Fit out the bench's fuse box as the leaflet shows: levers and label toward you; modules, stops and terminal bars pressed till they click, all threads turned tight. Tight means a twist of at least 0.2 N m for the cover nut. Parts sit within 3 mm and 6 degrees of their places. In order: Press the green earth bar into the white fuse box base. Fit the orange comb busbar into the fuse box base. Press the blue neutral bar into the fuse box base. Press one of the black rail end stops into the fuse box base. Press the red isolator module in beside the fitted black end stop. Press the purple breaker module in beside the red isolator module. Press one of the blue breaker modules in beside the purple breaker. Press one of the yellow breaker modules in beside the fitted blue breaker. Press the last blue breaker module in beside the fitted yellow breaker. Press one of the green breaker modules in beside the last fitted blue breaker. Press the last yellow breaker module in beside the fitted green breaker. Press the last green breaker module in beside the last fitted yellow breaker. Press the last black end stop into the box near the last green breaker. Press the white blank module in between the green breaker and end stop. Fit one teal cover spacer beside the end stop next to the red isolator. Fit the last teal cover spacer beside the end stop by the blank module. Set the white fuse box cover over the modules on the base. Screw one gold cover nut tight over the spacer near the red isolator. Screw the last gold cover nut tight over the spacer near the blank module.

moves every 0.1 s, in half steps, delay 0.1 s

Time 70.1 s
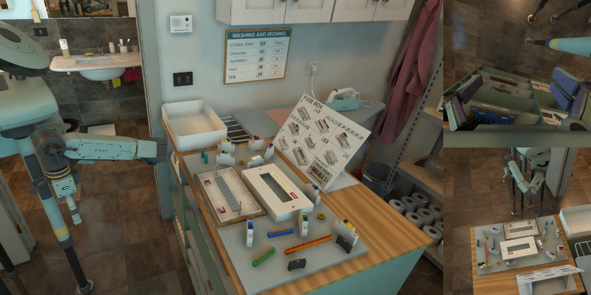C532 R389663414500600500438500578120e444642473

hold
R500488500e499482507
R500470500e495452517
R500462500e492442520
R500468500e492452517
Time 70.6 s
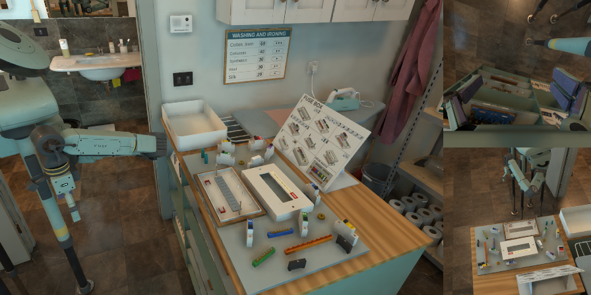C532 R389659414500600500438500578120e444638474

R500480500e496472513
hold
R500498500
hold
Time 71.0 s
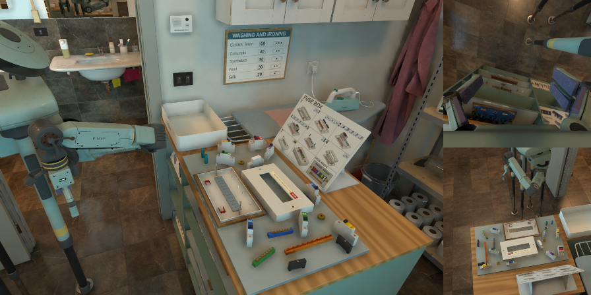C532 R389656414500600500438500578120e443631477

hold
B500499500
B502496499
B503491499
B505487498
B506482497
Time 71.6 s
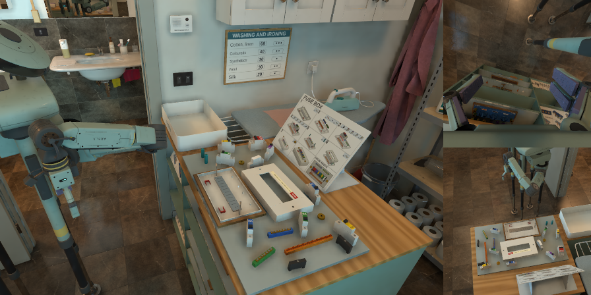C532 R390655413500600500438500578120e444631475

B508479496
B510475496
B511471496
B512468496
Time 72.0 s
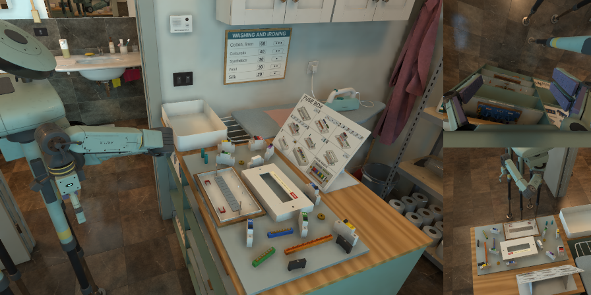C532 R397655408500600500439500579120e452631469

B512465495
B513463494
B515460493
B516458493
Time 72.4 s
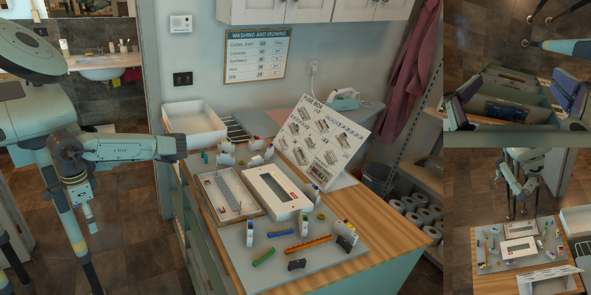C532 R410656398500600500440500580120e466631459

B516457494
B516455493
B516455493
B517454493
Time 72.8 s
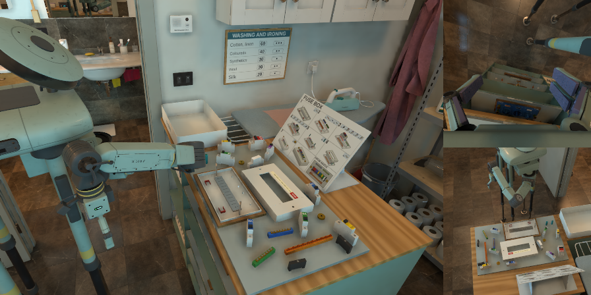C532 R425656386500600500442500581120e482631446

B517455493
B517455493
B516456493
B515457493
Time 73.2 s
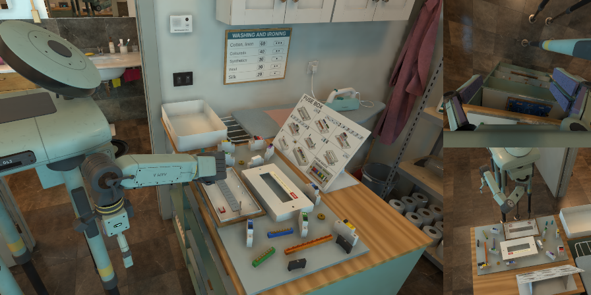C532 R441656373500600500443500582120e500631431

B515459494
B514462494
B513464495
B512468495
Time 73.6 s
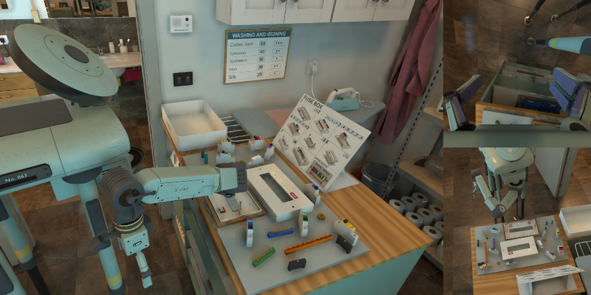C532 R456656361500600500445500583120e515631418

B511471496
B509475496
B508478496
B507482497
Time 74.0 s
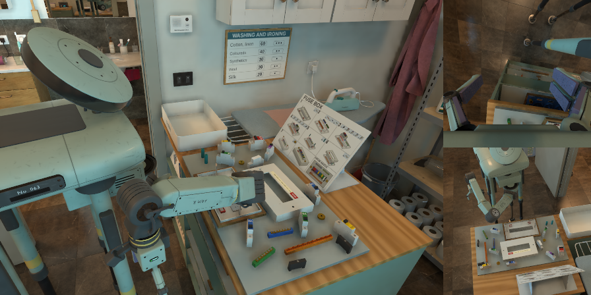C532 R466656352500600500446500584120e526631408

B505486498
B503491499
B502495499
hold
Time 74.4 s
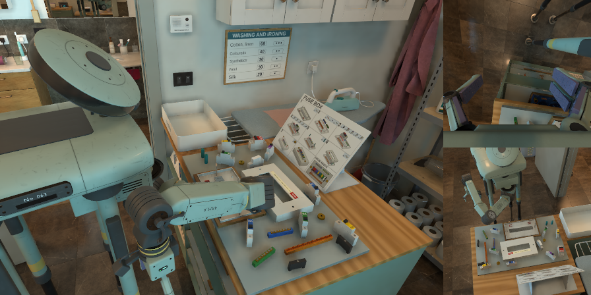C532 R471656347500600500446500584120e531631403

hold
hold
hold
hold
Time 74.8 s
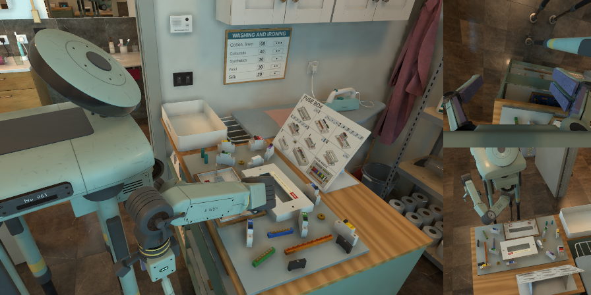C532 R471656347500600500447500585120e532631403

hold
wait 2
R510482512500498500500e498468534
R525464529500496500500e493438577
R548460557500488500500e488426632
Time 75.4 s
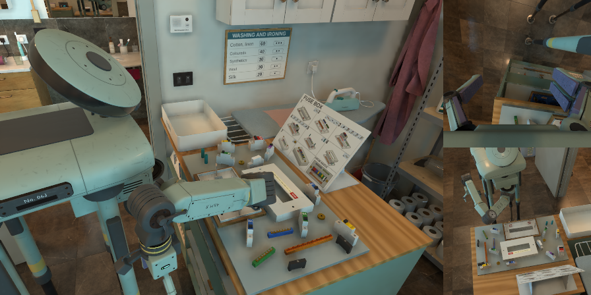C532 R473653348500600500446500584120e532629405

R566472582500478500500e485454657
R579486597500472500500e477478669
R583494601500468500500e471502661
R583498601500464500500e454504658
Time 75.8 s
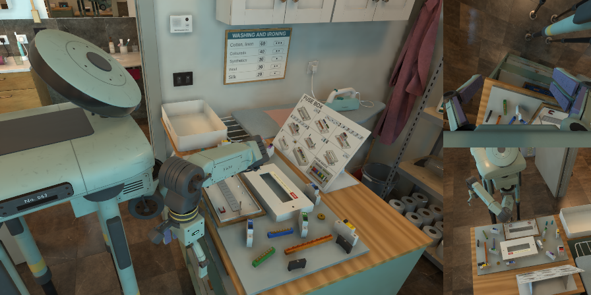C532 R487648366500600500433500574120e528619435

R583500601501464501500e437500650
R583500601503466500500e420492642
R582500597501468499500e414492622
R573500589501472499500e418492598
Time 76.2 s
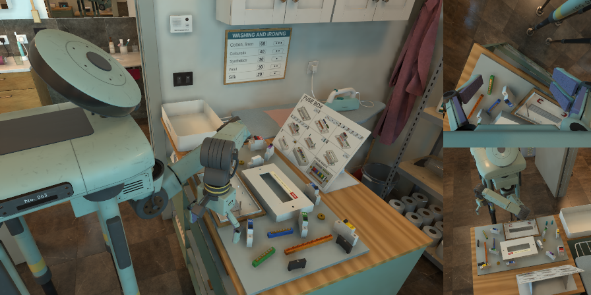C532 R504648387499600499417500555120e516619468

R561500575501480499500e431492570
R548500554501486499500e456498544
R531502535
R517502517
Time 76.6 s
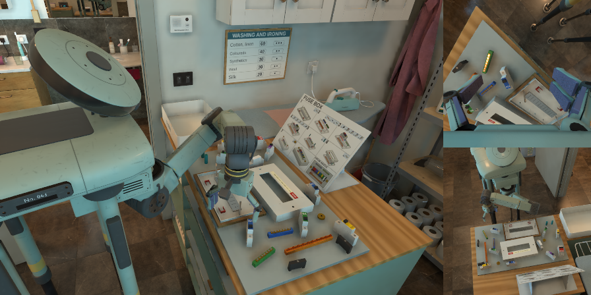C532 R515648401499600499410500544120e502619484

R506500506
hold
hold
hold
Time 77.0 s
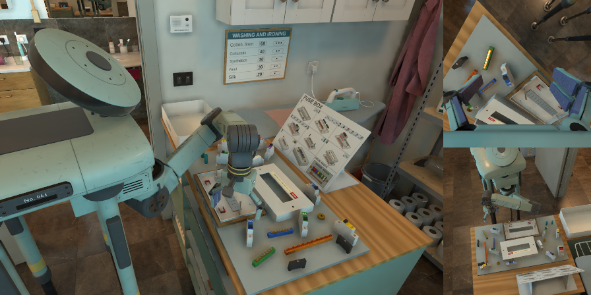C532 R517648402500600500410500543120e501620485

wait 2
R524500490500484500500
R546500478500464500488
R563502469500440500500
R570506467500420500500
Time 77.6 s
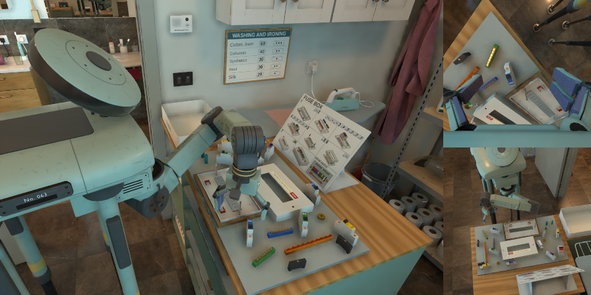C532 R521648400500600500405500532120e502617483

R567524470501408499500e515476467
R557544475500406497500e525502474
R542568479499412499500e531530488
R531584485499418499500e523528497
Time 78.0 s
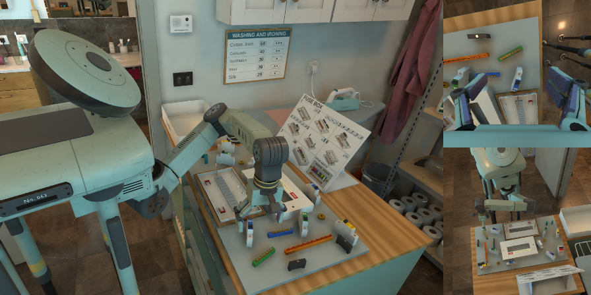C532 R535653394499600501404500471108e505612476

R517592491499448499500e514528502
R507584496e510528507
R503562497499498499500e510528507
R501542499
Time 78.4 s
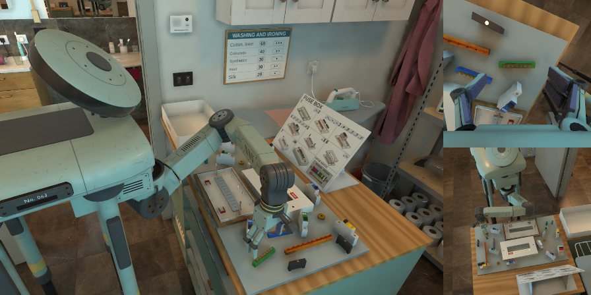C532 R539671392499600500422500437108e509618476

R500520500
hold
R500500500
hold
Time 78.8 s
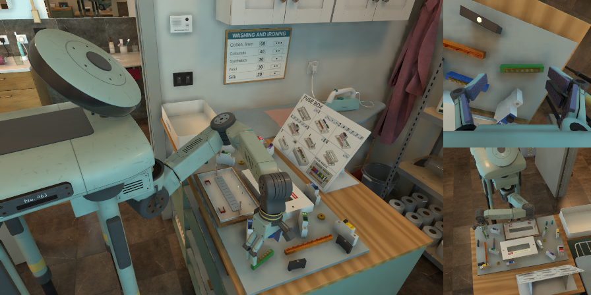C532 R539676392500600500422500437108e510620477

hold
hold
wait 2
R487500485500498500500
R474500467e521508478
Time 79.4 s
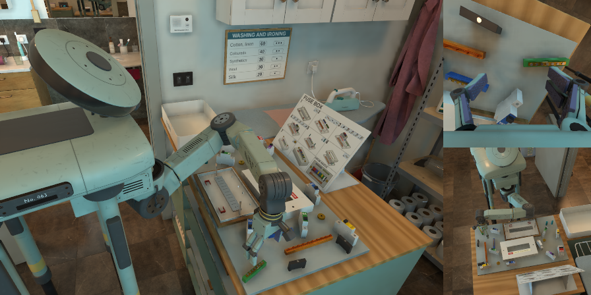C532 R539676391500600500422500437108e510620477

R466500454500498500500e533520471
R463500451500496500500e532512467
R471500461
R480500472
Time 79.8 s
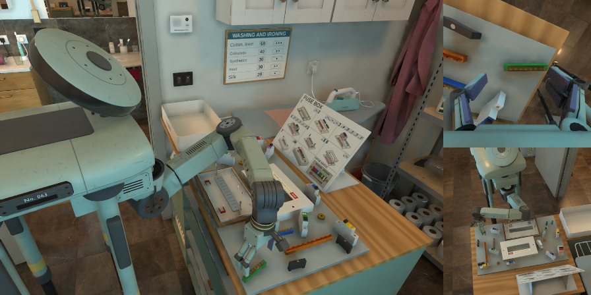C532 R532676382500600500424500435108e515622471

R490500488
R496500496
hold
hold
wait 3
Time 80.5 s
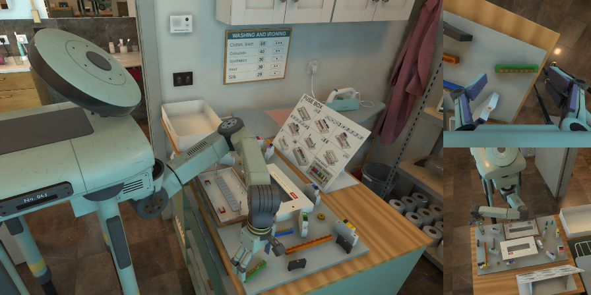C532 R530676380500600500424500435108e516621469

R501516501
R501532501500498500500
R501534501
R500526500500500500467
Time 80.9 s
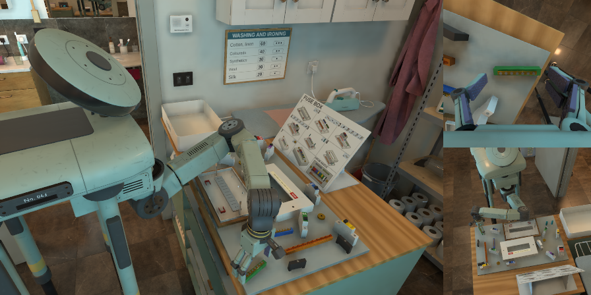C532 R530681380500600500425500434108e517622469

R499516499
R500508500
hold
hold
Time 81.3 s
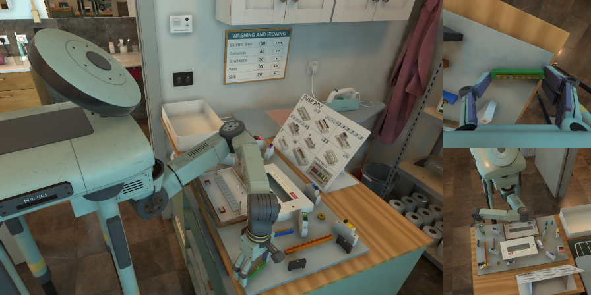C532 R530684380500600500424500435091e517624469

R500500500
hold
hold
hold
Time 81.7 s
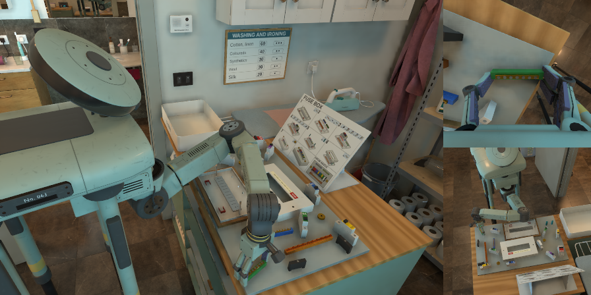C532 R530684380500600500424500435089e517624469

R501474501
R500446508500498500500
R501418528500488500500
R498410551500478500500
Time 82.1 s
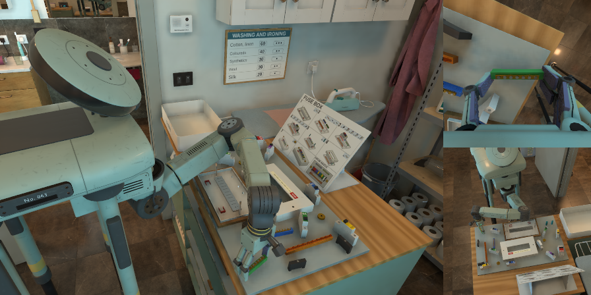C532 R530676381500600500425500434089e516622470

R499418582500462500500
R498442606501452501500e420484573
R500468622501442501500e410496580
R500486624501438501500e403502576
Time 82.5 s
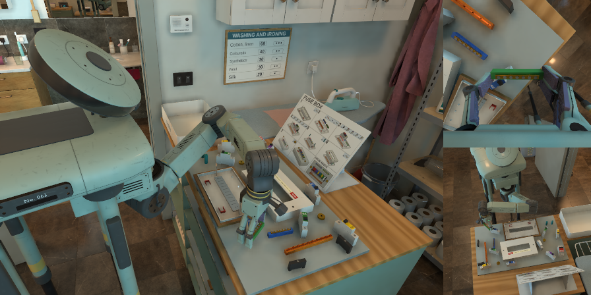C532 R530661399500600499447499415089e503616481

R499496629501432501500e396504572
R497500627501434501500
R499504629501434501500
R499510626503438500500
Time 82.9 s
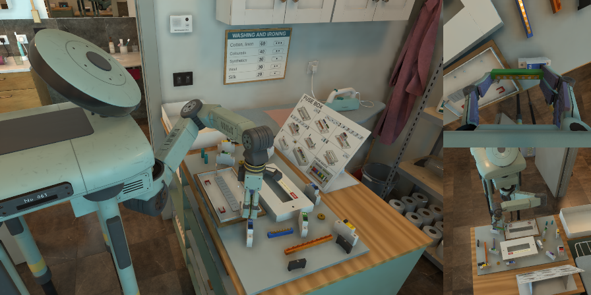C532 R530660426500600499492499400089e481617497

R499524620503444500500
R500540610503452500500
R501560586500466500500
R500568555500482500500
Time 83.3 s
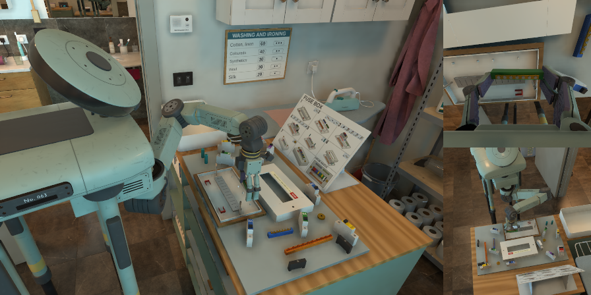C532 R530666450500600500531500405089e462620505

R501560528503492500500
R502540510
R500520500500500500500
hold
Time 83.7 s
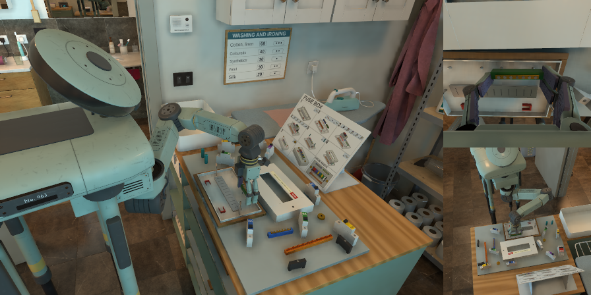C532 R530677456500600501536501407089e457626507

hold
R500500500
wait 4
R500508500
R501518501
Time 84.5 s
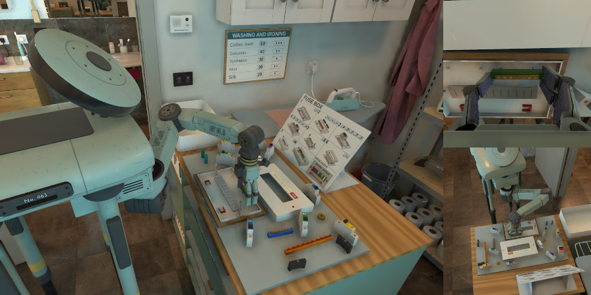C532 R530678456500600500536500407089e457626507

R501522501
R500518500
R500516500e502514504
R500516500
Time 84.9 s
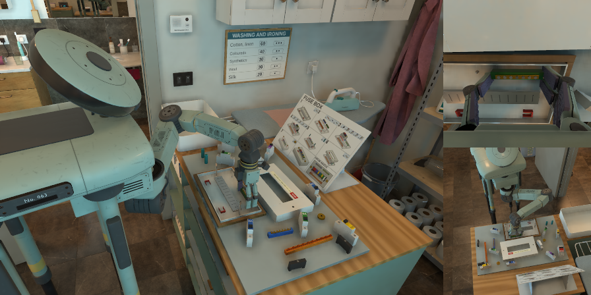C532 R530682456499600500536500407089e457628508

R500520500
R500524500500500500500
hold
hold
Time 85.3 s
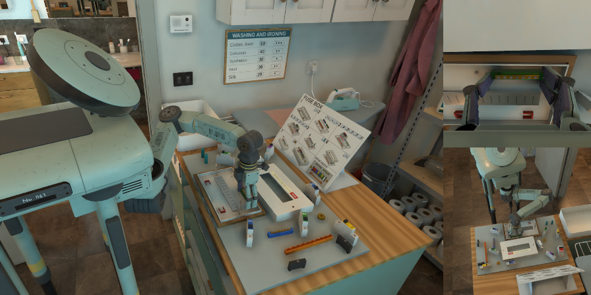C532 R530682456501600500536500407089e457629508

R500510500
R500500500
R500498500
hold
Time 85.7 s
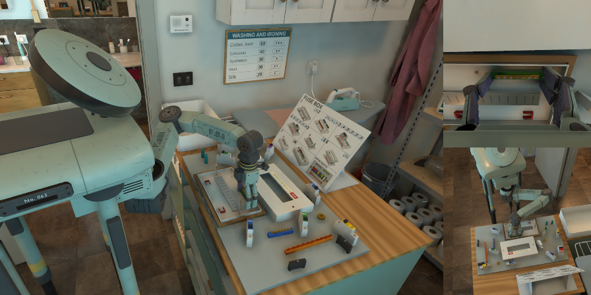C532 R530682456501600500536500407089e457629508

hold
R500498500499500501510
R500498500499500501508
hold
hold
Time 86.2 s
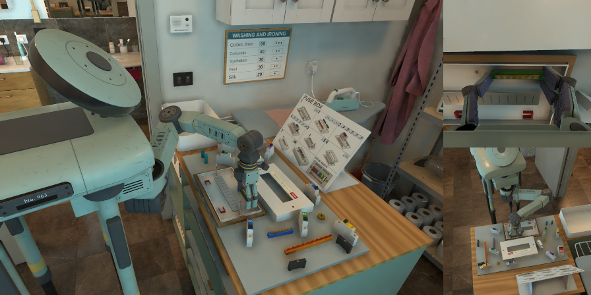C532 R530682456500600500536500407094e457629508

hold
R500500500
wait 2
R503474497
R510448490500500500460
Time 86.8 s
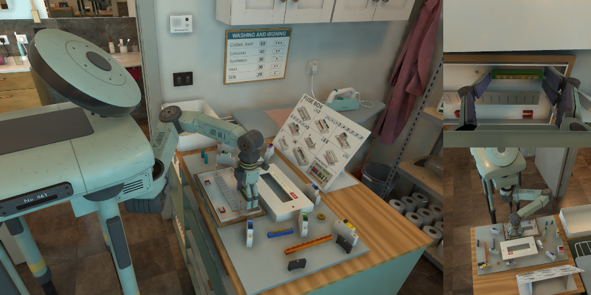C532 R530682456500600500536500407097e457629508

R523430470500500500460
R541426448501500501460
R559442424501500501460
R573464409500500500460
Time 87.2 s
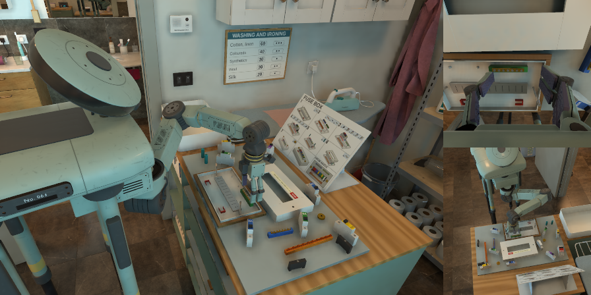C532 R535669450500600500536500407083e464621504

R578482400499500499460
R578494403499500499466e617504443
R578500403e619524442
R580504399e611516429
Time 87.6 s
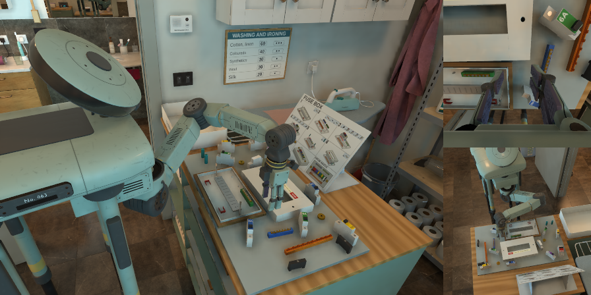C532 R550664430499600500536500407047e487615493

R577508402e594502421
R574514405e583504419
R563528422e566512430
R551540441
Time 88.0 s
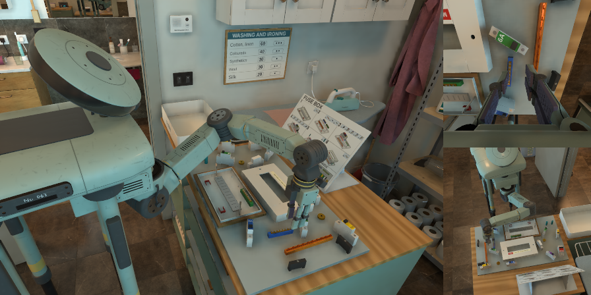C532 R566665409499600500536500407031e509618477

R530542468
R512536487500500497500
R503522500
hold
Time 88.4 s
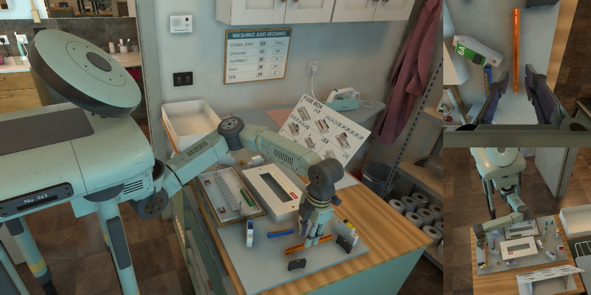C532 R574673401499600500536500407031e516621469

R499502501
hold
hold
hold
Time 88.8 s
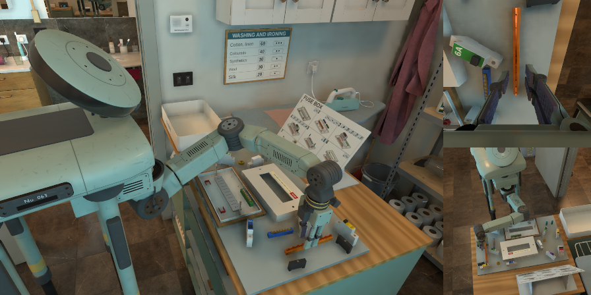C532 R573674401500600500536500407031e516622470

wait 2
R504480501
R510460504
R524450509
R541460517
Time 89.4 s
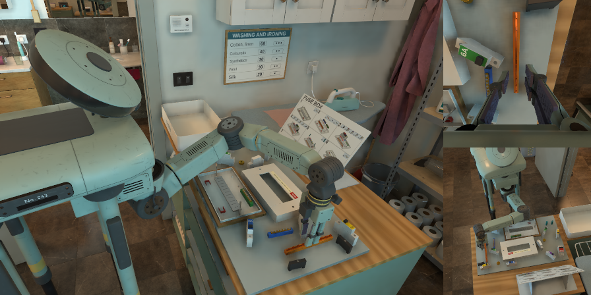C532 R575670401500600500536500407031e516620469

R560482524
R567504528
R554530524
R537544516
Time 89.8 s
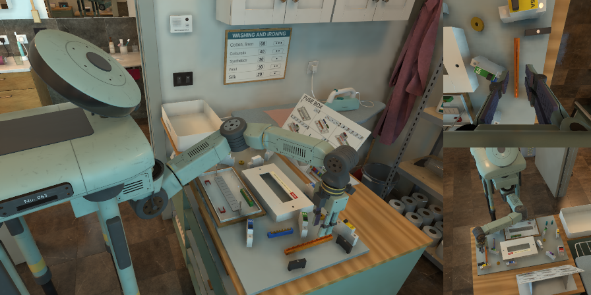C532 R586665406500600500536500407031e518620464

R519544509
R507532501
R500518500
hold
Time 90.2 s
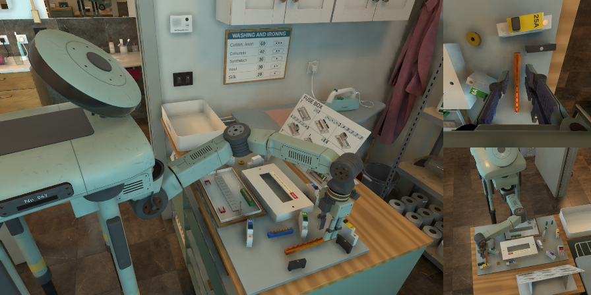C532 R591673408500600500536500407031e521624464

R500500500500502500500
hold
R500500500500500500500
R500500500
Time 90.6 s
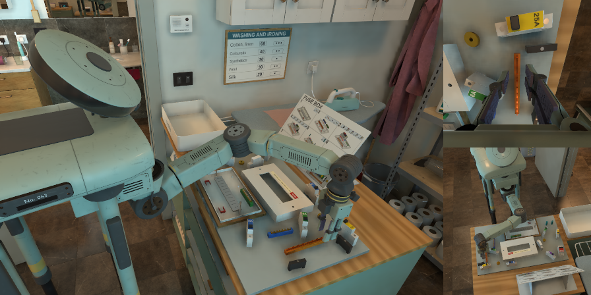C532 R591674408500600500536500407031e521624464

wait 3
R496480499
R490460496
R474450489
R457460484
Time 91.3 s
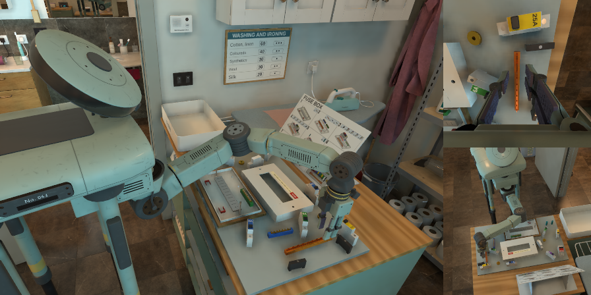C532 R590670407500600500536500407031e520622463

R440480479
R433504475
R443528479
R464542485
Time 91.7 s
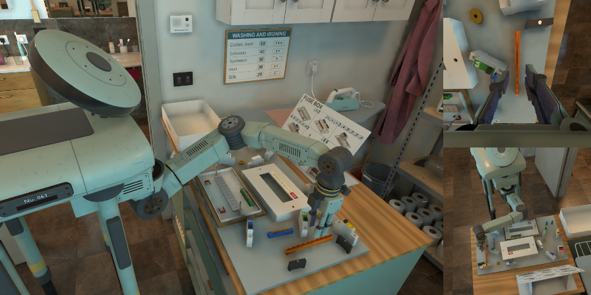C532 R578665403501600500536500407031e516618467

R481542493
R493532499
R499518499
hold
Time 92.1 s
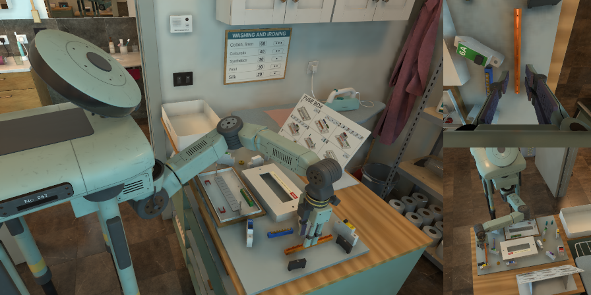C532 R573673401500600500536500407031e515621470

R500500500
hold
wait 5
R503480500
R507462501500500500490
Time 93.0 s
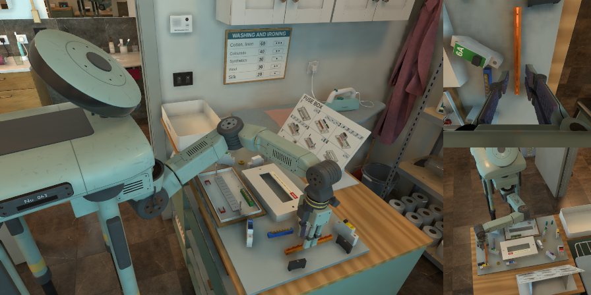C532 R573674401500600500536500407031e515621470

R517464505
R526482511
R524504509
R514516505
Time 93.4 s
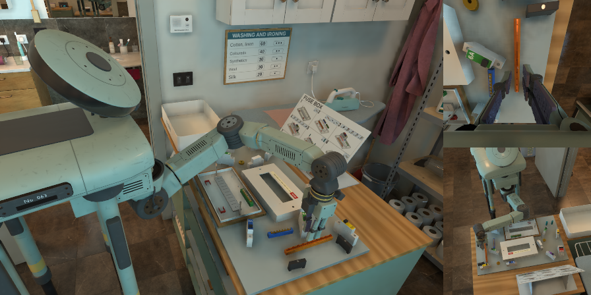C532 R576668403500600500536500407021e516619468

R506514503
hold
R500502500
hold
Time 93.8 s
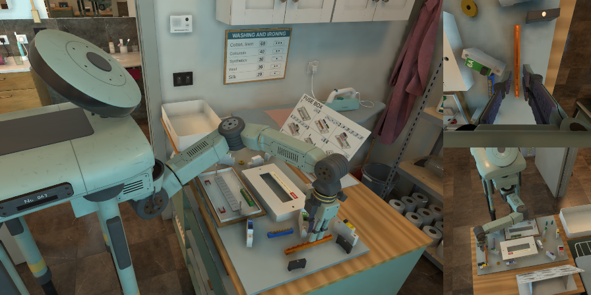C532 R578670403500600500536500407021e516620468

hold
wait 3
R500516500
R500532500e506522508
R500544500
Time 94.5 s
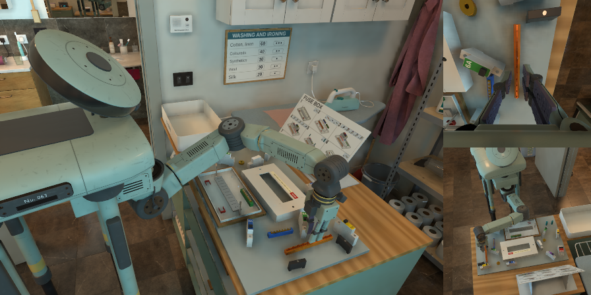C532 R578672403500600500536500407021e516621468

R500544500
R500538500
R500530500
R500516500
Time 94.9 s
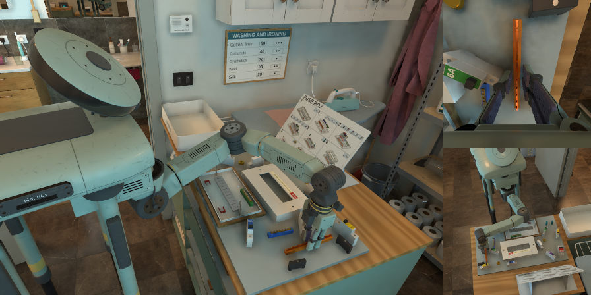C532 R578681403500600500536500407021e518625470

hold
hold
R500500500500500500479
hold
hold
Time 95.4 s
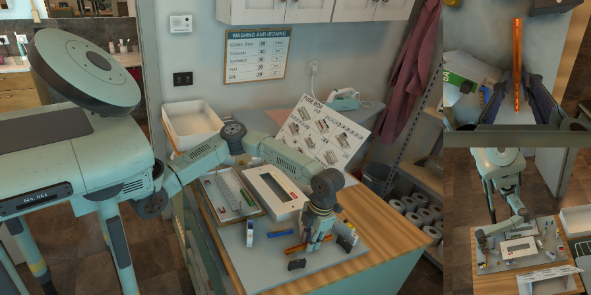C532 R578682403500600500536500407020e518626470

hold
hold
hold
hold
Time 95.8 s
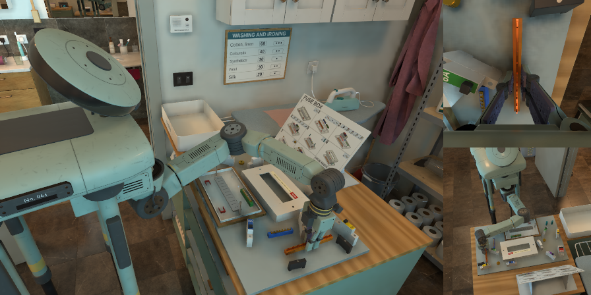C532 R578682403500600500536500407013e518626470

hold
hold
hold
R500472500
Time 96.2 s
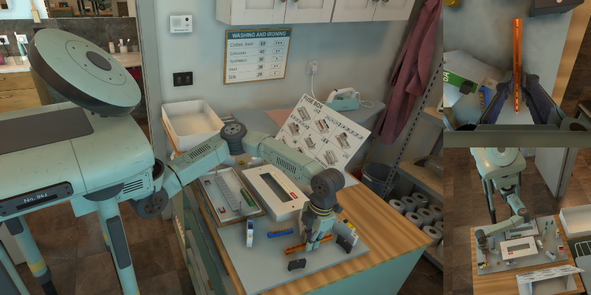C532 R578682403500600500536500407013e518626470

R499440501
R496410502
R487400507500502500500
R464410526500514500500
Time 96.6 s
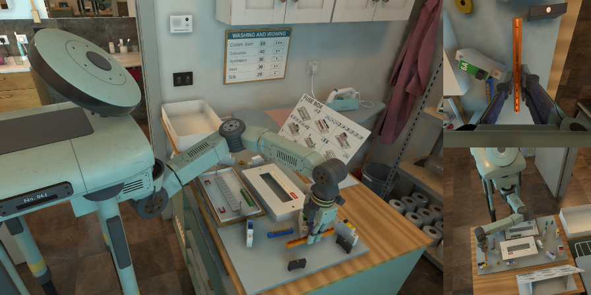C532 R578671403500600500536500407012e517621469

R436430547500528500500
R414456564500542500500
R400476573500554503500
R393490578500562503500e424530585
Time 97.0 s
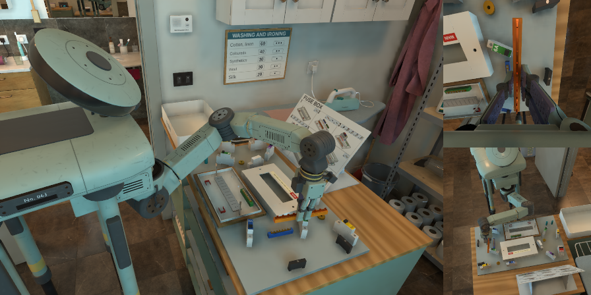C532 R566656412501600500518500402012e506615477

R389498579500568503500
R392502579501570501500e407528574
R392502579503574503500e384504567
R390500578502574504500e373496555
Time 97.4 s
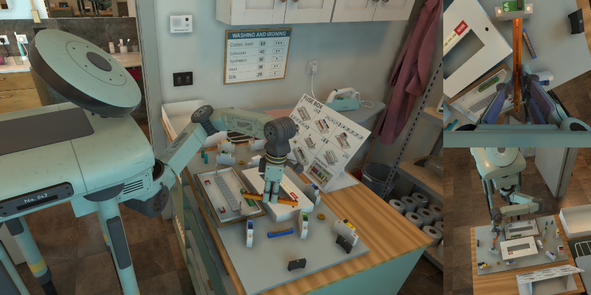C532 R544655428502600500471500404012e488621495

R390502578500572503500e364502547
R393508578500568503500e352502536
R392516579500566503500e344512528
R397538573500560503500e342516512
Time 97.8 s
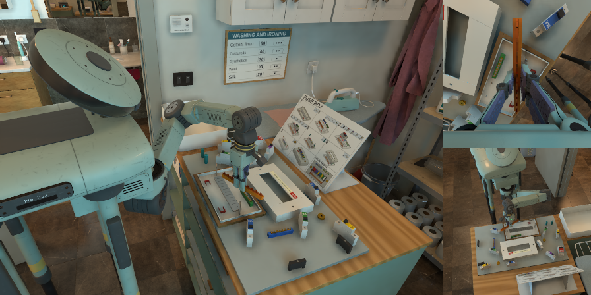C532 R521655444501600500428501431012e460621505

R410562563501552501500e350524501
R435580545501536501500e378518492
R462582528500518500500e426524493
R482568513
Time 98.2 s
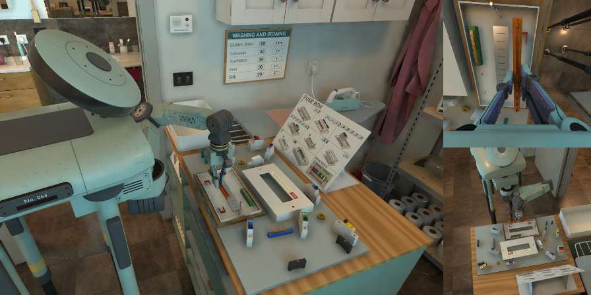C532 R503667457501600500408501461012e429626506

R493548504500502500500
R499522501
hold
hold
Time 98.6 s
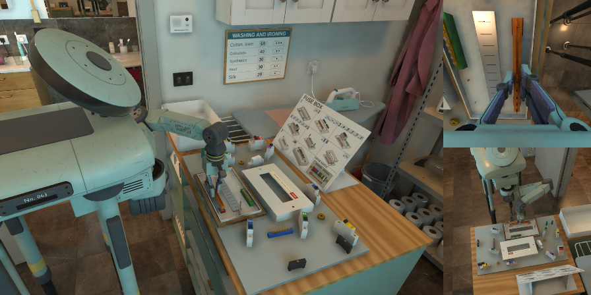C532 R500677459500600500407500464012e425630507

hold
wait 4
R500504500
R500508500
R499512499
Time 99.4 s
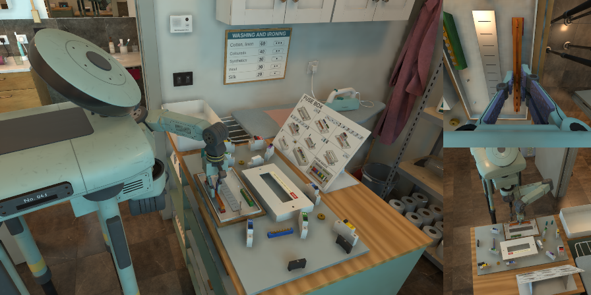C532 R501678459500600500407500464012e425630507

R499514499
R500512500
R500510500
hold
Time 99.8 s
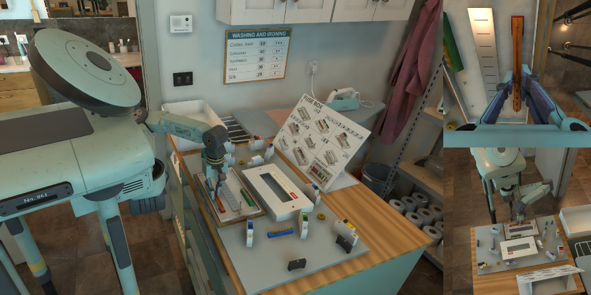C532 R501680459500600500407500464012e425632507

hold
hold
R499500501500500500510
R499500501500500500507
R500500500
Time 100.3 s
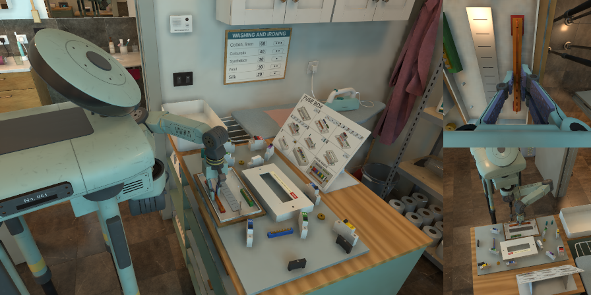C532 R500681459500600500407500464013e425632507

hold
hold
hold
R503472497
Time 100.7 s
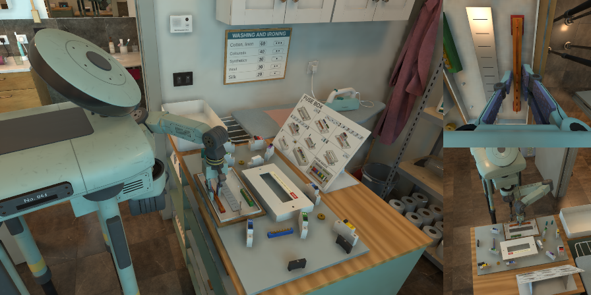C532 R500681459500600500407500464020e425632507

R510442493500498500491
R529418478500482500500
R553414459499462501500
R578430439499442501500e604412478
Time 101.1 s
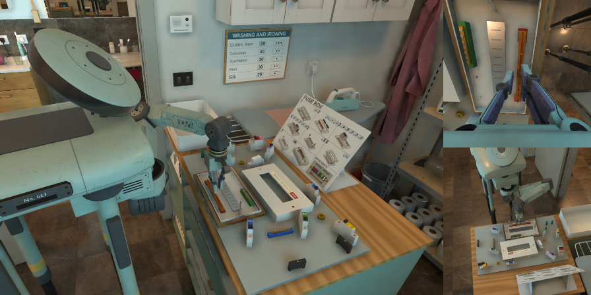C532 R504668456500600500410500456011e428625506

R593456426500428500500e638450485
R603478418500418500500e658484488
R608492415499412499500e668506480
R608500415499408499500e662518469
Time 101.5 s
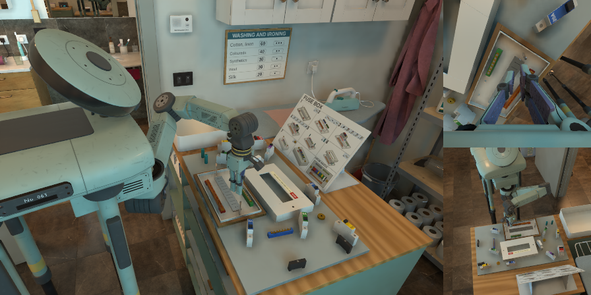C532 R524660441499600500444500417011e455613502

R608504415500408497500e650516455
R605514415501416499500e632508443
R603526418500426497500e622518439
R586544433500444497500e595526450
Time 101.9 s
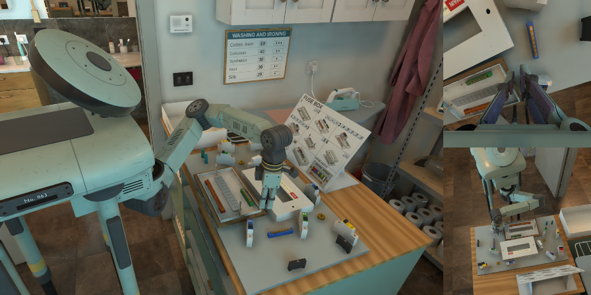C532 R546661423499600501504501400011e486615493

R562558452499462499500
R535554472500480497500
R517544485
R506526497
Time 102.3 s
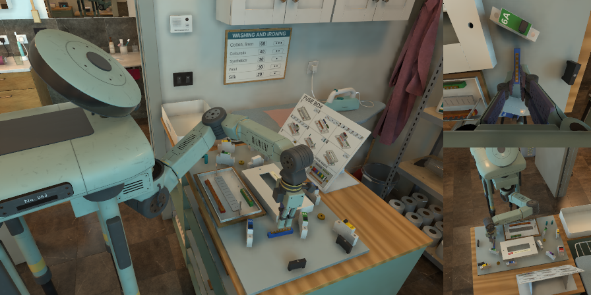C532 R557671414499600501527501404011e501619484

hold
R499502501
hold
hold
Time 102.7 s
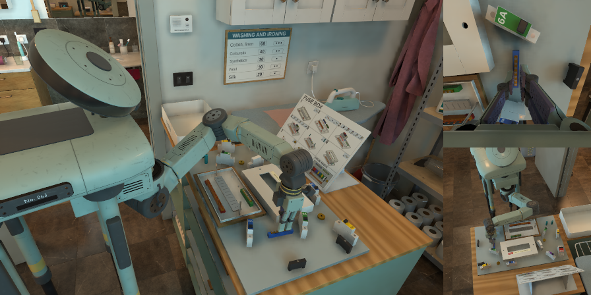C532 R557673414500600500527500404011e502620485

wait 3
R499512501
R497524503499502501500
R497528503
R499522501500502500500
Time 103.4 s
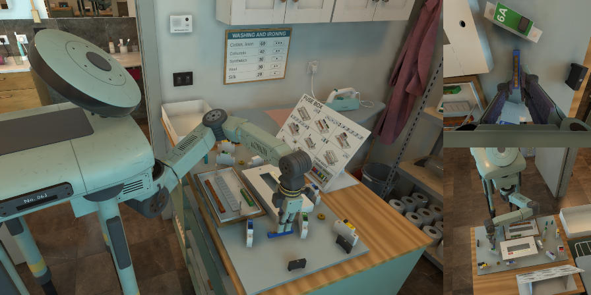C532 R557676414500600500526500404011e502621485

R499512501
hold
hold
R500502500500500500489
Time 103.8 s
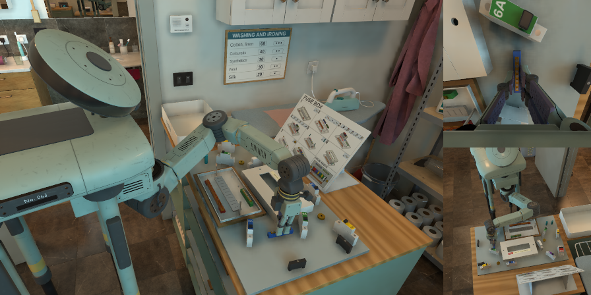C532 R557679415500600500525500403011e502623486

hold
hold
hold
hold
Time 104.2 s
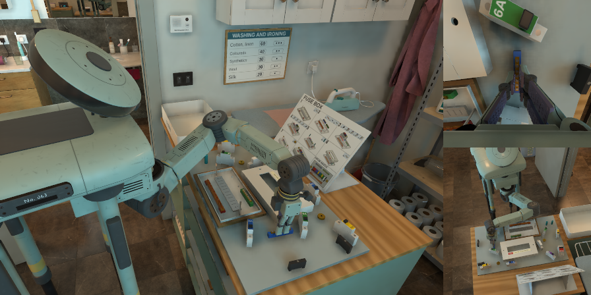C532 R557679415500600500526500403007e502623486

R500500500
hold
hold
hold
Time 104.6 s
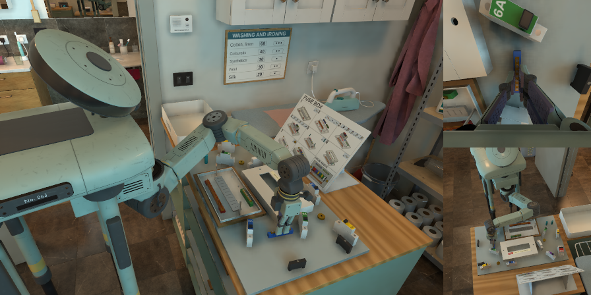C532 R557679415500600500525500403006e502623486

hold
R499474504
R495446511500502500500
R480432539500516500500
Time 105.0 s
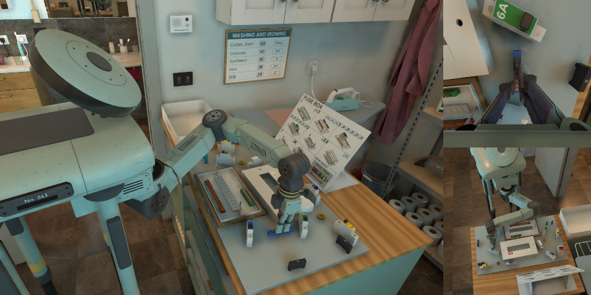C532 R557675415500600500525500403006e501622486

R463436567500536500500
R451456595500554500500e431522558
R445476607501568501500
R439490619500580503500e402532562
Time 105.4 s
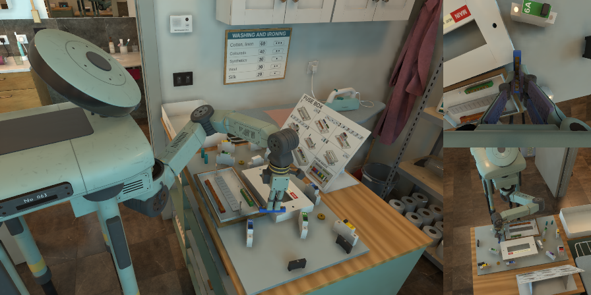C532 R549664430501600500497500400006e491621493

R438496620500586503500e385510551
R436500619501590501500e378502541
R439502616501588501500e380500530
R439508616501582501500e379500520
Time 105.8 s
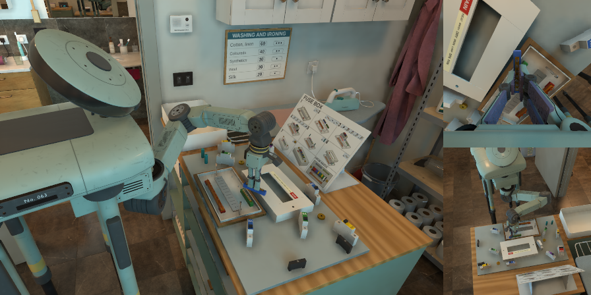C532 R536663455500600500439500421006e468625505

R441514615501574501500e379498511
R449526597500558500500e404508505
R458536579501542501500e421504499
R476542549501522501500e452504498
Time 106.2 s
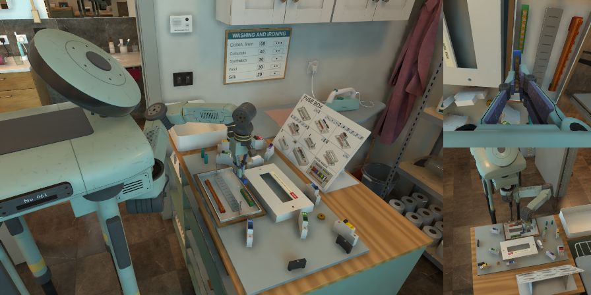C532 R524667477500600499409500458006e444626508

R489534520e477506501
R497522506e493506502
hold
hold
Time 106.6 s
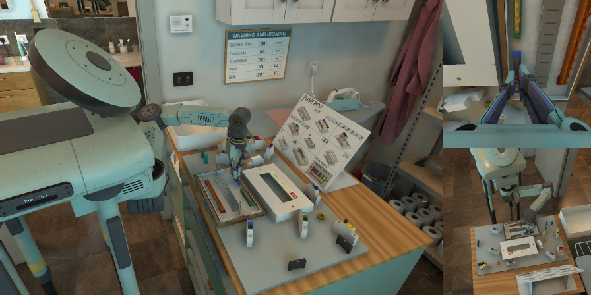C532 R522673482499600500407500464006e437628508

hold
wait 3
R500508500
R500516500
R500518500
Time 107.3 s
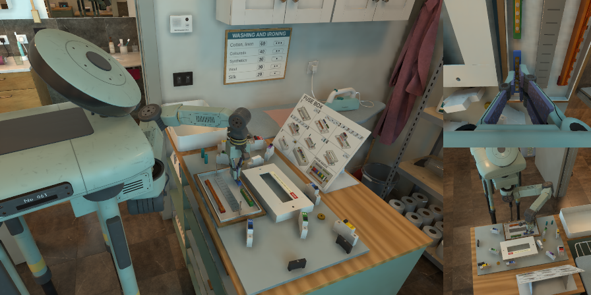C532 R522674482500600500407500464006e437628508

R500518500
R500518500
R500518500
R500518500
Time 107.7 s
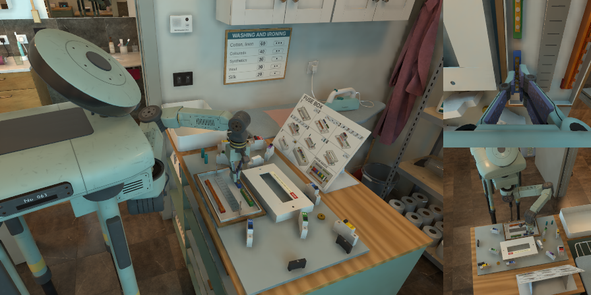C532 R522677482500600500407500464006e437630509

R500524500
hold
R501522499
R501510499
R501500499
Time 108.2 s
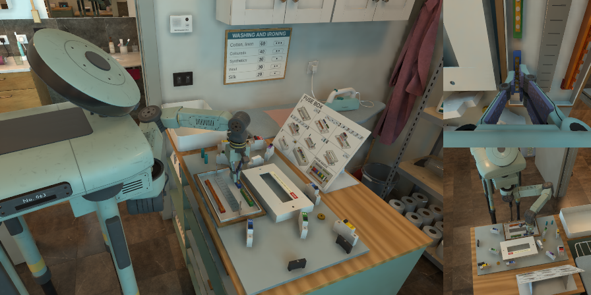C532 R522678482500600500407500464006e437630509

R501496499
hold
hold
R499496499500500500500
R500500500
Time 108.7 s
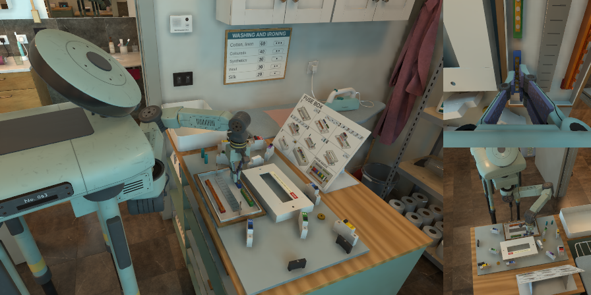C532 R522678482500600500407500464006e437630509

hold
hold
hold
R500500500500500500510
R500500500500500500508
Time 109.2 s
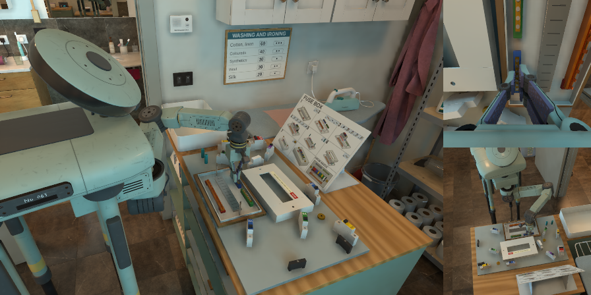C532 R522678482500600500407500464006e437630509

hold
R500500500
hold
hold
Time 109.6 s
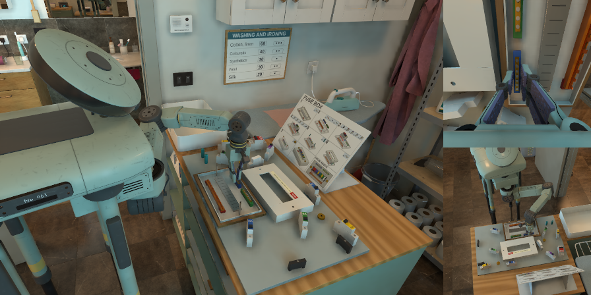C532 R522678482500600500407500464014e437630509

R503476491
R508452477500500500540
R521444446500502500540
R536452416500504500540
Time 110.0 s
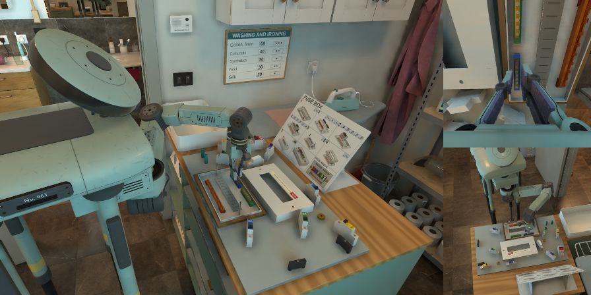C532 R523671479500600500407500464018e438627508

R547468393500504500540
R548484386500504500540
R549494381500504500532
R551498380499506499500e614496476
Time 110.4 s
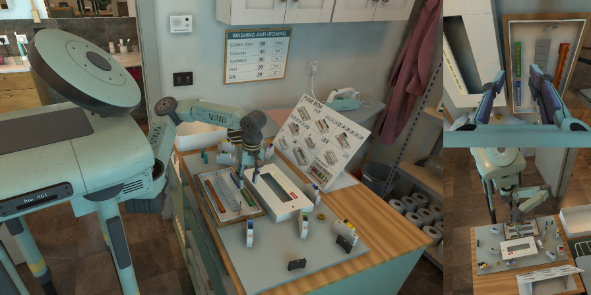C532 R532665456500600501406500467051e455618505

R551500383499506499500e620508470
R551502383497506500500
R549502384499504499500e613504451
R549500381499506499500e616512442
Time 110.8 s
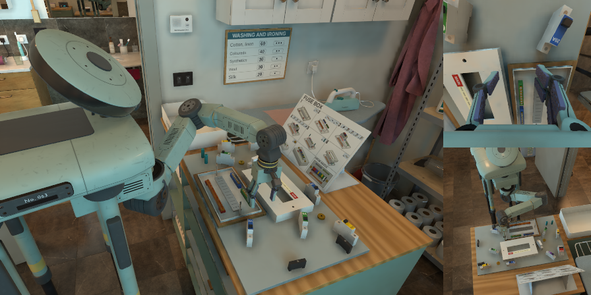C532 R543665432499600500404500471070e479617498

R551500380499506499500e607502431
R552502381499506499500
R551504383
R548508388499504499500
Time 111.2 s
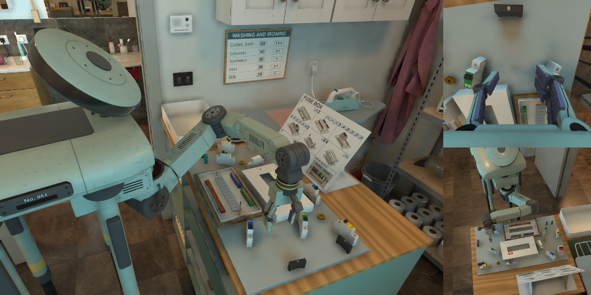C532 R554665406500600500403500475070e502617483

R544514398
R536520418499502499500e563534433
R524526446e547544459
R512528473
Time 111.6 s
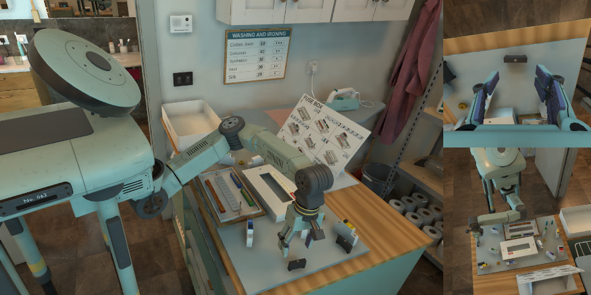C532 R562668386499600500403499477070e517618466

R505518491
hold
hold
hold
hold
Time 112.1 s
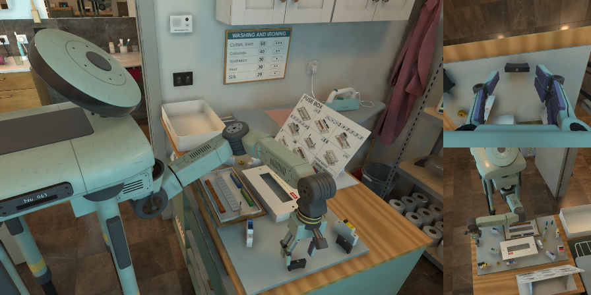C532 R563672384500600500403500477070e520622463

hold
hold
R500518500
R500534500501498501500
R500540500
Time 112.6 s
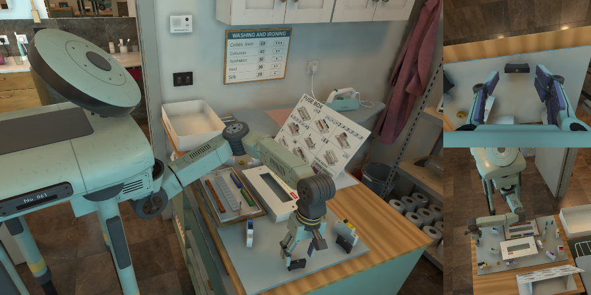C532 R563673384500600499403500477070e520623463

R500530500500498500467
R500518500
R499508501
hold
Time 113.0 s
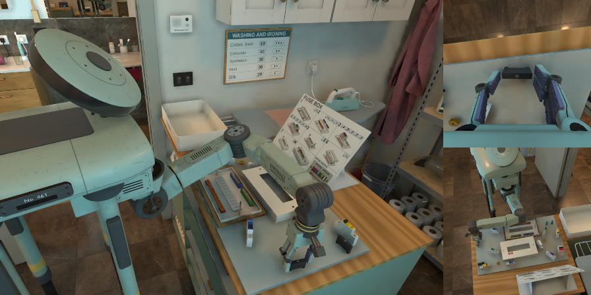C532 R563679384500600500403500475061e521625464

hold
hold
hold
hold
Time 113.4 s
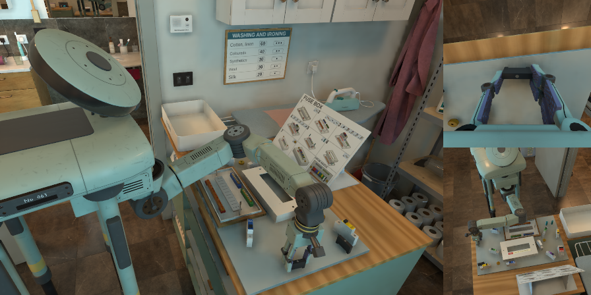C532 R563679384500600500403500475051e521626464

R500474503
R496444507
R485414524
R474408547
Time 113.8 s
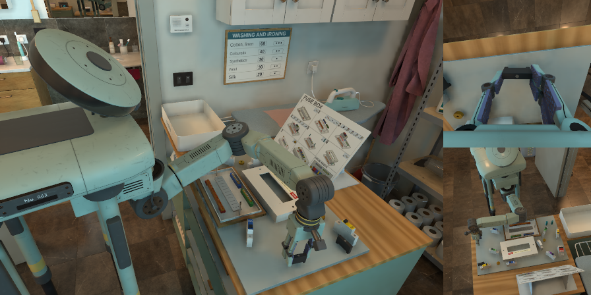C532 R562672385500600500403500475050e520623464

R459418575500498500500
R447444593
R438468606501496501500
R435486612501496501500
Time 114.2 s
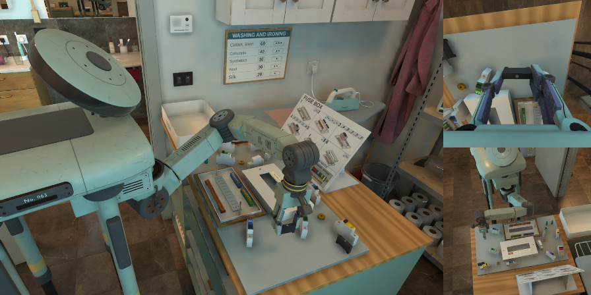C532 R553657402501600499403501474050e509616475

R435498612501496501500
R436500613500496503500
R436500613500496503500
R434502616501496501500e380512562
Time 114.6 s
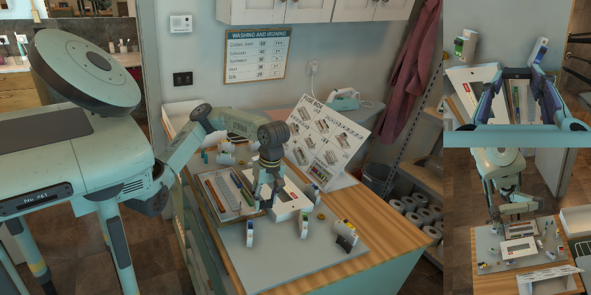C532 R539656425501600500404501471050e490619493

R433502613501496501500e374506551
R435500612501494501500e365498537
R435502615e363504527
R435502612500496503500e363498513
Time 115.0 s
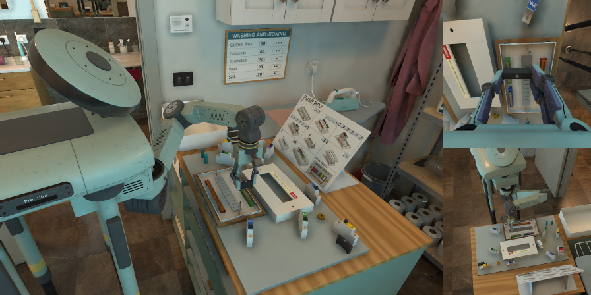C532 R526656449501600500405501468050e463622505

R436504610500496503500e366496502
R435508612501496501500e371496490
R438524609e382510487
R443540600501496501500e398512483
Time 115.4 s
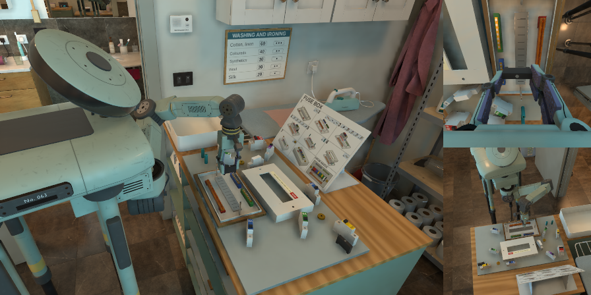C532 R512657473500600499406500466050e435622506

R458558576e425524489
R473568549
R486562526
R495544511
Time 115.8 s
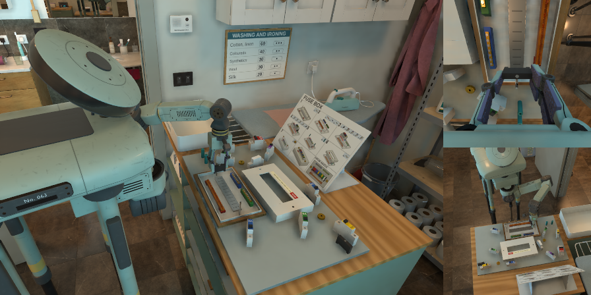C532 R504669487500600500407499464050e418627504

R499522504
R500508500
hold
hold
hold
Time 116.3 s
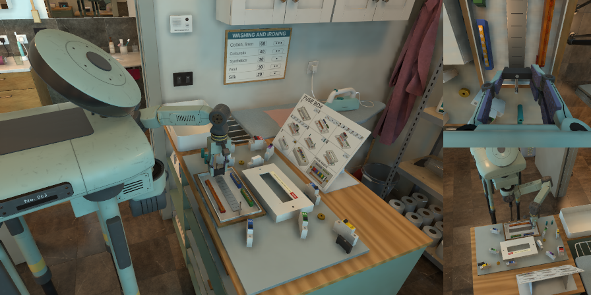C532 R503673488500600500407500464050e417630504

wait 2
R500510500
R501518499
R501520499
R500514500
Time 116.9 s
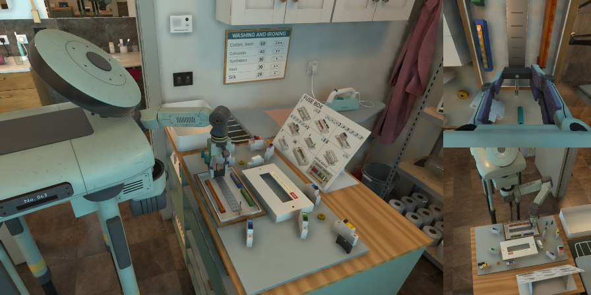C532 R504676488500600500407500464050e417631505

R499514501
R500516500
R500518500
R500522500
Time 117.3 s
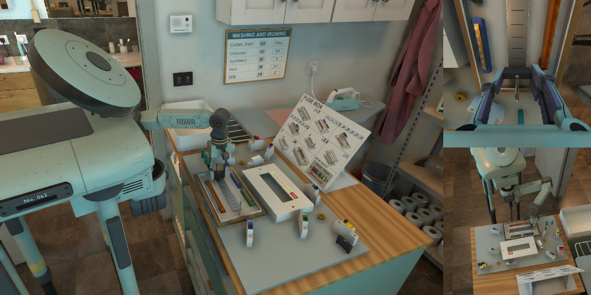C532 R504678488500600500407500464050e417633505

hold
R500520500
R500510500
R500500500
R500498500
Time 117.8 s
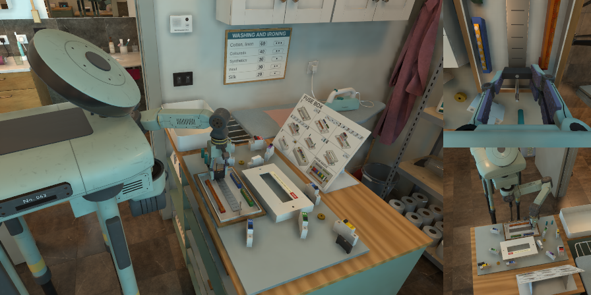C532 R504678488500600500407500464050e417633505

hold
hold
R500496500501500499510
R500496500501500499509
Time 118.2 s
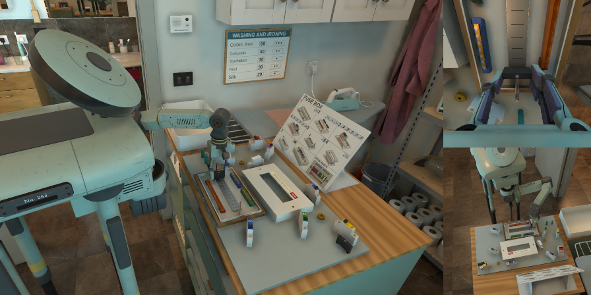C532 R504678488500600500407500464051e417633505

R500498500
hold
hold
hold
R500474500
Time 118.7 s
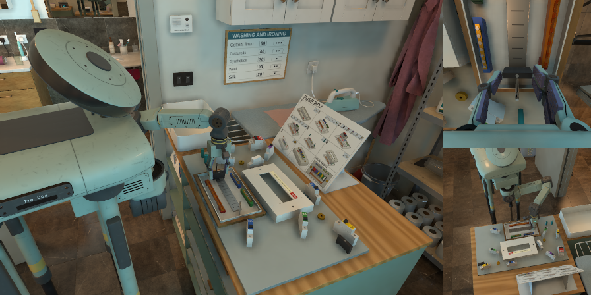C532 R504677488500600500407500464060e416632505

R501448501500500500503
R509426511
R520424525
R542434551499504501500
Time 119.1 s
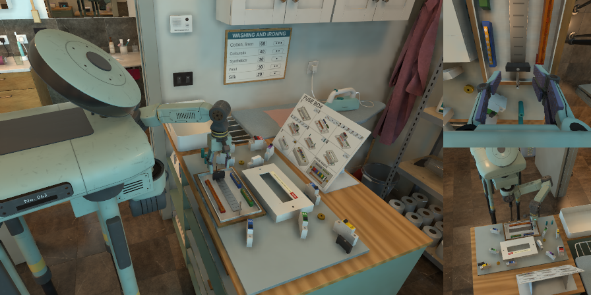C532 R504668489500600500407500464063e418628504

R561452575499506501500
R573472592500506500500
R576486597501506499500
R577496599501508499500
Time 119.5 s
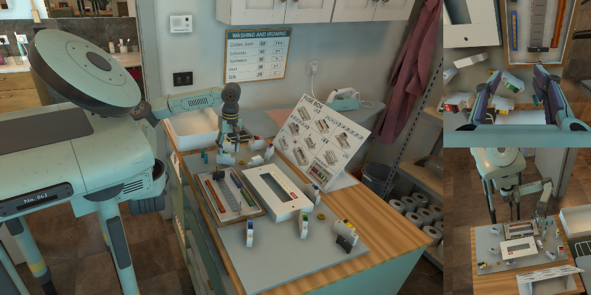C532 R516657503500600499406499467063e430624506

R579500600503508500500
R579504600503508500500
R579504600503508500500
R579506600503508497500
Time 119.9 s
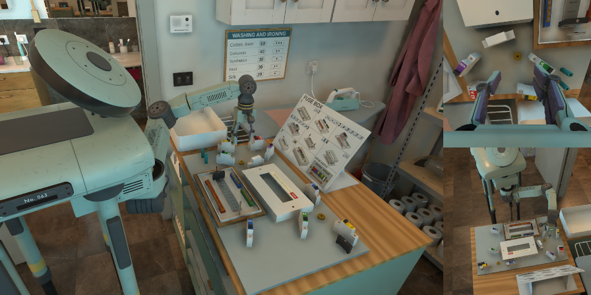C532 R532656523499600499404499473063e449624507

R577510596504506498500
R569516587504504498500
R557524571504504498500
R535528547
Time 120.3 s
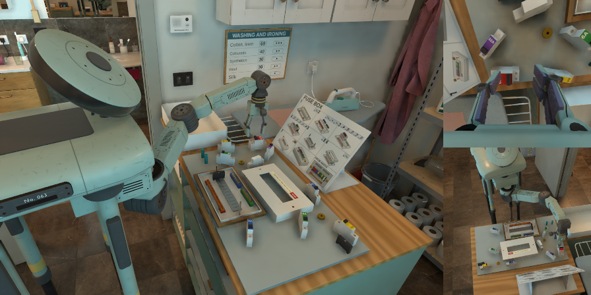C532 R547657543500600499403499477063e472625504

R519528526
R507518513503500500500
hold
hold
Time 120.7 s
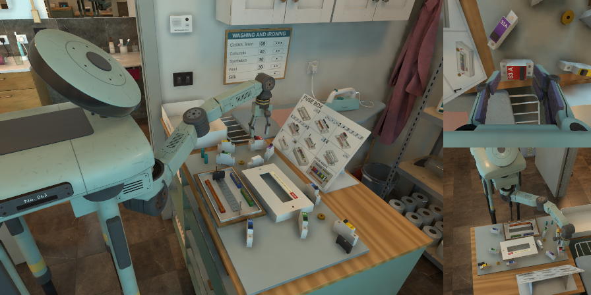C532 R552662550500600499402500478063e481627501

hold
hold
hold
hold
R500520500
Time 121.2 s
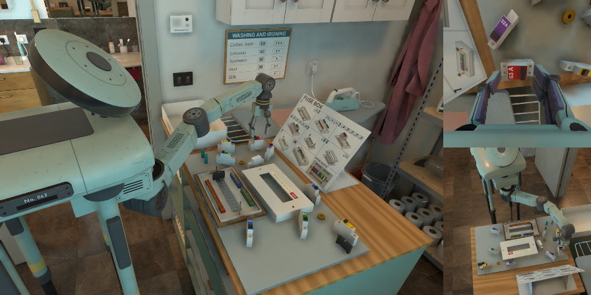C532 R553662550500600500402500478063e481627501

R499540501
R499546501
R499536501500500500467
R500522500
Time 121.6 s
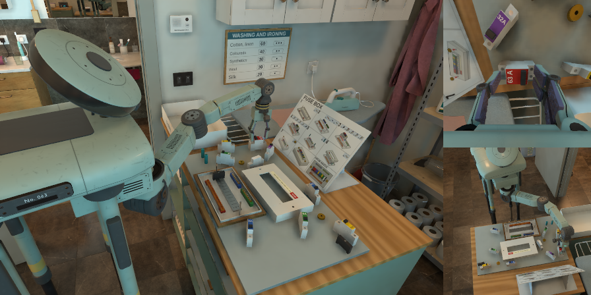C532 R552669550500600500402500478063e479630503

R500510500
hold
R500500500
hold
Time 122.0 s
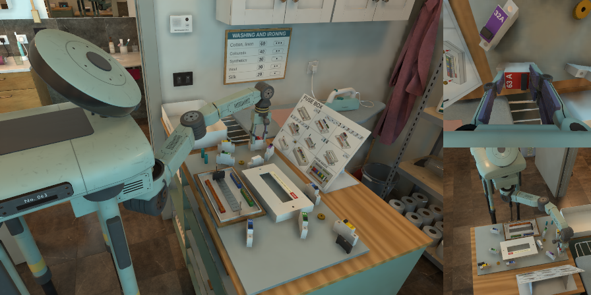C532 R552672550500600500402500478045e478632504

hold
hold
hold
R499474499
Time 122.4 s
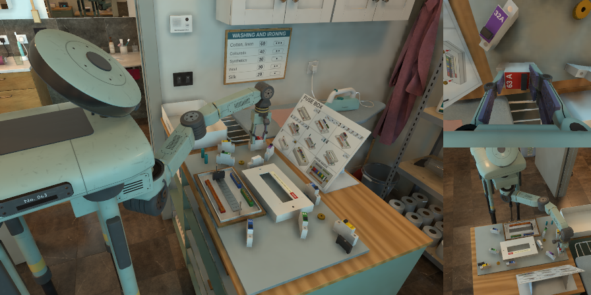C532 R552672550500600500402500478044e478632504

R496444493
R484412474
R471400453500498500500
R454412429500496500500
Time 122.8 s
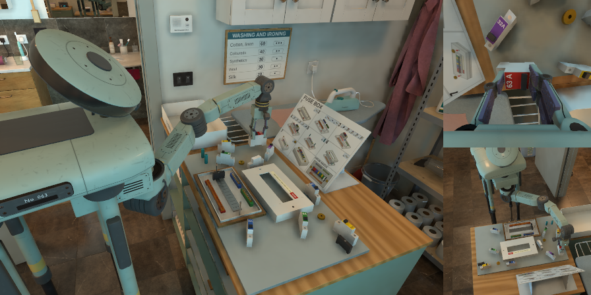C532 R551662548500600500402500478044e477627502

R443440409499494501500
R432468397499492501500
R428486390497492500500
R429496389497492500500
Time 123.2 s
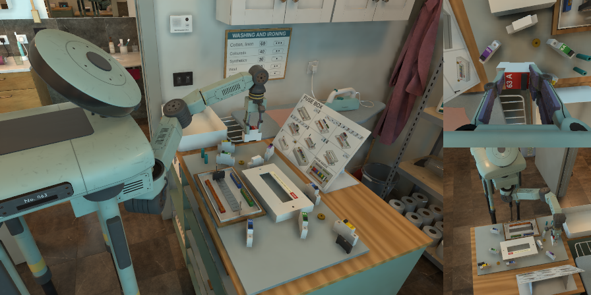C532 R540648530500600501403501474044e459620505

R429498389496494502500
R428498387497494503500
R428500387499492501500
R429504389497492500500
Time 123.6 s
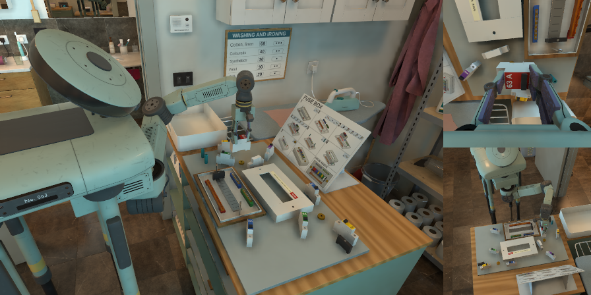C532 R525648507500600501405501470044e441619505

R431512390497494500500
R438524405496496502500e447498489
R450538422497496503500
R469554451
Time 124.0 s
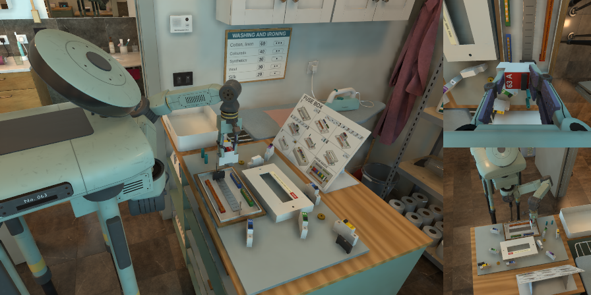C532 R511650485501600501406501466044e428618503

R488566478
R497560494
R499542499499500499500
R499520499
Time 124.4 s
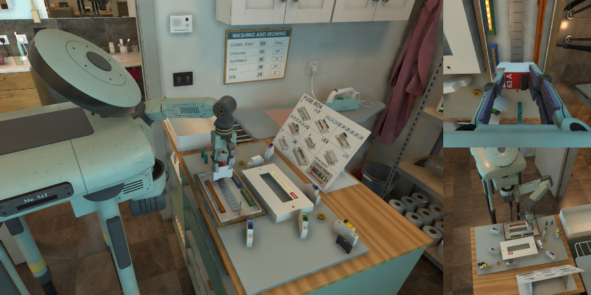C532 R507663479499600500407499464044e424622504

hold
hold
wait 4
R500504503
R499510504
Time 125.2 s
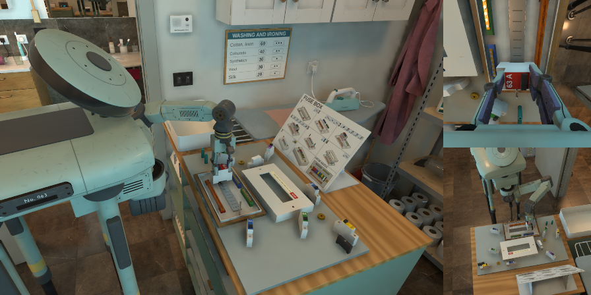C532 R507665478500600500407500464044e423624504

R497512506
R497510506
R499510504
R500512500
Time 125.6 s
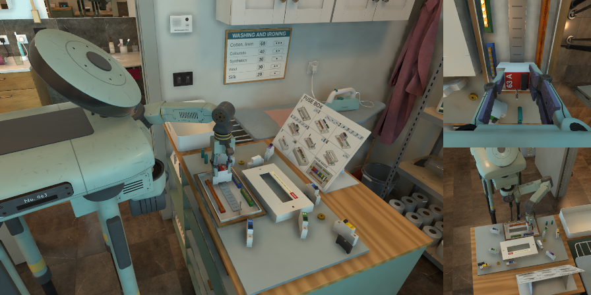C532 R507668479500600500407500464044e422626504

R500514500
R500518500
R500524500
R500528500
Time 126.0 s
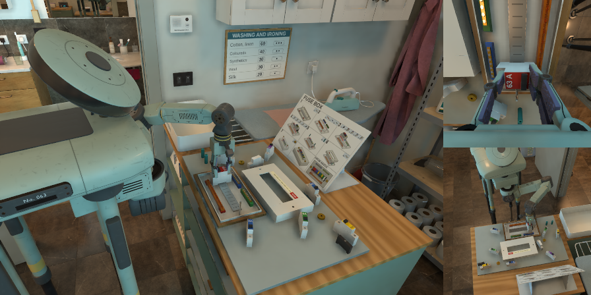C532 R507669480500600500407500464044e422626505

hold
hold
R500512500
R500502500
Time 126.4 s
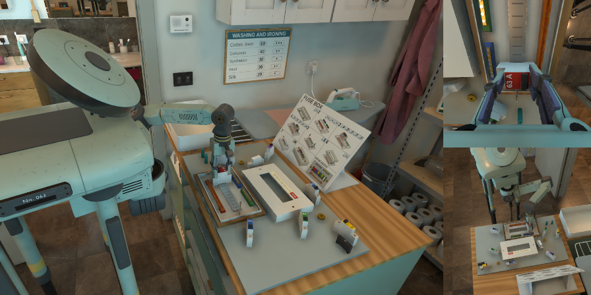C532 R507669480500600501407501464044e422626505

R500500500
hold
R500500500
hold
R500502500
R500510500
R500518500
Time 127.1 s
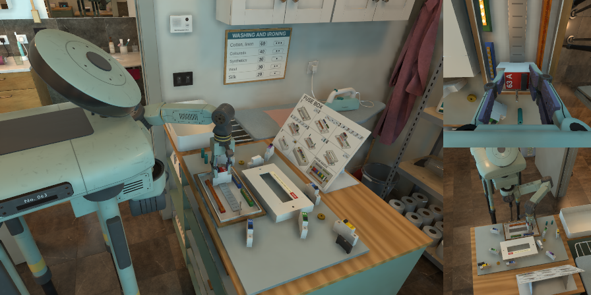C532 R507669480500600500407500464044e422626505

R500526500
R500534500
hold
R500526500
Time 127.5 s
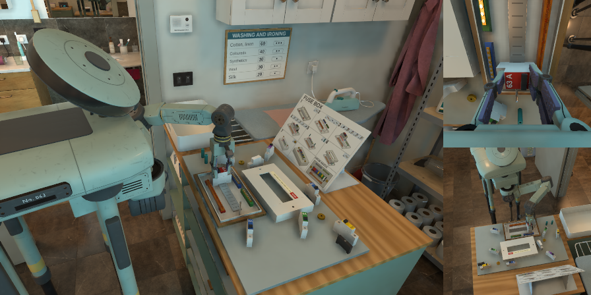C532 R507670480501600501407501464044e422627505

R500512500
R500498500
R500494500
hold
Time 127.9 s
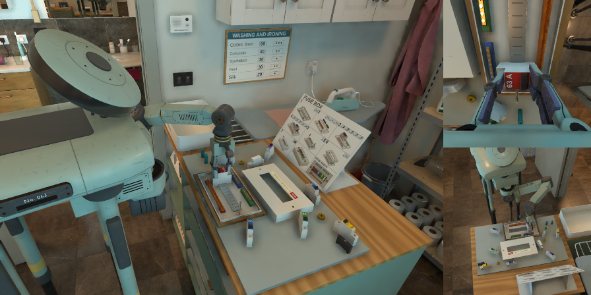C532 R507670480500600500407500464044e422627505

hold
hold
R500498500500500500500
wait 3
R500498500500500500510
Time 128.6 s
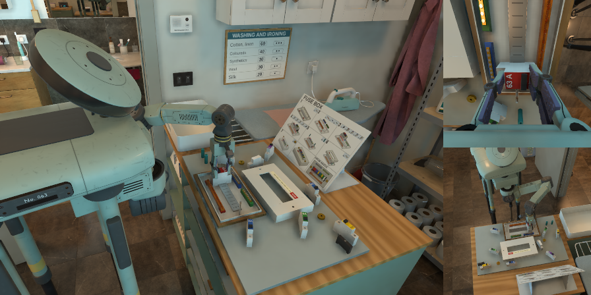C532 R507670480500600500407500464044e422627505

R500498500500500500508
hold
hold
hold
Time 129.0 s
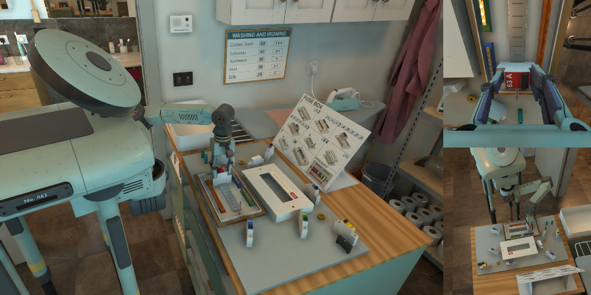C532 R507670480500600500407500465052e422627505

hold
R499476499
R500452500500500500511
R507444507
R519452518499496501500
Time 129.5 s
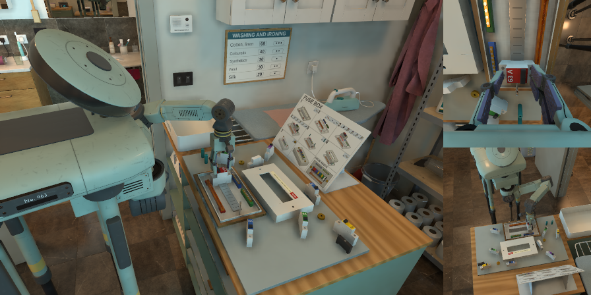C532 R507663480500600500407500464054e422625504

R543464541499488501500
R565476565500480500500
R581488580501474499500
R587498586501468499500
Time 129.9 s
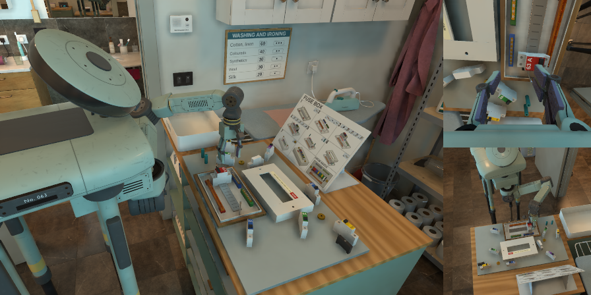C532 R517656490500600499411500455063e430620504

R590502588501462499500
R590502588503460500500
R590500588503460500500
R590502588501462499500
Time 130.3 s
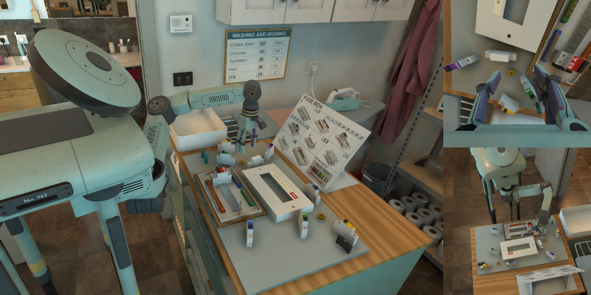C532 R536656508499600499426499433063e447618505

R590506591503464497500
R588510587504466498500
R575516575503474500500
R562522559501482499500
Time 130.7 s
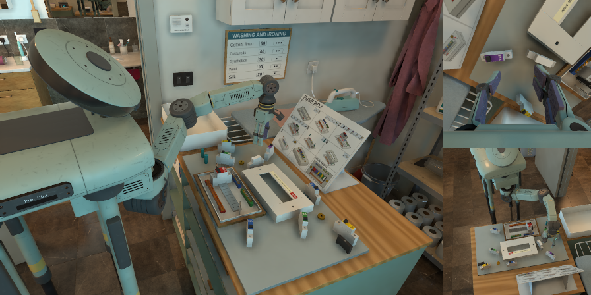C532 R554657526499600499445499416063e468619502

R541528541503490497500
R522528524
R509518511
hold
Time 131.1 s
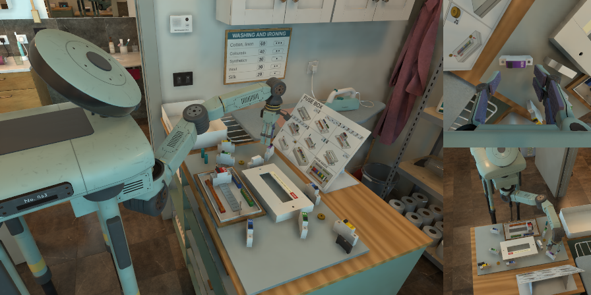C532 R561662534500600499450499413063e481623499

hold
hold
hold
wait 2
R501522499
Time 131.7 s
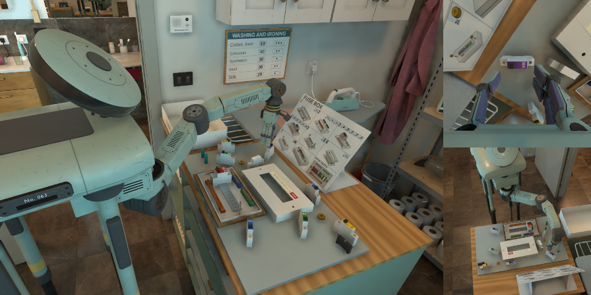C532 R562662534500600500450500413063e481623500

R501542499
R500546500
R500536500500500500467
R499522499
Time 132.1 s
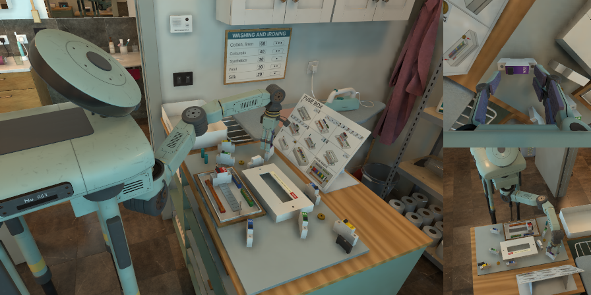C532 R562670534500600500450500413063e479626501

R500510500
hold
hold
R500500500
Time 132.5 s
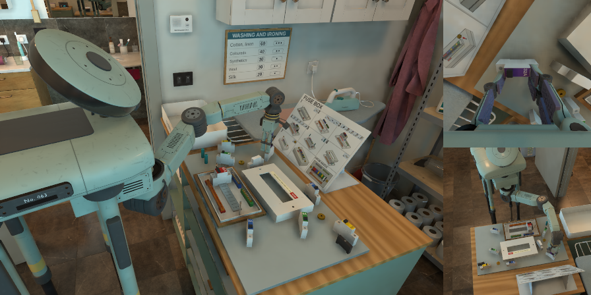C532 R562672534500600500450500413045e479628502

hold
hold
hold
R499474499
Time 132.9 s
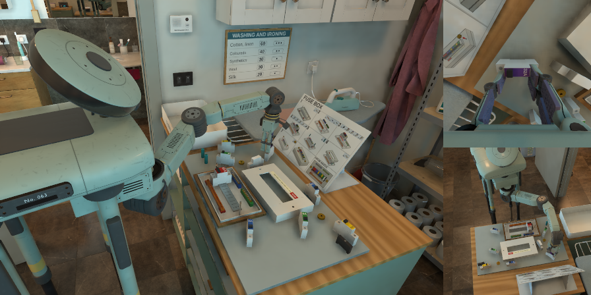C532 R562672534500600500450500413044e479628502

R496446496500498500500
R488414486500486500500
R478398474500470500500
R462400453500446500500
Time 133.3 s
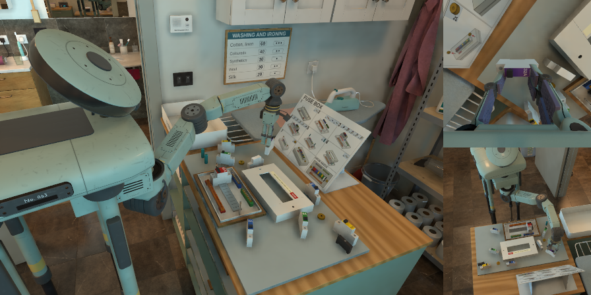C532 R560659532500600500456500410044e479623500

R448416436500422500500
R440446426499412501500
R437470421499406501500e419464501
R437488421499406501500e422480503
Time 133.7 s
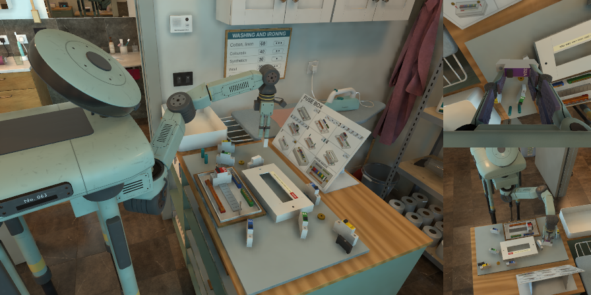C532 R549644518501600501510501400044e467611499

R437496421497404500500e430498510
R439500425496404502500e437504509
R440500426497406500500e439502506
R440500424497406500500e441496499
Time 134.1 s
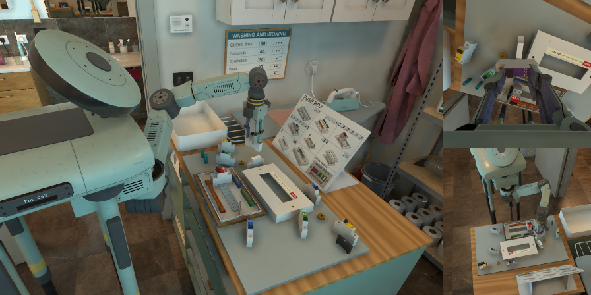C532 R536643502500600501572500430044e452609500

R439500422497406500500e442494494
R433504417499404501500e443500496
R430506414499408501500e448508500
R431516415497416500500e449512501
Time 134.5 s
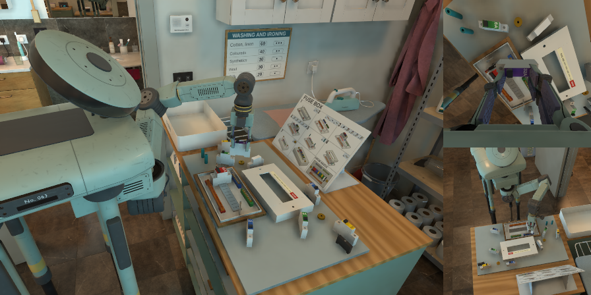C532 R523643486500600501600500491044e439608499

R436526420497428500500e456522505
R450542439497452500500e468526508
R471558464499478501500e478526509
R487572485499492501500e486528512
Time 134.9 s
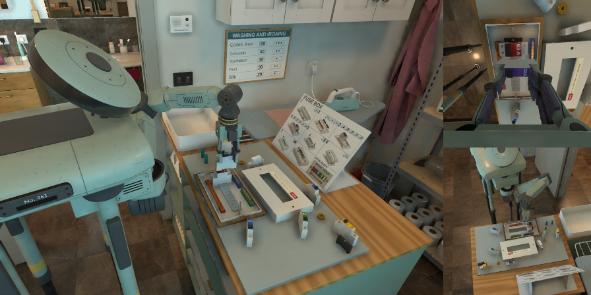C532 R511650471500600501594499534044e429611500

R497574494
R501562499
R500542500
R500520500
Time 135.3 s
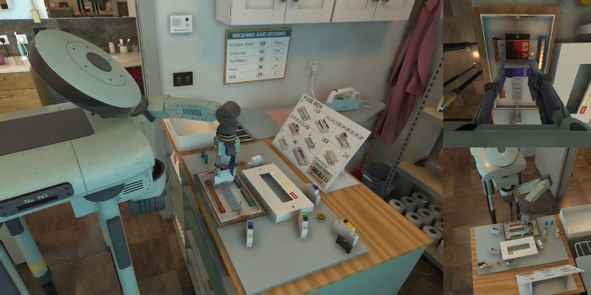C532 R510664470500600501594500535044e428616502

hold
hold
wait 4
R497504503
R497510506
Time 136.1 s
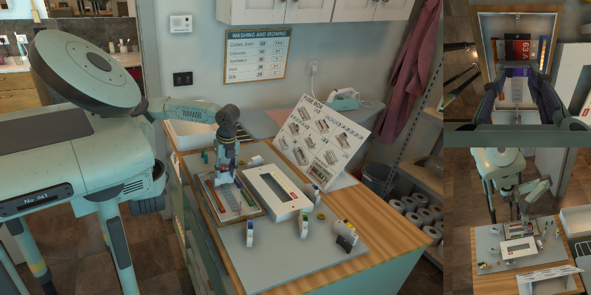C532 R510665470500600500594500535044e427617503

R499512507
R500512506
R499512504
R499512501
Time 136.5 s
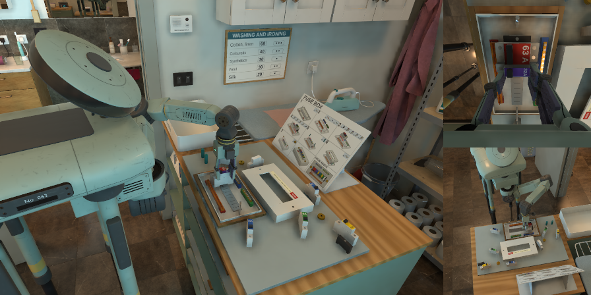C532 R510668471500600500594500535044e426619503

R499514501
R500520500
R500524500499500501500
R499526501
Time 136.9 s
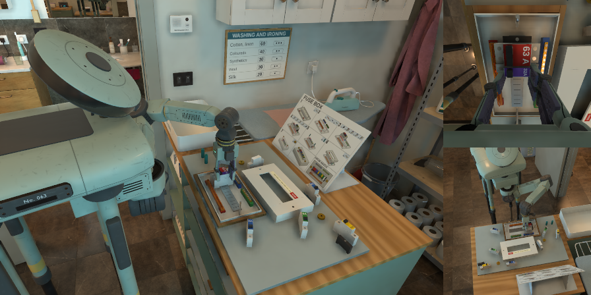C532 R510669471500600501594499535044e426619503

R499524501
R499518501
R499508501
R499498501
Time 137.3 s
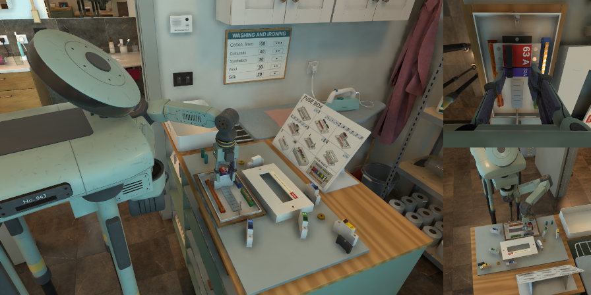C532 R510670471500600501594500535044e426620503

R500496500
hold
hold
R500500500500500500500
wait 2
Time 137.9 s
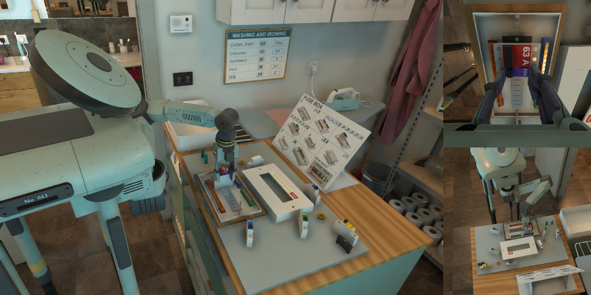C532 R510670471500600500594500535044e426620503

hold
R500500500500500500510
R500500500500500500508
hold
hold
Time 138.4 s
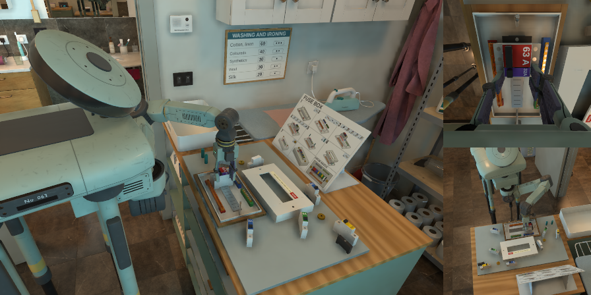C532 R510670471500600500594500535052e426620503

hold
hold
R499474499
R501450496500502500511
R509442476500514500500
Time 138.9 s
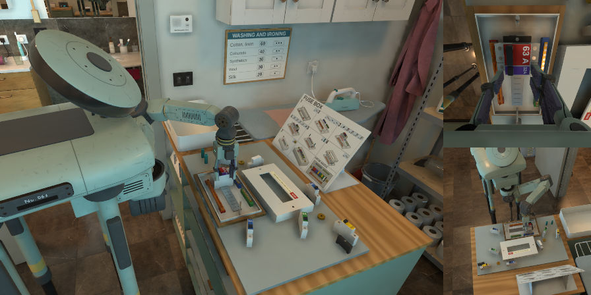C532 R510666471500600500594500535052e426619503

R519452451500530500500
R529464429501556501500
R535476411501580501500e598502513
R536490410499592501500e608516514
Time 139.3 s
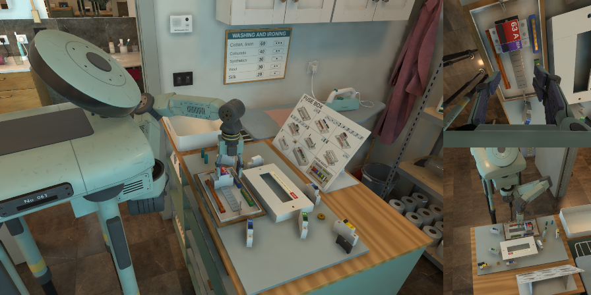C532 R514657460500600501600500506063e434614502

R533496416499592501500e608522509
R531500421500592500500
R531500421499592499500
R531500421497592500500
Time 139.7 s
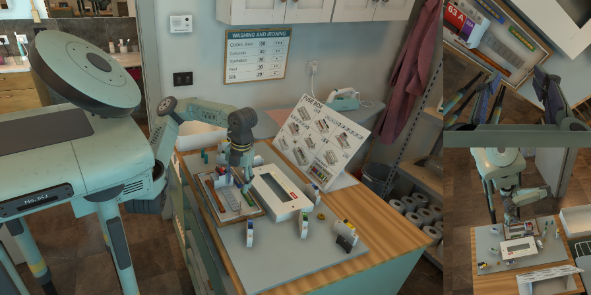C532 R521656442500600501581501441063e457617504

R531502421499590501500
R532504417500590500500e612524469
R533508413499588499500
R533514416499576499500
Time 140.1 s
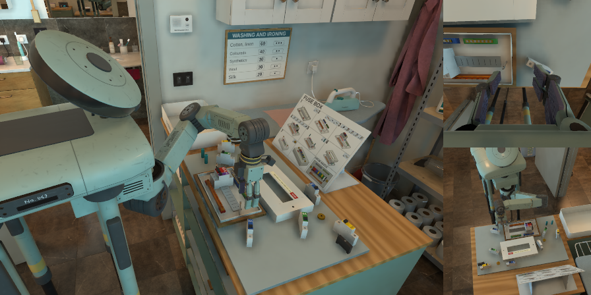C532 R528656425500600500527501404063e480621499

R528520427499558499500e567498459
R519526449499536499500e532484472
R511524474e508484486
R503516491
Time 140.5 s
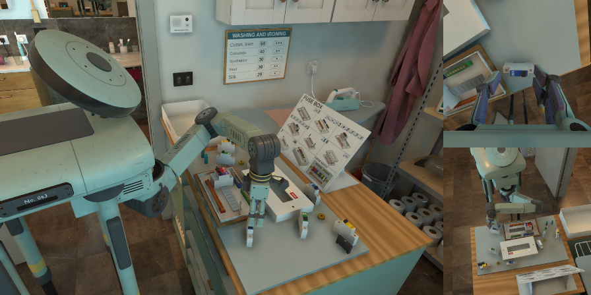C532 R533661411500600500491500400063e495622491

R501506499
hold
hold
hold
hold
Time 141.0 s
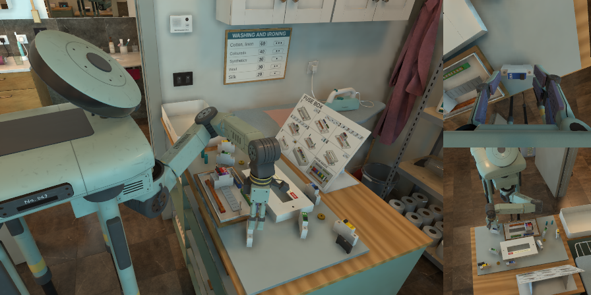C532 R533662411500600500492500400063e495621490

hold
R500520500
R500540500500498500500
R500544500
R500538500500498500467
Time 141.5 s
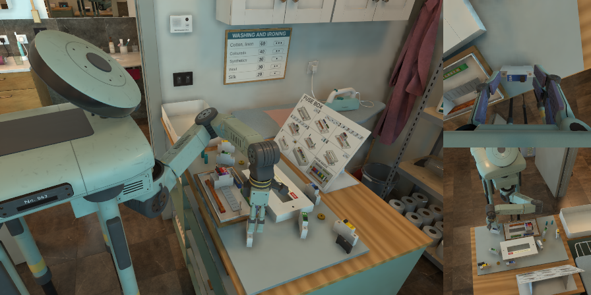C532 R533666411500600500492500400063e495623491

R500522500
R500510500
hold
hold
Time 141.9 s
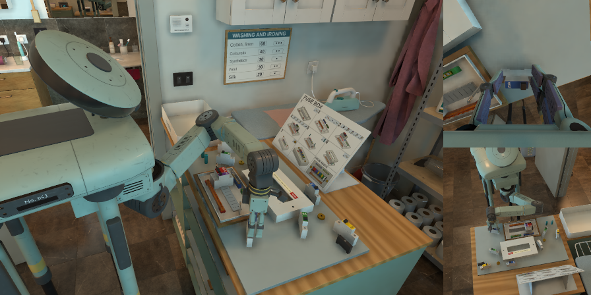C532 R533672411500600500493500400050e495625492

R500500500
hold
hold
hold
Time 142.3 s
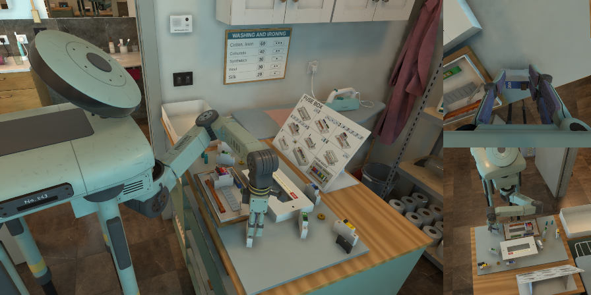C532 R533672411500600500493500400044e495625492

R500472503
R499440507500502500500
R492408520500512500500
R484394537501524501500
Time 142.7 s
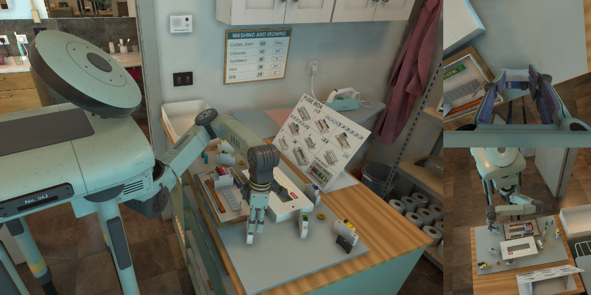C532 R533666412500600500493500400044e494623491

R475400567501540501500e450478521
R465420591500556500500e422484536
R457450609500568500500e392488547
R453476619501576501500e374494546
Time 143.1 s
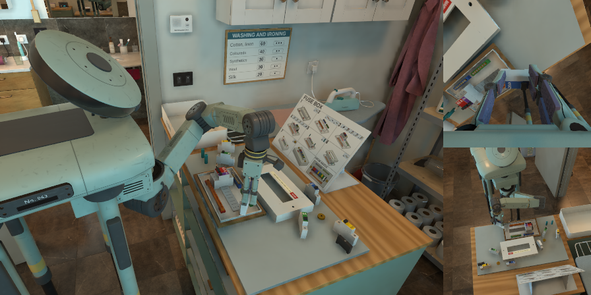C532 R528646424500600499466499406044e484618496

R453500621501576501500e367502539
R453514621501574501500e365510532
R453538616501570501500e366514522
R459562601503560500500e376518512
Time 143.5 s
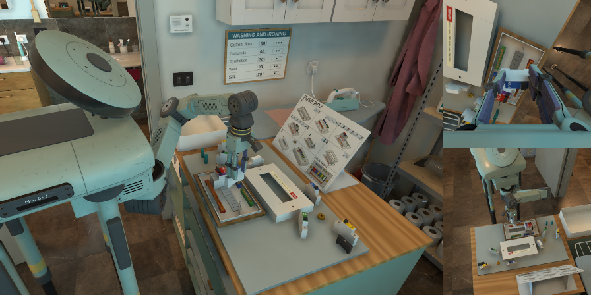C532 R519644449500600499423500437044e457619504

R473578571503538500500e404514502
R484580543501520501500e435510499
R492566520500508500500e463514501
R496546507
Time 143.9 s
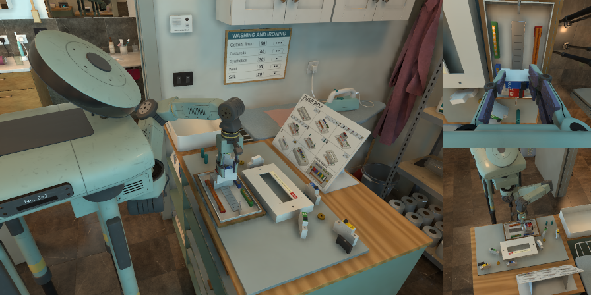C532 R512659465500600500407500463044e436622506

R499522501
R500506500
hold
hold
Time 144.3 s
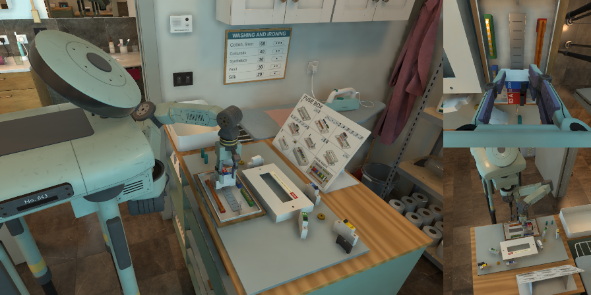C532 R512665466500600500407500464044e434625507

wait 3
R499504501
R499510504
R497514506
R497512506
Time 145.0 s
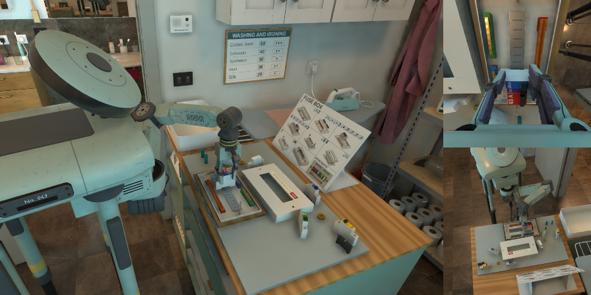C532 R512667467500600500407500464044e433625507

R499510501
R500512500
R500516500
R500520500
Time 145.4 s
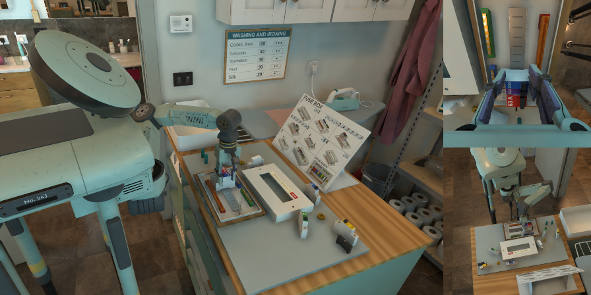C532 R512669467500600500407500464044e433627507

R500524500
R500526500
R500522500499502501500
R500520500
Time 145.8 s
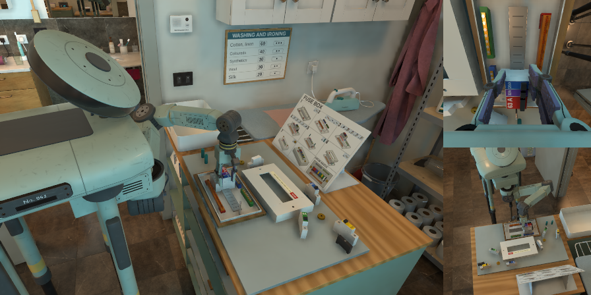C532 R512670467500600500407500464044e433627507

R500510500
R500498500
R500496500
hold
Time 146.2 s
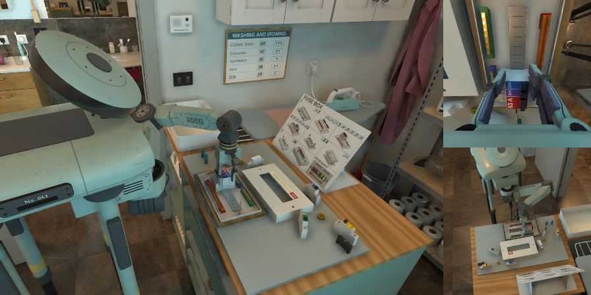C532 R512670467500600500407500464044e433627507

hold
R500500500500500500500
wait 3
R500500500500500500510
R500500500500500500508
hold
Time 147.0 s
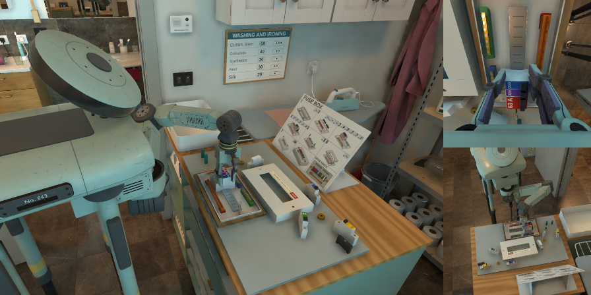C532 R512670467500600500407500464044e433627507

hold
hold
hold
R500474500500502500500
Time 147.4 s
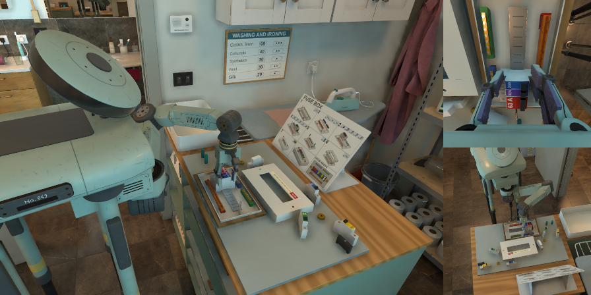C532 R512670467500600500407500464052e433627507

R504450496500504500511
R525442485500508500500
R550452470500512500500
R580464454500524500500
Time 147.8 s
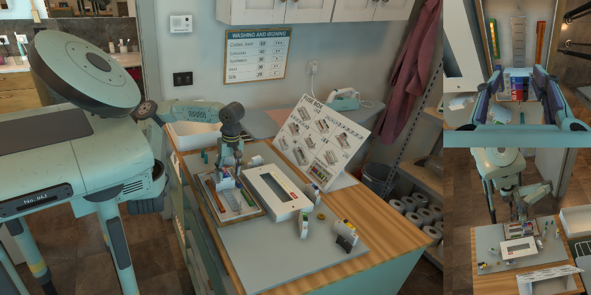C532 R515660465500600500405500468063e436623506

R599478442500534500500
R607490437500542500500
R610498436501546499500
R610500436501552499500
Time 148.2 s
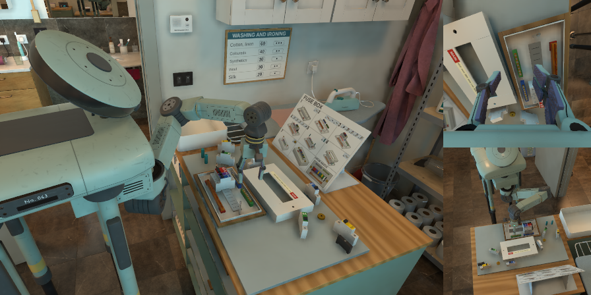C532 R536656453499600500400499493063e460618503

R610502436501554499500
R609502438499556499500
R612502435499558499500
R613502436500556497500
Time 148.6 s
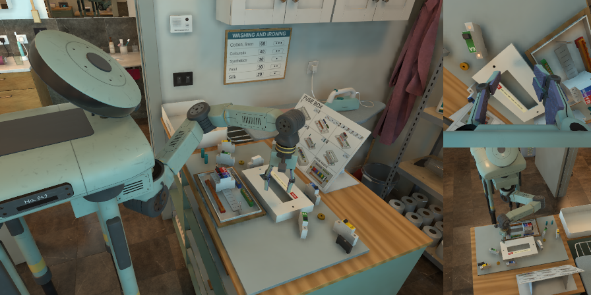C532 R559656440499600500405499532063e487619494

R610502436500554497500
R613502436500554497500
R612504438500552497500
R612506438500548497500
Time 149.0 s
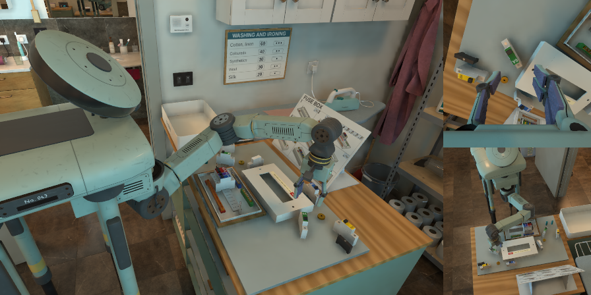C532 R582656426499600500425499566063e509621478

R607510439500542497500
R595518447500534497500
R578524456501524496500
R552528472501514496500
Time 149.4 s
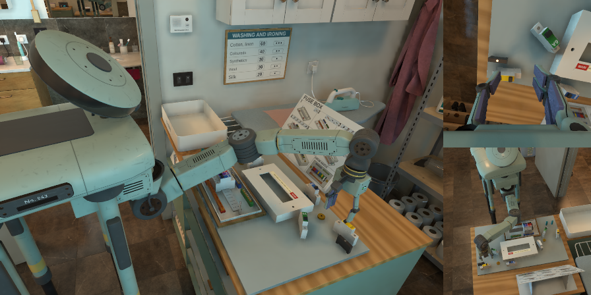C532 R603658414498600499446500584063e525624454

R528526488
R513520498
hold
hold
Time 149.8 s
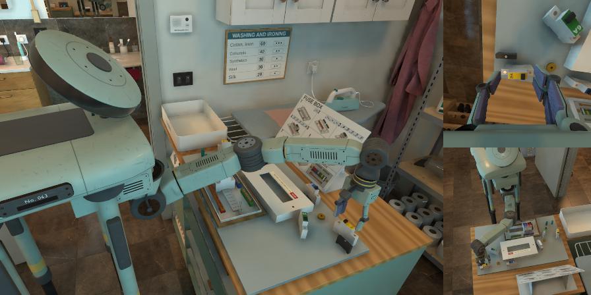C532 R608662411500600500450500586063e529626446

hold
hold
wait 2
R499520501500502500500
R497540503500504500500
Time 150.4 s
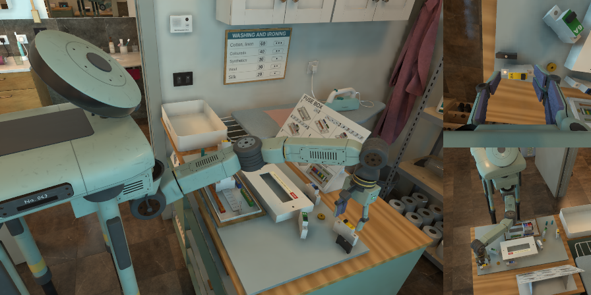C532 R608662411500600500450500586063e529626446

R499546504
R500538503500502500467
R500522500
hold
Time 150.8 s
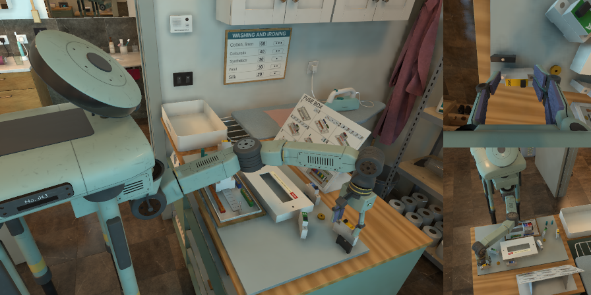C532 R608670412500600500451500587063e529630450

R500502500
hold
hold
hold
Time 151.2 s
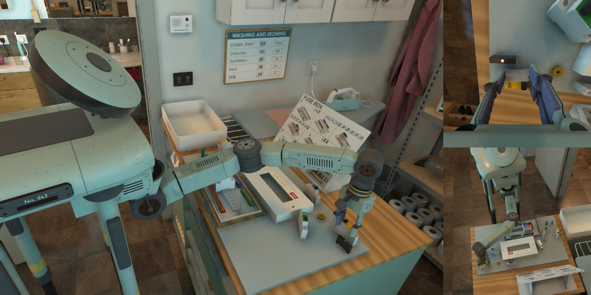C532 R608672412500600500452500587045e529631450

hold
R496474502
R492444506500498500500
R473412513500490500500
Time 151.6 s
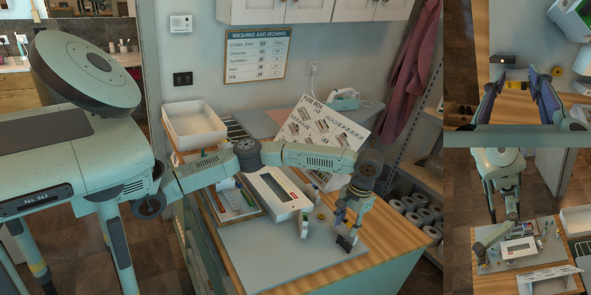C532 R608670412500600500452500587044e529630450

R452402524500482500500
R426416540500470500500
R406442552499462501500
R390466561499454501500
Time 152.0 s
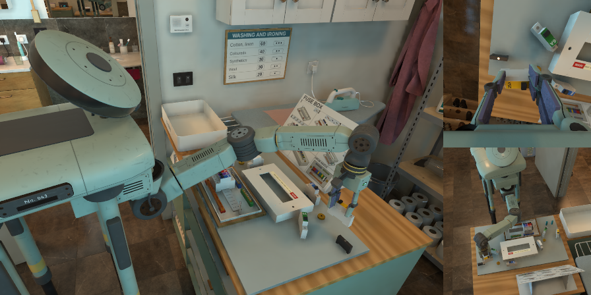C532 R599652416501600500441500581044e523621456

R383486562500448503500
R381496564500446503500
R383500562499444504500
R383500562497442503500
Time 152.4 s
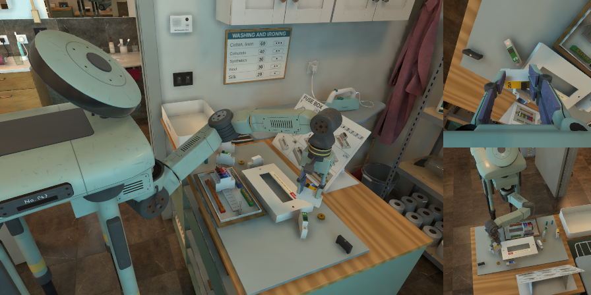C532 R575648429501600501416501555044e505617479

R383500562500440503500
R383500562500442503500
R383500562500444503500e374486551
R381502564499446501500e367492544
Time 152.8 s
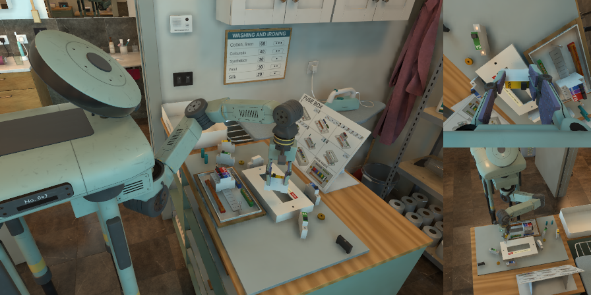C532 R551648442501600500401501516044e482614495

R383506562500448503500e366500536
R388522559500454503500e371514529
R397540553500460503500e376526523
R419558542499472501500e400536518
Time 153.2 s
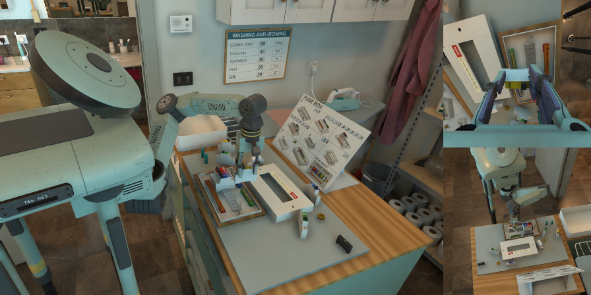C532 R526650455501600501402501479044e454615503

R447568527499482501500
R472562515
R490542507
R497520503
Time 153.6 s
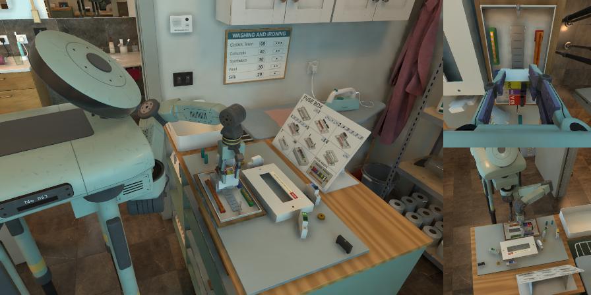C532 R514663462500600500406500465044e438622506

R500506500
hold
hold
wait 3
R499504501
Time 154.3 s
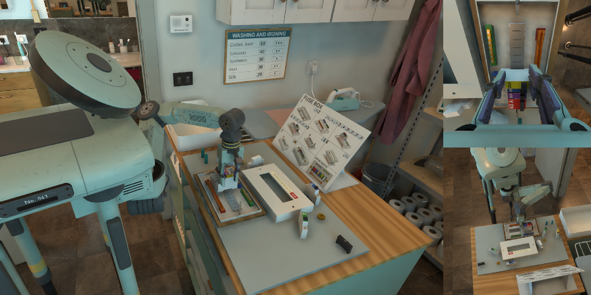C532 R514665462500600500406500465044e438624507

R499510504
R497512506
R497512506
R497512503
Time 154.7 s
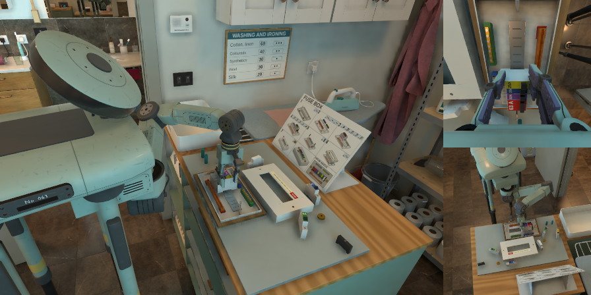C532 R513667463500600500406500465044e437625507

R499512501
R500514500
R500518500
R500522500
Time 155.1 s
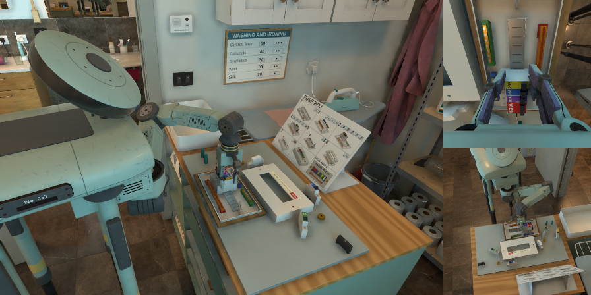C532 R513669463500600500406500465044e436626507

R500522500
R500522500
R500520500
R500508500
R500498500
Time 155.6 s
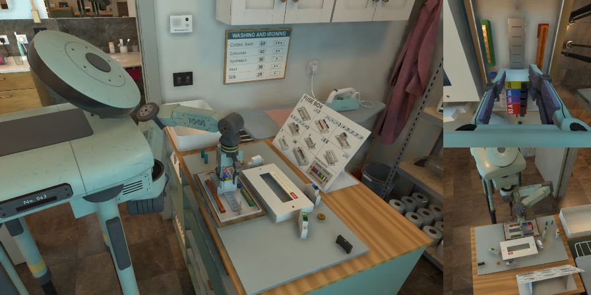C532 R513670463500600501406500465044e437626507

R500496500
hold
hold
R500500500500500500500
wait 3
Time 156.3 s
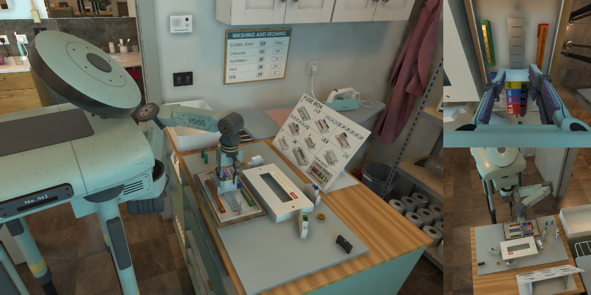C532 R513670463500600500406500465044e436626507

R500500500500500500510
R500500500500500500508
hold
hold
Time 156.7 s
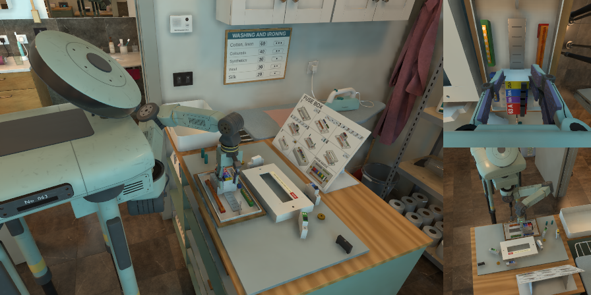C532 R513670463500600500406500465052e436626507

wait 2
R500474500
R506450500500498500511
R531440499500490500500
R561448500500480500500
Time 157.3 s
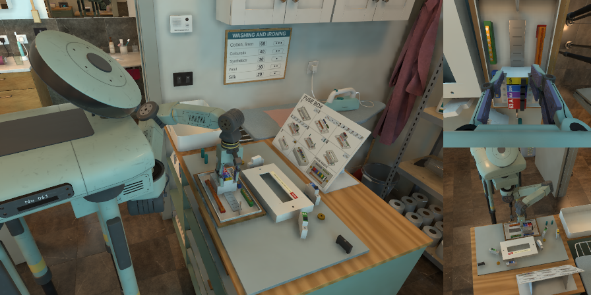C532 R513665463500600500406500465052e437624507

R592466499500464500500
R616480497500450500500
R627490497500438500500e615478477
R630496497501430499500e623508481
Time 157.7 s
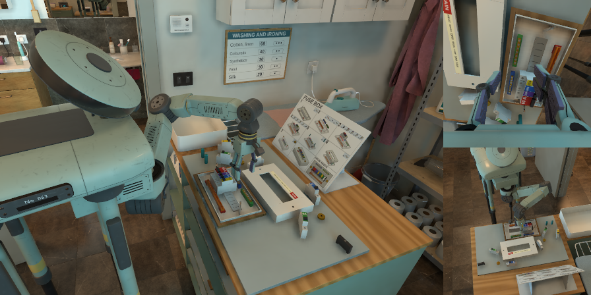C532 R531656463499600500418499443063e452614502

R629502498501426499500e620516476
R632504498501422499500e611500462
R630502497501424499500
R627502497503426497500
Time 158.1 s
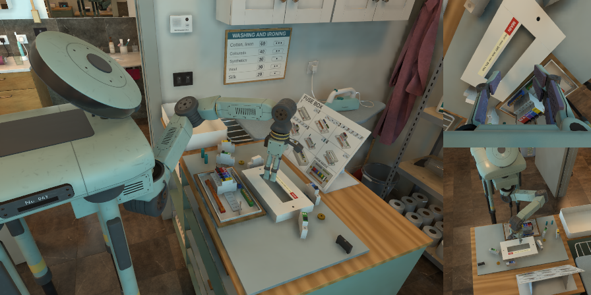C532 R558656462498600500458499409063e478614496

R629506498503430497500
R624510500501438496500
R615516499501450496500
R592524499503464497500
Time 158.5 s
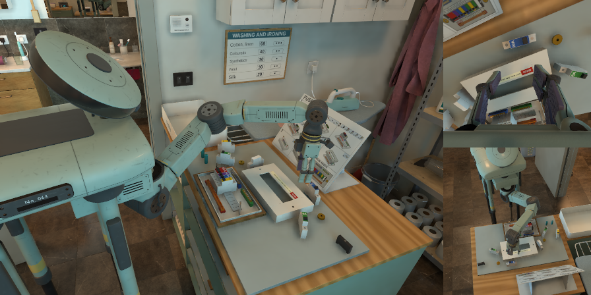C532 R582656462498600500502500400063e500614482

R559528499501480499500
R533528501501492499500
R513520501
R504508501
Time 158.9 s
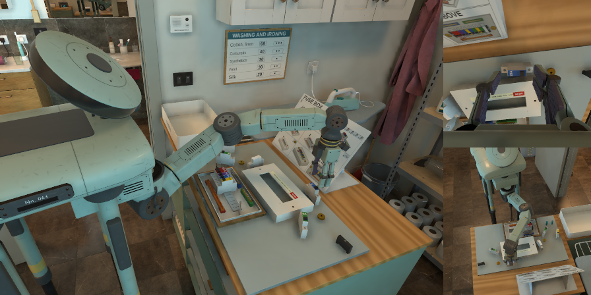C532 R599661461499600500524500403063e512619473

hold
hold
R500502500
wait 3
R499520501500498500500
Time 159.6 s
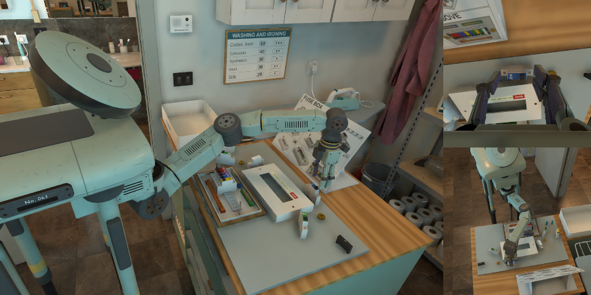C532 R599662461500600500524500403063e512619473

R499540501500496500500
R499546501500496500500
R500536500500498500467
R500520500
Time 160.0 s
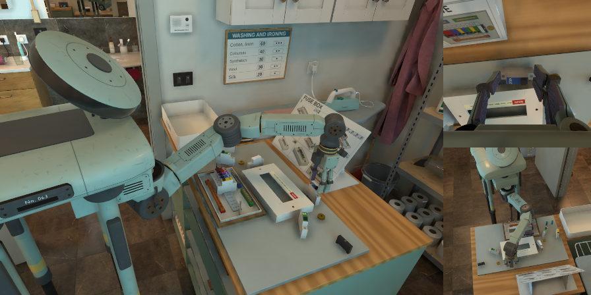C532 R599669462500600500526500403063e511622475

R500512500
hold
hold
hold
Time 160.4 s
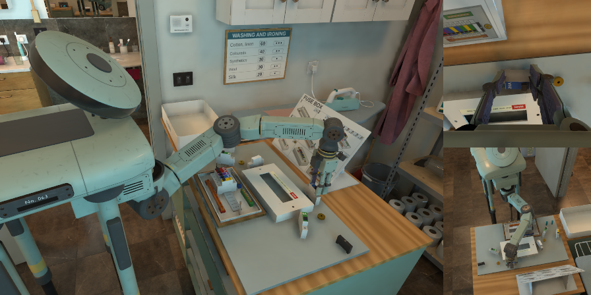C532 R599672462500600500526500403045e511623476

hold
hold
R497474500
R492446500500502500500
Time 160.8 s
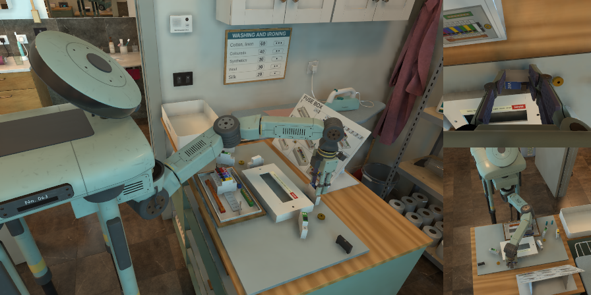C532 R599672462500600500526500403044e511623476

R473416496499510499500
R452408496500522500500
R424418496500536500500
R401440497499550501500
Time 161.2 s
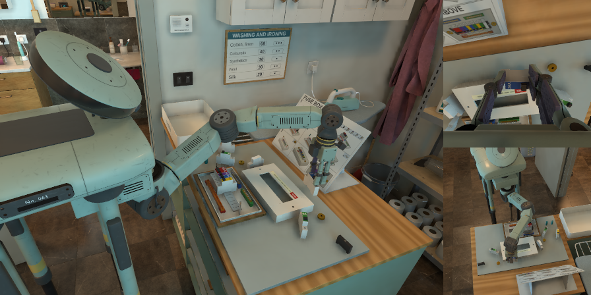C532 R594657461500600500518500402044e507616476

R385466496499560501500
R378482495500566503500
R377494493500570503500
R373500495499574504500
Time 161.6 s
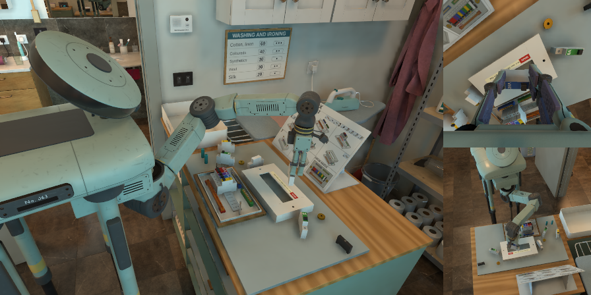C532 R571648460501600501478501402044e488609488

R375502495499572504500
R375502495500570503500
R378504495499566501500
R375510495497564503500
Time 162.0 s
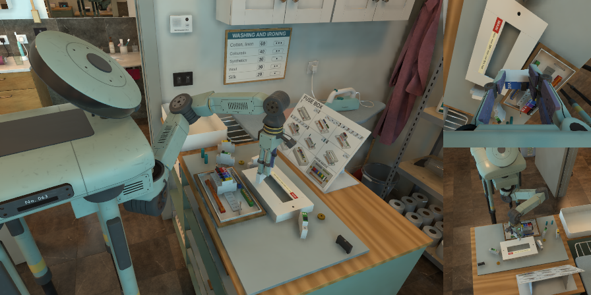C532 R545648459501600501432502426044e468613499

R382526496499556504500e416540530
R397542495500546503500e414530520
R426558496500528503500e432532516
R453568497497514503500e458540515
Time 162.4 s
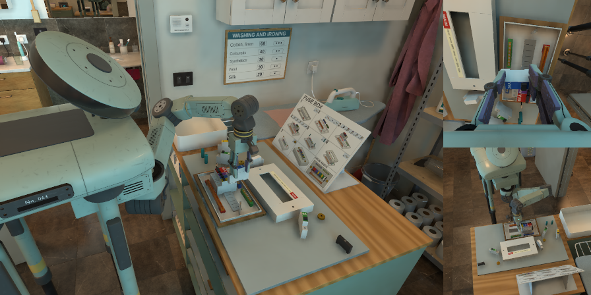C532 R521653458501600501409501459044e450621506

R483558498
R496540499
R499518499
R500506500
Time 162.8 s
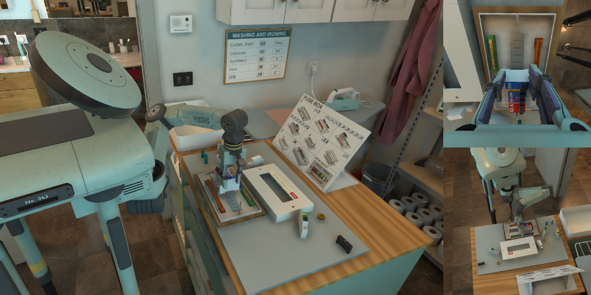C532 R515665457500600500406500465044e444627508

hold
hold
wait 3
R499504501e491492497
R497510506e486486495
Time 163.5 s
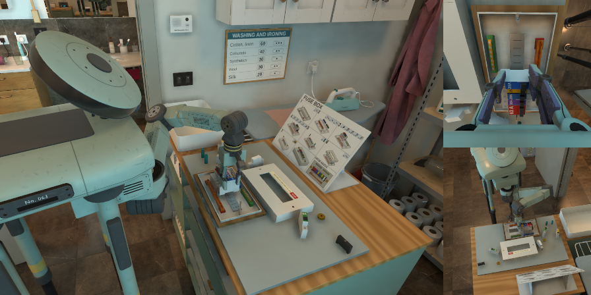C532 R515666457500600500406500465044e444628508

R497512506e483486495
R497512506501502499500e484486493
R499512504e490492496
R499512501
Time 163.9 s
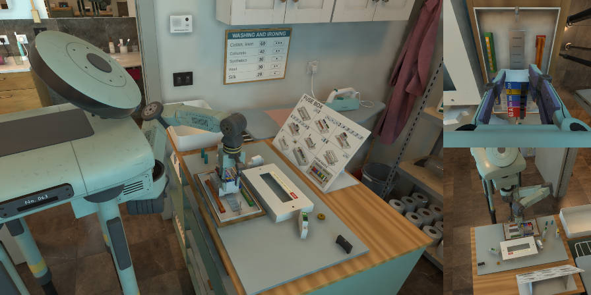C532 R515668459500600500406500465044e441625507

R500516500
R500520500
R500524500
R500526500
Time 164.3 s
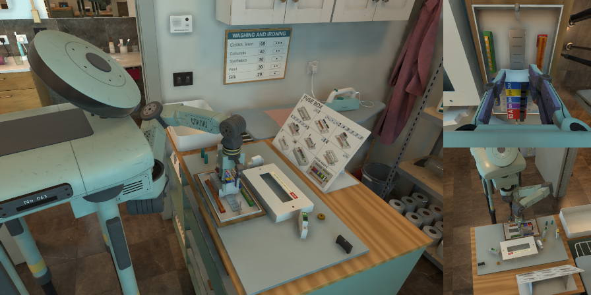C532 R515670459501600501406501465044e440625507

hold
R500520500
R500510500
R500498500
R500496500
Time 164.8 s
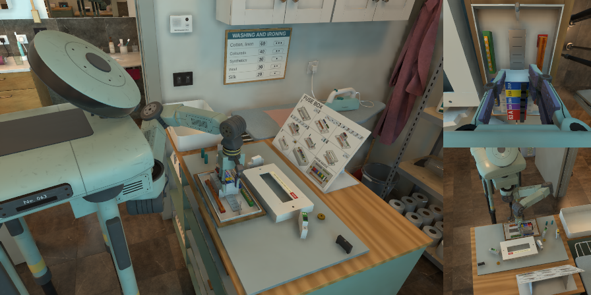C532 R515670459500600501406501465044e440625507

hold
hold
R500500500500500500500
hold
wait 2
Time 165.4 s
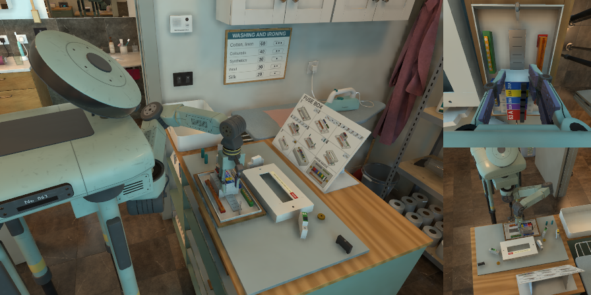C532 R515670459500600500406500465044e440625507

R500500500500500500510
R500500500500500500508
hold
hold
hold
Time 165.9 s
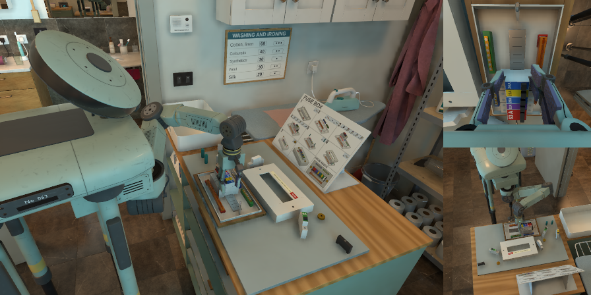C532 R515670459500600500406500465052e440625507

hold
R500476500
R500452503500502500511
R498442523500506500500
R496448548501512501500
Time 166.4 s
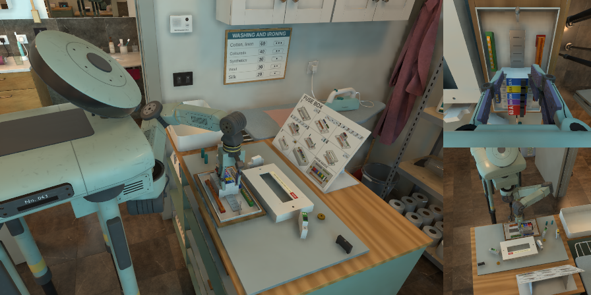C532 R515665459501600500406501465052e440623507

R495460581500524503500e463496495
R494476605500536500500e447490489
R492488619500544500500e446496490
R492496622500550500500e456498491
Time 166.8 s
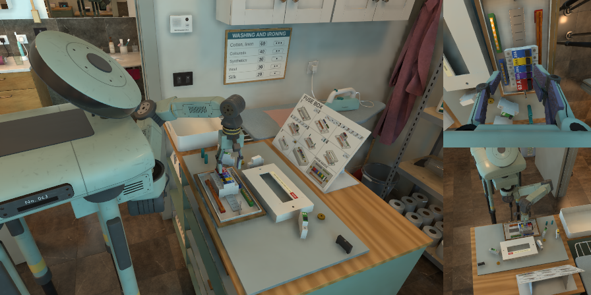C532 R514657474500600500402500481063e433622506

R493504623500550500500e466498492
R492508616503546500500e474496492
R493516601503536500500e484508499
R495522581503526500500
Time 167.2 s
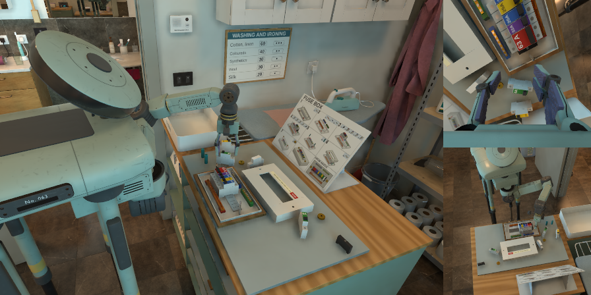C532 R512657500500600499401500516063e426622504

R498526554
R499526530
R500518511
hold
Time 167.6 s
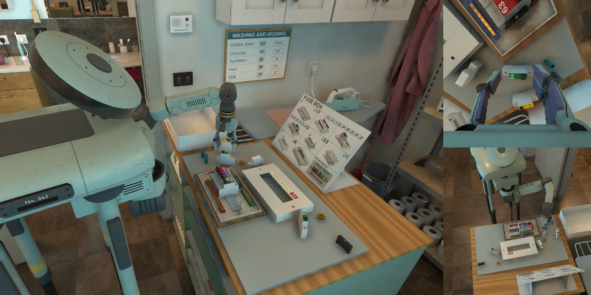C532 R511661512500600500404500527063e425626505

R500500500500502500500
hold
hold
hold
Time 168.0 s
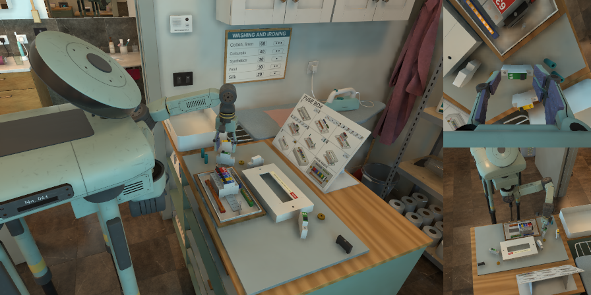C532 R511662512500600500404500528063e425627505

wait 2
R500522500e491490495
R499540501e486488492
R499546501500502500500e487498496
R500536503501502499467
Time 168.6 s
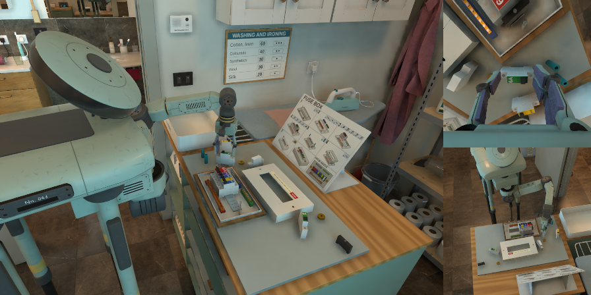C532 R511668512500600500404500528063e424625504

R500522500
R500510500
hold
hold
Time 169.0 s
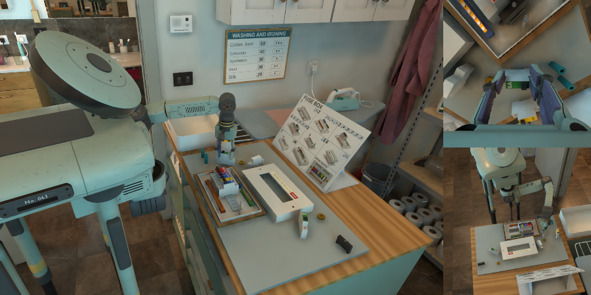C532 R511672513500600501404500529045e422627505

hold
hold
hold
hold
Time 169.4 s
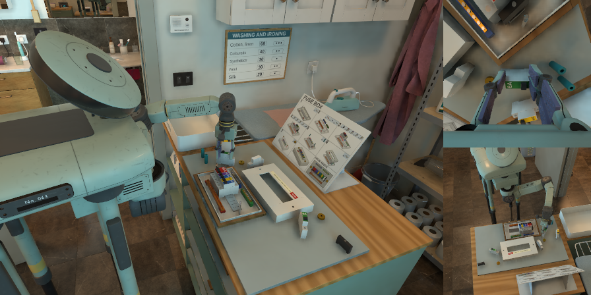C532 R511672513500600501404500529044e422627505

R499476499
R500448497
R500416489500496500500
R504396479500494500500
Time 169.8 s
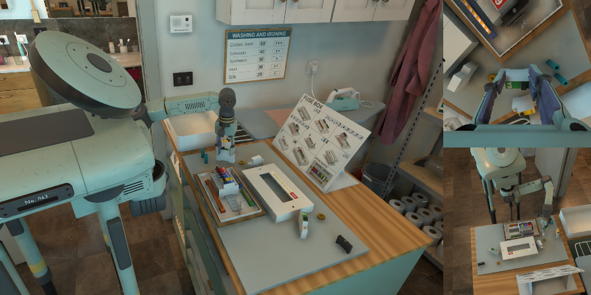C532 R511665512500600500404500529044e423625504

R505388460500484500500
R507398440499476501500e522446480
R508418416500468500500e524462487
R510442399500464500500e525478494
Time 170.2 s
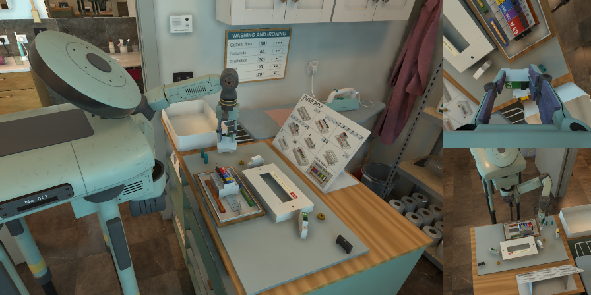C532 R512643502500600500401500516044e427613500

R511468387500460500500e525480494
R513488379499460501500e533490501
R513504379497462500500e532482495
R513514379497462500500e534484496
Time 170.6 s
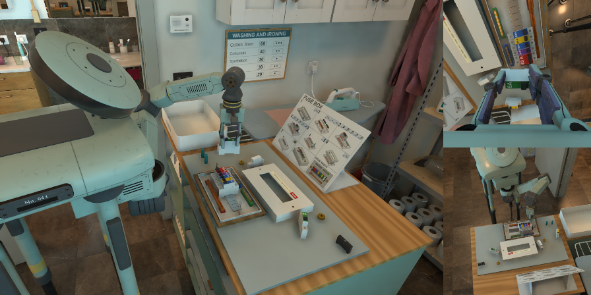C532 R514636478500600501401500487044e432609499

R510530388499468499500e542496502
R509548401499474499500e551518516
R507570432497484500500e539530520
R505586463
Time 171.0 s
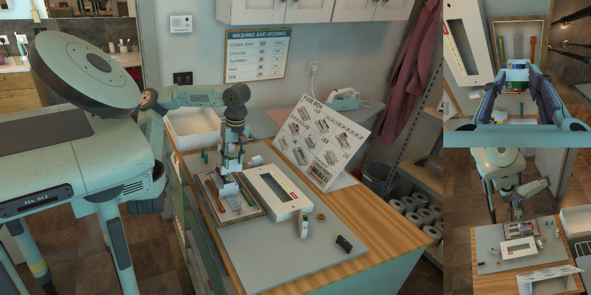C532 R516644456500600501406501466044e440608499

R502590486
R500582494
R499562499
R500540500
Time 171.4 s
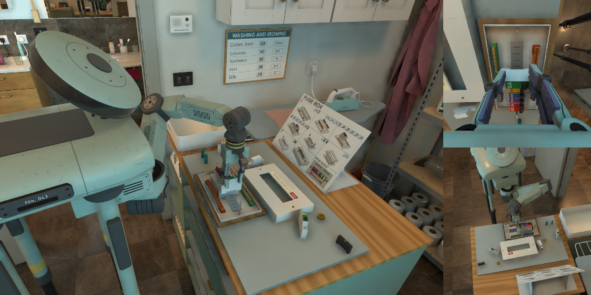C532 R517662453500600500406500465044e443614503

R500518500
hold
hold
hold
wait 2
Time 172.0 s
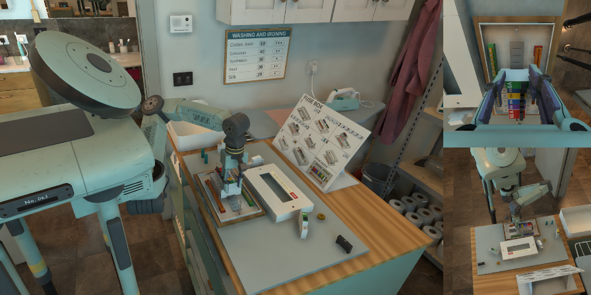C532 R517665453500600500406500465044e443617504

R500506503
R500510506
R499512507
R497512506
R497512503
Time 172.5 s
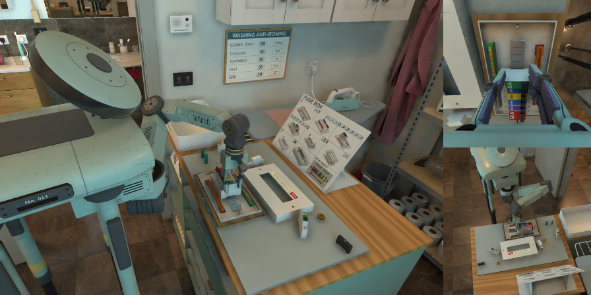C532 R517667454500600500406500465044e443618504

R499512501
R500516500
R500520500
R500524500
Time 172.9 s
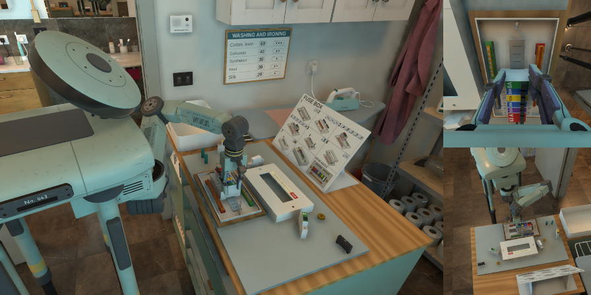C532 R516669455500600500406500465044e442618505

R500526500
hold
R500520500500500500500
R500510500
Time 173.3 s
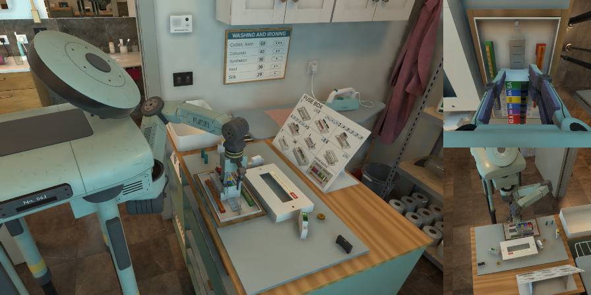C532 R516670455500600501406500465044e443619505

R500500500
R500498500
R500496500
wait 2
R500500500
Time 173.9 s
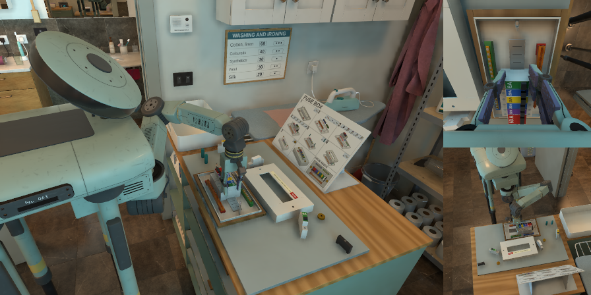C532 R516670455500600501406500465044e442619505

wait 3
R500500500500500500510
R500500500500500500508
hold
hold
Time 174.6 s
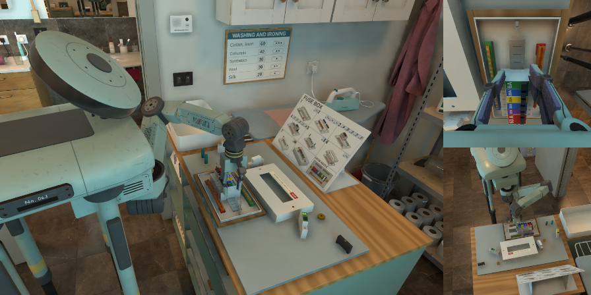C532 R516670455500600501406500465050e442619505

hold
hold
R499474501
R500448508500500500511
R499440535500502500500
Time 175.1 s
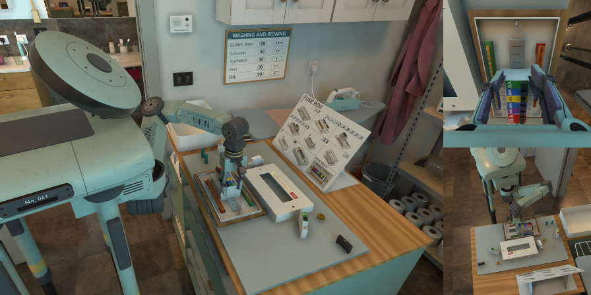C532 R516668455500600501406500465052e442618505

R499448565
R495466598500506500500
R494480619500510500500
R495492633500512500500e459528505
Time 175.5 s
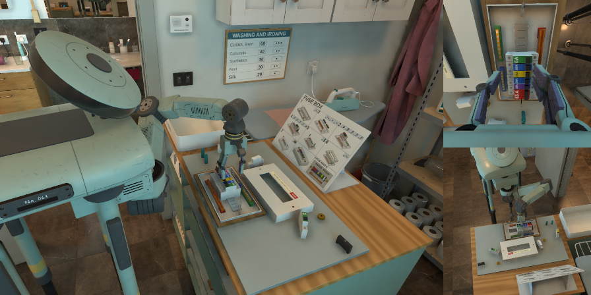C532 R516657467500600500405500467063e437619505

R496500634501512501500e459502494
R495502636501512501500e469502495
R495500633503514500500e480498495
R495500636501514499500e489492495
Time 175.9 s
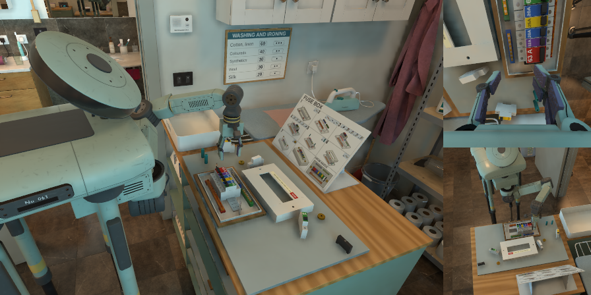C532 R515656495500600499403500476063e430623505

R495500636503512500500e503498500
R495504633503512500500e516510507
R496508629503512500500e524512509
R497514616503508500500
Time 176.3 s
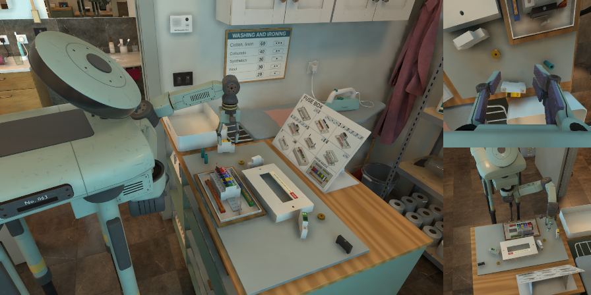C532 R514656523500600499401500485063e430623505

R497522599503506500500
R497528567
R499528535
R502518513
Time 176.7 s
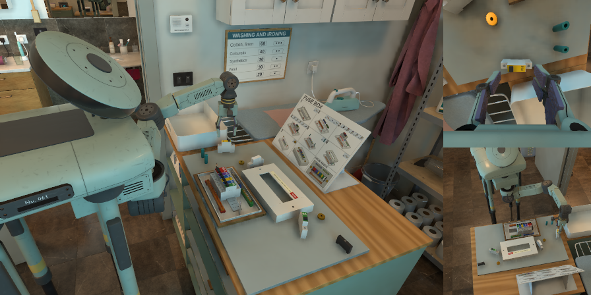C532 R512660543500600499401500490063e435627507

hold
R501502501
hold
hold
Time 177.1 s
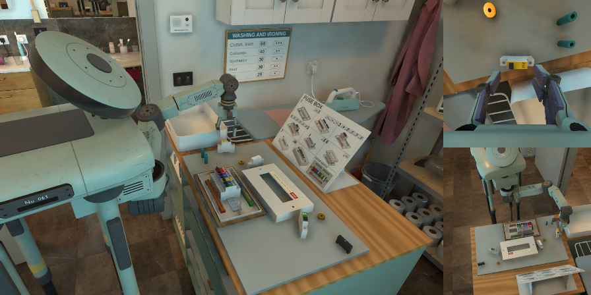C532 R513662545500600500401500490063e435628507

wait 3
R500520500e493498499
R500540500e487496496
R500544500e487502499
R500536500500500500467e489510500
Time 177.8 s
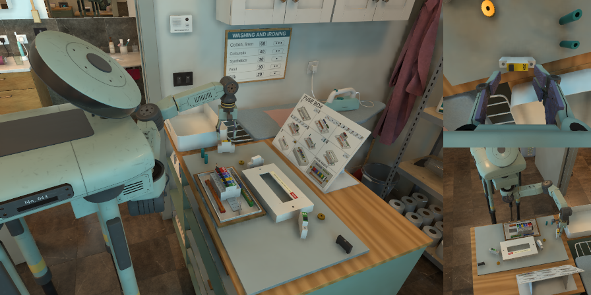C532 R513666545500600500401500490063e434627507

R500522500
R500510500
R500502500
hold
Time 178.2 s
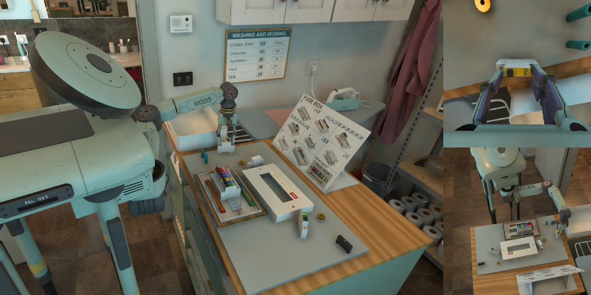C532 R513672545500600500401500490051e433629507

hold
hold
hold
R500472500
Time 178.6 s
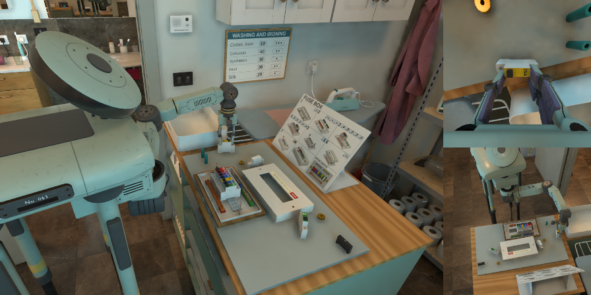C532 R513672545500600500401500490044e433629507

R500440497
R501406484501488499500
R502386472500472500500
R502384452500442500500
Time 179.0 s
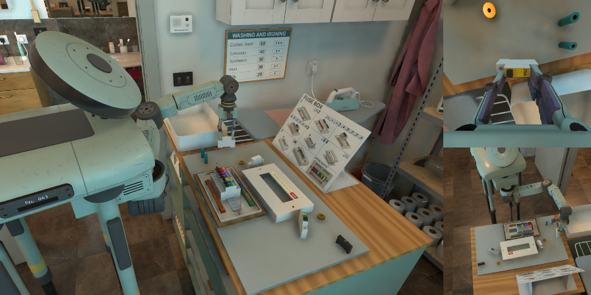C532 R513661544500600500401500487044e434623506

R503400433500418500500
R505426416500404500500e491448472
R506452409497400500500e490480488
R506476409497402500500e489500497
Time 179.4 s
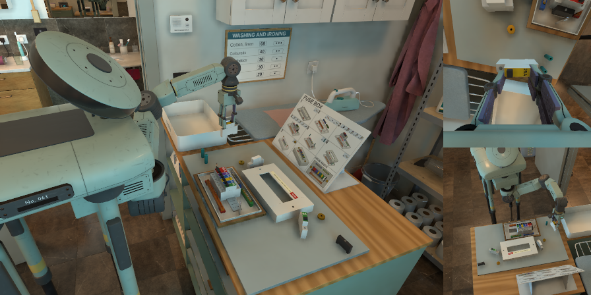C532 R514640530500600501421501438044e434610500

R505490411499402499500e490504502
R505498408499400501500e492504500
R505500411497400500500e496504502
R506502412497398500500e500502500
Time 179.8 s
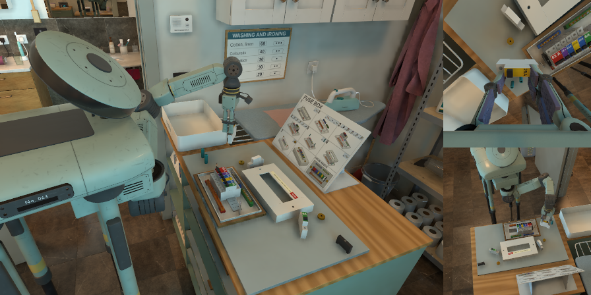C532 R515636511500600501481501402044e432610499

R505502414499398499500e503500500
R505502414500400500500e509502503
R505500414499402499500e511498503
R506500412497402500500e513488495
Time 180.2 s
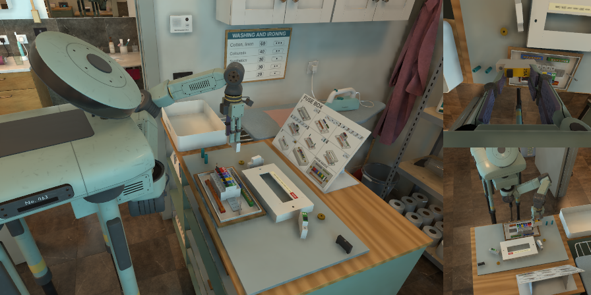C532 R516636493500600501552501415044e433610499

R506502409497402500500e517486494
R507504402499402499500e521486492
R506506401499404499500e527488495
R507518394499404499500e541498503
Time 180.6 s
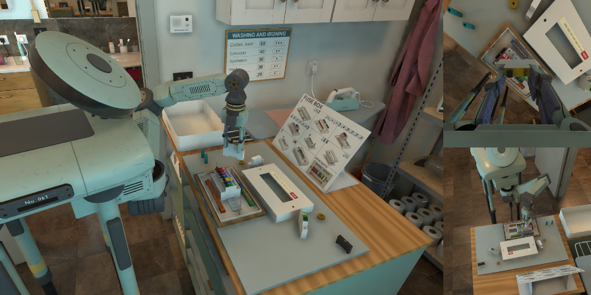C532 R517637474500600501595500469044e436607498

R506536392497410500500e545500505
R506560412497434500500e540512510
R503578445499464501500e534530519
R502590474497484500500e520542525
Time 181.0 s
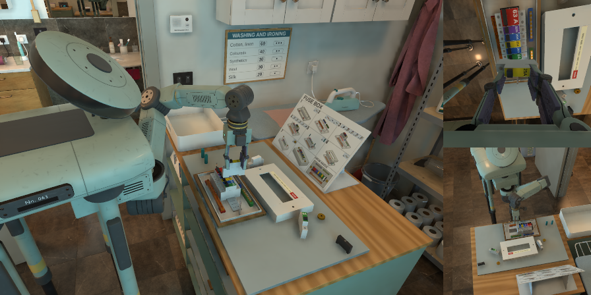C532 R518644452500600501596500529044e444606498

R501594490e506540522
R500572500e498528514
R499548501e497518509
R500522500e499508504
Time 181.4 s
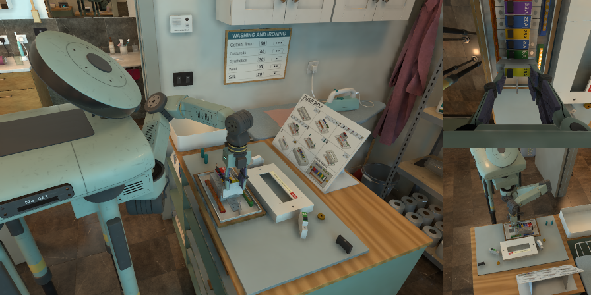C532 R518662449500600499593500536044e447614503

R500508500
R500500500
hold
hold
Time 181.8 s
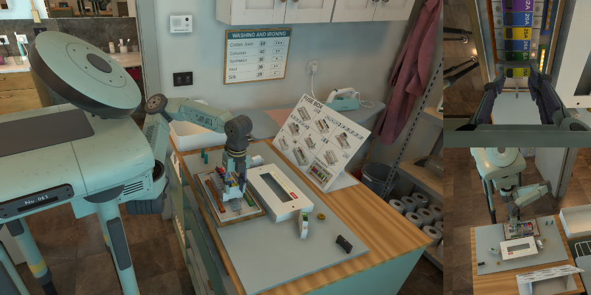C532 R518665449500600499593500536044e446615503

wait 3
R499504501
R497510506
R497512506
R497512506
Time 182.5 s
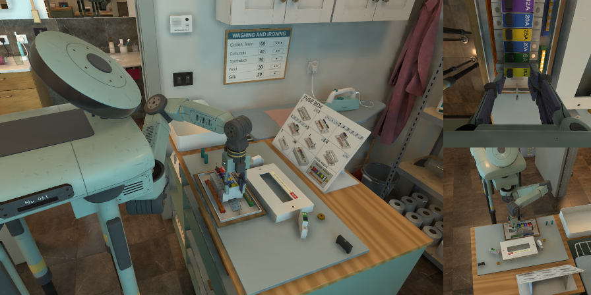C532 R518667450500600499593500535044e446615503

R500512503
R501512501
R500514500
R500520500
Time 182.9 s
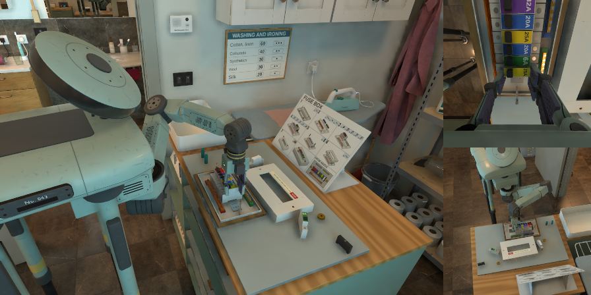C532 R518669450500600500594500535044e446616504

R500524500500500500500
R500526500
hold
R500520500
R500510500
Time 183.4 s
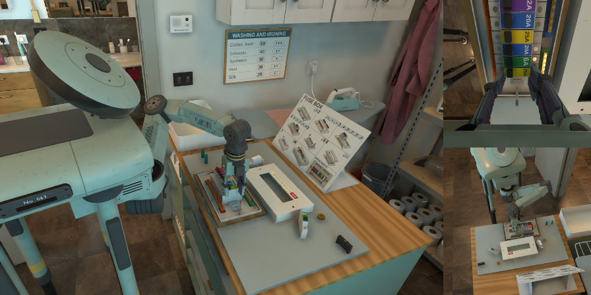C532 R518670450500600500594500535044e446616504

R500500500
R500496500
hold
hold
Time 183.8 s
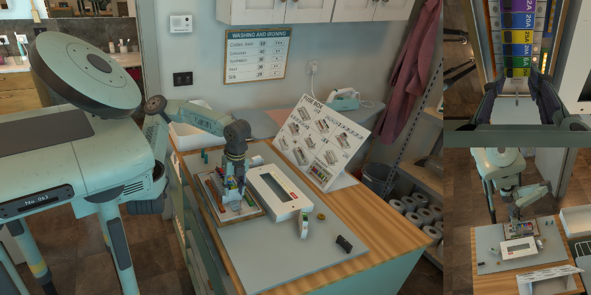C532 R518670450500600500594500535044e445616504

R500500500
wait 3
R500500500500500500510
R500500500500500500508
hold
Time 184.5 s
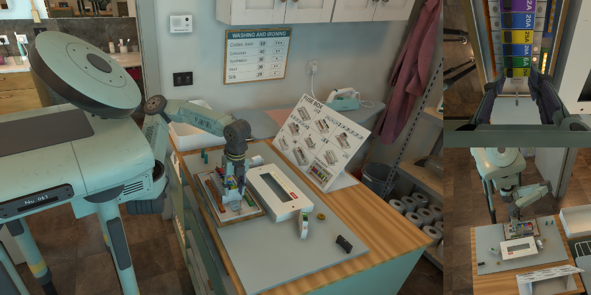C532 R518670450500600500594500535046e445616504

hold
hold
hold
R500476500
R506450497500504500511
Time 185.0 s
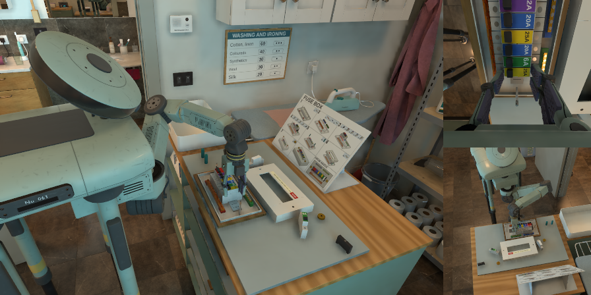C532 R518669450500600500594500535052e445616504

R527442487500516500500
R550450476500532500500
R576466464500558500500e604502489
R592478455500582500500e628518487
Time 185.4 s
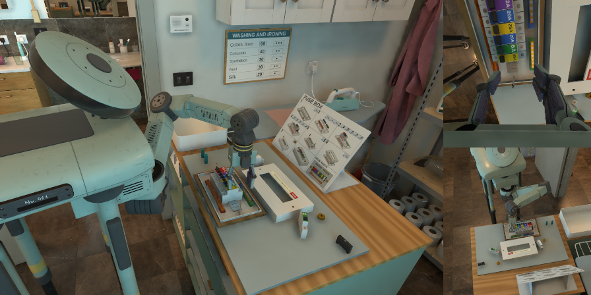C532 R525658447500600500598500519063e452612502

R592492455500592500500e627530483
R584498458501594499500
R580500460501596499500
R581500461501596499500
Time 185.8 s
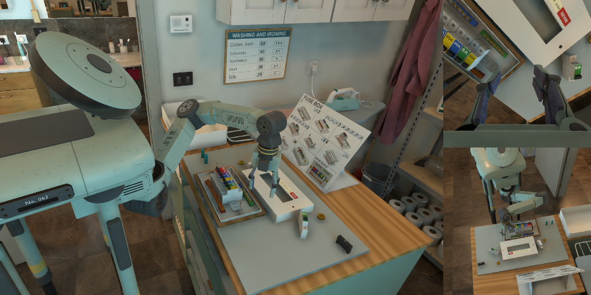C532 R544656438500600500589500454063e477617498

R581502461501594499500
R582502460499594499500
R588504457499594499500e574504446
R591508457500592497500e569502442
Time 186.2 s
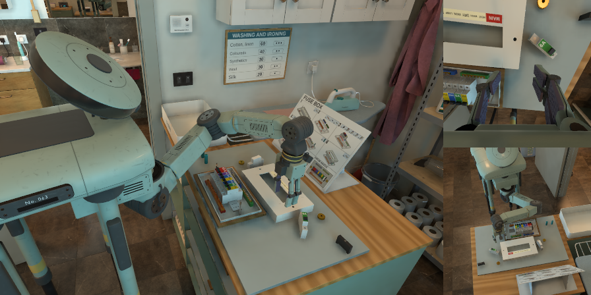C532 R561656429499600499539500408063e497623489

R587514458500580497500
R577522466500562497500
R552528478500536497500
R529526487
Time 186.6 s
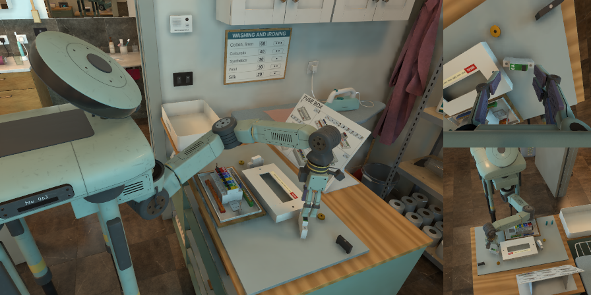C532 R576659422499600500492500400063e511625477

R511516497
hold
hold
hold
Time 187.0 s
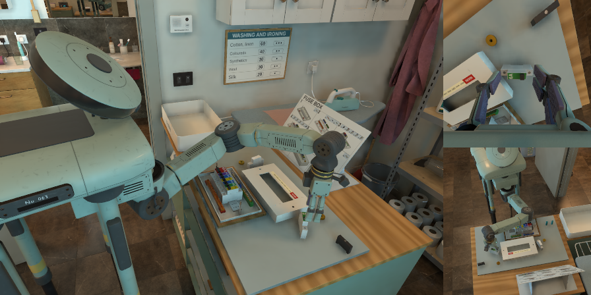C532 R580662420500600500485500401063e514627475

hold
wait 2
R500522500
R500540500
R500546500500498500500
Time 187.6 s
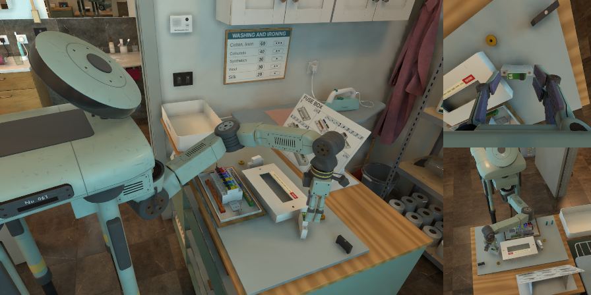C532 R580663420500600500486500401063e513627476

R499538501500498500467
R500522500
R500510500
R500502500
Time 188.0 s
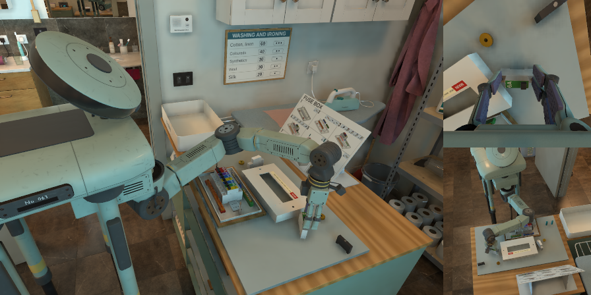C532 R580671420500600500487500401059e513631478

hold
hold
hold
hold
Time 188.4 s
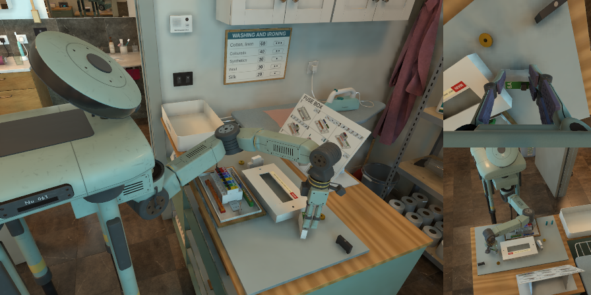C532 R580672420500600500486500401044e513631478

hold
R499476501
R496446502501502501500
R483414506500508500500
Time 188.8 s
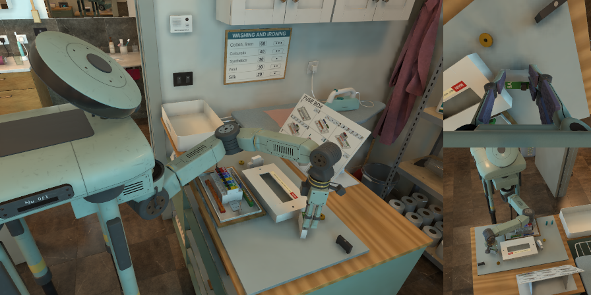C532 R580670420500600500486500401044e513631477

R469398512500514500500
R444400524500528500500
R423416532500542500500e447460532
R403444541500554500500e429468551
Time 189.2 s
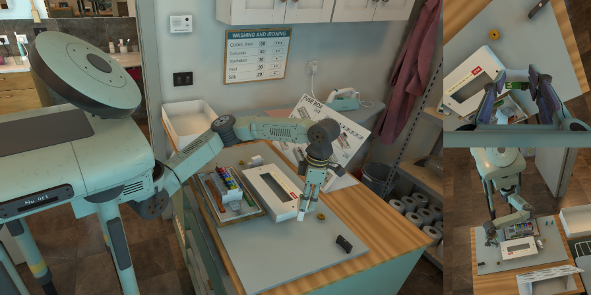C532 R574651423500600500475500403044e509622478

R392468544501558501500e421484560
R388488545500560503500e412492563
R385500548500562503500e408504562
R385510548500562503500e397504559
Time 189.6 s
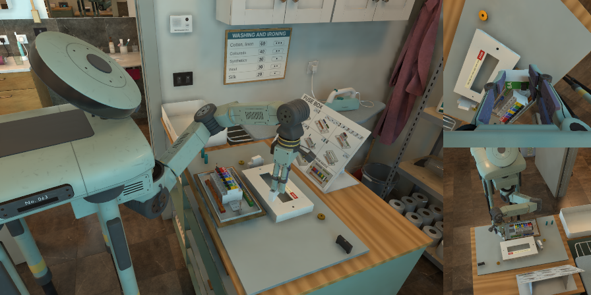C532 R552643432501600500439501421044e492617490

R389522547500560503500e387502552
R399544542500552503500e396520548
R412566535500544503500e402530542
R440580526500528503500e429536531
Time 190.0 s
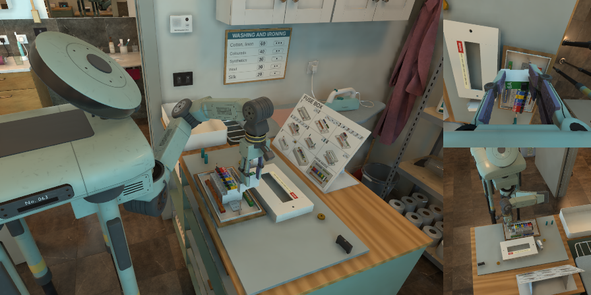C532 R529647441501600500412501453044e470619501

R465578514499512501500e445524520
R486560506499504501500e461500507
R494540503e477494501
R497520500
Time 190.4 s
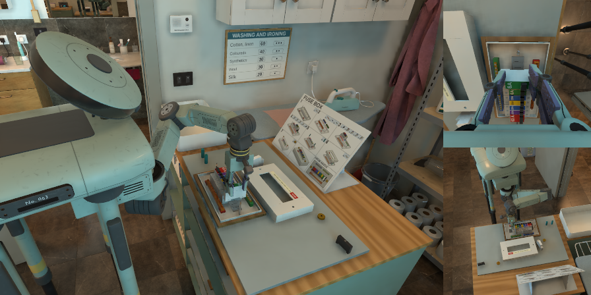C532 R520663445500600500406500465044e457623506

hold
hold
hold
hold
hold
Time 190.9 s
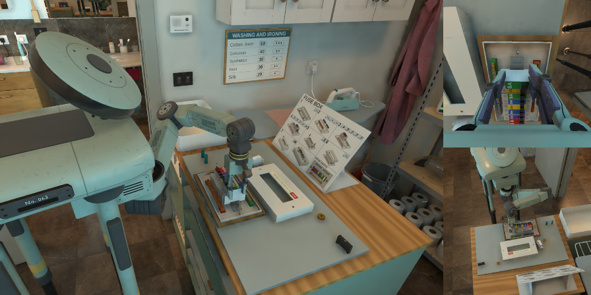C532 R520665445500600500406500465044e456624506

hold
R500504503
R499510504
R499512504
R499512504
R500512503
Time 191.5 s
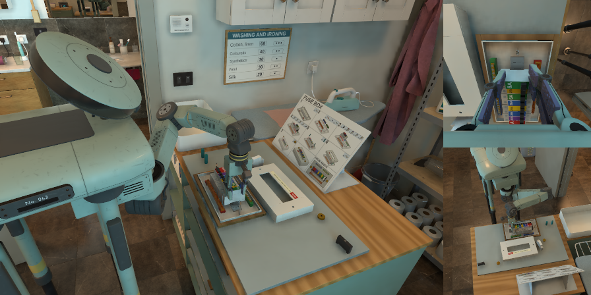C532 R520667446500600500406500465044e456625507

R499512501
R500516500
R500522500
R500524500
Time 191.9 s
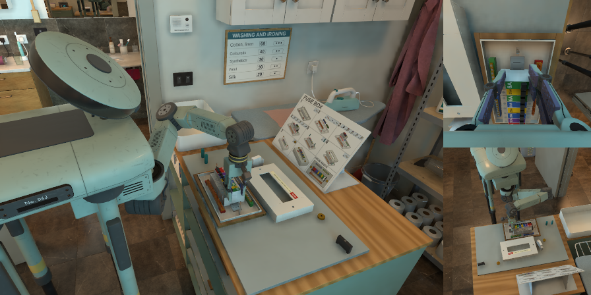C532 R520669446500600500407500464044e455625507

R500526500
R500524500
R500520500
R500510500
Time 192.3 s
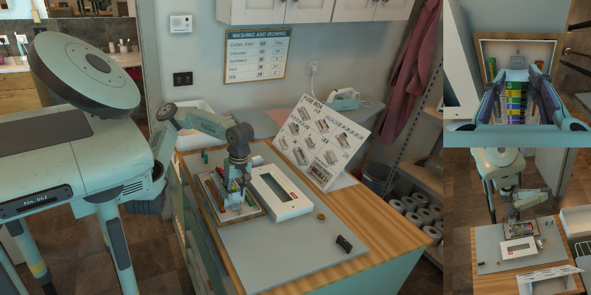C532 R520670446500600500407500464044e455626507

R500500500
R500496500
hold
hold
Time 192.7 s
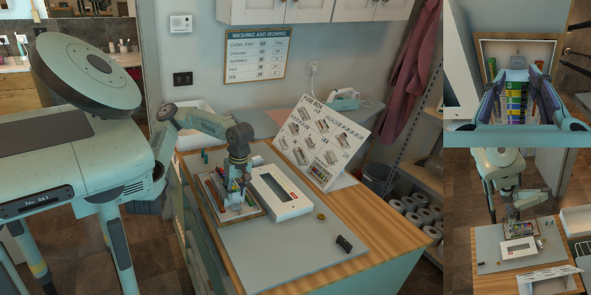C532 R520670446500600500407500464044e455626507

R500500500500500500500
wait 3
R500500500500500500510
R500500500500500500508
hold
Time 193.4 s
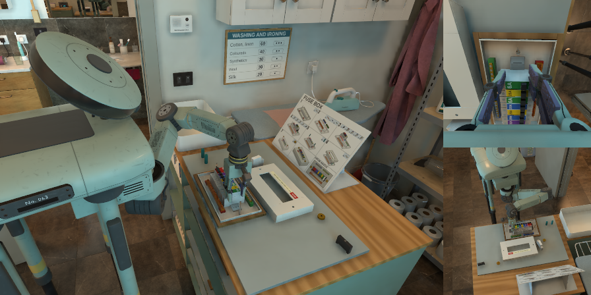C532 R520670446500600500407500464045e455626507

hold
hold
hold
R500474500500502500500
R504448496500504500518
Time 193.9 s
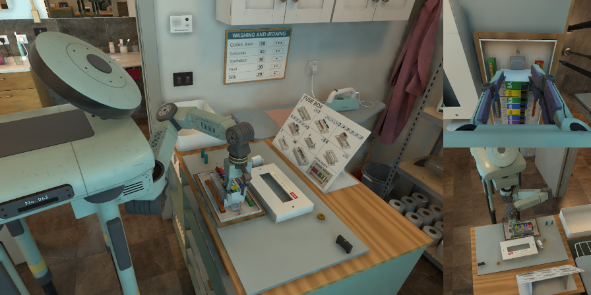C532 R520670446500600500407500464052e455626507

R525440485500510500500
R553448470500518500500
R584464458501530501500
R605478445500542500500
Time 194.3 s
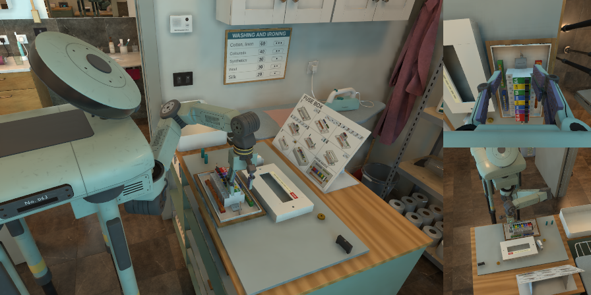C532 R525659443500600500404500471064e462620504

R615490441500554500500
R615498441501560499500
R617502438500566497500
R617502438500568497500
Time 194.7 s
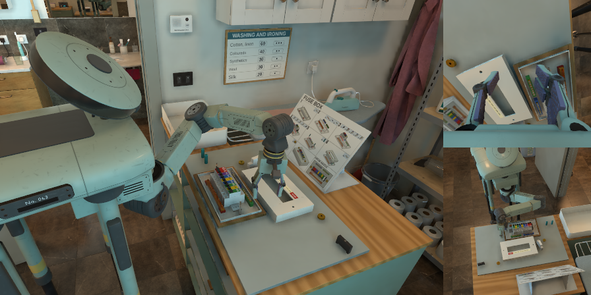C532 R548655431499600500400499507070e488619494

R616502442500568497500
R619502439500570497500
R616504439500566497500
R616508439500564497500
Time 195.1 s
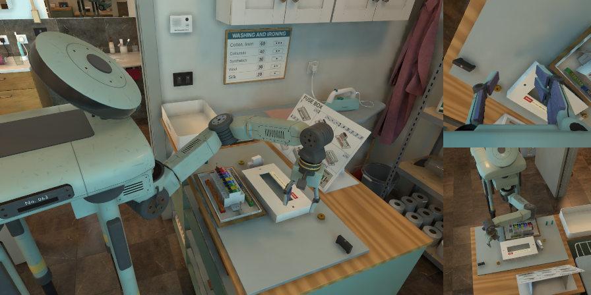C532 R572655418499600500415499553070e510623477

R617520441500558497500
R610534445500550497500
R585552457501536496500
R559564470501524496500
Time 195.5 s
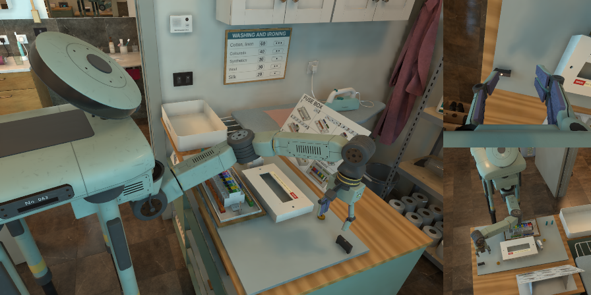C532 R596659406498600500445499583070e526626453

R535560486
R515546495500504497500
R504524501
R501510501
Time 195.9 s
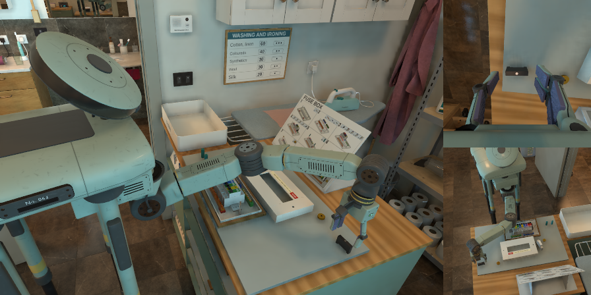C532 R605670401499600500454500589070e530632446

hold
hold
hold
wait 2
R499516499
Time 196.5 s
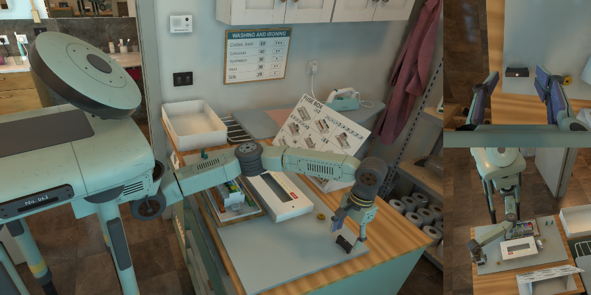C532 R605672402500600500454500589070e530632447

R499534499
R500538500
R500532503500500500467
R500518500
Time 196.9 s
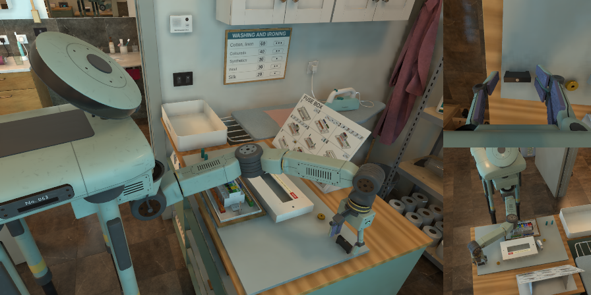C532 R605678401500600500454500589070e530635449

R500508500
hold
hold
hold
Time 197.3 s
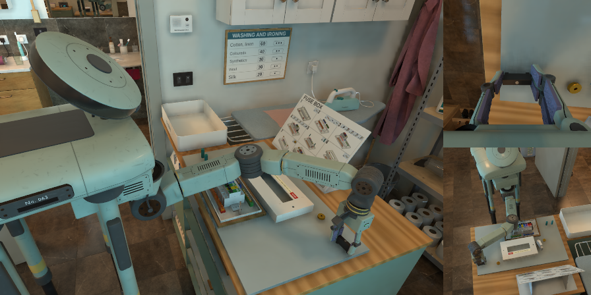C532 R605679401500600500454500589051e530636449

hold
hold
hold
R499474501
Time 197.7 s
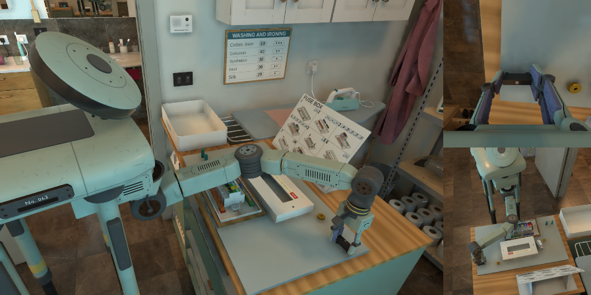C532 R605679401500600500454500589051e530636449

R494444503500498500500
R482412508500492500500
R466396515500484500500
R441400527500470500500
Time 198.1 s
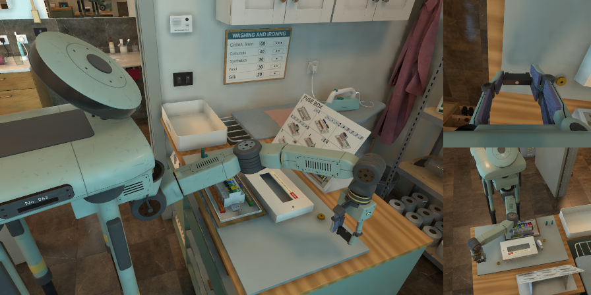C532 R602666403500600500451500587050e529631449

R419418539500456500500
R399448548499446501500
R390472552500442503500
R385490554500438503500
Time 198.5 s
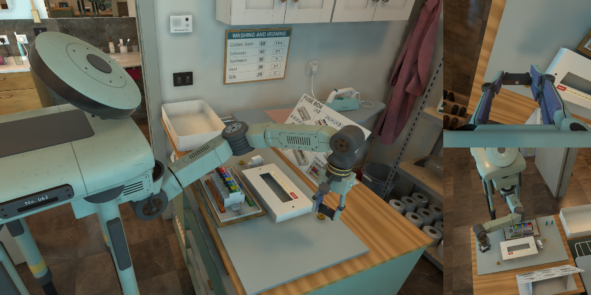C532 R584651411502600500425501567050e520622462

R385498554499434504500
R384502555499432504500
R384502555500434503500
R384502552499436501500
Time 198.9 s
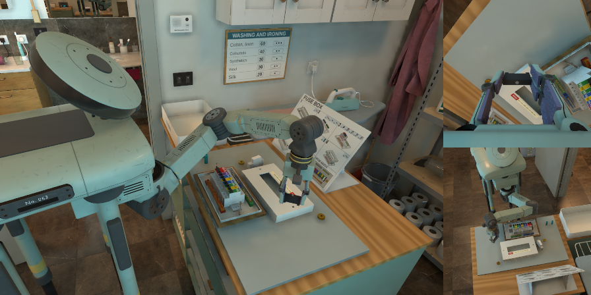C532 R560650422501600501403501525050e503618482

R381504555499436501500
R384510555499442504500
R385522554499448504500
R403542543500460503500
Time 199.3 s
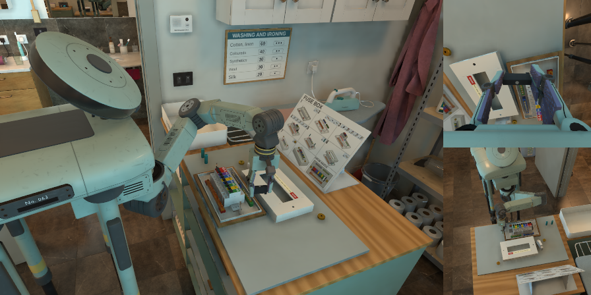C532 R536652434501600501402501482050e480616496

R423560534500470503500
R455574521499484501500
R483580509
R496566502
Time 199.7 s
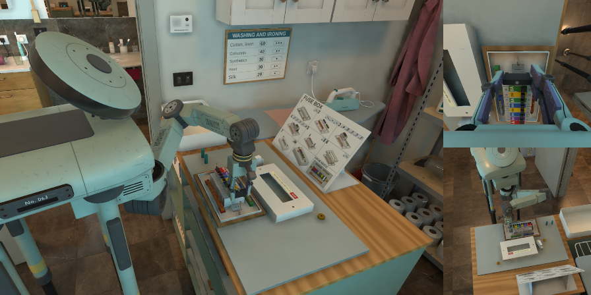C532 R522663440500600501406501465050e462621504

R499544501
R500520500
hold
hold
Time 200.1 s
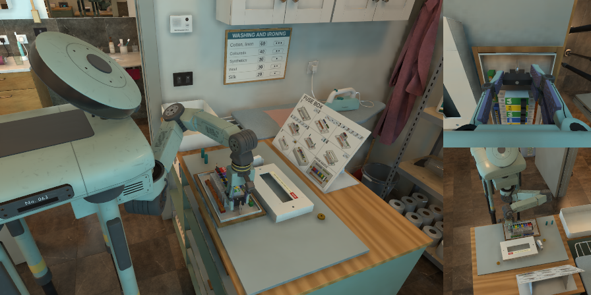C532 R522673440500600500406500465050e462625506

R500500500
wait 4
R500510500
R500518500
R500520500
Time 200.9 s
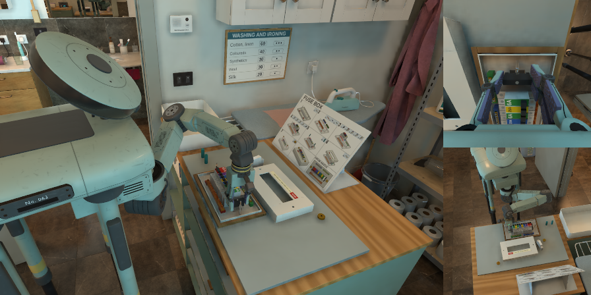C532 R522674440500600500406500465050e462626506

R500514500
R499514501
R500516500
R500518500
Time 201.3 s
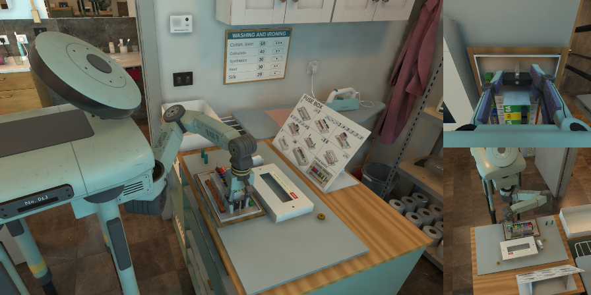C532 R522677440500600500406500465050e462627507

R500524500
hold
R500520500
R500510500
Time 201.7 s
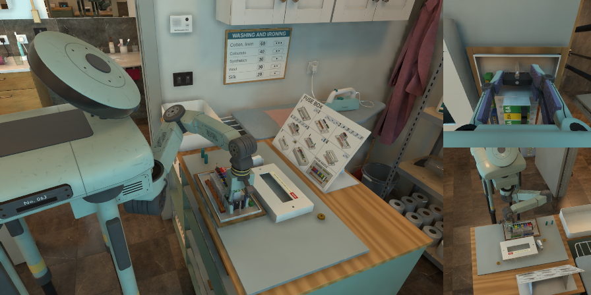C532 R522677440500600500406500465050e462627507

R500500500
R500498500
hold
hold
R500496500500500500510
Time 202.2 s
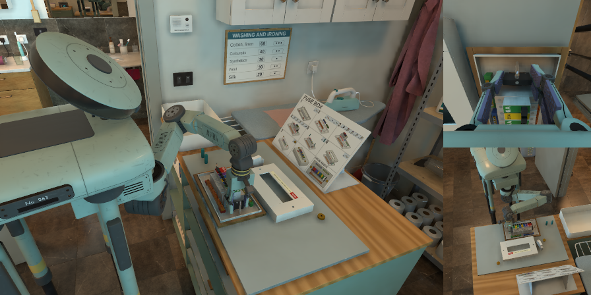C532 R522677440500600500406500465050e462627506

R500496500500500500509
hold
R500500500
hold
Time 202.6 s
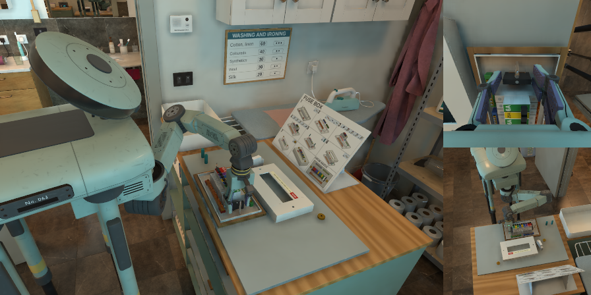C532 R522677440500600500406500465060e462627506

hold
hold
R500476500
R501450501500500500503
R503428508
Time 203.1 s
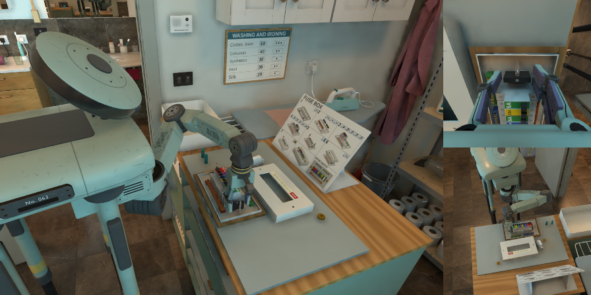C532 R522674440500600500406500465060e462626506

R509422520
R520428546500496500500
R530442576500492500500
R538462600500490500500
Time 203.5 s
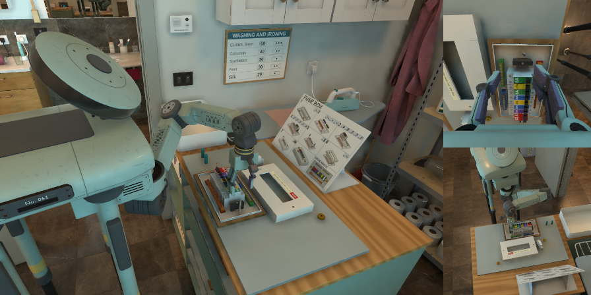C532 R525658447500600500407500463063e460621505

R541480608500488500500
R545494612500486500500e484500502
R545500612503486500500e481480493
R545502615503486500500e491484495
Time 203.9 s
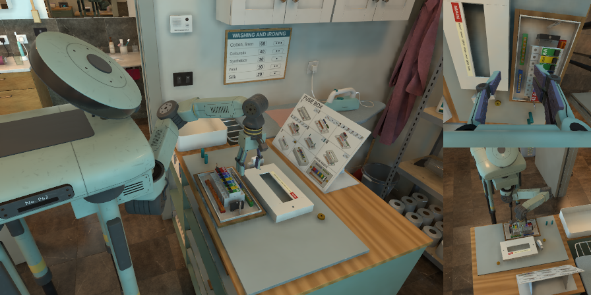C532 R534654469500600499411499455063e457623506

R544502614501486499500
R544510614501486499500
R542520606501488499500
R536532590503492500500
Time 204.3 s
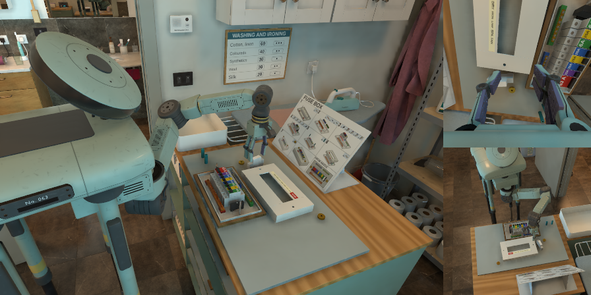C532 R543655493499600499416499446063e457622505

R529540569503496500500
R517538541
R508534521501498499500
R504520507
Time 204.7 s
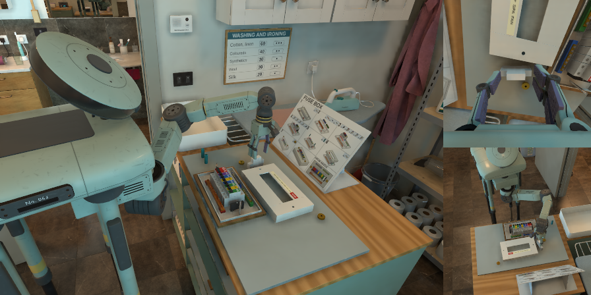C532 R547663505499600499417499444063e461626506

R501508501501500499500
hold
hold
hold
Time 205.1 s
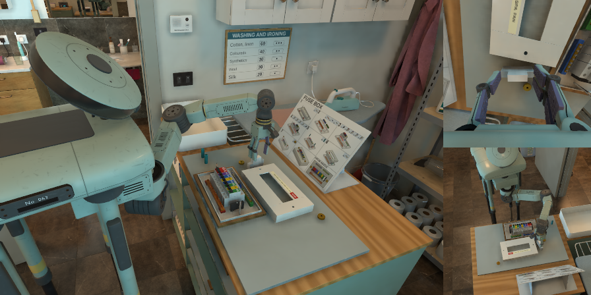C532 R548664506500600500417500444063e461627507

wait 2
R497516500
R497532500
R499536501
R500528500500500500467
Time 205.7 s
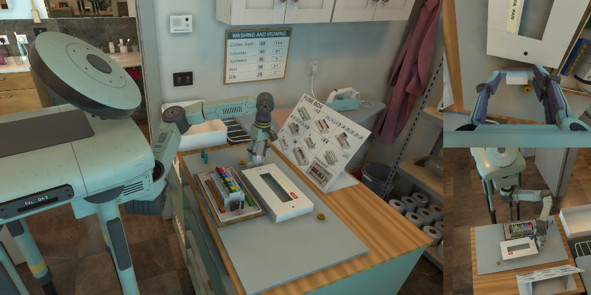C532 R547669506500600500417500444063e460629507

R500516500
R500508500
hold
hold
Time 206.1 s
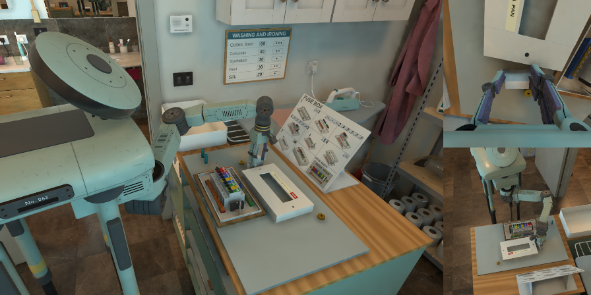C532 R547672506500600500417500444045e459631508

hold
hold
hold
R500472497
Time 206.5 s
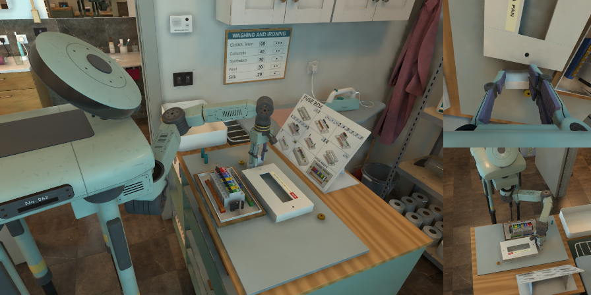C532 R547672506500600500417500444044e459631508

R498440493
R490408476500502500500
R482396455500504500500
R471408429500508500500
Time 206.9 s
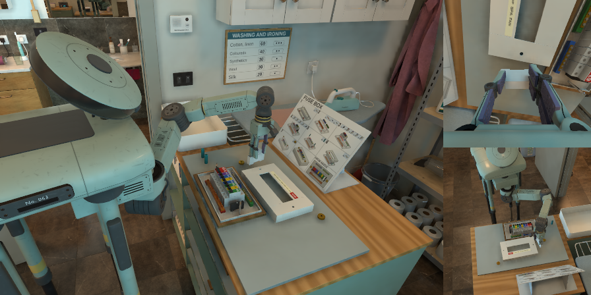C532 R546658502500600500417500445043e460625506

R462432406500512500500
R455460388500514500500
R453482381499514501500
R452494377499514501500
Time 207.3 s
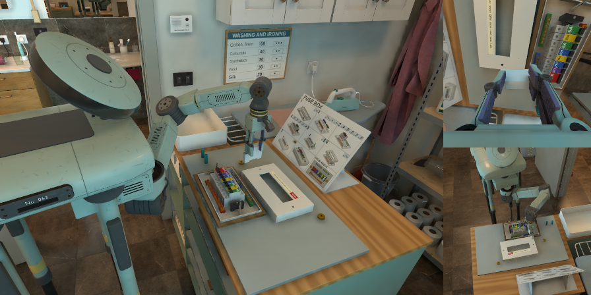C532 R538645482501600501412501452043e456617503

R450500378497514503500
R449504377497514503500
R452506380499512501500
R459514392499510501500
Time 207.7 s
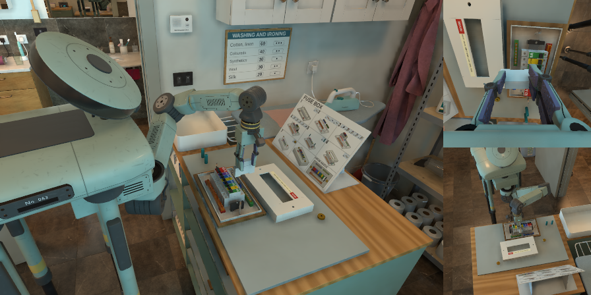C532 R527645456500600501408501461043e455613502

R468526414497508500500
R479544447
R491554478
R498554493
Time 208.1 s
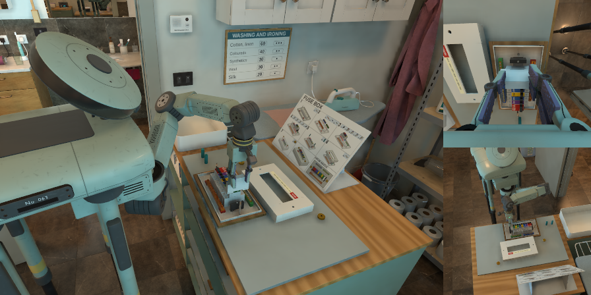C532 R522651441500600501406501465043e457611500

R500542497
R499524499
hold
R500500500
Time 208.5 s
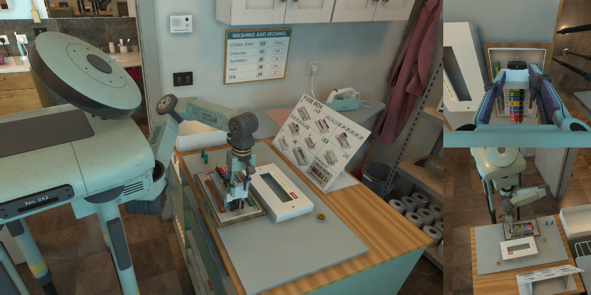C532 R521659441500600500406500465043e457615502

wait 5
R500504503
R499508504
R499510504e494500500
R499512504
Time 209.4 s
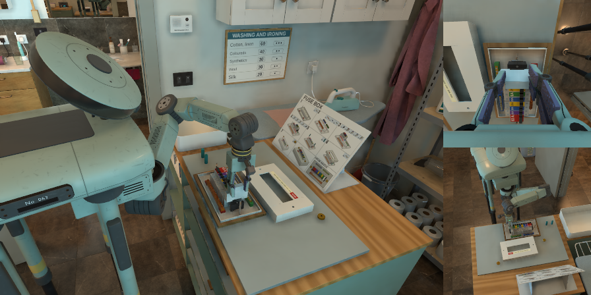C532 R521659441500600500406500465043e457615502

R500514503
R499516501
R500522500
R500528500
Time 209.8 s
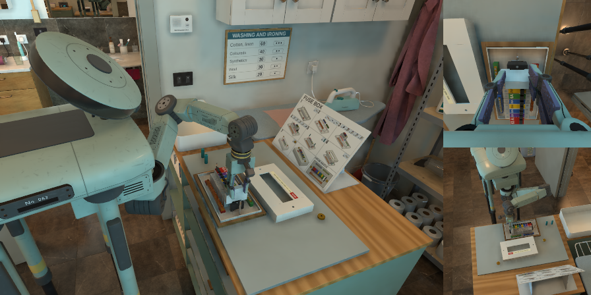C532 R521662442500600500406500465043e456616503

R500528500
R500524500
R500516500
R500512500
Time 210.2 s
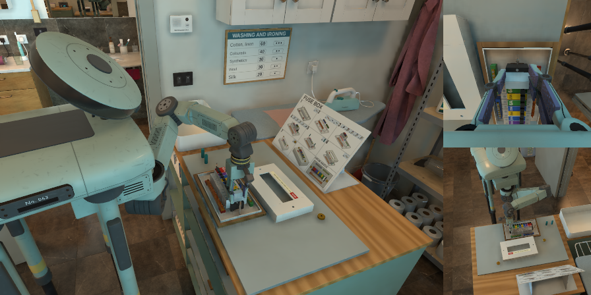C532 R521668442500600500406500465043e456618504

R500514500
R500520500
R500524500
R500526500
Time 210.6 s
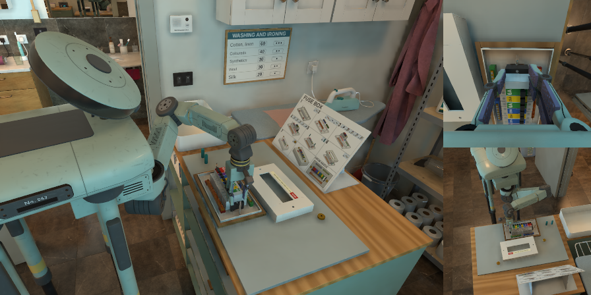C532 R521669442500600501406501465043e457618504

hold
R500520500
R500510500
R500500500
R500496500
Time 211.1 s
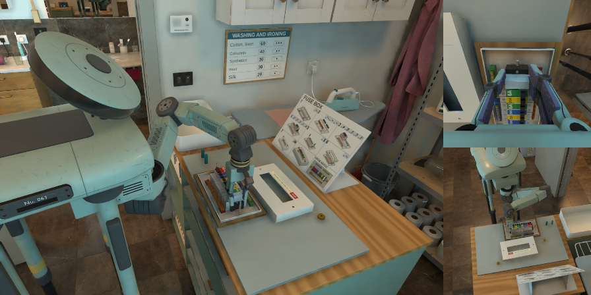C532 R521670442500600501406501465043e457618504

hold
hold
R500500500500500500500
hold
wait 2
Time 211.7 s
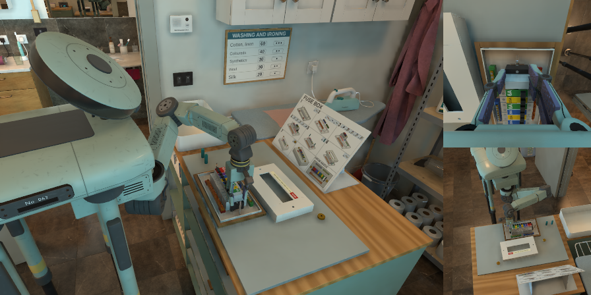C532 R521670442500600500406501465043e456619504

R500500500500500500510
R500500500500500500508
hold
hold
hold
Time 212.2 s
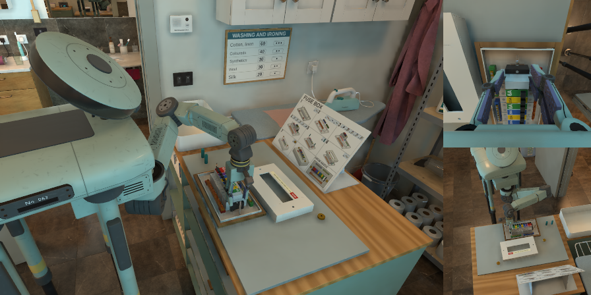C532 R521670442500600500406500465052e456619504

hold
R500472500
R499446504499500501481
R492436520499502501500
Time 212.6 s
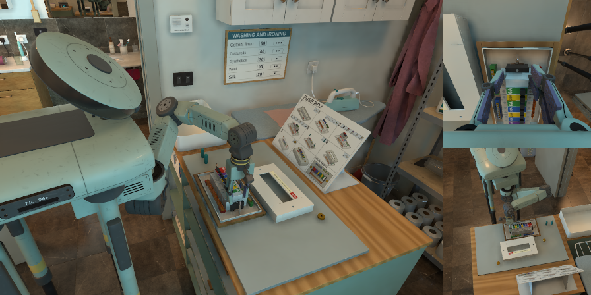C532 R521666442500600500406501465052e456618504

R481444543500504500500
R469458576500510500500
R457474603500514500500e420540518
R452488617501518501500e395526505
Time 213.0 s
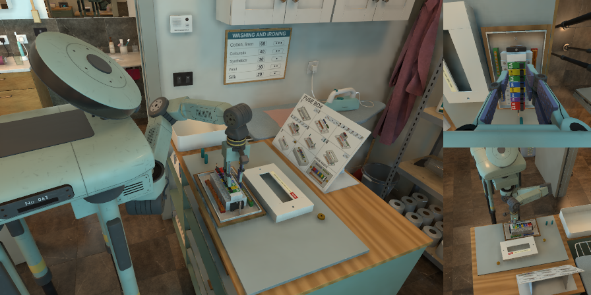C532 R516655453500600500405500469033e449619505

R449496623501520501500e384504489
R449500620501522501500e389492477
R449500620501522501500e406500477
R449502620501522501500e419502475
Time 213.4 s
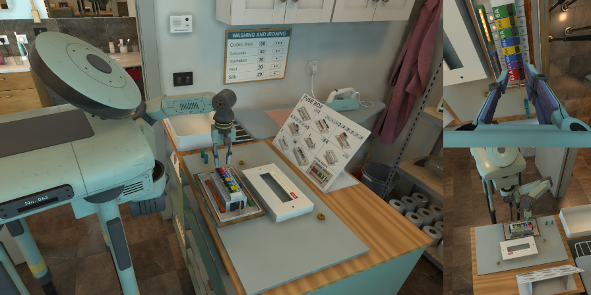C532 R506654479500600500401500484033e426622504

R449506620501522501500e430496472
R449514620503520500500e440502476
R451526616501518501500e451504479
R461544596501514501500e463506484
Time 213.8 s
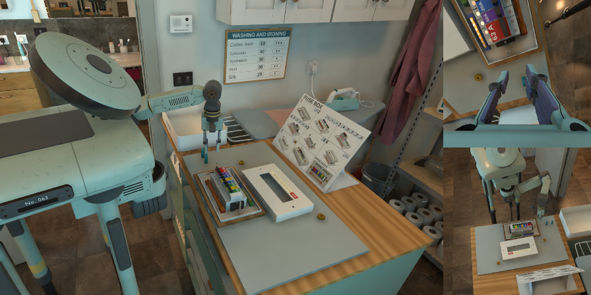C532 R495656504500600499400500499033e411623499

R472556570503508500500e476516494
R484554540503504500500e480526500
R495540517e492520503
R499522504e494508500
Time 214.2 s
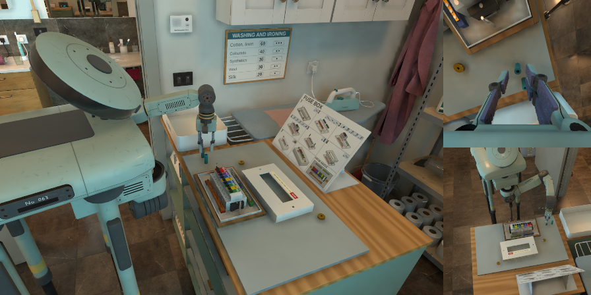C532 R490666516500600500400500504033e405626497

R500508500
hold
hold
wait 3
R500514500
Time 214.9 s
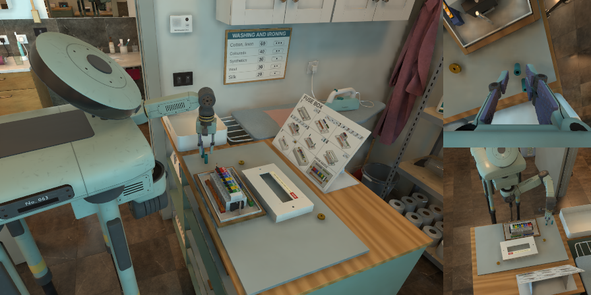C532 R490668516500600500400500504033e404627497

R500528500
R500538500
R500538500
R500532500
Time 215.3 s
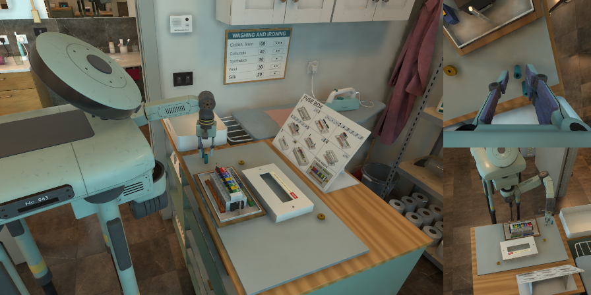C532 R490673517500600500400500504033e404630498

R501524501500500500467e494506503
R500514500
R500506500
R500504500
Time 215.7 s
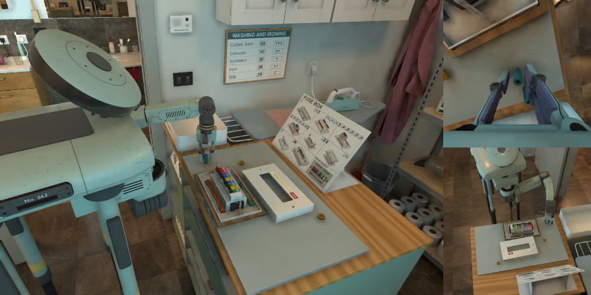C532 R490678517500600500400500504026e403631498

hold
hold
hold
hold
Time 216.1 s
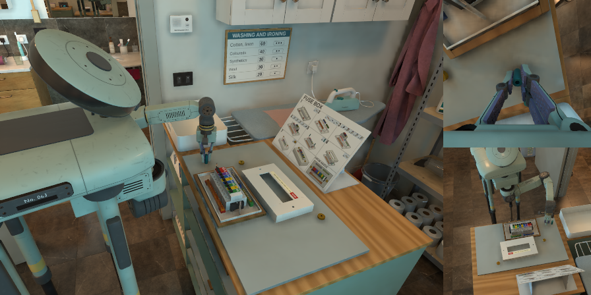C532 R490679517500600500400500504013e403632498

hold
R501472499
R501442496
R508414483
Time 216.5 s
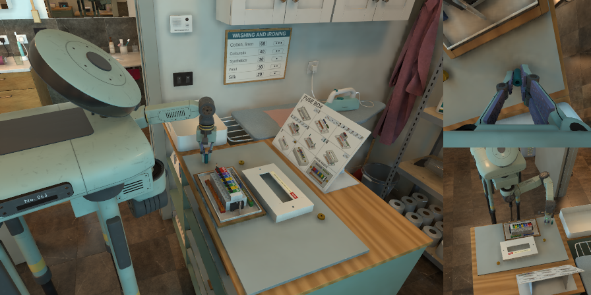C532 R490677517500600500400500504012e403631498

R516400468
R528418444
R536448427
R540480417e531466499
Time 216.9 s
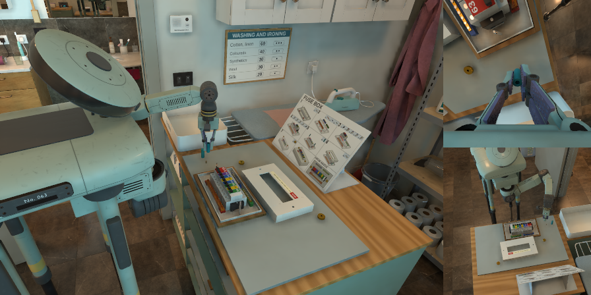C532 R493658510500600501400500504012e407621497

R540500420e528474502
R530514440e521488504
R518518464e513498504
R507514484
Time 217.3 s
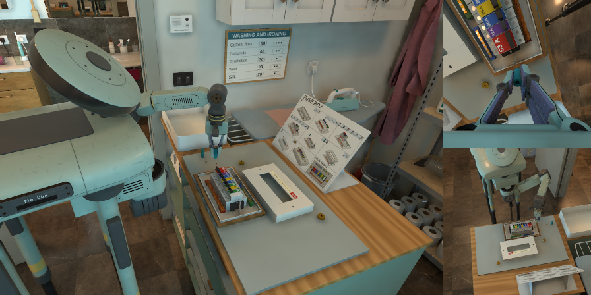C532 R501657494499600501400499504012e414615497

R503504494499500499500
R500500500
hold
hold
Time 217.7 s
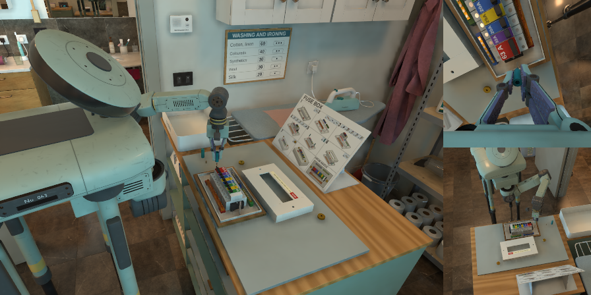C532 R502658492500600500400500504012e414616498

hold
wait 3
R500504500
R500508500
R500512500
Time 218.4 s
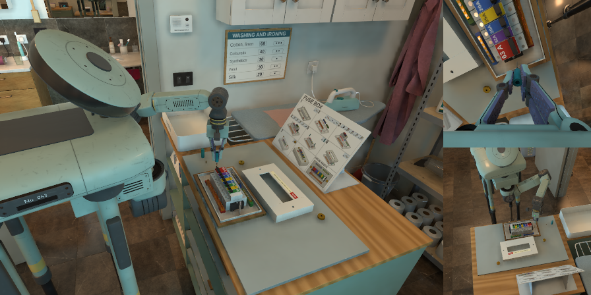C532 R502659492500600500400500504012e414616498

R500512500
R500512500
R500512500
R501512501
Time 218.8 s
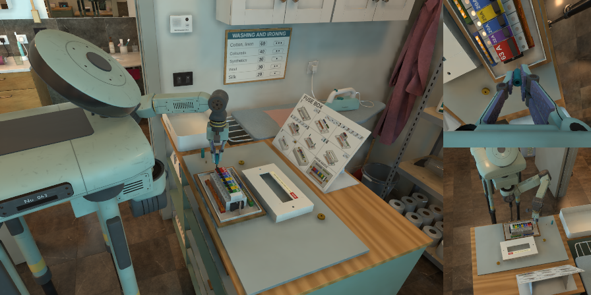C532 R502662492500600500400500504012e414617498

R500510500
R500510500
R500512500
R500512500
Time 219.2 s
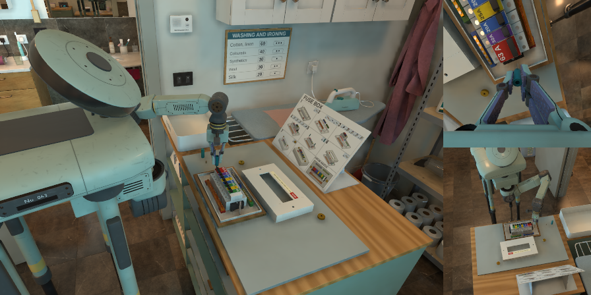C532 R502664492500600500400500504012e413618498

R500508500
R500504500
hold
hold
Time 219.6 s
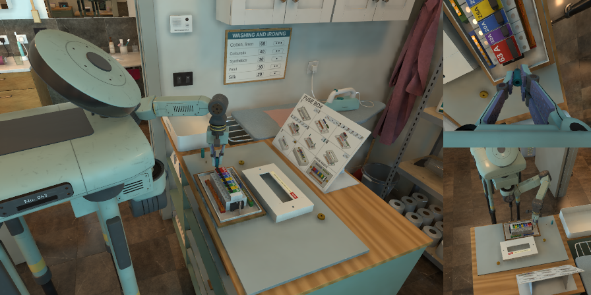C532 R502666492500600500400500504012e413619499

R500516500
R500534500
R500546500
R500546500
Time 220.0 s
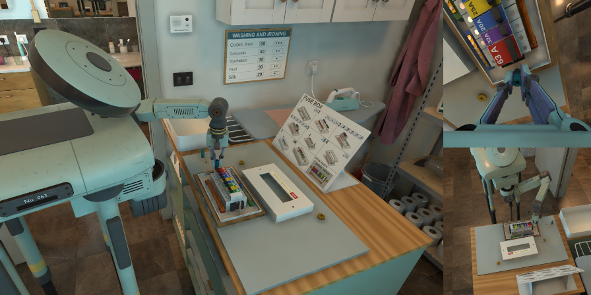C532 R502670492500600500400500504012e413621499

R500536500
R500526500
R500514500
hold
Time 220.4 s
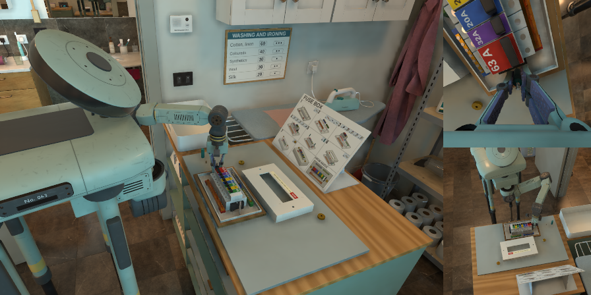C532 R502677492500600500400500504012e413624501

hold
hold
R500500500500500500510
R500500500500500500507
hold
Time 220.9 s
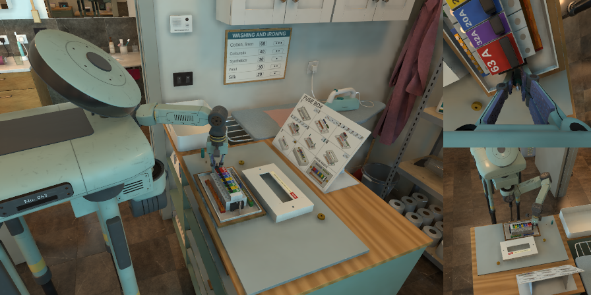C532 R502677492500600500400500504014e413624501

hold
hold
hold
R500472500
R499442501500500500513e501472490
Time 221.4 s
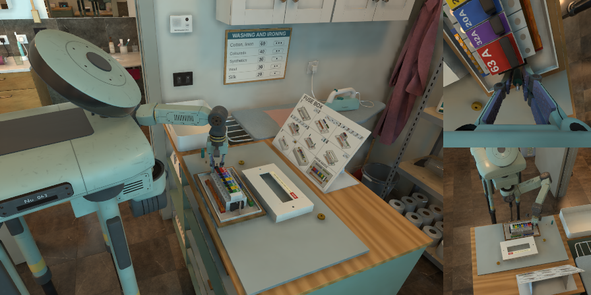C532 R502677492500600500400500504019e413624501

R495426509e500464486
R489428523
R475442559
R458462590
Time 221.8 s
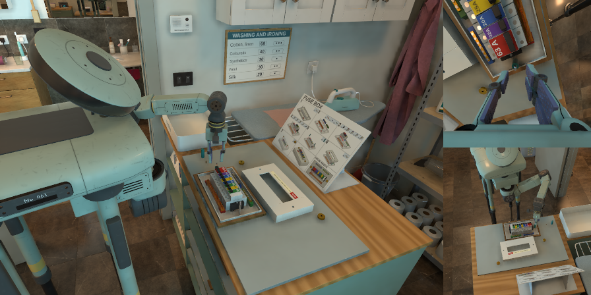C532 R501662496500600500400500504032e412619498

R448484613500498500500
R446502617
R450526604501498501500e477524498
R460542586501498501500
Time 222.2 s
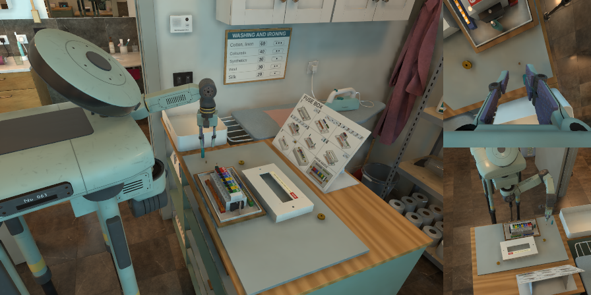C532 R490659519501600499400501503033e406623497

R476544552
R491540524
R499526507
hold
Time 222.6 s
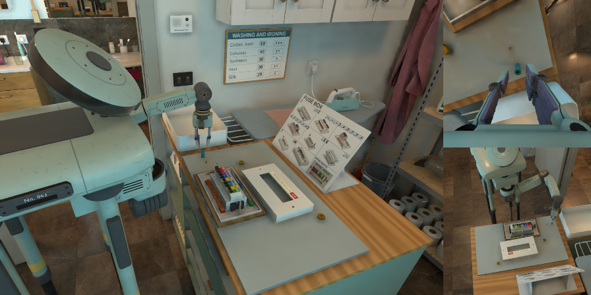C532 R486668528500600500400500503033e404628497

hold
hold
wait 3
R500522500
R500544500
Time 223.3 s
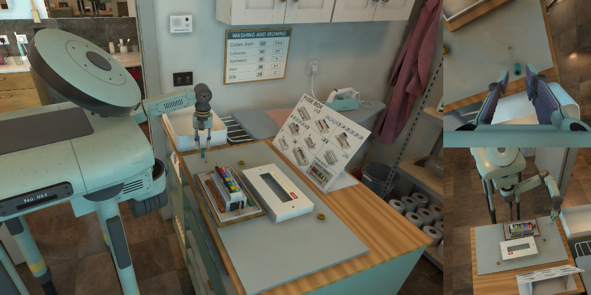C532 R486668528500600500400500502032e403628498

R499550501
R499540501500500500467
R500524500
R500510500
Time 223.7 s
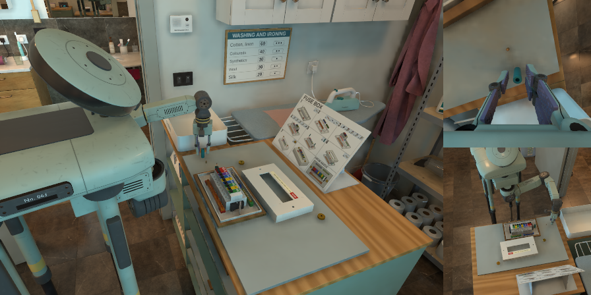C532 R486677528500600500400500502032e402633498

hold
hold
hold
hold
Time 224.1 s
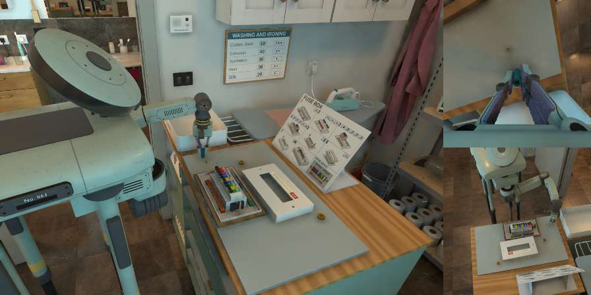C532 R486678528500600500400500502013e402633498

hold
R500472497
R503442491
R511412474500494500500
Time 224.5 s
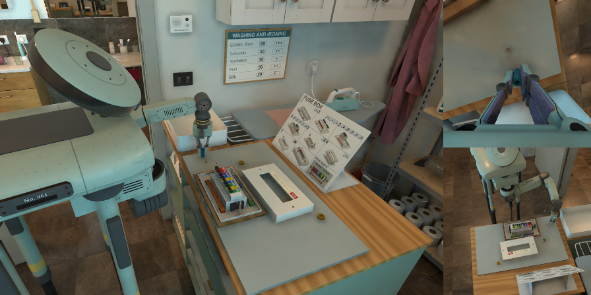C532 R485678528500600500400500502013e402633498

R519398454499488501500
R531410427500482500500
R541432404500478500500
R547462387499472501500e527460495
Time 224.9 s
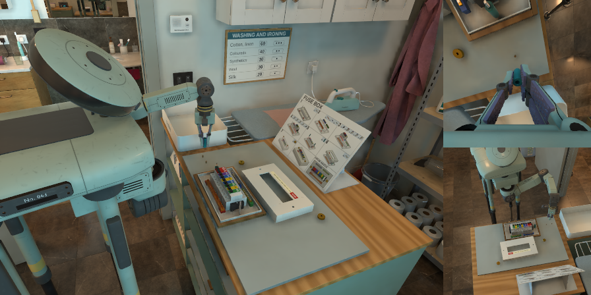C532 R489657519500600501400500495012e405621496

R551484380497468500500e536482509
R552498376499466499500e547498520
R551500377499466499500e551492519
R552502376497466500500e567490520
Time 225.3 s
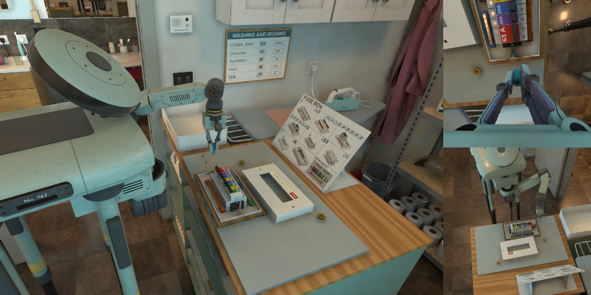C532 R499652494500600501404500473012e413616497

R553502374497464500500e575478514
R551502377499466499500e584482514
R551500377499468499500e601490516
R552504376499470499500e618500515
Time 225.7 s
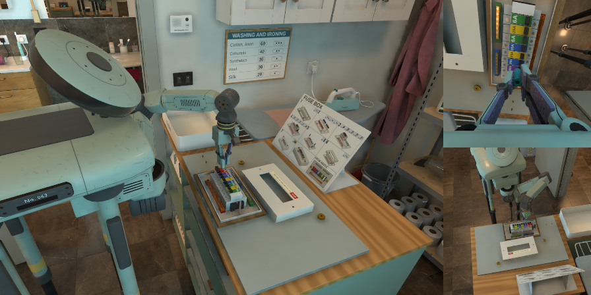C532 R510652469499600501413500450012e428611500

R551508380499472499500e622502508
R545514391499478499500e616504500
R536520410499484499500e606516499
R524528440497490500500e574520501
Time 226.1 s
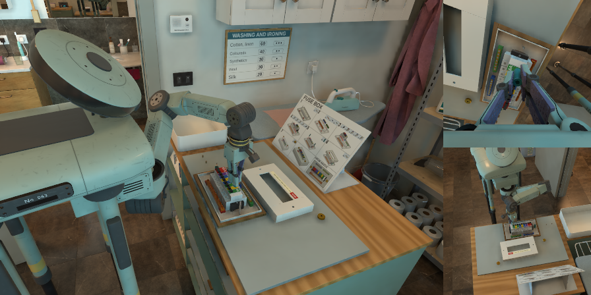C532 R520653444500600501425500434012e453610501

R513528469
R507518487
hold
hold
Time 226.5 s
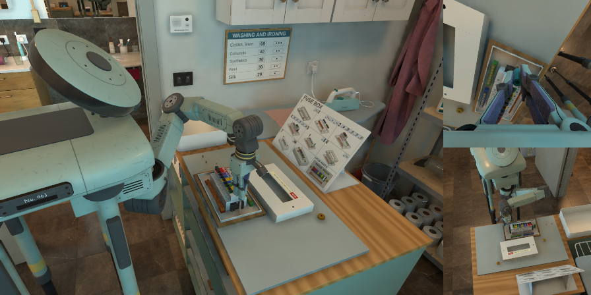C532 R524658435499600500428500431012e464613501

hold
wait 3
R500504500
R500508500
R500512500
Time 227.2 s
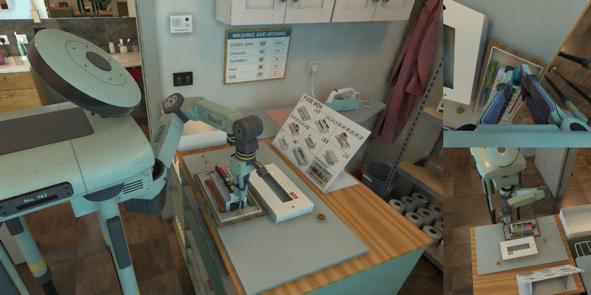C532 R524659435500600500428500431012e464613501

R500512500
R500512500
R500512500
R500512500
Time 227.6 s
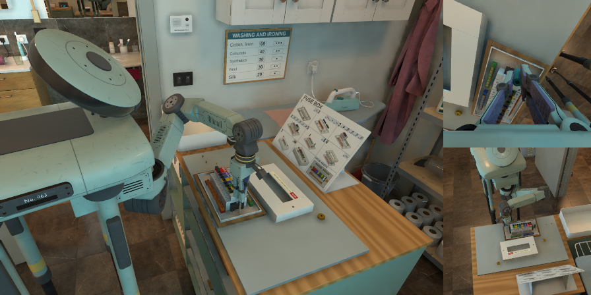C532 R524661435499600500428500431012e464614501

R500510500
R500510500
R500512500
R500512500
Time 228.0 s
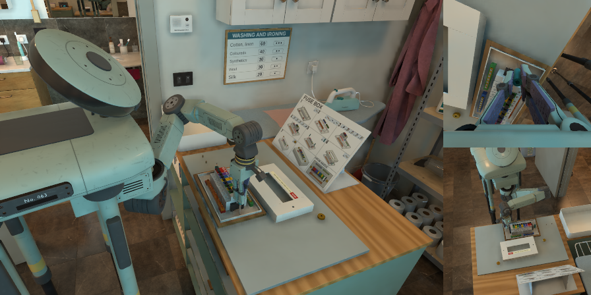C532 R524663435500600500428500431012e464615502

R500508500
R500504500
hold
hold
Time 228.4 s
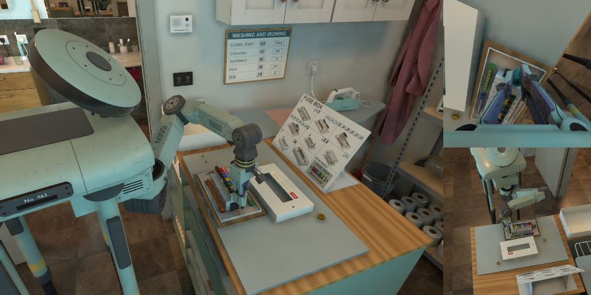C532 R524665435499600500428500431012e464615502

R500516500
R500534500
R500546500
R500546500
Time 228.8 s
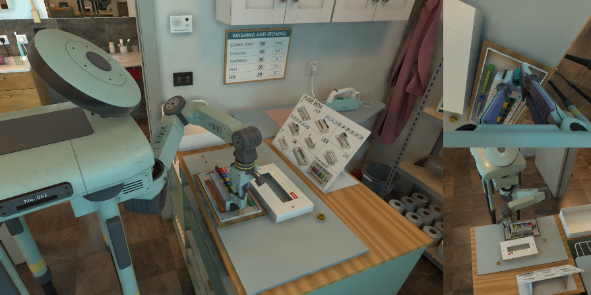C532 R524669435499600500428500431012e464617502

R501538499
R500526500
R500512500
R500504500
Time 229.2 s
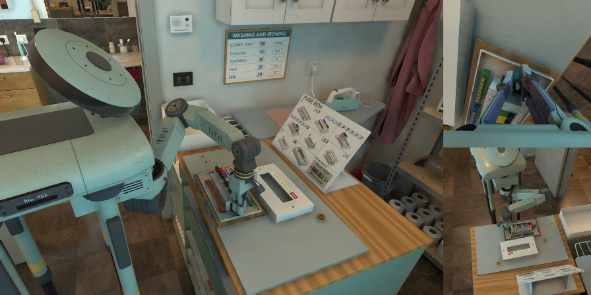C532 R524677435499600500428500431012e465620504

hold
hold
R500500500500500500510
R500500500500500500507
hold
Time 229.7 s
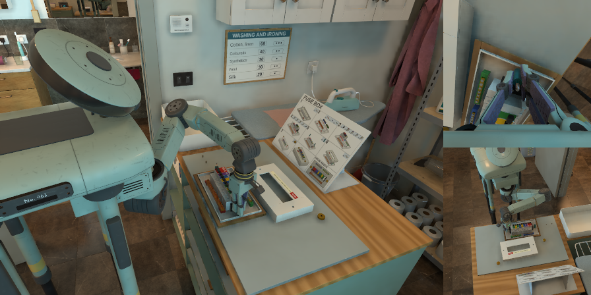C532 R524677435500600500428500431014e465620504

hold
hold
hold
R500472500
R500444500500500500540
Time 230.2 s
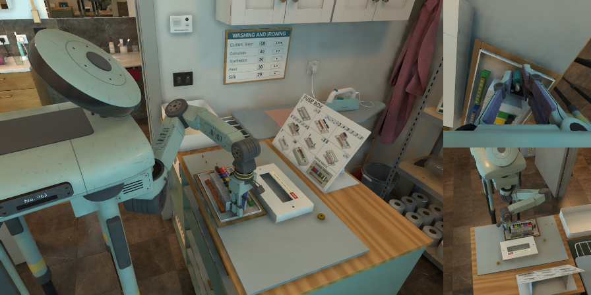C532 R524677435500600500428500431020e465620504

R504434504501500499540
R512438511500502500540
R535454536500512500540
R561468564500524500540
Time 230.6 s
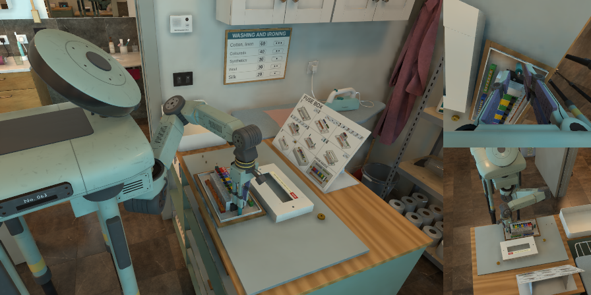C532 R525665436500600500427500431031e464616502

R580486587500536500535
R586504593500542500500
R578526583500536500500
R564542566501528499500
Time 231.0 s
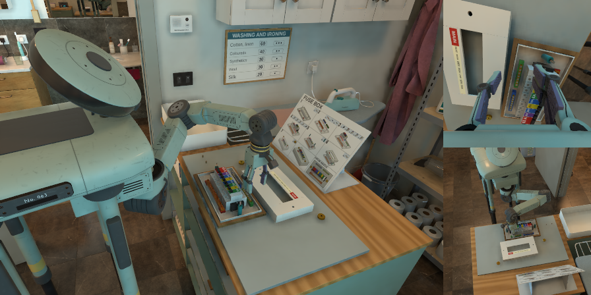C532 R540661452500600499413499450066e468622504

R538546542
R517540519501506499500
R504524504
hold
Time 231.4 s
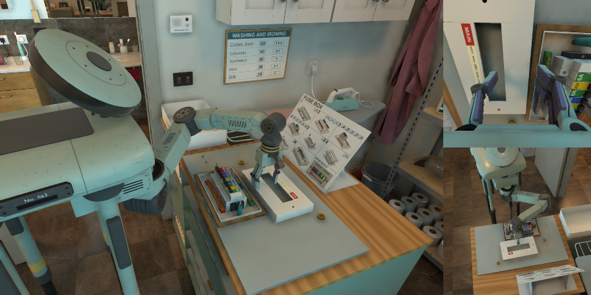C532 R548669462500600499408499461074e472629505

hold
hold
hold
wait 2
R499512501
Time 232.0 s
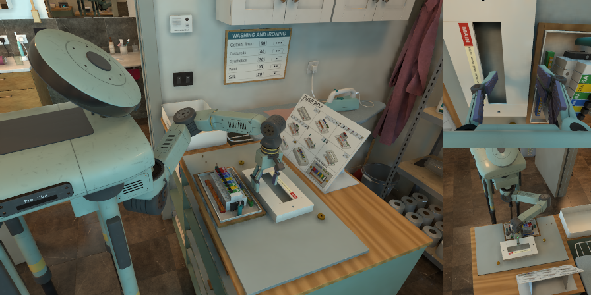C532 R549671462500600499408500462074e472629505

R499524501
R499526501
R499520501501500499467
R500512500
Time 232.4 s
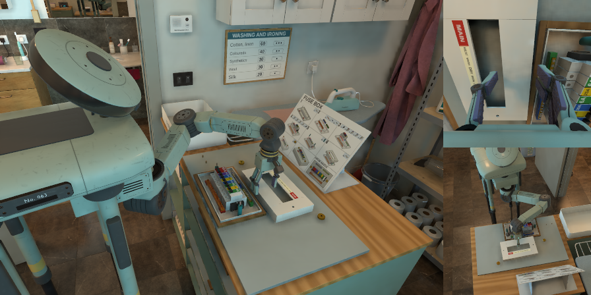C532 R548674462500600499408500462074e471631506

R500506500
hold
hold
hold
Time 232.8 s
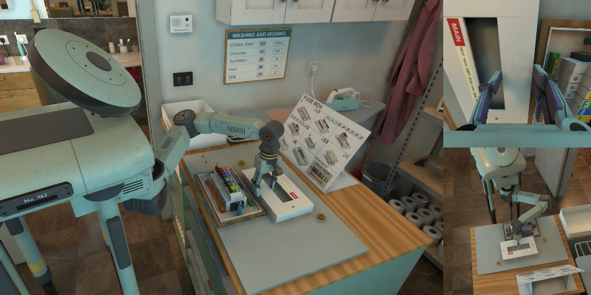C532 R548676462501600500408501462056e471632506

hold
hold
hold
hold
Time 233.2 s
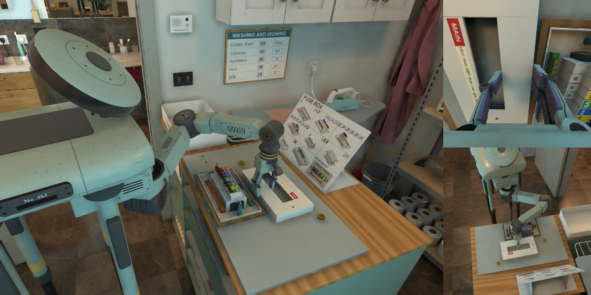C532 R548676462500600500408500462056e471632506

hold
R500474500
R499446501
R497434500
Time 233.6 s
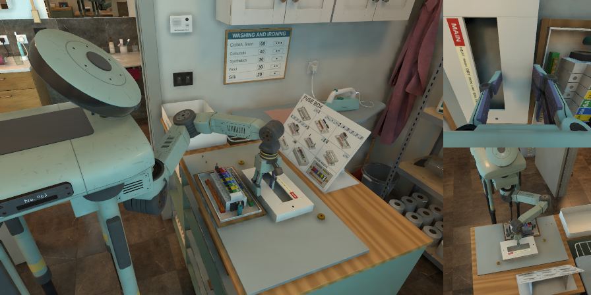C532 R548674462500600500408500462055e471631506

R494436500500494500500
R496448502500474500500
R494456503500448500500
R492460503500424500500
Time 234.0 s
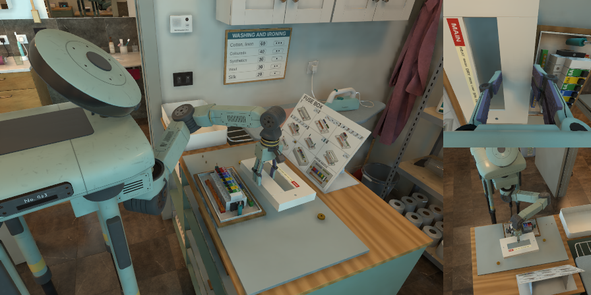C532 R548662462500600500411500455055e471624504

R489458503501412499500
R486460503501404499500
R486464503500404500500e478466488
R483468503500404500500e481480493
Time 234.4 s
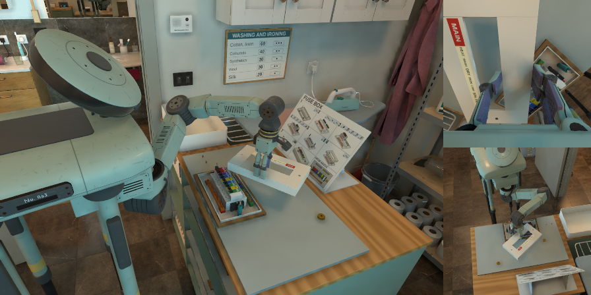C532 R545653463500600500454500411055e466614501

R480472506500404500500e482488499
R476478508501404499500e476488499
R472482506500404500500e475492501
R470488508501402501500e470490499
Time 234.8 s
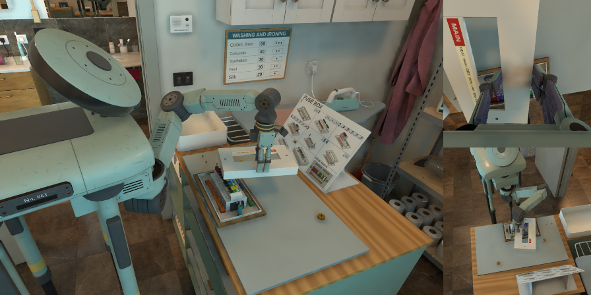C532 R541648464500600500523500403055e461610500

R469494509501402501500e473502505
R468500508501402501500e466496501
R468504508500404500500e468502505
R465508508500402500500e465502505
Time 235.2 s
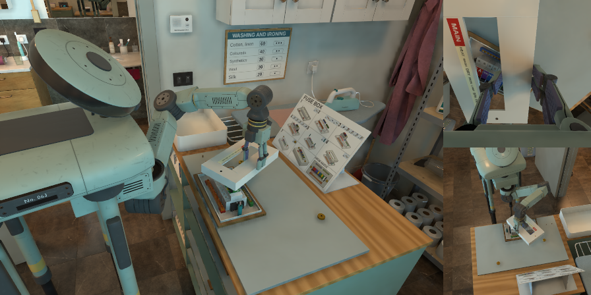C532 R535646466500600500581500442055e455609500

R468516508500406500500e468510508
R470524508500414503500e469506504
R478528506500426503500e480518509
R485530505499446501500e486518509
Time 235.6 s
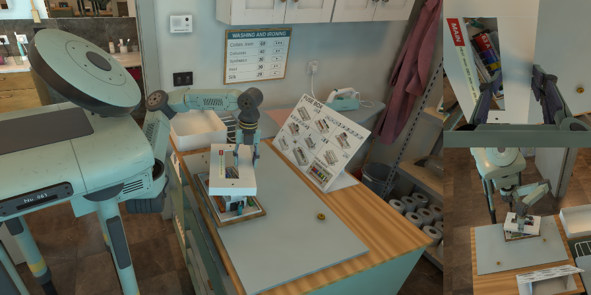C532 R528650467501600500600499508055e447611502

R489534503499466501500e487514507
R493534502500486503500e492510506
R494532500
R497520500500500500500
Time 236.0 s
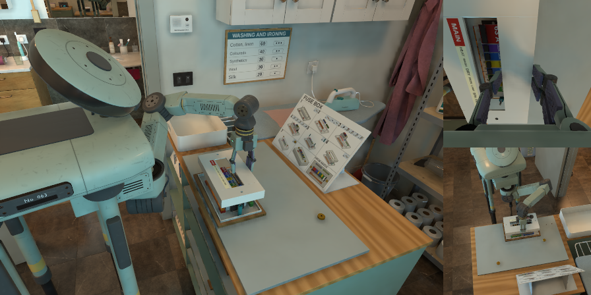C532 R525657468500600500594500535055e444614503

hold
hold
hold
hold
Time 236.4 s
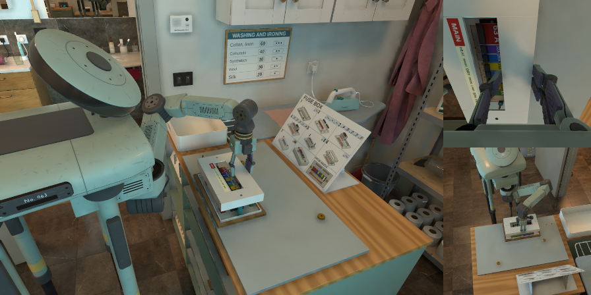C532 R525660468500600500594500535055e443615504

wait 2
R500510500
R500520500
R500524500
R499518501
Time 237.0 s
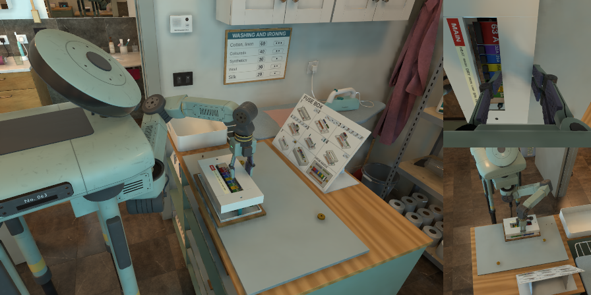C532 R525663468500600500594500535055e443616504

R500512500
R500508500
hold
hold
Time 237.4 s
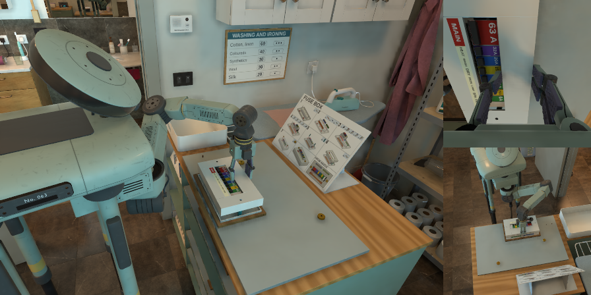C532 R525665468500600500594500535055e443617505

hold
R500500500499500501510
R500500500499500501508
hold
hold
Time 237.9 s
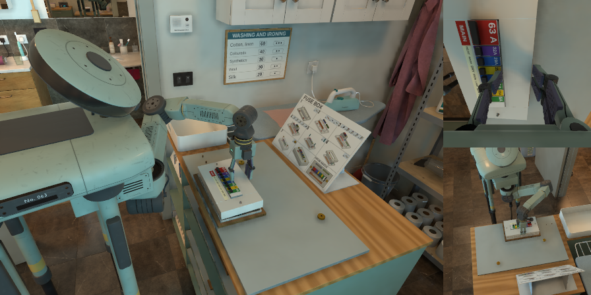C532 R525665468500600500594500535060e443617505

hold
hold
hold
R502484518500508500500
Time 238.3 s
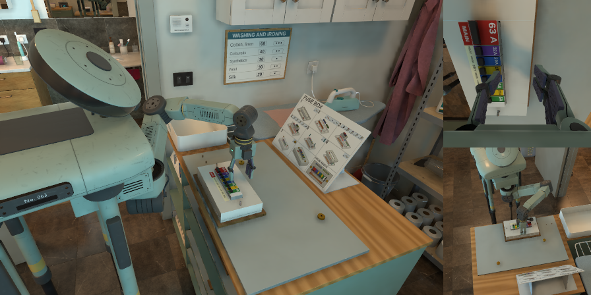C532 R525665468500600500594500535064e444617505

R504468540500520500479
R507468568500548500500
R512478589501576499500
R512490597501594499500e497530511
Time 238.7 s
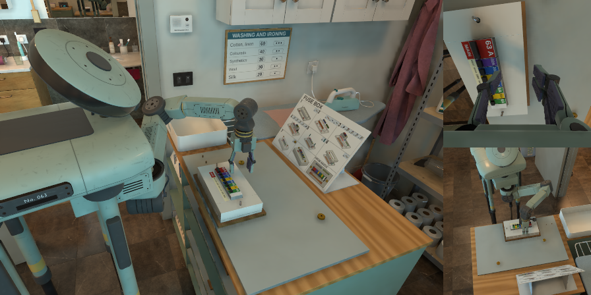C532 R526661476500600500598500519058e443619506

R511498590501596501500e496512504
R509502589503598500500e494500500
R509508586501598499500e496498499
R509522586501596499500e499506501
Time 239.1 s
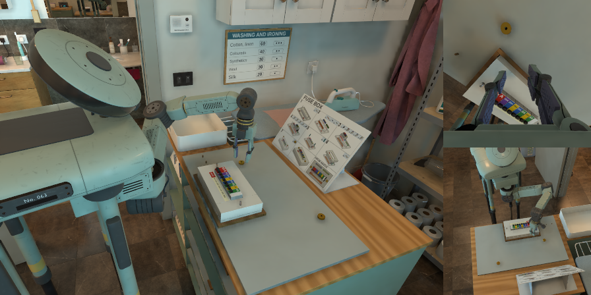C532 R528659496500600499587500451043e443624507

R509536586503592500500e504522507
R509554569503570500500e500516506
R508568552501546499500e497518506
R504560528501524499500
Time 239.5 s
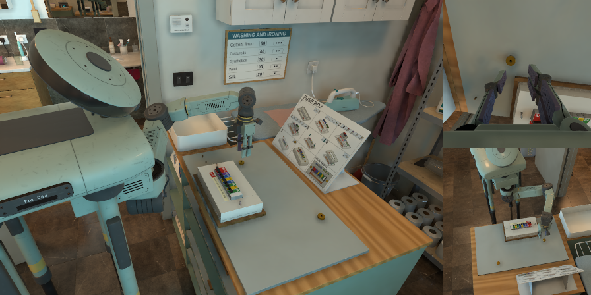C532 R530667513500600500543500410043e443627508

R500544511
R500522503
hold
hold
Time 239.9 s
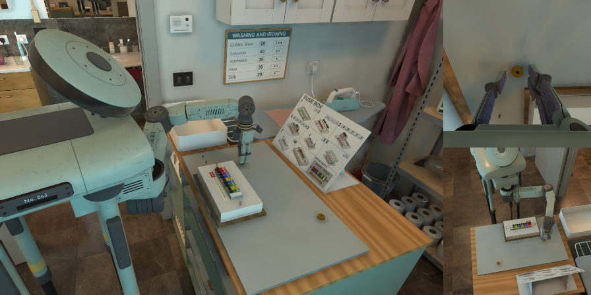C532 R531676517500600500533500406043e442630509

hold
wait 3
R500514500
R500526500
R500528500
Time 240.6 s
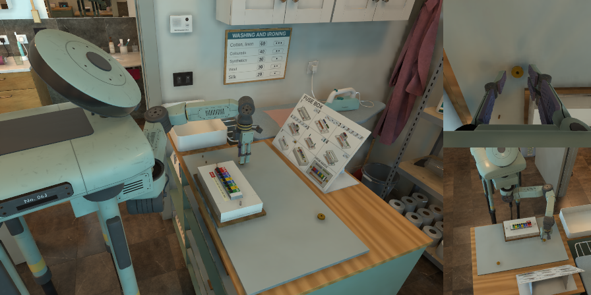C532 R531677517500600500533500406043e442631509

R500520500500500500467
R500512500
R500506500
hold
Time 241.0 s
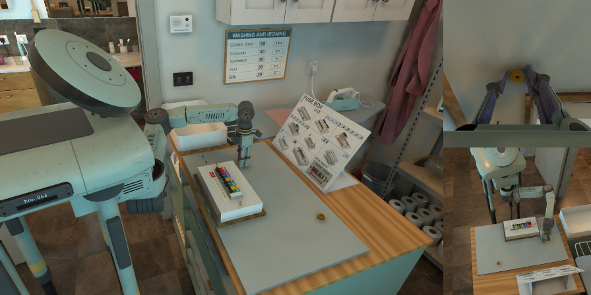C532 R531682517500600500533500406035e441633510

hold
hold
R500502500
hold
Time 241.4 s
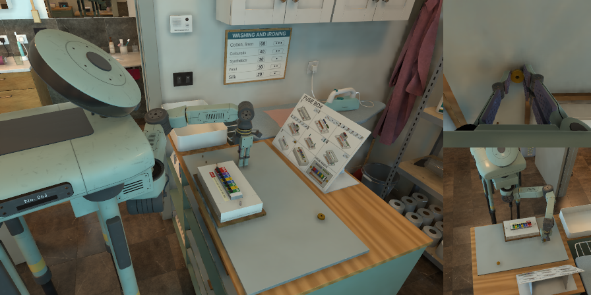C532 R531682517500600500533500406024e441633510

hold
R499478499
R497450497500502500500
R488420492500516500500
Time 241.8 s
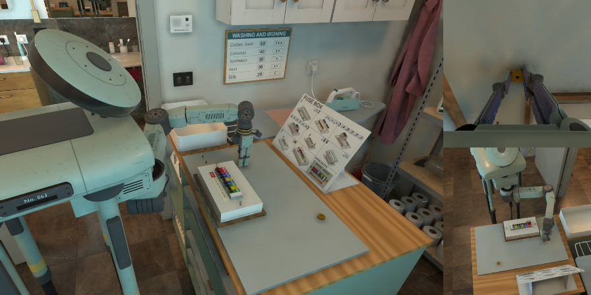C532 R531681516500600500533500406023e441632510

R480406484500534500500
R468412472500558500500
R457424461499578501500e469468487
R445452453500588503500e453474486
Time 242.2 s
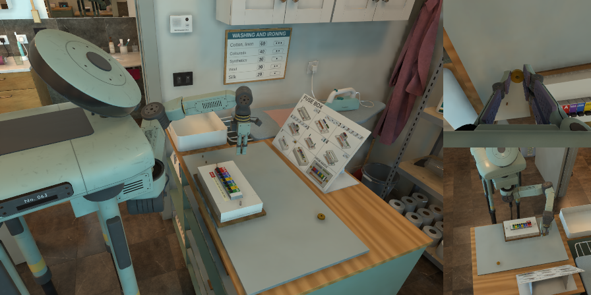C532 R527663513501600500510500401023e439625507

R439474448501590501500e446488487
R436494445499588501500e439494486
R435504444499586501500e437504487
R438514446499574501500e436500483
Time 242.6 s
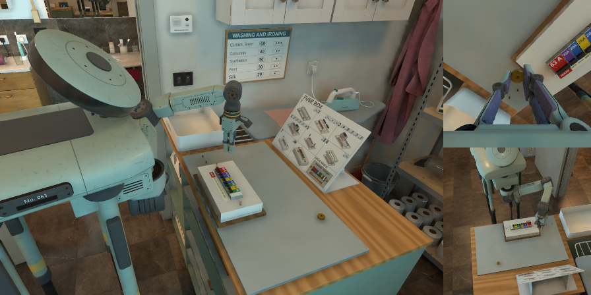C532 R514656503501600501449501414023e428622504

R444524452499558501500e443506484
R464528468499532501500e463512492
R483528483497512500500e482516499
R494518494
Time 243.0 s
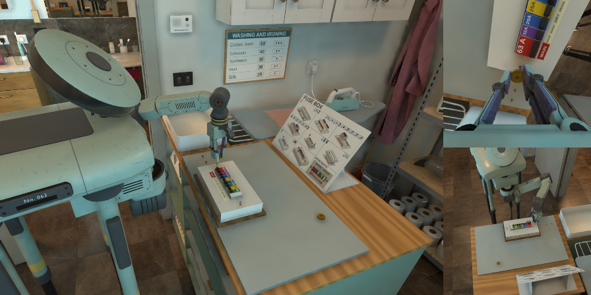C532 R503660493501600501418501443023e416623502

hold
hold
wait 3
R500502500
R500506500
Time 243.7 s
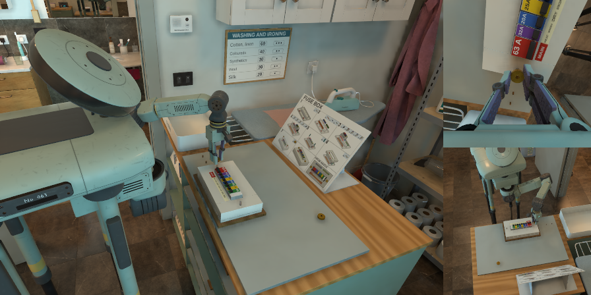C532 R502662492501600500418500443023e415624502

R500510500
R500512500
R500512500
R500512500
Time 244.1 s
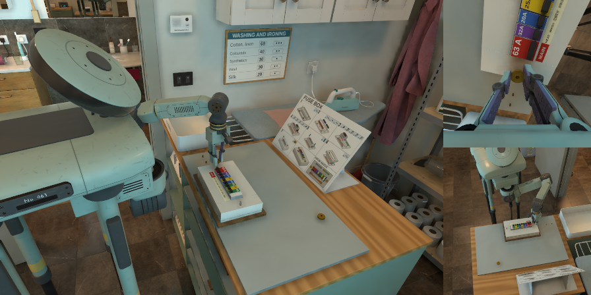C532 R502664492500600500418500443023e415625502

R500510500
R500510500
R497510500
hold
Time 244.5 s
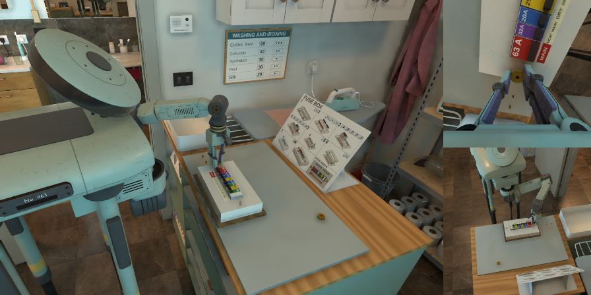C532 R502667492501600500418500443023e415626502

R500502500
R500500500
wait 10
R500500500501544501500e500490497
R500500500501586501500e501494499
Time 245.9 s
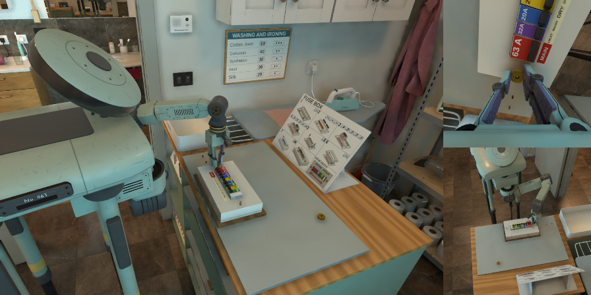C532 R502667492500600500418500443023e414627502

R500500500500604500500e500494497
R500500500500606500500e501504501
R500500500500608500500e501502501
R500500500500608500500e501496499
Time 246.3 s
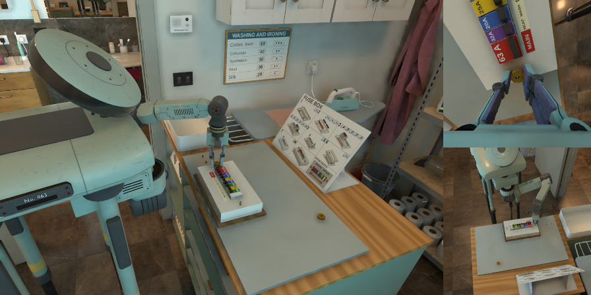C532 R502667492500600500400500508023e414626502

R500500500500606500500e500500500
R500500500500592500510e504502501
R501500501500520500506
R501500501500438500500e491458480
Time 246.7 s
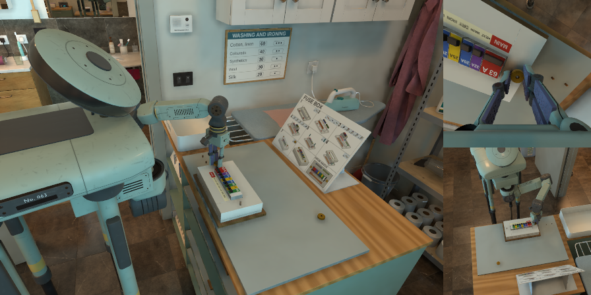C532 R502667492500600500432500573023e415626502

R500500500500396500500
R499498499500388500500e494468483
R500500500500388500500e497486492
R500500500500388500500e499498499
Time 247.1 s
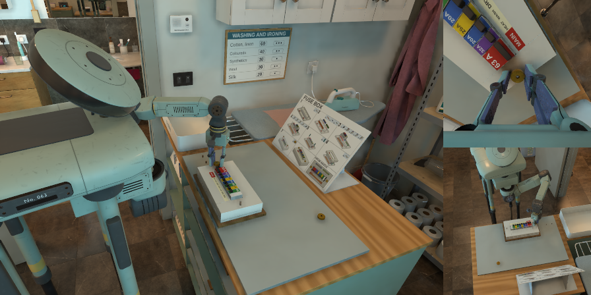C532 R502667492500600500403500523029e413618498

R500500500500386500500e500500500
R500500500500404500486e501502501
R500502500500478500500
R500500500500562500500
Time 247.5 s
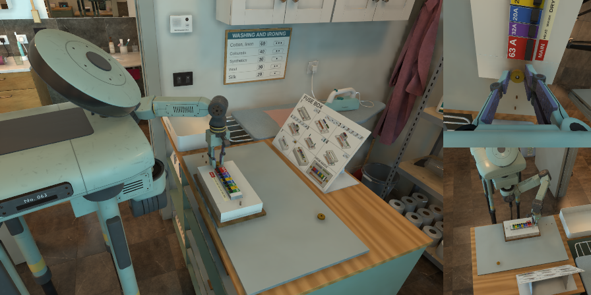C532 R502667492500600500415500448028e413618498

R500500500500604500500
R500500500500610500500e509534517
R500500500500612500500e504514507
R500500500500612500500e499498499
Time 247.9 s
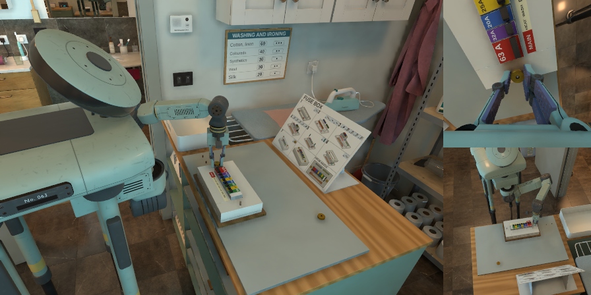C532 R502667492500600500400500505023e415626502

R500500500500612500500e500500500
R500500500500598500510e498490496
R500500500500522500506
R500500500500438500500e491454478
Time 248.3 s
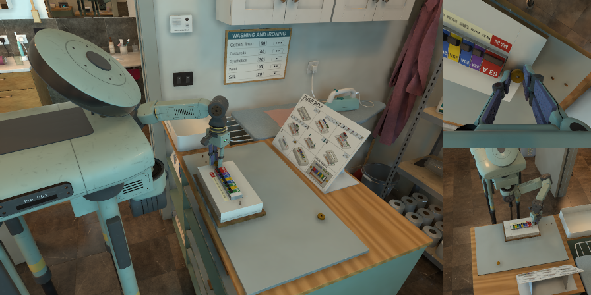C532 R502667492500600500432500574025e415626502

R500500500500396500500
R500498500500390500500e493470485
R500500500500386500500e500500500
R501500501500390500500e501502501
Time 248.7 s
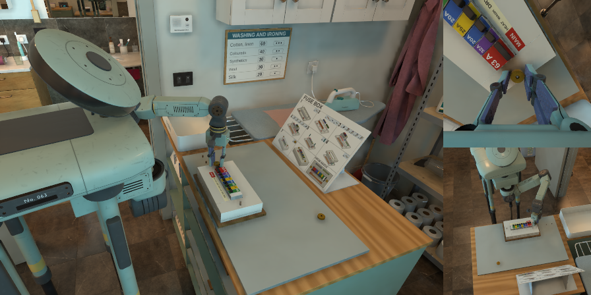C532 R502667492500600500403500523029e413617498

R500500500500388500500e499504501
R500500500500402500486
R500500500500480500500
R500500500500560500500
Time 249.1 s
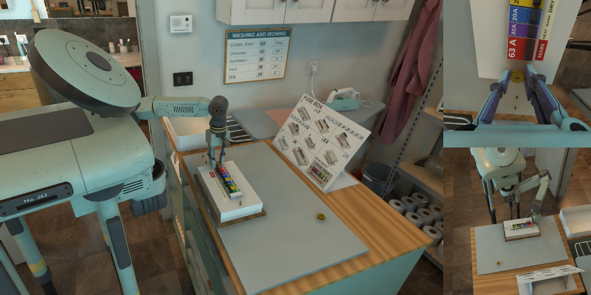C532 R502667492500600500414500448029e413617498

R500500500500604500500
R501500501500612500500e509552525
R501500501500612500500e507526513
R501500501499614499500e499504501
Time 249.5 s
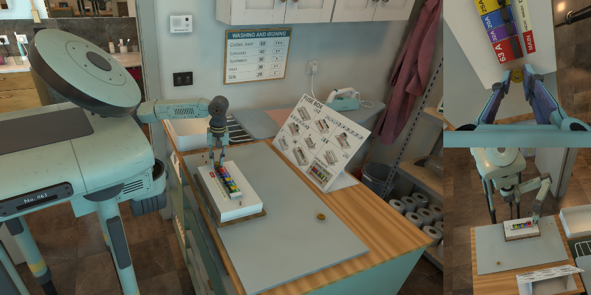C532 R502667492499600500400499504023e415626502

R501500501500614500500e497500500
R501500501500598500510e497488494
R501500501501524499506e491466483
R501500501501440499500
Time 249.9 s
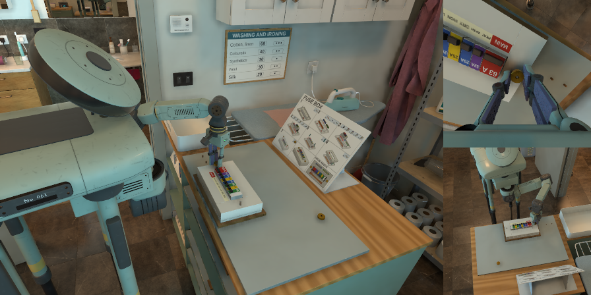C532 R502667492499600500432500573024e415626502

R500500500500398500500
R500500500500390500500e493476487
R500500500500388500500e499502501
R500500500500386500500e499504501
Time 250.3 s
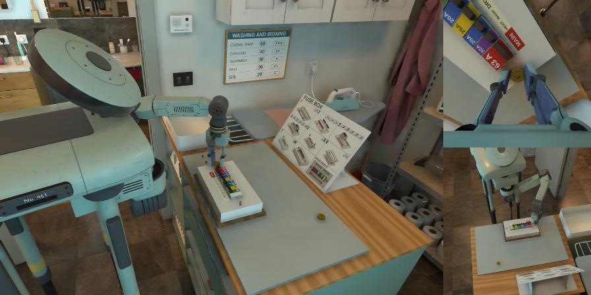C532 R502667492499600500403499524029e413617498

R500500500500388500500e499500499
R500500500500404500486e497502500
R500500500500476500500
R500500500500560500500
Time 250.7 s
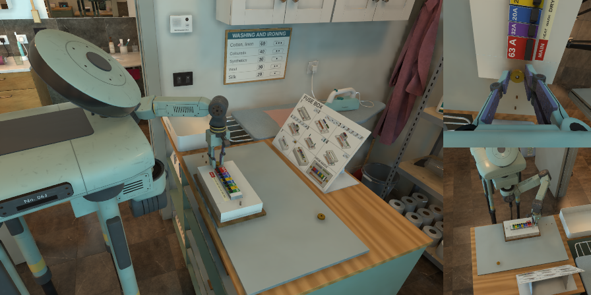C532 R502667492500600500414500448028e413618498

R500500500500604500500
R501500501500612500500e505532515
R501500501500612500500e503512506
R500500500500610500500e500500500
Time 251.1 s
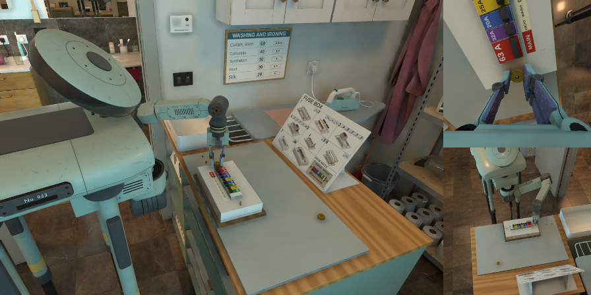C532 R502667492499600500400499505024e415626502

R500500500500612500500e497494497
R500500500500598500510e497494497
R500500500500520500506
R500500500500440500500e492462482
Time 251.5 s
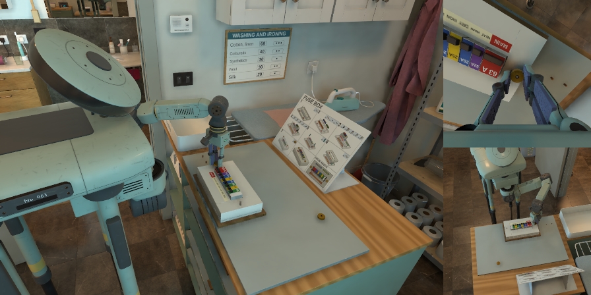C532 R502667492500600500432500573024e415625502

R500500500500398500500
R500500500500390500500e493470485
R500500500500388500500e496488493
R500500500500386500500e499498499
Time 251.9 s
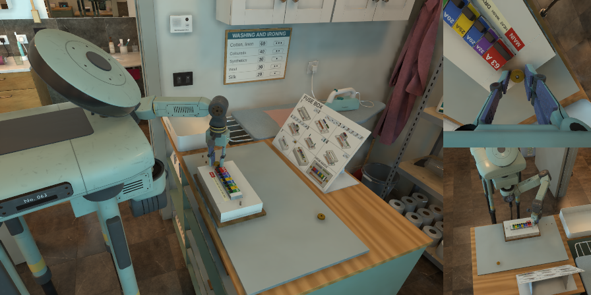C532 R502667492499600500403499524029e413618498

R500500500501390499500e497502500
R500500500501404499486e497502500
R500500500500478500500
R500500500500562500500
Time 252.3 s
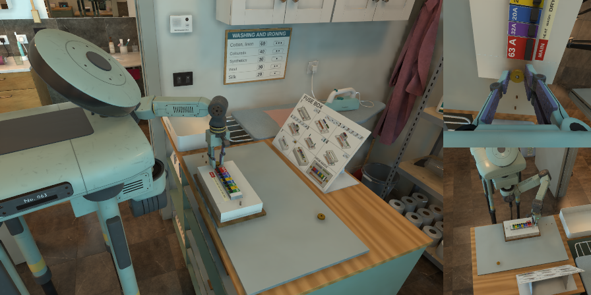C532 R502667492500600500415500448029e413618498

R500500500500604500500
R500500500500610500500e509534517
R500500500499612501500e506516508
R500500500500612500500e499498499
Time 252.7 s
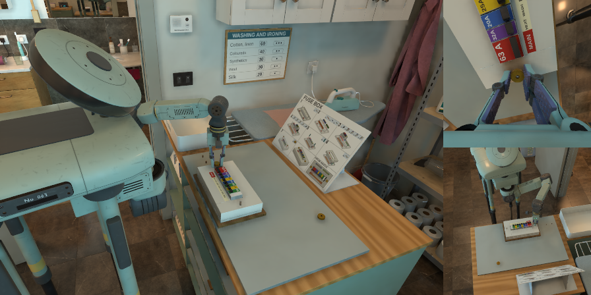C532 R502667492500600500400500504023e415626502

R500500500500612500500e500500500
R500500500500596500510e498490496
R500500500500522500506
R500500500500440500500e491454478
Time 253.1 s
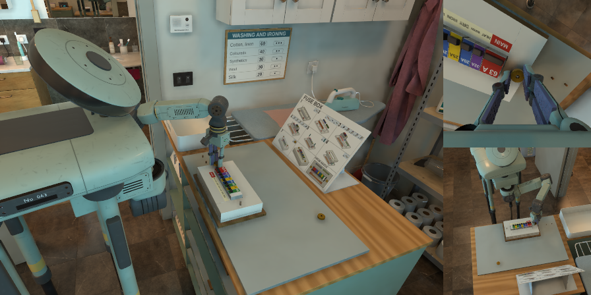C532 R502667492500600500432500573024e414625502

R500500500500398500500
R500500500500388500500e494474486
R500500500500388500500e500500500
R500500500500388500500e500500500
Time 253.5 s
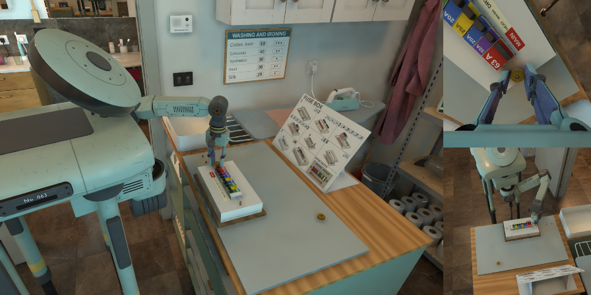C532 R502667492500600500403500523029e413617498

R500500500500390500500e500500500
R500500500500396500500e497492494
R500500500500432500500
R500500500500476500500
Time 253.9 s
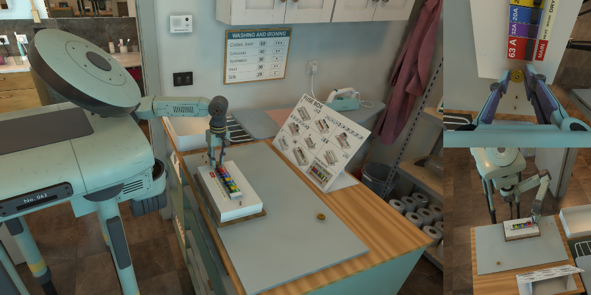C532 R502667492500600500416500446029e413617498

hold
hold
R500500500500546500486
R500498500500590500500
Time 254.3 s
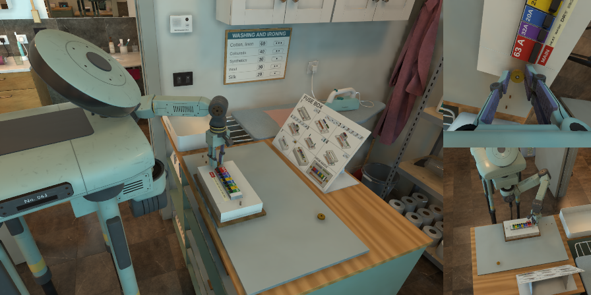C532 R502667492500600500422500438029e413616497

R500500500500608500500
R500500500500612500500e510542521
R501500501500614500500e504518510
R501500501500610500500e503504503
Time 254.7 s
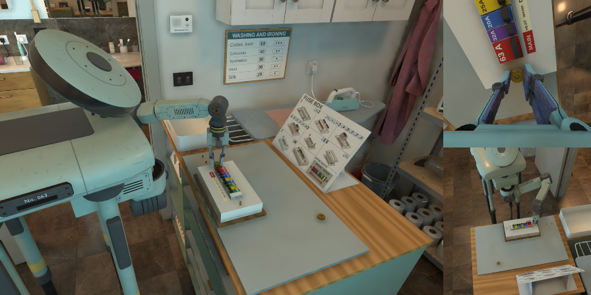C532 R502667492500600500400500503023e415626502

R501500501500582500500e498490496
R501500501500554500500
R501500501500540500500
R501500501500536500490e502510504
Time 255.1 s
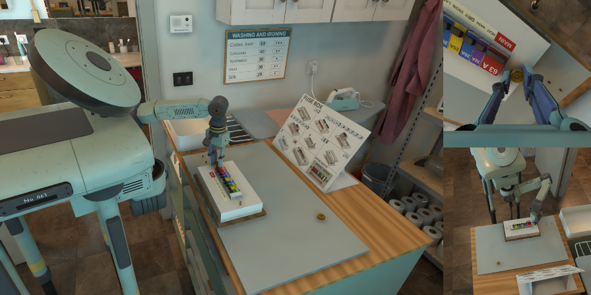C532 R502667492500600500421500561023e415626502

R501500501500536500500e497494497
R501500501500526500510e493478490
R501500501500476500506
R501500501500422500500e488448475
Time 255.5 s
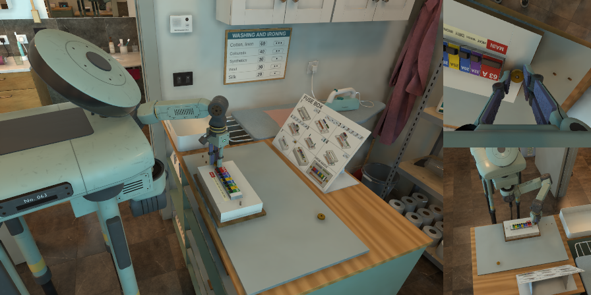C532 R502667492500600500438500578023e414625502

R500500500501392499500e492460479
R500498500501386499500e494476486
R500500500500390500500e499498499
R500500500500386500500e499496499
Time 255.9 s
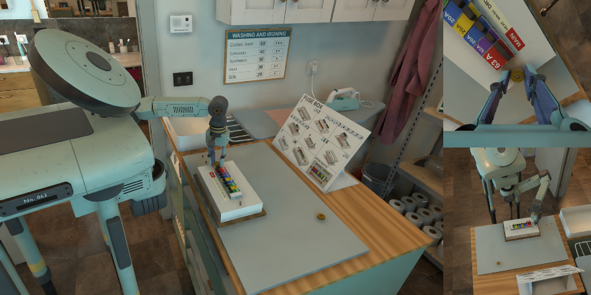C532 R502667492500600500403500524029e413618498

R500500500500388500500e500500500
R500500500500404500486e501502501
R500502500500478500500
R500500500500562500500
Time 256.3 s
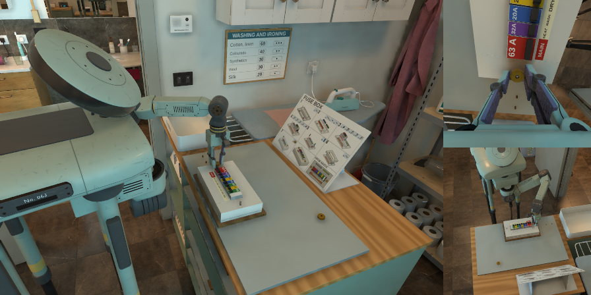C532 R502667492500600500415500448027e413618498

R500500500500604500500
R500500500499614499500e506532514
R501500501500612500500e503518508
R501500501500614500500e501502501
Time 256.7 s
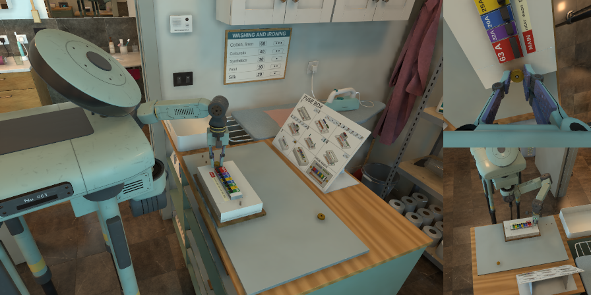C532 R502667492500600500400500504023e415626502

R501500501500614500500e501504501
R501500501500598500510e498490496
R501500501500520500506
R500500500500438500500e488454478
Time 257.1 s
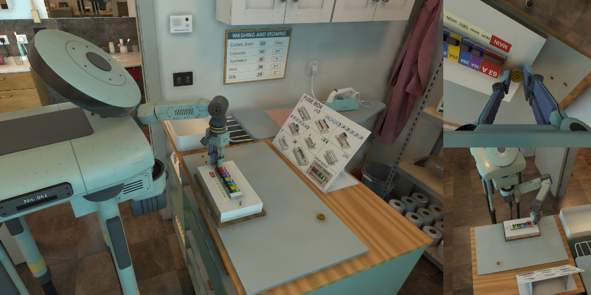C532 R502667492500600500432500574023e415626502

R500500497500396500500
R500500500501388499500e493470485
R500500500501388499500e496488493
R500500500499388499500e499500499
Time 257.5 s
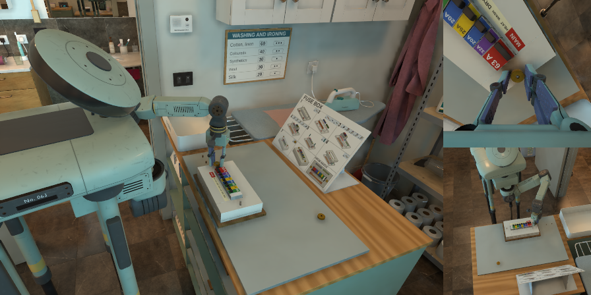C532 R502667492500600500403499523029e413617498

R500500500500386500500e502508504
R500500500500402500486e501502501
R500500500500478500500
R500500500500560500500
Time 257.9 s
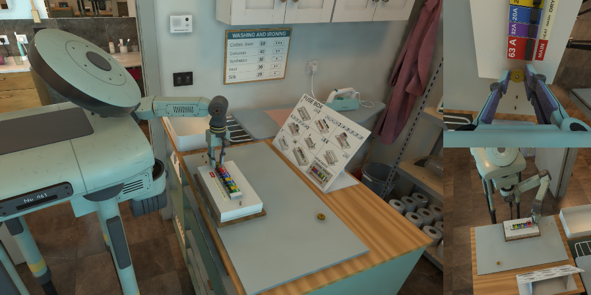C532 R502667492500600500414500448029e413618498

R500500500500602500500
R500500500500614500500e509536517
R500500500500614500500e504516507
R500500500500612500500e500500500
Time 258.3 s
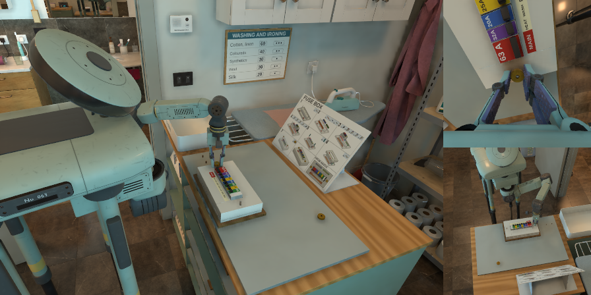C532 R502667492500600500400500504023e415625502

R500500500500612500500e502508504
R500500500500598500510e497494497
R500500500500522500506e493468485
R500500500500440500500
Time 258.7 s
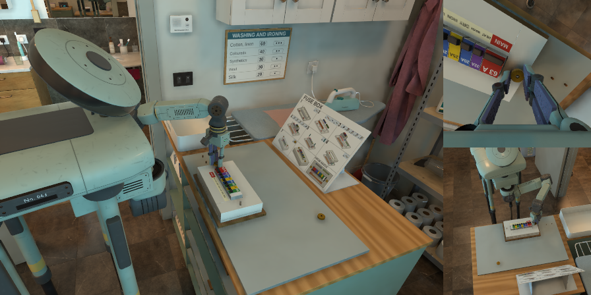C532 R502667492500600500432500573025e415626502

R500500500500398500500
R500500500500388500500e494474486
R500500500500390500500e499496499
R500500500500388500500e500504503
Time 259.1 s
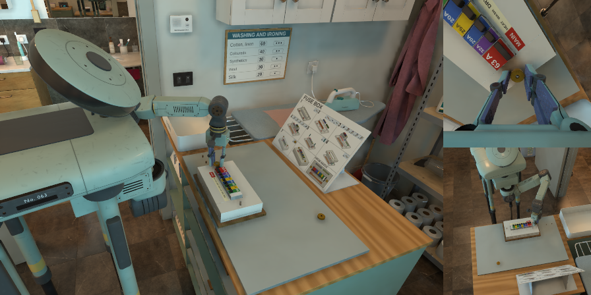C532 R502667492500600500403500524029e413617498

R500500500500386500500e500504503
R500500500500402500486e500506503
R500500500500478500500
R500500500500560500500
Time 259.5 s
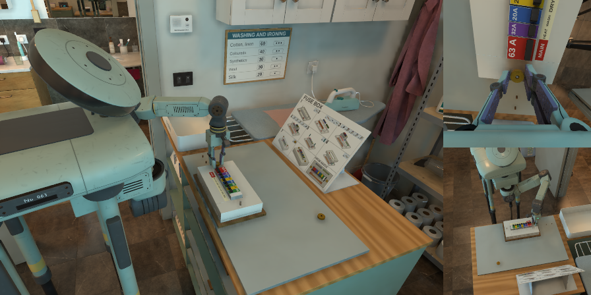C532 R502667492500600500414500448028e413618498

R500500500500604500500
R500500500500614500500e506530514
R500500500500614500500e503512506
R500500500500608500500e499498499
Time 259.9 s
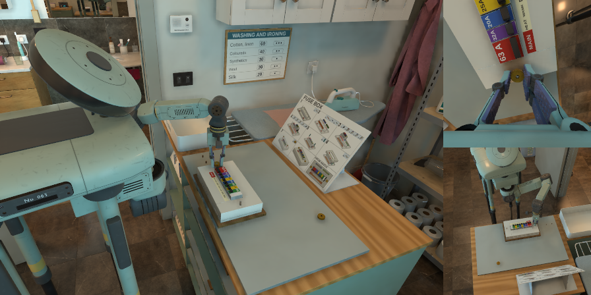C532 R502667492500600500400500504023e415626502

R500500500500582500500
R500500500500554500500e503508503
R500500500500540500490e499496499
R500500500500536500500e496484493
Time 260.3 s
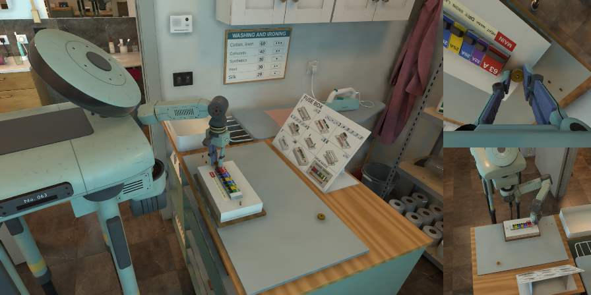C532 R502667492500600500421500561023e415627503

R500500500500536500500
R501500501500526500510e501502501
R501500501500476500506
R500500500500422500500
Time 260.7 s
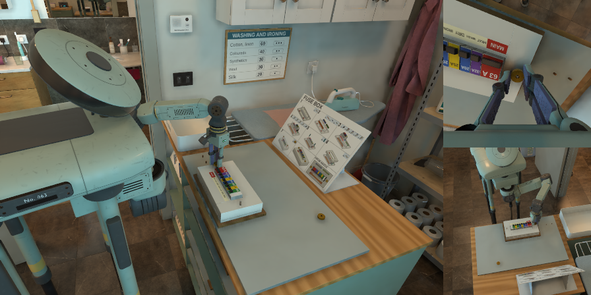C532 R502667492500600500438500578024e415626502

R499500499500396500500e488446472
R500500500500388500500e494468483
R500500500500388500500e496488493
R501500501499388499500e499500499
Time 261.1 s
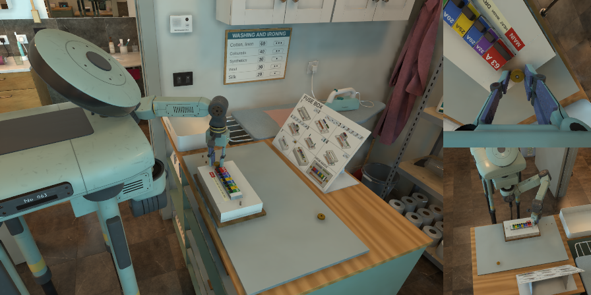C532 R502667492500600500403499523029e413618498

R500500500500390500500e497500500
R500500500500402500486e499502501
R500500500500478500500
R500500500500560500500
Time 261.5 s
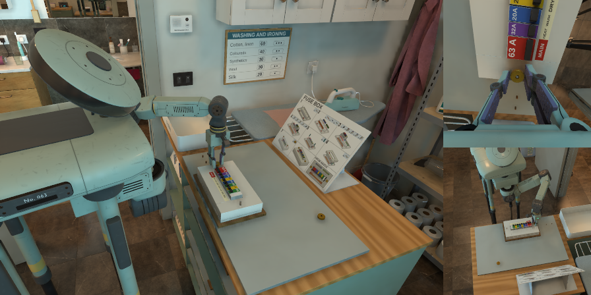C532 R502667492500600500414500448028e413618498

R500500500500604500500
R500500500500614500500e509536517
R500500500500614500500e506518508
R501500501500614500500e499496499
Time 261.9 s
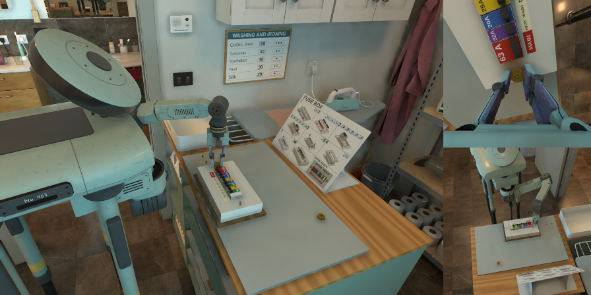C532 R502667492500600500400500504023e415626502

R501500501500610500500e500498500
R501500501500596500510e497492497
R501500501500522500506
R500500500500440500500e488454478
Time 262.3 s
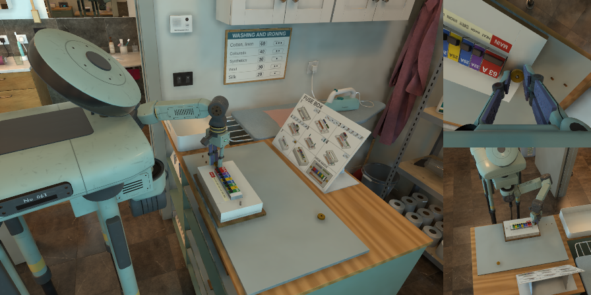C532 R502667492500600500432500573025e415626502

R500500500500396500500
R500498500501388499500e493474485
R500500500501390499500e499500499
R500500500500390500500e499498499
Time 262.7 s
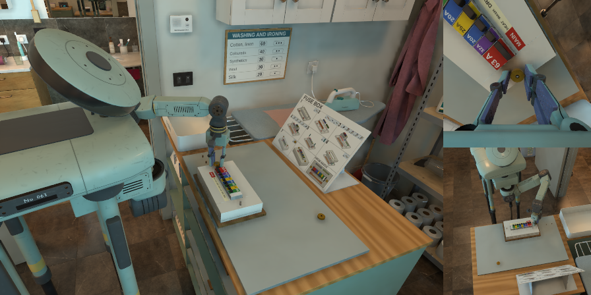C532 R502667492499600500405499532029e413618498

R500500500500388500500e500500500
R500500500500394500500
R500500500500434500500e497488494
hold
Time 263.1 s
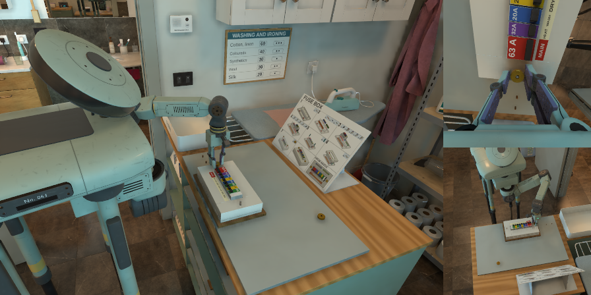C532 R502667492500600500415500447029e413617498

hold
R500500500500500500500
hold
R500500500500508500486
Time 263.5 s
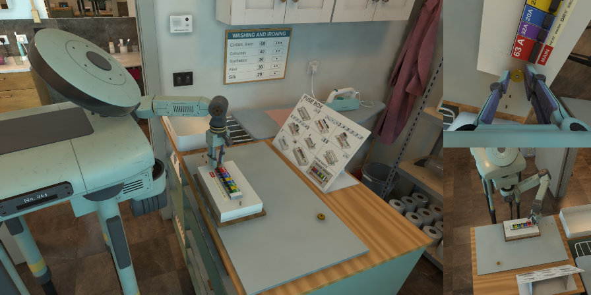C532 R502667492499600500422500437029e413616497

R500500500499546499500
R500500500499586499500
R500502500500608500500
R500500500500612500500e512542520
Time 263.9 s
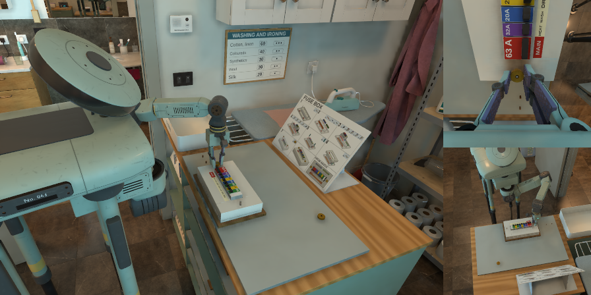C532 R502667492500600500403500474024e413621500

R501500501500612500500e506518508
R501500501500612500500e500498500
R500500500500612500500e500500500
R500500500500598500510e497488494
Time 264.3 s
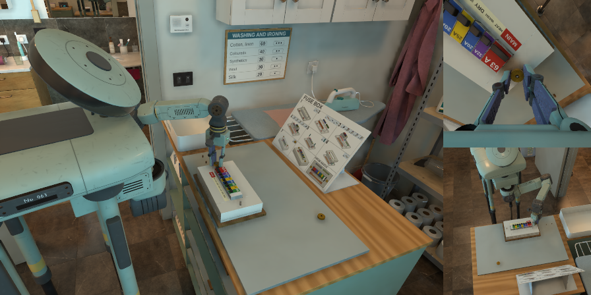C532 R502667492500600500415500552023e415626502

R500500500500522500506e491466483
R500500500500440500500
R500500500500396500500
R500500500501388499500e494474486
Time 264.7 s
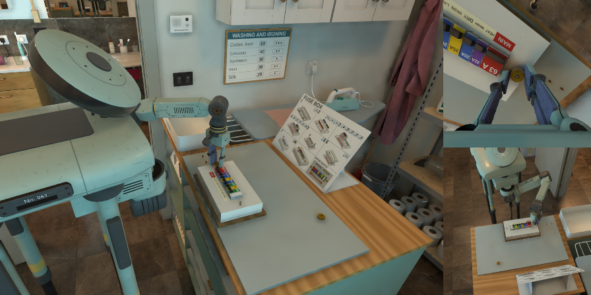C532 R502667492500600500414500551029e414621500

R500500500501388499500e499504501
R500500500500388500500e500504503
R500500500500388500500e500500500
R500500500500404500486e500500500
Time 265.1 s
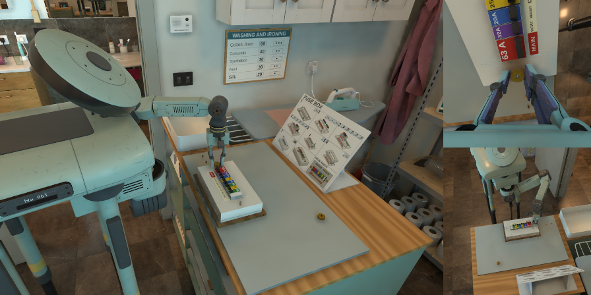C532 R502667492500600500404500474029e413618498

R500500500500476500500
R500500500500560500500
R500502500500604500500
R500502500500612500500e507532515
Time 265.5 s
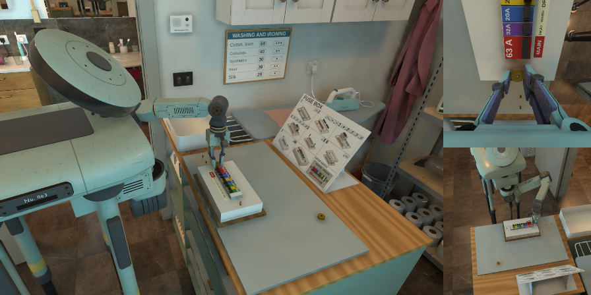C532 R502667492500600500403500474024e414621500

R500500500500612500500e503512506
R500500500500606500500e499498499
R500500500500582500500
R500500500500554500500e503508503
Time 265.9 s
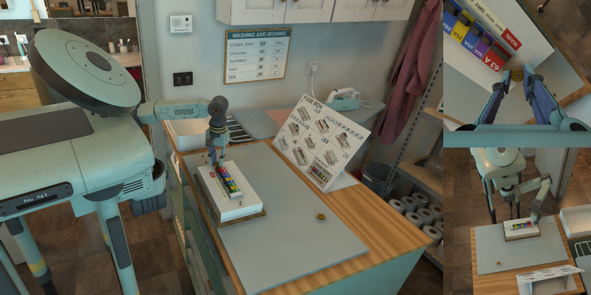C532 R502667492500600500413500550023e415626502

R500500500500540500490e500494497
R500500500500536500500e496484493
R500500500500536500500
R500500500500528500510
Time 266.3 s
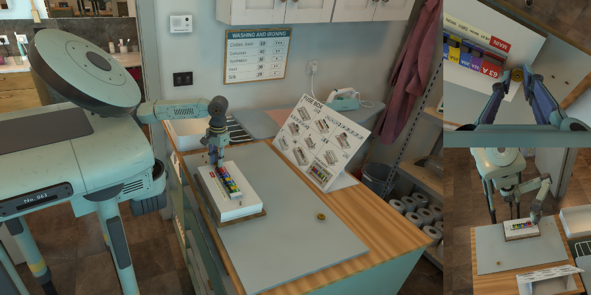C532 R502667492500600500432500573023e414625502

R500500500500476500506e497482492
R500500500500422500500
R500500500500394500500
R500500500500388500500e494472486
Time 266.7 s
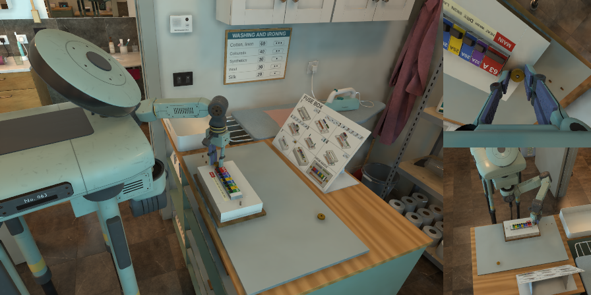C532 R502667492500600500414500552029e414622500

R500500500500388500500e498486493
R500500500500388500500e499496499
R500500500500388500500e500500500
R500500500500402500486e499502501
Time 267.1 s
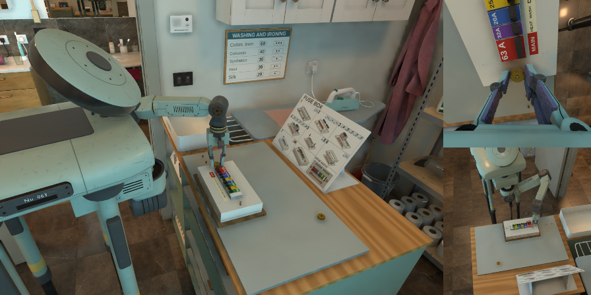C532 R502667492500600500404500473029e413617498

R500500500500478500500
R500500500500560500500
R500502500500606500500
R500502500500612500500e507534515
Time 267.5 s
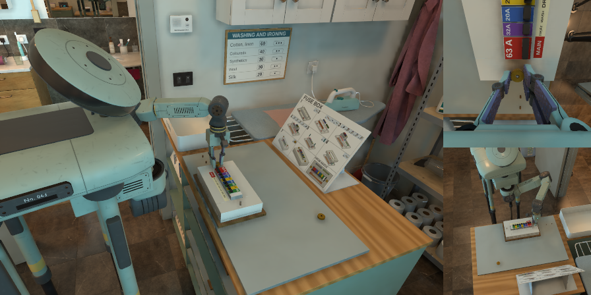C532 R502667492500600500406500465024e414621500

R500502500500614500500e504518507
R500500500500612500500e499500499
R500500500499612501500e501502501
R500500500499596501510e497492497
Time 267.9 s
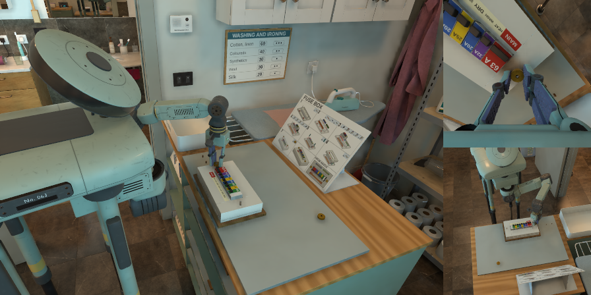C532 R502667492500600500415500552023e415626502

R500500500500524500506e493472487
R501500501500440500500
R500500500500396500500
R500500500500388500500e494474486
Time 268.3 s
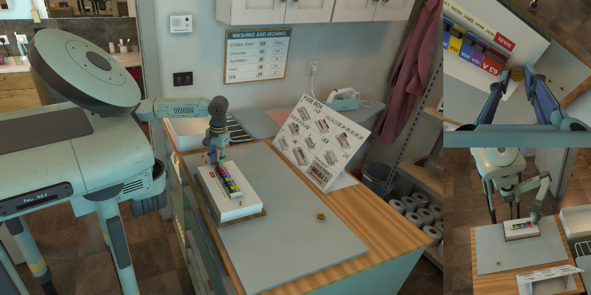C532 R502667492500600500420500560029e414621500

R500500500500388500500e497496497
R500500500500388500500e499498499
R500500500500390500500e500502500
R500500500500402500486e497496497
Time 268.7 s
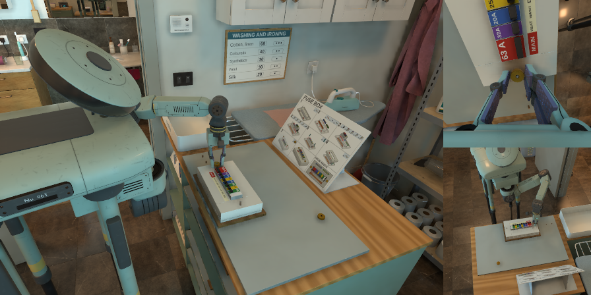C532 R502667492500600500404500473029e413617498

R500500500500476500500
R500500500500560500500
R500500500500604500500
R500500500500614500500e512546522
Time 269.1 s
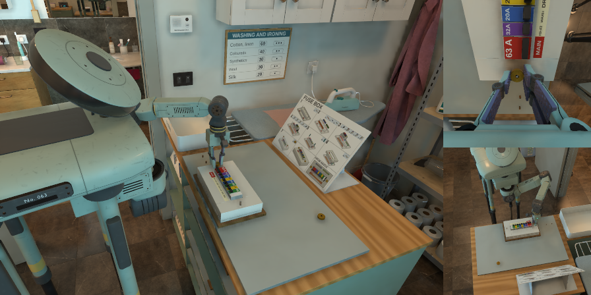C532 R502667492500600500404500474024e413620499

R500500500500614500500e504522510
R500500500499614499500e500502500
R500500500500614500500e500502500
R500500500500596500510e498490496
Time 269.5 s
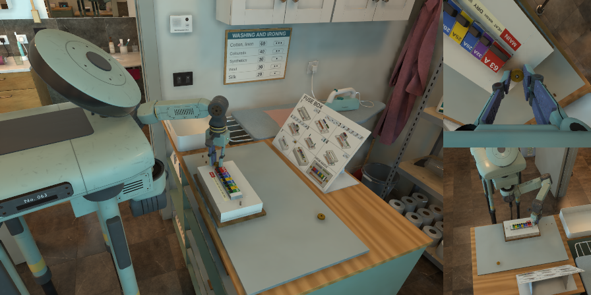C532 R502667492500600500415500553023e415626502

R500500500500520500506e491464483
R501500499500440500500
R500500500500396500500e492464482
R500500500500388500500e494478489
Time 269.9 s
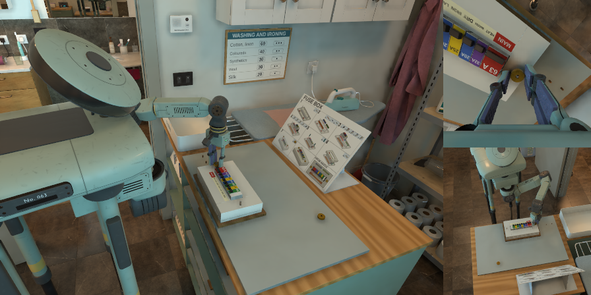C532 R502667492499600500415499552029e413620499

R501500501500386500500e497496497
R500500500500388500500e497496497
R500500500501388499500e499500499
R500500500501404499486e497502500
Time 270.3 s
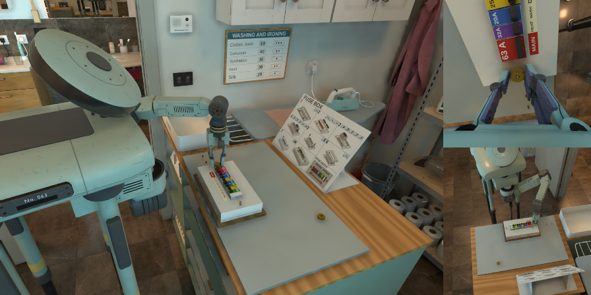C532 R502667492500600500404500473029e413617498

R500500500500478500500
R500500500500560500500
R500500500500604500500
R500500500500612500500e507532515
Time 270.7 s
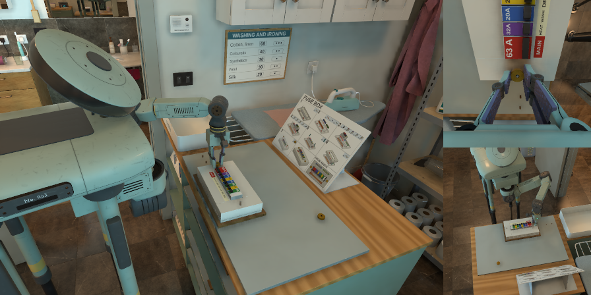C532 R502667492500600500404500473024e413621500

R500500500499614501500e507520510
R500500500500612500500e501504501
R500500500500612500500e501502501
R500500500500598500510e498490496
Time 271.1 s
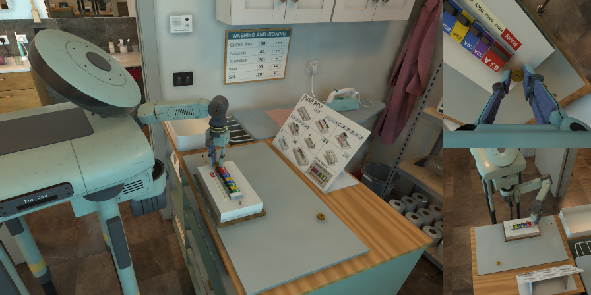C532 R502667492500600500415500552023e415627502

R500500500500522500506
R500500500500440500500e488454478
R500500500500396500500
R500500500500388500500e493470485
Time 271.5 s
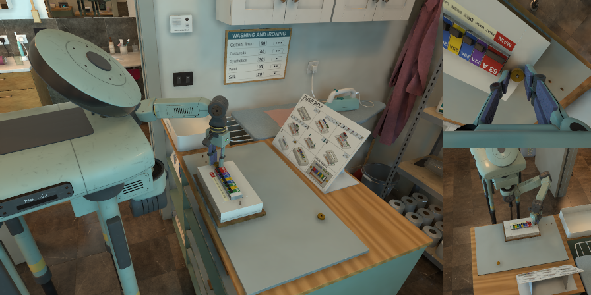C532 R502667492500600500414500552029e414621500

R500500500500388500500e497490494
R500500500500388500500e500500500
R500500500500388500500e502508504
R500500500500394500500e499498499
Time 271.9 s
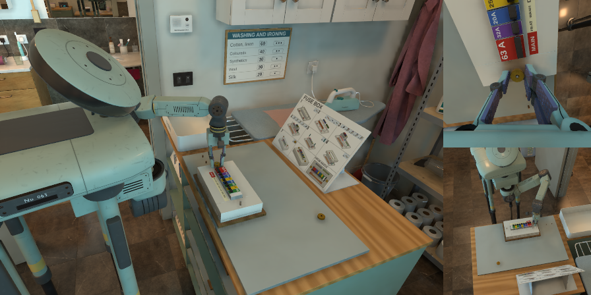C532 R502667492500600500404500473029e413617498

R500500500500434500500
hold
hold
R500500500500500500500
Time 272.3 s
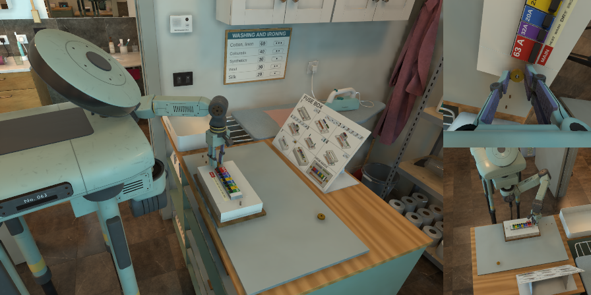C532 R502667492500600500422500438029e413616497

hold
R500500500500508500486
R500500500500546500500
R500500500500586500500
R500500500500608500500
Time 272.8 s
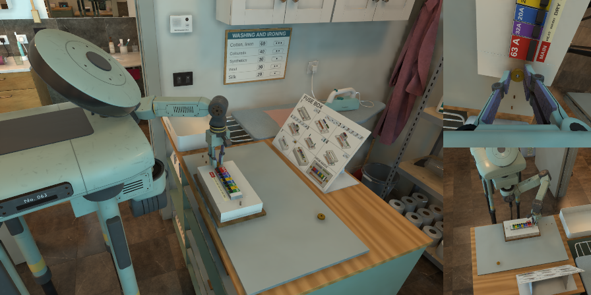C532 R502667492500600500411500455024e413618498

R500500500500614500500e506536517
R500500500500612500500e506518508
R500500500500612500500e500506503
R500500500500612500500e503506503
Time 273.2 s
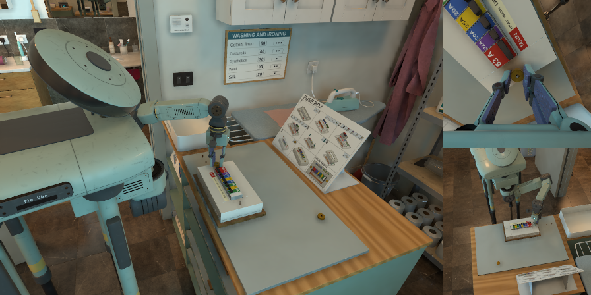C532 R502667492500600500406500534023e415626502

R500500500500596500510e497488494
R500500500500522500506e491466483
R500500500500440500500
R500500500500398500500
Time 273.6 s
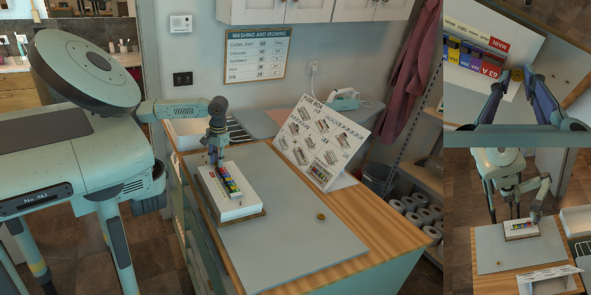C532 R502667492500600500426500567029e414623501

R500500500500388500500e494472486
R499500501500388500500e499496499
R500500500500388500500e500504503
R500500500500390500500e500504503
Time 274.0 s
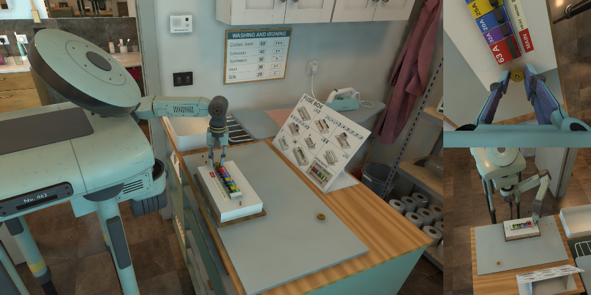C532 R502667492500600500400500493029e413617498

R500500500500402500486e500506503
R500500500500478500500
R500500500500560500500
R500500500500604500500
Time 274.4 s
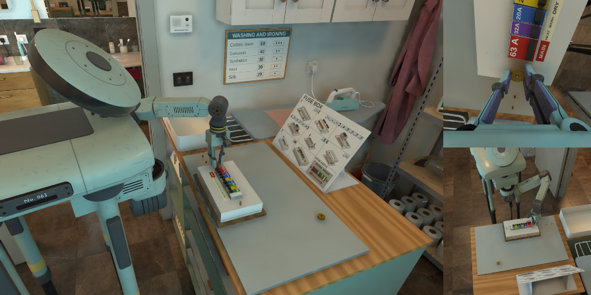C532 R502667492500600500410500456024e413619499

R500500500500610500500e506530514
R500500500500612500500e503512506
R501500501500612500500e499498499
R501500501500614500500e497494497
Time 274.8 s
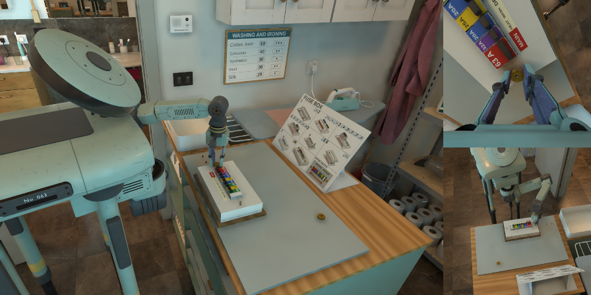C532 R502667492500600500406500534023e415626502

R501500501500596500510e499496499
R501500501500522500506
R501500501500440500500e491458480
R500500500500398500500
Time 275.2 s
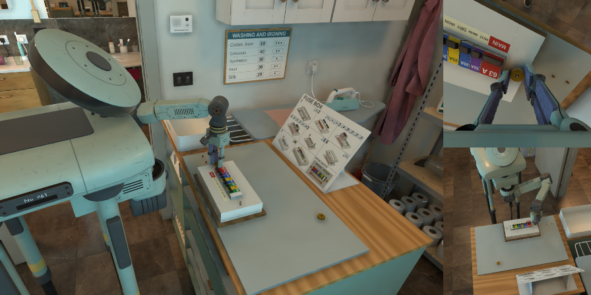C532 R502667492500600500426500568029e414625502

R499498499500386500500e493470485
R500500500500386500500e497490494
R501500501500388500500e499498499
R500500500501390499500e499500499
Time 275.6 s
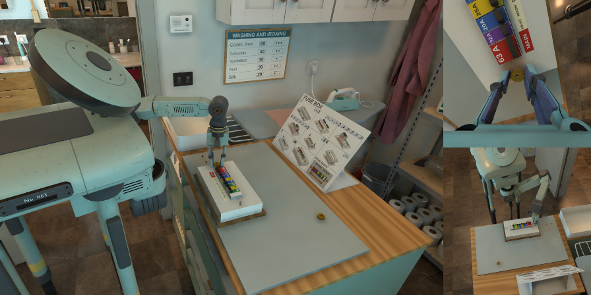C532 R502667492499600500400499493029e413618498

R499500499501402499486e497502500
R500500500500478500500
R500500500500558500500
R500500500500604500500
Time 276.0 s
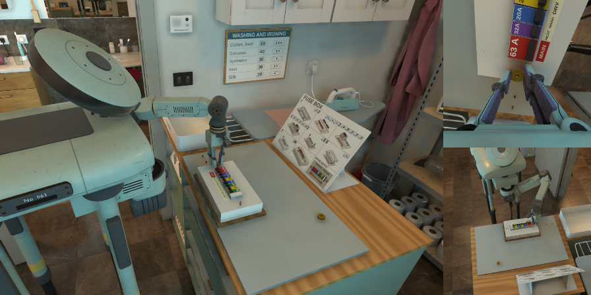C532 R502667492500600500410500455024e413619499

R501500499500614500500e509536517
R501500499499612501500e506516508
R500500500499612501500e500500500
R500500500500612500500e500500500
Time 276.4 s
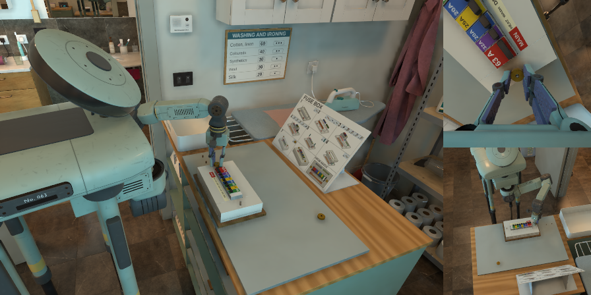C532 R502667492500600500406500534023e415626502

R500500500500598500510e498490496
R500500500500522500506
R500500500500440500500e488454478
R500500500500398500500e490452476
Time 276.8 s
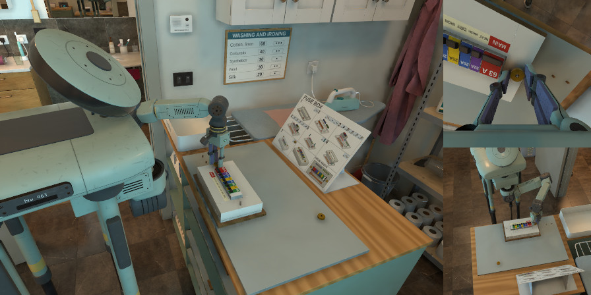C532 R502667492500600500426500567029e414624501

R500500500500388500500e494474486
R500500500500388500500e497496497
R500500500500386500500e497496497
R500498500500388500500e499502501
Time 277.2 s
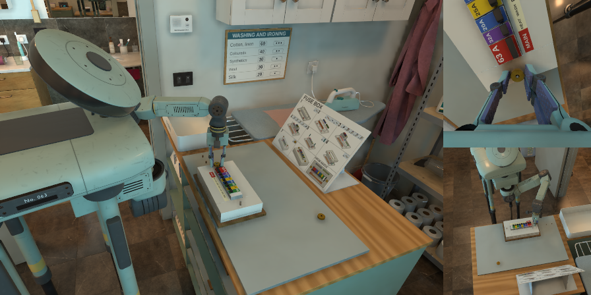C532 R502667492500600500400500493029e413618498

R500500500500402500486e499496499
R500500500500476500500
R500500500500560500500
R500500497500604500500
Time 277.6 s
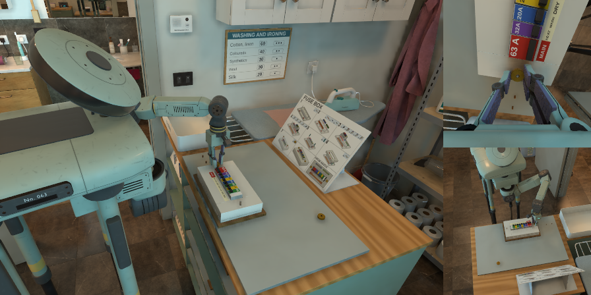C532 R502667493500600500410500456024e413618498

R499500499500612500500e510546521
R499500499500616500500e504524510
R500500500500614500500e500502500
R500500500500612500500e500502500
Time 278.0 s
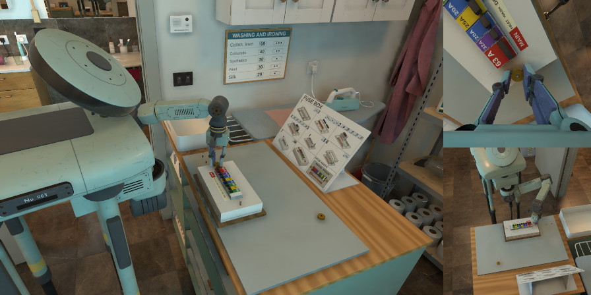C532 R502667492500600500406500533023e415626502

R500500500500604500510e497488494
R500500500500472500506e500498500
hold
hold
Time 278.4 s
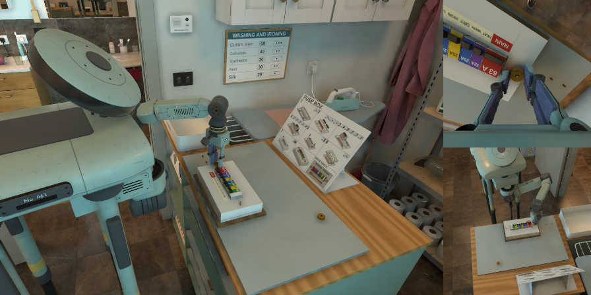C532 R502667492500600500417500556029e414625502

hold
hold
R500500500500502500481
hold
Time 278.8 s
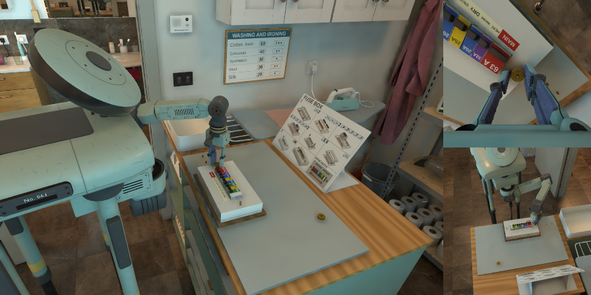C532 R502667492500600500413500550028e415626502

hold
hold
hold
hold
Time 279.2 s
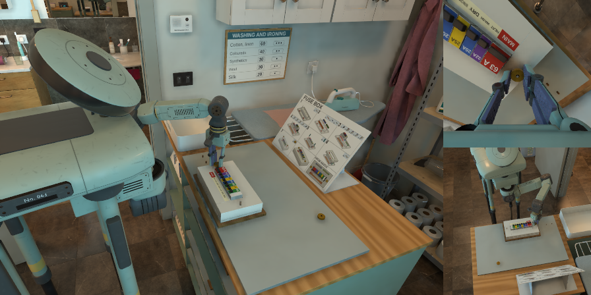C532 R502667492500600500414500551023e415626502

hold
hold
hold
hold
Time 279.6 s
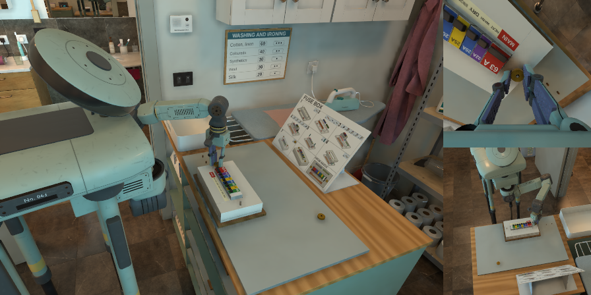C532 R502667492500600500414500551023e415626502

R500500500500536500500e500502500
R500500500500566500500e497496497
R500500500500554500500
R501500501500524500500
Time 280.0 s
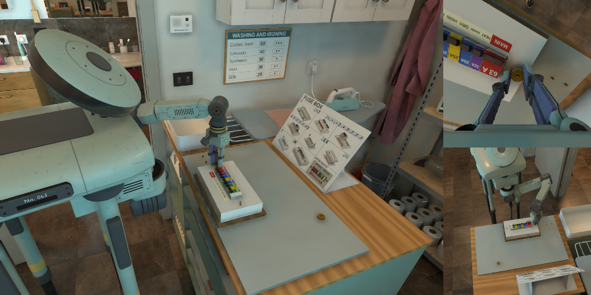C532 R502667492500600500431500572023e415626502

R501500501
hold
hold
R501500501500502500510
R501500501500502500508
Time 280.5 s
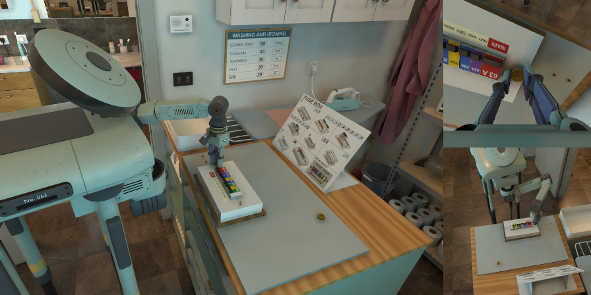C532 R502667492500600500434500575023e415626502

hold
hold
hold
hold
R500478500
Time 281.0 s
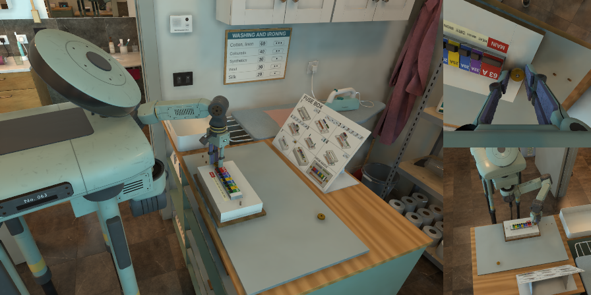C532 R502667492500600500435500576031e415626502

R504458496501498499512
R528454482501486499500
R553462468500470500500e554444496
R582478451499446501500e582440498
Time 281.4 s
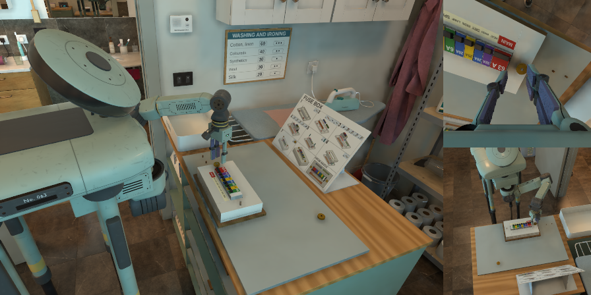C532 R506660490500600500430500571041e418622502

R602488437500426500500e609460507
R609496432501412499500e625490514
R606500435501404499500e625500508
R600502438499402499500e619502500
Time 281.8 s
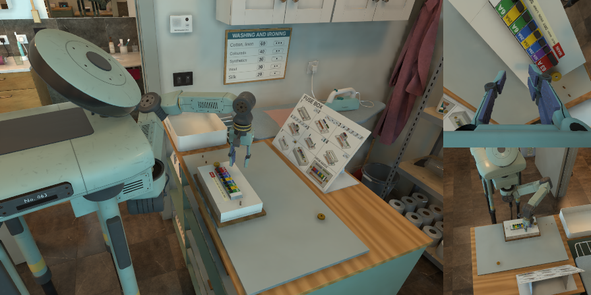C532 R527657477499600501403499524043e439613503

R598500441500400497500e614504493
R595500441500400497500e610504486
R593502443500400497500e606506479
R592502444501400499500e601508472
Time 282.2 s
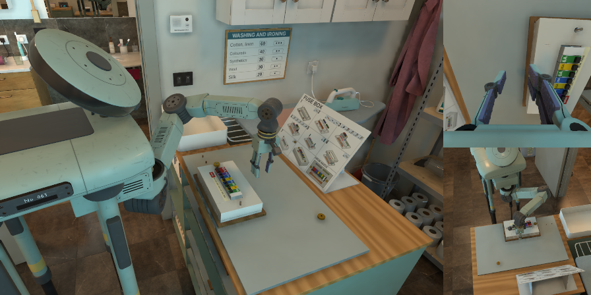C532 R545657466499600500408499462043e464614501

R591502445501402499500e598504464
R595502441500400497500e595496452
R595502441500400497500e594502448
R602504437500398497500e600502435
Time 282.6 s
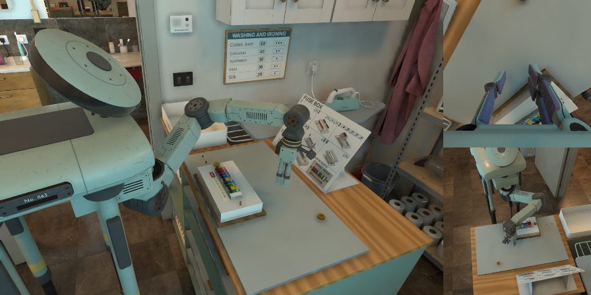C532 R566657453499600500464500407043e485614493

R607512437501402499500
R606528438501410499500
R596546442500420497500
R574566457500442497500
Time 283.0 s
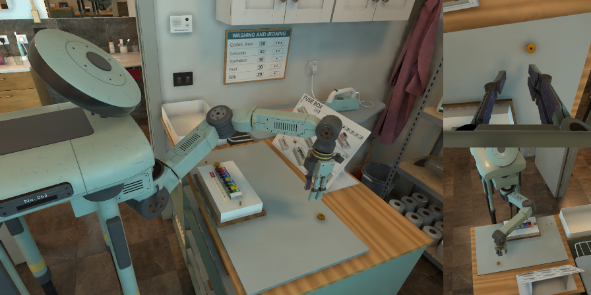C532 R588661439499600500531501405043e505614477

R549576472500464497500
R525566488
R508546497501496499500
R501526501
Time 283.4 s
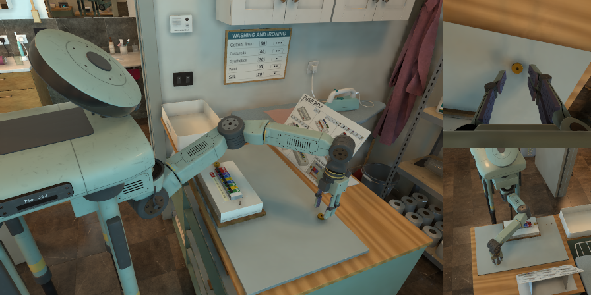C532 R597674434499600500552500415043e515620470

R500510500
hold
hold
hold
hold
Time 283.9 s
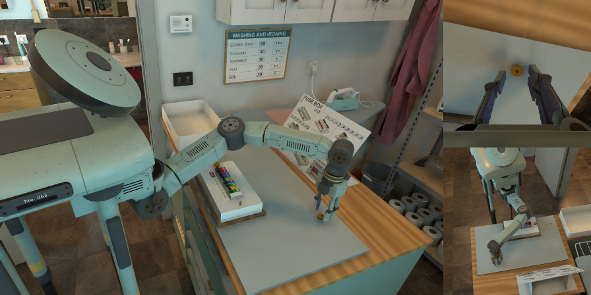C532 R597676434500600501552501415043e515622470

hold
R501512501
R504524504499500499500
R504528504
R500520503500498500467
R499512499
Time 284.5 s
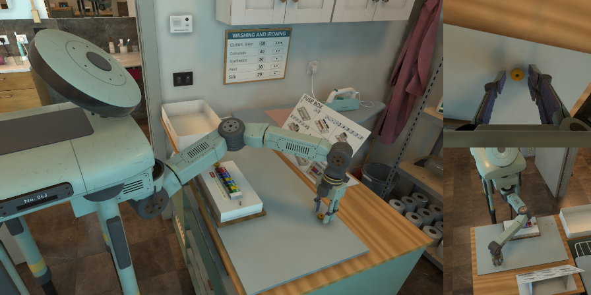C532 R598680434500600500552500415043e515623471

R500508500
R500504500
hold
hold
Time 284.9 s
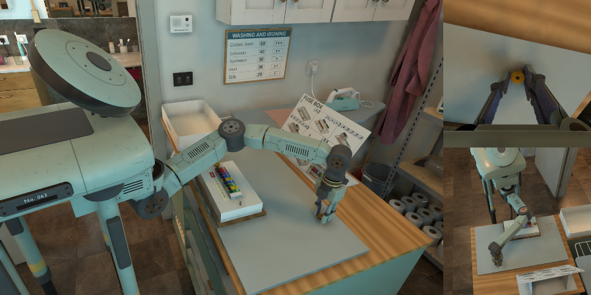C532 R598682434500600500553500415024e516624472

hold
hold
hold
R497470500
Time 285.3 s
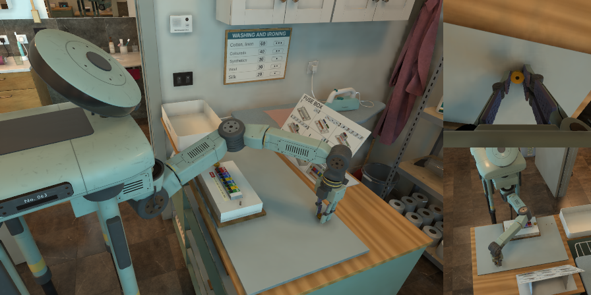C532 R598682434500600500553500415023e515624472

R492440500
R472410501500492500500
R448398500500484500500e465462519
R417410501499474501500e447466541
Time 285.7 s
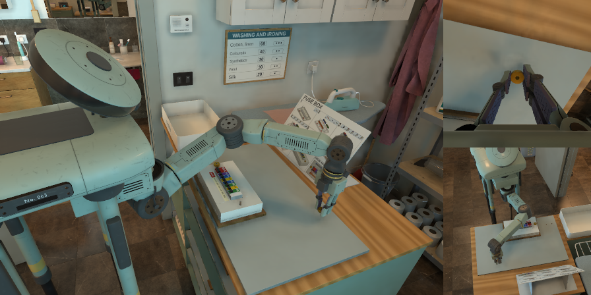C532 R595671434500600500554500416022e513619472

R393436503499464501500e436482558
R374462505500458503500e420484567
R367486503500456503500e420498567
R364496503500452503500e420506564
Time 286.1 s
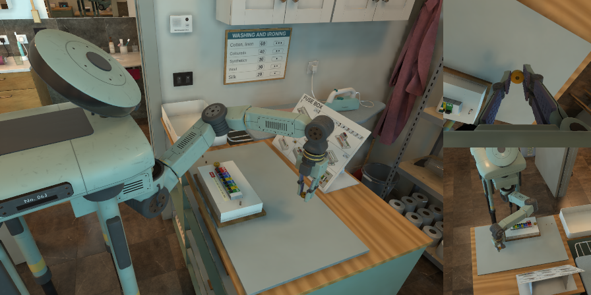C532 R574657435501600500572499431022e499613483

R366500502499452504500
R366504502499456504500e411498547
R368506502500460503500e419518547
R380514502499466501500e425524541
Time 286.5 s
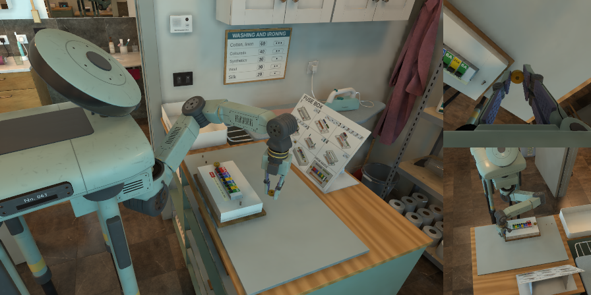C532 R546656435501600501591499459022e481613495

R398522503497474503500
R434528500499486504500
R465528499
R486520500
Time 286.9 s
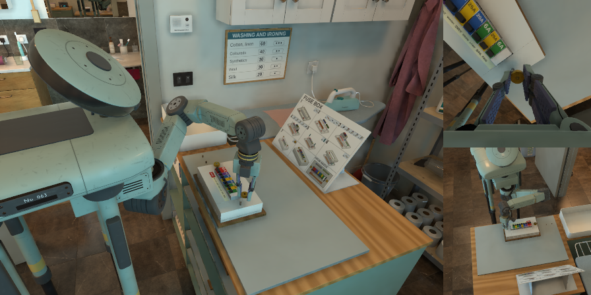C532 R525660435501600501597499476022e466616502

hold
hold
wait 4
R499502499
R499506499
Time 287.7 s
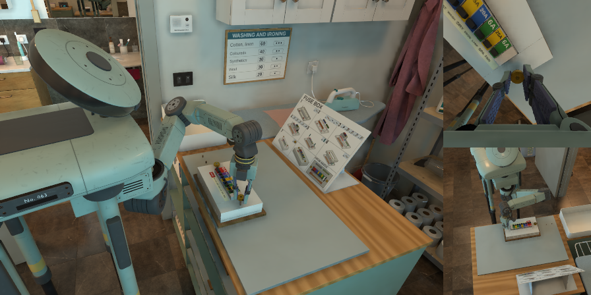C532 R524662435500600500597500476022e465617502

R500510500
R500512500
R500512500
R500510500
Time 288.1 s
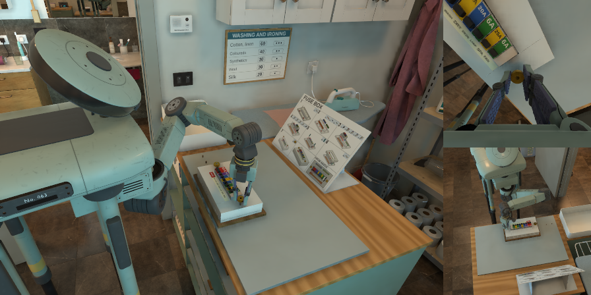C532 R523664435500600500597500476022e465618503

R500510500
R501510499
R501510499499498499500
hold
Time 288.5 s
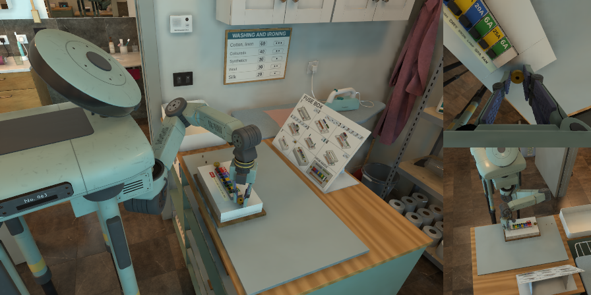C532 R523667435500600501597501476022e465618503

R500502497
R500500500
R501500499
hold
hold
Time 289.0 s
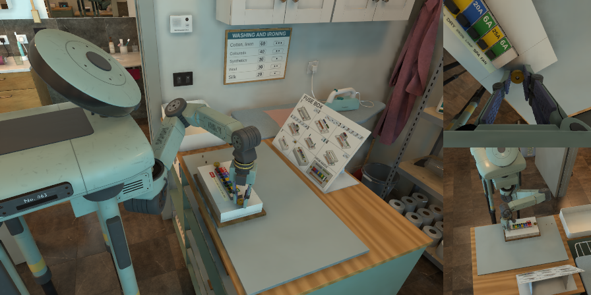C532 R523668436500600500597500477022e465619503

hold
hold
R501500496
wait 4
R500500500500500500500
hold
hold
hold
R500500500
hold
hold
hold
R501500499500546500500
R501500499500590500500
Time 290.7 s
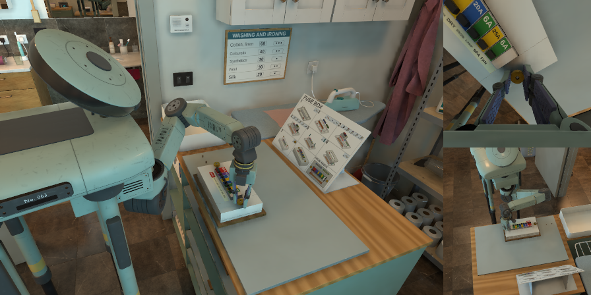C532 R523668436500600500597500475022e465619503

R500500497500610500500e527544509
R500500497500612500500e513520504
R500498497500612500500e504506501
R500498497500614500500e500500500
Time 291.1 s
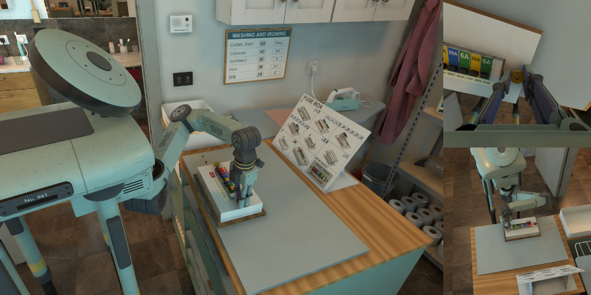C532 R524668435500600500551500414022e469626505

R500498497500612500500e500500500
R499498499500610500500e500500500
R499498499500610500500e500498500
R499498499500612500500e500500500
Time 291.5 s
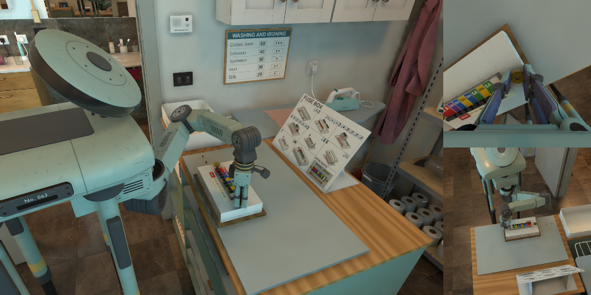C532 R524668435500600500472500404022e470626505

R499498499500610500500e501500499
R499498499500608500500e501500499
R499498501500580500500e496494499
R499498501500554500500
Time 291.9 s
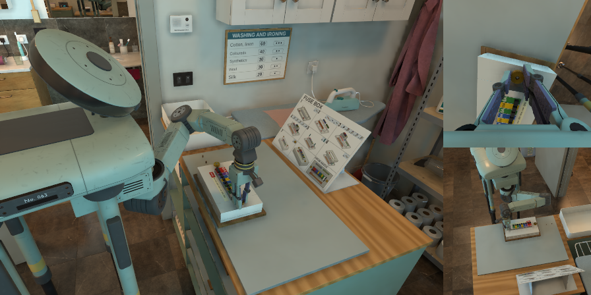C532 R524668435500600500413500451022e470627505

R499498501500540500500e506508500
R499498501500538500500e499496499
R499498501500536500500e490482496
R499498501501526501510
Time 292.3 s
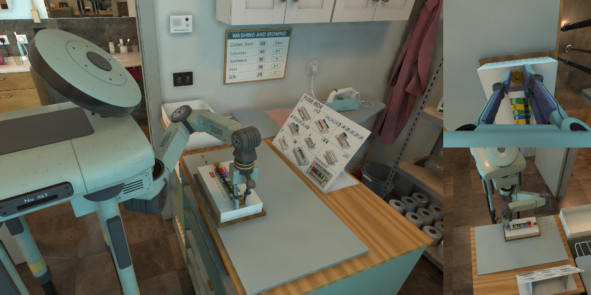C532 R524668435500600500402500479022e470627505

R499498501500476500507
R500498500500420500500
R500500500500390500500e476454488
R500500500500384500500e481466491
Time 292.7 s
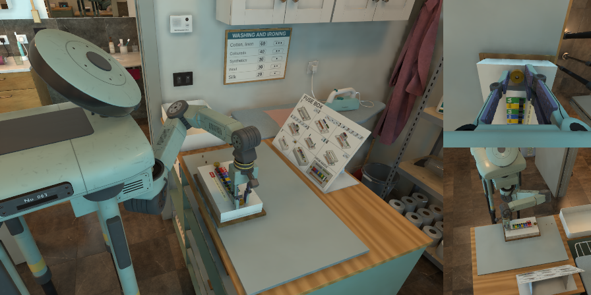C532 R524667435500600500412500452030e466621504

R500500500500384500500e493488496
R500500500500384500500e500500500
R500500500500388500500e500500500
R501500501500386500500e497498500
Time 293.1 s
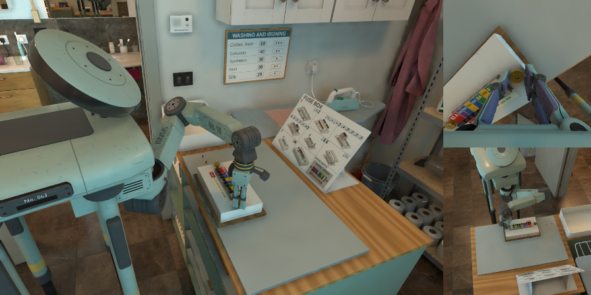C532 R524667435500600500477500403030e465617503

R500500500500386500500e501504501
R500500500500386500500e503506503
R500500500500384500500e501502501
R500500500500386500500e500500500
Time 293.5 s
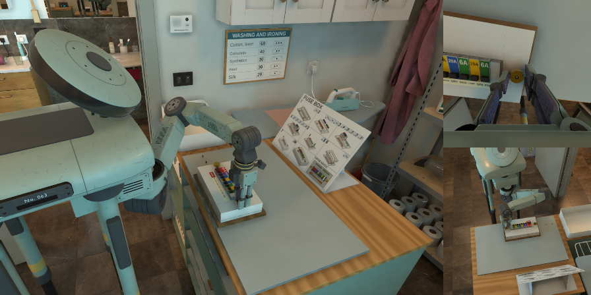C532 R524667435500600500557500418030e465617503

R500500500500386500500e501504501
R500500500500400500485e496494499
R500500500500480500500
R500500500500562500500
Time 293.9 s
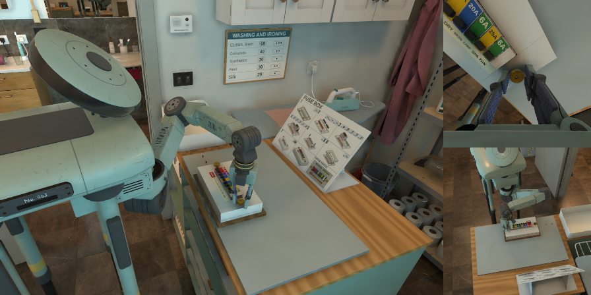C532 R524667435500600500597500475028e464617503

R500500500500604500500e536562515
R503500500500614500500e521538509
R503500500500616500500e513522504
R503500500499616499500e504510501
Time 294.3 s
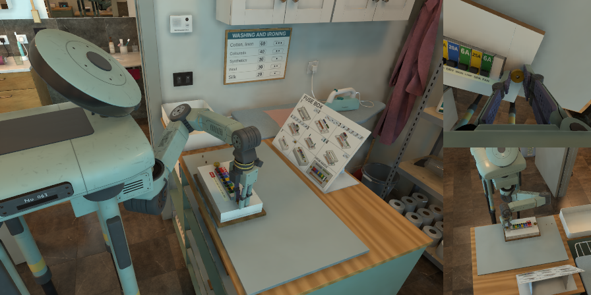C532 R523667435500600500556500417023e469625505

R501500499499618499500e500502500
R501500499500614500500e494490500
R501500499500618500500e503502500
R501500499500616500500e504506501
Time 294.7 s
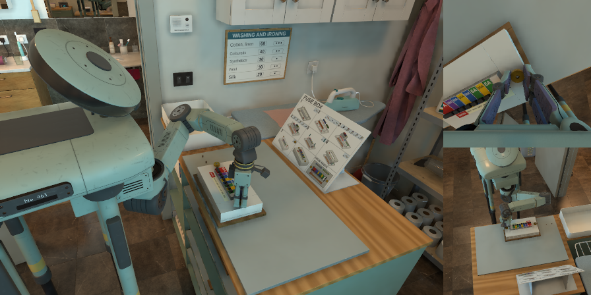C532 R523667435500600500477500403023e469626505

R501500499500618500500e500500500
R501500499500614500500e496496502
R501500499500614500500e500500500
R500500497500600500510e501502501
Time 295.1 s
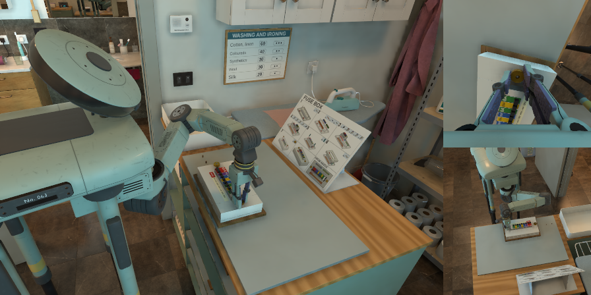C532 R524668435500600500412500452023e469626505

R500500497500524500506
R499500499500438500500e471450489
R499498501500394500500e466442487
R500498503500384500500e477466492
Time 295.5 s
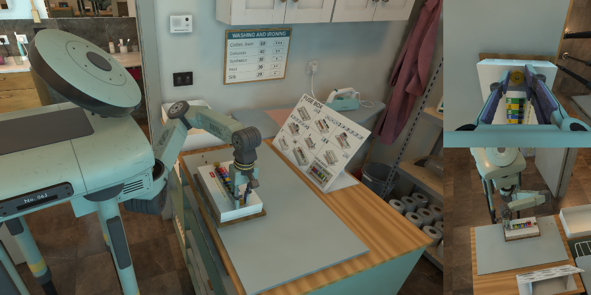C532 R524668435500600501412500452029e467622504

R501500501499384499500e496496499
R500502500499388499500e504510501
R500500500500388500500e496494499
R500500500500386500500e497492497
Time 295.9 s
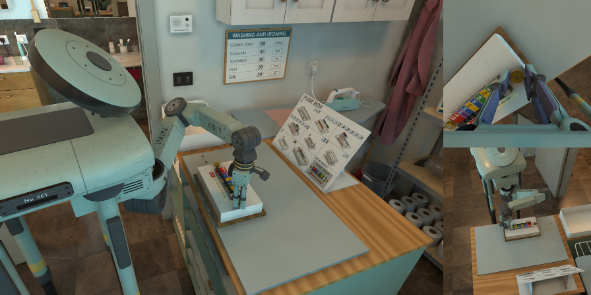C532 R524668435500600500477500403029e465618503

R500500500500386500500e500498500
R500500500500386500500e500500500
R500500500500386500500e499498499
R500500500500386500500e501504501
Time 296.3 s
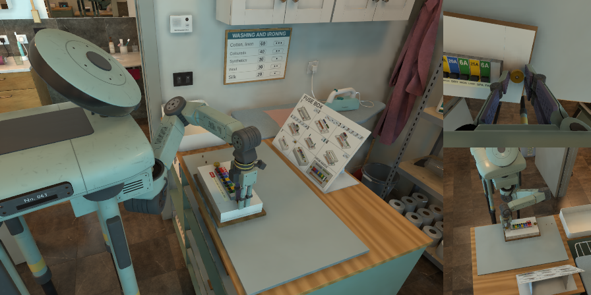C532 R524668435500600500557500418029e464617503

R500500500500388500500e503506503
R500500500500392500500e499498499
R500500500500430500500
R500500500500474500500
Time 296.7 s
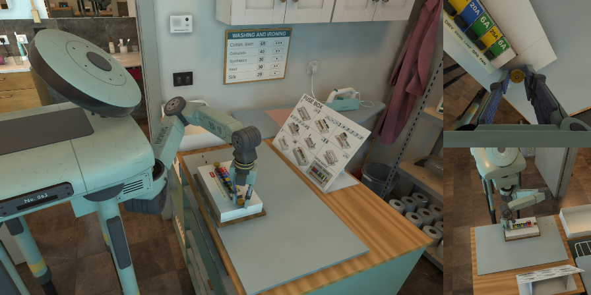C532 R524668435500600500598500481029e464617503

hold
R500500500500500500500
R500500500500508500486
R500500500500546500500
R500500500500588500500e532556516
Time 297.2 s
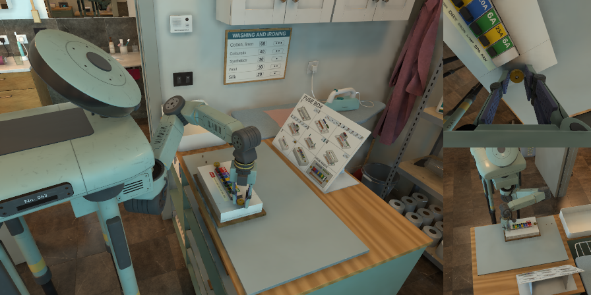C532 R524667435500600500599500484028e464616502

R501500499500612500500
R501500499500614500500e523536508
R500500500500616500500e504508501
R500500500500608500500e500502500
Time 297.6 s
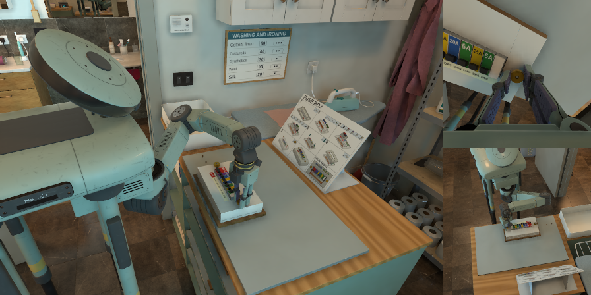C532 R524667435500600500563500423023e470626505

R500500500500582500500e497498500
R500500500500556500500e493488499
R500500500500542500500
R500500500500538500500
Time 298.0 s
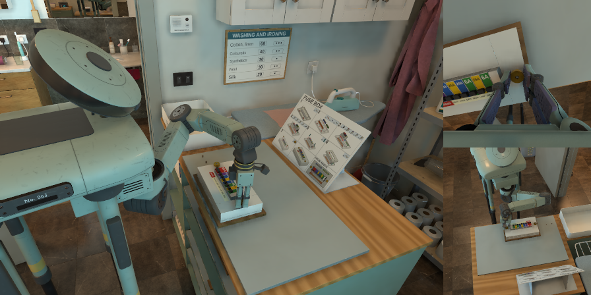C532 R524667435500600500507500400023e469625505

R500500500500536500500
R500500500500542500500e499496499
R500500500500568500500e493490499
R500500500500598500500e496494499
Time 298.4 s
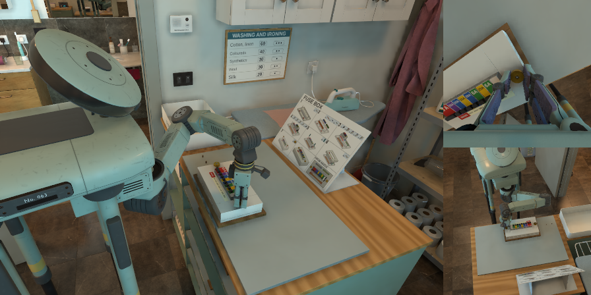C532 R524668435500600500478500402023e470627505

R500500500500612500500e499496499
R500500500500614500500e501502501
R500500500500614500500e503504500
R500500500500602500510e494488497
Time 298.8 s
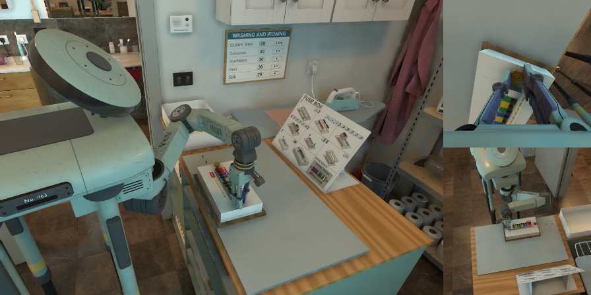C532 R524668435500600500418500443023e470626505

R500500500500522500506e477460492
R500498500500440500500
R500500500500396500500e476456488
R501500501500384500500e487478493
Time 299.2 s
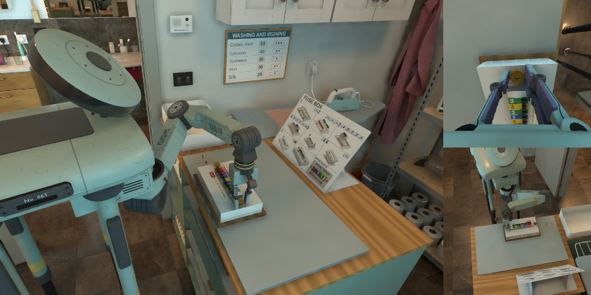C532 R524667435500600500408500461029e466620503

R501500501500384500500e497494497
R500500500500386500500e500504503
R499500499500388500500e503506503
R500500500500386500500e499502501
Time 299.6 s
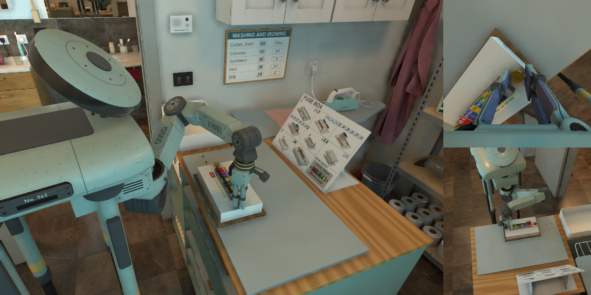C532 R524667435500600500467500406029e465617502

R500500500500384500500e497498500
R500500500500386500500e501504501
R500500500500384500500e503508503
R500500500500386500500e497494497
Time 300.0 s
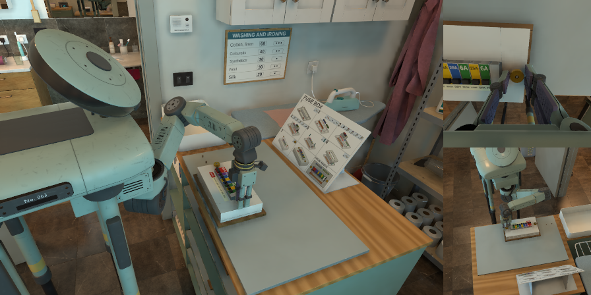C532 R524667435500600500548500412029e465617503

R500500500500386500500e497492497
R500500500500402500486e500500500
R500500500500478500500e517528508
R500500500500562500500
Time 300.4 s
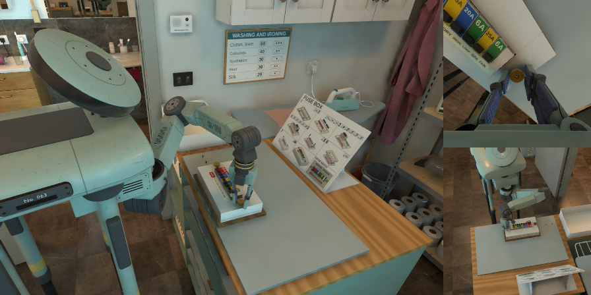C532 R524667435500600500596500473029e464617503

R500500500500604500500
R503500500500618500500e520532505
R501500499500616500500e503502500
R501500499500618500500e501502501
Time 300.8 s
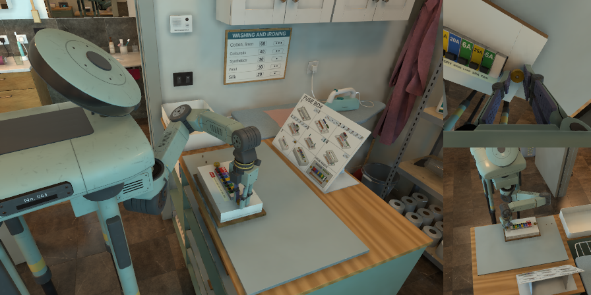C532 R523667435500600500565500424024e469626505

R501500499500618500500e504506501
R501500499500618500500e496496502
R501500499499616499490e493492499
R501500499500614500500e504506501
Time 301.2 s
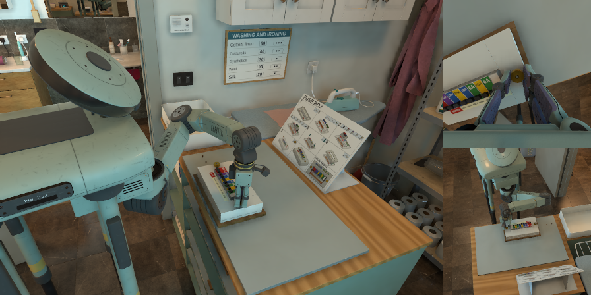C532 R524667435500600500485500401023e469626505

R501500499500614500500e504506501
R501500499500616500500e496496502
R500500500500614500500e497496500
R500500500500600500510e494494500
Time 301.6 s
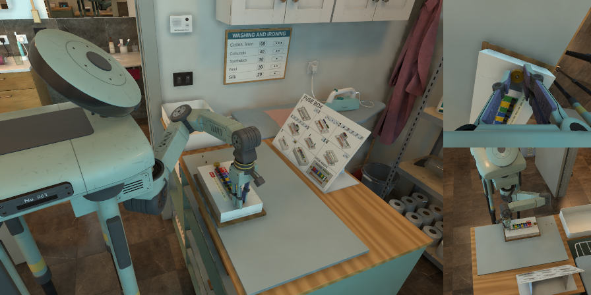C532 R524668435500600500417500444023e469626505

R500500500500522500506
R500500500500438500500e470448488
R500500500500396500500e474456489
R500500500500388500500e487478493
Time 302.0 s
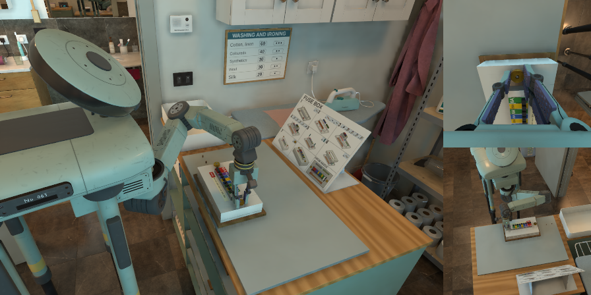C532 R524668435500600500408500460024e466620504

R500500500500384500500e496494499
R500498500500384500500e500502503
R500498500500386500500e496494499
R500500500500384500500e494492497
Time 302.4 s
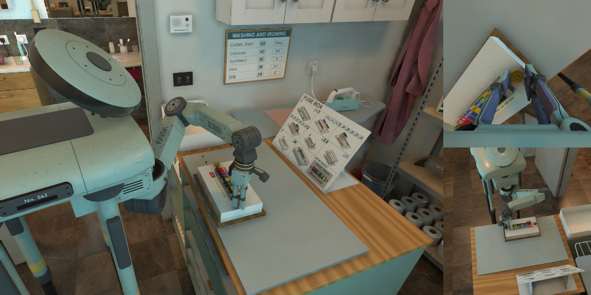C532 R524667435500600500466500406029e465618503

R500500500500384500500e497498500
R500500500500386500500e503506503
R500500500500388500500e501502501
R500500500500386500500e500500500
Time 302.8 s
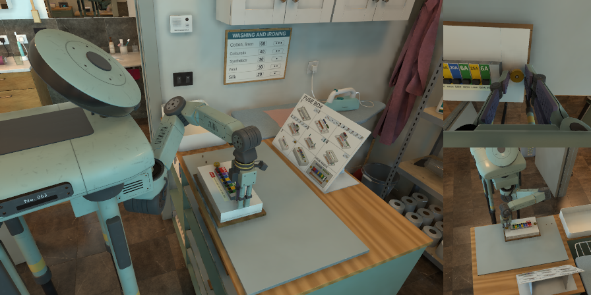C532 R524667435500600500547500412029e464617503

R500500500500384500500e501504501
R500502500500392500500e501504501
R500500500500430500500e500502500
R500500500
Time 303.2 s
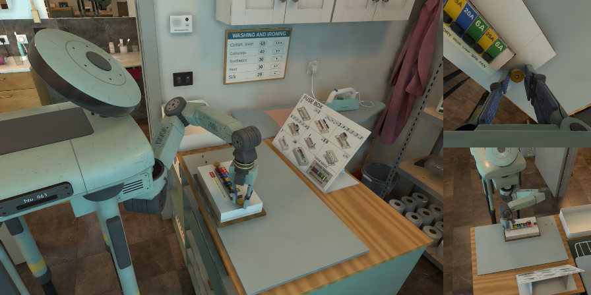C532 R524667435500600500596500473029e465618503

hold
R500500500500500500500
hold
R500500500500508500486
R500500500500546500500
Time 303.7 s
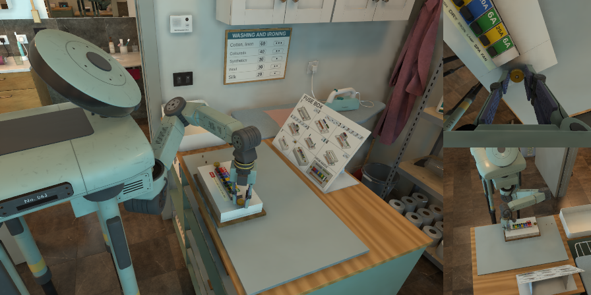C532 R524667435500600500599500486029e464617503

R500500500500588500500
R503500500501610499500
R503500500500614500500e521534507
R503500500500616500500e504506501
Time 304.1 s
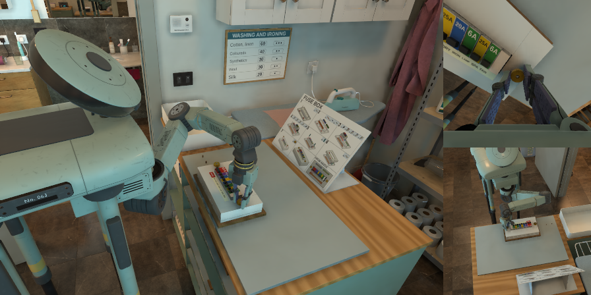C532 R523667435500600500579500438024e469625505

R501500499500616500500e496490499
R501500499499616499500e501504501
R501500499499618499500e501506501
R501500499500614500500e499500501
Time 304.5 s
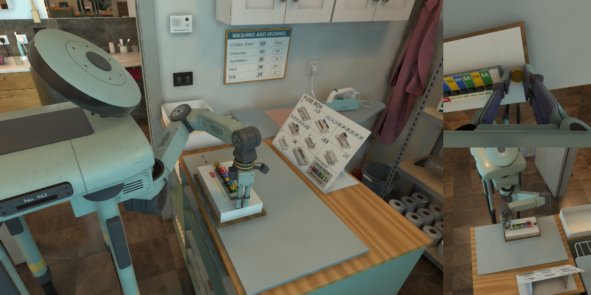C532 R523667435500600500507500400023e469626505

R501500499500616500500e497496500
R501500499500616500500e500500500
R501500499500616500500e499500501
R501500499500618500500e501504501
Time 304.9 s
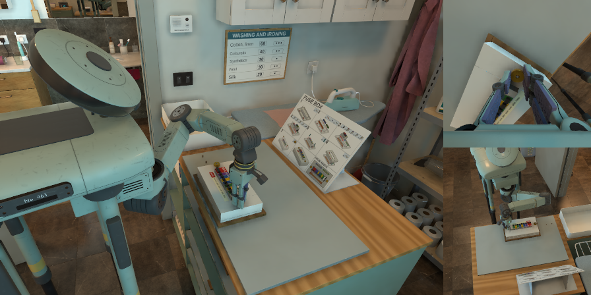C532 R524668435500600500431500427023e469626505

R500500497500598500510e497494500
R499500499500522500506
R499500499500438500500e470448488
R500498500500394500500e467442485
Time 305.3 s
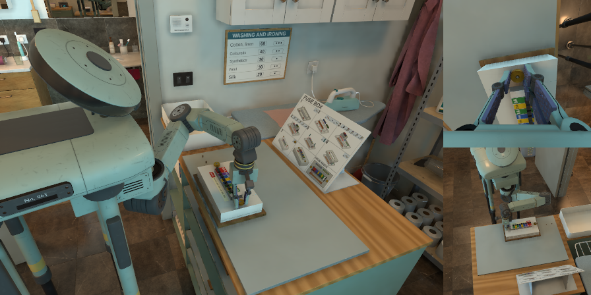C532 R524668435500600500403500477027e469624504

R501498501500384500500e481466491
R500500500499386499500e494496500
R500502500499386499500e500508503
R500500500500386500500e499500501
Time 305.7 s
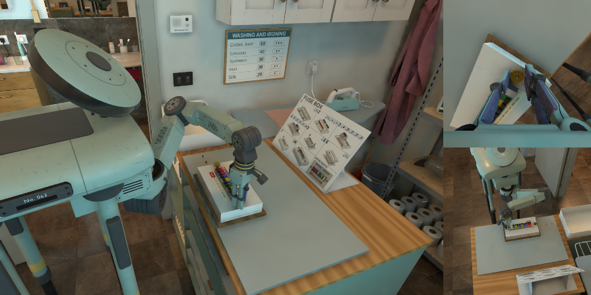C532 R524667435500600500448500415029e464617502

R500500500500386500500e500498500
R500500500500386500500e501504501
R500500500500384500500e503508503
R500500500500386500500e500500500
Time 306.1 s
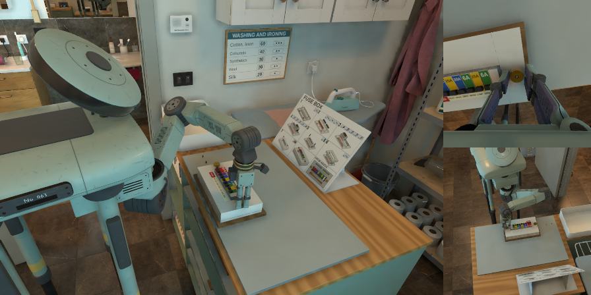C532 R524668435500600500529500404029e465617503

R500500500500386500500e497496500
R500500500500384500500e497496500
R500500500500400500486e496494499
R500500500500478500500
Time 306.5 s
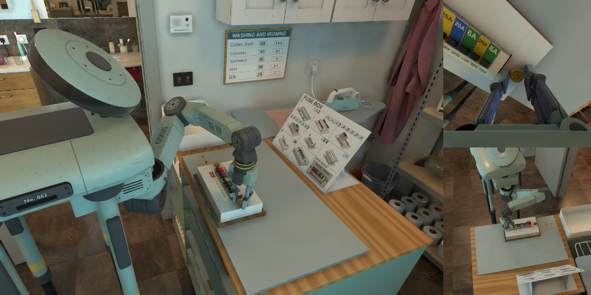C532 R524667435500600500590500457029e464617503

R500500500500562500500e526546514
R503500500500608500500
R503500500500616500500e523538508
R503500500500614500500e503508503
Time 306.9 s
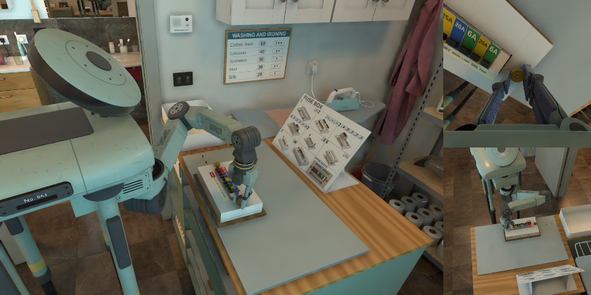C532 R523668435500600500578500438024e468624504

R501500499500618500500e503508503
R501500499500616500500e504506501
R501500499500618500490e500500500
R501500499500616500500e497496500
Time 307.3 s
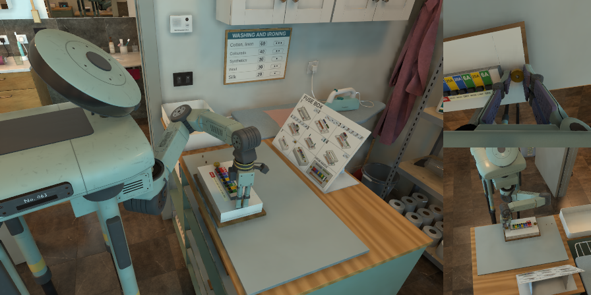C532 R523668435500600500508500400023e470626505

R501498499500616500500e500500500
R501498499500618500500e501502501
R501498499500610500500e504506501
R501498499500586500500e500498500
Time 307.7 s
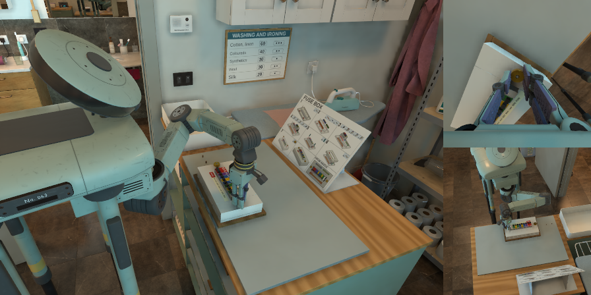C532 R524668435500600500431500427023e469626505

R501498499500556500500e494488497
R500498500500540500500
R500498500500538500500e504508501
R499498499500538500500e501498499
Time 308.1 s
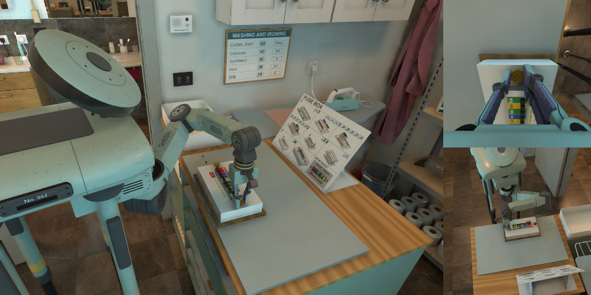C532 R524668435500600500405500468023e469626505

R499498499500528500510e490480496
R499498499500476500506
R500498500500420500500
R501500501500390500500e480462489
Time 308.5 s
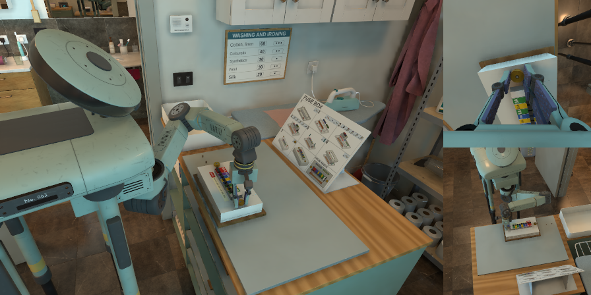C532 R523667435500600500402500479027e467623504

R500500500499388501500e494490497
R500500500499386501500e497498500
R500500500500386500500e497496500
R500500500501386499500e497496500
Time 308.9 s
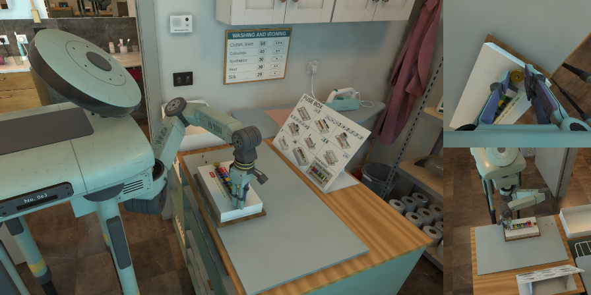C532 R524667435500600500448499414029e465618503

R500500500500386500500e496496499
R500500500500386500500e496496499
R500500500500388500500e501504501
R500500500500388500500e506508503
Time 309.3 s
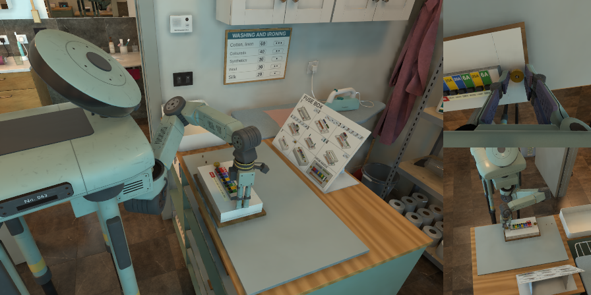C532 R524667435500600500529500404029e464617502

R500500500500388500500e501502501
R500500500500386500500e499496499
R500500500500390500500e504506501
R500500500500430500500e507512504
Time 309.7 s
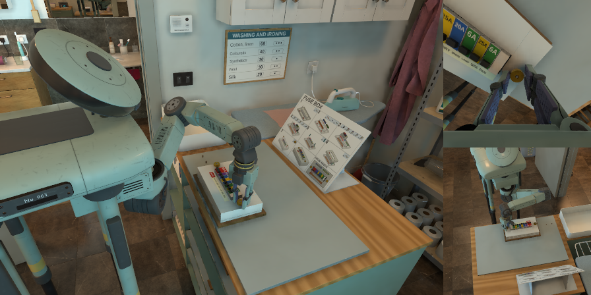C532 R524667435500600500590500456029e464617503

hold
R500500500500496500500
hold
R500500500500508500486
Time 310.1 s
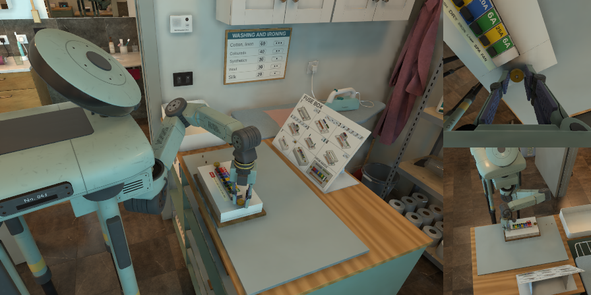C532 R524667435500600500599500486029e465619503

R500500500500546500500
R500500500500588500500
R503500500500610500500e521534507
R501500499500616500500e516524504
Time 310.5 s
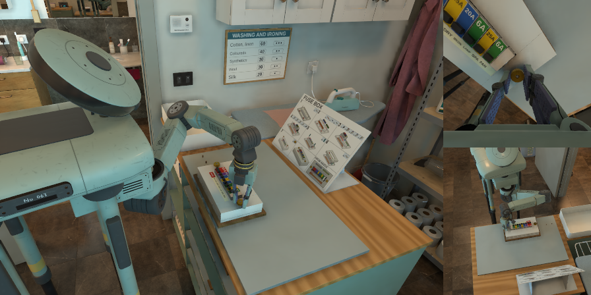C532 R523667435500600500590500456024e468623504

R501500499500616500500e509514503
R501500499500616500500e500500500
R501500499500616500500e494492500
R501500499500616500500e501502501
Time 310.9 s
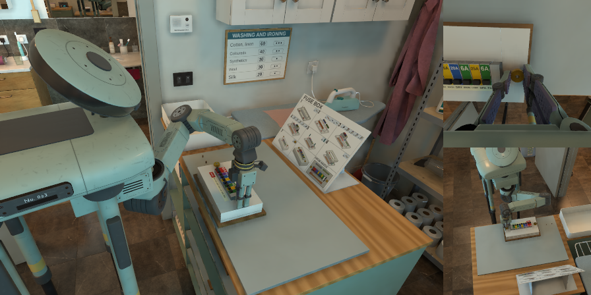C532 R523667435500600500527500404023e470626505

R501500499500616500500e501502501
R501500499500616500500e496496502
R500500500500614500500e497498500
R500500500500616500500e500502500
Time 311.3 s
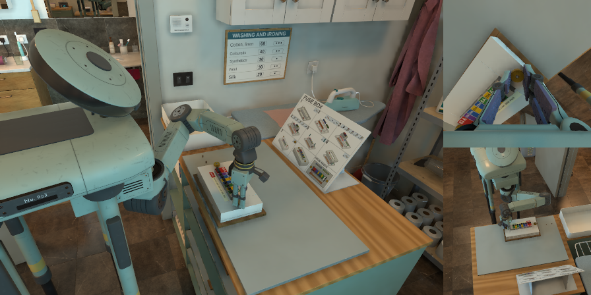C532 R524667435500600500447500415023e469626505

R500500500500614500500e501504501
R500500500500598500510e503504500
R500500500500524500506
R500500500500438500500
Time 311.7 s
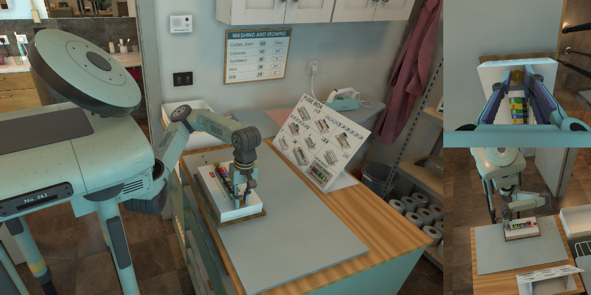C532 R524667435500600500402500479024e470626505

R500498500500394500500
R500500500500386500500e477458489
R500500500499384499500e491488497
R500500500499384499500e497500500
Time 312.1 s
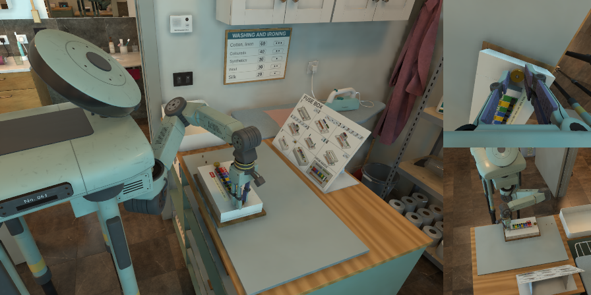C532 R524667435500600501431500428029e465617502

R500500500500384500500e496498502
R500500500500384500500e501504501
R500500500500386500500e504508504
R500500500500386500500e501504501
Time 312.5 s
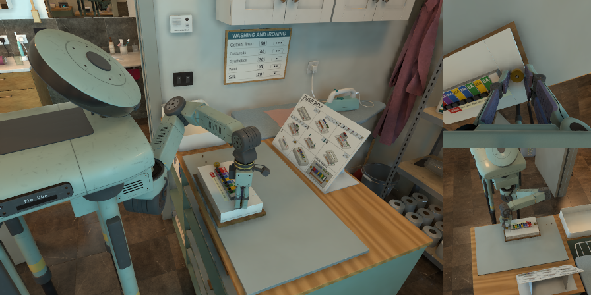C532 R524667435500600500508500400029e464617503

R500500500500384500500e499498499
R500500500500384500500e496496499
R500500500500386500500e496492499
R500500500500400500486e501502501
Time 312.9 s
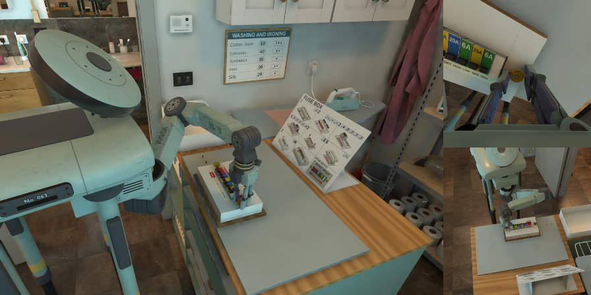C532 R524667435500600500579500439029e464617503

R500500500500478500500
R500500500500562500500e530554515
R503500500500606500500e534558513
R503500500500616500500e519532507
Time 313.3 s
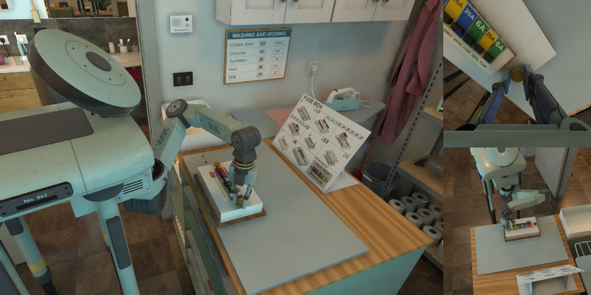C532 R523667435500600500590500455024e467622504

R501500499500616500500e501504501
R501500499500616500500e501502501
R501500499500618500500e504506501
R501500499500616500500e500498500
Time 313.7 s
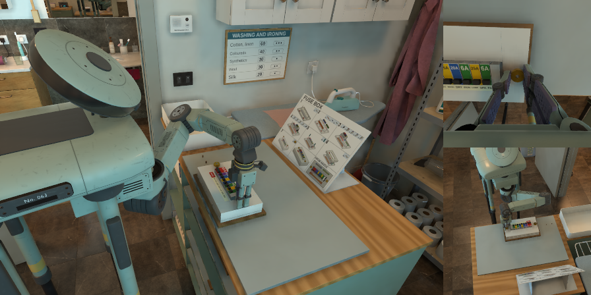C532 R523667435500600500527500404023e469626505

R501500499500618500500e496492499
R501500499500614500500e501504501
R501500499500616500500e501504501
R500500497500616500500e499494499
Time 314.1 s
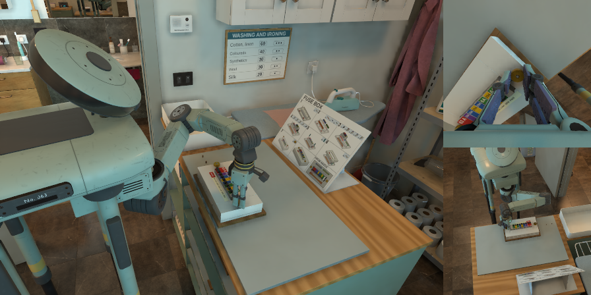C532 R524667435500600500456500410023e470626505

R500500497500616500500e499494499
R499500499500598500510e496492499
R499500499500524500506
R499500499500438500500e471448487
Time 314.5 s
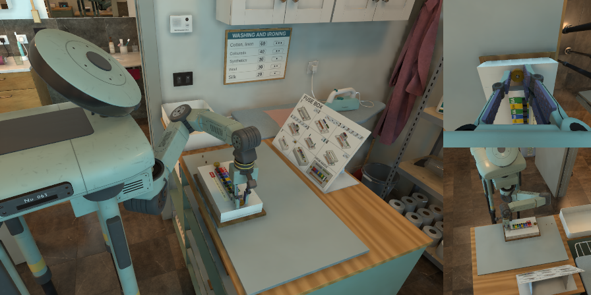C532 R524668435500600500402500478024e469626505

R500498500500392500500e473452488
R501498501500384500500e484474493
R501500501499388501500e496494499
R500502500500384500500e494494500
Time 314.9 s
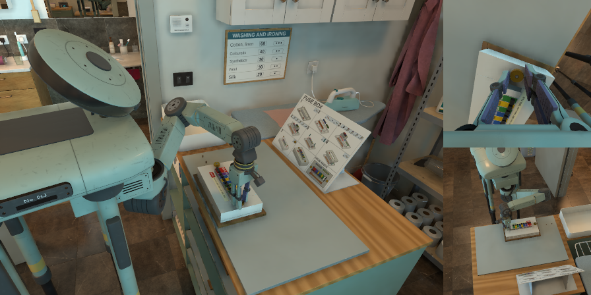C532 R524667435500600500431500427029e465618503

R500500500500384500500e496494499
R500500500500384500500e497498500
R500500500500386500500e504506501
R500500500500384500500e503508503
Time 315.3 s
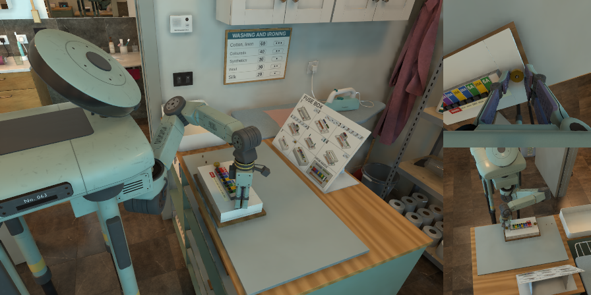C532 R524667435500600500507500400029e464617502

R500500500500386500500e500500500
R500500500500386500500e497498500
R500500500500384500500e501504501
R500500500500392500500e494490497
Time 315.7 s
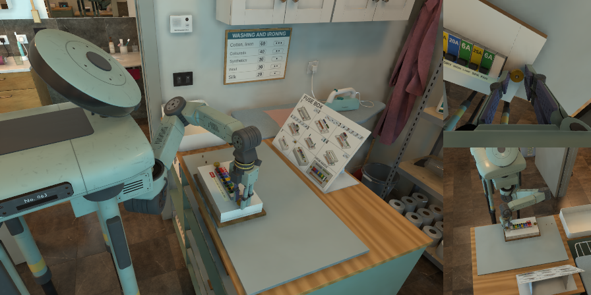C532 R524667435500600500579500438029e464617503

R500500500500430500500
hold
R500500500500496500500
hold
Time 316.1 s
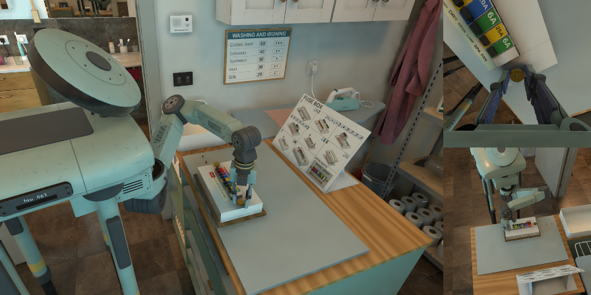C532 R524667435500600500599500485029e463615502

R500500500500508500486
R499500499500546500500
R500500500500588500500e532556516
R501500501500610500500
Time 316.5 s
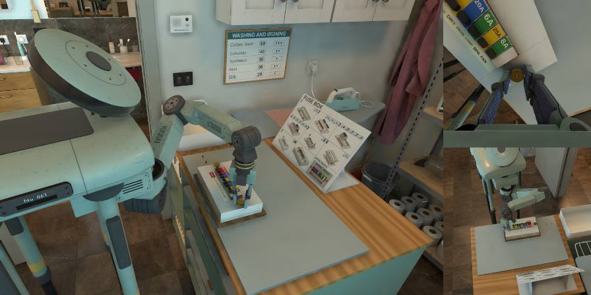C532 R523667435500600500596500473024e464617503

R501500501500612500500e523538508
R503500500500616500500e513520504
R503500500500614500500e504506501
R503500500500614500500e501498499
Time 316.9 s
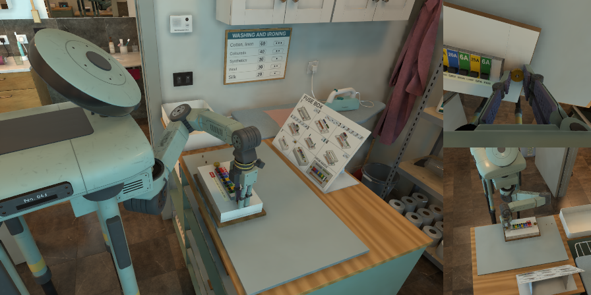C532 R523667435500600500546500411023e469626505

R501500499499614499490e492492500
R501500499499616499500e501506501
R501500499499616499500e501506501
R501500499500614500500e501498499
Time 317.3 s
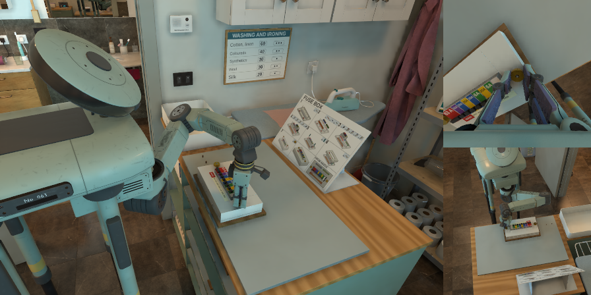C532 R523667435500600500466500406023e469626505

R501500499500610500500e500500500
R501500499500586500500e497496500
R501500499500556500500e493488499
R501500499500540500500
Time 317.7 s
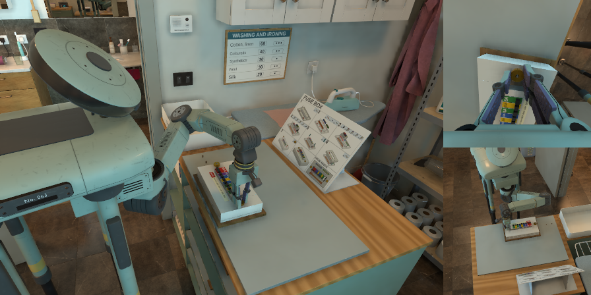C532 R524668435500600500411500454023e469626505

R501500499500538500500
R501500499500540500500e507514504
R500500497500528500510e500498500
R499500499500476500507
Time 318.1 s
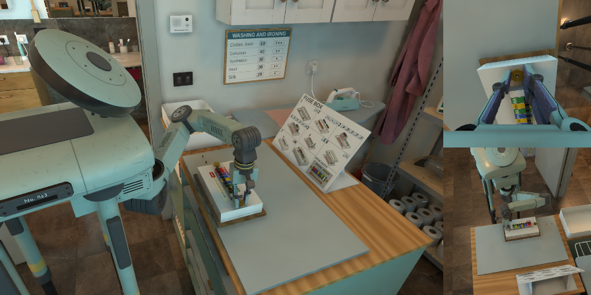C532 R524668435500600500402500482023e470627505

R500500500500420500500e470446488
R500498500499392499500e464442485
R500498500499386499500e479468491
R500500500500386500500e497496500
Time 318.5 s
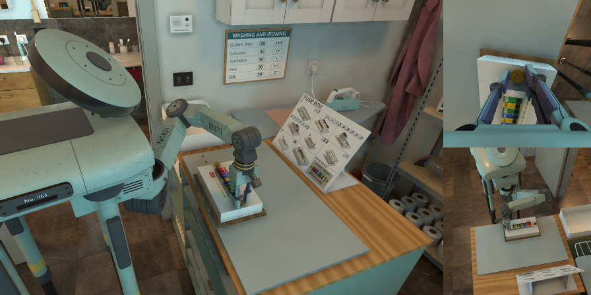C532 R524667435500600500418500442030e465618503

R501500501500386500500e503506503
R500500500500386500500e499500501
R500500500500384500500e497498500
R500500500500384500500e497498500
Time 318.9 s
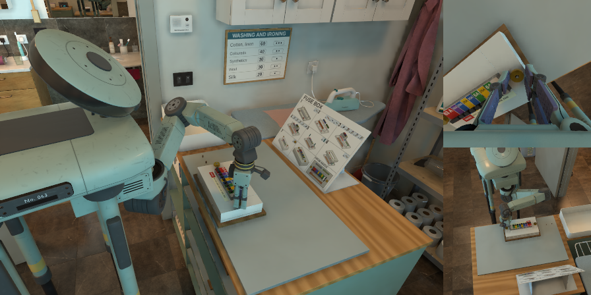C532 R524667435500600500487500401030e465617503

R500500500500386500500e499496499
R500500500500386500500e497496500
R500500500500386500500e500502503
R500500500500386500500e503506503
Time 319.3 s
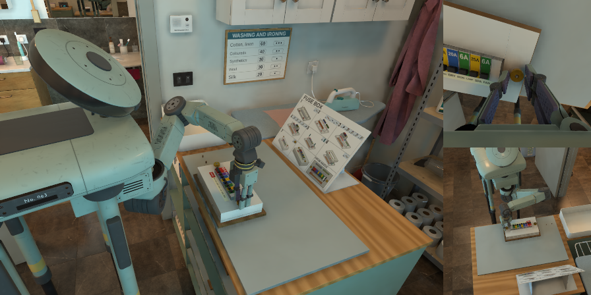C532 R524667435500600500565500424030e464617502

R500500500500402500485e500502500
R500500500500480500500
R500500500500562500500
R500500500500606500500e536562515
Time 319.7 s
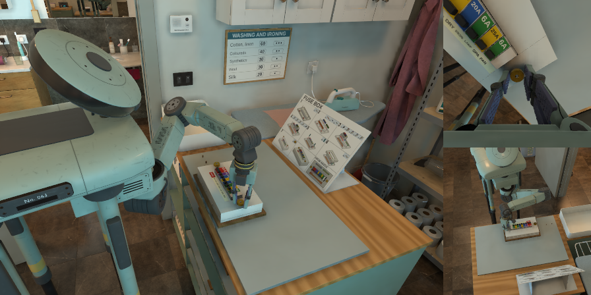C532 R523667435500600500596500471025e465618503

R501500499500616500500e524540509
R501500499500616500500e507512504
R501500499500616500500e499498501
R501500499500616500500e500500500
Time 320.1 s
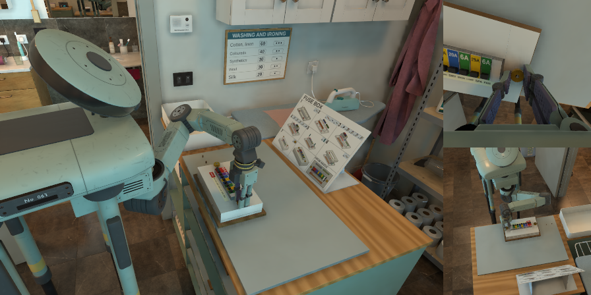C532 R524667435500600500547500412023e469626505

R500500500500616500500e500502500
R500500500500616500500e501504501
R500500500500610500500e500500500
R500500500500490500500e500500500
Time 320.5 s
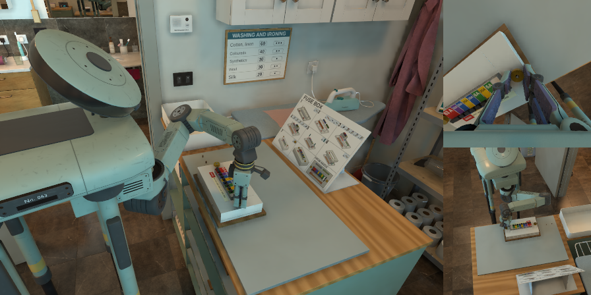C532 R524667435500600500467500406023e469626505

hold
hold
hold
hold
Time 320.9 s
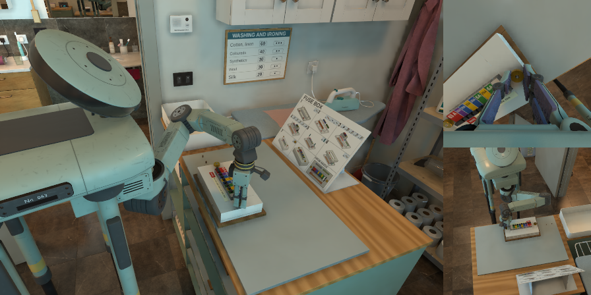C532 R524667435500600500470500404023e470626505

R499500501500536500500e496494499
R499500501500568500500e500502500
R499500501500556500500
hold
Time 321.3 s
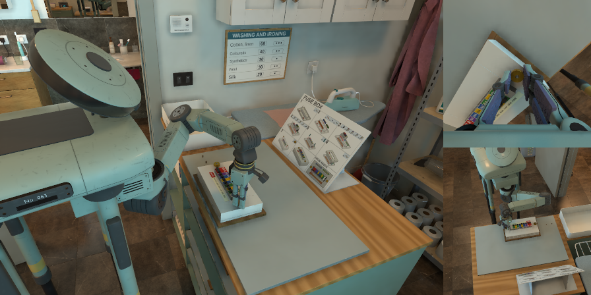C532 R524667435500600500445500416023e469626505

hold
hold
R499500501501504501510
R499500501501504501508
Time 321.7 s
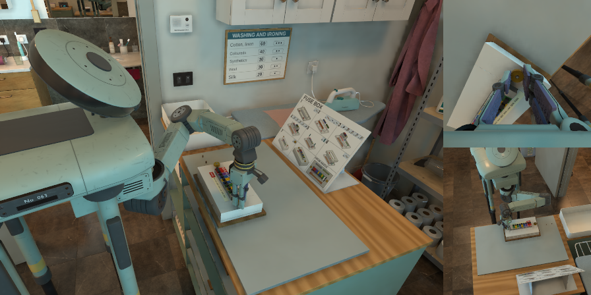C532 R524667435500600500442500418023e470627505

hold
R500500500500500500500
hold
hold
R500472500
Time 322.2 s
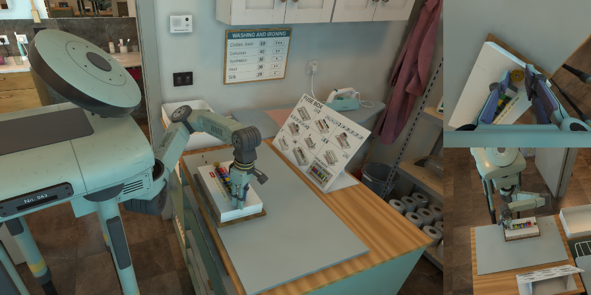C532 R524667435500600500441500419031e470627505

R501440501500500500540
R507408513500500500540
R515392528500500500540
R521394539500500500540
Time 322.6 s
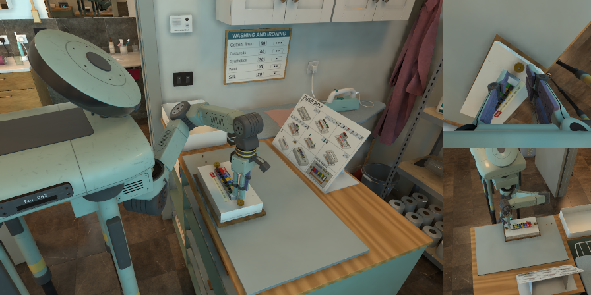C532 R525653437500600500441500419038e470622503

R521412542500500500540
R518438534501500501540
R513458524501500501540
R506480511500500500540
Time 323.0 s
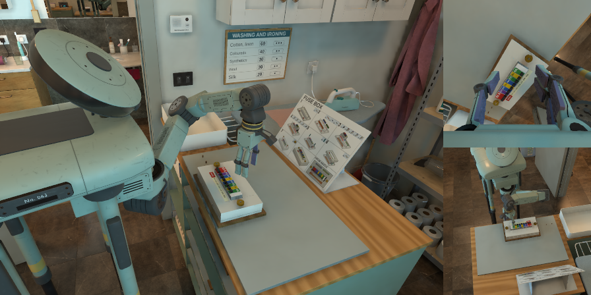C532 R528636444500600500441500419072e469615500

R502494504500500500540
R500500500501500499534
hold
hold
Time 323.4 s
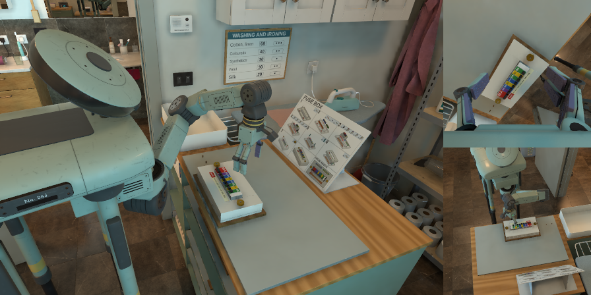C532 R529635445500600500441500419108e469614500

hold
hold
hold
hold
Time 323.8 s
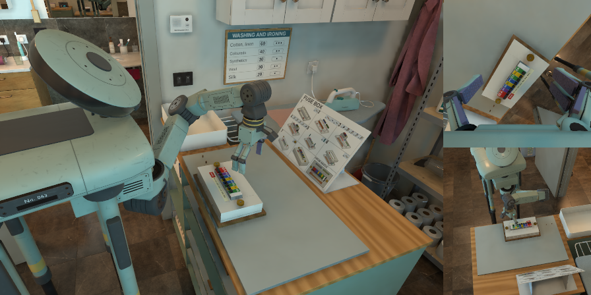C532 R529635445500600500441500419120e469614500

hold
hold
hold
hold
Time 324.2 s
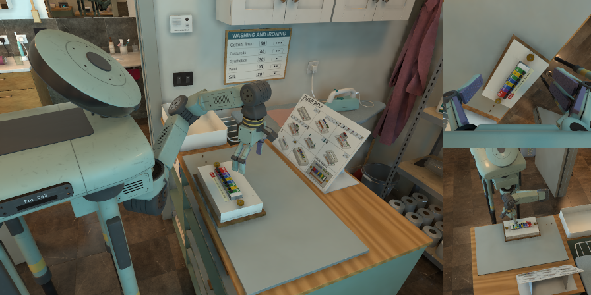C532 R529635445500600500441500419120e469614500

hold
hold
hold
hold
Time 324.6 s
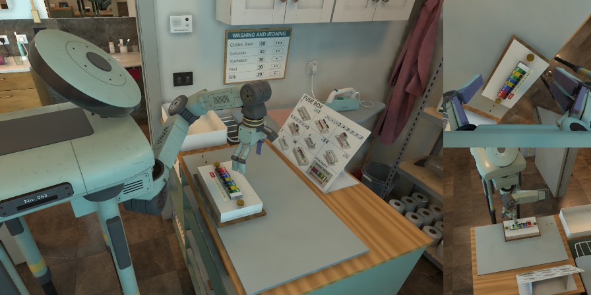C532 R529635445500600500441500419120e469614500

done
